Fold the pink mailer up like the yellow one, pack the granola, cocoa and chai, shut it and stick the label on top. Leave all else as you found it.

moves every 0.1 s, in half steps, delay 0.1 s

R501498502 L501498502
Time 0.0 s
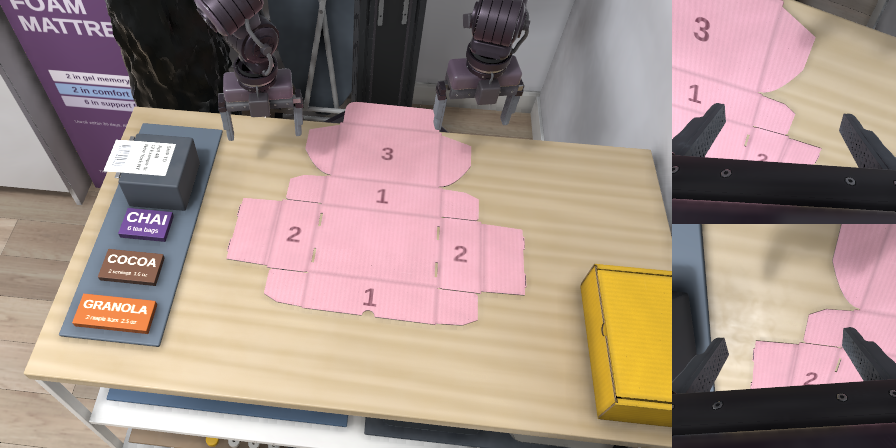C555 R470703443500600500600500509110e422607493 L561696443500600500600500509110e591657528

B503496494
B508487479
B514477464
B516473459
B514477466
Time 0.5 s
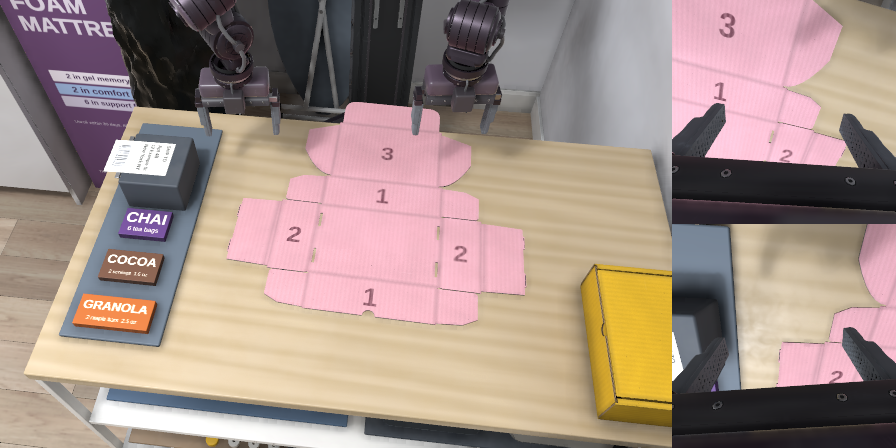C555 R456703444500600500600500502110e414607496 L548696437500600500600500502110e585657521

B508488482
hold
hold
hold
hold
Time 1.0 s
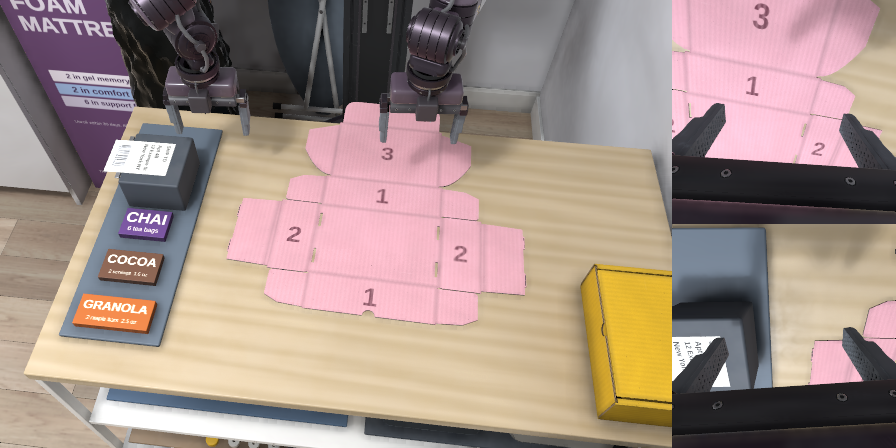C555 R447703445500600500600500497110e404607500 L538696434500600500600500497110e577657514

hold
hold
hold
hold
hold
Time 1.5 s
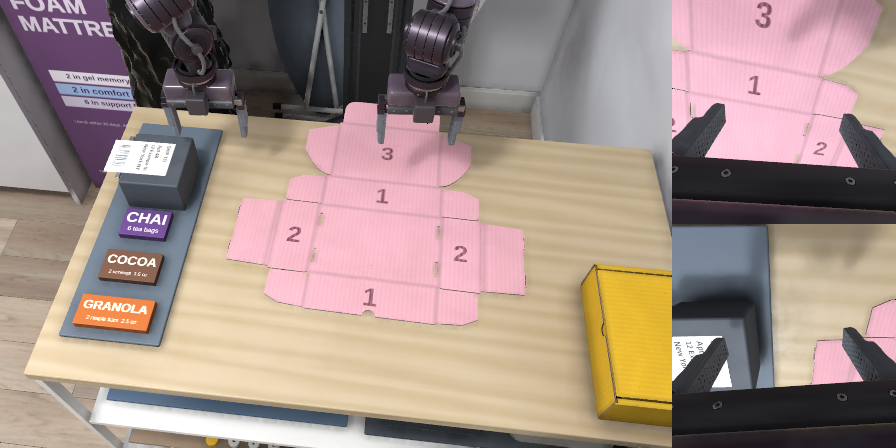C555 R445704444500600500600500497110e405607500 L536696433500600500600500497110e577657513

R505494497502494501500 L506496495490508497500
R505494489504488499500 L506494487481518492500
R509490484505484497500 L510492480476524489500
R512488483507480498500 L514488475471528485500
R515484479507476498500e520498462 L517486472465534477500
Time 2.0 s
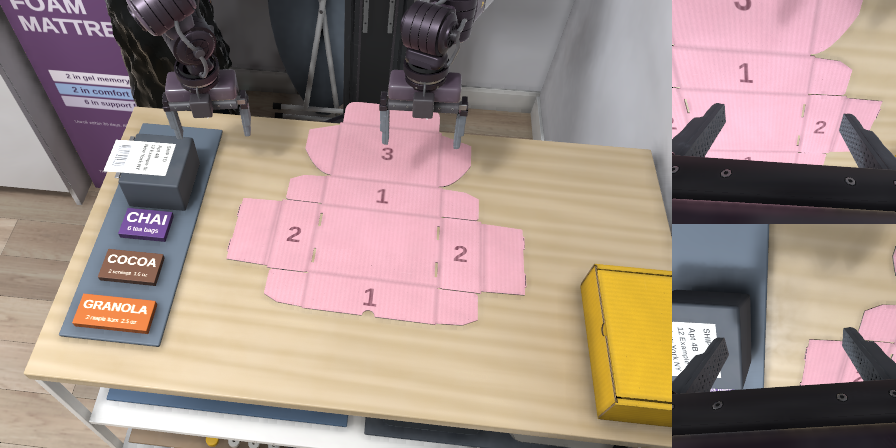C555 R447702442501600504600498507110e406608497 L538695430506599485598491483110e584657512

R518482474507472498500e522490454 L519482466463540472500
R519480470507466498500e525480447 L520480460460546465500
R521478467507462496500e527474446 L519478458460550459500
R519476464506458494500e531472445 L522476454466548454500
R520476462504456493500e533468447 L523476453471548451500
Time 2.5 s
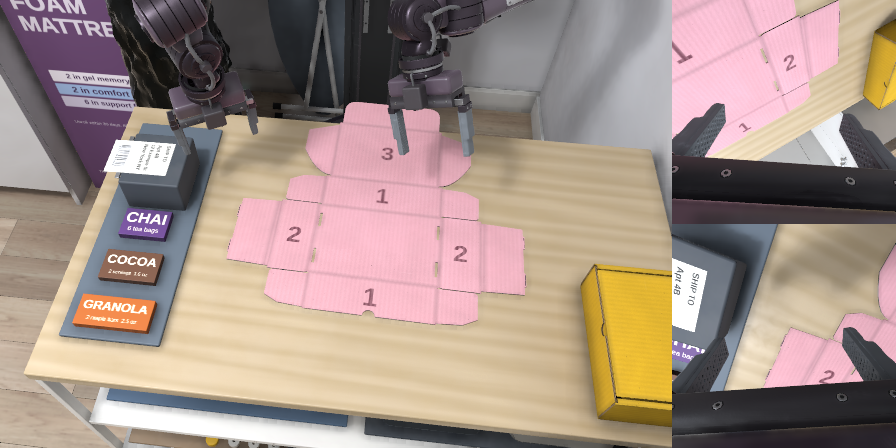C555 R452697433502599511592494538110e412604485 L544690419522580445574449456110e610645493

R520474462500454492500e532464451 L521476450478548449500
R521472465499454491500e530460457 L520476450484546449500
R521472465494454492500e524470468 L519476451492544451500
R521474465490452493500e520482475 L519478451499544454500
R519474464488450492500 L517480451505546456500
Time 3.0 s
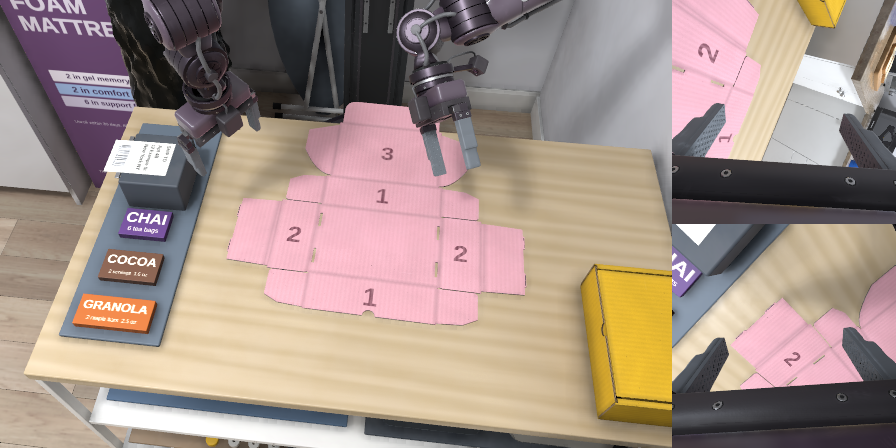C555 R457690422505599512566488575110e419594474 L549683404525558422518418445110e617621470

R519472464485448493500 L515482450511546457500
R518474468484446497500 L516484453517546459500
R516474469482446499500 L517484457518548462500
R515474471479444500500 L518484462521550465500
R513474471478442504500 L519484464523550467500
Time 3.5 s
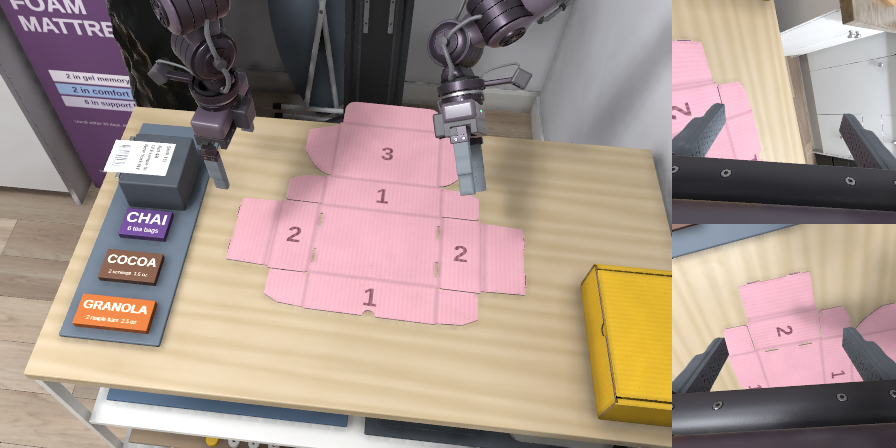C555 R462683412506600499519500598110e421590472 L554679390512561421459431440110e620607464

R512476474479442508500 L519486470522550469500
R510476474478440512500 L522486475522550469500
R507478477477436514500e498476501 L524486482524550470500
R506476479478434516500 L527486487523550472500
R505478483482434519500 L531486495523548473500
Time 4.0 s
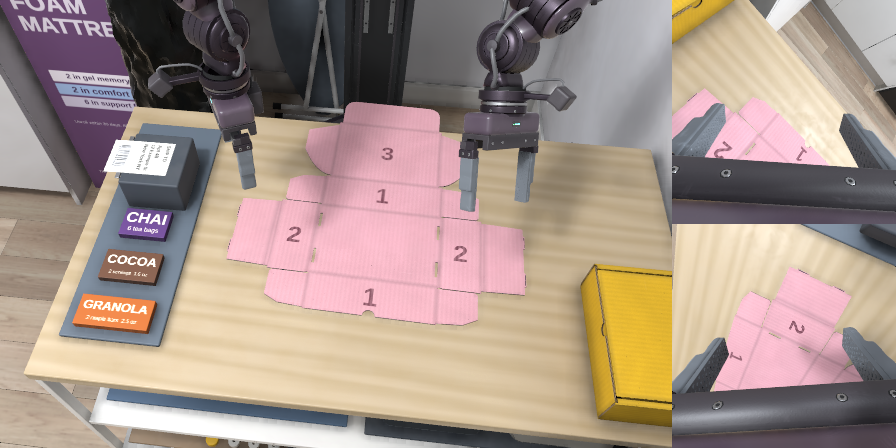C555 R465677404502598480460519590110e419584472 L560675382497576435417462459110e624594463

R505480485483432522500 L531486501522548475500
R504480487484428524500 L532484504522548477500
R503482489486428525500 L535484509522546477500
R502484492491436522500e506482495 L531486509518540481500
R502486494494446519500e507480496 L524488509515532486500e490474491
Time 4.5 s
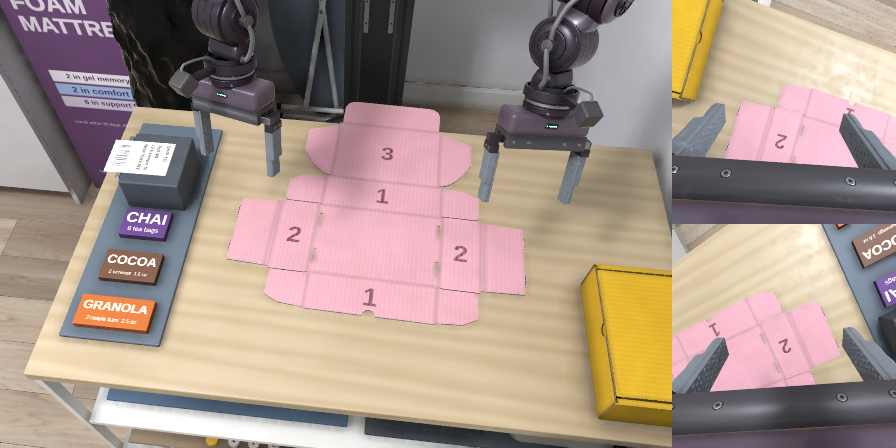C555 R466672400499594466410514541110e418579474 L569672383491589455401489497110e626584463

R504490495496460513500 L520492510513524491500
R502494499497472510500 L515492507510516495500
R502496501499484504500 L506496506505508497500
L503496503501502498500
R499498504500500500500
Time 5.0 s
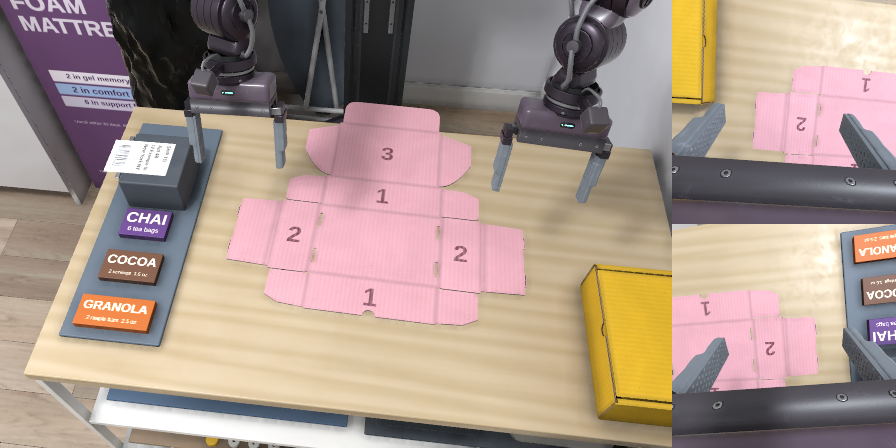C555 R466670399501593464401506513110e418576474 L573670384490593465401495513110e625580463

hold
R499498502
L499500502
L499500504
hold
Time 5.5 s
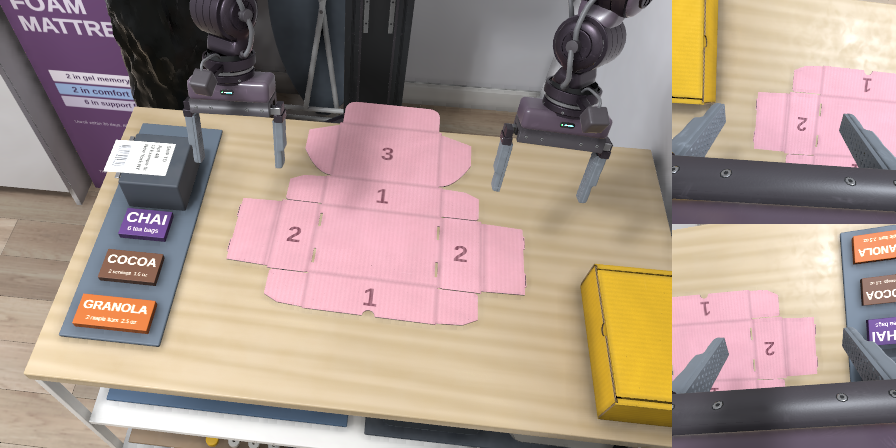C555 R466670399500593464401506513110e418576474 L573670384491593465401495513110e625579463

L499498504
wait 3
R501502502 L501502502
R501510502e506512494 L501508502e495512496
R499520502e506524495 L501520502e495524496
R499530502e506534495 L499532502e495536496
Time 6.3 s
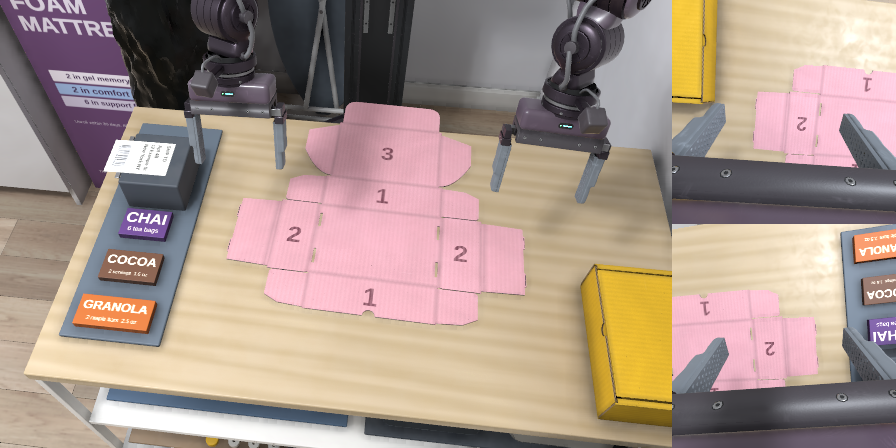C555 R466672399500593464401506513110e418577474 L573671384491593465401495513110e625580463

R501540502e506542495 L499540502e493544496
R499548502e506548494 L499548502e493548496
R499554504e506552494 L501554504e493552496
R501548502e506550494 L501548502e495550496
R501542502e506546495 L501542502e495546496
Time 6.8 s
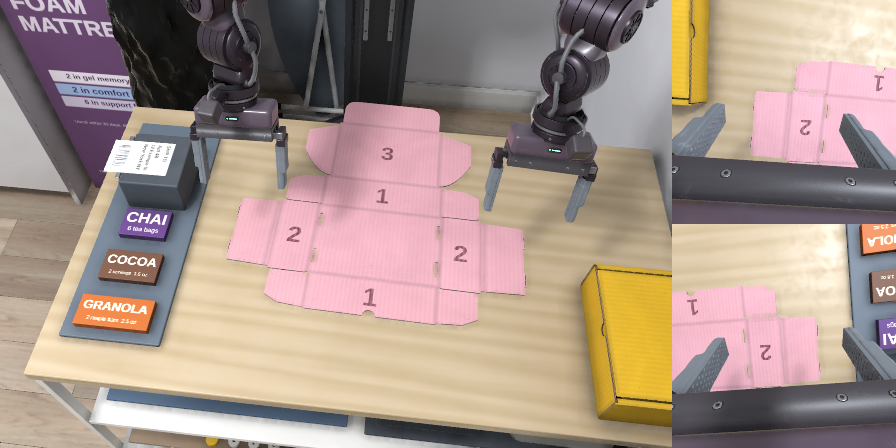C555 R466684399500593464401506513110e419588473 L573684384491593465401495513110e625592462

R499542502e503546497 L501542502e493548496
R499542502e503546497 L499542504e493548496
R499540502e506546495 L499540504e495544496
R501538502e506544495 L499540502e495544496
R501542502e506546495 L501542502e495546496
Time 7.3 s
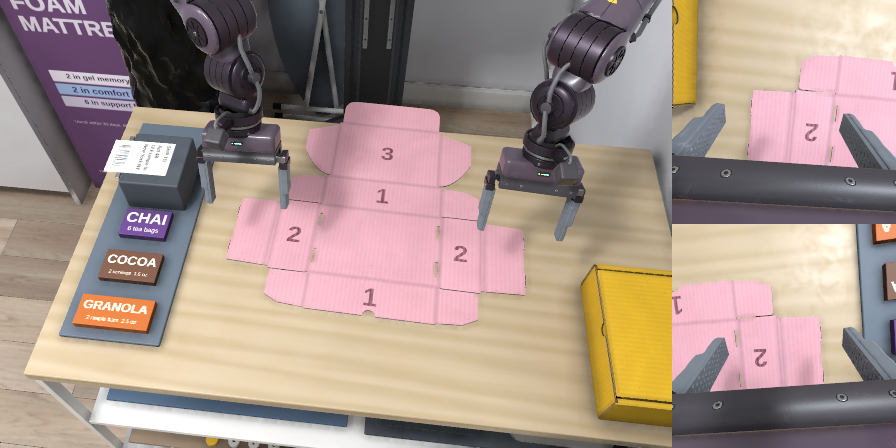C555 R466697399500593464401506513110e419601473 L573696384491593465401495513110e625605462

R499544502e506546495 L501542502e495546496
R499542502e504546495 L501542502e494548498
R501534502e504542495 L499536502e494542498
R499534504e506540495 L499536502e495538496
R499538502e506542495 L499538502e495542496
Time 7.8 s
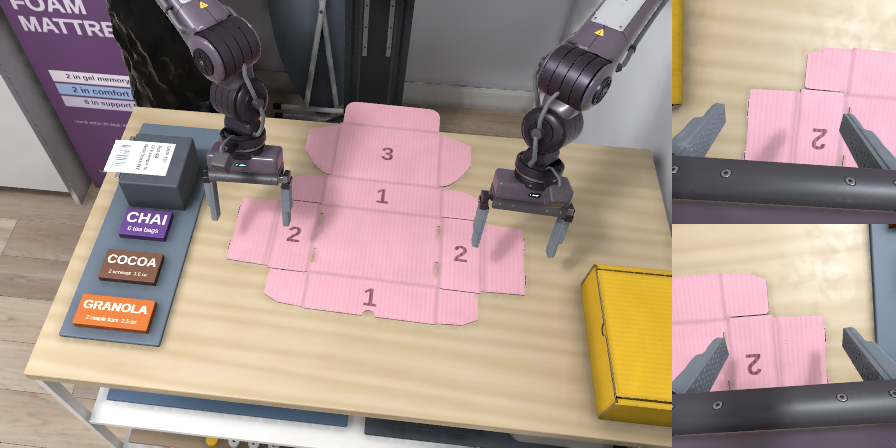C555 R466709399500593464401506513110e419613473 L573708384491593465401495513110e625617462

R499536502e504542495 L501536502e494544498
R501526502e503536497 L501526502e497534497
R501514502e503524497 L501514502e496522499
hold
L499498502
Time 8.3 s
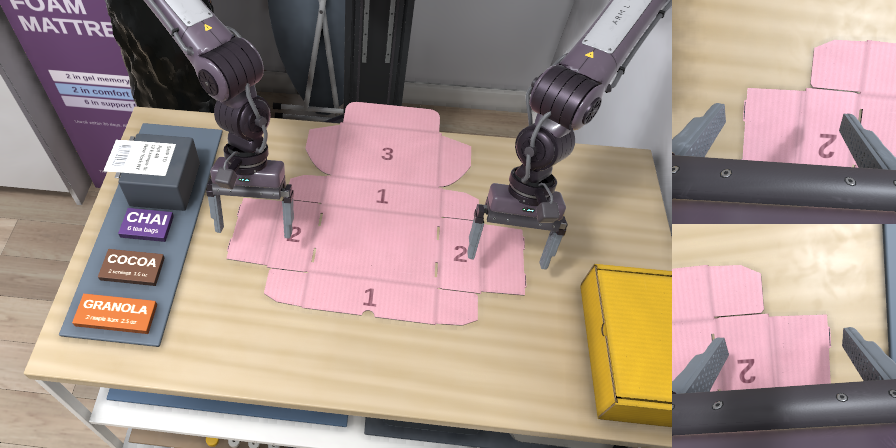C555 R466717399500593464401506513110e418622474 L573717384491593465401495513110e625626463

R499500502
hold
hold
R497538503 L496540499500502500500
R493572504499502502500 L493574496
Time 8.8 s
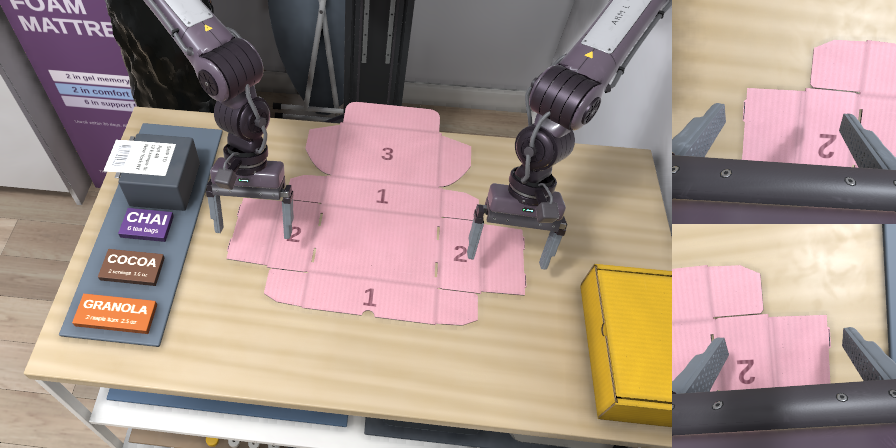C555 R466717399500593464401506513110e418622474 L573717384491593465401495513110e625626463

R493564502 L496564499500502500500
R499534502500500500500 L500534500
R501516502 L501516504
R501510504 L501510504
R499508502 L501510502
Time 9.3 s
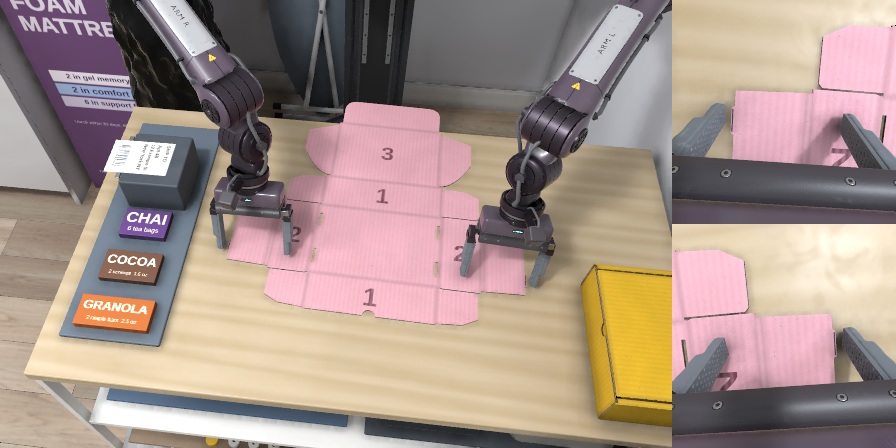C555 R465730399500593464401505514110e420629472 L572730384490593465401495514110e622633461

R499510502 L501512502
L501512502502500501500
hold
hold
R502506501 L497508503
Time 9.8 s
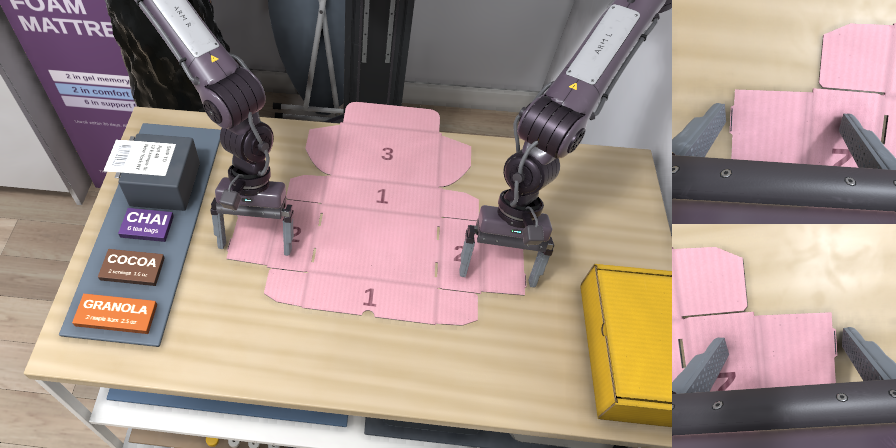C555 R465731399499593463401504514110e421629471 L572731384491593464401496514110e621633460

R506504500 L494504505
R515502500 L488504505
R523500499 L484504505
R523498499500500494500
R515492500499500491500 L486502506
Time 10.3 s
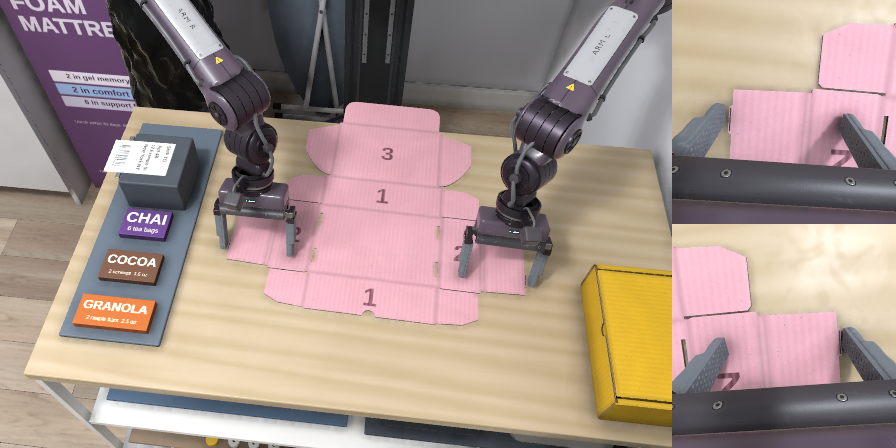C555 R467731399498593464401503514110e422629470 L571731384492593465401497514110e620633460

R516474501496498480500
R517456499492498472500
R526444497488500471500e464488535 Le495506496
R535440496489500474485
R545448495490498484500
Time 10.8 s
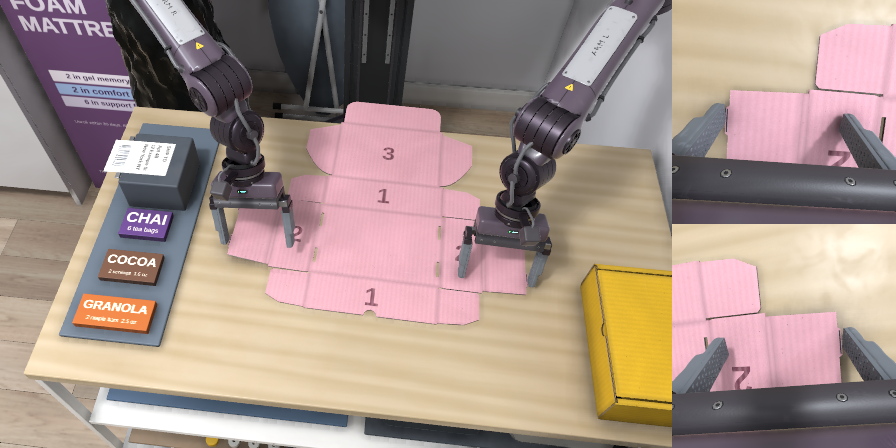C555 R468724399510591460403517515110e415627477 L571731384493593465401497514110e620633460

R556464494491498495465
R565484493492500506500
R572506491495498511460
R578532490499496510460
R560554489503498511467
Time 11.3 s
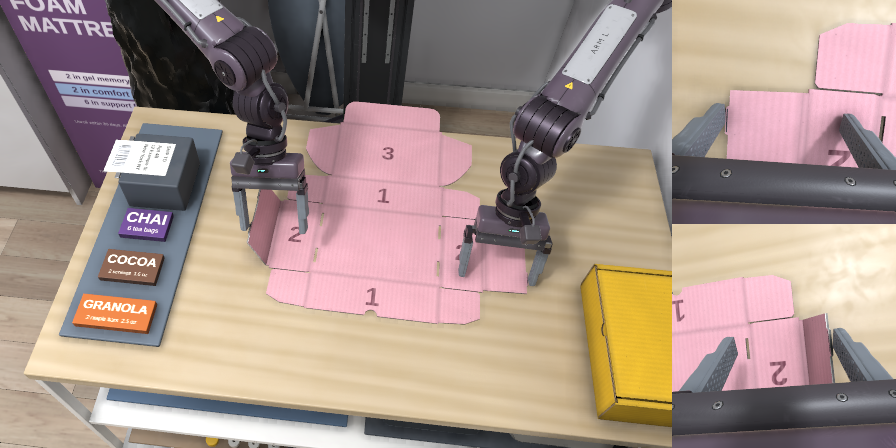C555 R479713398505588453402513515083e421624472 L571731384492593465401497514110e620633460

R544546494501500509500
R532546499499500504500
R518540501
R508532502e515512492
R502522501e510508495
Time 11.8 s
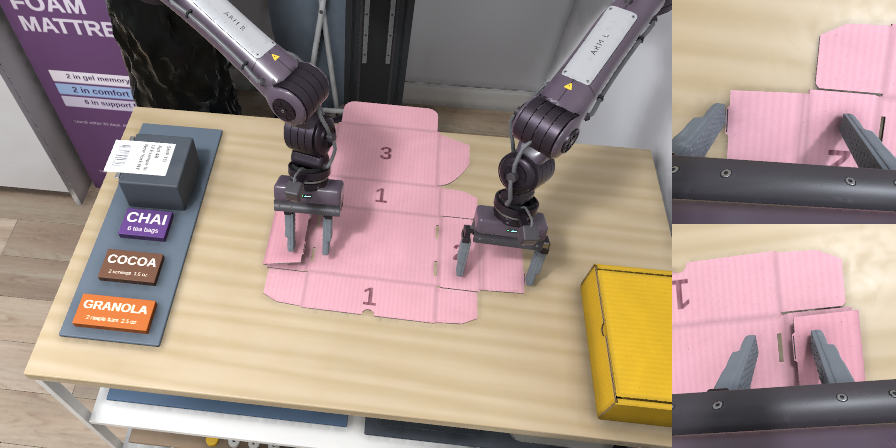C555 R490727395498589454401505514051e434630462 L570731384492593465401497513110e620633460

R499514502
R498510501
hold
hold
R493482504504498499500 L494496505
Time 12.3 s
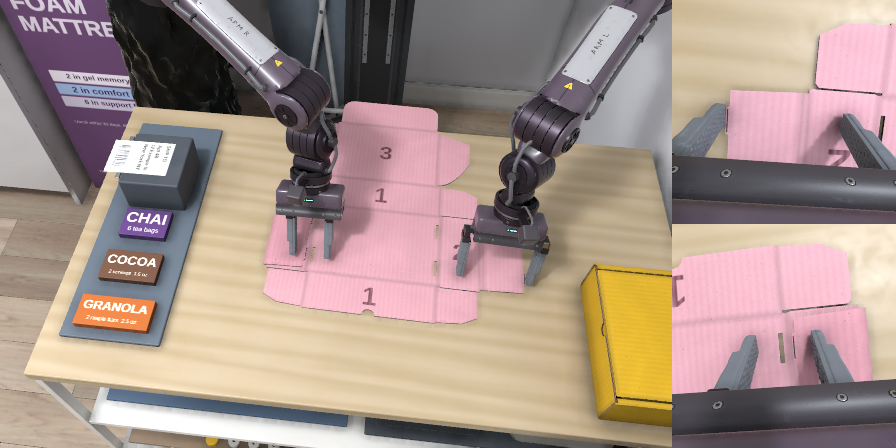C555 R490729395497589454401505514050e436631461 L570731384492593465401496514110e620633460

R488454505507498498505 L497490511499500504500
R486428506504500499500 L501484517497498503500
R484420512503500503510 L506480523498496501500
R470428516503500503500 L510484535496494501500
R451448516503500503512 L515492546493492502500
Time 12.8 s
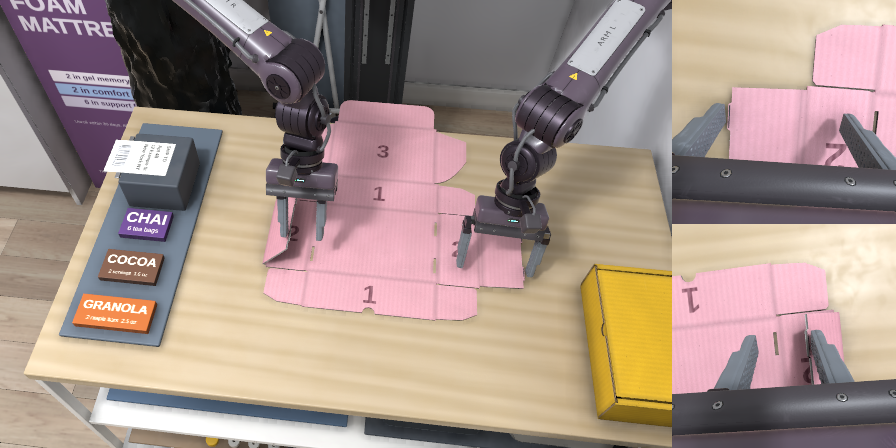C555 R487714397497591458401503514056e431624464 L571728388491593463401495512110e624632462

R433474519503500505500e459482531 L518496551493490502500
R428498524501500504500e459494531 L516498549494490500500
R447526517497500503500e470506524 L512500541496492501500
R470548508496500501483e488524507 L510500530496496501500
R490562512e499530496 L506500514498498499500
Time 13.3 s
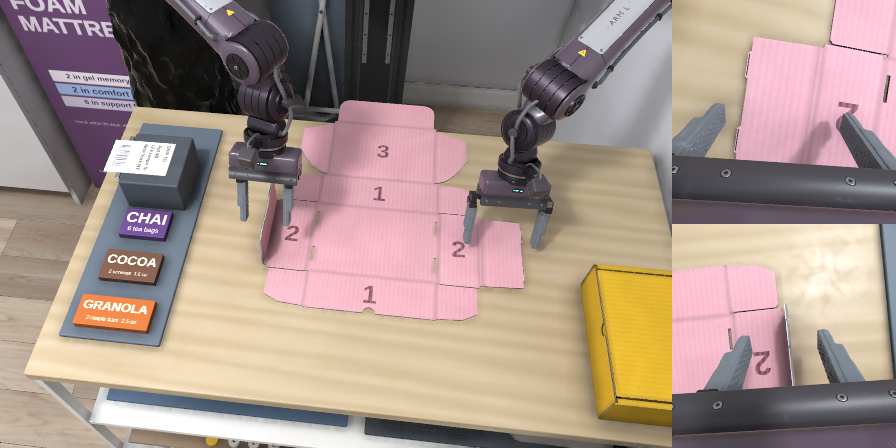C555 R471713401494590458401500514062e421620472 L575727400493590457400494504110e634631470

R501564517
R504540514 L499500502
R502512507
hold
R501498502500500500460 L501498502
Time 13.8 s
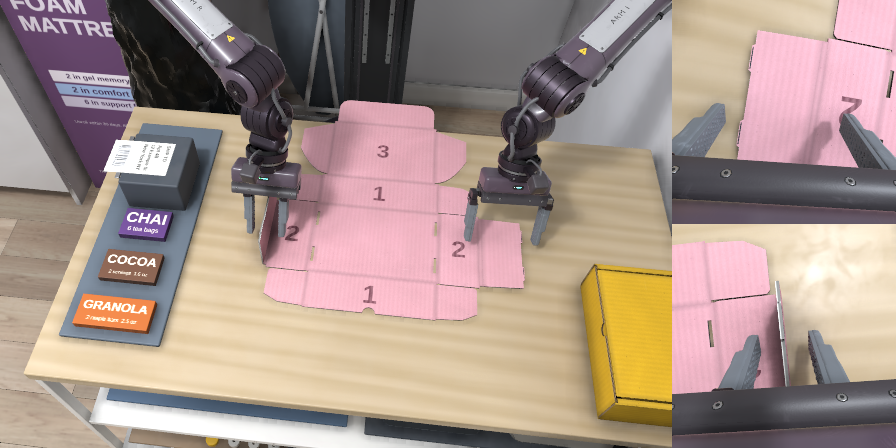C555 R471724404494590457401500514045e420626472 L575727401494590457400495504110e635631471

R499498502500500500460
R499500502500500500469
hold
hold
hold
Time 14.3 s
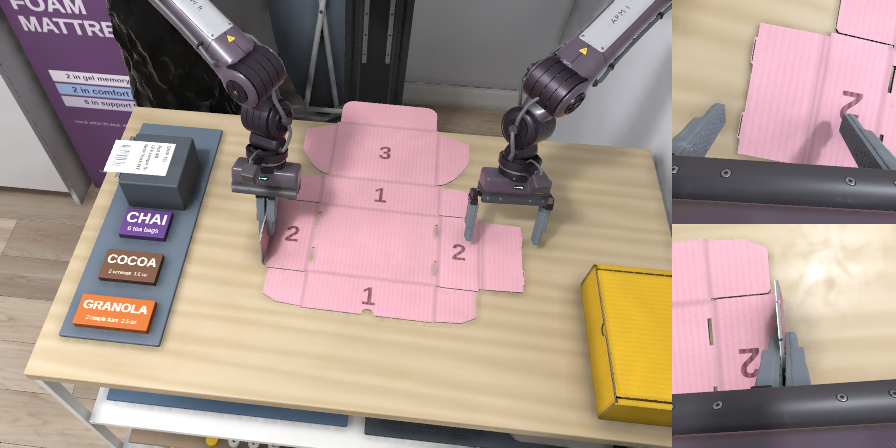C555 R471724404494590457401500514002e420626472 L575727401494590457400495504110e635631471

hold
R501498504
R503498509500496500500
R504498514500494500500
R505498518500492500500
R506498521500490500500
R506498521500490500500
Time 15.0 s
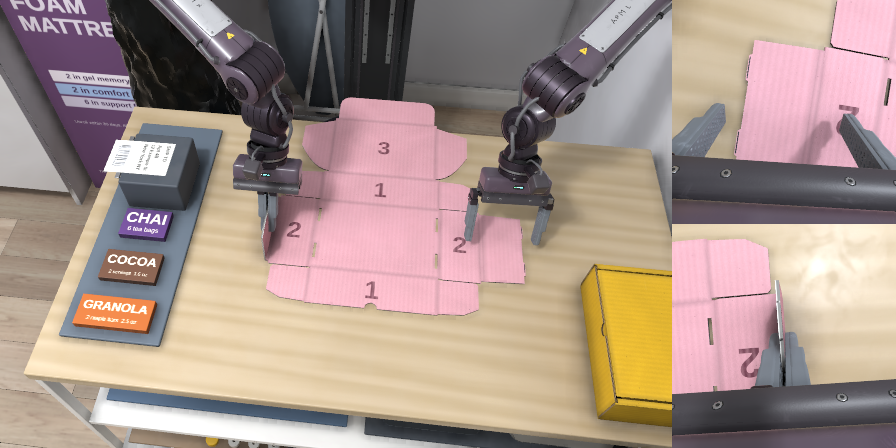C555 R472724406496590457400500510002e419626473 L575727401494590457400495504110e635631471

R505498516500492500500
R504498514500494500500
hold
hold
hold
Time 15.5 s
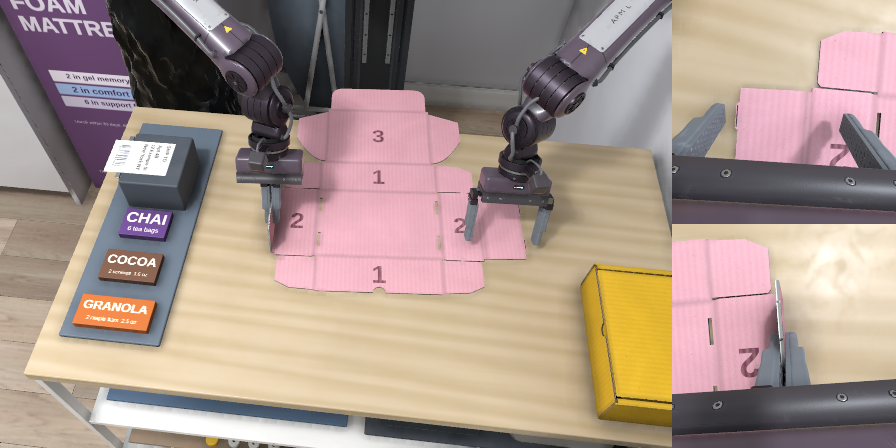C555 R473724410499590457400500503002e417626475 L575727401494590457400495504110e635631471

hold
hold
R499498504
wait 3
L498506499
L494516498
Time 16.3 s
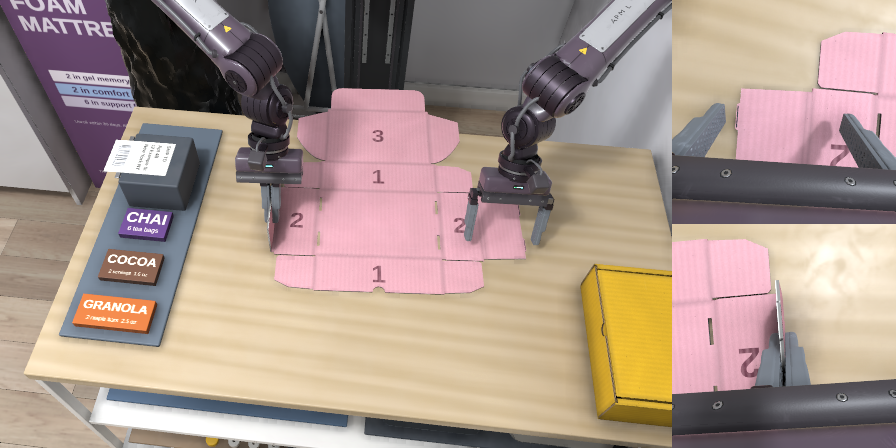C555 R473724410498590457400500503002e417626475 L575727401494590457400495504110e635631471

L496518499
L498512499
L487506502
L476504503
L475500505501502504500
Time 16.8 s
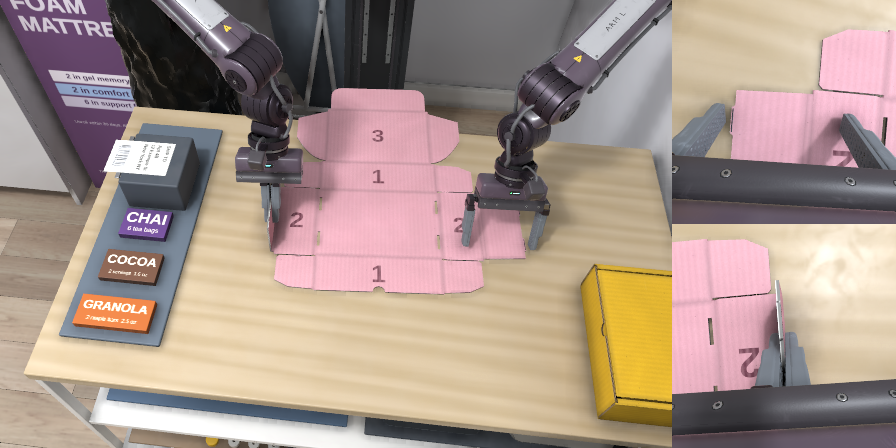C555 R473724410498590457400500503002e417626475 L574730401495590456400496503110e633633469

L480492502500502508500
L485476502499502518500
L486458504498502529500
L480444504495500530500
L472442504494500525485
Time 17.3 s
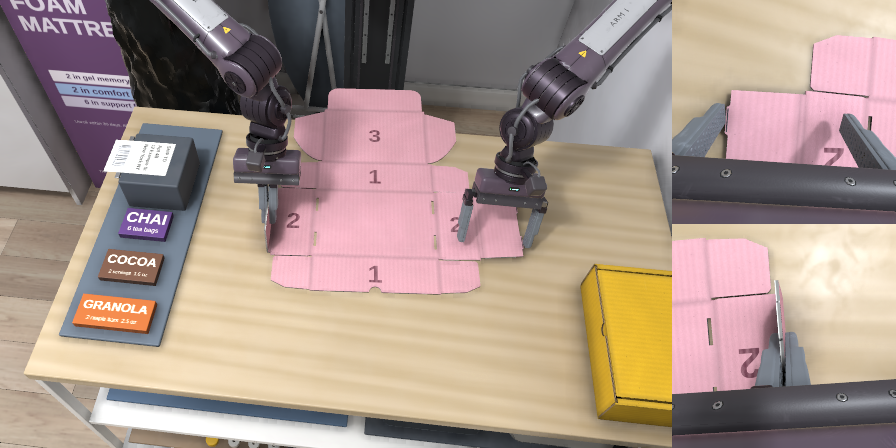C555 R472725410497590457400498504002e417626475 L572726401486589456401486503110e637633473

L461450505493500517500e508486507
L451464504492500506465e490488486
L440484505492502493500
L438502506494500486460
L442518505495500482472
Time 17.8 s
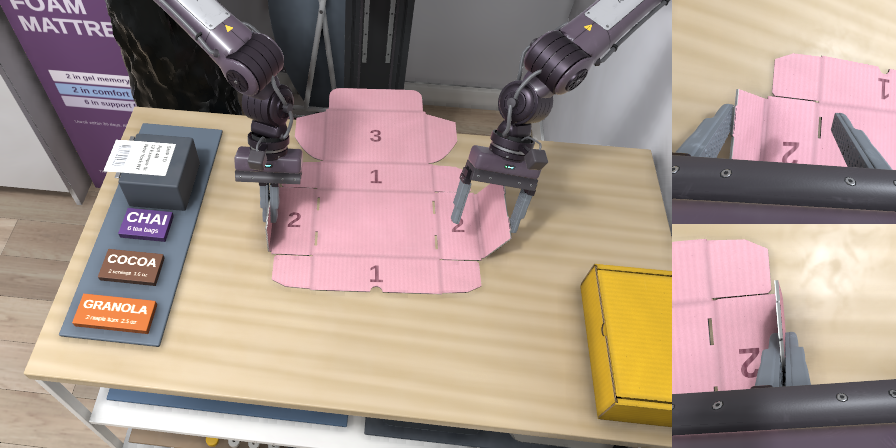C555 R472724410497590457400498504002e418625474 L563715401481584449402480504086e637630473

L448530505498500480478
L456542506500500487500
L465548504500500494500
L480544504
L491534503
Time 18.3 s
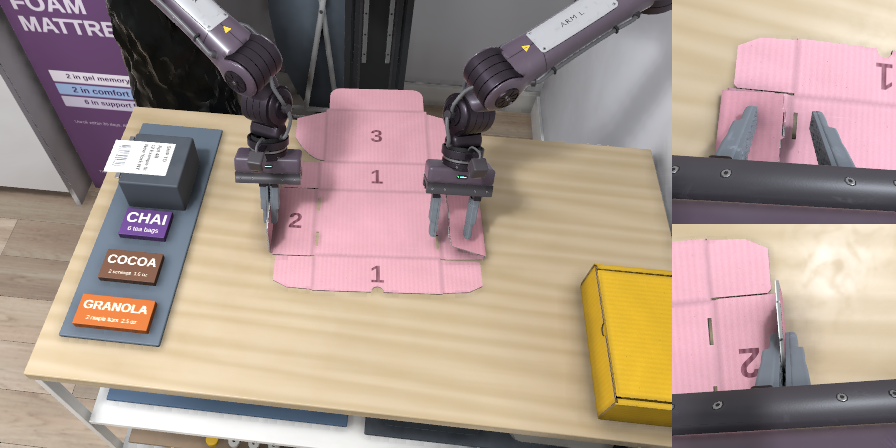C555 R472724410498590457400499504002e417625474 L551725401494585448400495503050e621634460

L499522504
L499512502
hold
hold
L501482502504502501500e502486499
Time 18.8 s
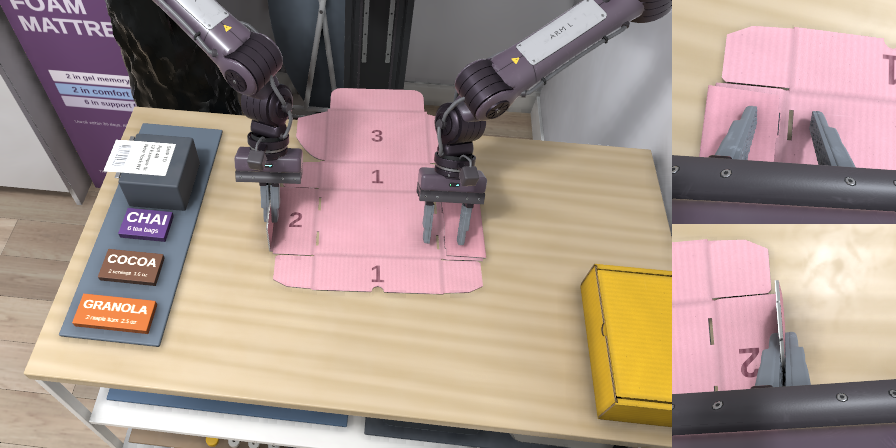C555 R473724410498590457400500504002e417625474 L550729402494585447400496503050e619636459

L503454503506502502505e508470500
L507428504506500500500
L514422508509500499510
L533432508509500497500
L552446507508500494508
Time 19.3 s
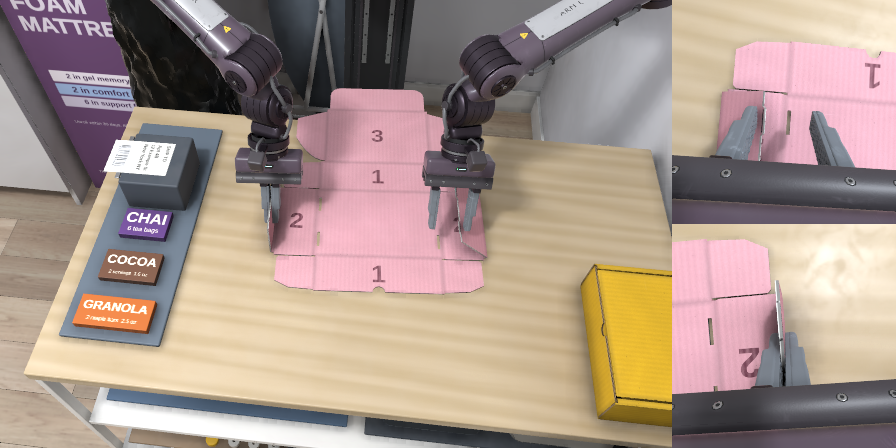C555 R473724410499590457400500503002e417626475 L551716402495587452400496504054e621629460

L569472506506500494500
L575500508506500495500
L556526507
L530546505500500500483
L512560510e502524501
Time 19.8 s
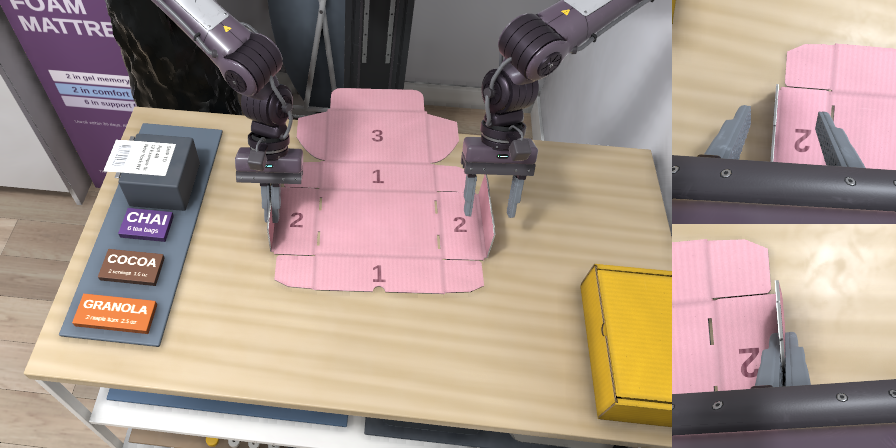C555 R473724410499590457400500503002e417626475 L568712404498590457400500504062e631626468

L500566519e495524494
L498540514
hold
hold
L499498502500500500460
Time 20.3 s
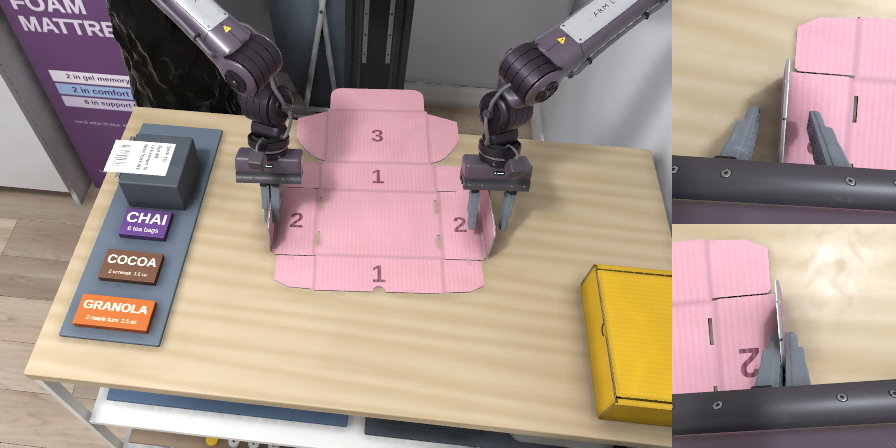C555 R473724410499590457400500503002e417625475 L569724406498590456400500504045e632631468

L499498502500500500460
L499498502500500500469
hold
hold
hold
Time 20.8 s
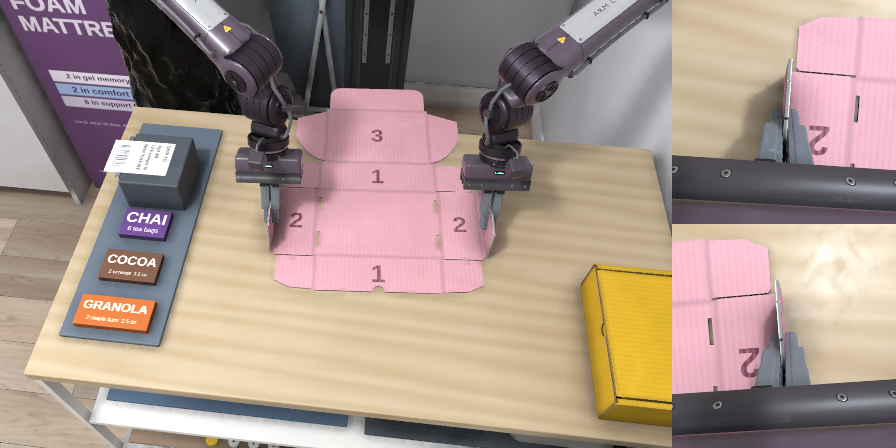C555 R473724410498590457400500503002e417626475 L569724406499590457400500504003e632631468

hold
hold
hold
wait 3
R501496502500500500500
R501488502500502506500 L496490501499500496500
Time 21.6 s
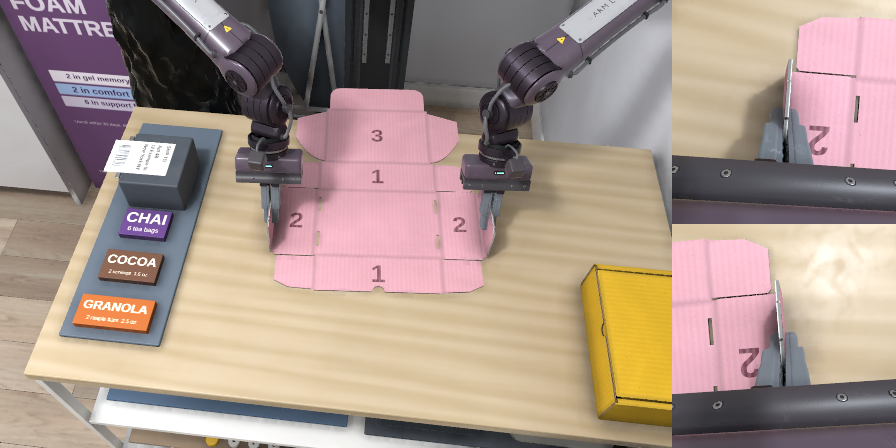C555 R473724410498590457400500503002e417625475 L569724406499590456400500504002e632631468

R501478502500502513500 L493478502500500487500
R508468502501500517500 L489466503500502481500
R514462502500500521500 L483460501500502479500
R523460501501500523500 L476460503499502477500
R532460499501500523500 L470460503499502477500e420466459
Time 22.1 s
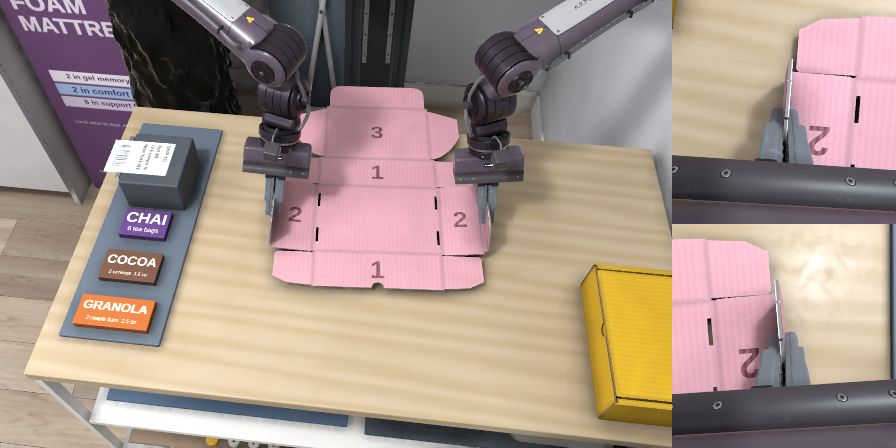C555 R474718411484589458401485504002e425622468 L567718406512589456401515504002e623627461

R535464500500500519500e579468461 L463464503500502481500e419458465
R533470502499500516500e576462469 L467470505499502483500e424462475
R520482502499500510500e550478482 L480482504499502489500e450478487
R508494500499500504540 L491492503499500498540
R502498501500500500540 L498496501500500500540
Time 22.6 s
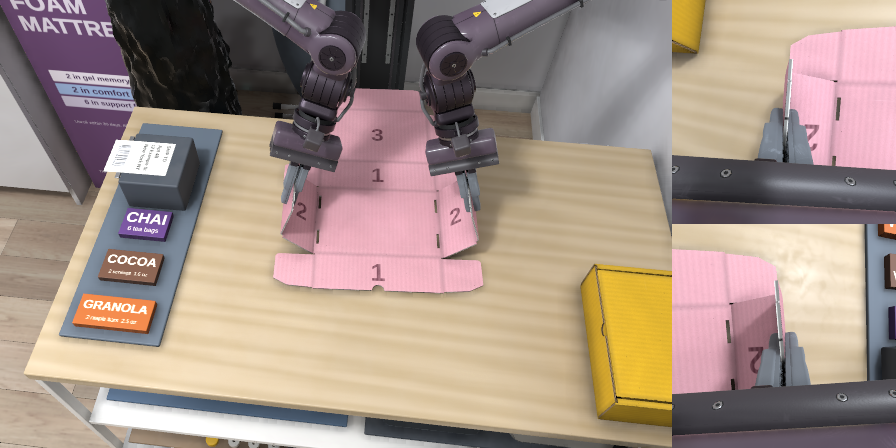C555 R481710410468585458406467504002e443614459 L560710407528585455406533503002e604618453

R502498501500500500540 L499498502500502500540
R501498502499500498540 L499498502499502502540
R499498504501502498540 L499498502499500502540
R499498502500502500540 L499498502500500500540
R499498502500500500540 L501500502500500500540
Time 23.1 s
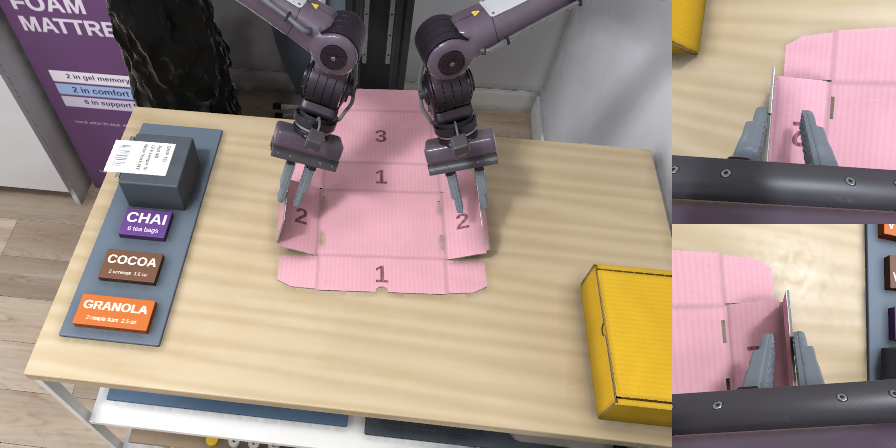C555 R481710410469585458406467504025e443614460 L560710407528585455406533504038e604618453

R499500502500500500540 L501500502500500500540
R499498502500500500540 L501498502500500500540
R501498502500500500540 L499498502500500500540
R501498502500500500540 L499498502500500500540
R499500502500500500528 L499498502500500500528
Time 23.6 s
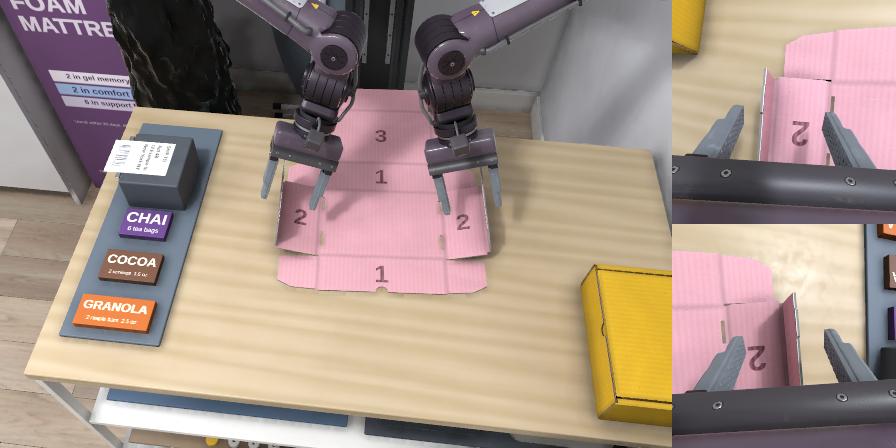C555 R481710410468585458406467504082e443614459 L560710407528585455406533504082e604618453

hold
hold
hold
hold
R500498500501500498500 L502500501501500502500
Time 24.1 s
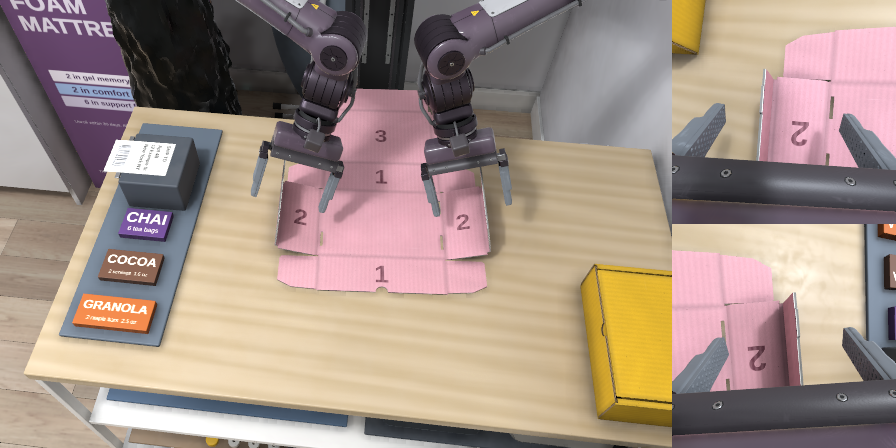C555 R481710410469585458406467504110e443614459 L560710407528585455406533504110e604618453

R498500485504500487500 L503500484507498512500e520492508
R495500467508502475500 L502500467511498524500
R494500458511502470500 L500500458514498529500
R496500457512502468500 L501500456514498529500
R498500453513502471500 L499500454515498527500
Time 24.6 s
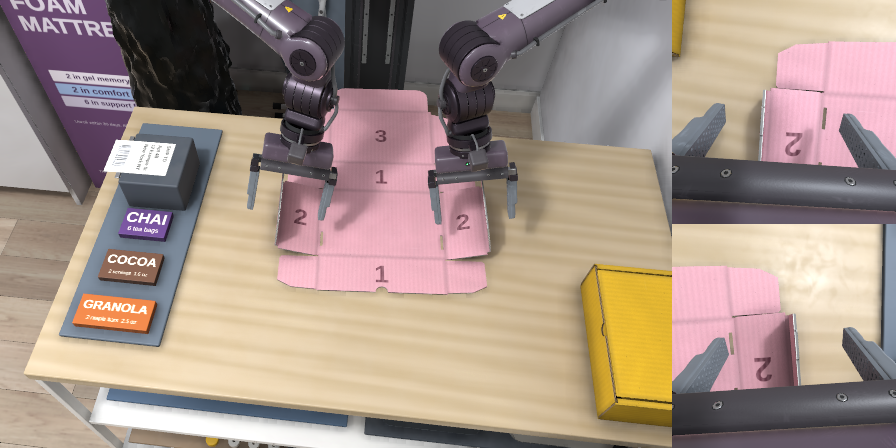C555 R480711404482591464402482504110e435616463 L560711400515591462402518504110e611618456

R502506452516502476500 L494506452518498524500
R511518451520500481500 L485518452521500519500
R517530451523500486500 L479530454523500513500
R526546462522500490500 L471546464523500507500
R530554476518500495500 L469554478518500503500
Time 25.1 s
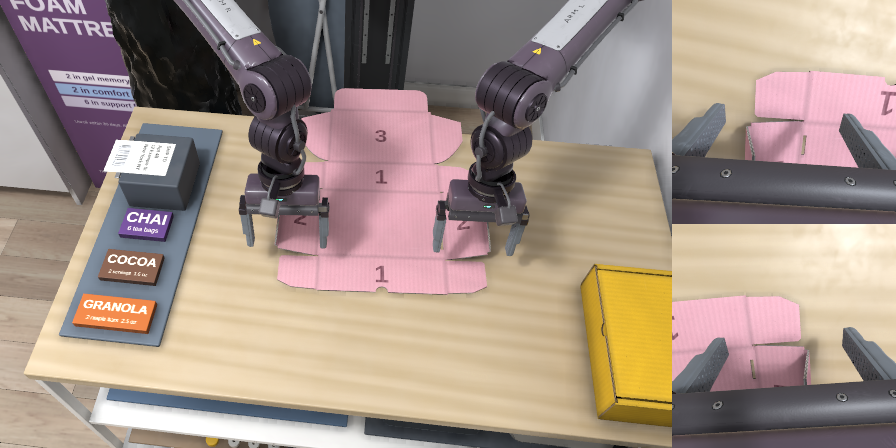C555 R482715390502598481400503504110e439622460 L557715386496598481400497504110e607624454

R519534491509500499500 L480534492510500501500
hold
R499496504
hold
R499500502
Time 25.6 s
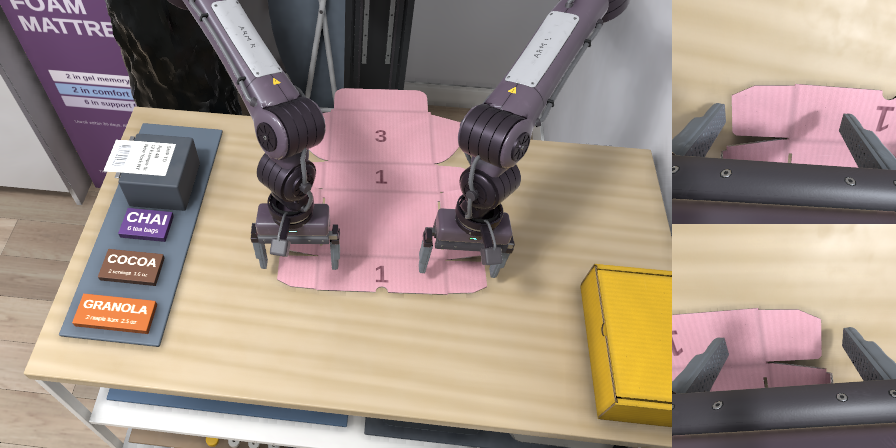C555 R486722386504599489400505504110e450627456 L553722383494599490400495504110e595629450

hold
hold
hold
hold
L501496504
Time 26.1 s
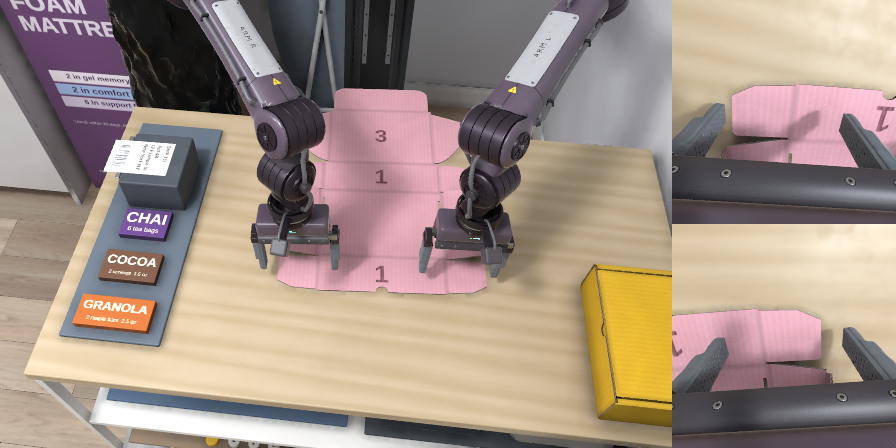C555 R486723386504599489400505504110e450627456 L553722383494599490400495504110e595629450

L501498504
hold
hold
R508518502 L508520502
R514536502501500498500 L514538502
R510538503 L510538501
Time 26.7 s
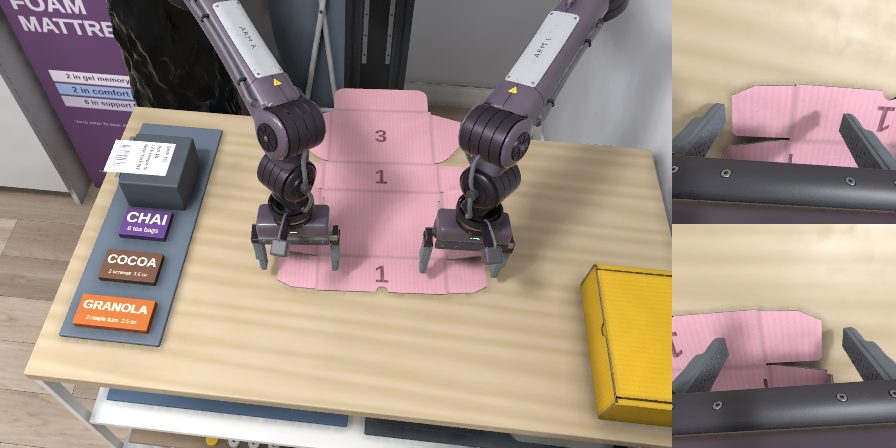C555 R487724386504599489400505504110e451628455 L553724383494599490400495504110e595630450

R503526503 L504526501
R499516504 L501516504
R501508502 L499510504
R512502502 L491504503
R525502501 L484504504
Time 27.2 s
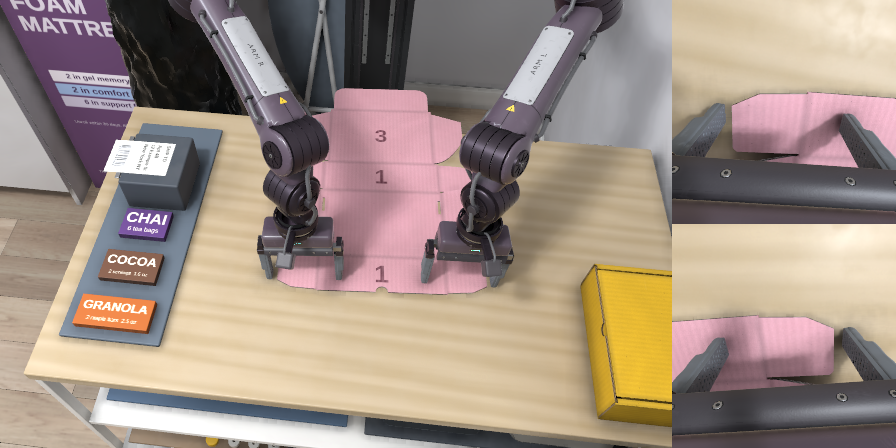C555 R488731386505599490400505504110e453632455 L555731383495599490400495504110e594634450

R523498501499500498500 L484502504
R514492502500500492500 L488502505499502504500
R512474502500500481500
R514454502499500470495
R518442501497498468500e450484514
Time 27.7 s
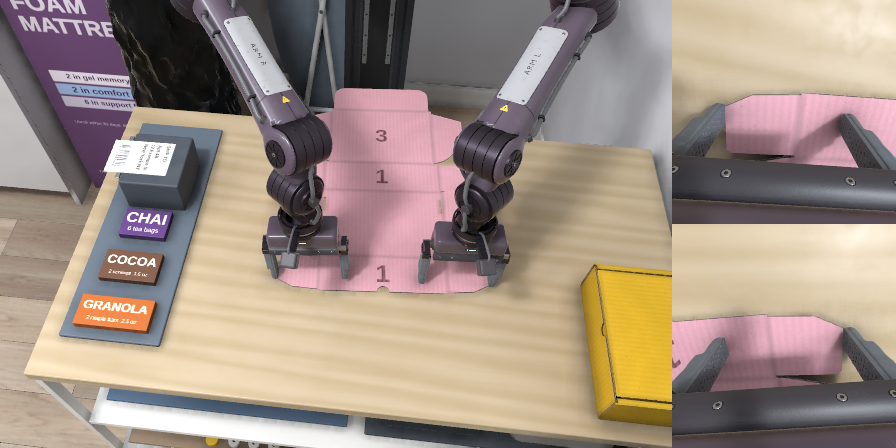C555 R491729386509599490401510505110e452632455 L554731383497599489400497504110e592634450

R527442502497498470470e460482513
R533450502499500477500
R539466502499498483460
R554486502500498485462
R561510500500498487460
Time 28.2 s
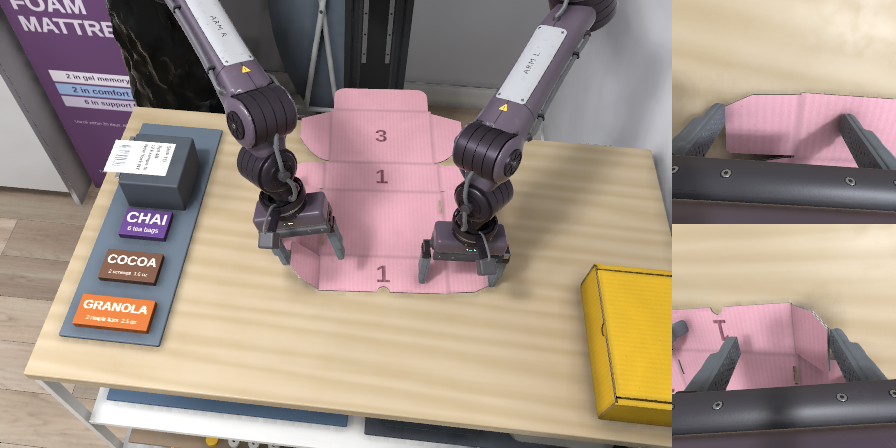C555 R493715386528595488404529505079e441627458 L554731383497599489400497504110e592634450

R556540500500498485469
R540564500499500483478
R519570500500500481500
R519546500498500480500
R511530503497500489500
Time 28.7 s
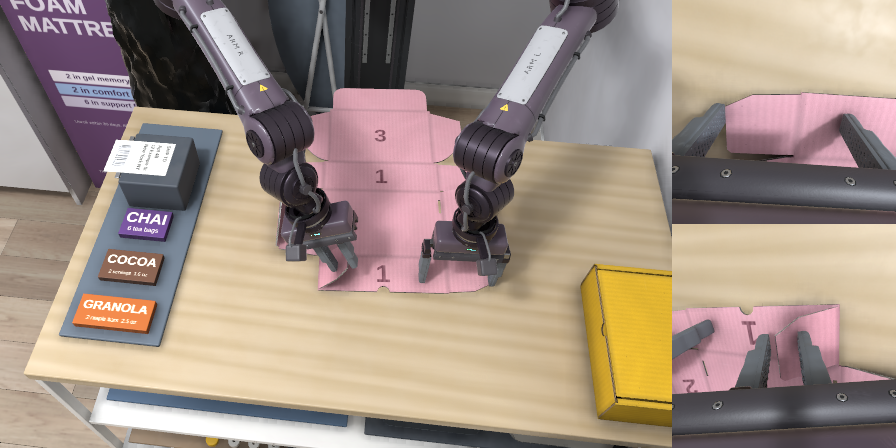C555 R506723385540591489409541504026e445634457 L554731383497599490400497504110e592634450

R507518504
R503512503 L491500503
R501508502 L489500503
R501508504 L486498504500500506500
L484492504501500511500
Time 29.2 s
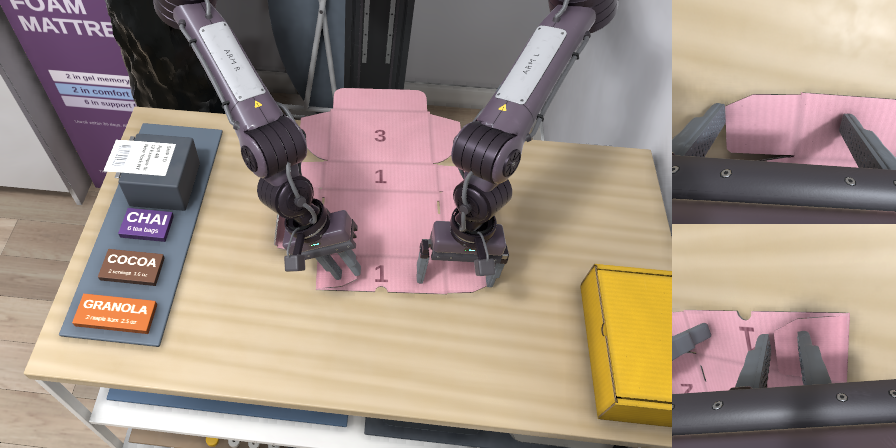C555 R507728385545589488411545504026e445638458 L553731383496599489400497504110e591634450

L484476504502502521500
L484456504501502530495
R505506504 L480444504501500532500
L474442504501500532470
L467450505501502523500
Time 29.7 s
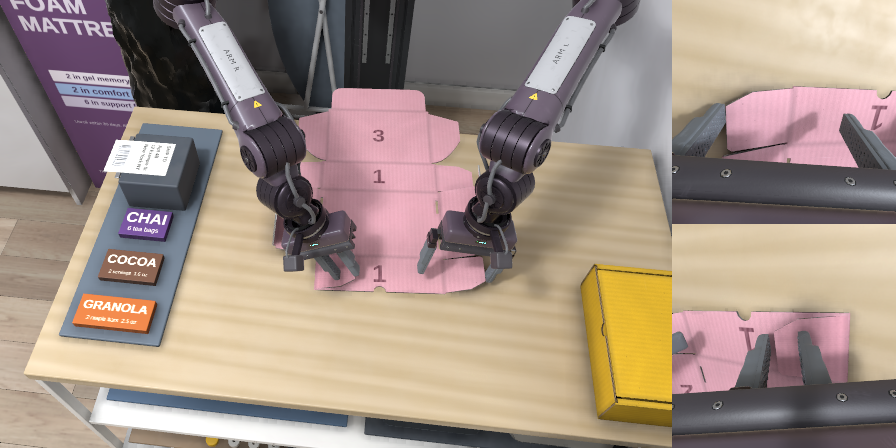C555 R507728385544589488411545504026e445638458 L552724383479597490402480504110e602632452

L461466505501502517460
L448484505502502513460
L441508507503502511460
L439538507502502515463
L454566507500502519472
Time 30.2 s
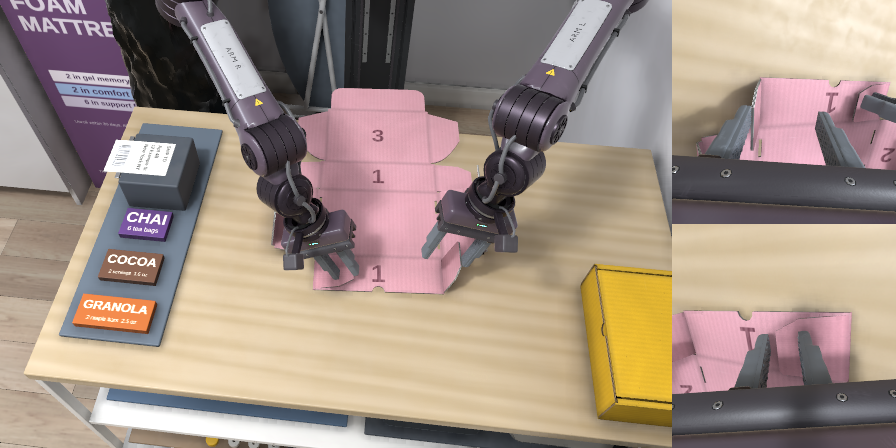C555 R506728385544589487410544504026e445638457 L544712383468594490405469504054e603629452

L480578504502500520500
L483550501500500521500
L489530503
L494522505499500504500
L497510503
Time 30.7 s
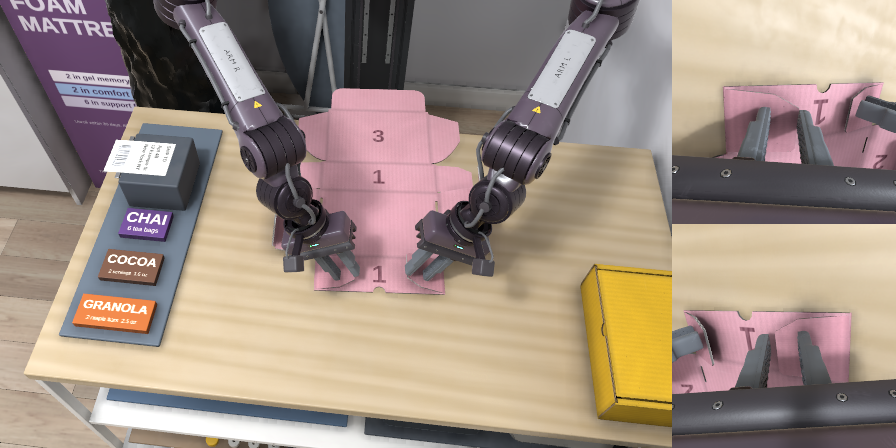C555 R507728385544589488411545504026e445638458 L536727384455589492411455504026e602640453

hold
hold
R503478505501500502500 L501478502501500496500
R498448506502500507500 L505450504500500492500
R487424502500500515500 L514426502498500485500
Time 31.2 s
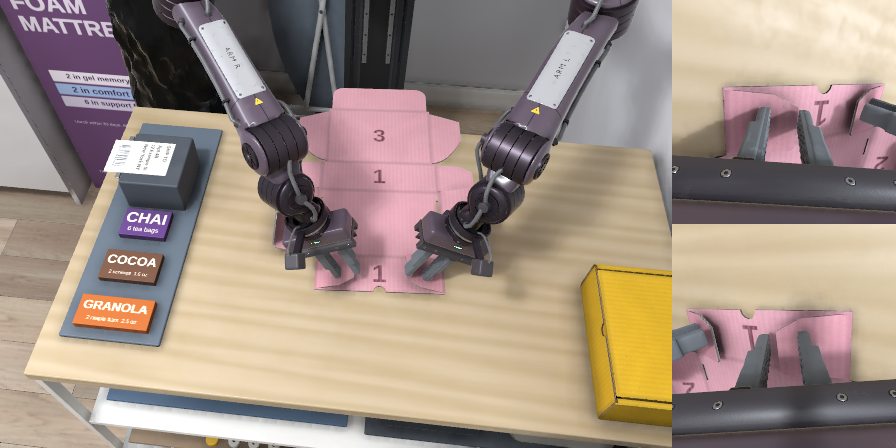C555 R507725385543590488410544504026e445637458 L536725383456590492410457504026e602639453

R476420511500500521528 L526420510498500479528e496440493
R475434542501500523500 L528434540499500477500e514440502
R479456575503500526540 L528456571501500475540e526458510
R485474596504500522540 L526476594503500478540e531474514
R489488605505498518540e469476518 L521488603504500480540e537484515
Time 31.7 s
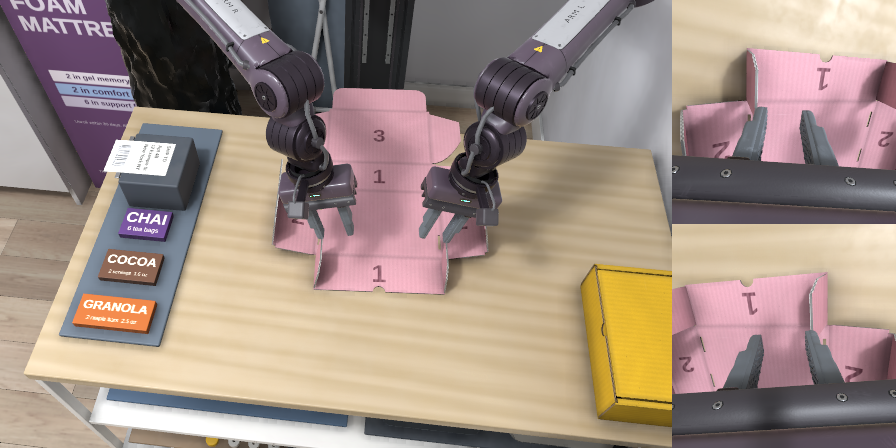C555 R501708396524597489403524504047e440624459 L542708394475597491403476504038e608625454

R490494608506498514529 L519494608505500485537
R490498610507500512529 L521498611504500487537
R488504614509500513500 L523504609506502487500e527488514
R483508610509498513514 L526508606508502488540e521476515
R477522597508498509500e478498516 L532522595507500490537e521494513
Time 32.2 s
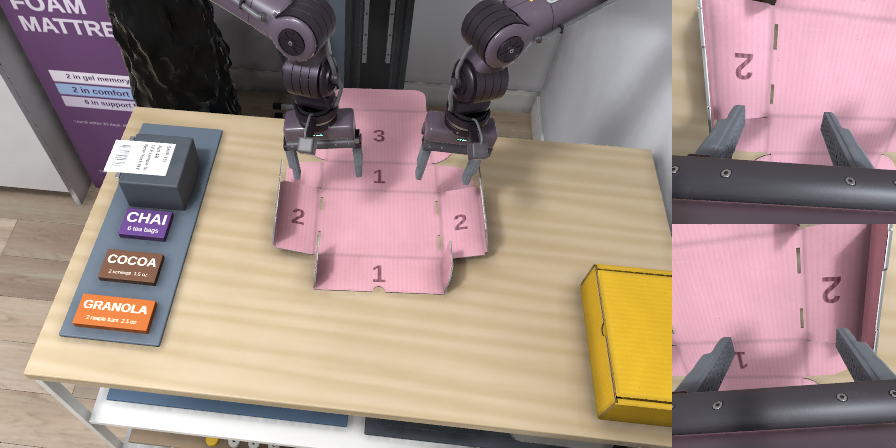C555 R498707426510599494401510504104e430619465 L549708424489599495401490504080e619621459

R472540584508500507500 L536540582509500492500e523514513
R473560561507500504500 L533562558
R476574539 L529574534503502497500
R484548518502500501500 L518548518
R494516506
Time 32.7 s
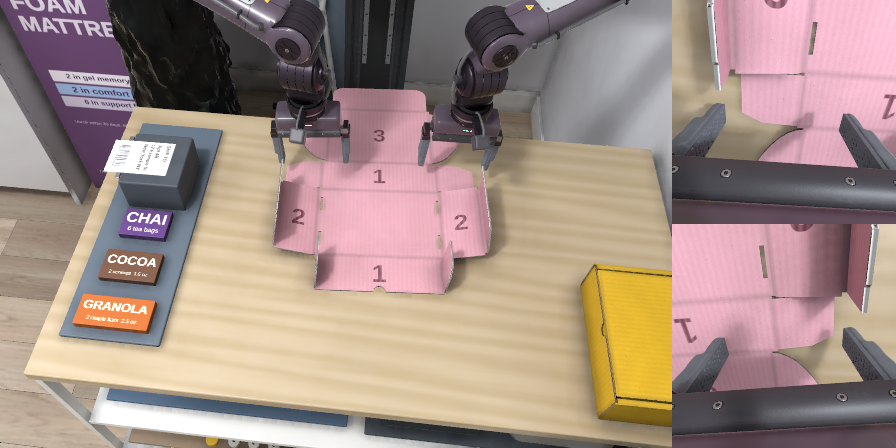C555 R491722443506600500400506504110e424624469 L557722440495600500400495505109e625625463

hold
L499498502
hold
hold
L500500500
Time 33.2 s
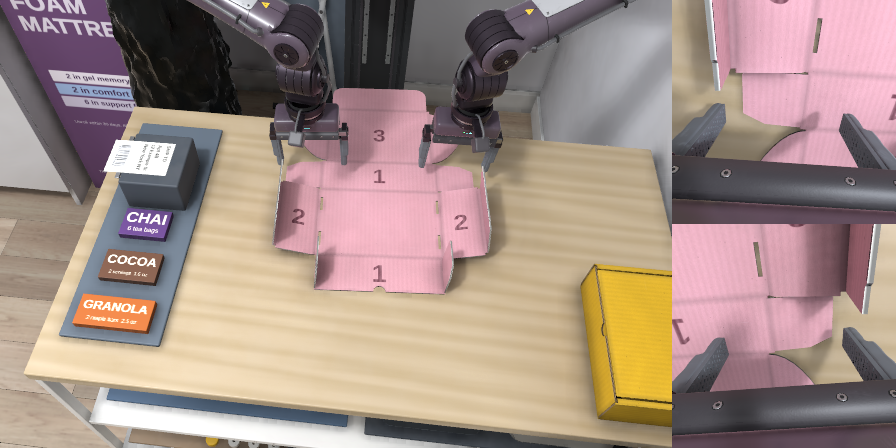C555 R491723443506600500400506504110e424625469 L557723441495600500400495505109e625626463

L500500500
hold
hold
R496520501 L495518503502498501500
R491540501 L491536503
R493538504e508516494 L493536502
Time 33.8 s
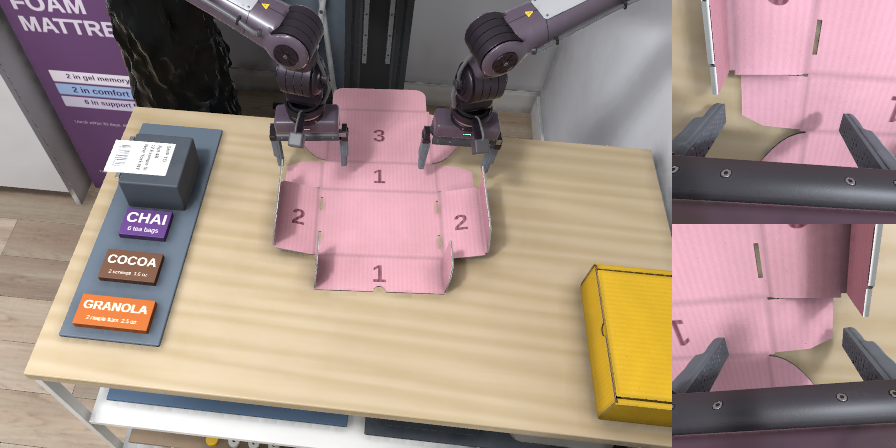C555 R490724443506600500400506504110e424626469 L557724441495600500400495504109e625627462

R497528503e511510493 L499526502
R501518502 L501518502
R503510503 L499512504
R512502502 L491504503
R523502501 L482502503
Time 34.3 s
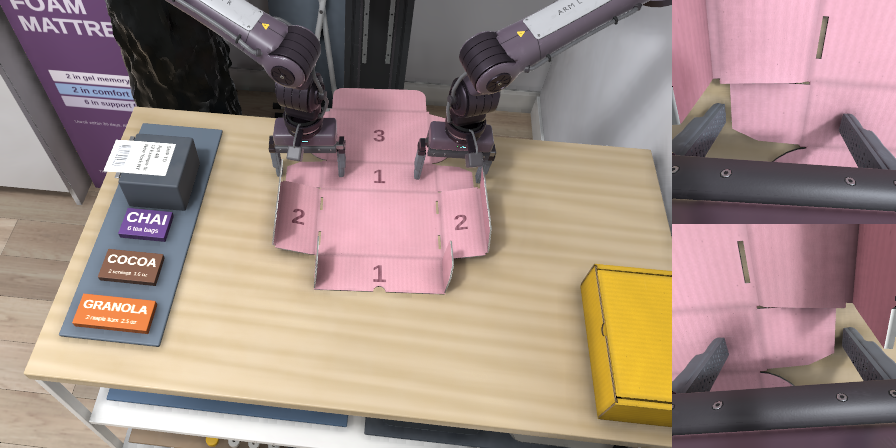C555 R489731443505600500400505504110e425629468 L556731441495600500400495504110e623630461

R523498501
R515492500500500492500 L489502501
R515474500500500479500 L491500501
R516454501499500470495
R523442501496500465500
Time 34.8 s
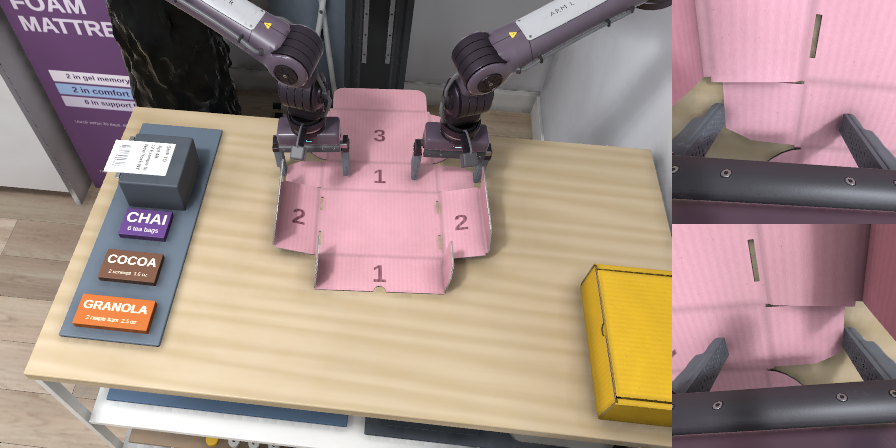C555 R492730444509600500401509505110e423629469 L555732441497600501400497504110e620630460

R530442499497498468470
R538450499497498474500
R549466498498498479460
R555490498499498483500
R559514499500500485464e514514481
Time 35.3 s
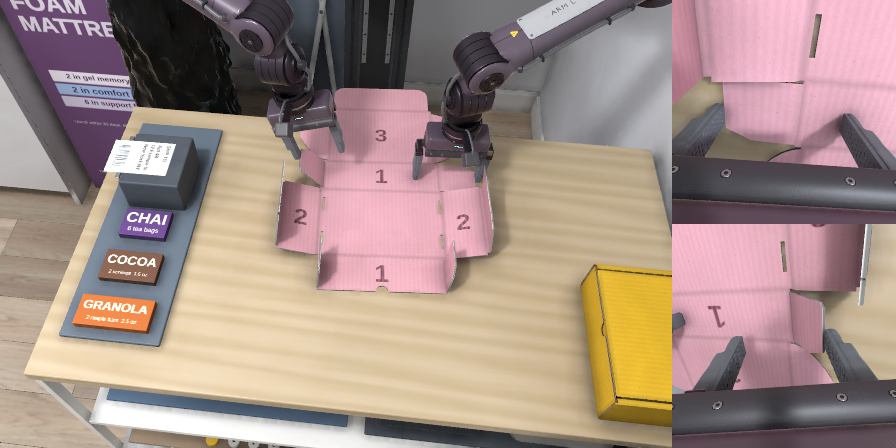C555 R495715443528596499404528504068e414626478 L556732441497600500400497504110e621630460

R551542499501500484500e511528485
R536562498500498481487e504540493 L485500500
R520566502498500480500e497542503
R516544501496500480500
R510530503498500487500
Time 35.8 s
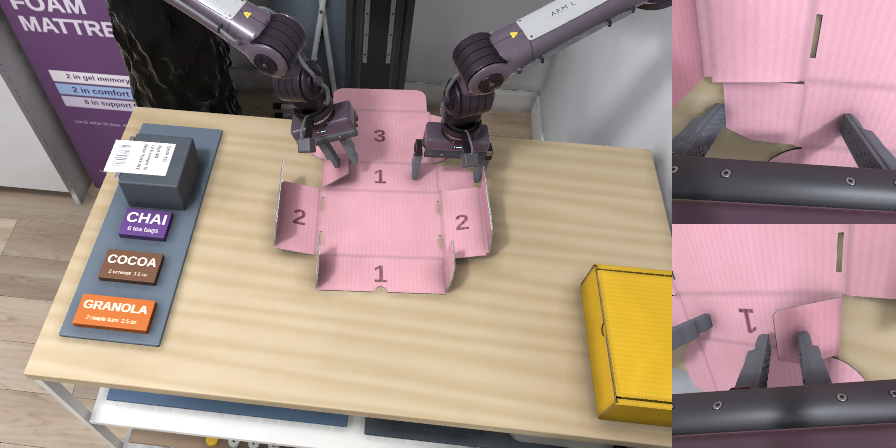C555 R507723442540592499408540504026e417632474 L555732441497600501400497503110e620630459

R508520502
R504512501 L493500502
R503510503 L489500503
L487496502500500506500
L487490502501500511500
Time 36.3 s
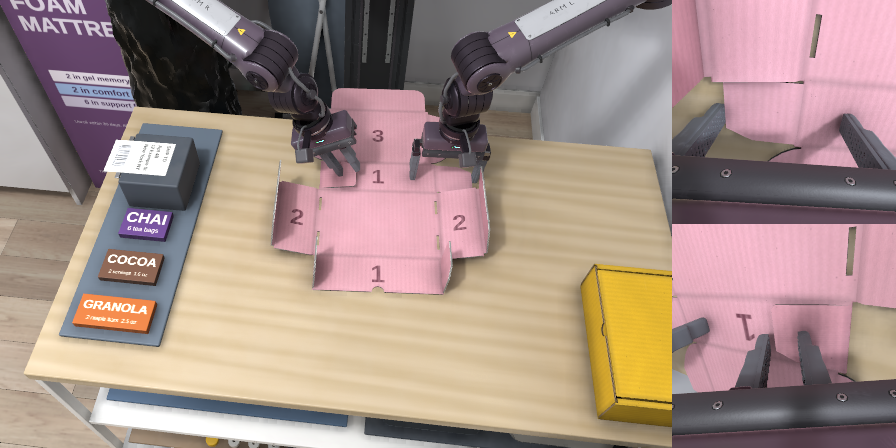C555 R508728443545589498411545504026e416635475 L554732441497600500400497504110e620630459

L487474502502500521500
R504508501 L485456502501500530495
L479444502500500534500
L470440501501502532470
L464450502501502525500
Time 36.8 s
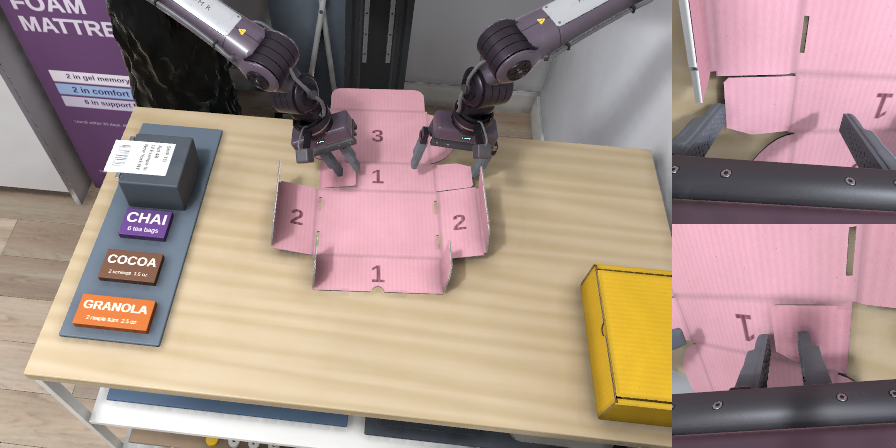C555 R508728443544590498410544504026e417635475 L553724441480598501402480503110e630629467

L455466503500500521460
L444490504501502517472
L443514503502502515464
L449542503501502517500
R508508502 L461562503501500517487
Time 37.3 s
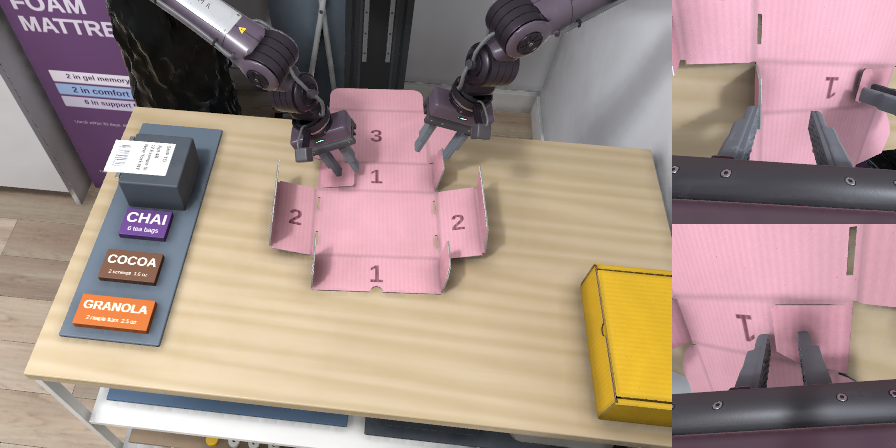C555 R508728443544590497410544504026e417635475 L544713441468595501405468504039e632627468

L479566502502498520500
L482544503500500521500e508530509
L491530503
L495518503
L498508501499500502500
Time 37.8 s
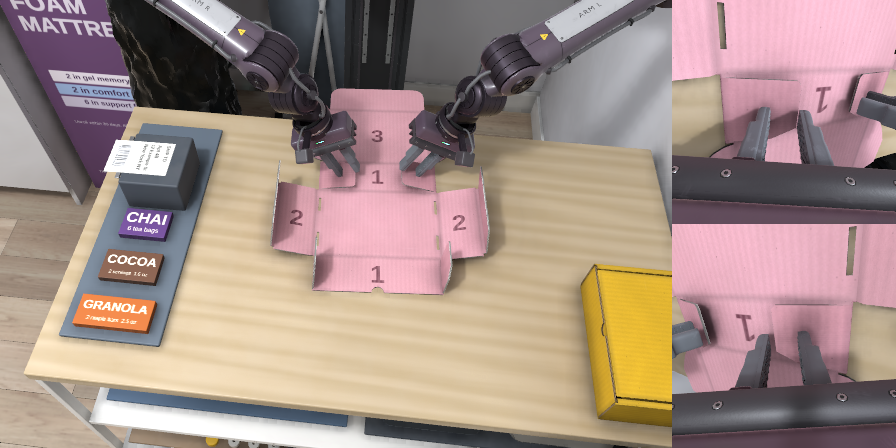C555 R508728442544590498411544504026e416635475 L537727441455589502411455503026e631636468

hold
hold
R503496505502500501500 L502490501501500498500
R501482504501500502500 L504478501501500496500
R498460501500500506500 L508462502500500494500
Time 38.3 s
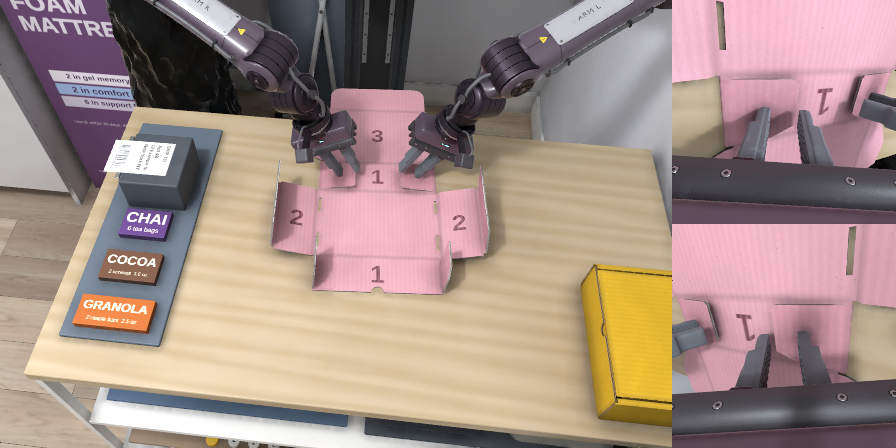C555 R508728443544590498410544504026e417635475 L537727441455589502411455503026e631636468

R492444500501500511504 L510452503499500489500
R493442489500500515500 L512450502500494487500
R497448474499500518522 L515454500504488487507
R507462450497500524500e559458451 L521458498509474484500
R518476428496502526540e583460440 L524462497512460481516
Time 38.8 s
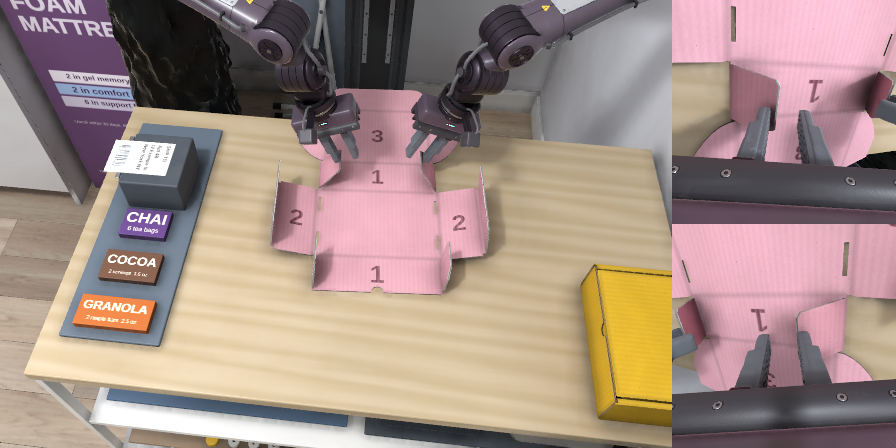C555 R507715440533594498406534504026e420627472 L540715441464593501407464499026e631629467

R526496414496502528500 L524472497515448479500
R530514407496500528540 L521482500514440481509e481482486
R532530409494500525540 L517492499513436485500
R529542417493502523538 L515498500510434488510
R520548441495500515500 L513500500509432490500e486490492
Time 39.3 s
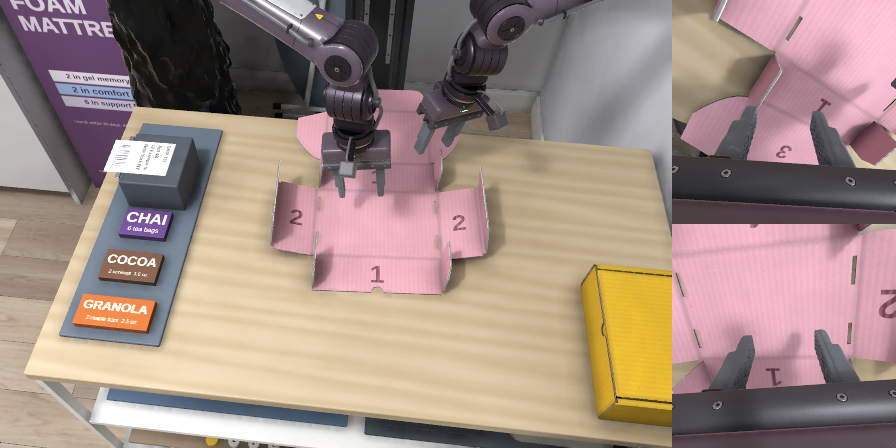C555 R514715416509599494400509504064e448621456 L546708440480598500416483449051e627624464

R510548467497500510500 L512502502509432490509e482480490
R501546484 L510502501509430490500e480478490
R500538494498500501500 L510502501509432490506e482480490
R500520500 L510502501507442492500e481482492
L510502501506452494504e485484493
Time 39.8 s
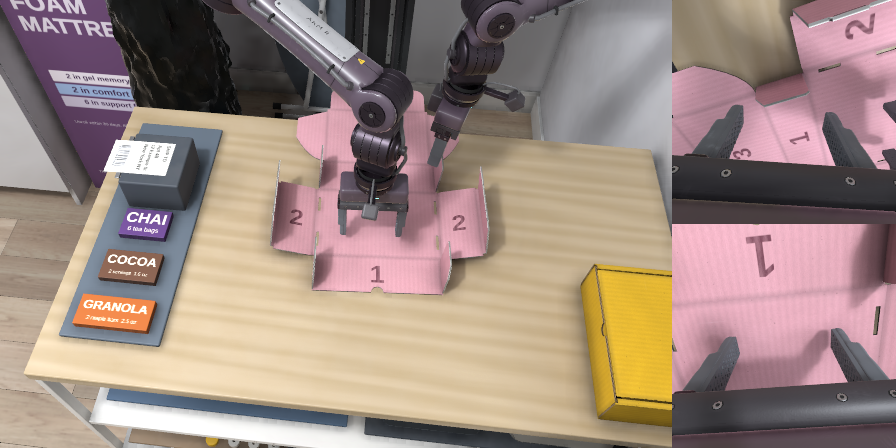C555 R517728406500600492400500504088e464628453 L550709440490599499465495407076e624619462

R498498501 L506500502506462495500e487488494
L503500503504472495500
L503500503501486496500
L499498502500496500500
hold
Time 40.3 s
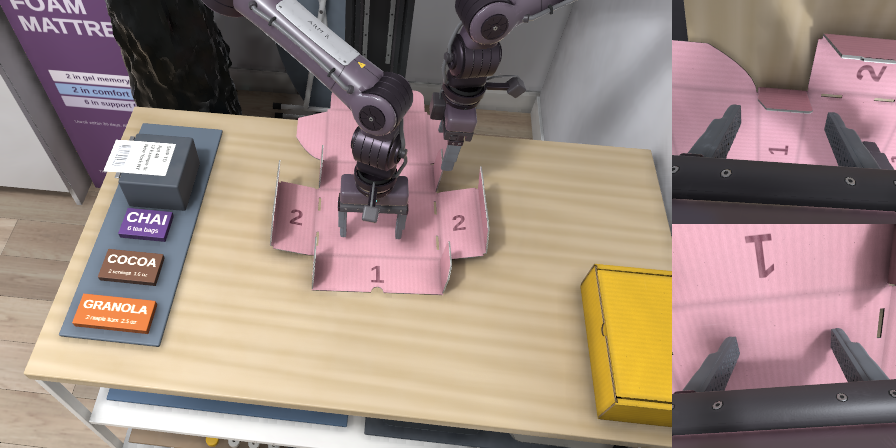C555 R517729406500600491400500504088e464628453 L552710440495600500496500400080e621617461

hold
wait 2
R497500503
R496500505 L499498504
hold
hold
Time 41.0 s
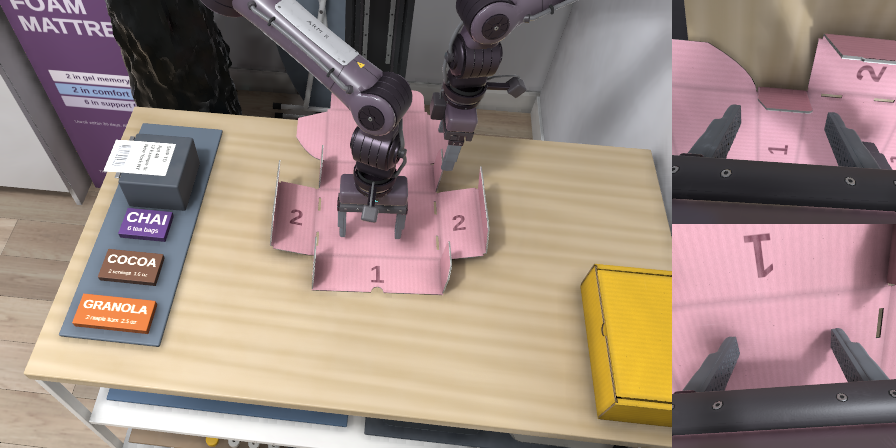C555 R517729406500600491400500504088e463628453 L552710440494600501496500400080e622617462

hold
R496506501 L494514500
R494514500 L492528500
R494516500 L494536500
R498514501 L496540501
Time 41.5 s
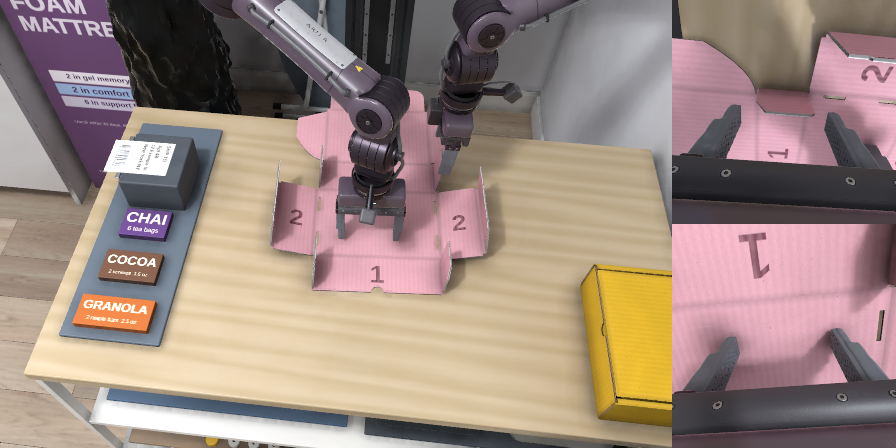C555 R516731406500600491400500504088e463629453 L551714440495600501496500400080e620619461

R499512502 L500542500
R499516502 L501538496
R499518502 L499526489
R499520502 L498510485
L498488480
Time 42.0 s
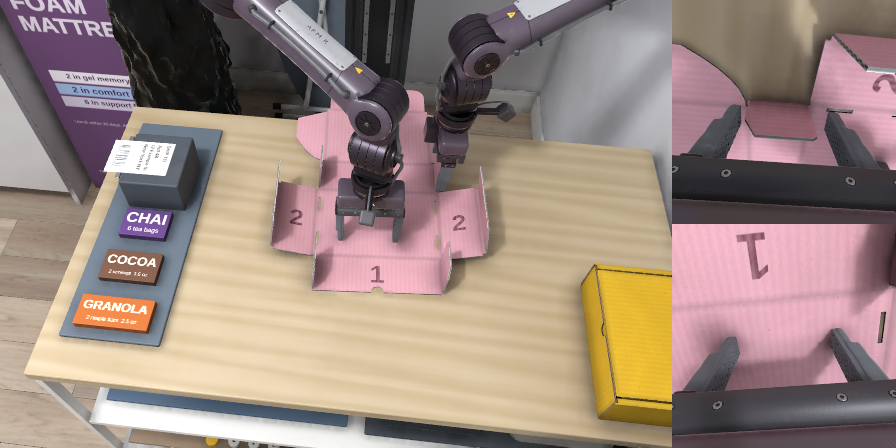C555 R516731406500600491400500504088e464630453 L550723438495600500496500400080e618624459

L497468476e492478498
L498458464498500499500
L499460456
L495466446496500499500
R498520506 L494472438494500500500
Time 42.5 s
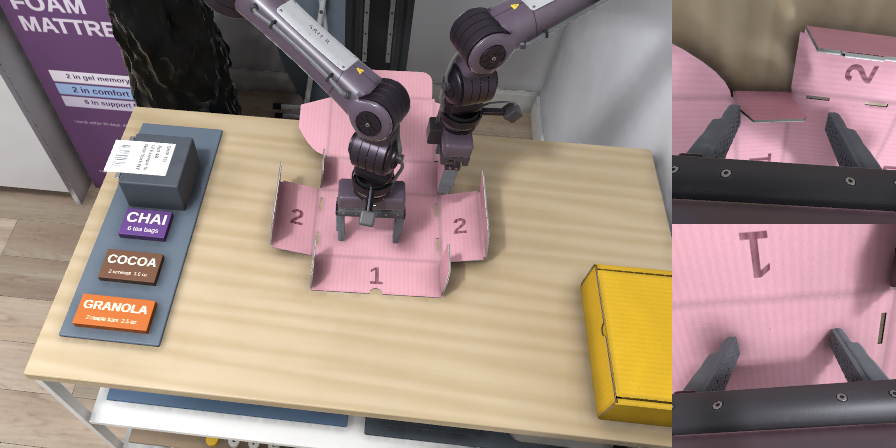C555 R516731405500600491400500505088e465630453 L550715431495600501496501400082e616620458

L496488432491500501500
L496502430491500501500
L498514437492498500500
L499524449492500500500
L500530460
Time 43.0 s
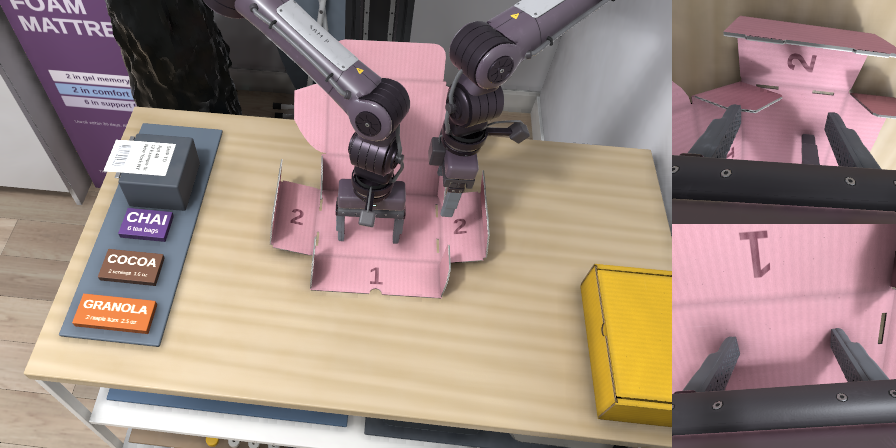C555 R516731405500600491400500505088e465630453 L549712414495600498496498400080e610618456

L501532469
L503528484
L502516499
L504490507e501490502
L503466505498500499500e503478505
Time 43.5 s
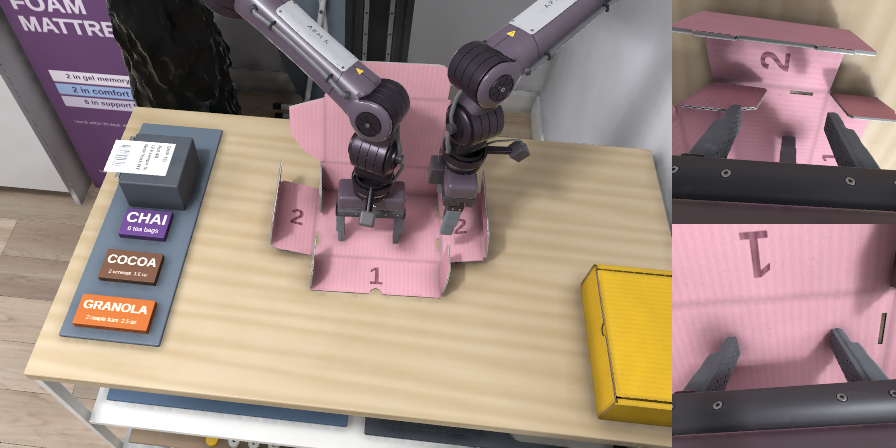C555 R516731405500600491400500505088e465630453 L549714408495600497496497400080e607620454

L499460477500500500500e485478500
L497472447502500501500
L495490427502500499500
L495506419502500499500
L495520427502500501500
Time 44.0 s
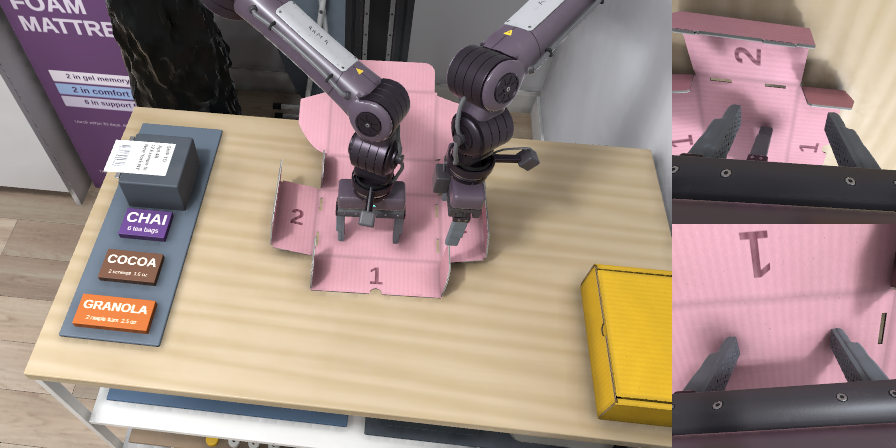C555 R516731405500600491400500505088e464630453 L549708396495600499496499400080e599617452

L496530444502500501500
L499520468
hold
hold
L499500502
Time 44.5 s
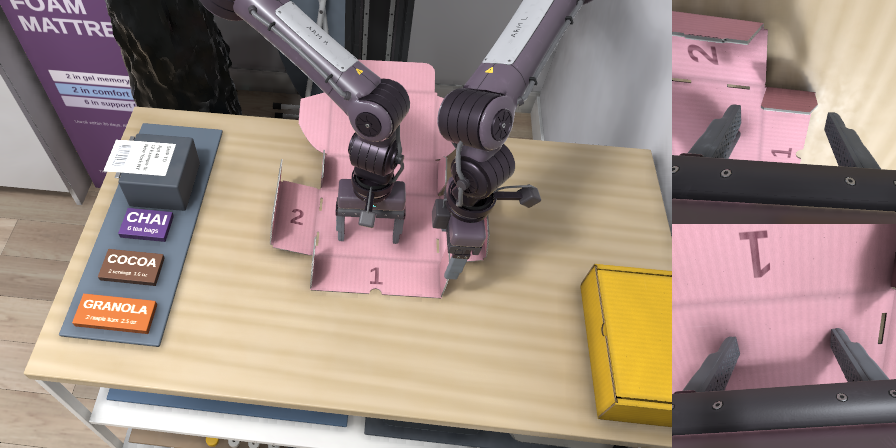C555 R516731405500600491400500505088e464630453 L548712386495600501496500400080e585622450

hold
L500504500
L497524495500504500500
L495544490500508500500
L495546494
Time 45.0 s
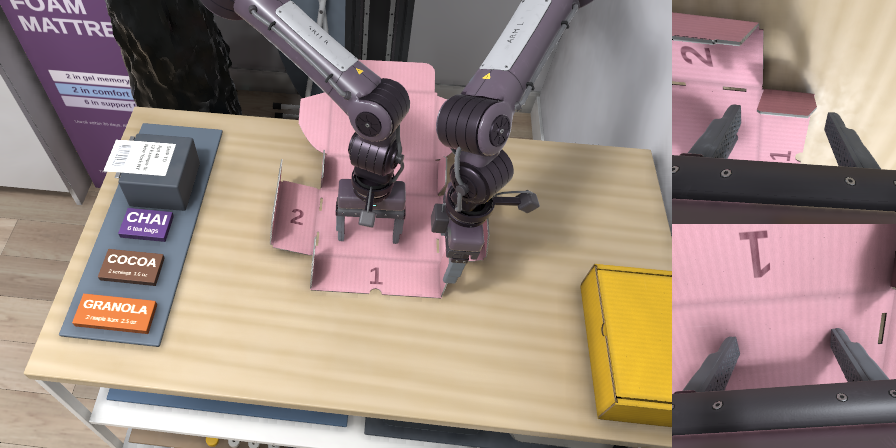C555 R516731405500600491400500505088e464630453 L548716385495600501494500400080e583624450

L499540502
L503526511
L505510518
L501486523502500499500
L501466525509500499500
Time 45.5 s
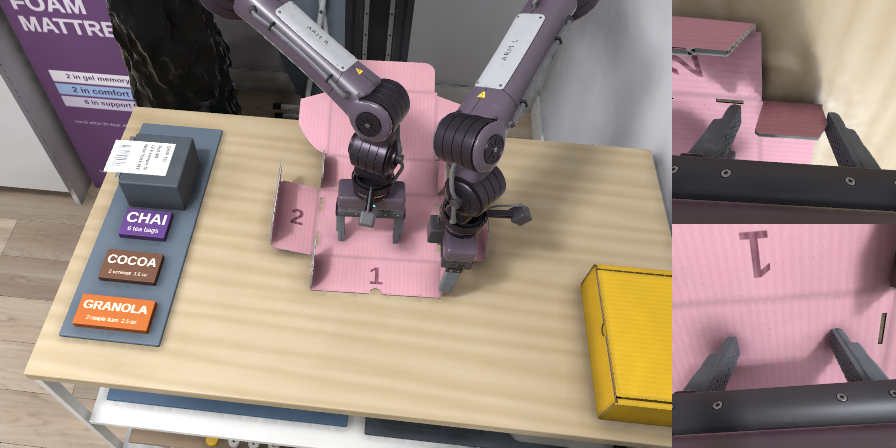C555 R516731405500600491400500505088e464630453 L548723386495600501492500400081e583629449

L502456534517502499500
L503456545521502498500
L504462556526500497500e474472503
L503474566530502499500e472470504
L504486570530502497500e474480503
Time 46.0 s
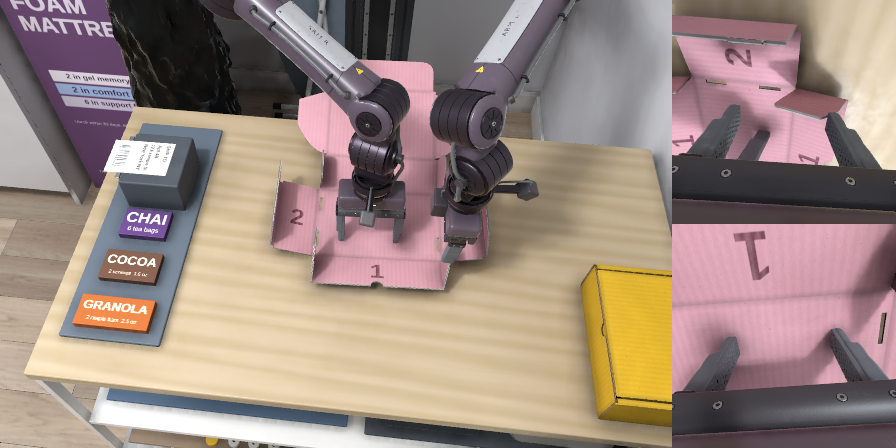C555 R517731405500600491400500505088e464630453 L548711396496599516491516402081e582621450

L506498569528500496500e479492502
L507512561523500499500e489498501
L506522550517500499500
L504528541
R497514503 L505532531
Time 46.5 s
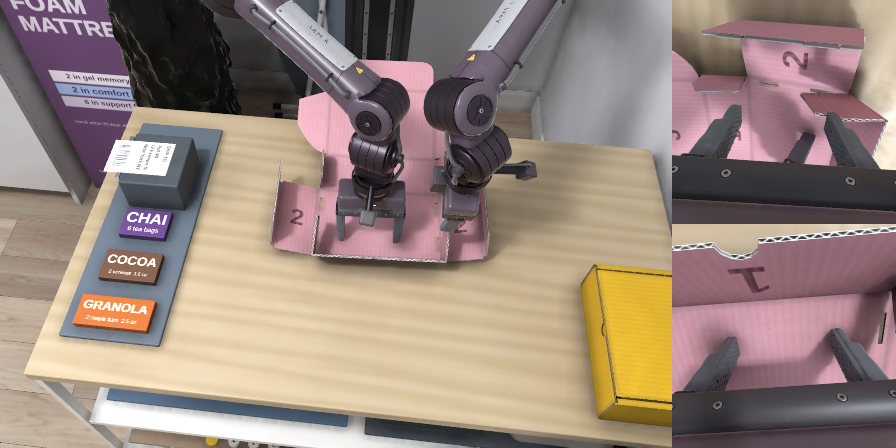C555 R517731405500600491400500505088e464630453 L549709409497595531491531405079e582615451

R497482503502500501500 L505530518
R496444501502502501489
R491416495500504500500
R484416499500504500460
R471426506501502498460
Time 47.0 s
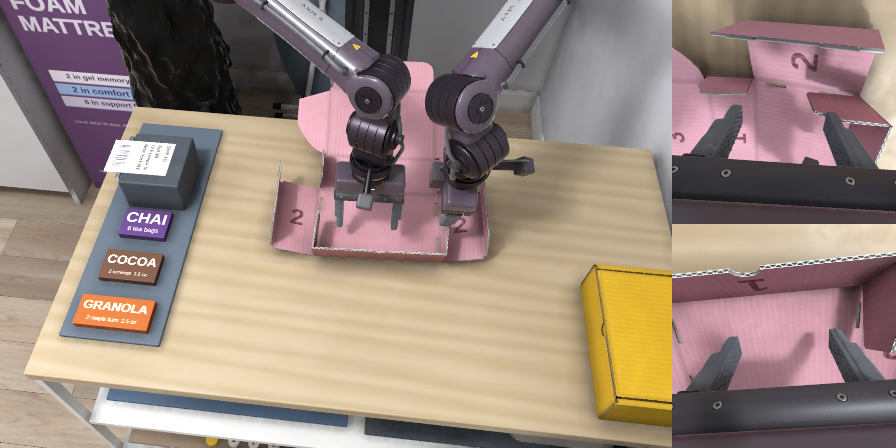C555 R515718406499600491400500507077e462625453 L549709411497595531491531405078e585615451

R460436515501500498460e454452515
R457452531503500497467e444458520
R458470548506500494471e432476525
R459486565507500490500e422490531
R463496574508500488488
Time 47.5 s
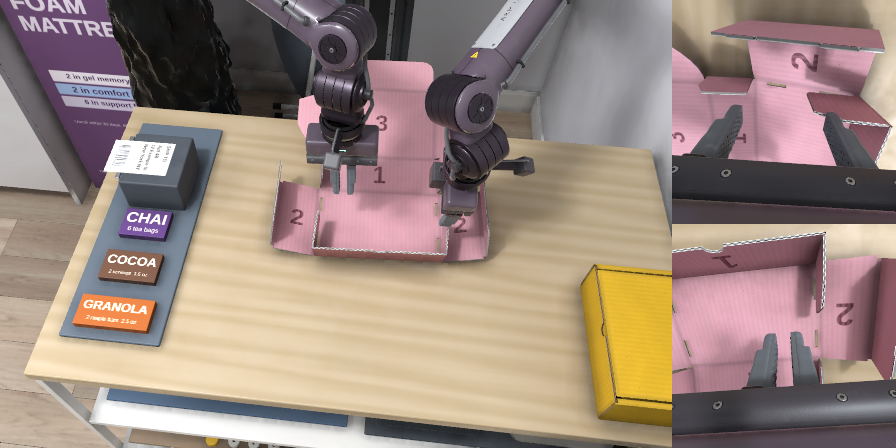C555 R504704414504600493400504507012e446614458 L549709411497595531491531405077e585615451

R468502578506500487500
R472506579505500489500
R481518578506500494500
R491526572506498495500
R497518543
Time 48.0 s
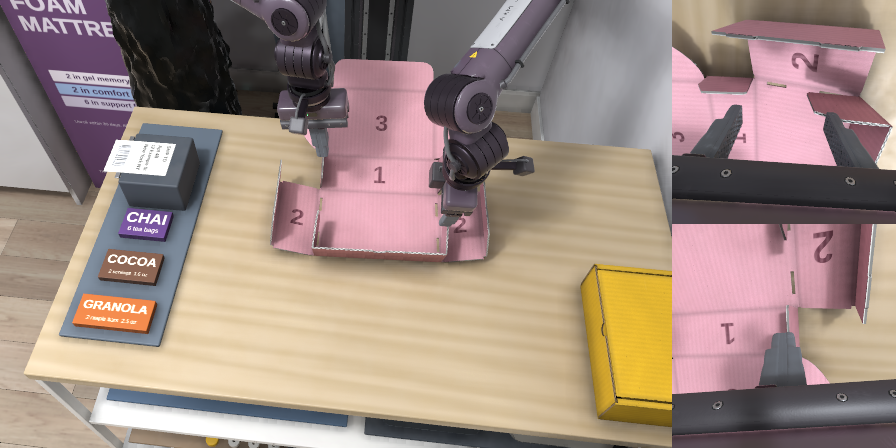C555 R496707436513599498401513507000e425616469 L549709411498595531492531405078e585615451

hold
hold
R502500499
R502502499
R501510496
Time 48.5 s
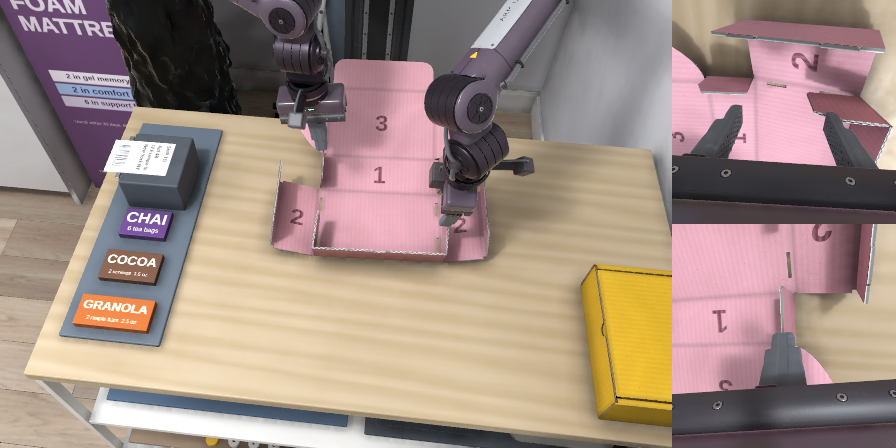C555 R495708440514599499401514507000e423618471 L549709411498595531492531405078e585615451

R500518494
R500516492
R499510489
R499504477
R497502461
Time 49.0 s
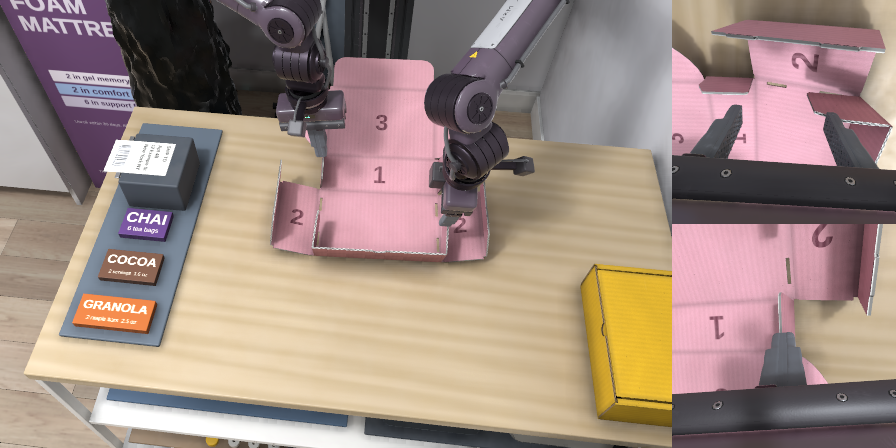C555 R495711438514599499401514507000e423619470 L549709411498595531492531405078e585615451

R498506453502500501500
R498510451506498502500e529496480
R496516453508498500500
R495522455508500500500 L505524506
R496528457510500501500
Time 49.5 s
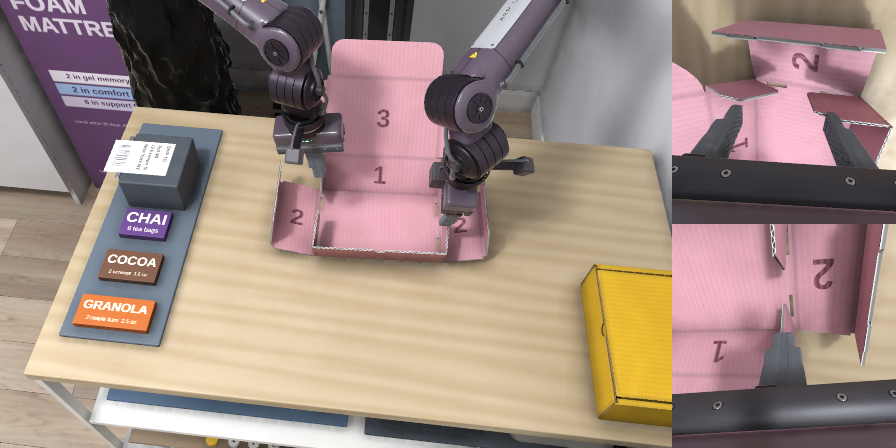C555 R494711425515599504401514507000e429619466 L549709411498595532491531405077e585616451

R497532461510498501500
R497536468510498501500
R498538472508498500500 L505526506504502499500
R498528485506498500500 L504532507492502500500
L501538509479500502500
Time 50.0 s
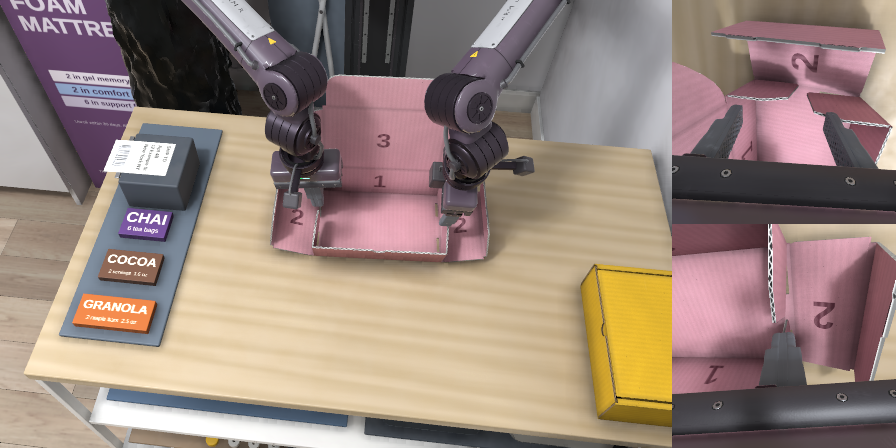C555 R494718415515598512401514507000e438622460 L549710411498596530491529405077e585615451

L499540510472498504500
L498542508472498504500
L499540504480500502500
R499502504500500500500 L499536504491502501479
R493470502493502502500 L499534502499502502500
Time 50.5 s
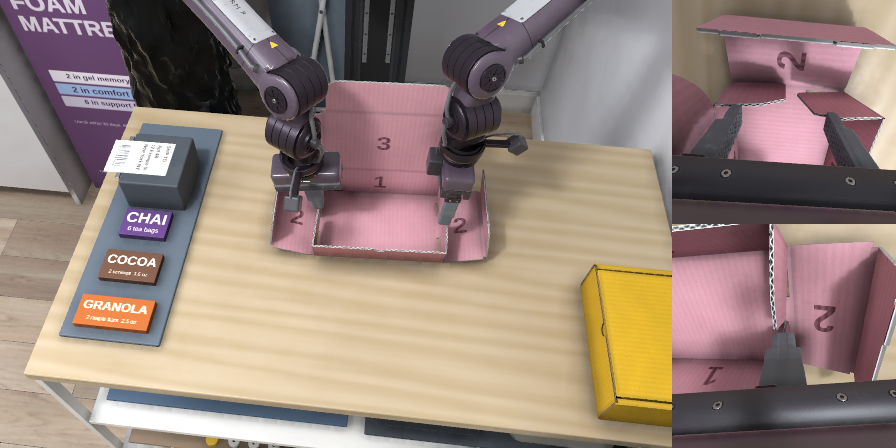C555 R494718415515598512401514506000e439623460 L548713412496600501493501400078e603614454

R486434498485504502540
R474426484479504500540
R459440475477502499540 L501522502
R456472472480502498540
R462502474485502495540
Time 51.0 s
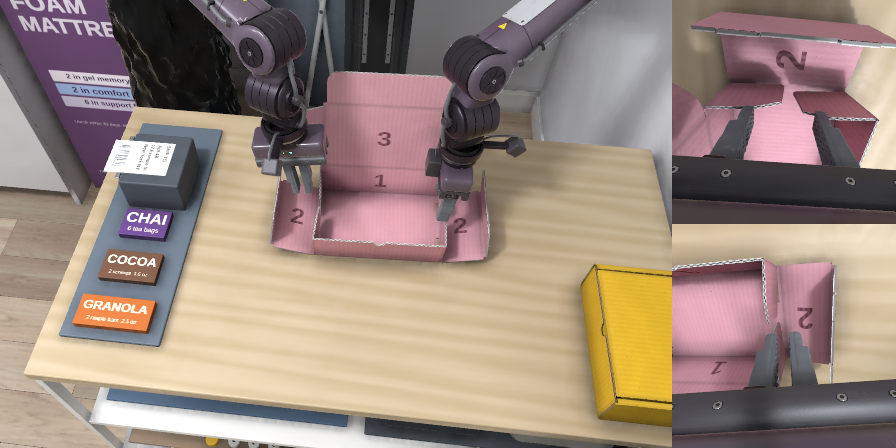C555 R487703412515599495401515507018e429616467 L548715413495600500492500400056e605615454

R477510485492502498540e484498512
R493504496498500499540e500498500
R502500499500500500540e503502497
R502502501500500500540e502498499
R502500501500500500528e502498499
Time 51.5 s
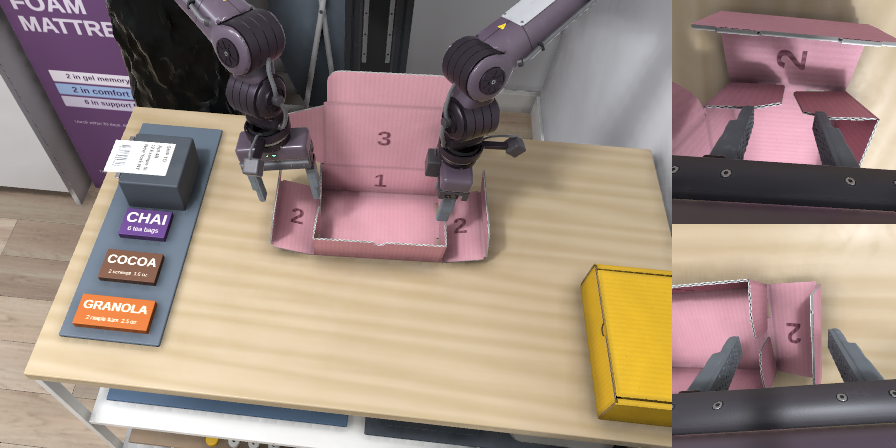C555 R482705409517598490402517507090e424616470 L548715413495600501492500400056e605614454

Re503504497
hold
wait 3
R502502499
R505502497
hold
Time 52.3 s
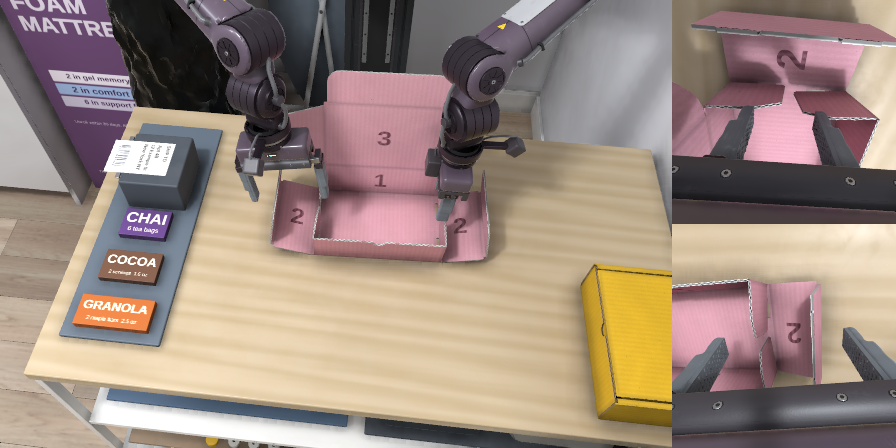C555 R482705409517598490402517507110e424616470 L548715413495600501492501400056e605614454

hold
hold
R500528500501500498500 L504522501502500499491
R502556501500500494500 L504526501
R501568502500502494500
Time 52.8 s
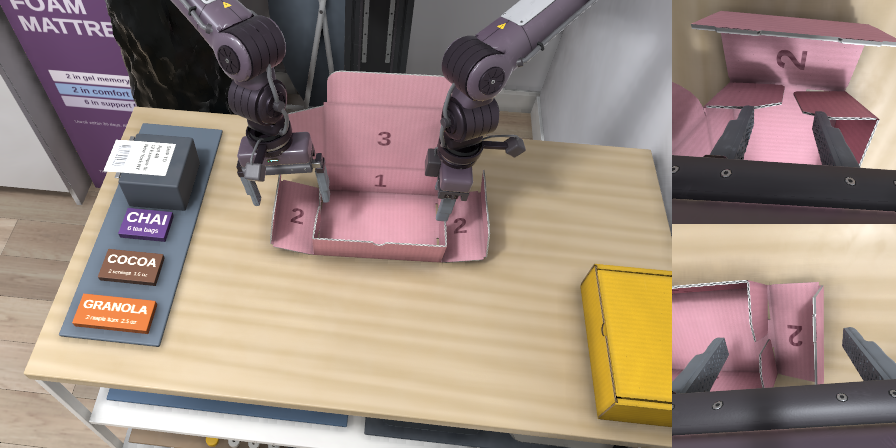C555 R483709409518598490402518507110e425617469 L548715413495600501492500400056e604614454

R502566501500502494500
R506564500499500491500 L504524501504500501500
R512556502499500491500
R517534499
R521506494499500498500
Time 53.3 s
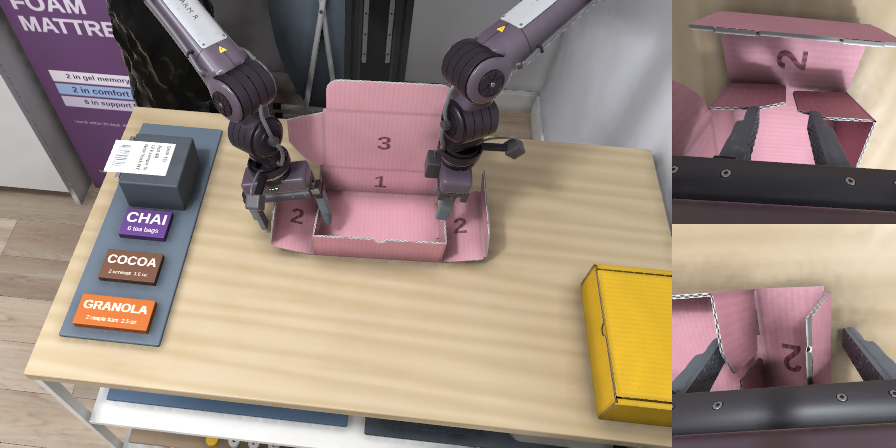C555 R484726409525596490404526508110e424627469 L548715413495600501492501400046e604615454

R520480489494502492500
R516462488490502486500
R516452488484504483500e467490527
R523452486479508479500e463492533
R525456487476510476500e459506540
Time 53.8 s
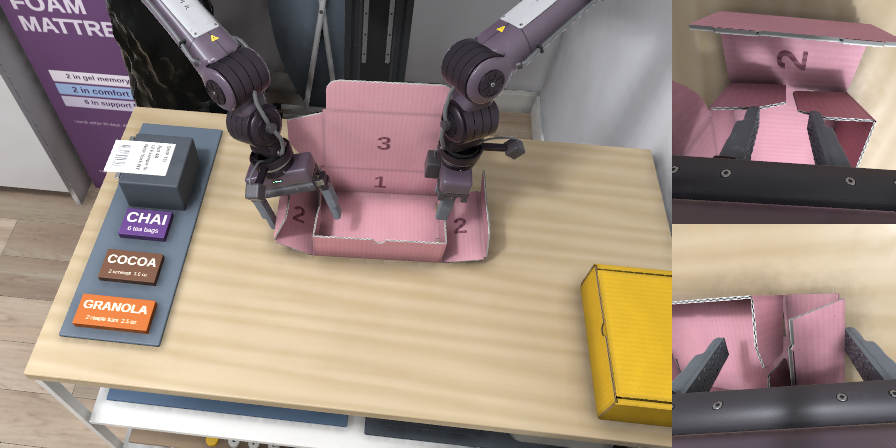C555 R489718406535591480407537507110e420627472 L548715413495600501492501400046e604615454

R527458485474510475460
R529466486475512478460
R532470485475514480460
R525480487476514482460 L504520501
R516492488477514487472
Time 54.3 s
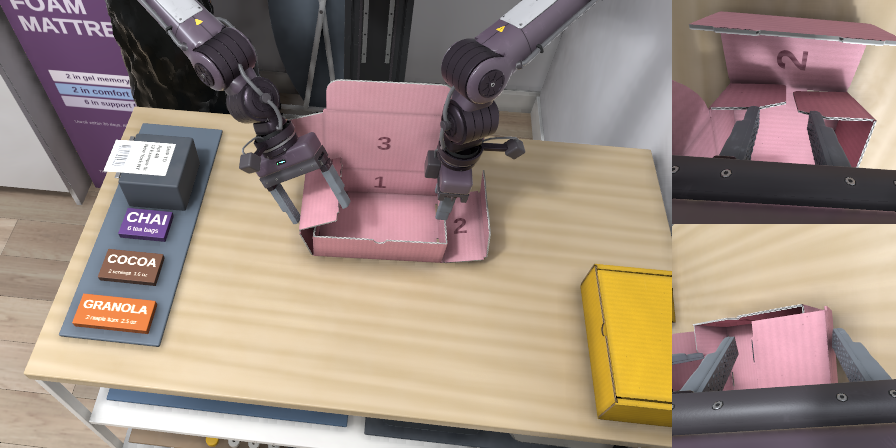C555 R496708403549575455418557506083e411630481 L548715413495600502492501400046e604615454

R506504494483512493500
R496512499490508497500
R494514500
R494512500
hold
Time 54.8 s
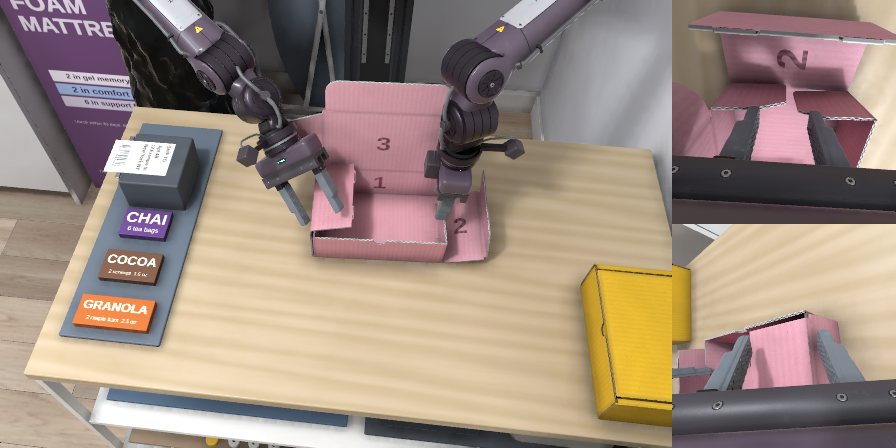C555 R496710402548567443421562506063e408634485 L548715413495600502492501400046e604615454

hold
R502502501
R502502501500500500495
hold
hold
hold
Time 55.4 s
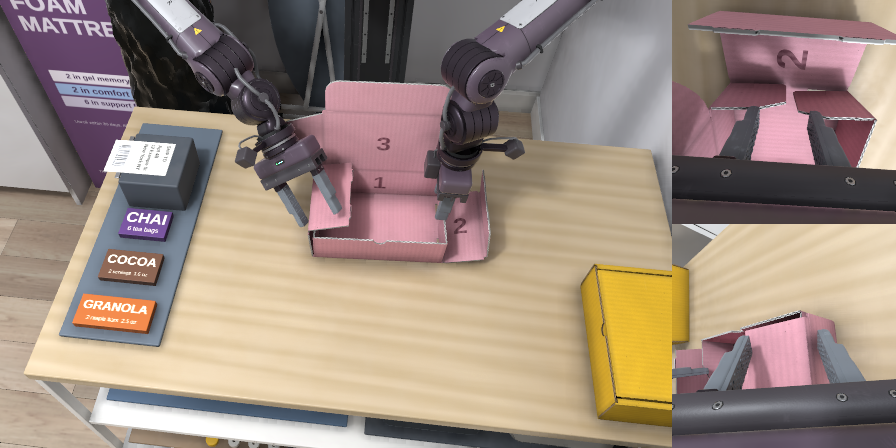C555 R495710402548567443421561506063e408635485 L548715413495600502492501400046e604615454

hold
hold
R504502499501500509497
R506510500501500525500
R506518500502500536494
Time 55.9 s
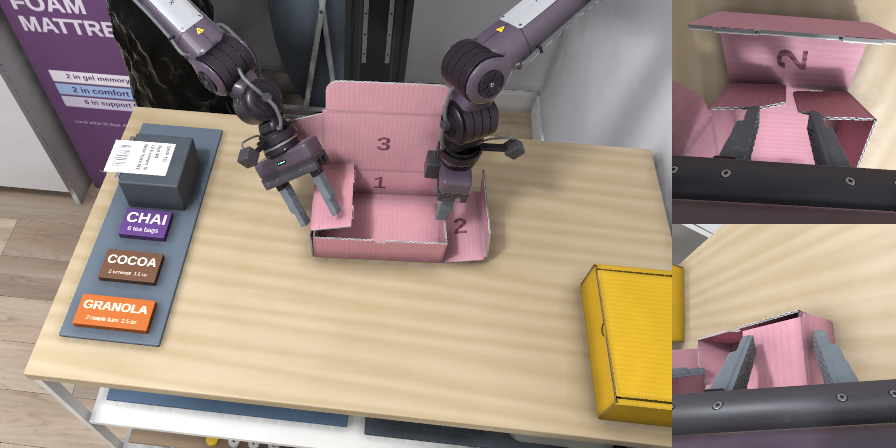C555 R496711402544570444418557506055e409634485 L548715413495600502492501400046e604615454

R506524500505500539500
R502526499505500539491e551480442
R500532500505500539500
R501536502503500539492
R496534501503500539500
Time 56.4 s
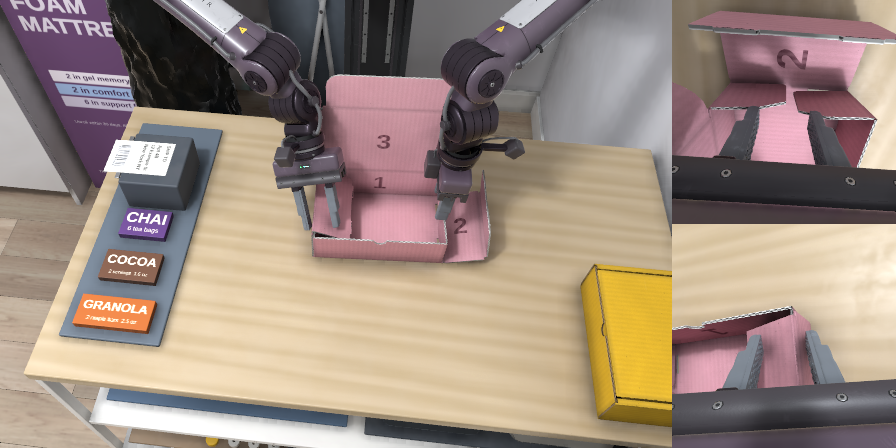C555 R495717401516582445403524508035e421630471 L548715413495600502492501400046e604615454

R495536503505500537493
R491534501505502537500
R487528502502500528500
R480522504502500515500
R478520504502502507473
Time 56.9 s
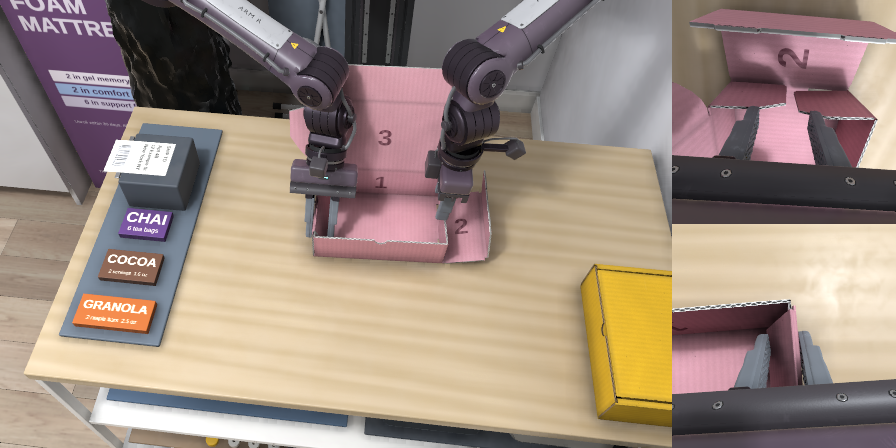C555 R494724402492584447400495507027e437631461 L548715413495600502492502400046e604615454

R482516503
hold
R491506501
R491506501500502506500
R492504500
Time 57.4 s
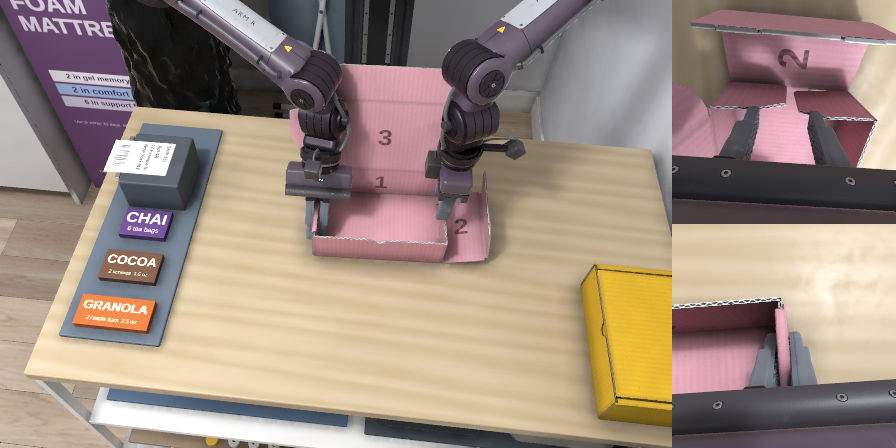C555 R493726402493585448400496507010e435631461 L548715412495600502492502400046e604615454

R492502500
hold
R492502500
hold
hold
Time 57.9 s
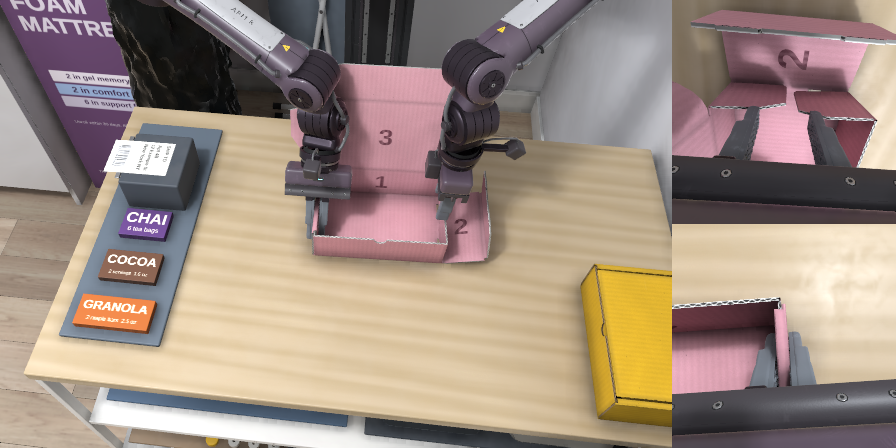C555 R493725402494585448400497507009e434631462 L548715412495600502492502400046e604615454

R492506500500502508508
R492508500
R492514500
R492522500
R492528500499504510508
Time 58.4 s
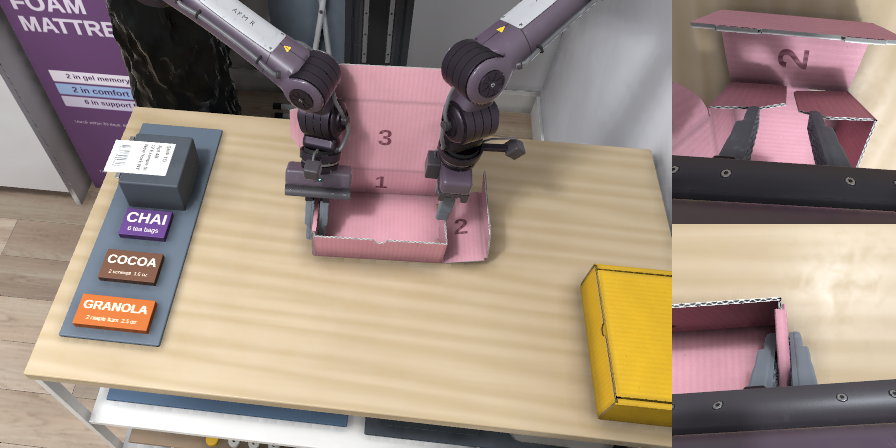C555 R492726402493585448400496506010e435631461 L548715412495600502492501400046e604615454

R492536500501502511508
R491542501500502513508
R490546499500502515508
R490544499500502515508
R490544499497504516508
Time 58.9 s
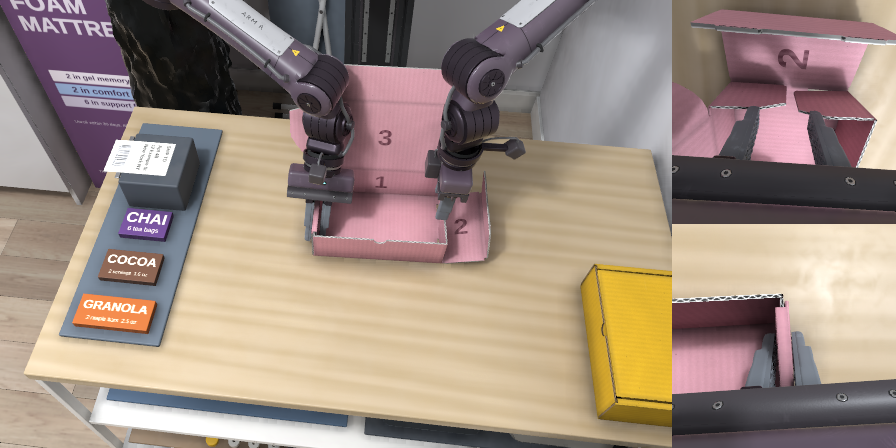C555 R492728402489586450401490506015e438632460 L548715413495600501492501400046e604615454

R490542497494504513508
R490540497493504510508
R490540497
R490540497491506508500
hold
hold
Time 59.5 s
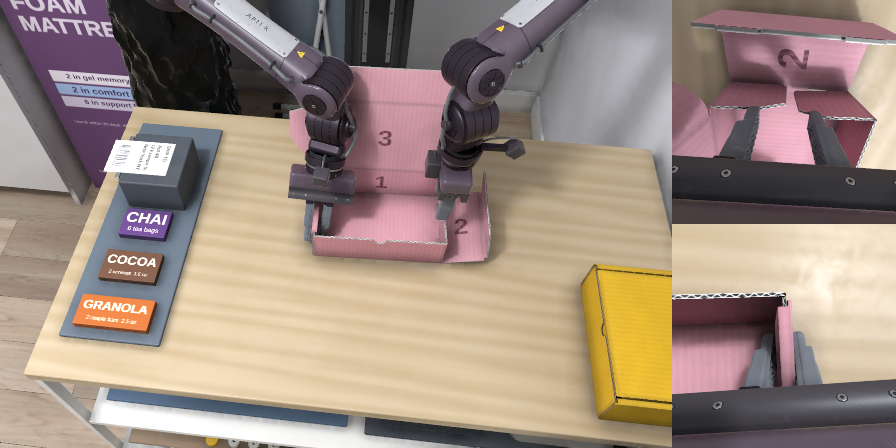C555 R492728402487586451401487505016e440633459 L548715413495600502492501400046e603615454

R490536497 L504512501500502500500
R490532497 L504502499500506500507
R490528497 L506488495500512500500
R491524495 L505472491496518501520
L505464489493528502500
R493524496491506508508 L505464489493538504526e507468511
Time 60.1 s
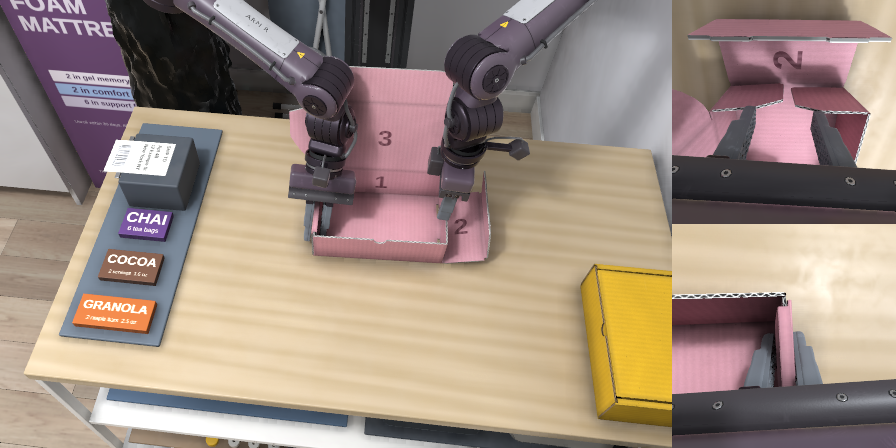C555 R492728403487586451401487505016e440633459 L549712412495600501483500401060e605613455

L509466484491550503500e507466512
L512468481489560503513e509468513
L517478484491568501500
L518486489492572500508
L520494489492574498500e509496505
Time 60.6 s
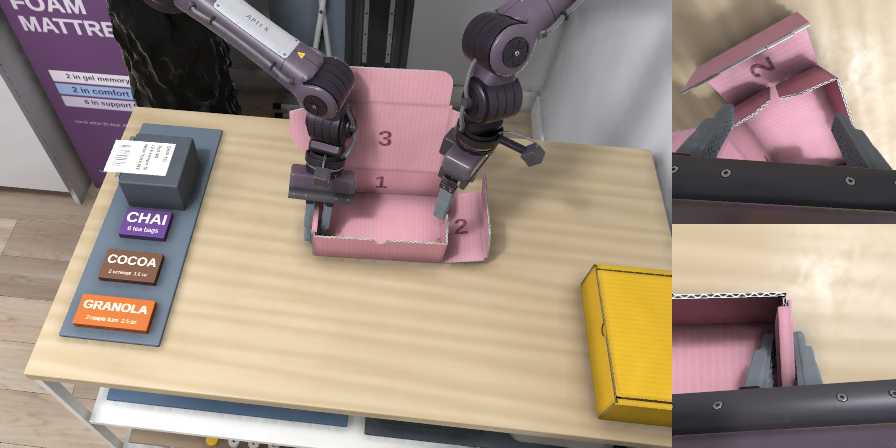C555 R492728403486586451401487504016e440632459 L552703408491600496437491423094e608604458

L519498491492574498506e512508502
L517498491491572501500e519506506
L516498490488570505500e527510508
L511504491490556505500e523510507
L506512494493540504500e514512502
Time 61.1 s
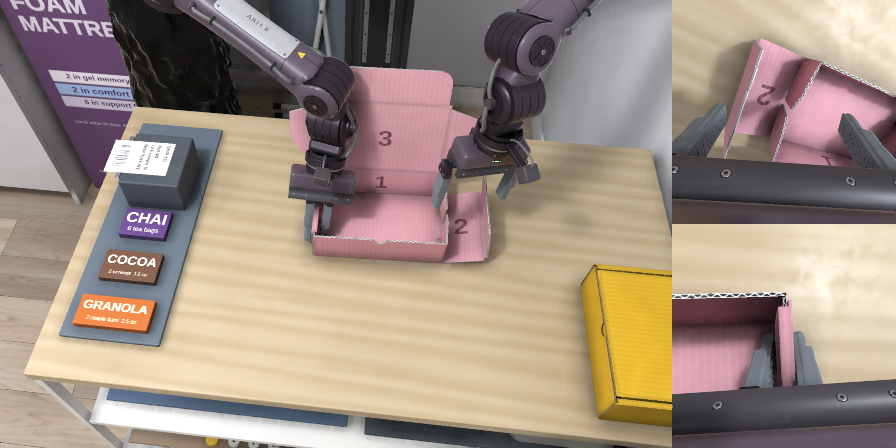C555 R492728403486586451401487504016e440632459 L557702405487599494402486483108e613604461

L504514495494526505500
L501512496497518503500
L501508498498510501500
hold
hold
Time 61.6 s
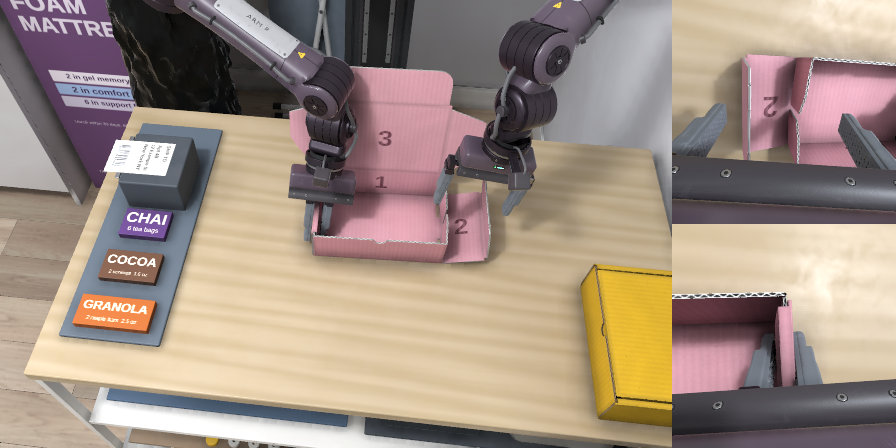C555 R492728403486586451401487504016e440632459 L558704404482598493402483508108e616606461

hold
L500500500
hold
L501502498
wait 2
L501500498
hold
L500506500
L500528500501500502500
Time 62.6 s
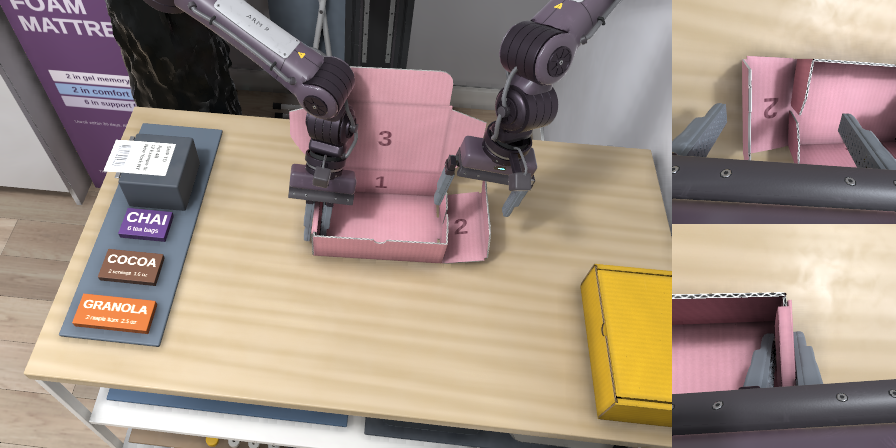C555 R492728403486586451401487504016e440632459 L558705404482598492402483508108e616606461

L500554500502500507500
L501566498501500509500
L501566498500500506500e509560490
L498564501500498506500
L493560502501498509500
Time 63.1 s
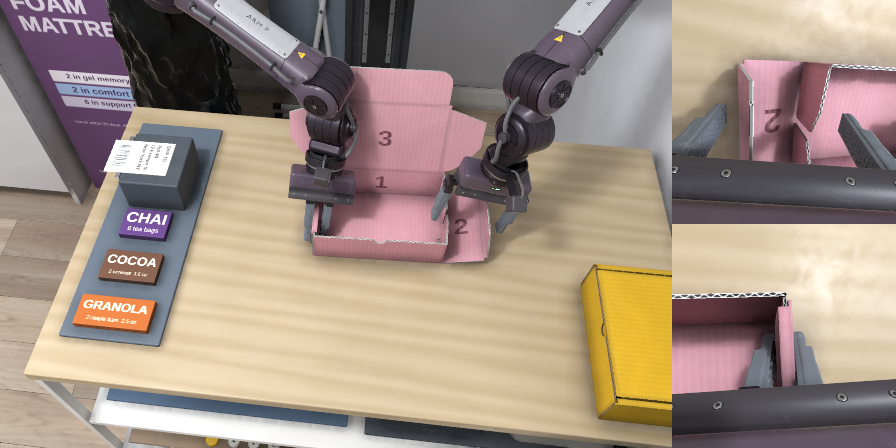C555 R492728403486586452401487504016e440632459 L558718403477597493403478508108e617616459

L485536500
L480508498499500502500
L480478492495500509500
L482462490493498517500
L478454489487496521500
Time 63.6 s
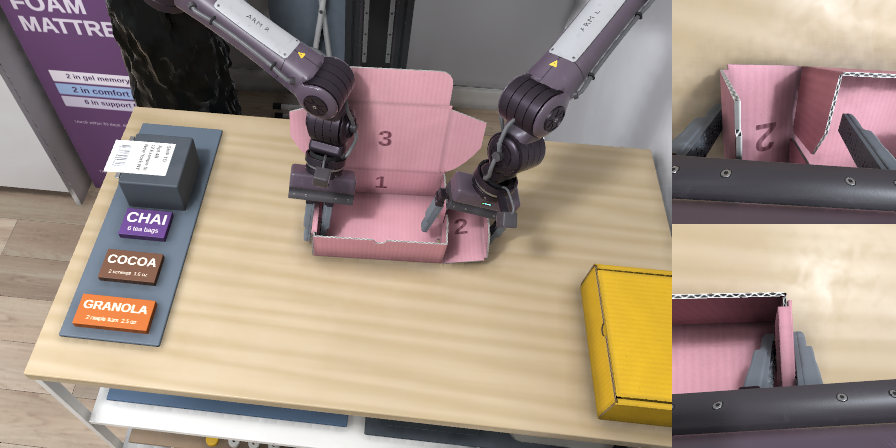C555 R492728403486586452401487505016e440632459 L554724403471595493404472507108e618622459

R493524496 L476454489482492524500
L476456491480490525500
L474460490479488527460
L470464489479488527460
L467468490478488525460
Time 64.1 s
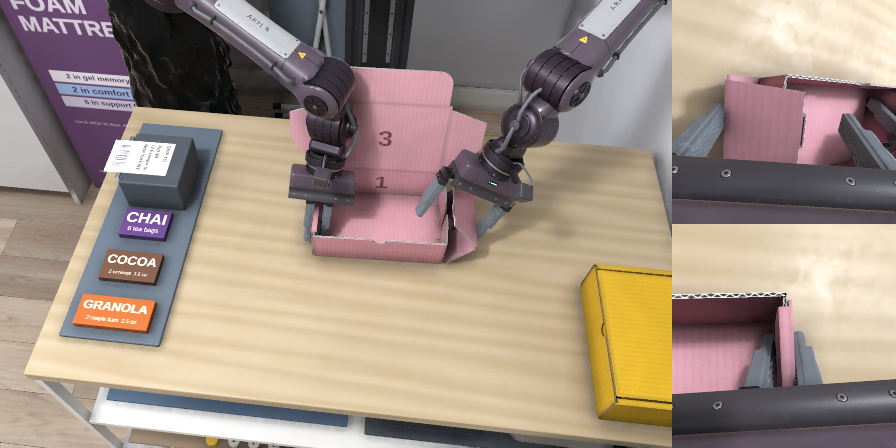C555 R492728403486586452401486505016e440632459 L548712400452584475412452506108e630624467

L473482492479486521500
L482492490480484517500
L494504494484488510461
L503512497490494505500
R493524496490504505508 L507514498
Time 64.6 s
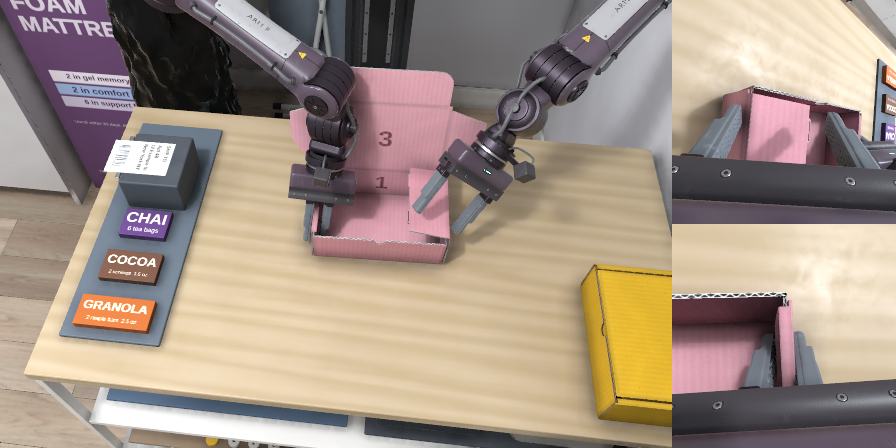C555 R492728402486586452401486505016e440632459 L543708398444568453421439506073e637629472

L508514500
L504508499
hold
hold
L498502499500500500496
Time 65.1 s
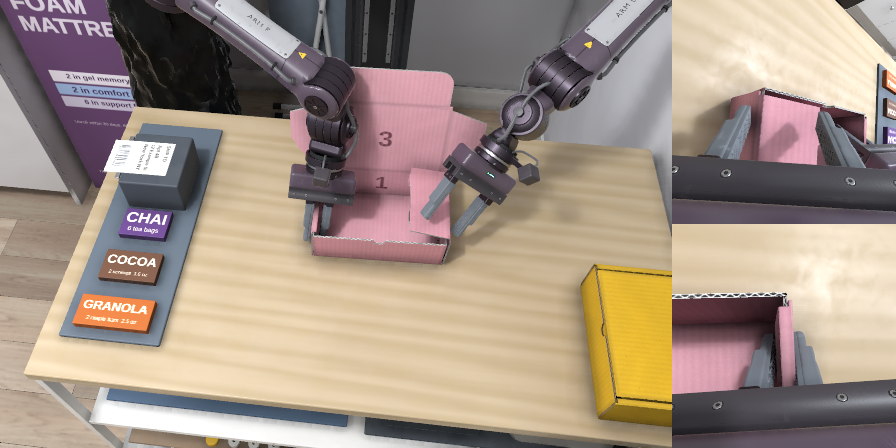C555 R492728402486586452401486505016e440632459 L545710398444567451422438506062e638631474

hold
L498502499501500498497e496492493
L496508501499500483500
L492516500497500468493
L492522500497500463500
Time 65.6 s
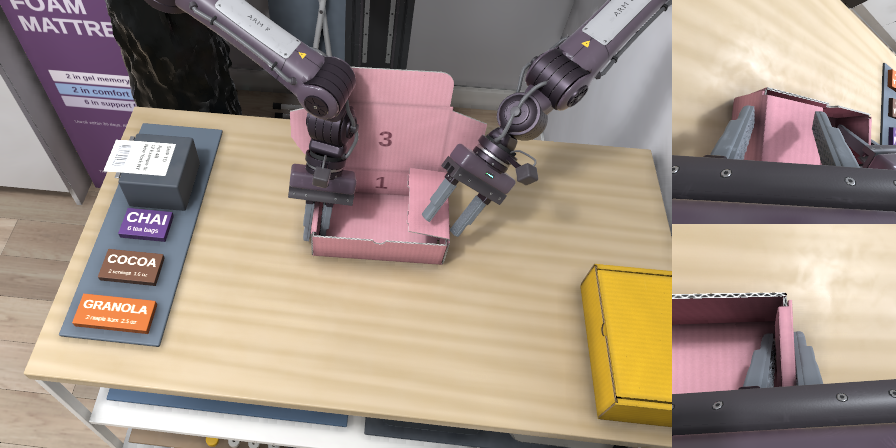C555 R492728402486586452401486505016e440633459 L545711398447570451418443506055e636629472

L491526501497500461491
L496530501497500461500
L493536502499502462491
L498540499499502462500
L498542501500502465493e430502462
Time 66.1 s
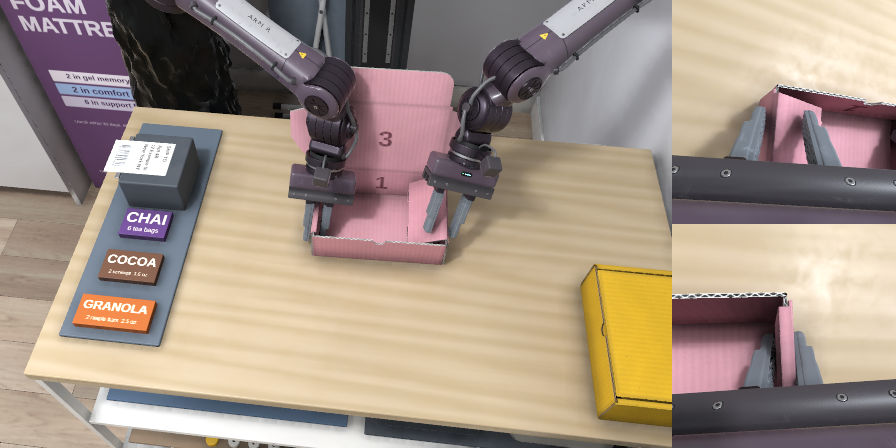C555 R492728402485586451401486505016e440633459 L546716398477582448403477507033e623624461

L504542501500500466496e427500465
L504538501499500468500e431506473
L513528500500500481500
L517520499
L515514498501500498474
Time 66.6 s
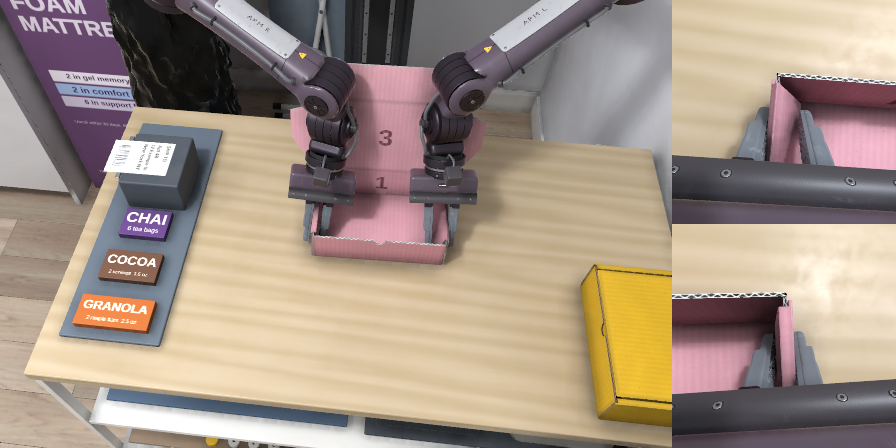C555 R492728402485586452401486506016e440633459 L547725398501585447400506508026e607625453

hold
hold
hold
hold
hold
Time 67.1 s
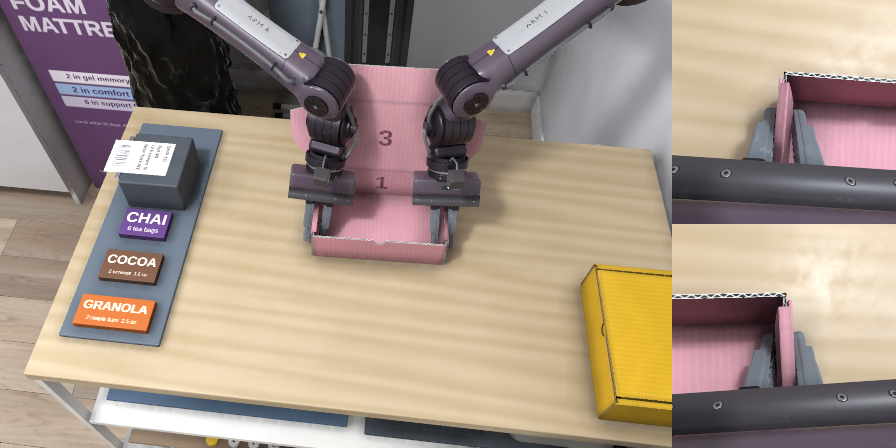C555 R492728402486586452401487506016e440633459 L548726398501585448400505508013e608625454

L504504499
L504502499
L504500499
hold
hold
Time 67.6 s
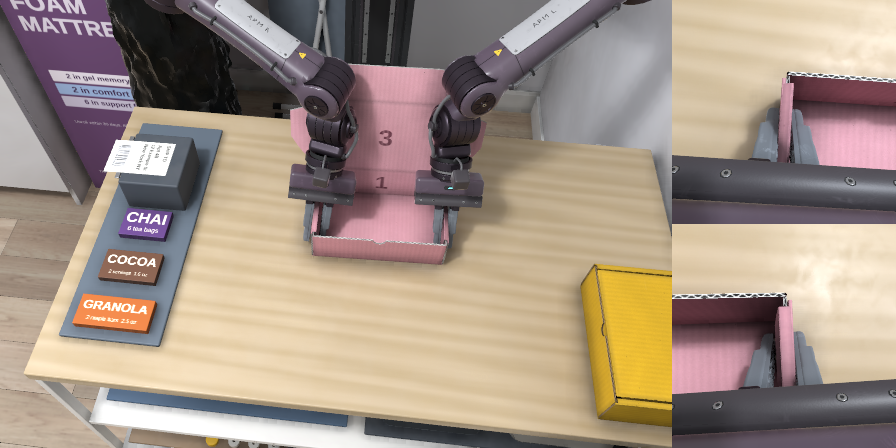C555 R492728402486586452401487505016e440633459 L549726398498585448400503509009e609625455

hold
L502504499499498491508
L502506499
L502512499
L504520499
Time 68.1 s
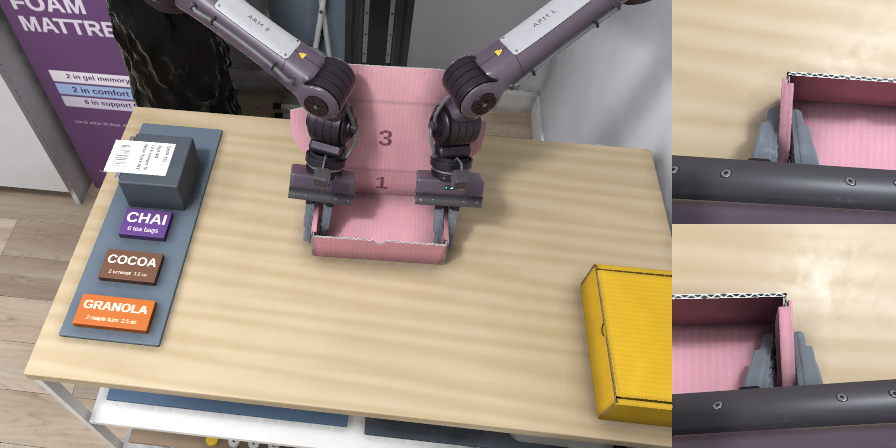C555 R492728402486586452401486505016e440633459 L549726398498585448400503509009e610625455

L502528499498498493508
L504538499499498491500
L504542499499498489508
L504544499498500487508
L505544497496500486508
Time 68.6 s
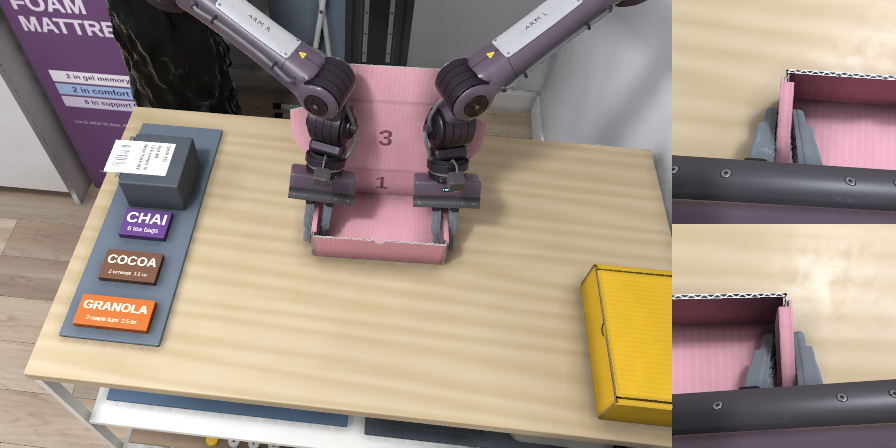C555 R492728402486586452401486505016e440633459 L549727398502585448401508508013e606626453

L505544497494498486508
L505542497493496489508
L503540497492496493508
hold
hold
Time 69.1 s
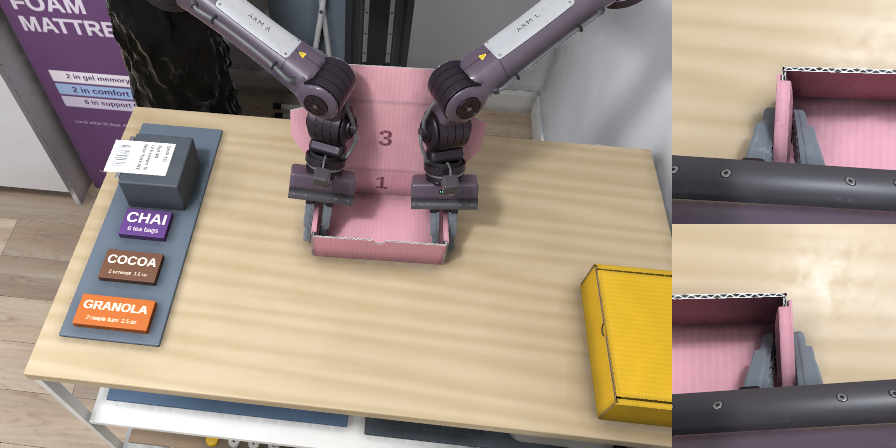C555 R492728402486586452401487505016e440633459 L549728398506586450401513510016e604627453

R499510496489504497506 L501520496491496503506
R503498497489504488500 L499500496492494512500
R503486497488504492506e486490506 L499486496491496510506
R501478498490500497506 L499476496491500503506
R499482502496500501506 L499480502496500501506
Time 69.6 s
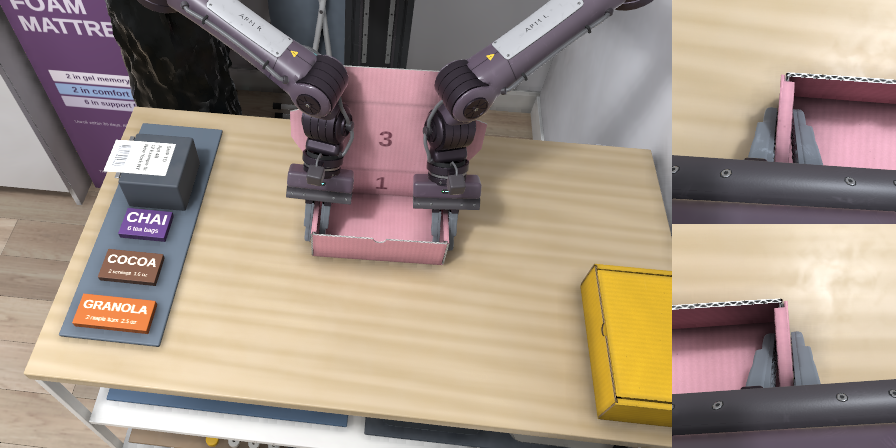C555 R492727402490586449401493508013e437632460 L549727397502586449401507508013e608626454

R498490506499500502506 L499490504499500498506
R499496504501500502506 L499498502499500496506
L501500502
R499500502501502504506 L501500502501498496500
hold
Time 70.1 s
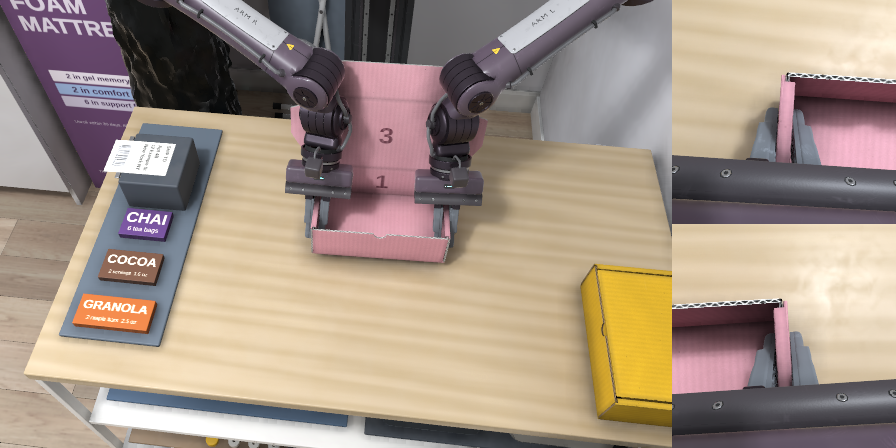C555 R492725402491585447400495507011e435630461 L549725397500585447401505509011e609625455

hold
R519502487501492504508 L519502506499488496508
R540504470501482504500 L536502507501480496500
R550504467501478504500 L541502508501478496500
R552502468501478504500 L541500510501476496500
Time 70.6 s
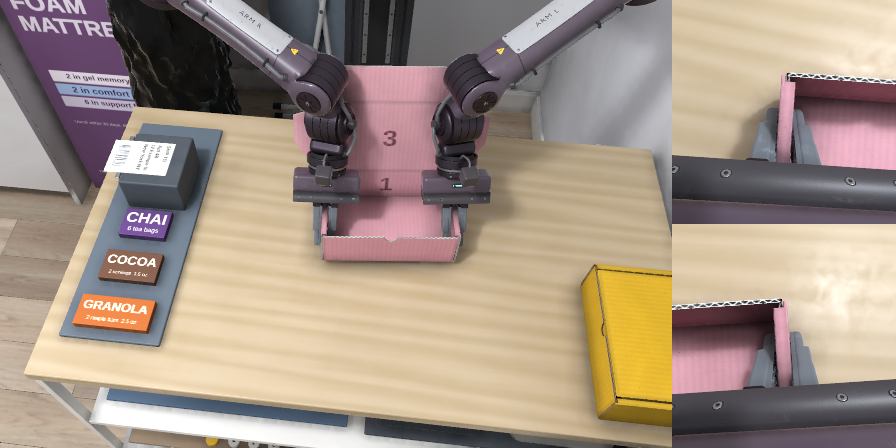C555 R498725397496585447400494499012e438631460 L554725398505585447400505499011e611625455

R554500468499478502508 L538500512501476496500e494502498
R555500469499478502500 L536500511501476496500e490498497
R555500469499478502500 L536500511501476496508e492502498
R555500469499478502508 L535500509501476498500e496506499
R555502469499478502500 L534500510501478498508e499508498
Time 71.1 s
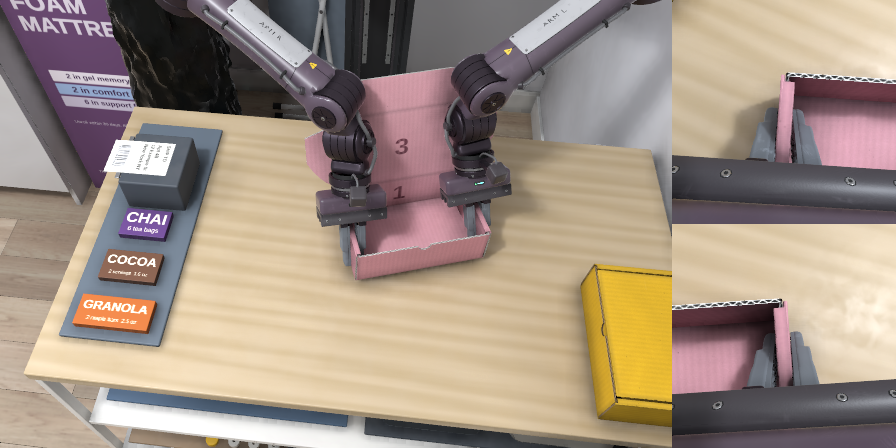C555 R511726388506585447403493478012e446631457 L566726401517585449403506478012e613625456

R555502469500476500500 L536498511503476497500
R553502470500478500500 L536500511502476499500
R548504473499480502500 L534500510501478498500
R530510484498488501500 L520508508501486496500
R508518494498496501500 L507516504
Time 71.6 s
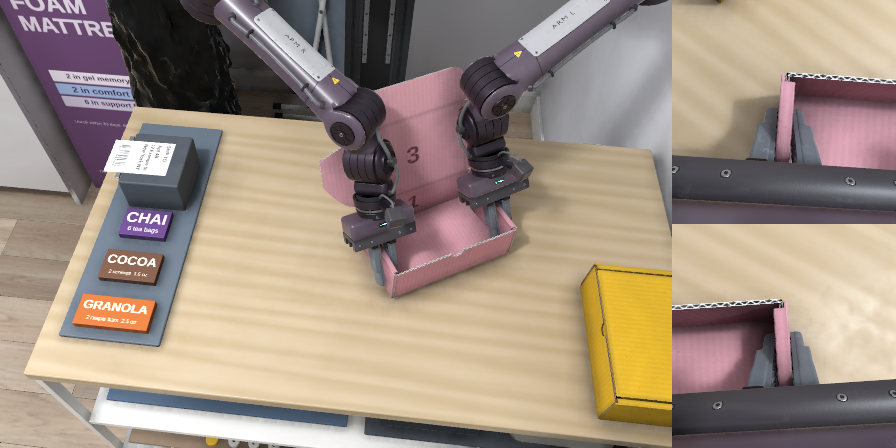C555 R524726379517585450409494459012e457633454 L576726403526585454409506459012e616626457

R498524499497500503500 L503524503
R496530499494500505500 L505530506500498492500
R494534500492500506500 L506532508500498487500
R492534500487500509508 L508534509498498485508
R490538499486500510500 L508536509499498483500
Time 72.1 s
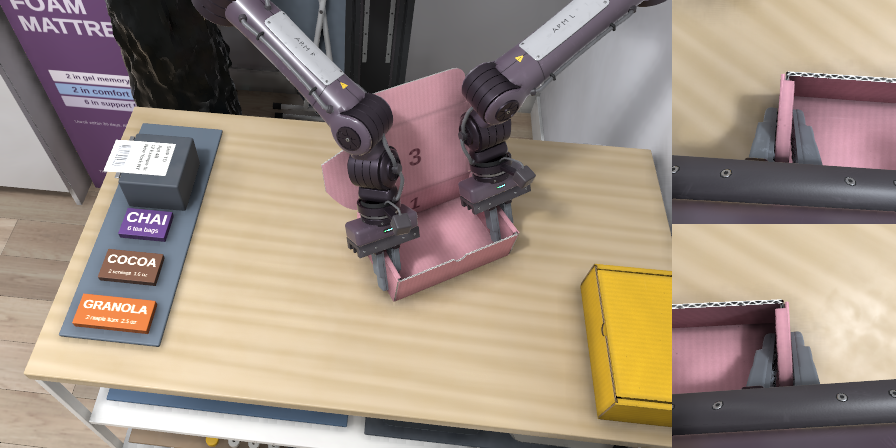C555 R525728379515586452410492458013e461634453 L576728402526587457409508460013e616628457

R490538499486502510508 L510538509500496481508
R490538499488502507508 L510538509499496483508
R492536500491504503508 L510534509496494486508
R495524503492504498500 L506522508494494494508
R497512503497504491508 L502510507490494499500
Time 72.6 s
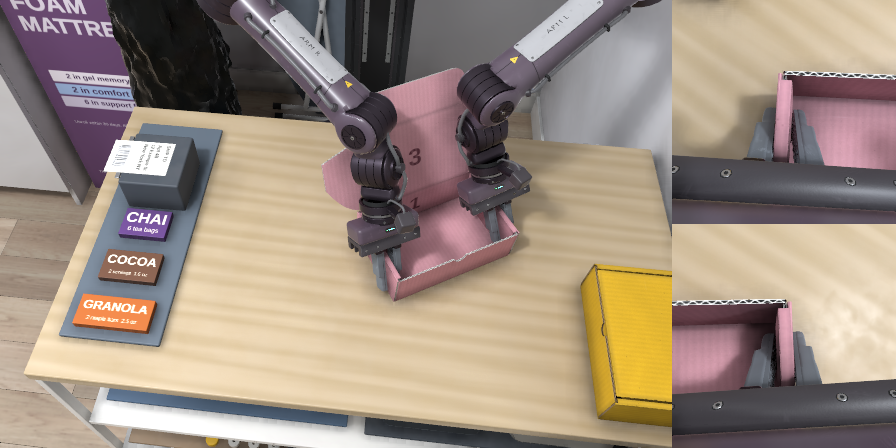C555 R524728379513586450411488457015e463634453 L576728403528586458409511461015e613628456

R497508503 L502506507490494499500
R497508503493502496508
hold
L503508505494498494508
hold
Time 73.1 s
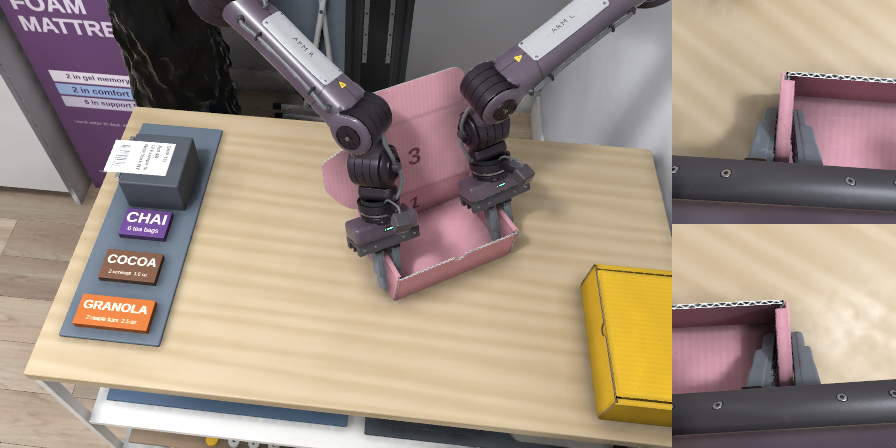C555 R525727379515586451410492458013e460634453 L576727403527586457409507459013e616628457

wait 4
R493512502 L501510502
R491512501 L499510502495500494500 B500500502
R487512502494502500500 L496510501 B500499503
R483512501494504500500 L492510498495502494500 B500499505
R479512502 L489510497 B500499507
R475512501494506500500 L485510495495502494500 B500499509
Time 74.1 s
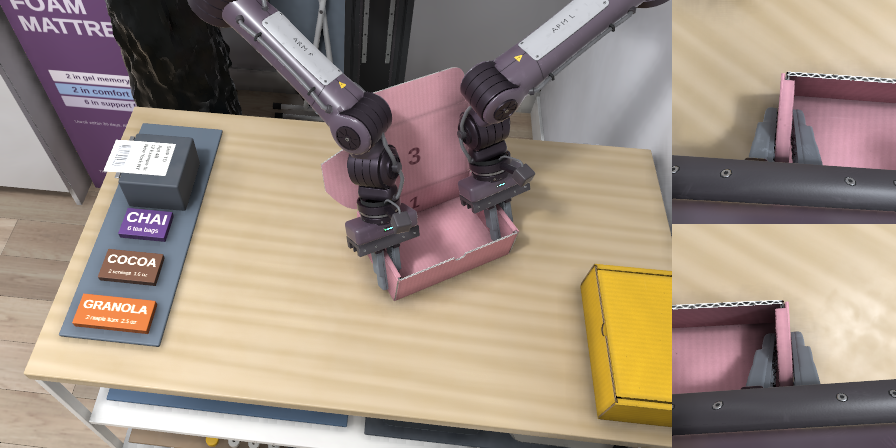C555 R525727379515586451410492458013e460634453 L576728403526586457409507459013e616628458

R471512499494506500500 L483510495495504494500 B499499511
R468510501494506498500 L480508492494504494500 B499498512
R466510502494508500500 L478508491494504494500 B499498514
R462512501494508500500e482500503 L473510492495506494500 B500498515
R458512502494508500500 L471510491495506494500 B500498517
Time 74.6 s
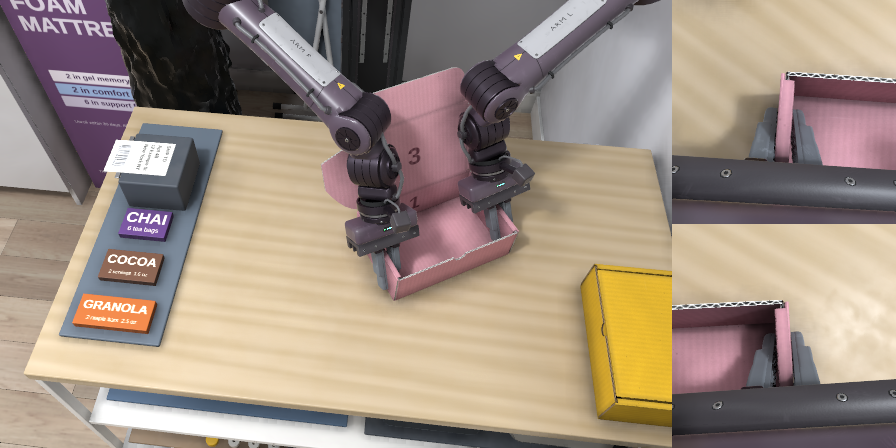C555 R525727379515586451410492458013e458633451 L576728403526586457409507459013e615628460

R456512501494508500500 L470510489495506494500 B499498518
R454512501494508500500 L468508488494506494500 B499498519
R454510501494510500500 L466508488494506494500e457504483 B499497520
R451512502494510500500 L464510487495508494500e459506483 B499497521
R448512501494510500500 L462508486494508494500 B499497522
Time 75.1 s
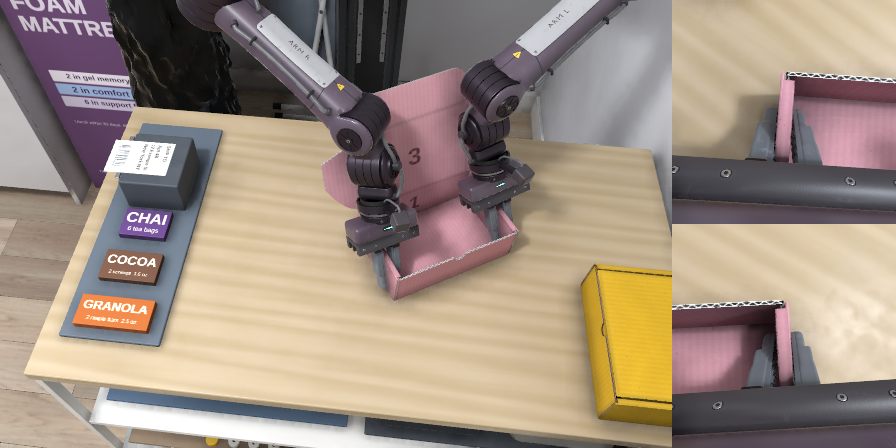C555 R524727379515586451410492458013e457631448 L576728403526586457409507459013e613628464

R448512501494510500500 L462508486494508494500 B499498522
R448512501496510501500 L460510486495508494500 B499497523
R448512501496510501500 L460510486495508494500 B500497523
R445512502494510500500 L460508486494508494500 B500497523
R446510500494510500500 L461508484494508494500 B499497523
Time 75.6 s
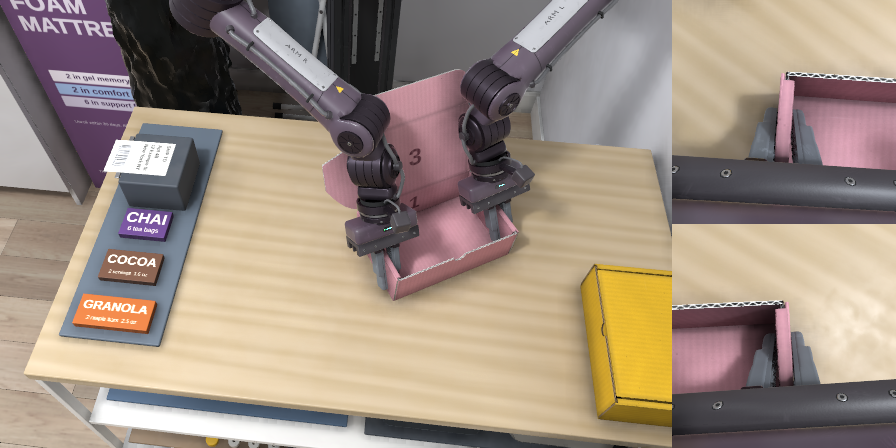C555 R524728379515586451410492458013e455631443 L576728403526587458409508459013e611630468

R446512500494510500500 L461508484494508494500 B499497524
R446510500494510500500 L461508484494508494500 B499497524
R448512501496510501500 L463508485494508494500 B499497523
R449512501494510498500e472500510 L463508485494506494500 B499497522
R449510501494510500500 L464508487494506494500 B499498521
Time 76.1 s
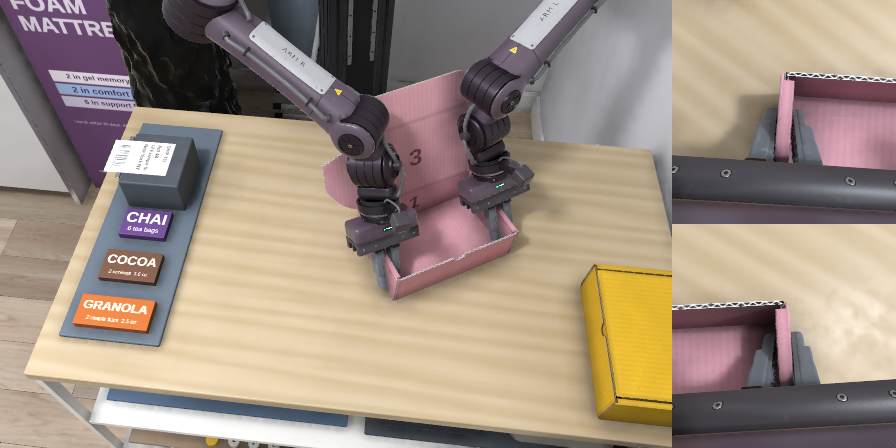C555 R524728379515586451410492458013e454630440 L576728403526587457409508459013e608631474

R450512499496510501500 L464508487494506494500 B499498521
R454512501496510501500 L468508488494506494500 B499497520
R456512501494508500500 L470508489494506494500 B500497519
R458512502496508501500 L470508489494506494500 B500498518
R460512500496508501500 L472508487494506494500 B499498517
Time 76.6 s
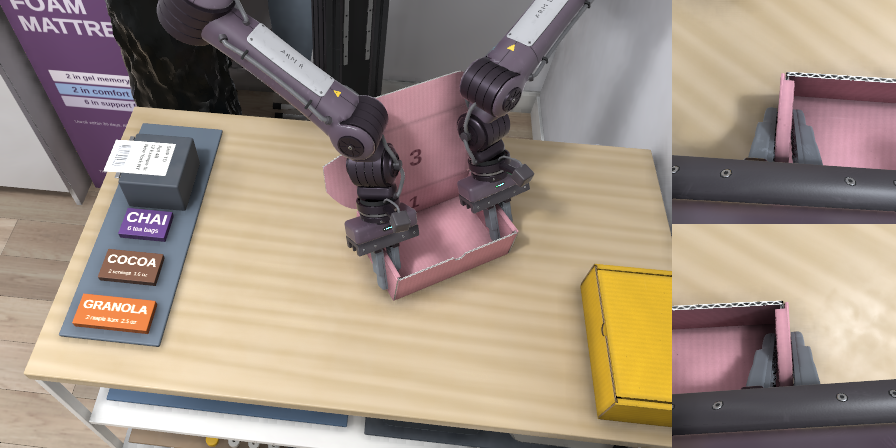C555 R525727379516586451410492458013e453629436 L576728403527586457409508459013e605632478

R465512500494508500500 L478508489494504494500 B499498515
R466512500494506500500 L480508492494504494500 B500498513
R470512501496506501500 L481508492494504494500 B500499512
R473512500496506501500 L483508493 B499499511
R477512499 L489508495494502494500 B499499509
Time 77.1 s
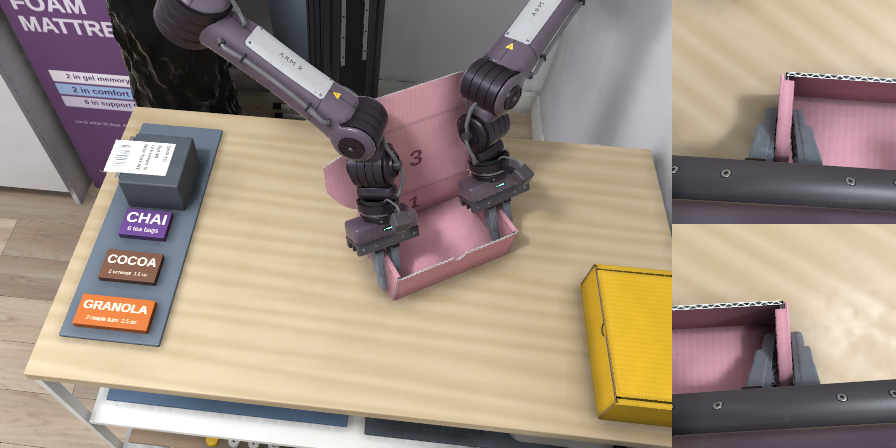C555 R524727379515586451410492458013e452628434 L576728403527586457409508459013e603633481

R481512500494504500500 L492508498 B500499507
R485512502 L494508498494500494500 B500499505
R489512501 L498508499 B500500504
L500508500
R496512501
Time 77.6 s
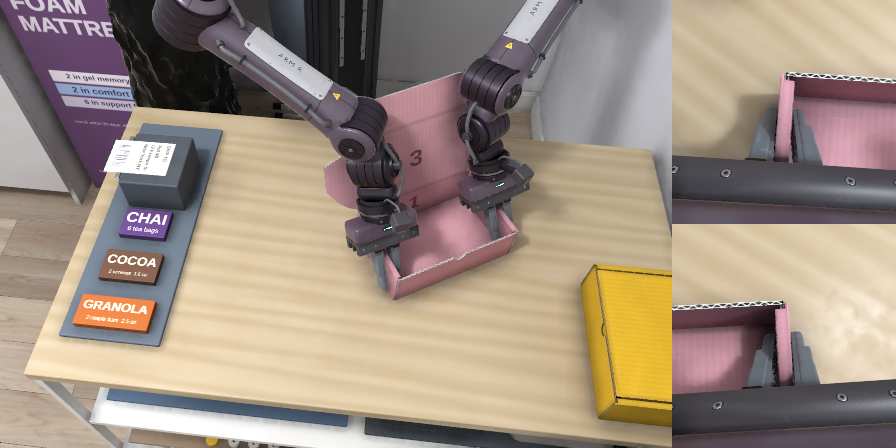C555 R525727379516586451410492458013e452628433 L576728403527586457409508459013e602633482

hold
hold
R502500501500500500521 L502500501500500500521
hold
hold
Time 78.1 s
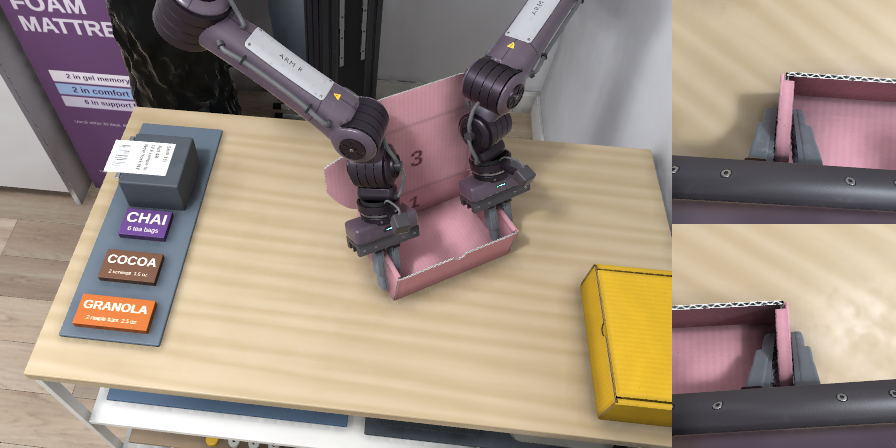C555 R525728379516587453410493457013e452628433 L576728403525587458409507459013e602633482

hold
L499500504
hold
R499498504500500500500 L499500504500500500500
R496494505506502502500 L499498504504500501500
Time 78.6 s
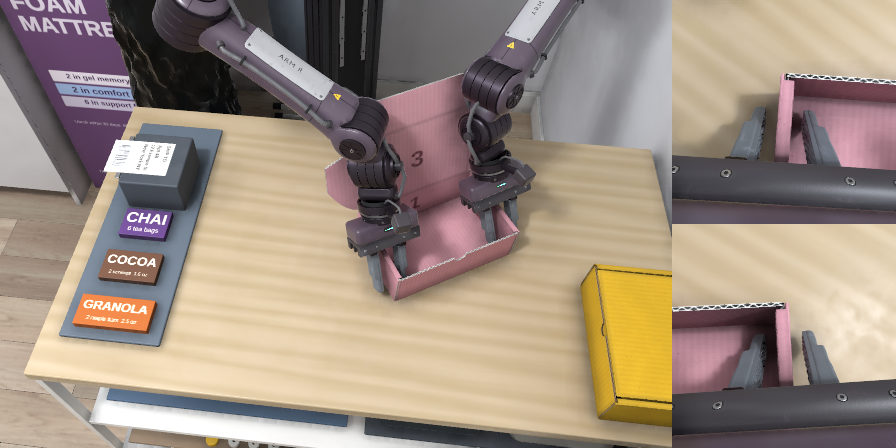C555 R525727379516586452410493457034e452628433 L576727403526587458409507459034e602633482

R496484505513504504500 L501494502507498504500
R498472506519504506500 L501488502511498505500
R496462507523502507500 L501482502512500508503
R491444503523500507500 L498470506515500511500
R479430500520498508526 L498458508517498513500
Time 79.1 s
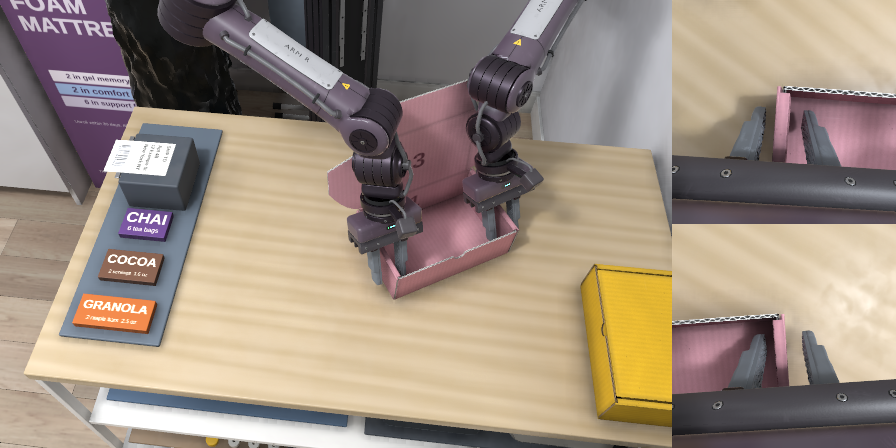C555 R524720380511594467409495458034e455625433 L576725403521592467409506459034e601632482

R462424488514490508500 L497446510514498515500
R435432472505484512539 L506440514509500511497
R403448456495476517500 L525438520500500506500
R375466449491470522500e461480517 L545444530493500502496
R362484452492466525500e461484519 L566454539487500496500
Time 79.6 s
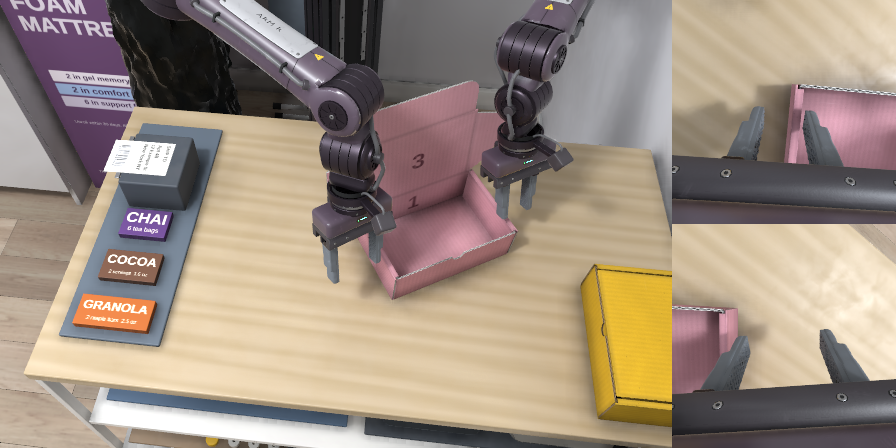C555 R505704372503596473418487444073e449616435 L579709406513596474409501459037e607624484

R358494457496466526500e464500516 L572464545481500492500
R359498468500468527500e464512516 L563470548478498491497
R360498478504468526500e469516513 L547474552476496489500
R357498490511466524500 L528476559473496486497
R352498499516464522500 L516480565469496484500
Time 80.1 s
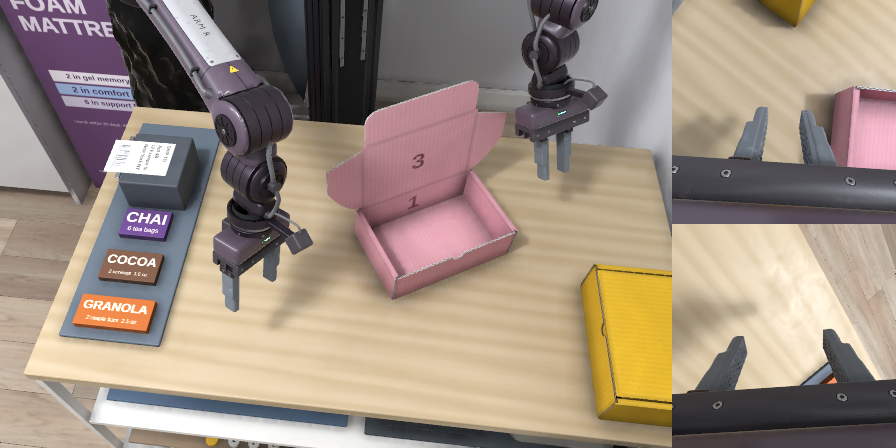C555 R466702362489595472445471422073e436616441 L595700419521587455410500457027e629618500

R358496507519464518500 L509480567467496484497
R364496515523466515500 L502480563469494484500
R365500524526466512500 L491482556473494486497e485482487
R377506527525468508500 L480482546476494489500e454462459
R408522520520476504500 L467482527484494491497e437458445
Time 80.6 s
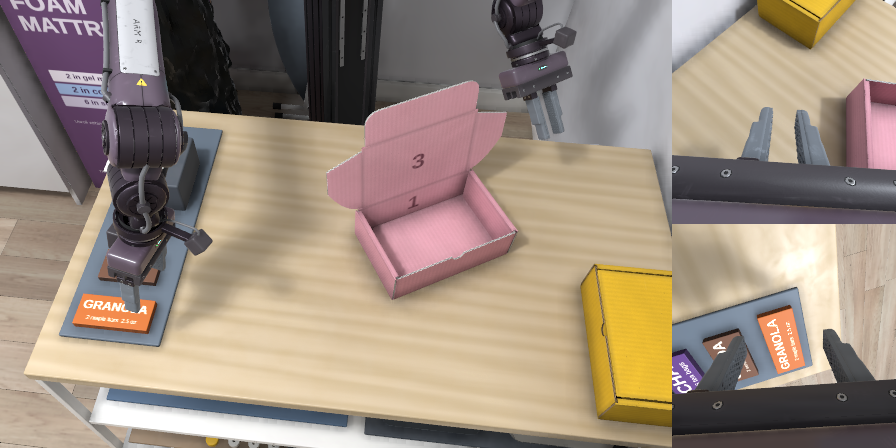C555 R426703365482598488478484404073e431617445 L595695436535567434412500453021e634615506

R442534514512484502500 L461484511493494496500e427466444
R466538508506492502500 L465490504499494498497e432470454
R481530507504496501500 L474492503e444470470
R494514506 L487496502500498500497
hold
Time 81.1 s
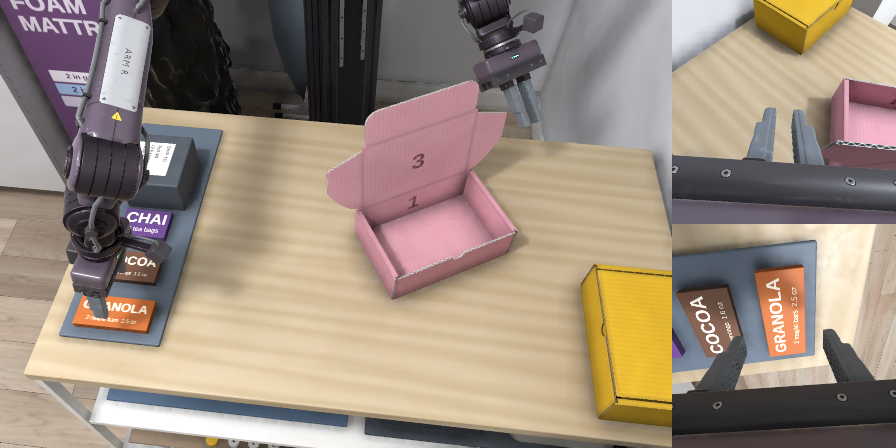C555 R413712367482598496489494401073e435622442 L586691438540562432413500450012e617605494

L501500504500500500497
R501498504
L499498502500500500497
hold
R501502504
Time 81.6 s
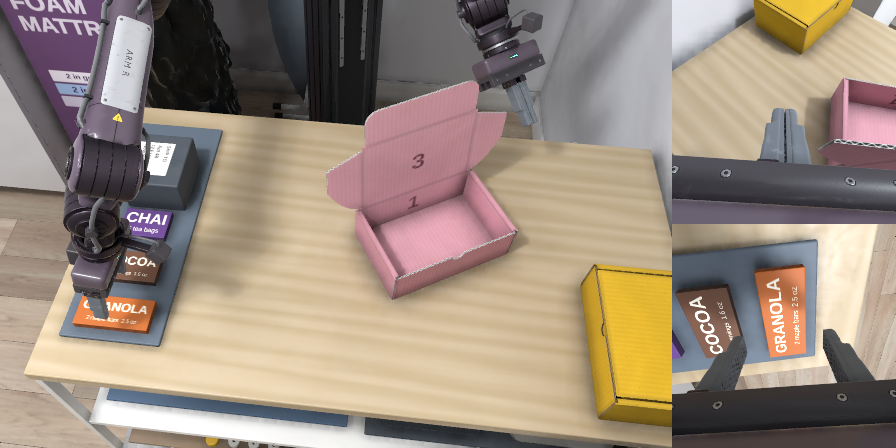C555 R413712367482598496489493401073e435622442 L586691438540562432414500449000e616604493

R497520503498500501500
R491540501
R487550500
R489550501 L499500502
R493540502
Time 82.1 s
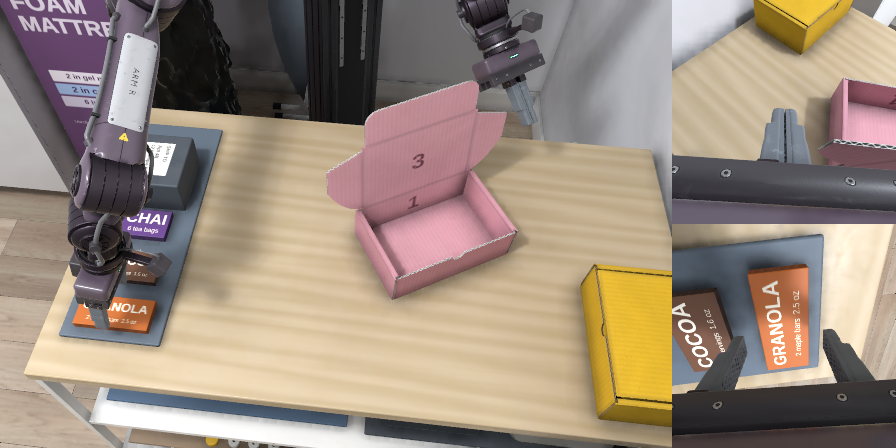C555 R411721366482598495489493401073e436627440 L586691438540562432414500449000e616604493

R495530503
R499520504
R499512504
hold
hold
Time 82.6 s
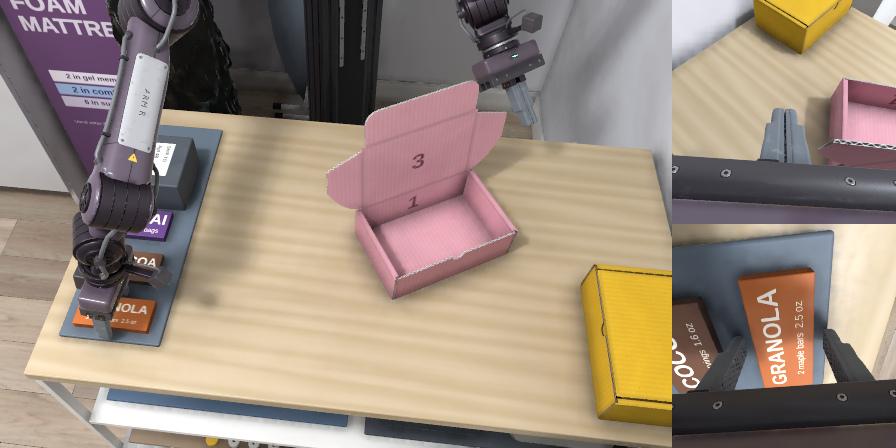C555 R410729366482598495489493401073e439632439 L586691438540562432414500449000e616604493

R503496505500500500497
hold
hold
hold
R501496504500500500497
hold
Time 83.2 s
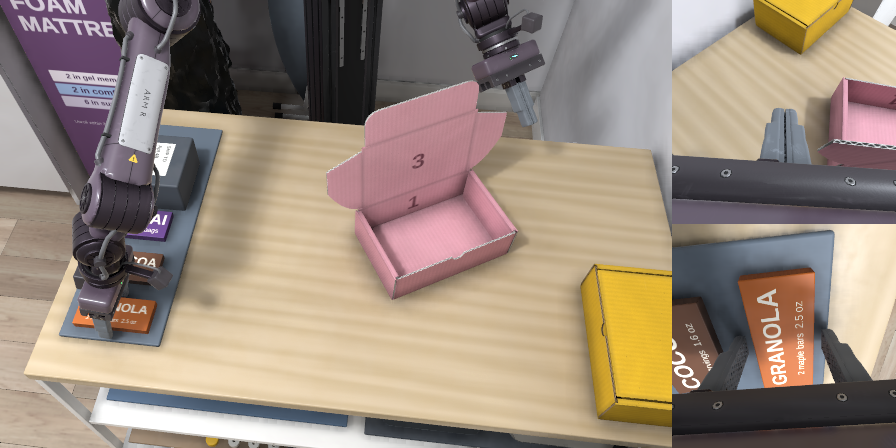C555 R410729366482598495489493401067e439632439 L586691438540562432414500449000e616604493

R501498504500500500497
hold
R503496505499500502497
hold
R501496504498500499497
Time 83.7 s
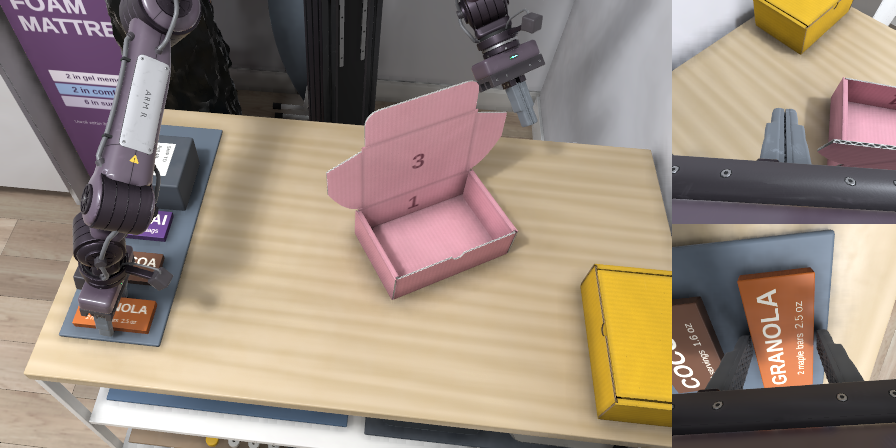C555 R410729366481598495489493401061e440633438 L586691438540562432414500449000e616604493

hold
R501498504500500500497
hold
R503496505500500500497
hold
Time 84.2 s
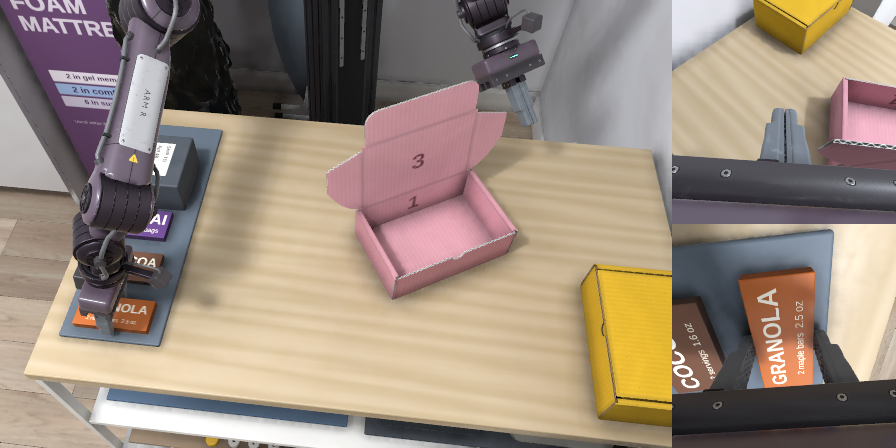C555 R410729366482598495489493401055e439632439 L586691438540562432414500450000e616604493

hold
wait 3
R500494506
R500492508
hold
R502496507
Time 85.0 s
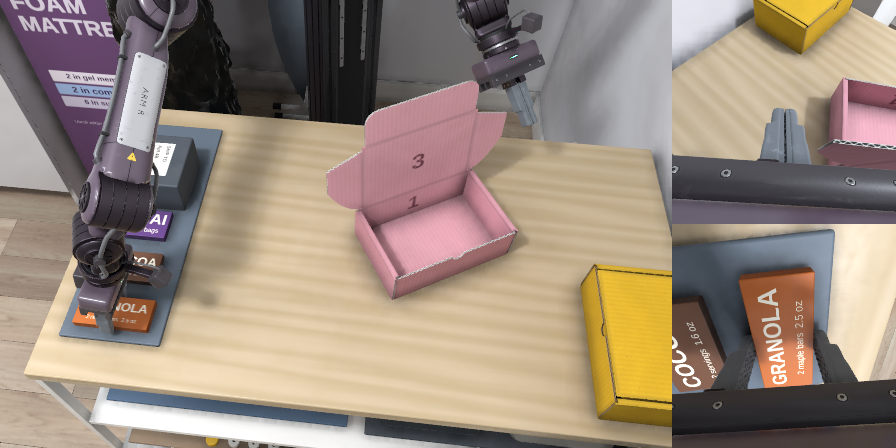C555 R409728366482598495489493401054e438632439 L586691438540562432414500449000e616604493

hold
hold
R501486502
R501474504
R502464507
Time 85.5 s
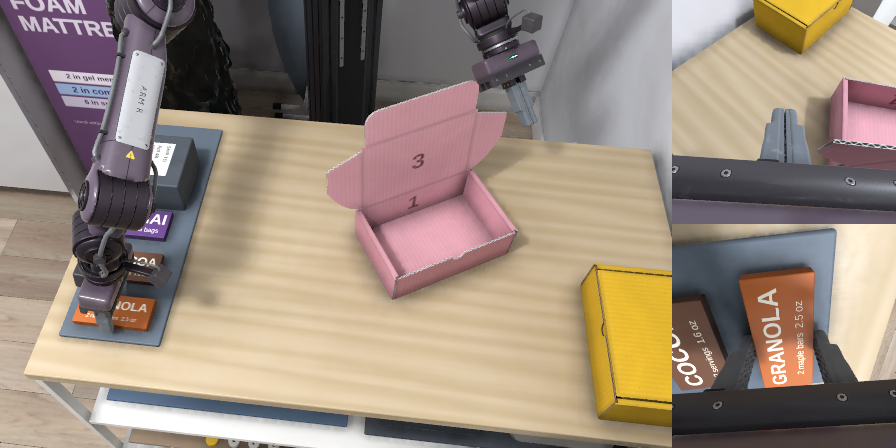C555 R410728366482598495489493401054e438631439 L586691438540562432414500449000e616604493

R503456505
R505440504
R512426502
R533424495496498501500
R558432486491494501500
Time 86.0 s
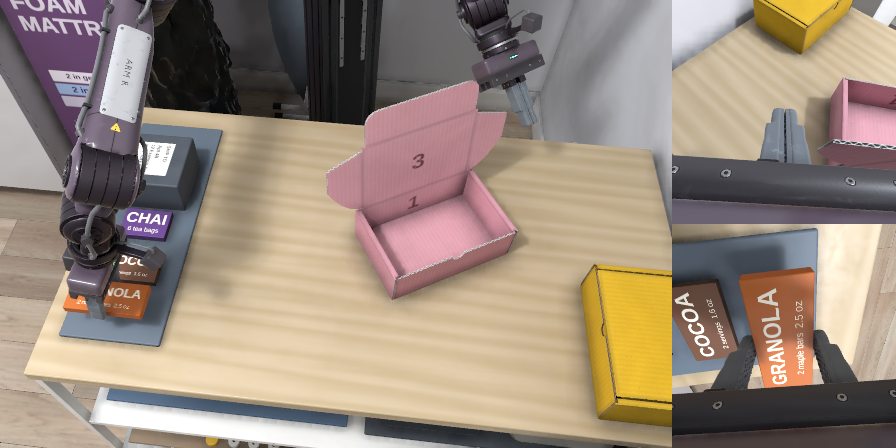C555 R411714366482598494489492401054e435623441 L586691438540562432414500449000e616604493

R593450476485490502500
R624468471483488501500
R636480472481486500500
R639490477482486499500
R644496487484484497500
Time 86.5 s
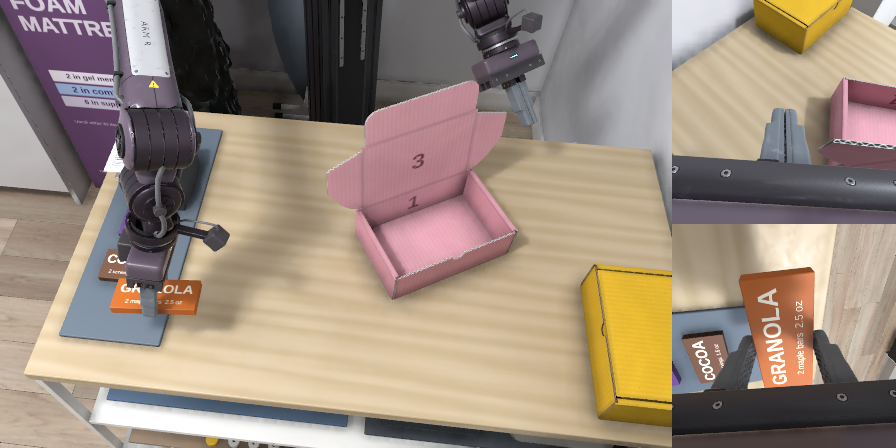C555 R438702359482596479499478402054e433617444 L586691438540562432414500449000e616604493

R647498497486484498500
R644498506489484497500
R640498515493484496500
R642498527497484495500
R643498539503484497500
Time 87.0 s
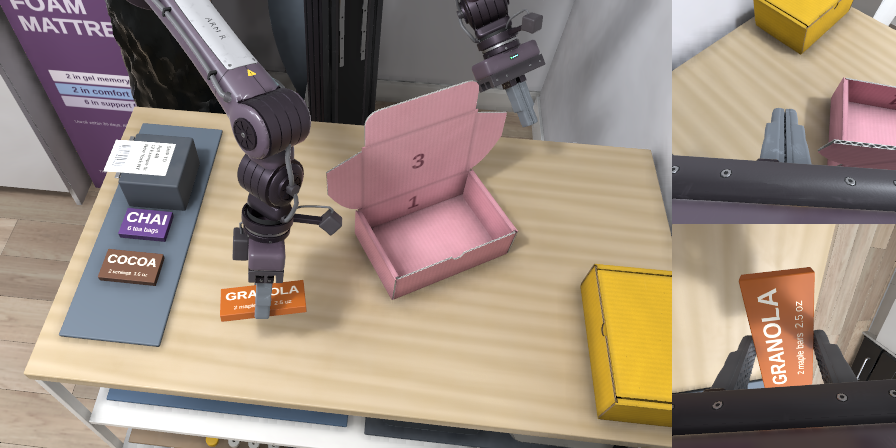C555 R478702358489593466512467406054e442615439 L586691438540562432414500449000e616604493

R638498548507484498500
R631498557511484499500
R625498569516484503500e589490481
R622498581519484506500e601490485
R615500589522486511500e613488493
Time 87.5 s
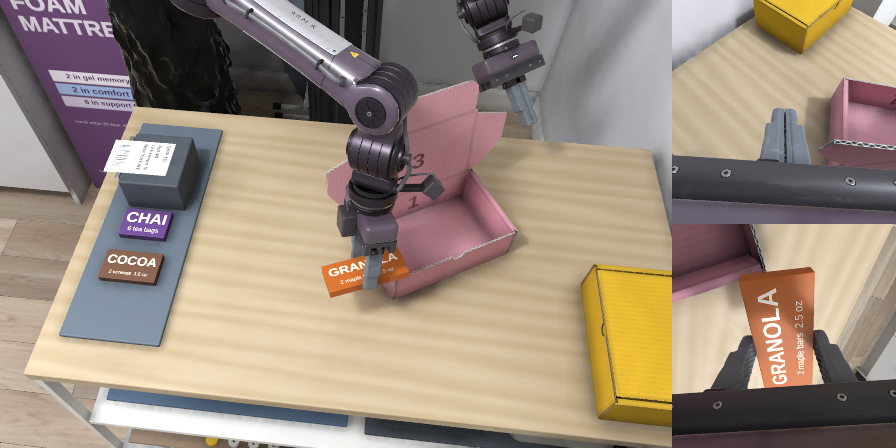C555 R515702373494596472527475407054e462614432 L586692438540562432414500449000e615604493

R602506592523486513500e615488501
R577516576517488512500e598498507
R553526560514492508500e581502510
R535526544510494507500
R522520530507496504500
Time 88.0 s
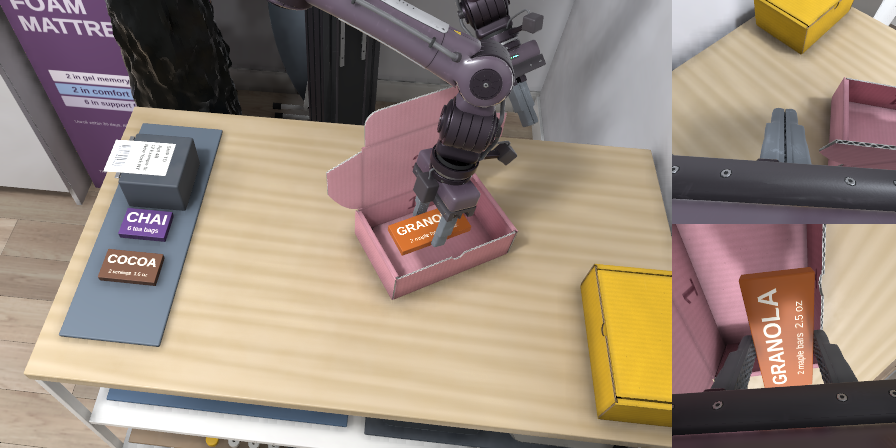C555 R540706394486598489539495408054e488611433 L586692438540562432414500449000e615604493

R509512517506498502500
R502502507502498501500
hold
hold
hold
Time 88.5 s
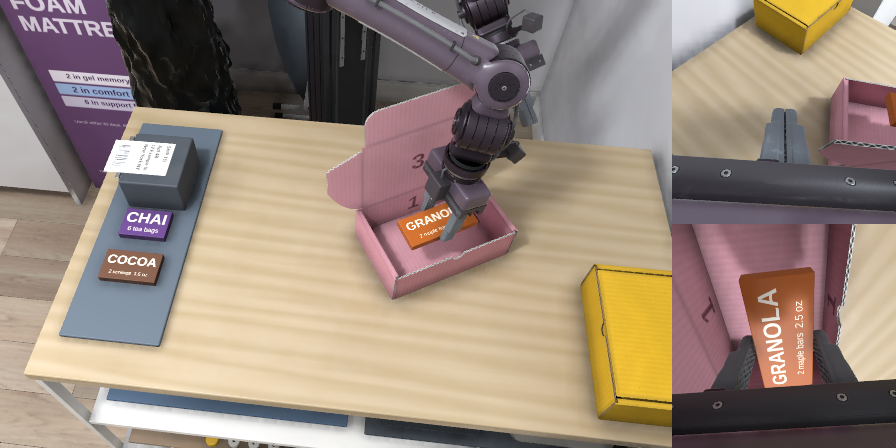C555 R544709398484598493541500409054e493613434 L586691438540562432414500449000e615604493

hold
R498498499
hold
R498500501
hold
hold
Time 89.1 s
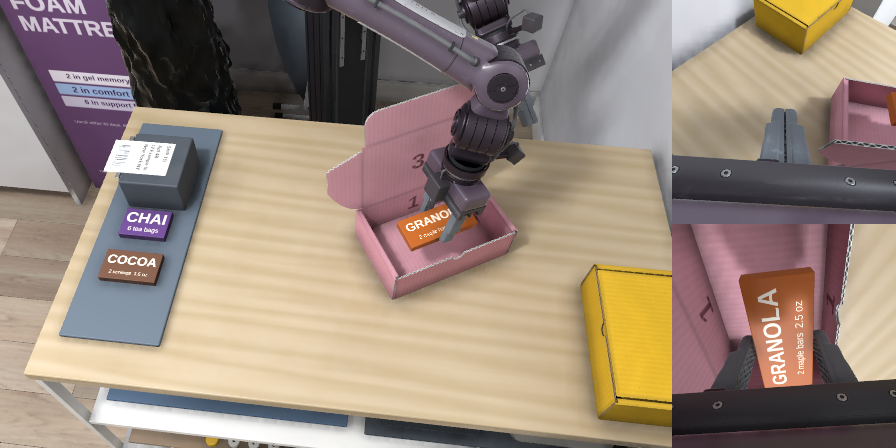C555 R543710398484598493541500409054e493613434 L586691438540562432414500449000e615604493

hold
R498530501
R495564503500502500500
R495576503
R498570501
R499550502
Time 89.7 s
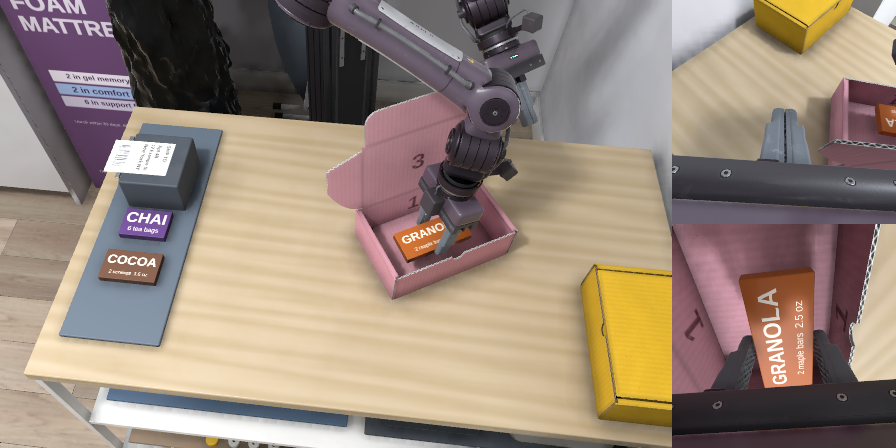C555 R543721398484598493540500409054e494620433 L586692438540562432414500450000e615604493

R499528504
R499512502
R499506502500500500514
R499502502
hold
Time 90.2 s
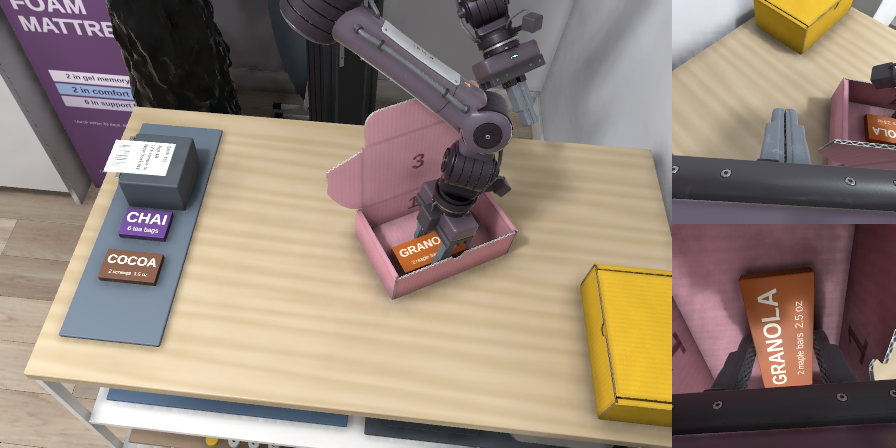C555 R543730398484598493541500409055e496625433 L586691438540562432414500449000e615604493

hold
hold
hold
R499486504
R499474502
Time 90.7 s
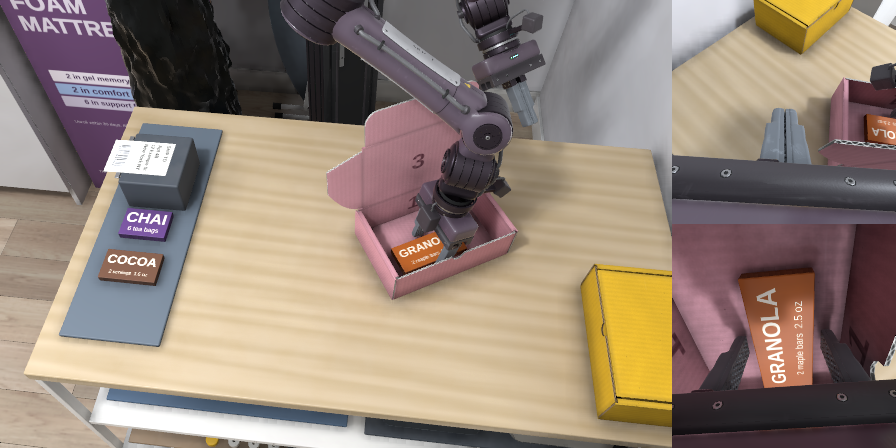C555 R543730398484598493541500409068e496625433 L586692438540562432414500449000e615604493

R499464502
R499456502
R499442502
R496430501500502500505
R482428490498508499500
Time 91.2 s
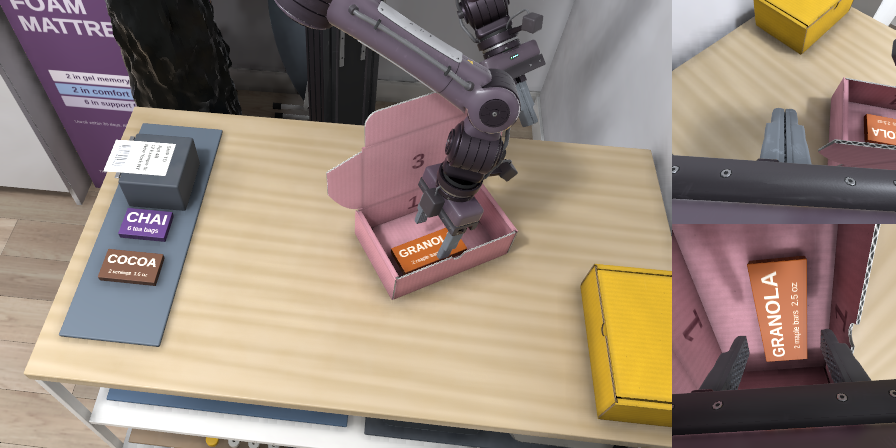C555 R543717397484598493540500409068e494619433 L586692438540562432414500449000e615604493

R465434477496516499539
R434448455492530498500
R407462434489544497536
R390476429489550495500
R382488433489552495500
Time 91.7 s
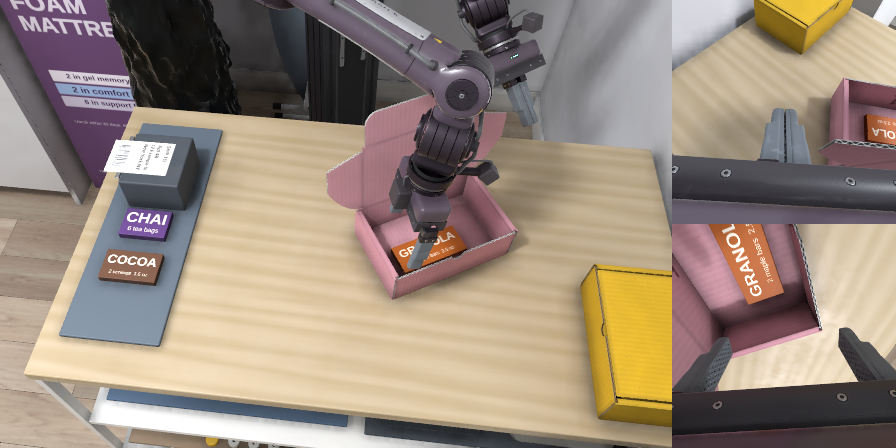C555 R526703385484598490514493401109e481611432 L586691438540562432414500450000e615604493

R378494442489552495500
R373496451489554495500e432506504
R365498461489556495500e428506509
R358498471490558493500e423510514
R359498482492558493500
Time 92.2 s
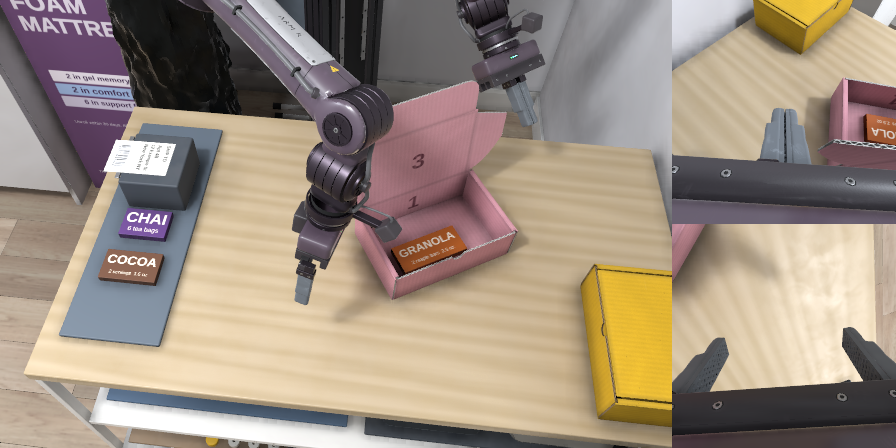C555 R490702370485598489461484409110e459612433 L586691438540562432414500450000e615604493

R362498493494558492500
R360498506494560492500
R357496517495560490500
R363496530497560489500
R369496538499560489500
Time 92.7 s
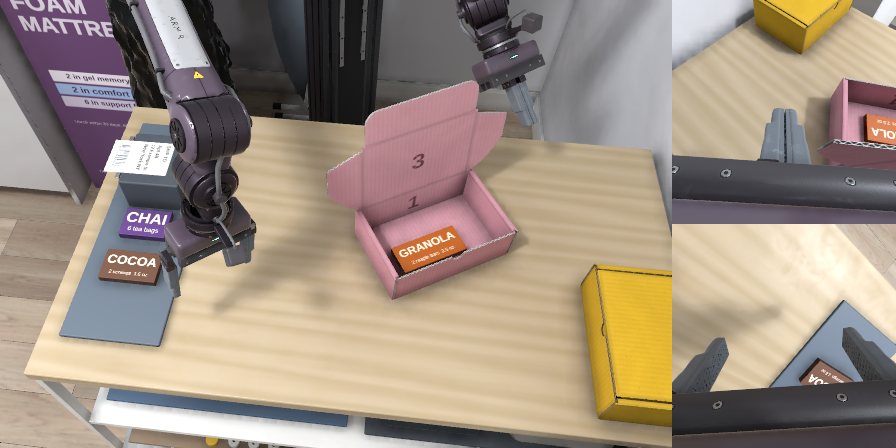C555 R450702370489599492416486447110e435616442 L586691438540562432414500449000e615604493

R374494551501562490500
R379496561503562489500
R398510561503556489500
R423528554503546490500
R452546540504528495500
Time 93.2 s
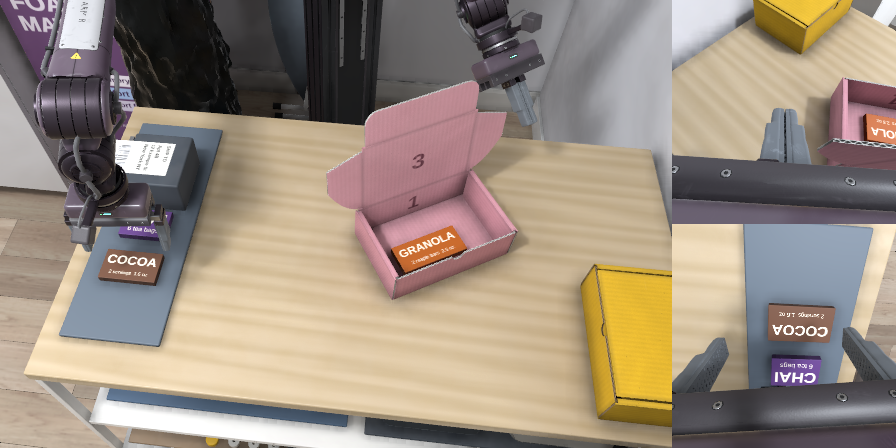C555 R417704384498600498400498501110e417623457 L585691438540562432414500450000e616604493

R474560523503516497500
R491560510
R499550504
R501526502
hold
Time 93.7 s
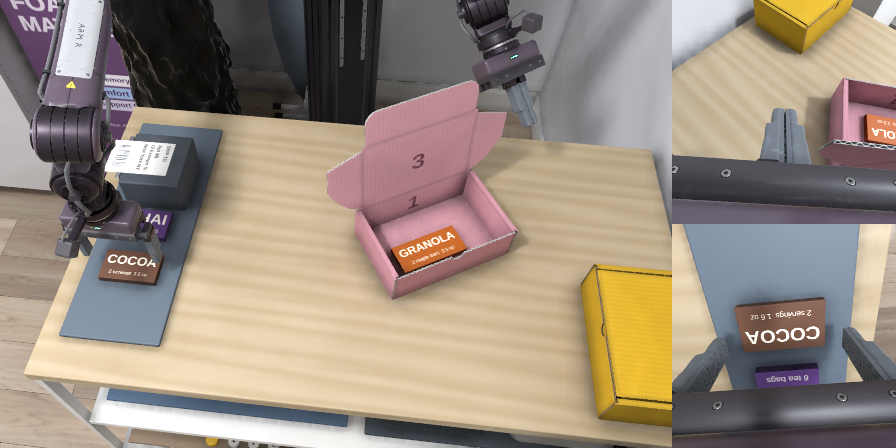C555 R412719388500600501401500512110e415627459 L586692438540562432414500449000e616604493

hold
hold
R501498502
hold
R503508505
R505528504
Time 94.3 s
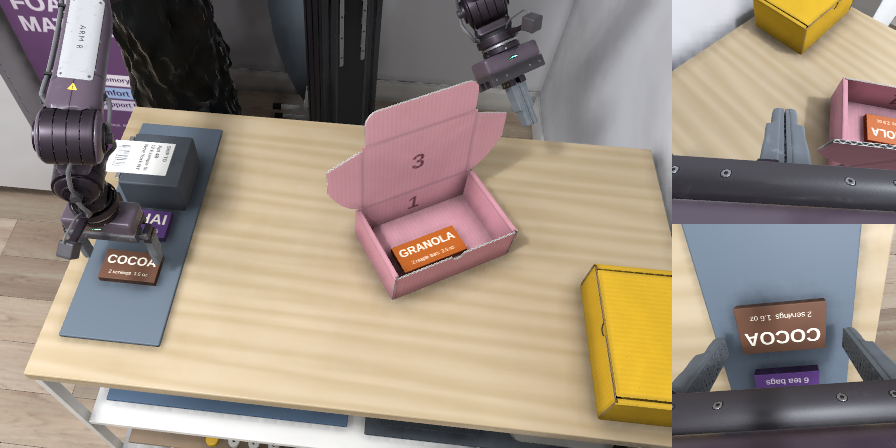C555 R412719388500600500401500511110e415627459 L586691438540562432414500449000e616604493

R503538503
R501536502
R501528502498500499500
R501518502
R501508504
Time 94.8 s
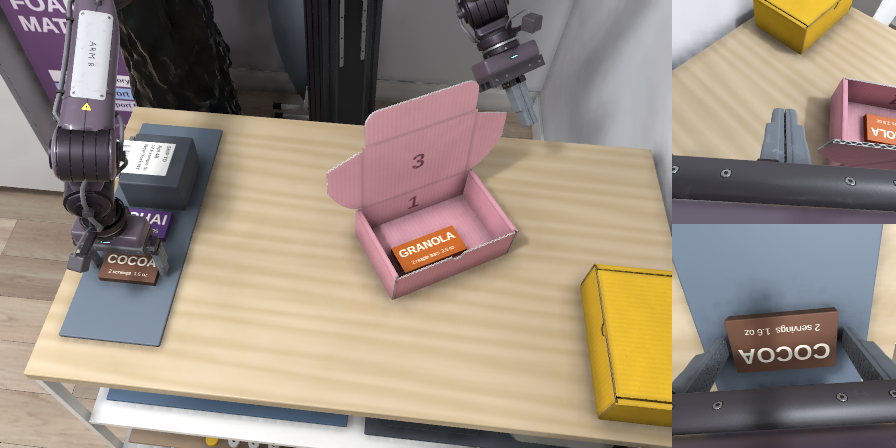C555 R412729388500600500401500511110e417629457 L586692438540562432414500449000e616604493

R501502502
hold
hold
R501496502500500500497
R501496502500500500496
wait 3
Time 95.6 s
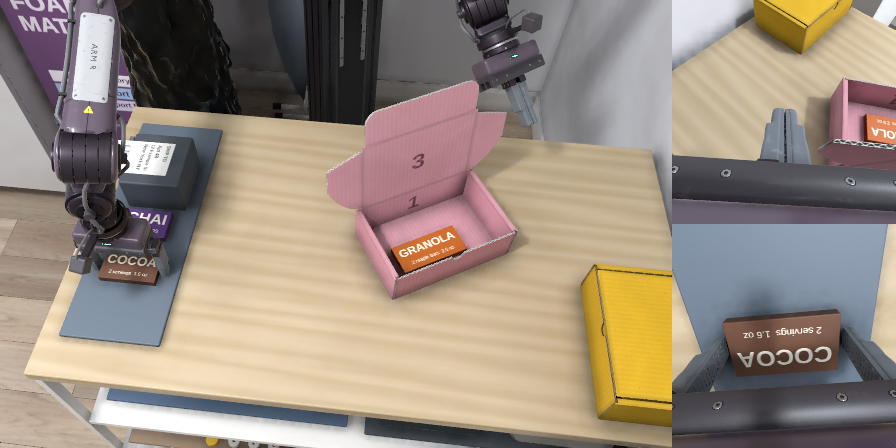C555 R413730388500600500401500511110e417629456 L586691438540562432414500449000e616604493

hold
R501498504500500500497
hold
R501498502500500500497
R501496502
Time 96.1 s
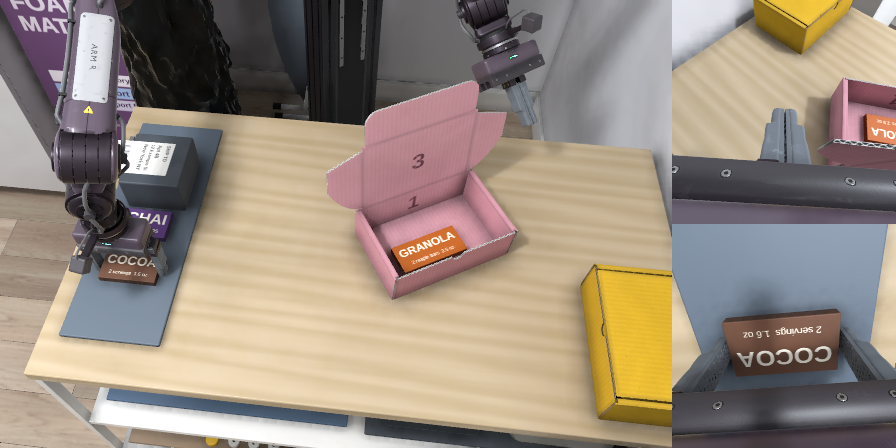C555 R413730388500600500401500511100e417629456 L586691438540562432414500449000e616604493

R501496502500500500497
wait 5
R503496505
hold
hold
hold
R501488502
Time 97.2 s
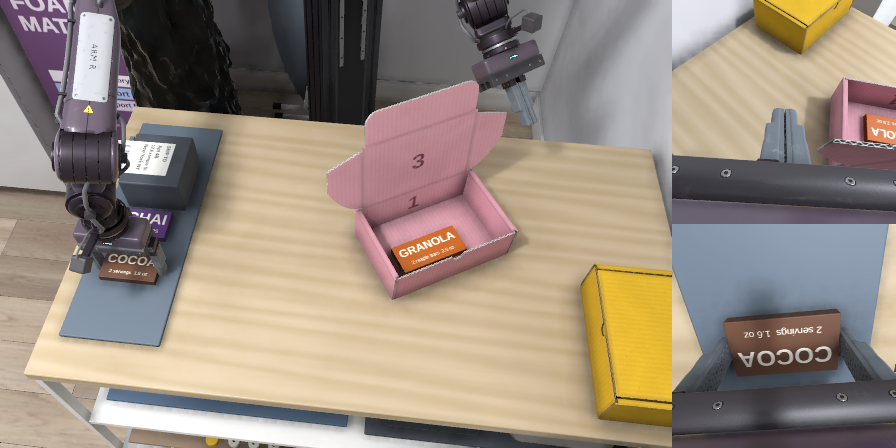C555 R413730388500600500401500511099e417629457 L586691438540562432414500449000e616604493

R501476502
R501466502
R501458504
R503442503498500501500
R507426498
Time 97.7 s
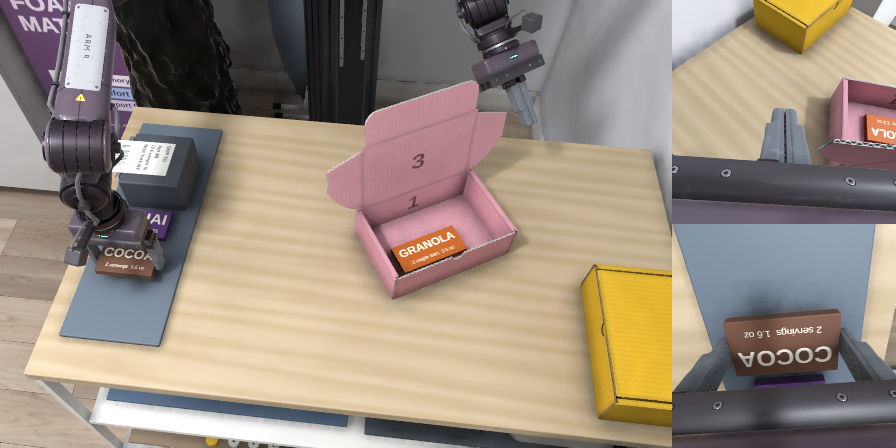C555 R413723388500600500401500511099e416628458 L586691438540562432414500449000e616604493

R520422483492498500500
R536430465484496499500
R564446440473492498500
R591462421464490495500
R607476417462490493500
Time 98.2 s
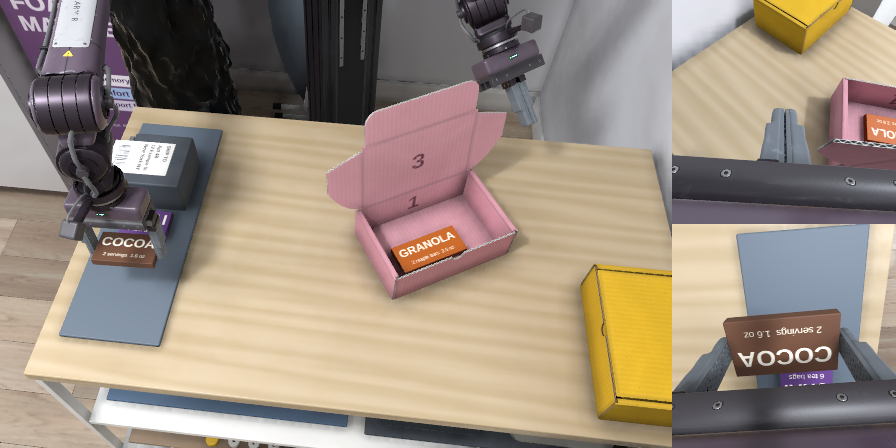C555 R421705380501599487400502508099e413626462 L586691438540562432414500449000e616604493

R613488424463488491500
R620494436468488488500
R625496446472486487500
R636498458479486487500
R642500472485486489500e541490456
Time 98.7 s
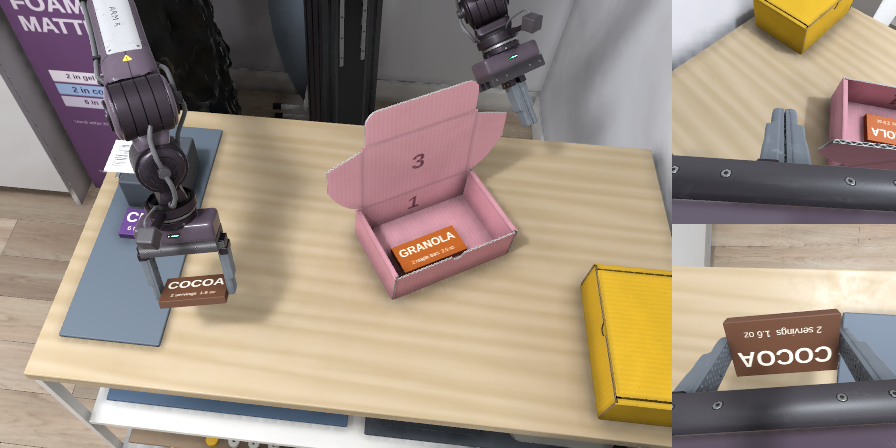C555 R453702360513589457401512494099e416626458 L586691438540562432414500449000e616604493

R641498489490484491500
R637496502498484493500
R638498519506484495500
R638498534511484499500
R632498547515484505500e575482452
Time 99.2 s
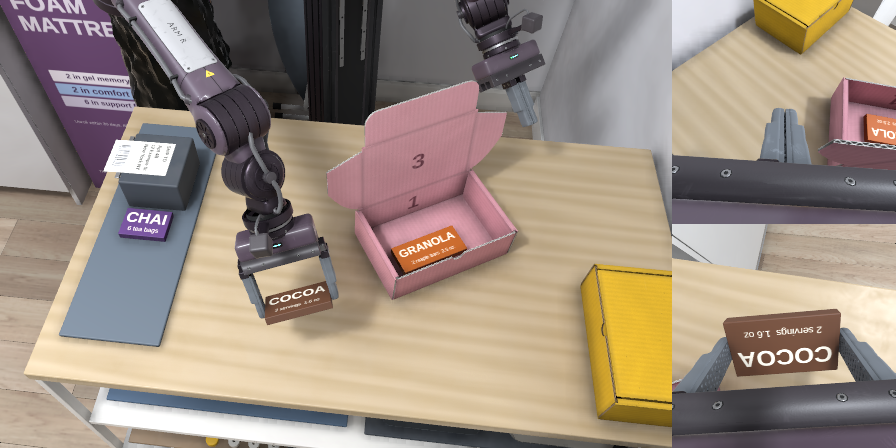C555 R492702357526586456404519480099e429624446 L586691438540562432414500449000e616604493

R622498558518484510500e588480452
R616496573523484515500e599478455
R612498586528484519500e617478458
R603502594528484523500
R586508595527486527500
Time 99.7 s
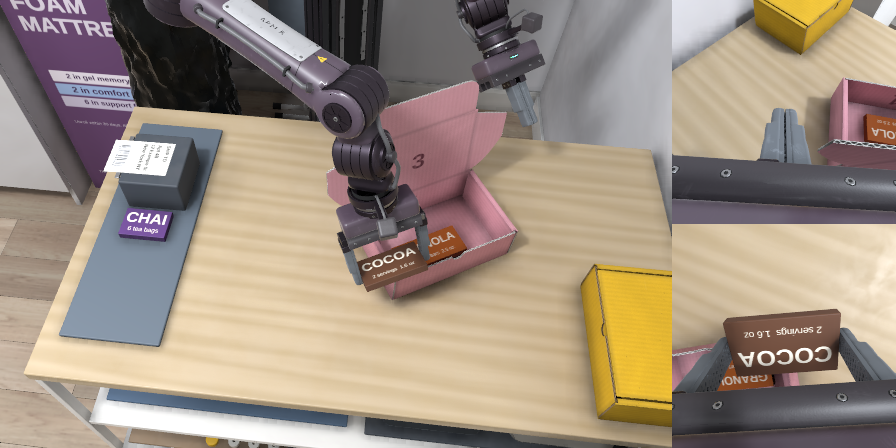C555 R526702375521595478406514468099e453618434 L586691438540562432414500449000e615604493

R565516581522490525500
R546524562515492519500e593496497
R530524547512494514500e570494503
R520518531508496509500e551500503
R509510517
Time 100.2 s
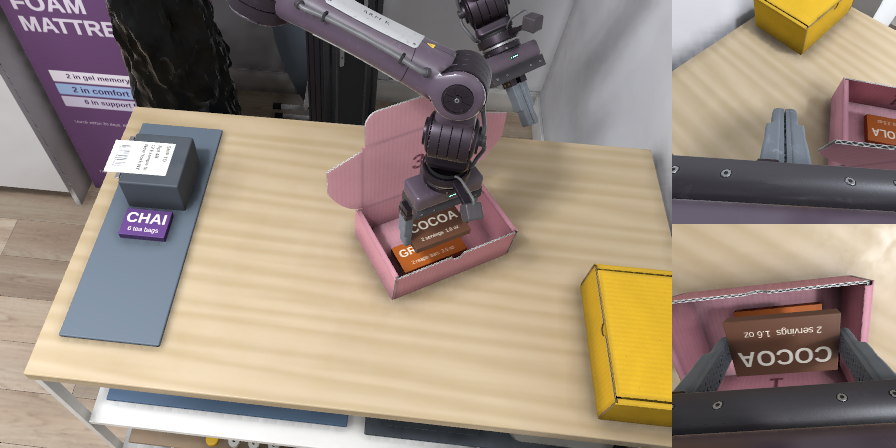C555 R543707394502600498408501461099e480616431 L586691438540562432414500449000e615604493

R502502507
R499498502500500500500
hold
hold
hold
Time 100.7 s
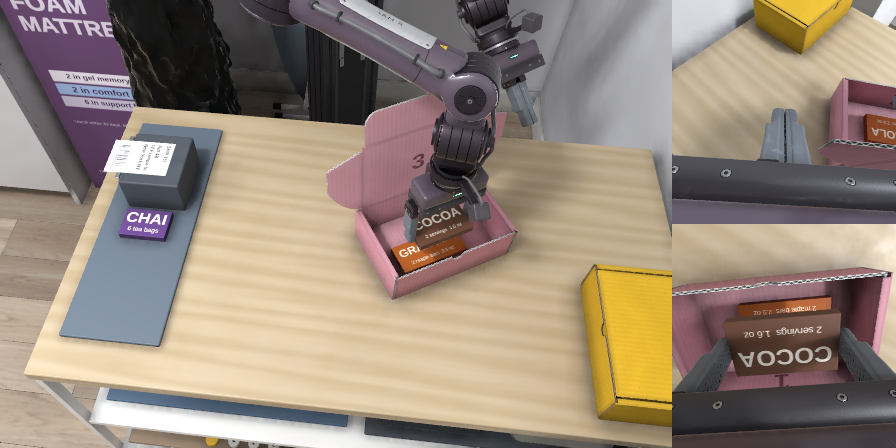C555 R544709396500600500408500460099e483616431 L586691438540562432414500450000e615604493

hold
hold
R498500501
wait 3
R499526504
R498554506502500501500
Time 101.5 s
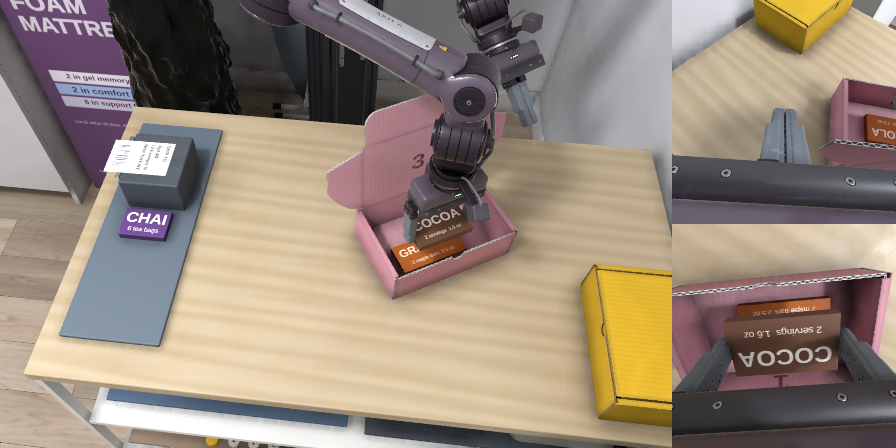C555 R544710396500600499408500460099e482616431 L586691438540562432414500449000e615604493

R498566506
R501560502
R499544504
R499526504
R499514504
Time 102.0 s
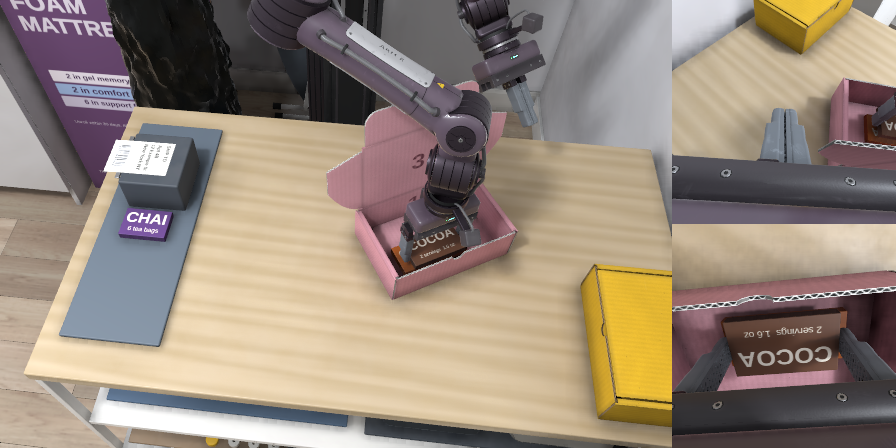C555 R544725397500600501408500460099e485625431 L586692438540562432414500449000e615604493

R499506502498500499511
hold
R499500502500500500500
hold
hold
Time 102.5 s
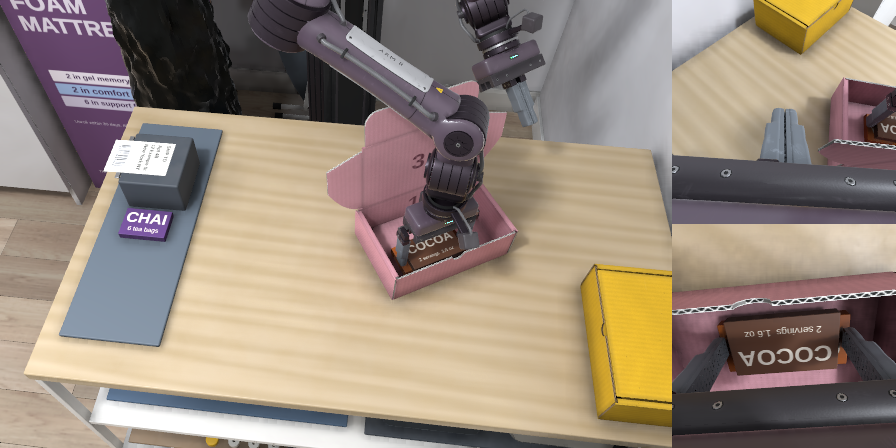C555 R544727397500600500408500460110e485626430 L586691438540562432414500450000e615604493

hold
R499486502
R499474502
R499466502
R499458504
R499446504
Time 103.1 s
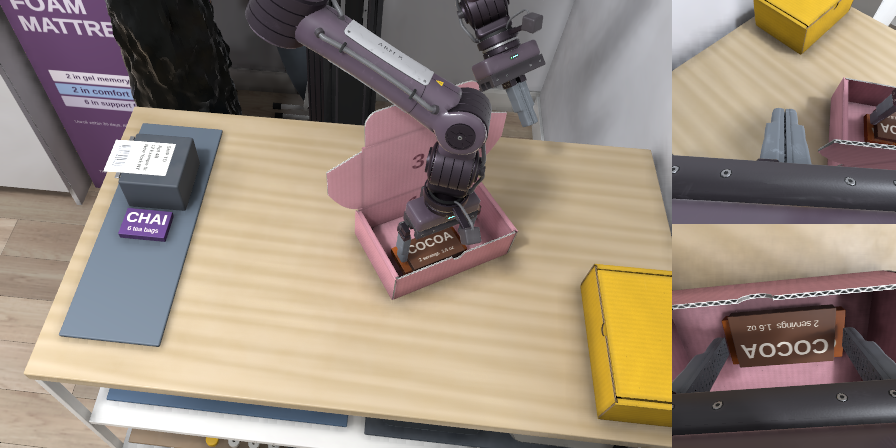C555 R544723396500600500408500460110e484624430 L586691438540562432414500449000e615604493

R496434501499500498500
R480434498499502489500
R461440492496504480497e413474503
R434456482491508468500e368482514
R413470471488512459500e333504533
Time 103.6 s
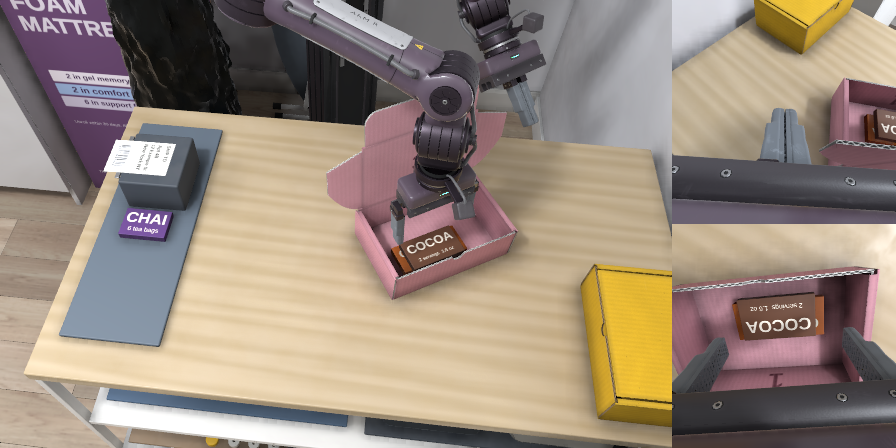C555 R540706395508600498408507461110e471616431 L586692438540562432414500449000e615604493

R399482461484512455500
R393490453481514461497
R386496461480516469500
R384498477481516480500
R378498503485516489500
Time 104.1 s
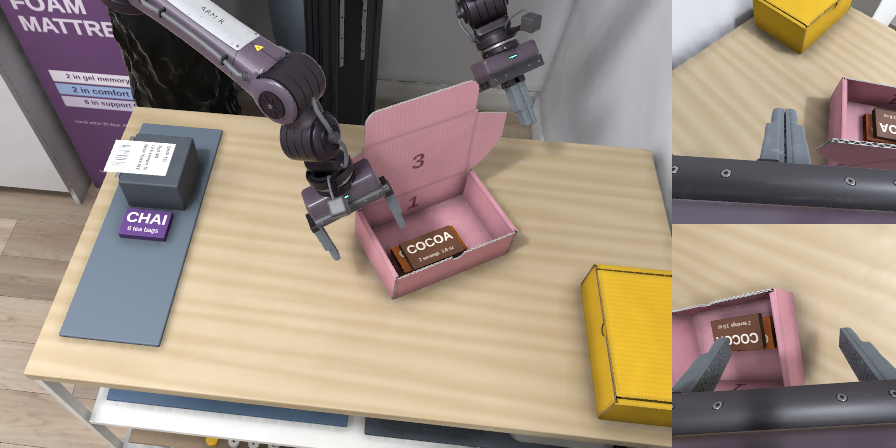C555 R512702384542588480412535469104e427622447 L585691438540562432414500450000e615604493

R370498527489518497500
R370496544493518504500
R374496549496516507500
R372498549500518513500e463534595
R366500549505520518500e474530584
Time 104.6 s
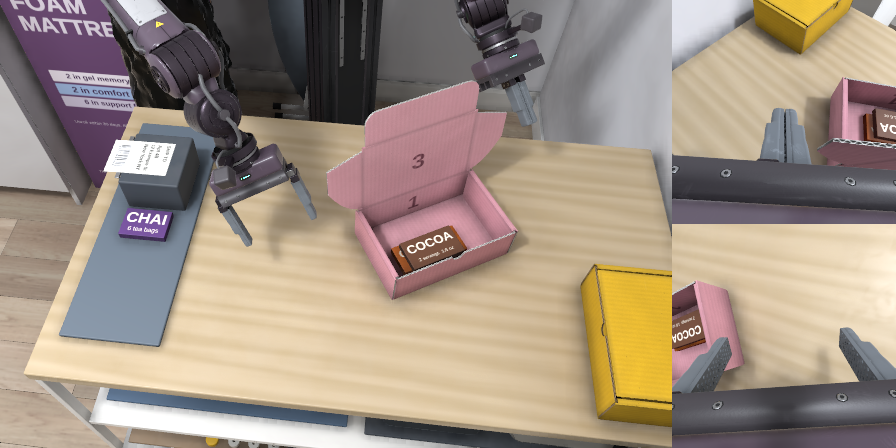C555 R476701391540584464408534479104e405631476 L586691438540562432414500450000e616604493

R366498547510520522500e485520564
R366498547516520524500e491508543
R365498551520520525500e495494530
R365498559523518526500e494464521
R381510556525516522500e495446511
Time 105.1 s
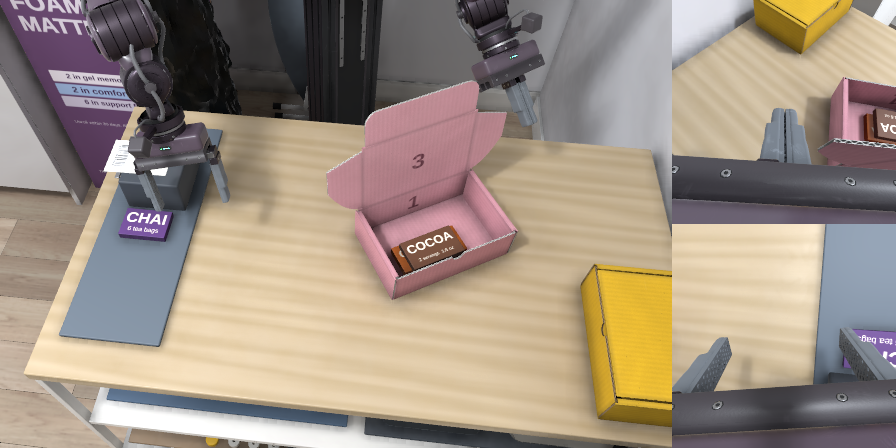C555 R439701404515593468401516500104e401636495 L586691438540562432414500449000e616604493

R404530546521514519500e499450496 Le498502499
R436546524515508513500e500466485
R466560508508504507500
R484558497503502503500
R495552496
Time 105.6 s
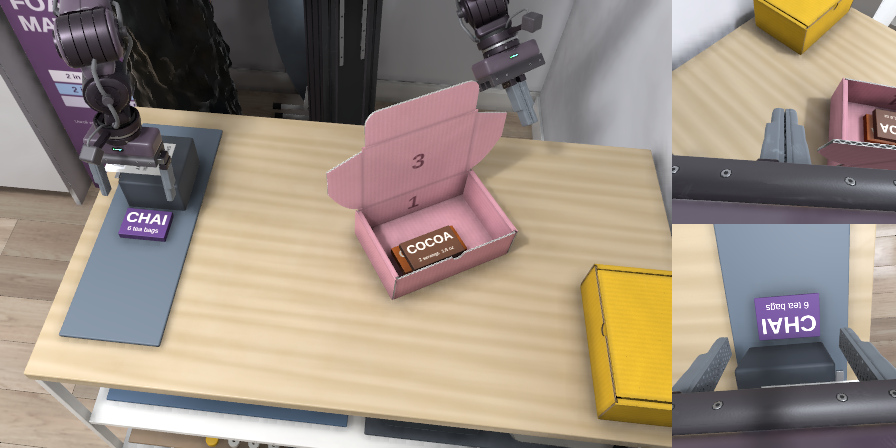C555 R416711413499598482401501511104e400626495 L586691438540562432414500449000e616604493

R501530498
hold
R501498502
hold
hold
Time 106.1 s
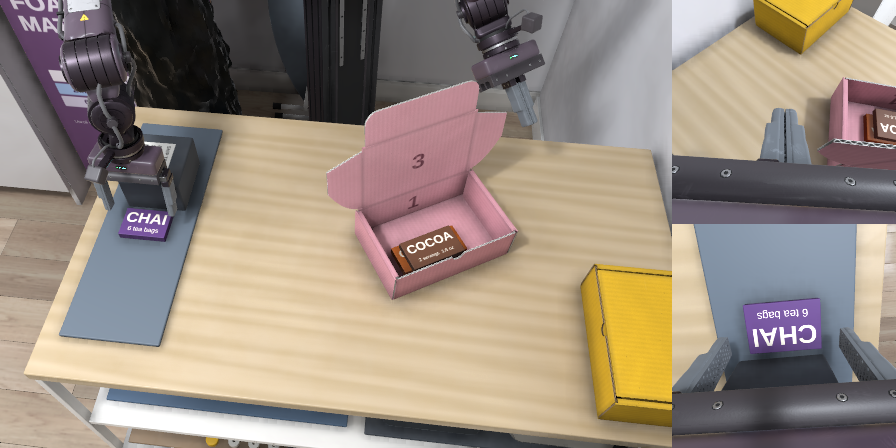C555 R415719412498599483401500511104e401626492 L586691438540562432414500449000e616604493

hold
hold
R503498503
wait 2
R499516498499500502500e500516492
R496536493
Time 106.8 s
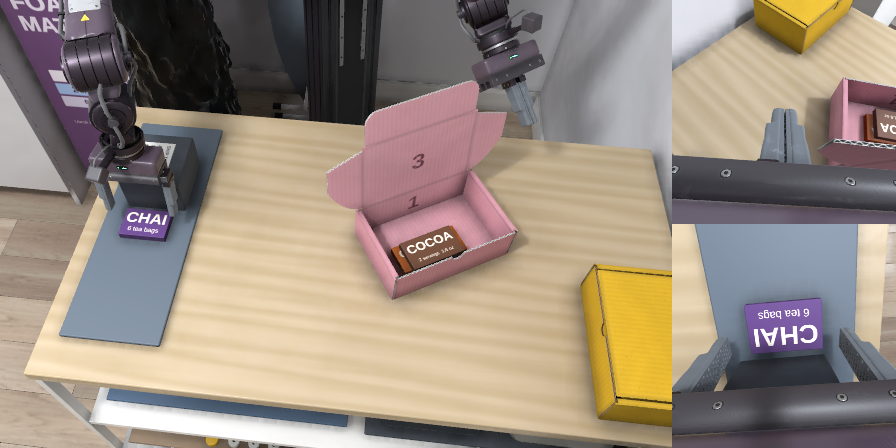C555 R416719412498599483401500511104e401626492 L586691438540562432414500449000e616604493

R498538493
R499532496
R501522498
R500514500
hold
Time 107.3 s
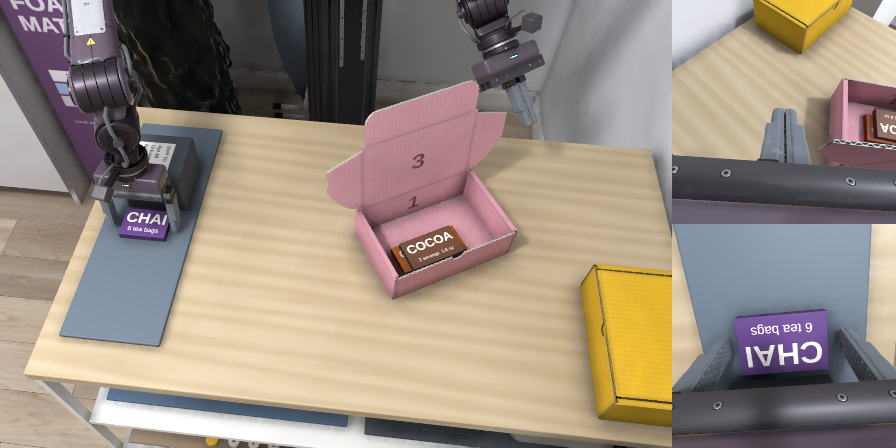C555 R415728410498599483401499511104e401628488 L586691438540562432414500449000e616605494

hold
R501498502500500500497
R501498502500500500496
hold
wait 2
R499498502498500499497
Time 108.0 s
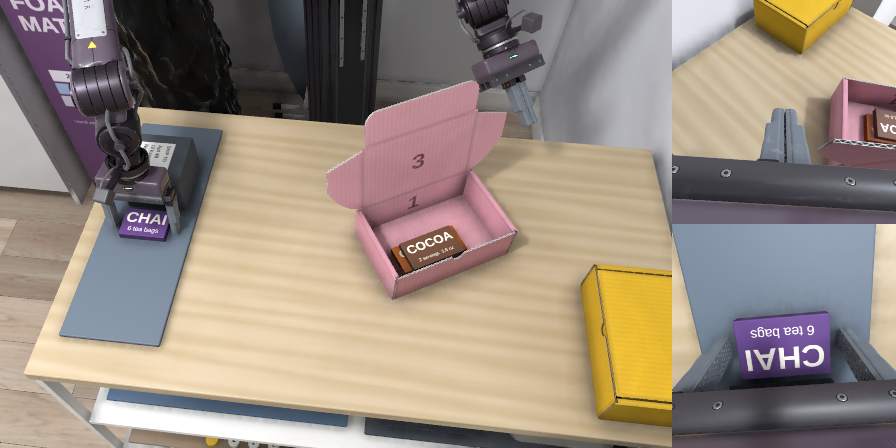C555 R415729410498599483401500511100e402628487 L586691438540562432414500449000e616605494

hold
R501498502500498500497
hold
R501498502500500500497
hold
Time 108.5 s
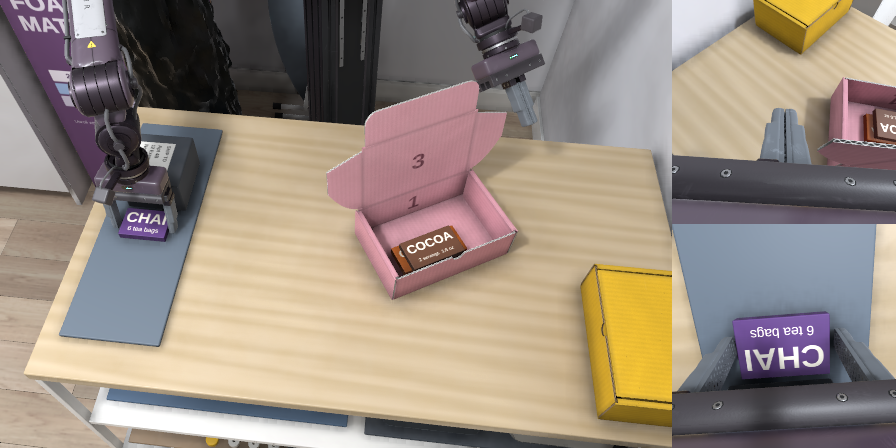C555 R415729410498598483401500510094e402628488 L586691438540562432414500449000e616605494

R501498502500500500497
hold
R501498502500500500497
hold
R499498502499500502497
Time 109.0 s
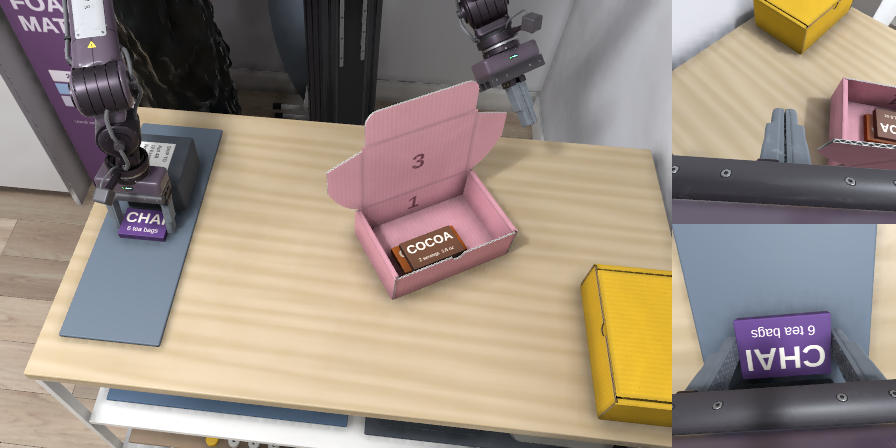C555 R415729410498599483401500511085e402628487 L586691438540562432414500449000e616605494

hold
hold
hold
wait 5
R499488502
R499478502
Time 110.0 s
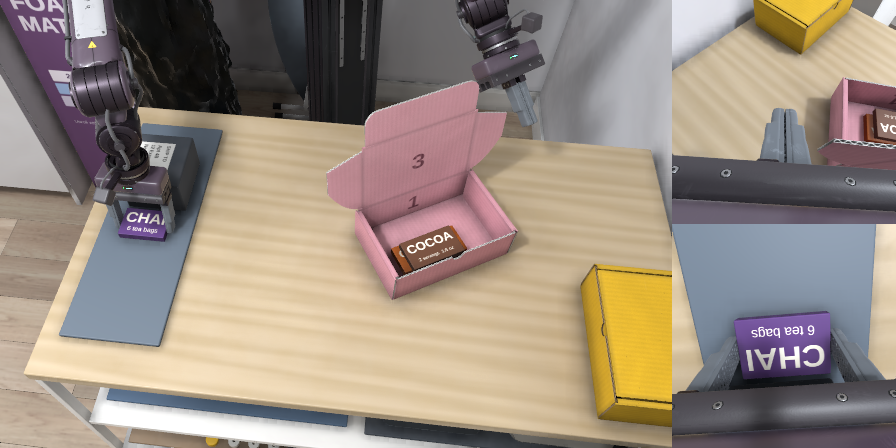C555 R415729410498599483401499511084e402628487 L586691438540562432414500449000e616605494

R501468502
R503458503
R504442501
R507428498499500498500
R524426489495498494500
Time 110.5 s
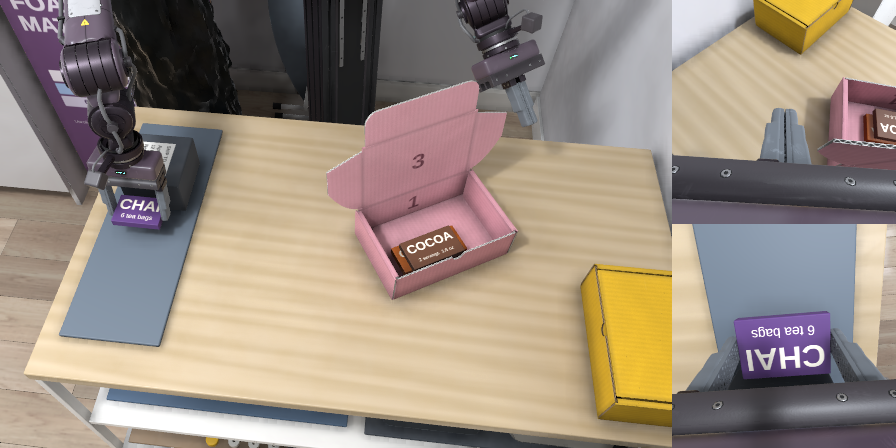C555 R415717410498598483401499511084e401627491 L586691438540562432414500449000e616605494

R544430478492496493500e498508499
R579446461485490489500e502512486
R609462445480486483500e507510471
R621480445481486482500
R626490449481486480500
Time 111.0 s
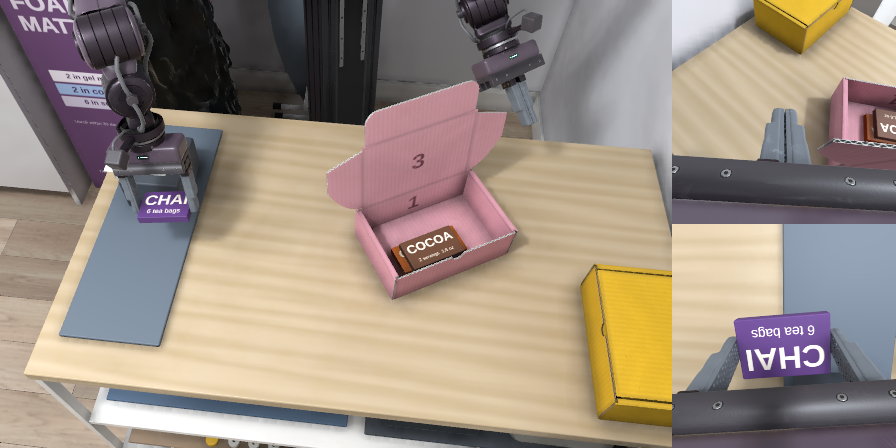C555 R435703399510595470401511502084e401629489 L586691438540562432414500449000e616605494

R634496453484484478500
R640498459487482479500
R638500465491482483500
R633498467494484486500
R635498468499486489500
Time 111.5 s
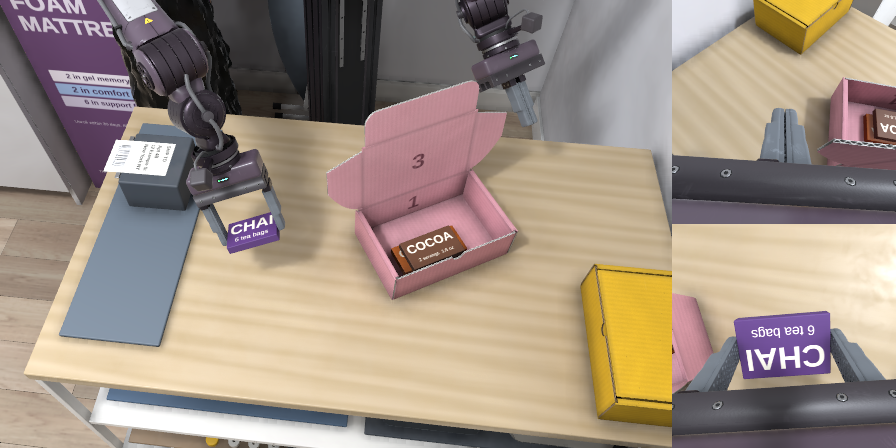C555 R473702387532587463405528484084e406630475 L586691438540562432414500449000e616605494

R637498470502484494500
R634498480504484499500e573502403
R629498495506486506500e582496408
R626498518508486515500e595492414
R626498538510486522500e611492417
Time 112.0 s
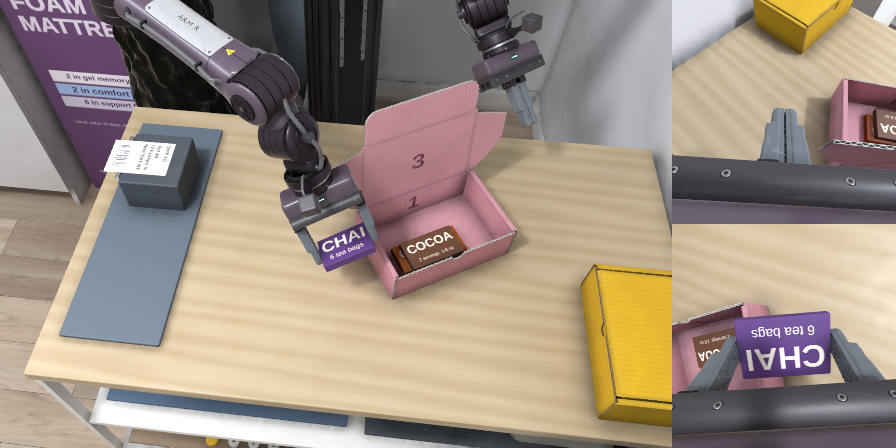C555 R510703382537589472409529472084e424630450 L586692438540562432414500449000e616604493

R621500549510486528500e630486424
R610506552508486534500e645484435
R587514543505488531500e632484457
R565524532503492524500e610488475
R544524522503494518500e588486487
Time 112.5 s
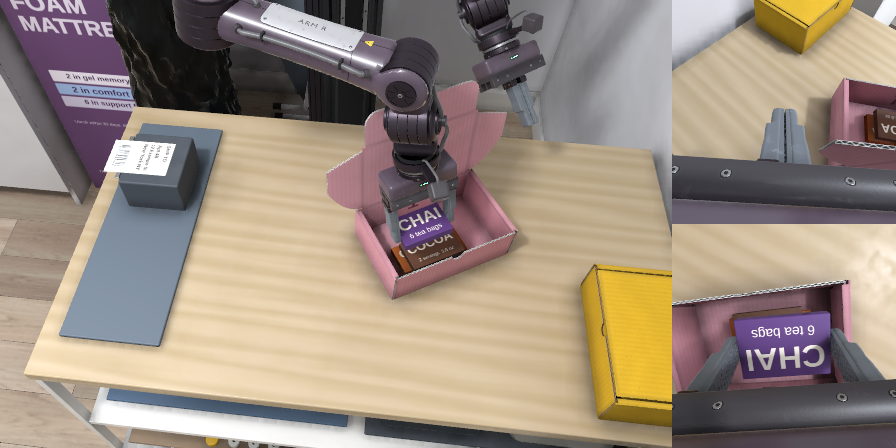C555 R539706393514598483408507462084e458626432 L586692438540562432414500449000e615605493

R529520515500496513500e569488494
R514512508500498506500e534500498
R505502504
hold
hold
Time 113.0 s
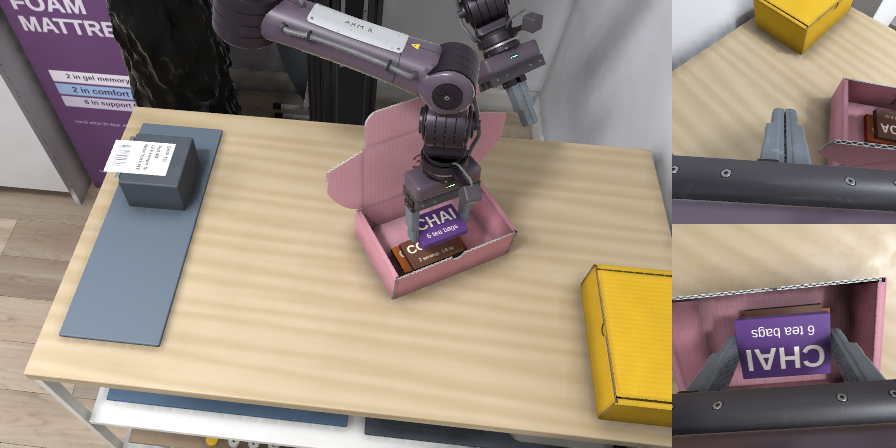C555 R544709396507599484408500460084e472624430 L586691438540562432414500450000e615604493

R501540502
R501578504498498499500
R499566504
R499532502
R499514502
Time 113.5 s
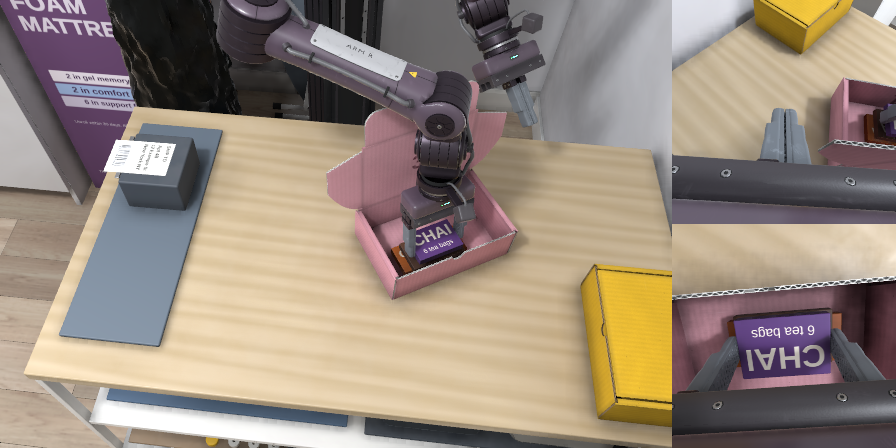C555 R544722396507598484409500459084e473630430 L586692438540562432414500449000e615605493

R499506504500500500514
R501500502
hold
hold
R499498502
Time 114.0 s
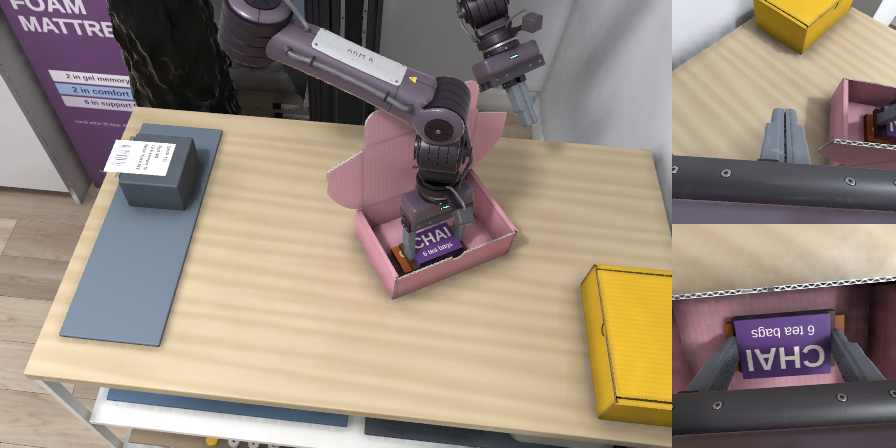C555 R544724396507598484409500459091e473631430 L586691438540562432414500450000e615605493

hold
hold
hold
R499488502
R499474502
R499458504
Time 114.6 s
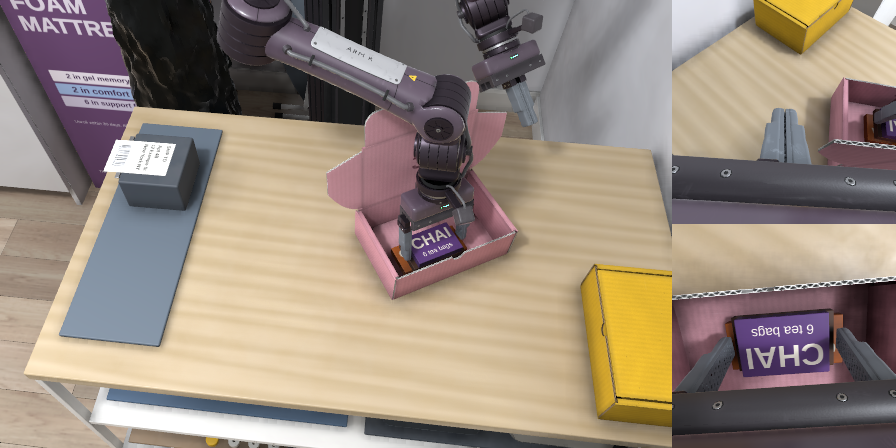C555 R544722396507598484409500459098e473631430 L586692438540562432414500449000e615605493

R499448504502500499486
R497436503503500497500
R494424505504500495460e484458504
R490404505509498492460e483426509
R486386506514498490460e476414516
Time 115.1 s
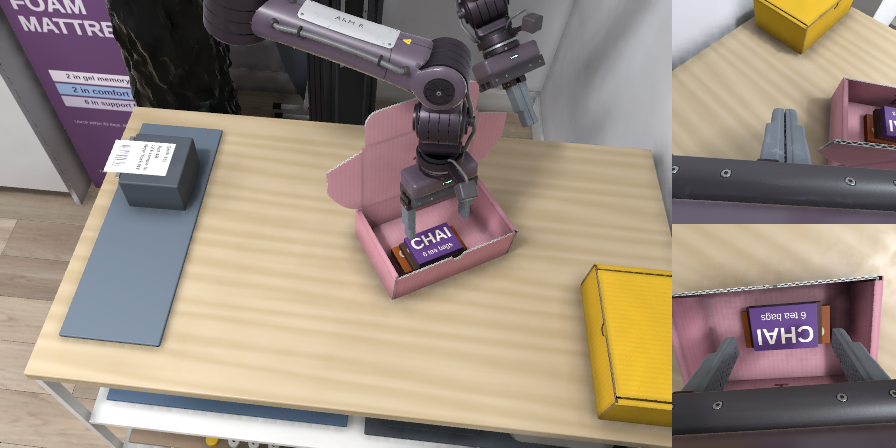C555 R543705396510599487409504459082e469623430 L586692438540562432414500449000e615605493

R483374509515498486460e466418523
R481372515517498484460e464424529
R479376521517498484460e467430532
R477384527517498484460e466438536
R473400540517498484461e458456533
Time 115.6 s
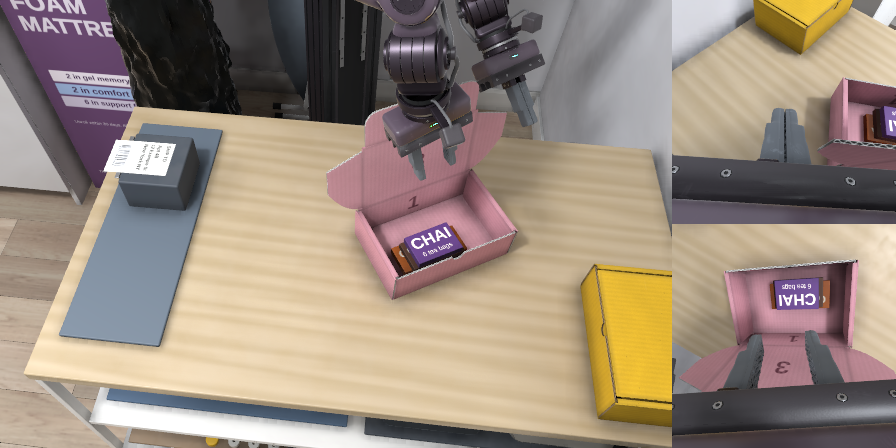C555 R538671400525597502412523459032e458601437 L586691438540562432414500449000e615605493

R470422556517498486500e449478529
R468454572514498488500e438490531
R467484580511498491500e435506528
R473502567508500494500
R484508545505500497500
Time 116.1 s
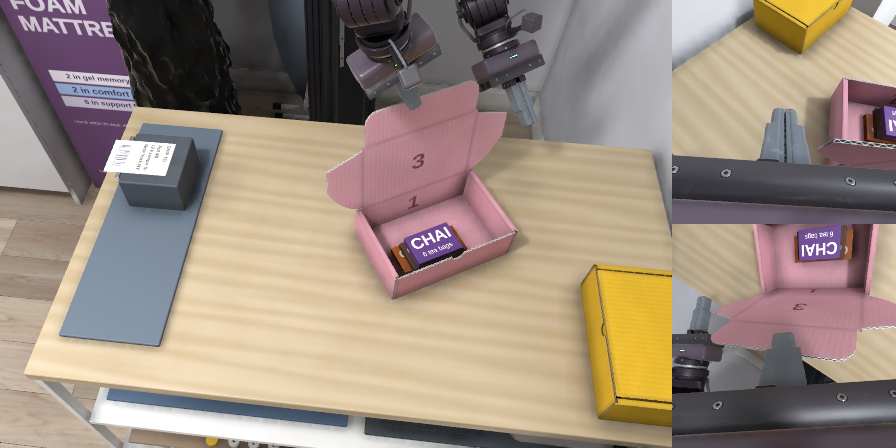C555 R529657417536592514416539462000e441595447 L586691438540562432414500450000e615605493

R494512527502500499500
R497512518
R497506511
hold
hold
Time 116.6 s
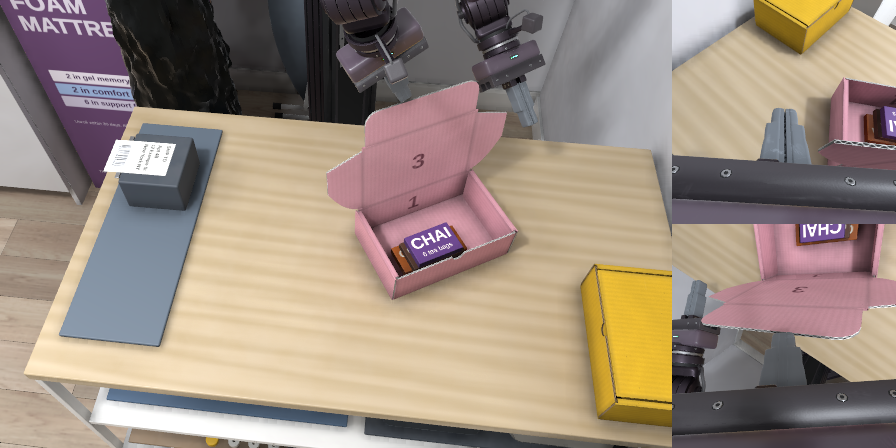C555 R527659422537592516416540463000e435599449 L586692438540562432414500449000e616605493

hold
R503504505
R504510507502500499500
R506510500
R508506488500500500500
R509502484
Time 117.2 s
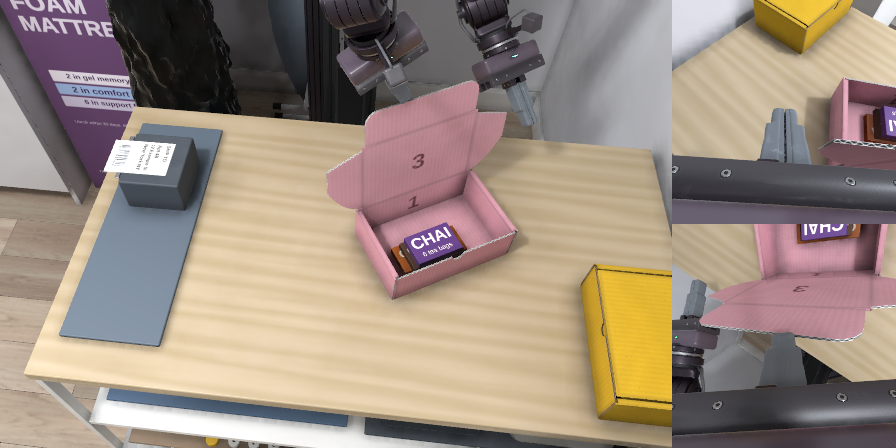C555 R527661422538591517417541463000e435600448 L586691438540562432414500449000e615605493

R509504484
R511506476
R515508471
R516512469
R515518471
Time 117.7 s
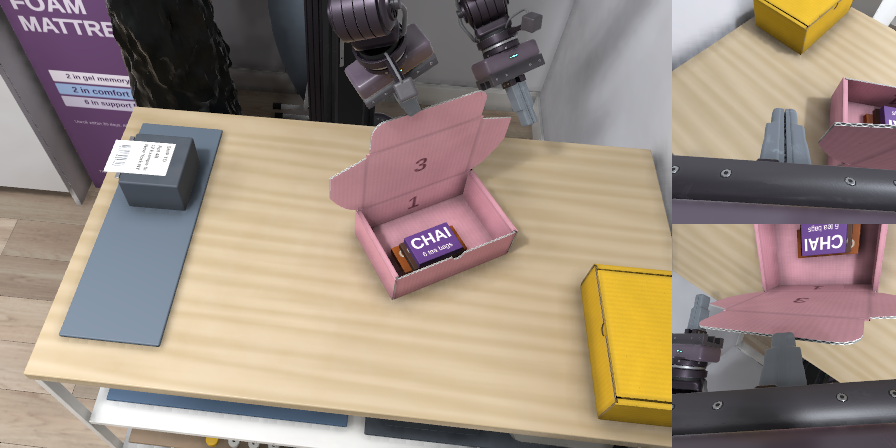C555 R530661415538591517417541463000e440599445 L586691438540562432414500449000e615605493

R512526474
R511534478
R510544482
R508556488e523510486
R504564493
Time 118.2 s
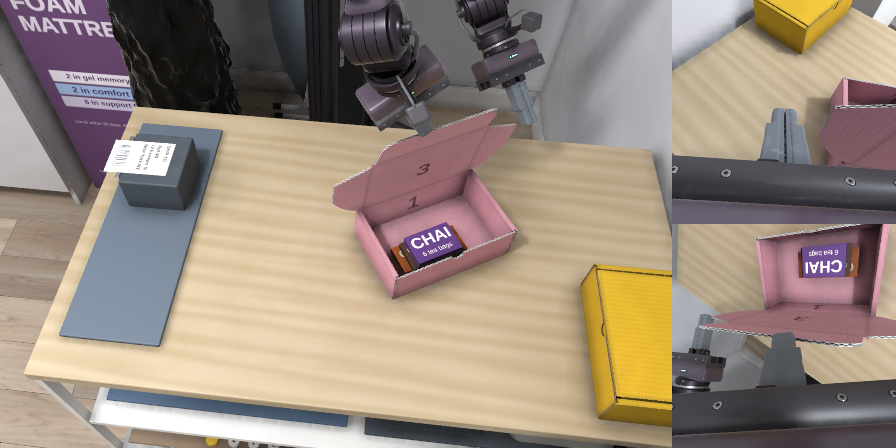C555 R534663407539591516417542463000e446599442 L586691438540562432414500450000e615605493

R504552495
R501544502
R500542506
R500538508
R500530508
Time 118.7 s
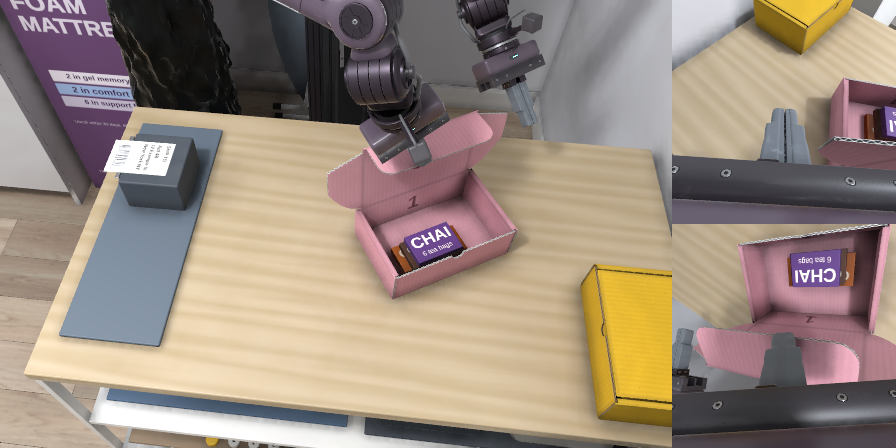C555 R535677405538591517417541463000e448603440 L586691438540562432414500449000e615605493

R501502502
R501472498
R494442498498500501500
R484428497493502502500
R466438490489504503500
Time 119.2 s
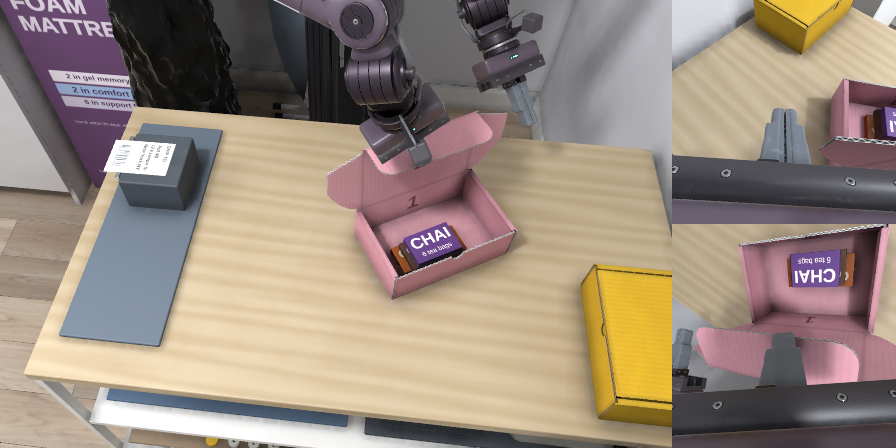C555 R535674405537591516416541463000e448602440 L586692438540562432414500449000e615605493

R446460479482504505500e469478526
R427482472475506507500
R418496467469508507500
R418508473467508507500
R426516482467508505500
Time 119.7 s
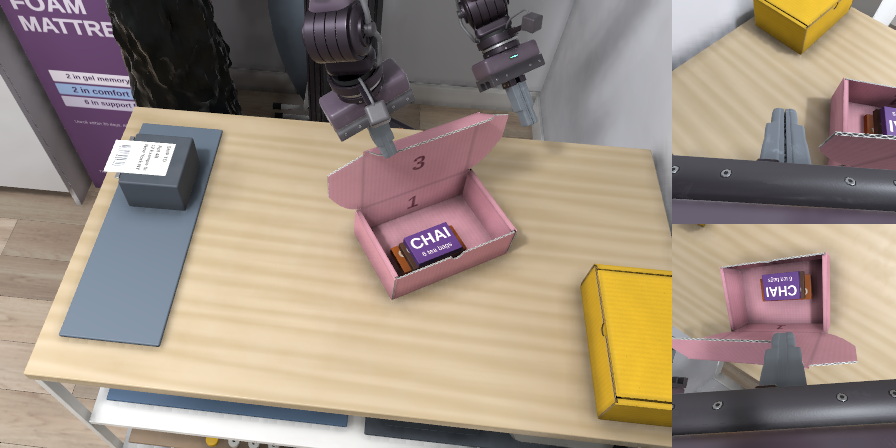C555 R518665398534594495413529461000e436599448 L586691438540562432414500450000e615605493

R436524489467508505500
R445530496467506505500
R448534501466506502500
R447534503466506502500e443584543
R449534503466506502500
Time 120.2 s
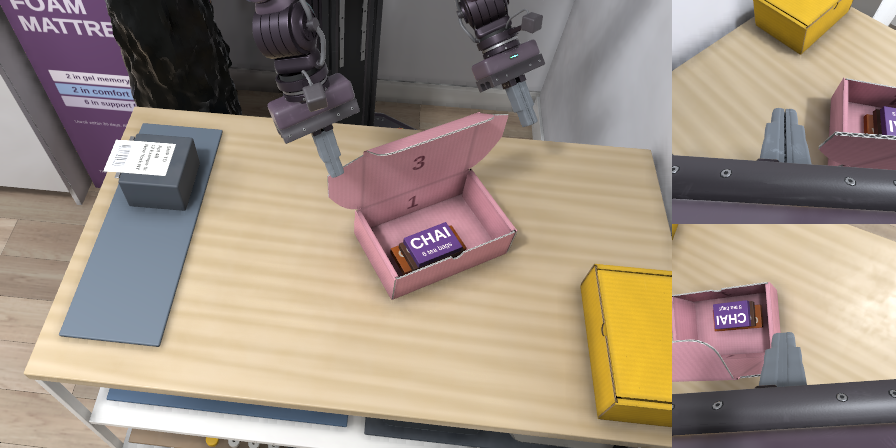C555 R500672394529588463409514460000e417613459 L586691438540562432414500450000e616605494

R451534502466508502500
R465538504466508500500
R481546509467508498500e470556564
R502554513470510495500e478532552
R514556517471512491500e485512542
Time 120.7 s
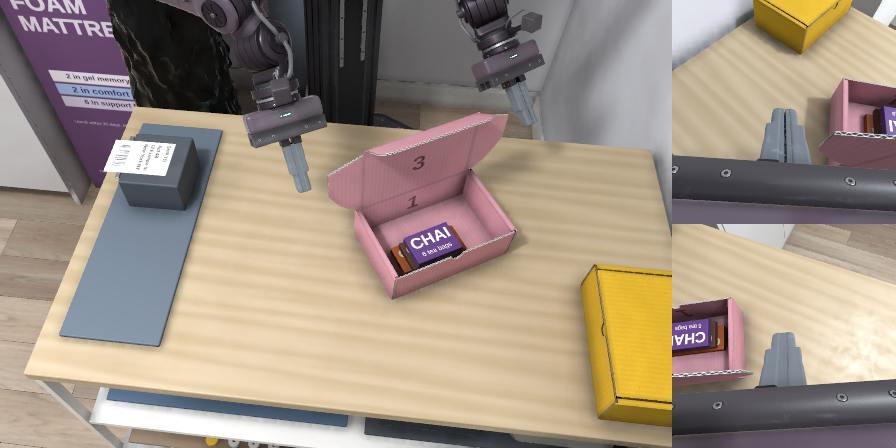C555 R489683395526572436407501464000e406635475 L586691438540562432414500450000e616605494

R511536512481508494500e493506523
hold
hold
R501498502
hold
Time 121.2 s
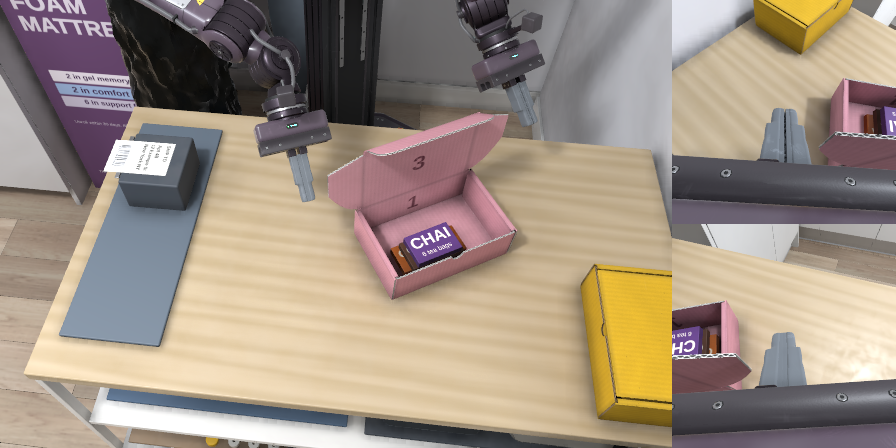C555 R491692397524562425405500469000e404637481 L586691438540562432414500449000e616605494

R511500505500504500500 L488500498500498500500e476492489
R521502506500508500500 L476504491498494501500e453492475
R530512497500508500500 L478512477498494501500e458506475
R536524484 L488524465500496500500
R538526478500498500500e533476439 L495526461500500500500
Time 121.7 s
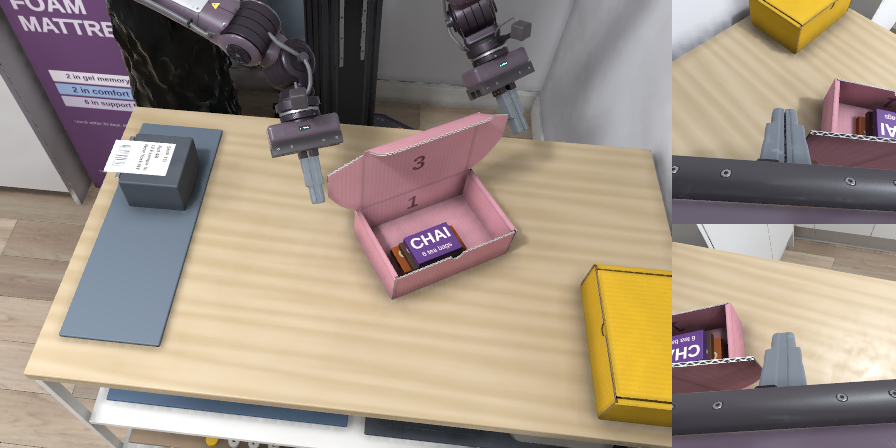C555 R496694396521562424403500474000e407633473 L581694434542561433416500447000e609604490

R537522482500492500500e525494459 L494524465500506500500
R544524494500486500500 L479524466499514502500
R548524500500482500500 L471522464499518502500
R549516503500476500500 L469516465501522502500
R551510505500472500500 L466510469500526500500
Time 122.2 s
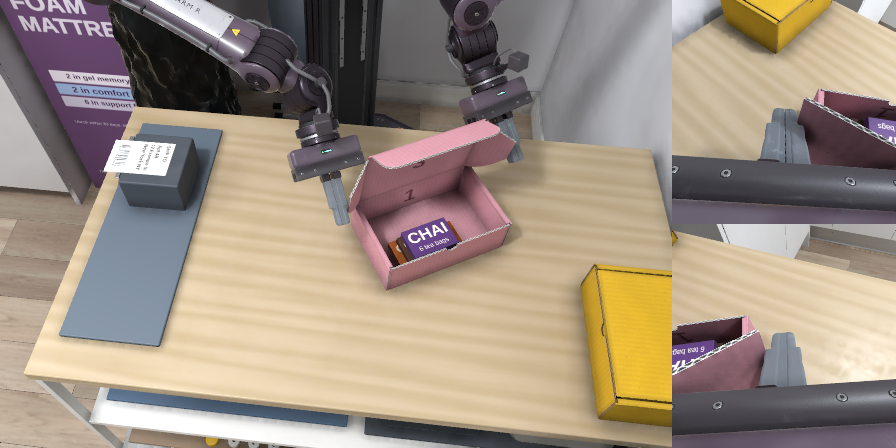C555 R506700391528561426406500465000e413630461 L579700423536561430411500455000e609609488

R548504508500472500500 L464506474500528500500
R544502513500472500500 L463504478500528500500
R540500514500476500500 L468502482500526500500
R533502510502480501500 L476502484502520501500
R523510501513488506500 L488508486513512506500e503490505
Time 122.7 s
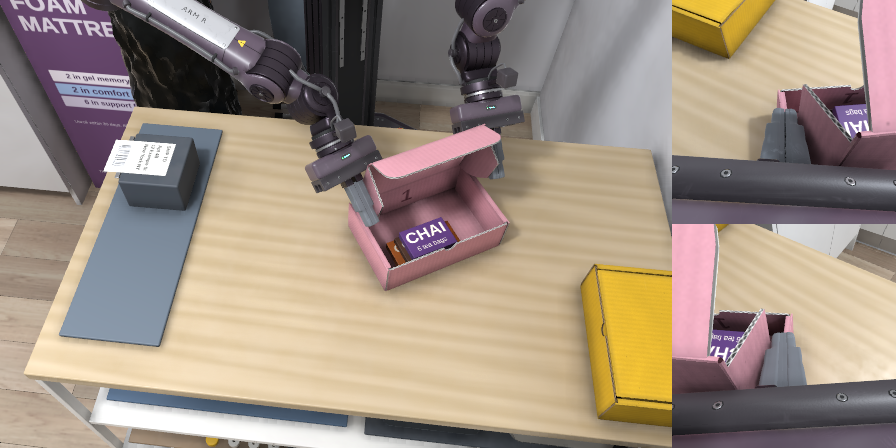C555 R517702393545562436418501443000e416630458 L570702416517561423402500478000e611607490

R512518493524496511500 L500518487526504512500e508496507
R507518492528500513500 L505520491528500513500e511504505
R504516493524500511500 L504518495524500511500e508506502
R502514494522500511500 L503514497522500511500
R501516496522500511500 L503516497522500509500
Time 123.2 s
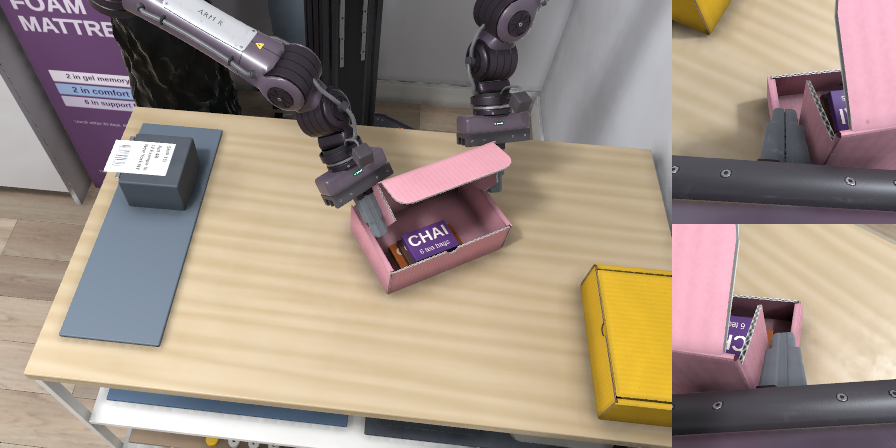C555 R520707391542577452420506440000e423627450 L569707413508577437402494481000e613606491

R504518495526500512500e547482464 L506520495524500511500
R504520493530502511500e556478461 L504522493527498514500
R507516492525502508500e547490468 L507516492523498513500
R507510492516502503500e531498480 L505510491514498510500
R504504495 L504504495
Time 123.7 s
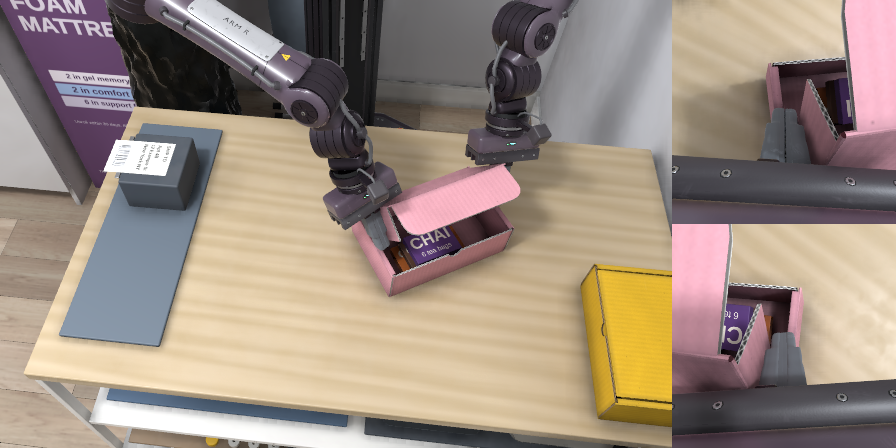C555 R521712388534589471419513443000e434623442 L571712410499590456403488478000e613610490

R500500500502502501500
hold
hold
hold
L516478522501492496500
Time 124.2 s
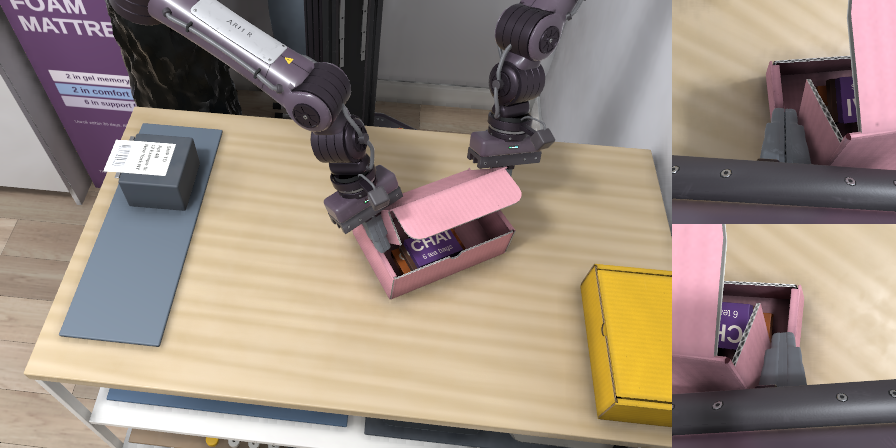C555 R521712388534590472418514444000e436623441 L571712410498590456404487477000e614611490

L530454540505484491500
L522434544505484491500
L504426541502488492500
L486432531499490498500
L471444520495492503500
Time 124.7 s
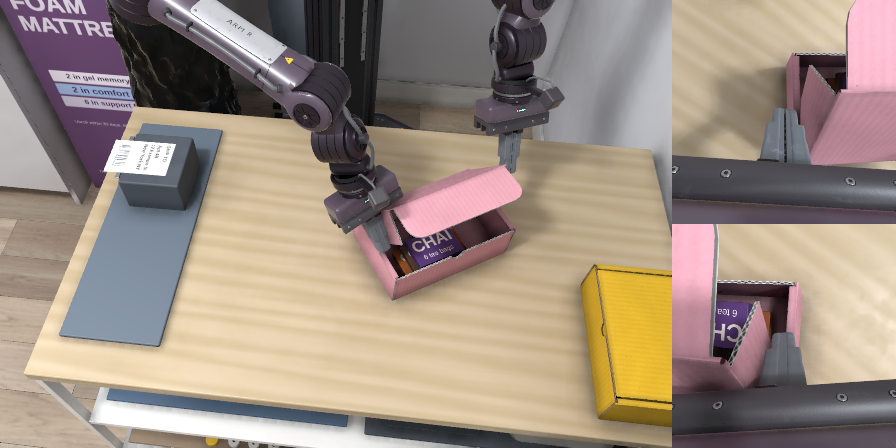C555 R521712388534590472418514444000e436623441 L574697419508591459406493466000e615602495

L451462504488492511500e489486501
L432480490480492517500
L418492479475492520500
L412500473474492523500
L414504472474492523500
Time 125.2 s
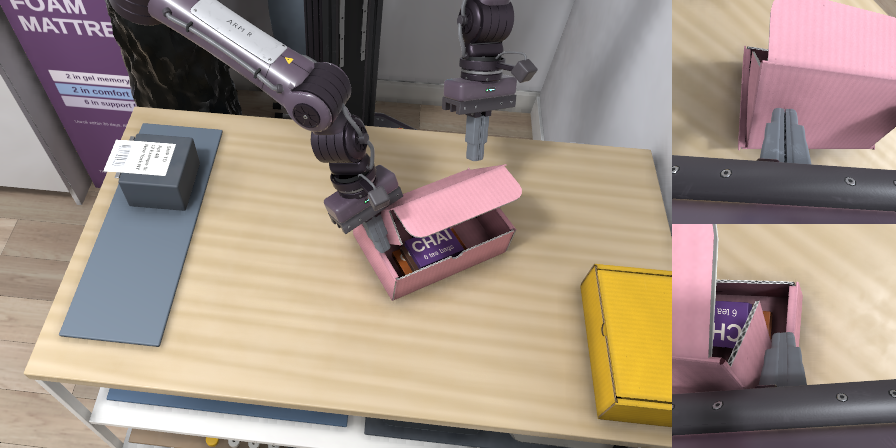C555 R521712388534590472418514444000e436623441 L556691417500583445411474461000e613600494

L425504471475492522500e475530473
L446514465480494519500e476532476
R498498499 L467524463485498514500
R478488489501506502500 L486518477
R459474475503512505500 L498504493498500501500
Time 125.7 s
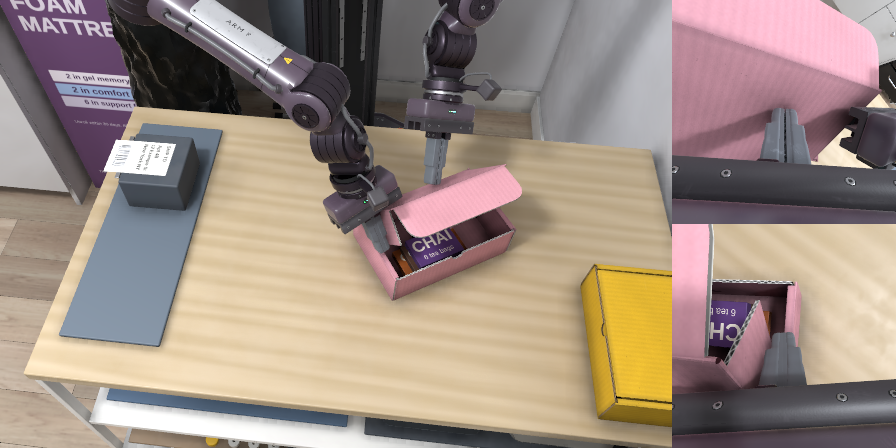C555 R520712387533590472418513445000e436623441 L540695407490571430420453464000e607609487

R468458467506512500500
R487448460512510493500
R506442458517508491500
R522440456518508489500
R534446458516508488500
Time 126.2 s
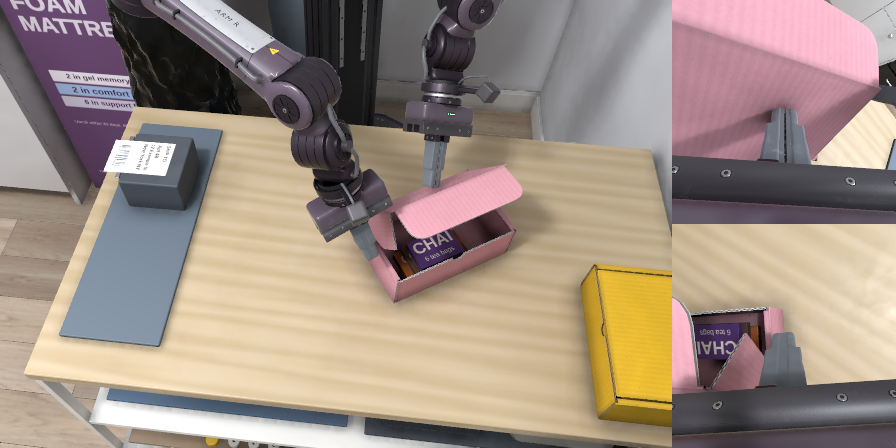C555 R516699376535591479413523455000e437620441 L540695407490571430420453464000e606609487

R543456461513506491500
R554470473507502496500
R567484487502502499500
R572492505e558492482
R573494520
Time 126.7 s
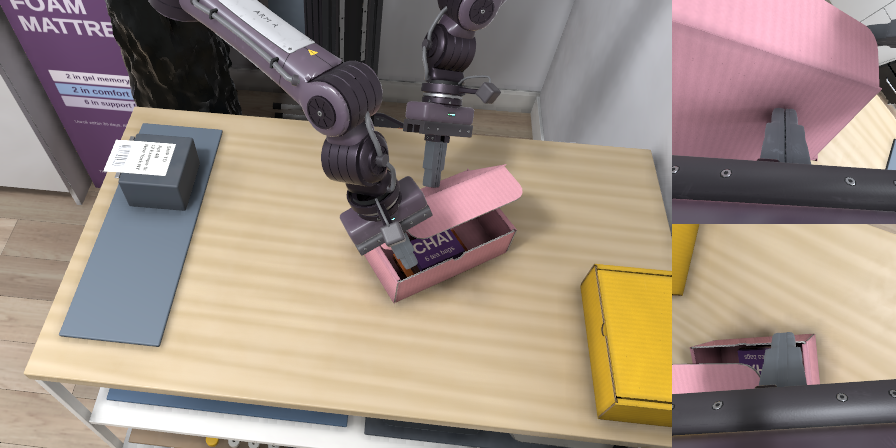C555 R531691368539591486413531461000e452617434 L540695407490571430420453464000e606609487

R574496531
R574498537
R576498540
R570498538
R542498525
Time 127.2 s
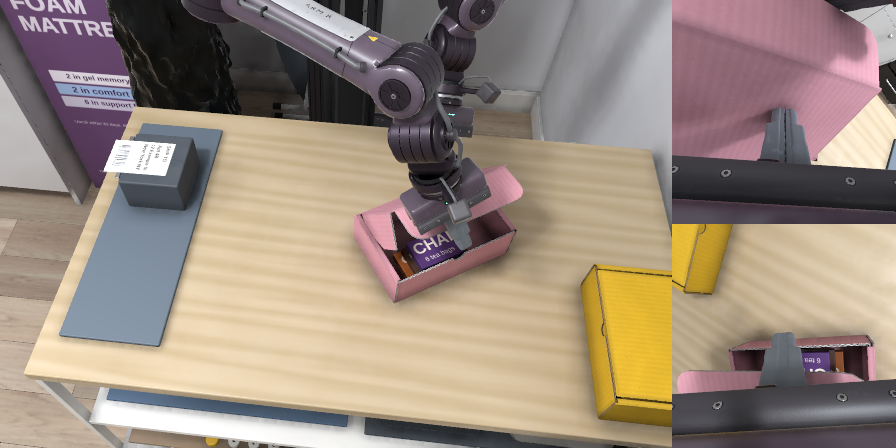C555 R552690377539591485413531461000e463616432 L540695407490571430420453464000e606609487

hold
hold
hold
R501494511501496498500 L504498501498498499500
R499494516502494501500 L504496499498496499500
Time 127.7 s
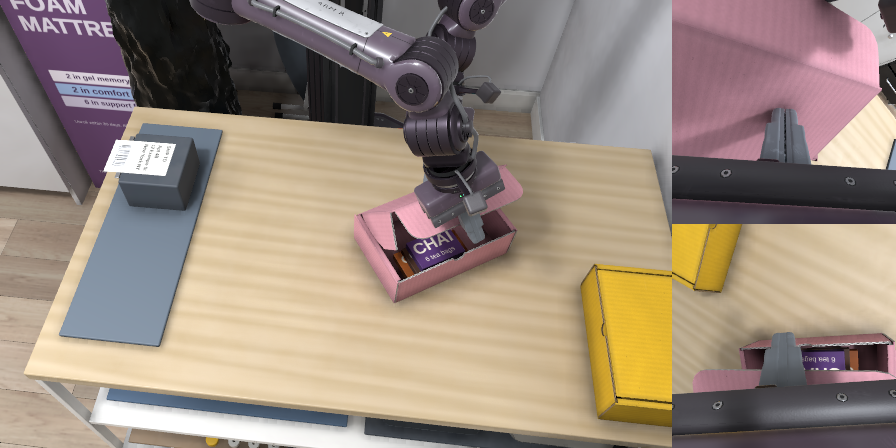C555 R555690379539591485413531461000e466616431 L540695407490571430420453464000e606609487

R499512516511492505500 L506498495
R500536513520492510500 L509502492501500502500
R501542511522492511500 L509506490
R499534510519494508500 L510508488502500501500
R498528512519494508500 L507508490504500501500
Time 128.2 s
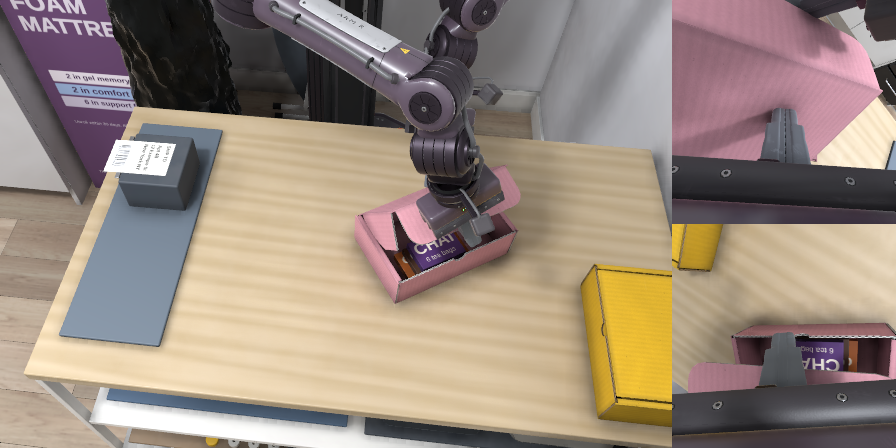C555 R555696381534594500414531459000e474617431 L541695406490571430420452463000e607610487

R495530515520494510500 L507508490504502501500
R495538515524492511500 L510512486504502501500
R495546517527490514500e623530523 L511516485506504502500
R496540520524492511500 L511520485505504504500
R497526518517494507500 L510518486505502504500
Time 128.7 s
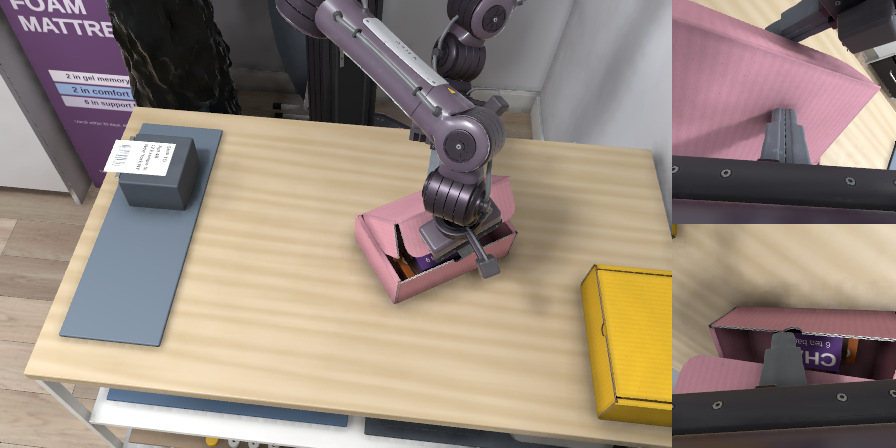C555 R553707383524595522414531459000e495622433 L542697403487574434420453463000e607611487

R495514515511496505500 L509512492504502501500
L506508495
hold
hold
R497502503 L506514494504500501500
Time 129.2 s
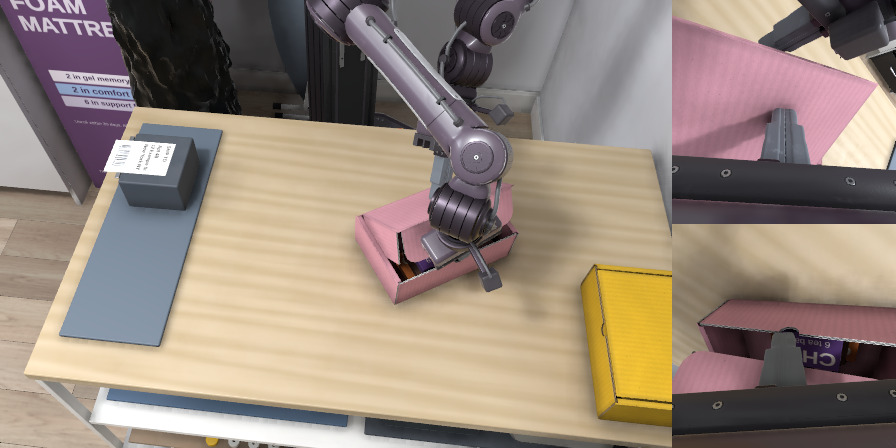C555 R553711384521594529414531459000e505628436 L543699402485575436420452463000e608612487

R498508501500502500500 L507520490506502502500
R498506501 L509526490508502502500
R497502503 L509528490508504502500
L507528492508504500500
L506528494508502502500
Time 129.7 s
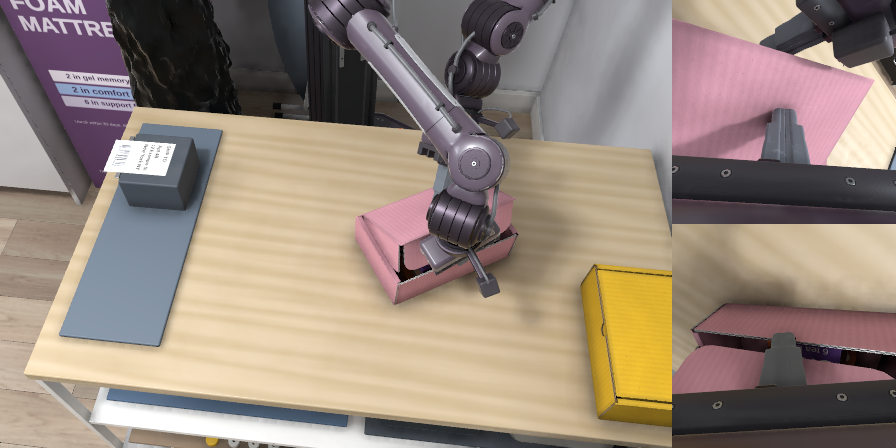C555 R553713383521594528414531460000e506630436 L544702400481578440420452463000e608614486

R498492506 L506526495508504502500
R499496504 L504518495508504502500
R500498506
hold
L502502501
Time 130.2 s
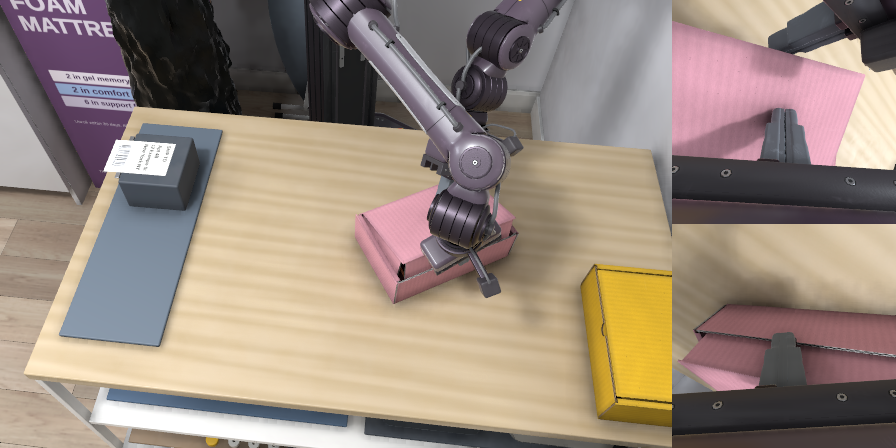C555 R553712383521594529414531460000e506630437 L544706398478581445420453462000e608617485

hold
R497496503
R491488489494502498500 L502502501500500500500
R484478470485506493500 L502506499502502501500
R464464460480508490500 L502510499504502501500
R444452458476508489500 L503514497504502501500
R429448464472510487500e348458477 L503516497506504502500
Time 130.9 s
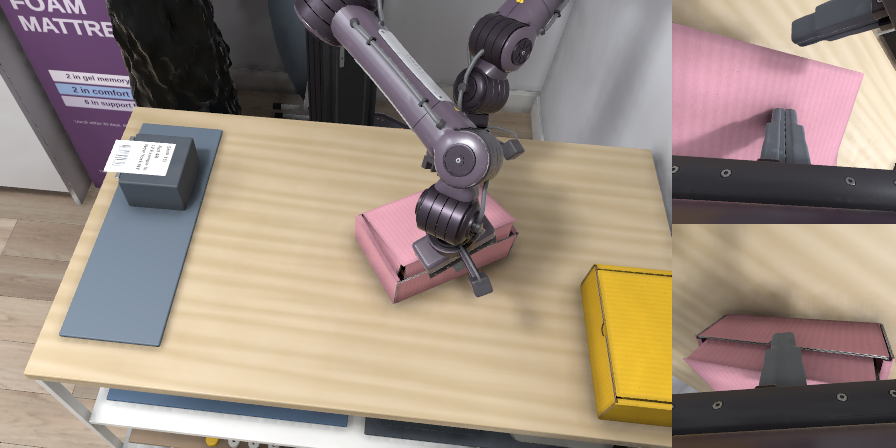C555 R549708377526595519414531460000e498626434 L545707398477581446420453463000e607618485

R422454474471510487500e337472492 L503518497508504502500
R416462481471510487500 L503520497507504504500
R415470483472510487500 L502522499507506504500
R444482491483506493500 L504518499507506504500
L504514499
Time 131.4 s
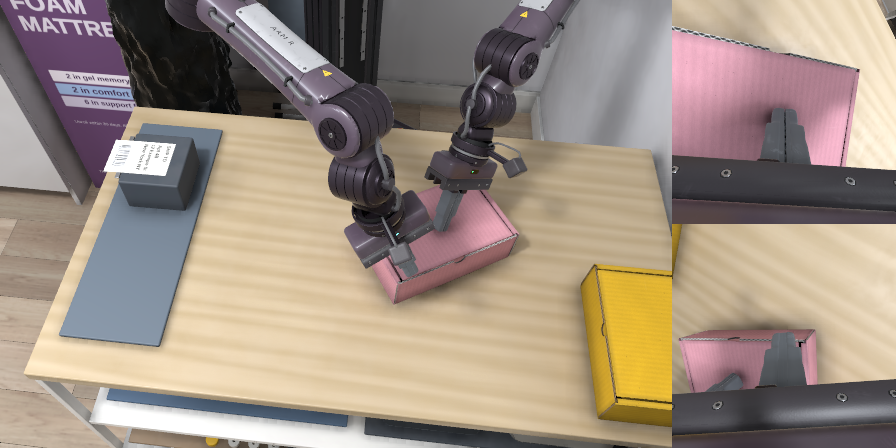C555 R527697368538592490414531460000e454619433 L545712397472584453420453463000e607622484

R502500501500500500500 L504512499504502501500
L504512499
R499502502
hold
hold
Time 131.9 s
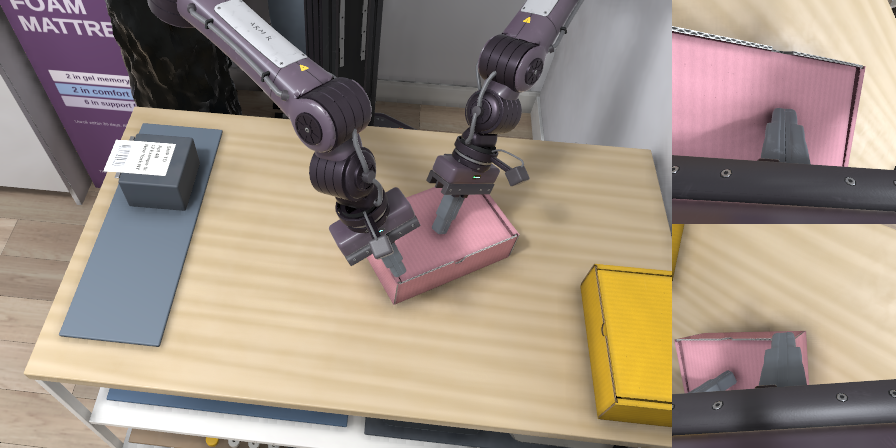C555 R525696368539591488414531460000e451619434 L545713397470585456420452463000e606623484

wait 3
L506510500 B500500499
L510510501500498500500 B500500497
L515510500 B500500495
L518510501501496498500 B500500493
L524510503499494498500 B500500491
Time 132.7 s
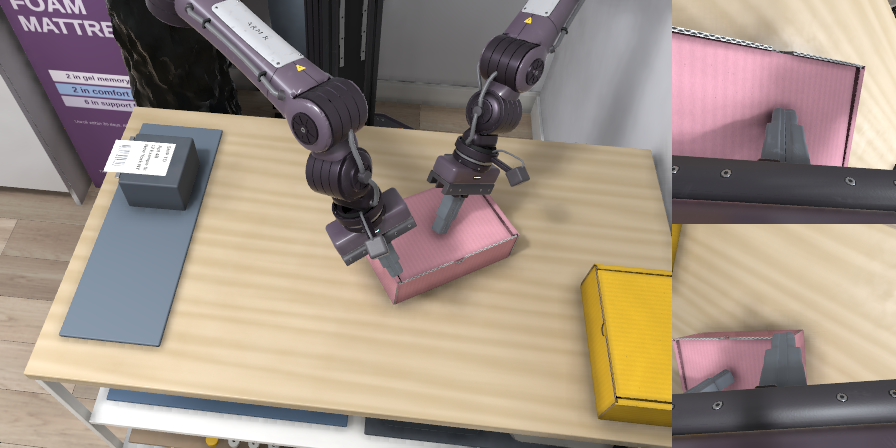C555 R524696368539591487414531461000e450619435 L545713397469585457420452463000e606623484

L528510504499494498500 B500500489
L532510505501494498500 B500500487
L536510505501494498500e511498505 B500500485
L538510505500492500500 B500500484
L542510506500492500500 B500500483
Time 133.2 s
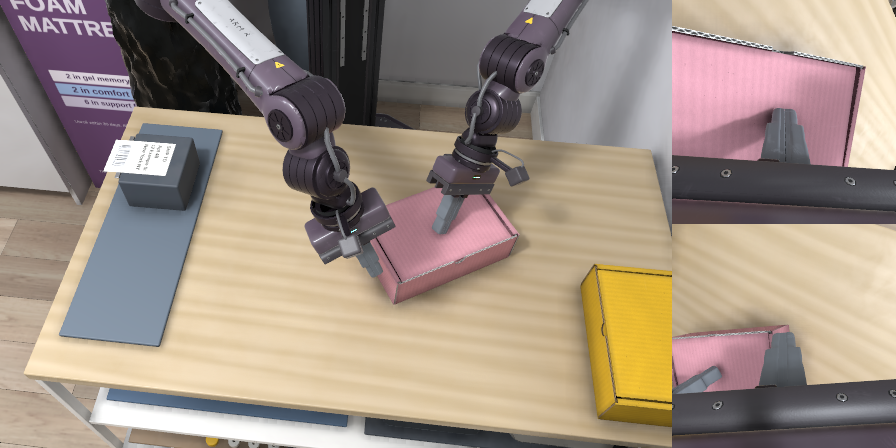C555 R515696368538591486412531465000e445620438 L545713397470585457420453463000e608621481

L544510507499492498500 B500500481
L548510508499492498500 B500500479
L550510509501490498500 B500500479
L550510509501490498500 B500500478
L551510509501490498500 B500500477
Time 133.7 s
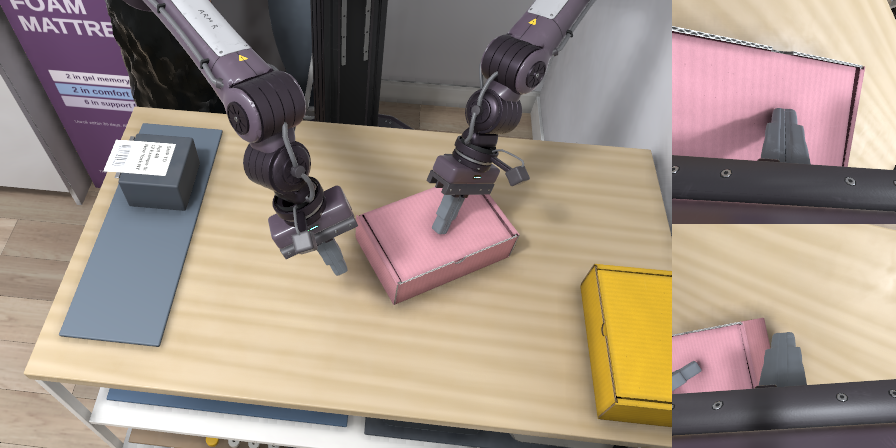C555 R502696368537591483409532471000e437620444 L545713397470585456420452463000e611620478

L553510510500490500500 B500500477
L553512510500490500500 B500500477
L551512509501490498500e521498513 B500500477
L551510509499490498500 B500500477
L551510509499490498500 B500500478
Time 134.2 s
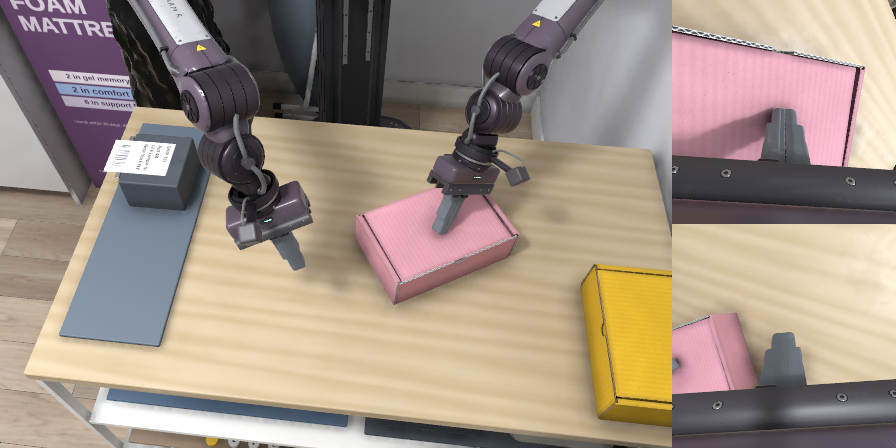C555 R486696371535591480407531480000e429620451 L545713397470585456421452462000e613619475

L550510509500492500500 B500500478
L548512508500492500500 B500500479
L546512508501492498500 B500500480
L542510506501492498500 B500500481
L539510508501492498500 B500500483
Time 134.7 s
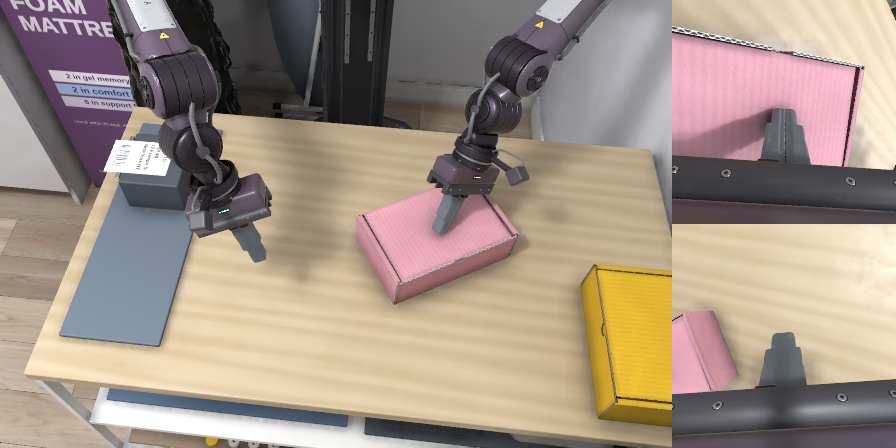C555 R472696374534591477406532488000e421620459 L545713397470585456420452463000e616619472

L536510507500492500500 B500500484
L534512506500494500500e512500508 B500500486
L530510505500494500500 B500500488
L524510503 B500500489
L520512504501496498500 B500500491
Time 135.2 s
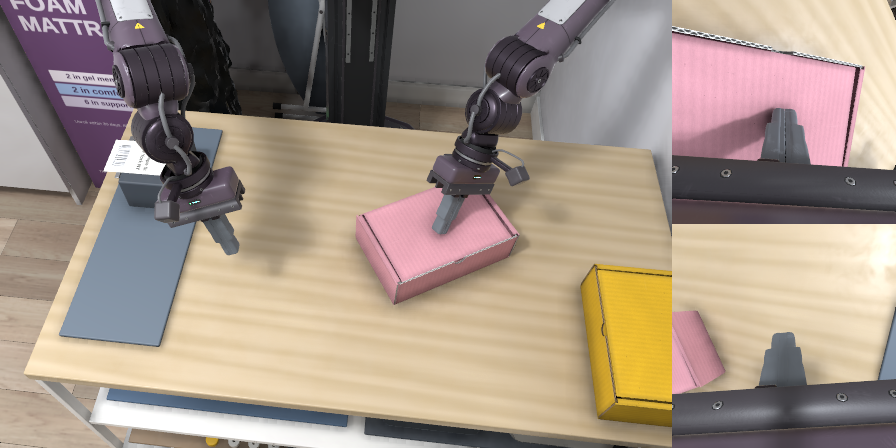C555 R462696377532591475405532493000e416620465 L545713397470585456421452463000e617617470

L516510503 B500500494
L510510501 B500500496
hold
L504510499
hold
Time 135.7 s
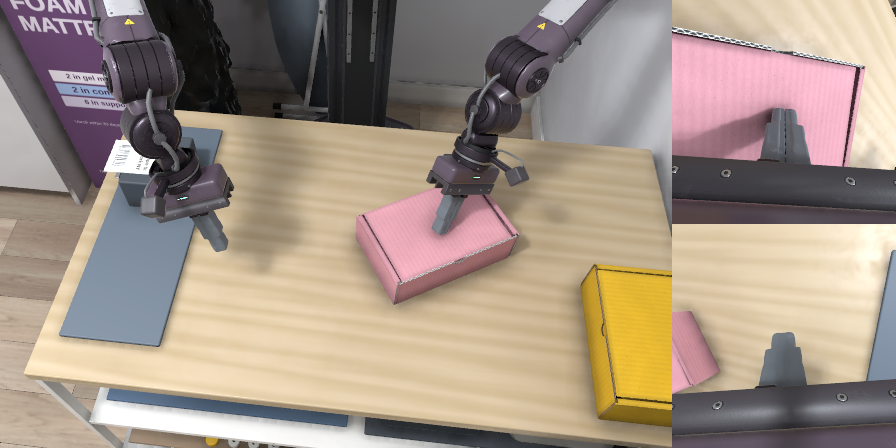C555 R458696378532591474405531495000e415620467 L545713397470585457420453463000e617617469

hold
R502498501 L502498501500500500500
R502492501e506494495 L502492501e497494497
R501478502e503480497 L502482501e497482497
R501464504e503468497 L501468502e495470496
R501454504e506462495 L499454504e497462497
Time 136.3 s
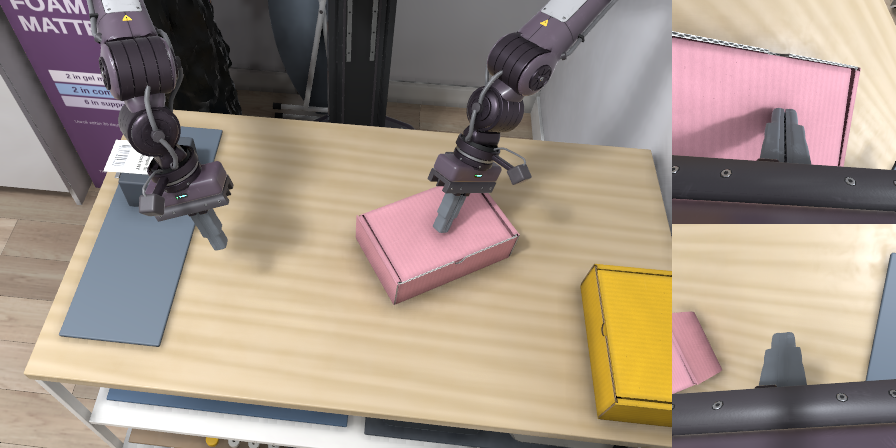C555 R458693378532591474405531495000e414617468 L545710396470585457420453463000e617615469

R501446504e508456494 L499444504e498456499
R501452502e508458494 L501450502e496460499
R503464503e508468494 L502464501e497468497
R501468502e506470494 L502468501e495472496
R501466502e506468494 L499466502e497470497
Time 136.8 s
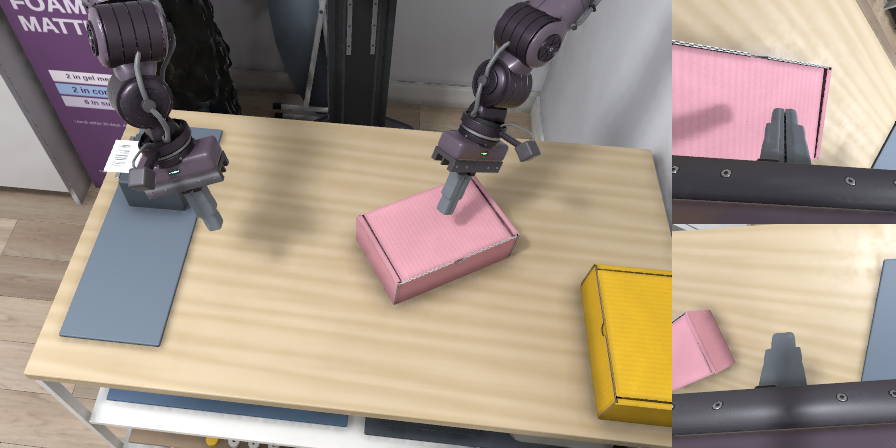C555 R458681378532591474405531495000e414606468 L545698397470585457420453463000e618604470

R501462502e506466494 L501464504e497466497
R501458502e506464494 L501460502e497464497
R501460504e508462494 L501460502e495464496
R501466502e508468494 L501466502e495470494
R501464502e509468492 L501466502e495468496
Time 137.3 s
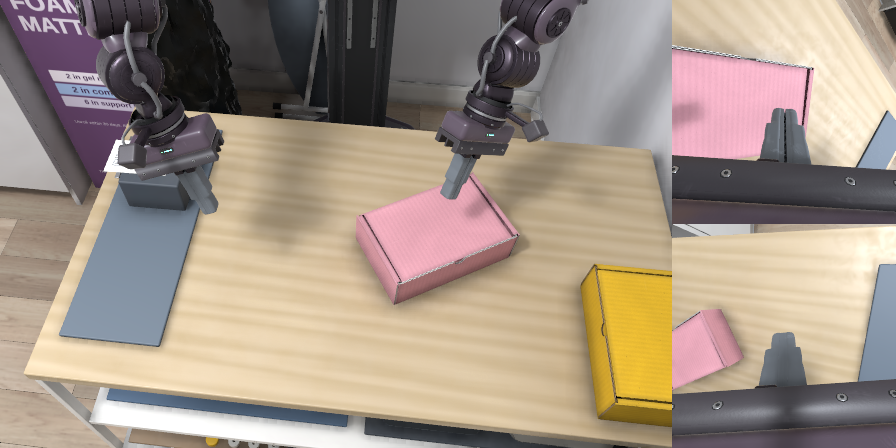C555 R458670378532591474405531495000e414596468 L545688397470585457420453463000e618593470

R501466502e508468494 L502466501e495470494
R501464502e506466494 L501464502e497468497
R501460502e506464494 L501460502e497464497
R501464504e509464492 L501464502e495464494
R501476504e509470492 L501476502e494472494
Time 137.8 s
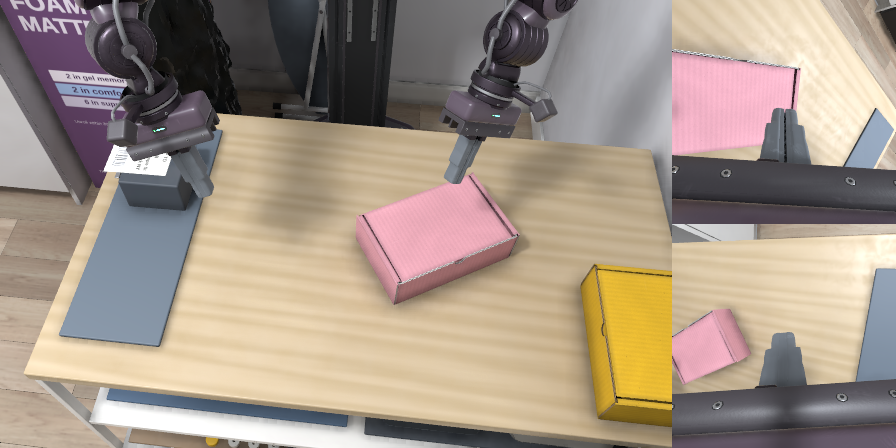C555 R458660378532591474405531495000e414586468 L545677397470585457420453463000e618583470

R501488502e509484492 L501488502
hold
hold
hold
hold
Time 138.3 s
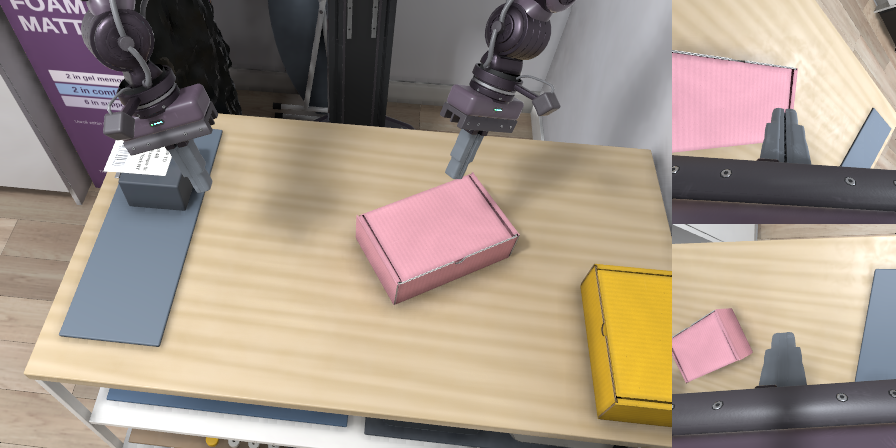C555 R458658378532591474405531495000e414582468 L545676397470585457420453463000e617579469

R489502509501500498510 L510500509499500498500
R474510515500502494535 L521504513498498493509e506510502
R459520523500504492500 L532510518497498489500
R449524529499504489500 L541512525498498487515
R441530536500504487500 L551516530497498482500
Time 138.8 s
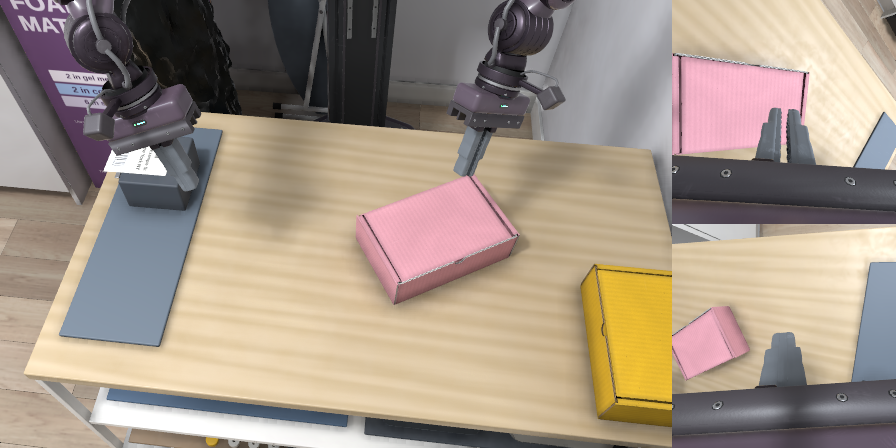C555 R451662381536590474407536497000e410584471 L550677400476586455418457463012e619580471

R435532543500506487500 L561518533496496478510e523516515
R422540556498508485500 L573524541496494474500e526520518
R412544569497508482500 L582528546494496471507e529526521
R408548583496508484500 L577522542496496474500
R412548590496508484500 L566518537496496478504e518514516
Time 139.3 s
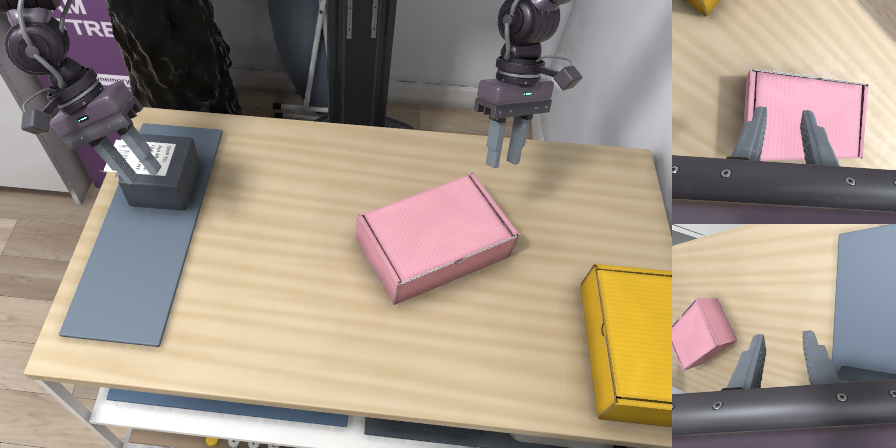C555 R429673396546583470413549503035e397591488 L569684410498587451411476461032e627584476

R418548592494508486500 L552516528497496482500e512514510
R423546594493510488500 L538512520498498487500
R427546601493510489500 L520506510
R430546606492510491500 L507500504
R435546610492510491500
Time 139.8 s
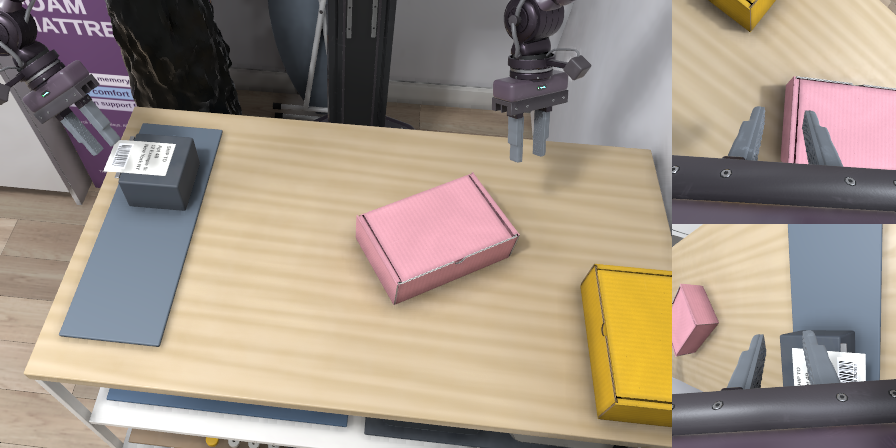C555 R407687422553575461420560507035e389594513 L579687415509586449410486460036e631586480

R445548605492510493500
R467546576493506496500
R487544544494504498500
R500540519496504499500
R506530508
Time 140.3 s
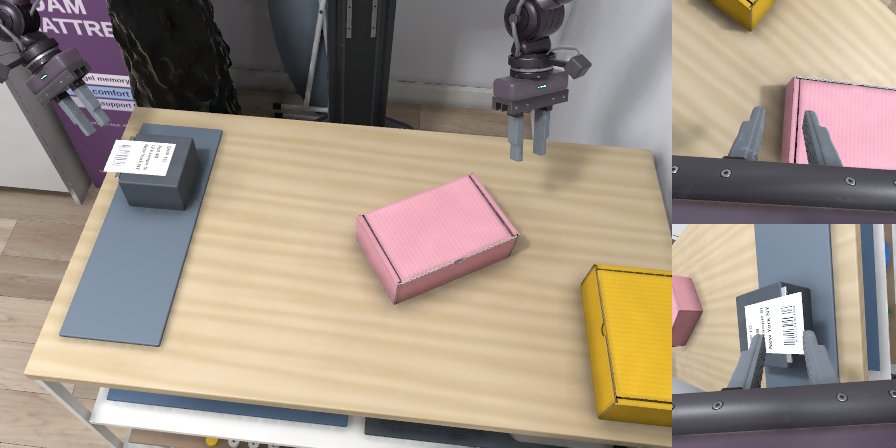C555 R396701443554570453424564508035e388593525 L579687415509586449410486460036e631586480

R505514506
hold
R501498502
hold
hold
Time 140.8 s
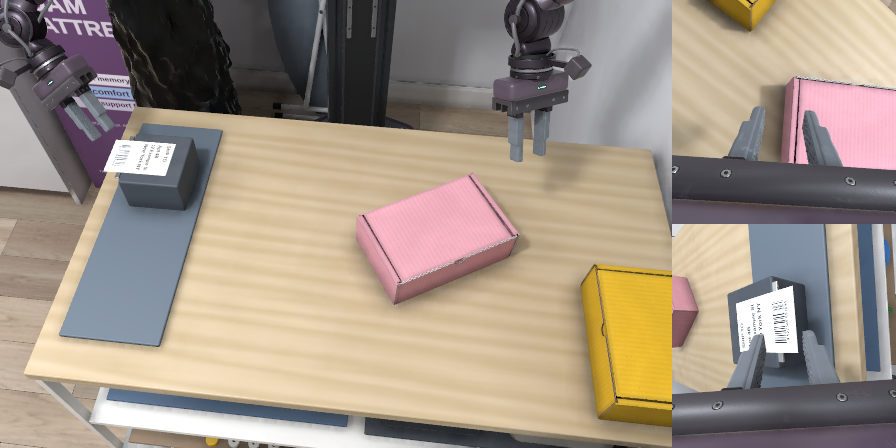C555 R396704444554569452424564508035e388594522 L579687415509586449410486460036e631586480

hold
hold
L503500503
hold
L503498503
hold
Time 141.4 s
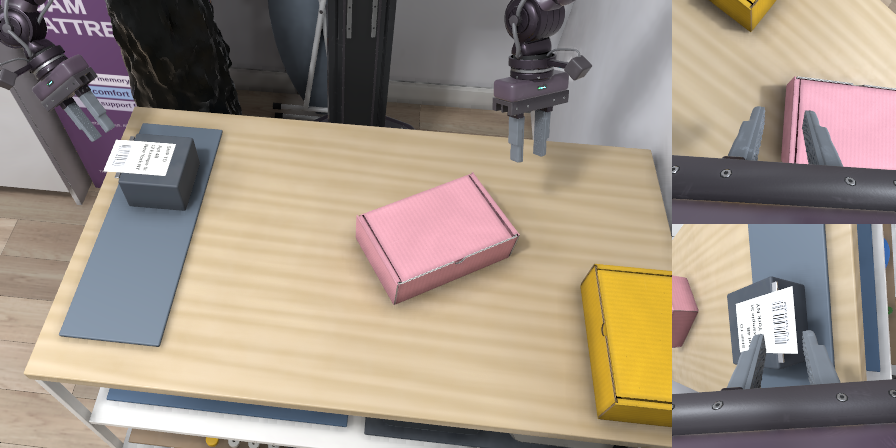C555 R397704443554569452424564508035e388594522 L579687415509586449410486460036e631586480

hold
R511510491
R520524481
R523530478
R522526482
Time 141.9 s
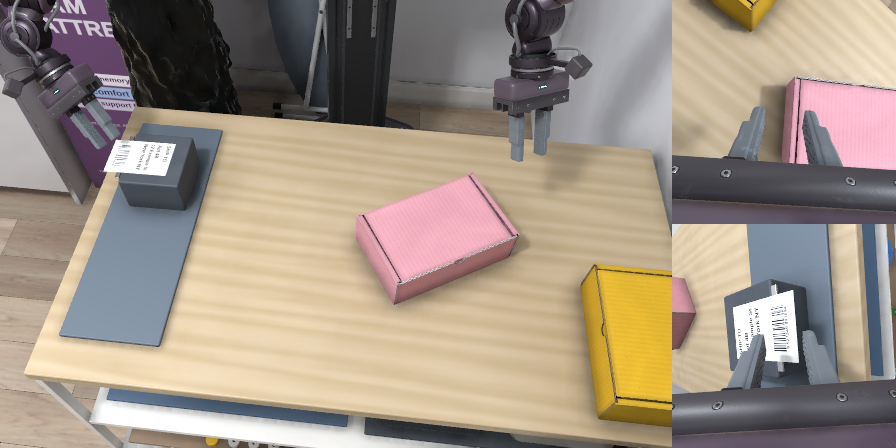C555 R399708440554569452424564508035e388595518 L580687415509586449410486460036e631586480

R521520487
R516512490e505514485
R511500497
R510488501500500500497
R506482500
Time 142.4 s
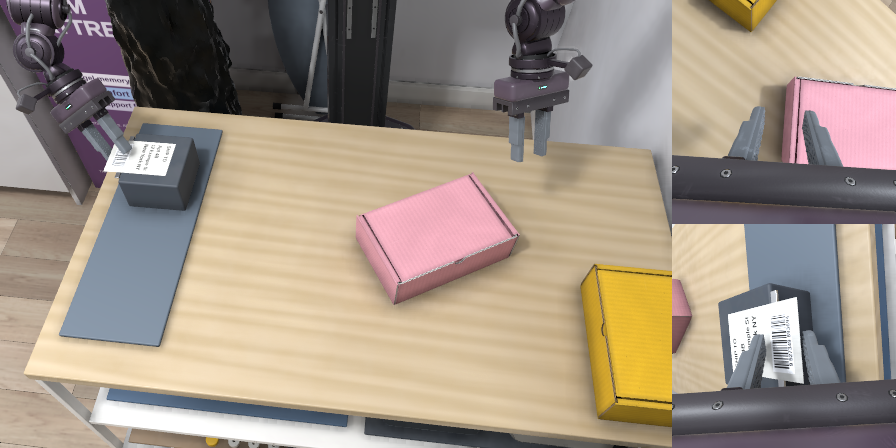C555 R403711437554569452424564508035e389599513 L580687415509586449410486460036e631586480

R504482501 L501500502
R501478502
R501474502498500499490
R501482502
hold
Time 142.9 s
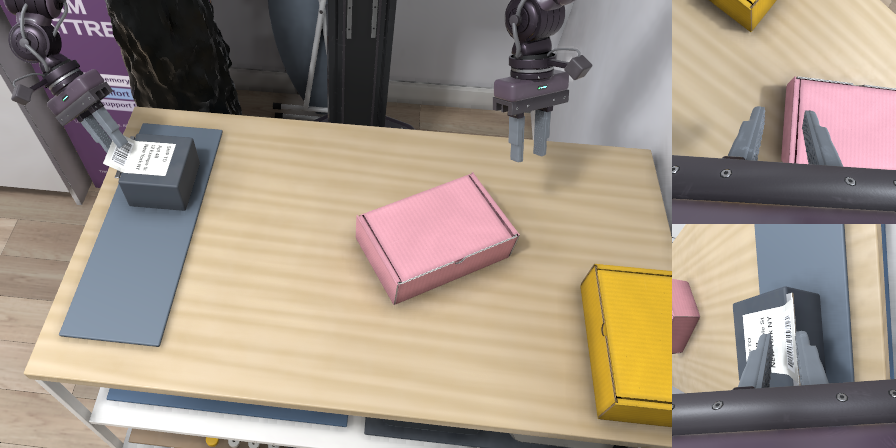C555 R404706437554569451424565508022e388596517 L580687415509586449410486460036e631586480

R502498501
R502498501500500500478
hold
hold
hold
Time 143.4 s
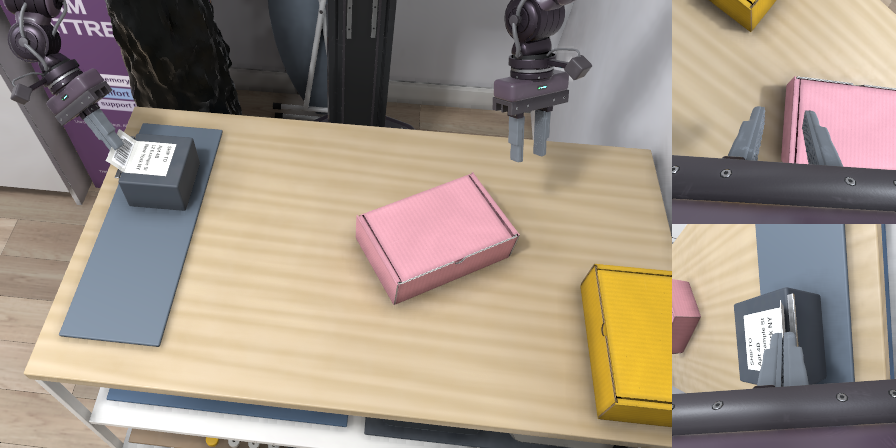C555 R404706437554569451424565508000e388596518 L579687415509586449410486460036e631586480

hold
hold
R504494501
R508488502
R510484501500500500500
R514480502500500500500
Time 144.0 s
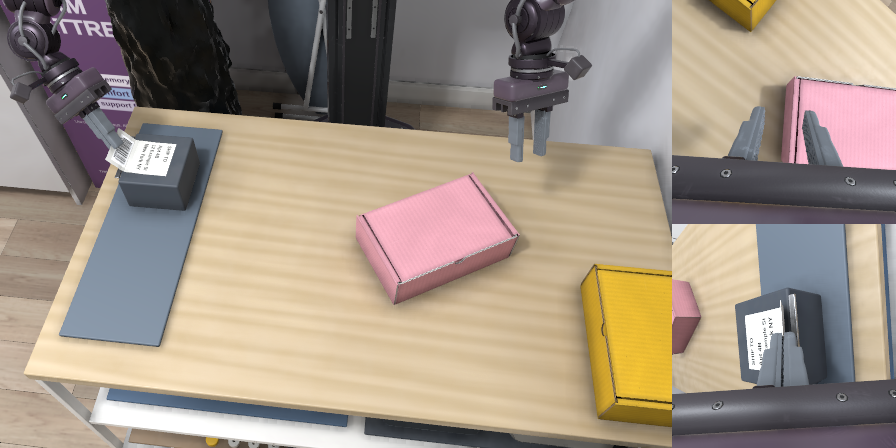C555 R404705437553569451424564508000e388595519 L579687415509586449410486460036e631586480

R513474500
R515468500
R521462500e498486520
R523454501e499482523
R523446499
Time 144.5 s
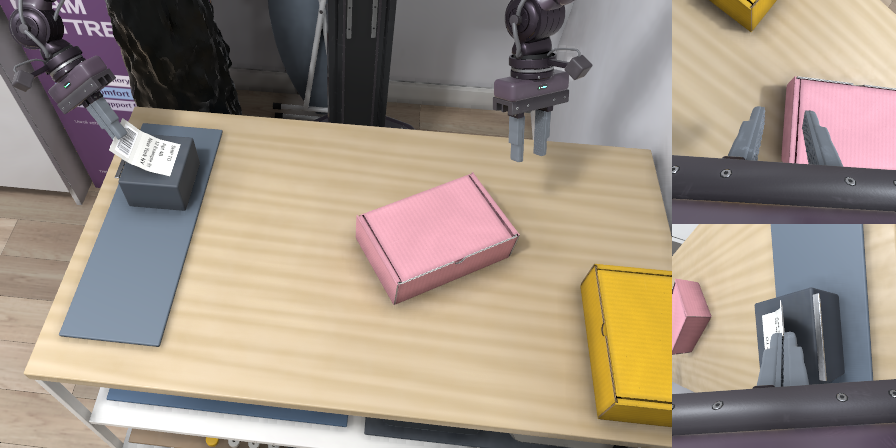C555 R408698437553569451424564508000e388593524 L580687415509586449410486460036e631586480

R525442493
R532446476500494500500
R544458459502490501500
R562478435502486501500
R577492419500482500500
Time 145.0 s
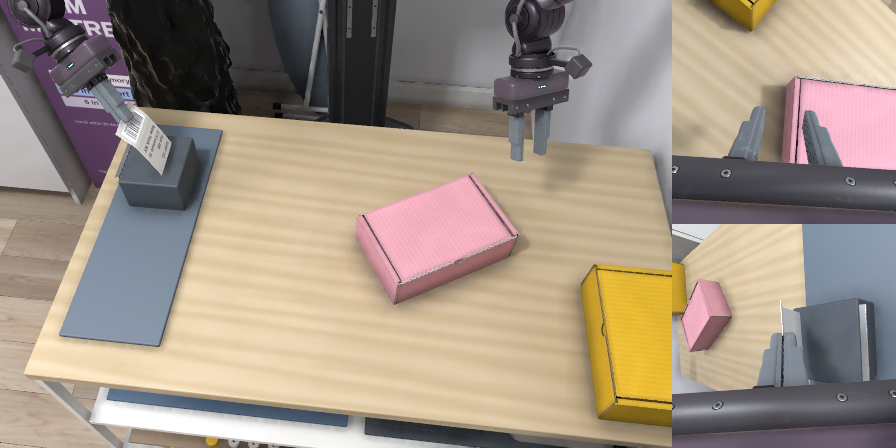C555 R416684432555570454423564506000e388590527 L580687416509586449410486460036e631586480

R597498415501482498500
R611498417501482498500
R616498429501482498500
R617498439499484496500
R625498448500486494500
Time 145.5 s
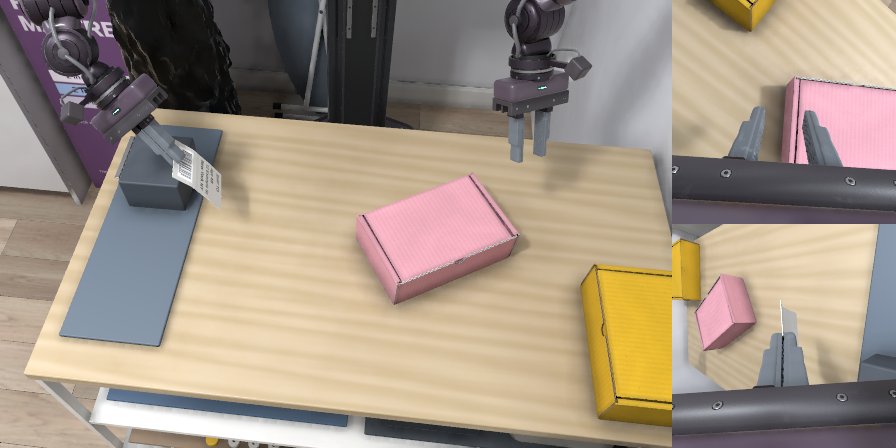C555 R443684409563569465425565493000e391598502 L580687415509586449410486460036e631586480

R633496455500486492500
R634498465500486492500
R630498473500486492500
R629498481500488492500
R631498490501488490500
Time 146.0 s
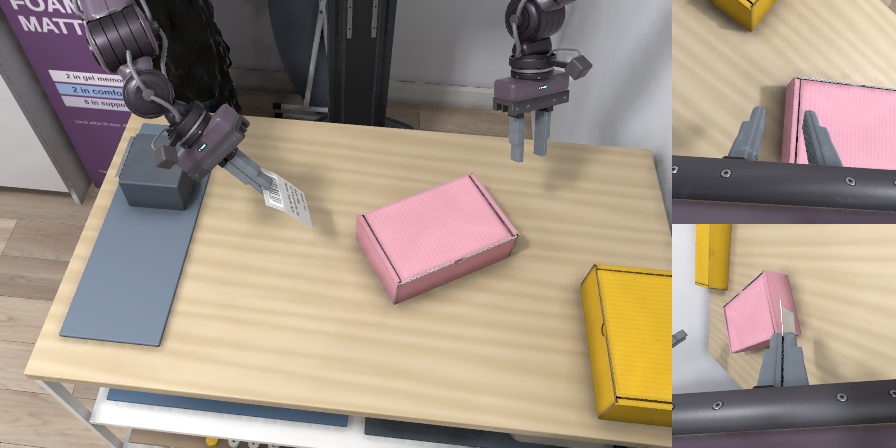C555 R479684397573564475432571483000e404605480 L580687415509586449410486460036e631586480

R637498498503488489500
R639500503503490489500e569524444
R638508508501490490500
R628516514501492490500
R608520516503494490500
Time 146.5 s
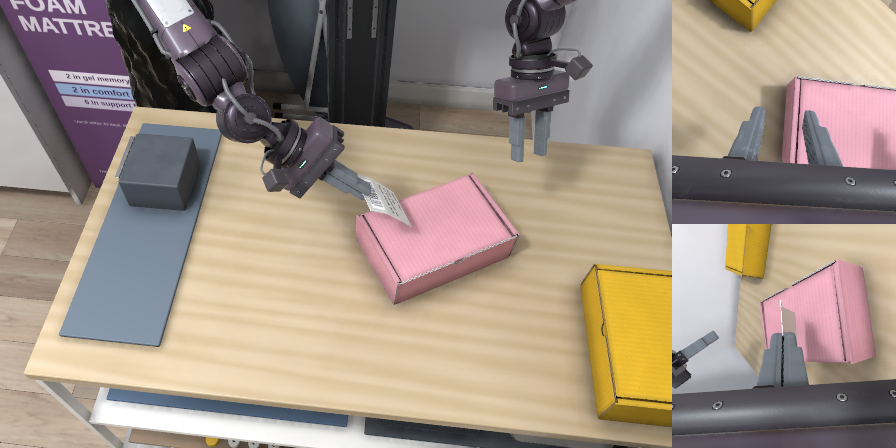C555 R517685396581557486442578478000e421612465 L580687415509586449410486460036e631586480

R589522517503494490500
R569520515502494492500
R548516513501496496500
R525506508
R505500504
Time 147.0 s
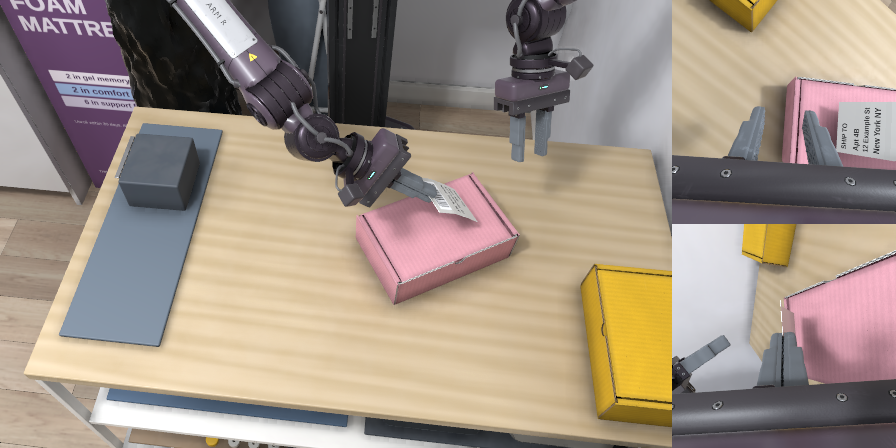C555 R541691399586551492449583477000e437620460 L580687415509586449410486460036e631586480

hold
hold
R498498501501500498500
R499498502
R499506502 L492508498499498498500
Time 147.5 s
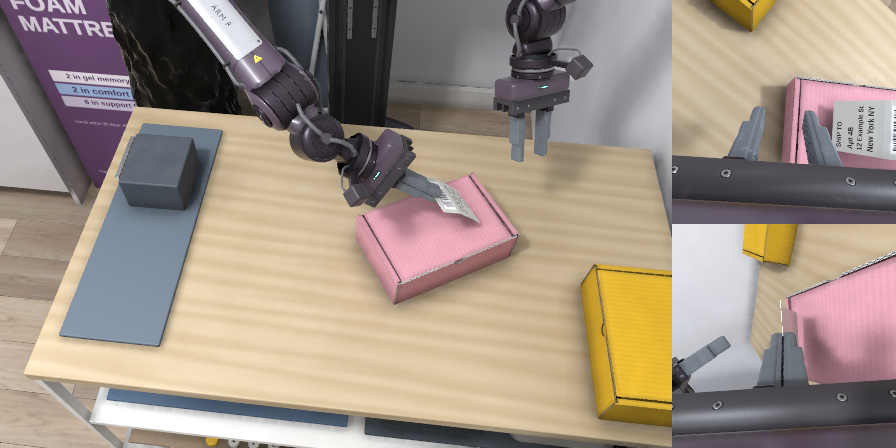C555 R542691399586550492449583477000e437621460 L580687415509586449410486460036e631586480

R499522504 L476526491499498491500
R499530504 L465538485497500489500
R497528503 L462542482497500489500
R496522501 L463542485497500489500
R488518498 L464540487496500486500
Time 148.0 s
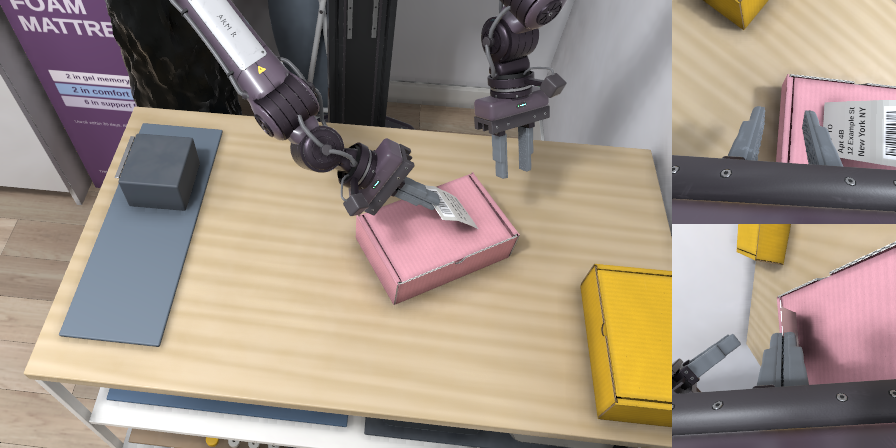C555 R542696399586550492449583477000e440624460 L574695412516584448409492459036e621591470

R484518497 L462538486497498489500
R484522497 L459534483499498491500e433532467
R487526496 L458528481498500493500e437528474
R489526497 L452524479e439526479
R490526499 L450518480
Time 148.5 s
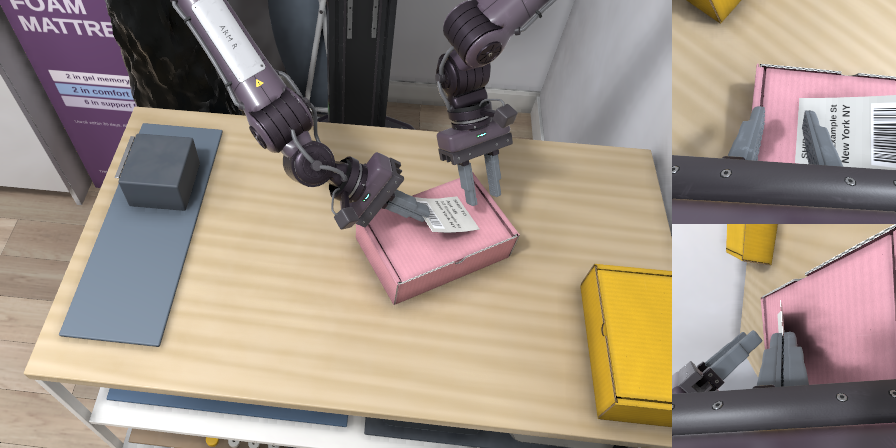C555 R538703398586550492450583477000e443626460 L563705407524581447409500459036e603600461

R494528500 L448514480
R498520501 L459516483
R497508503 L477518493
R499500504500500500512 L492518500
L499514502497500503500
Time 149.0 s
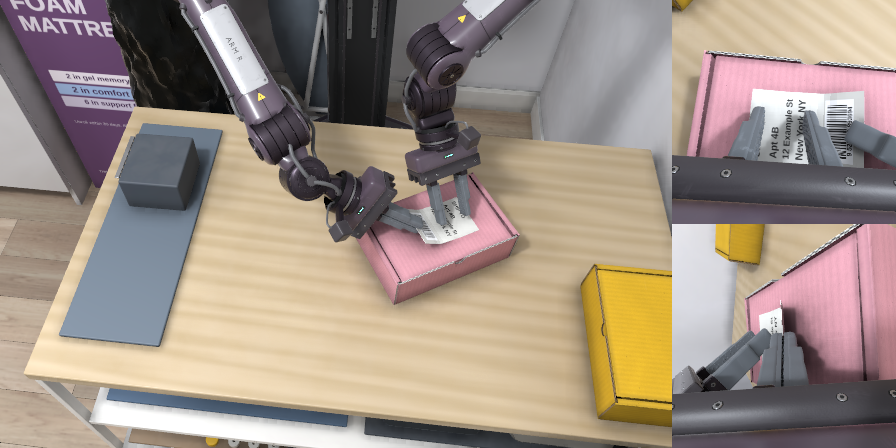C555 R537709397586550492450583477000e446629461 L551711402524581447409500458036e590607458

L504510501498500501500
L504510501504500495500
hold
hold
R489494501 L504508501499500502500
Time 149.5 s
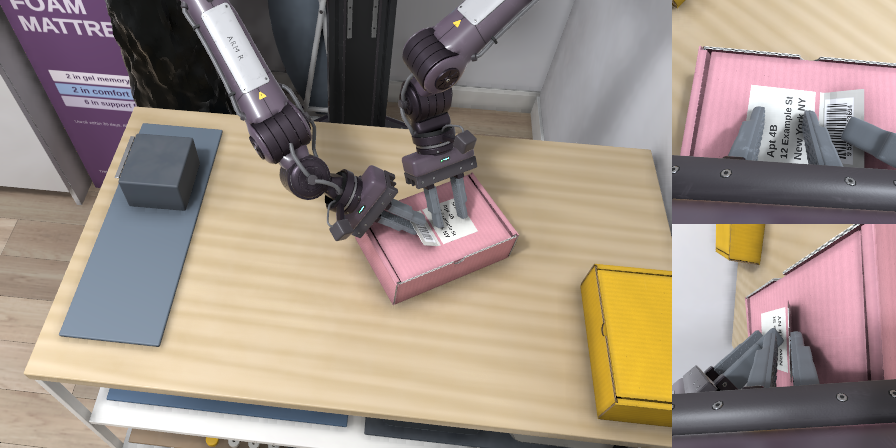C555 R537709397586550492450583477012e446629461 L551713401525581446409501459036e589608458

R476484503
R465474504
R456468506
R450458506
R446450506
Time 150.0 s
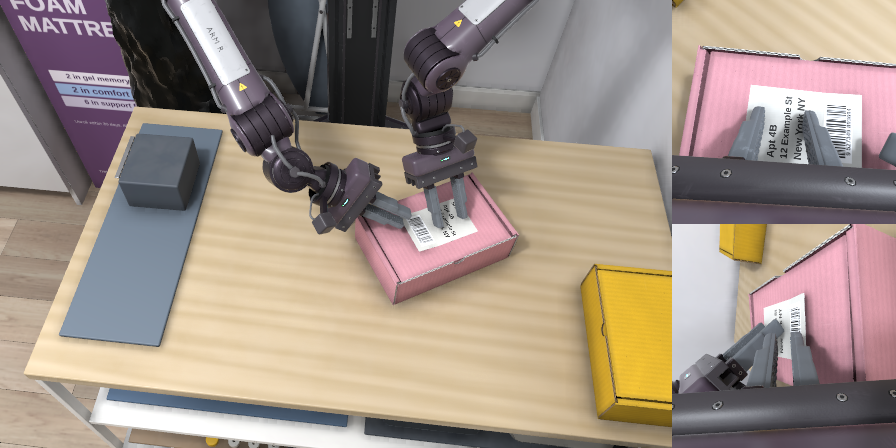C555 R529704398586550492450583477012e438626462 L551713401524580446409500459036e589608458

R442442505502500501540
R440434505500500500540
R439430507500498500540
R439428507501498498540
R455442505501500498540
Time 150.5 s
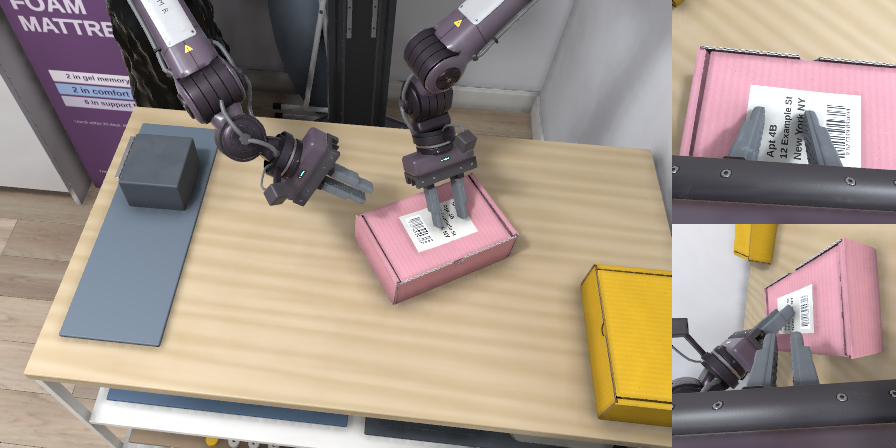C555 R512688399586550492449583477012e420615467 L551713401524580446409500459036e589608458

R480474504502500501540
R499494502500498500540
R504500499500498500540
R502500501500500500540
R501500502500500500540
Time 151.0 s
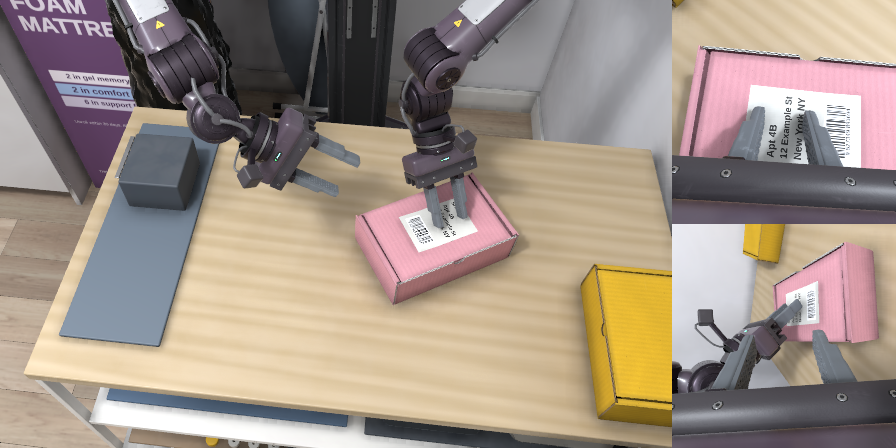C555 R506680400586550493450583477061e415611470 L551713401524581446409500459036e590608458

R501500502500500500535
hold
hold
hold
hold
L506498502
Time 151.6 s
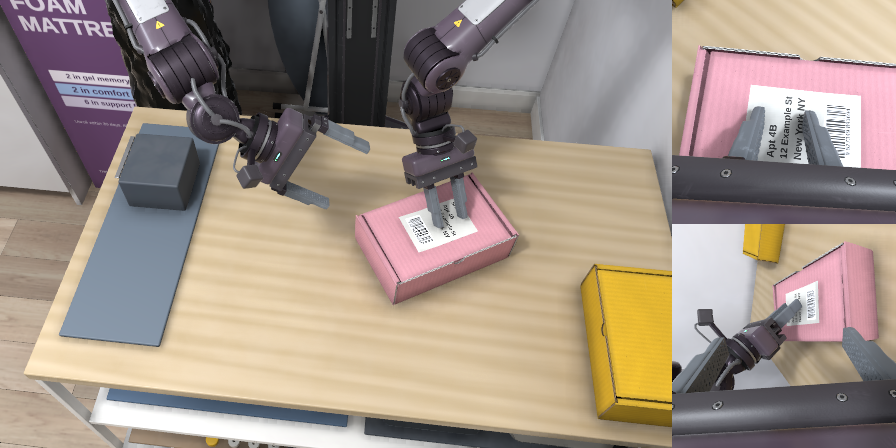C555 R506680400586550493450584477110e415611470 L551713401524581446409500459036e590608458

L502490501
L485488493
L469494491500502500500
L473506494499504502500
R501498502 L488514498497502503500
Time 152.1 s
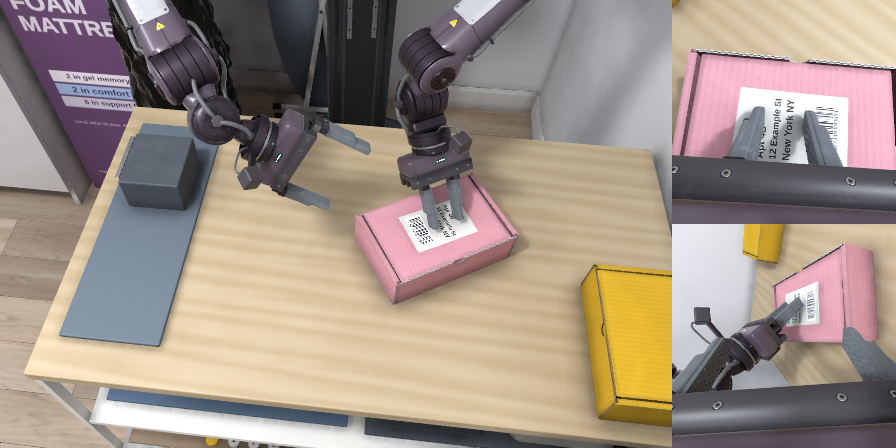C555 R506681400586550493450584477110e415611470 L547711400524581446409500459036e587608458

L500510500501500498500
L502506501504500495500
L501498502502500499500
L498488499499500502500
L483484493
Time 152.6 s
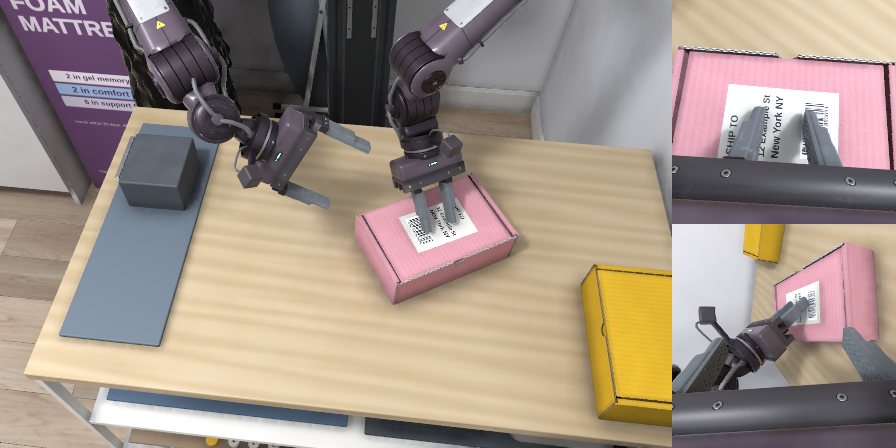C555 R506680400586550493450584477110e415611470 L545712399525581446408501460036e585609458

L472488489499500502500
L476506495499500504500
L492520500
L500516500501500498500
L502506501504500495500
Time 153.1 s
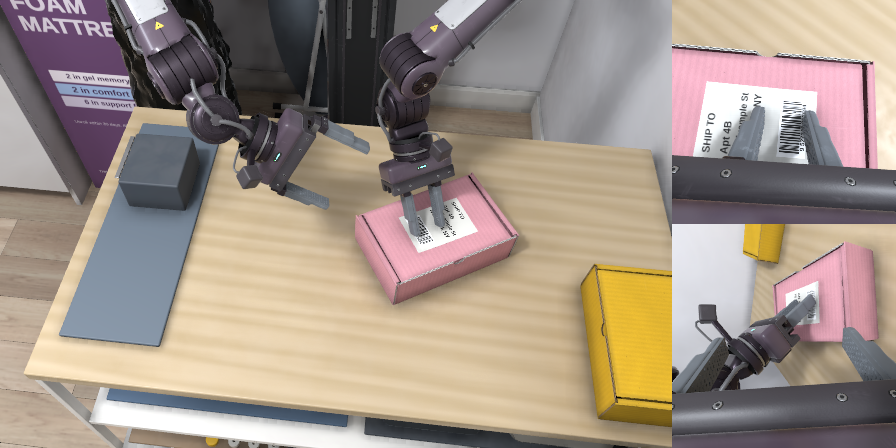C555 R506680400587550493450584477110e415611470 L540713397523581445408499460036e581610458

L502498501
L503484503499500502500
L520456510499500504500e533466495
L540436520499500504519
L558442528500500506500
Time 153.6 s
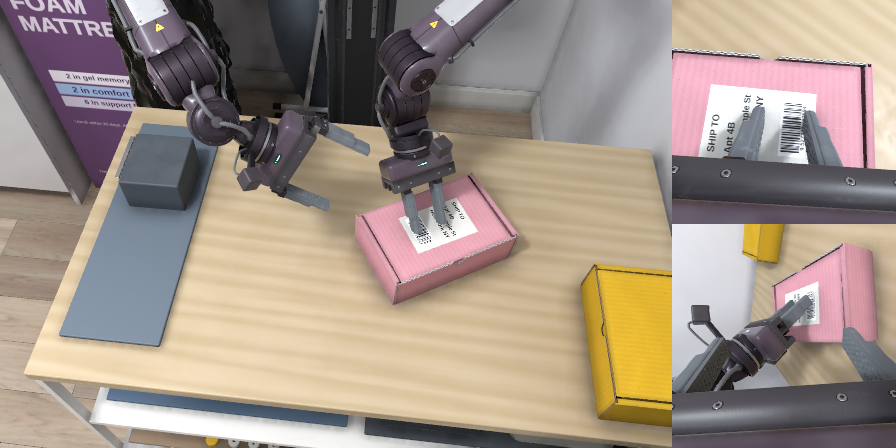C555 R506681399587550493450584477110e415611470 L542708397524581446408500460036e583607457

L569458534501500509537
L575470535503500509500
L581478537503498509540
L583478538503498511540
L582478540503500511540e590466555
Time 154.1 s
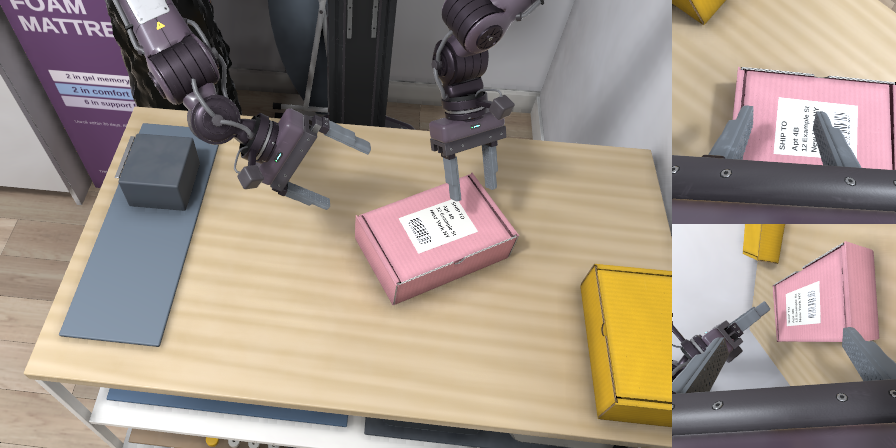C555 R506681400586550493450584477110e415611470 L560697406517583448409494459064e608596463

L580478541503500511531
L574480537501500509500
L546488522501500504500
L514496508
hold
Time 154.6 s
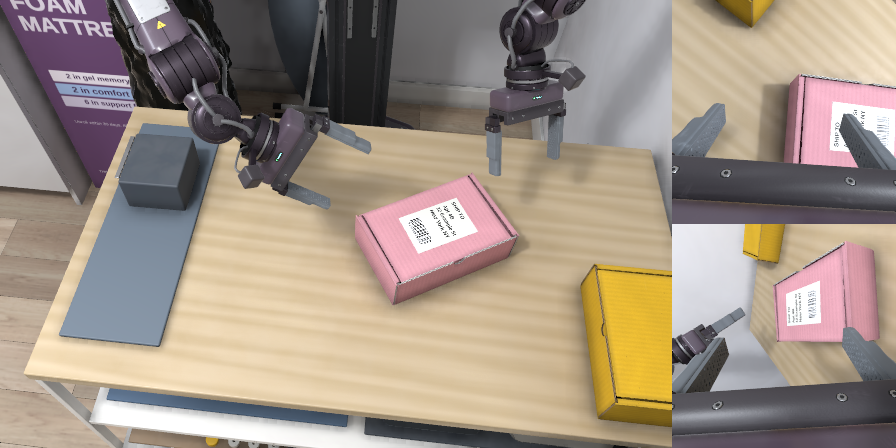C555 R507680400586550493450583477110e415611470 L580692416510585449410486459110e630590479

hold
hold
hold
hold
hold
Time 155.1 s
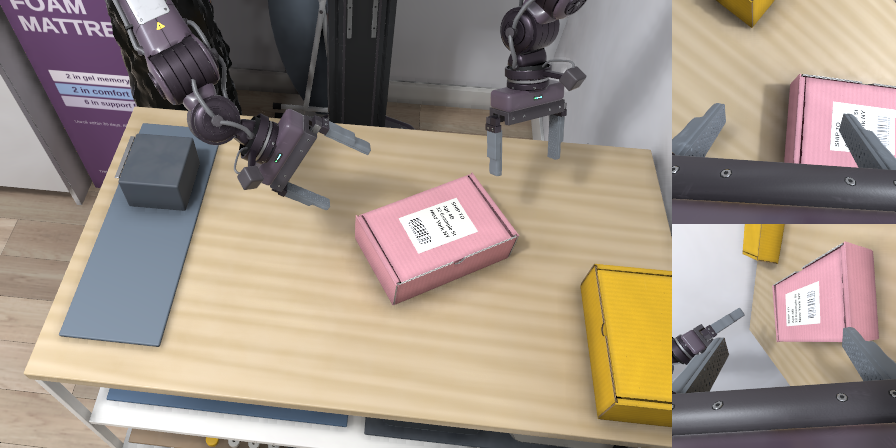C555 R506681400586550493450584477110e415611470 L580692415510586449410486459110e630590479

L499498502
hold
hold
hold
hold
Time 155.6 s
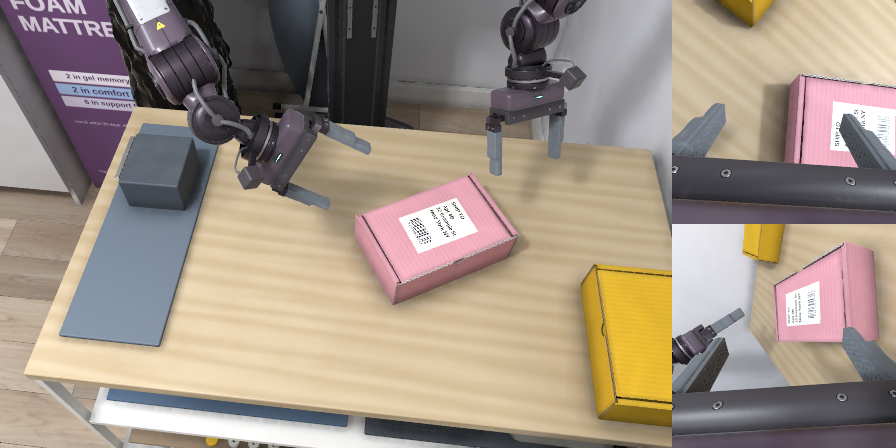C555 R506681400586550493450584477110e415611470 L580692415510586449410486459110e630590479

L501498502
hold
hold
hold
hold
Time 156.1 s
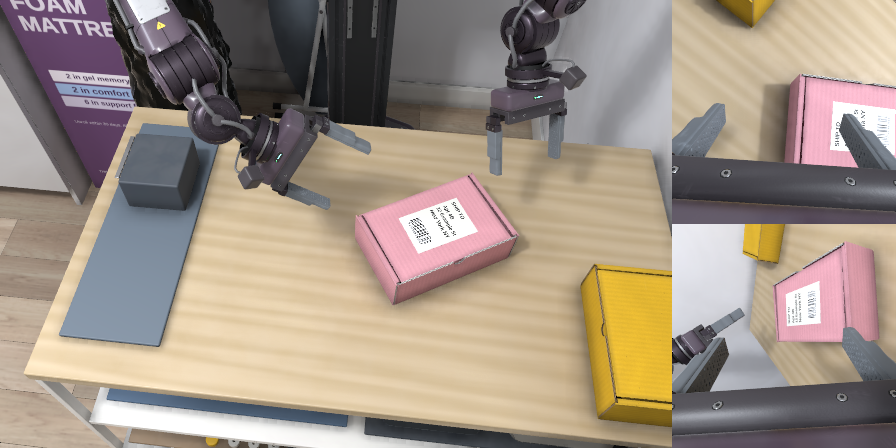C555 R506680400586550493450584477110e415611470 L580692415510586449410486459110e630590479

done
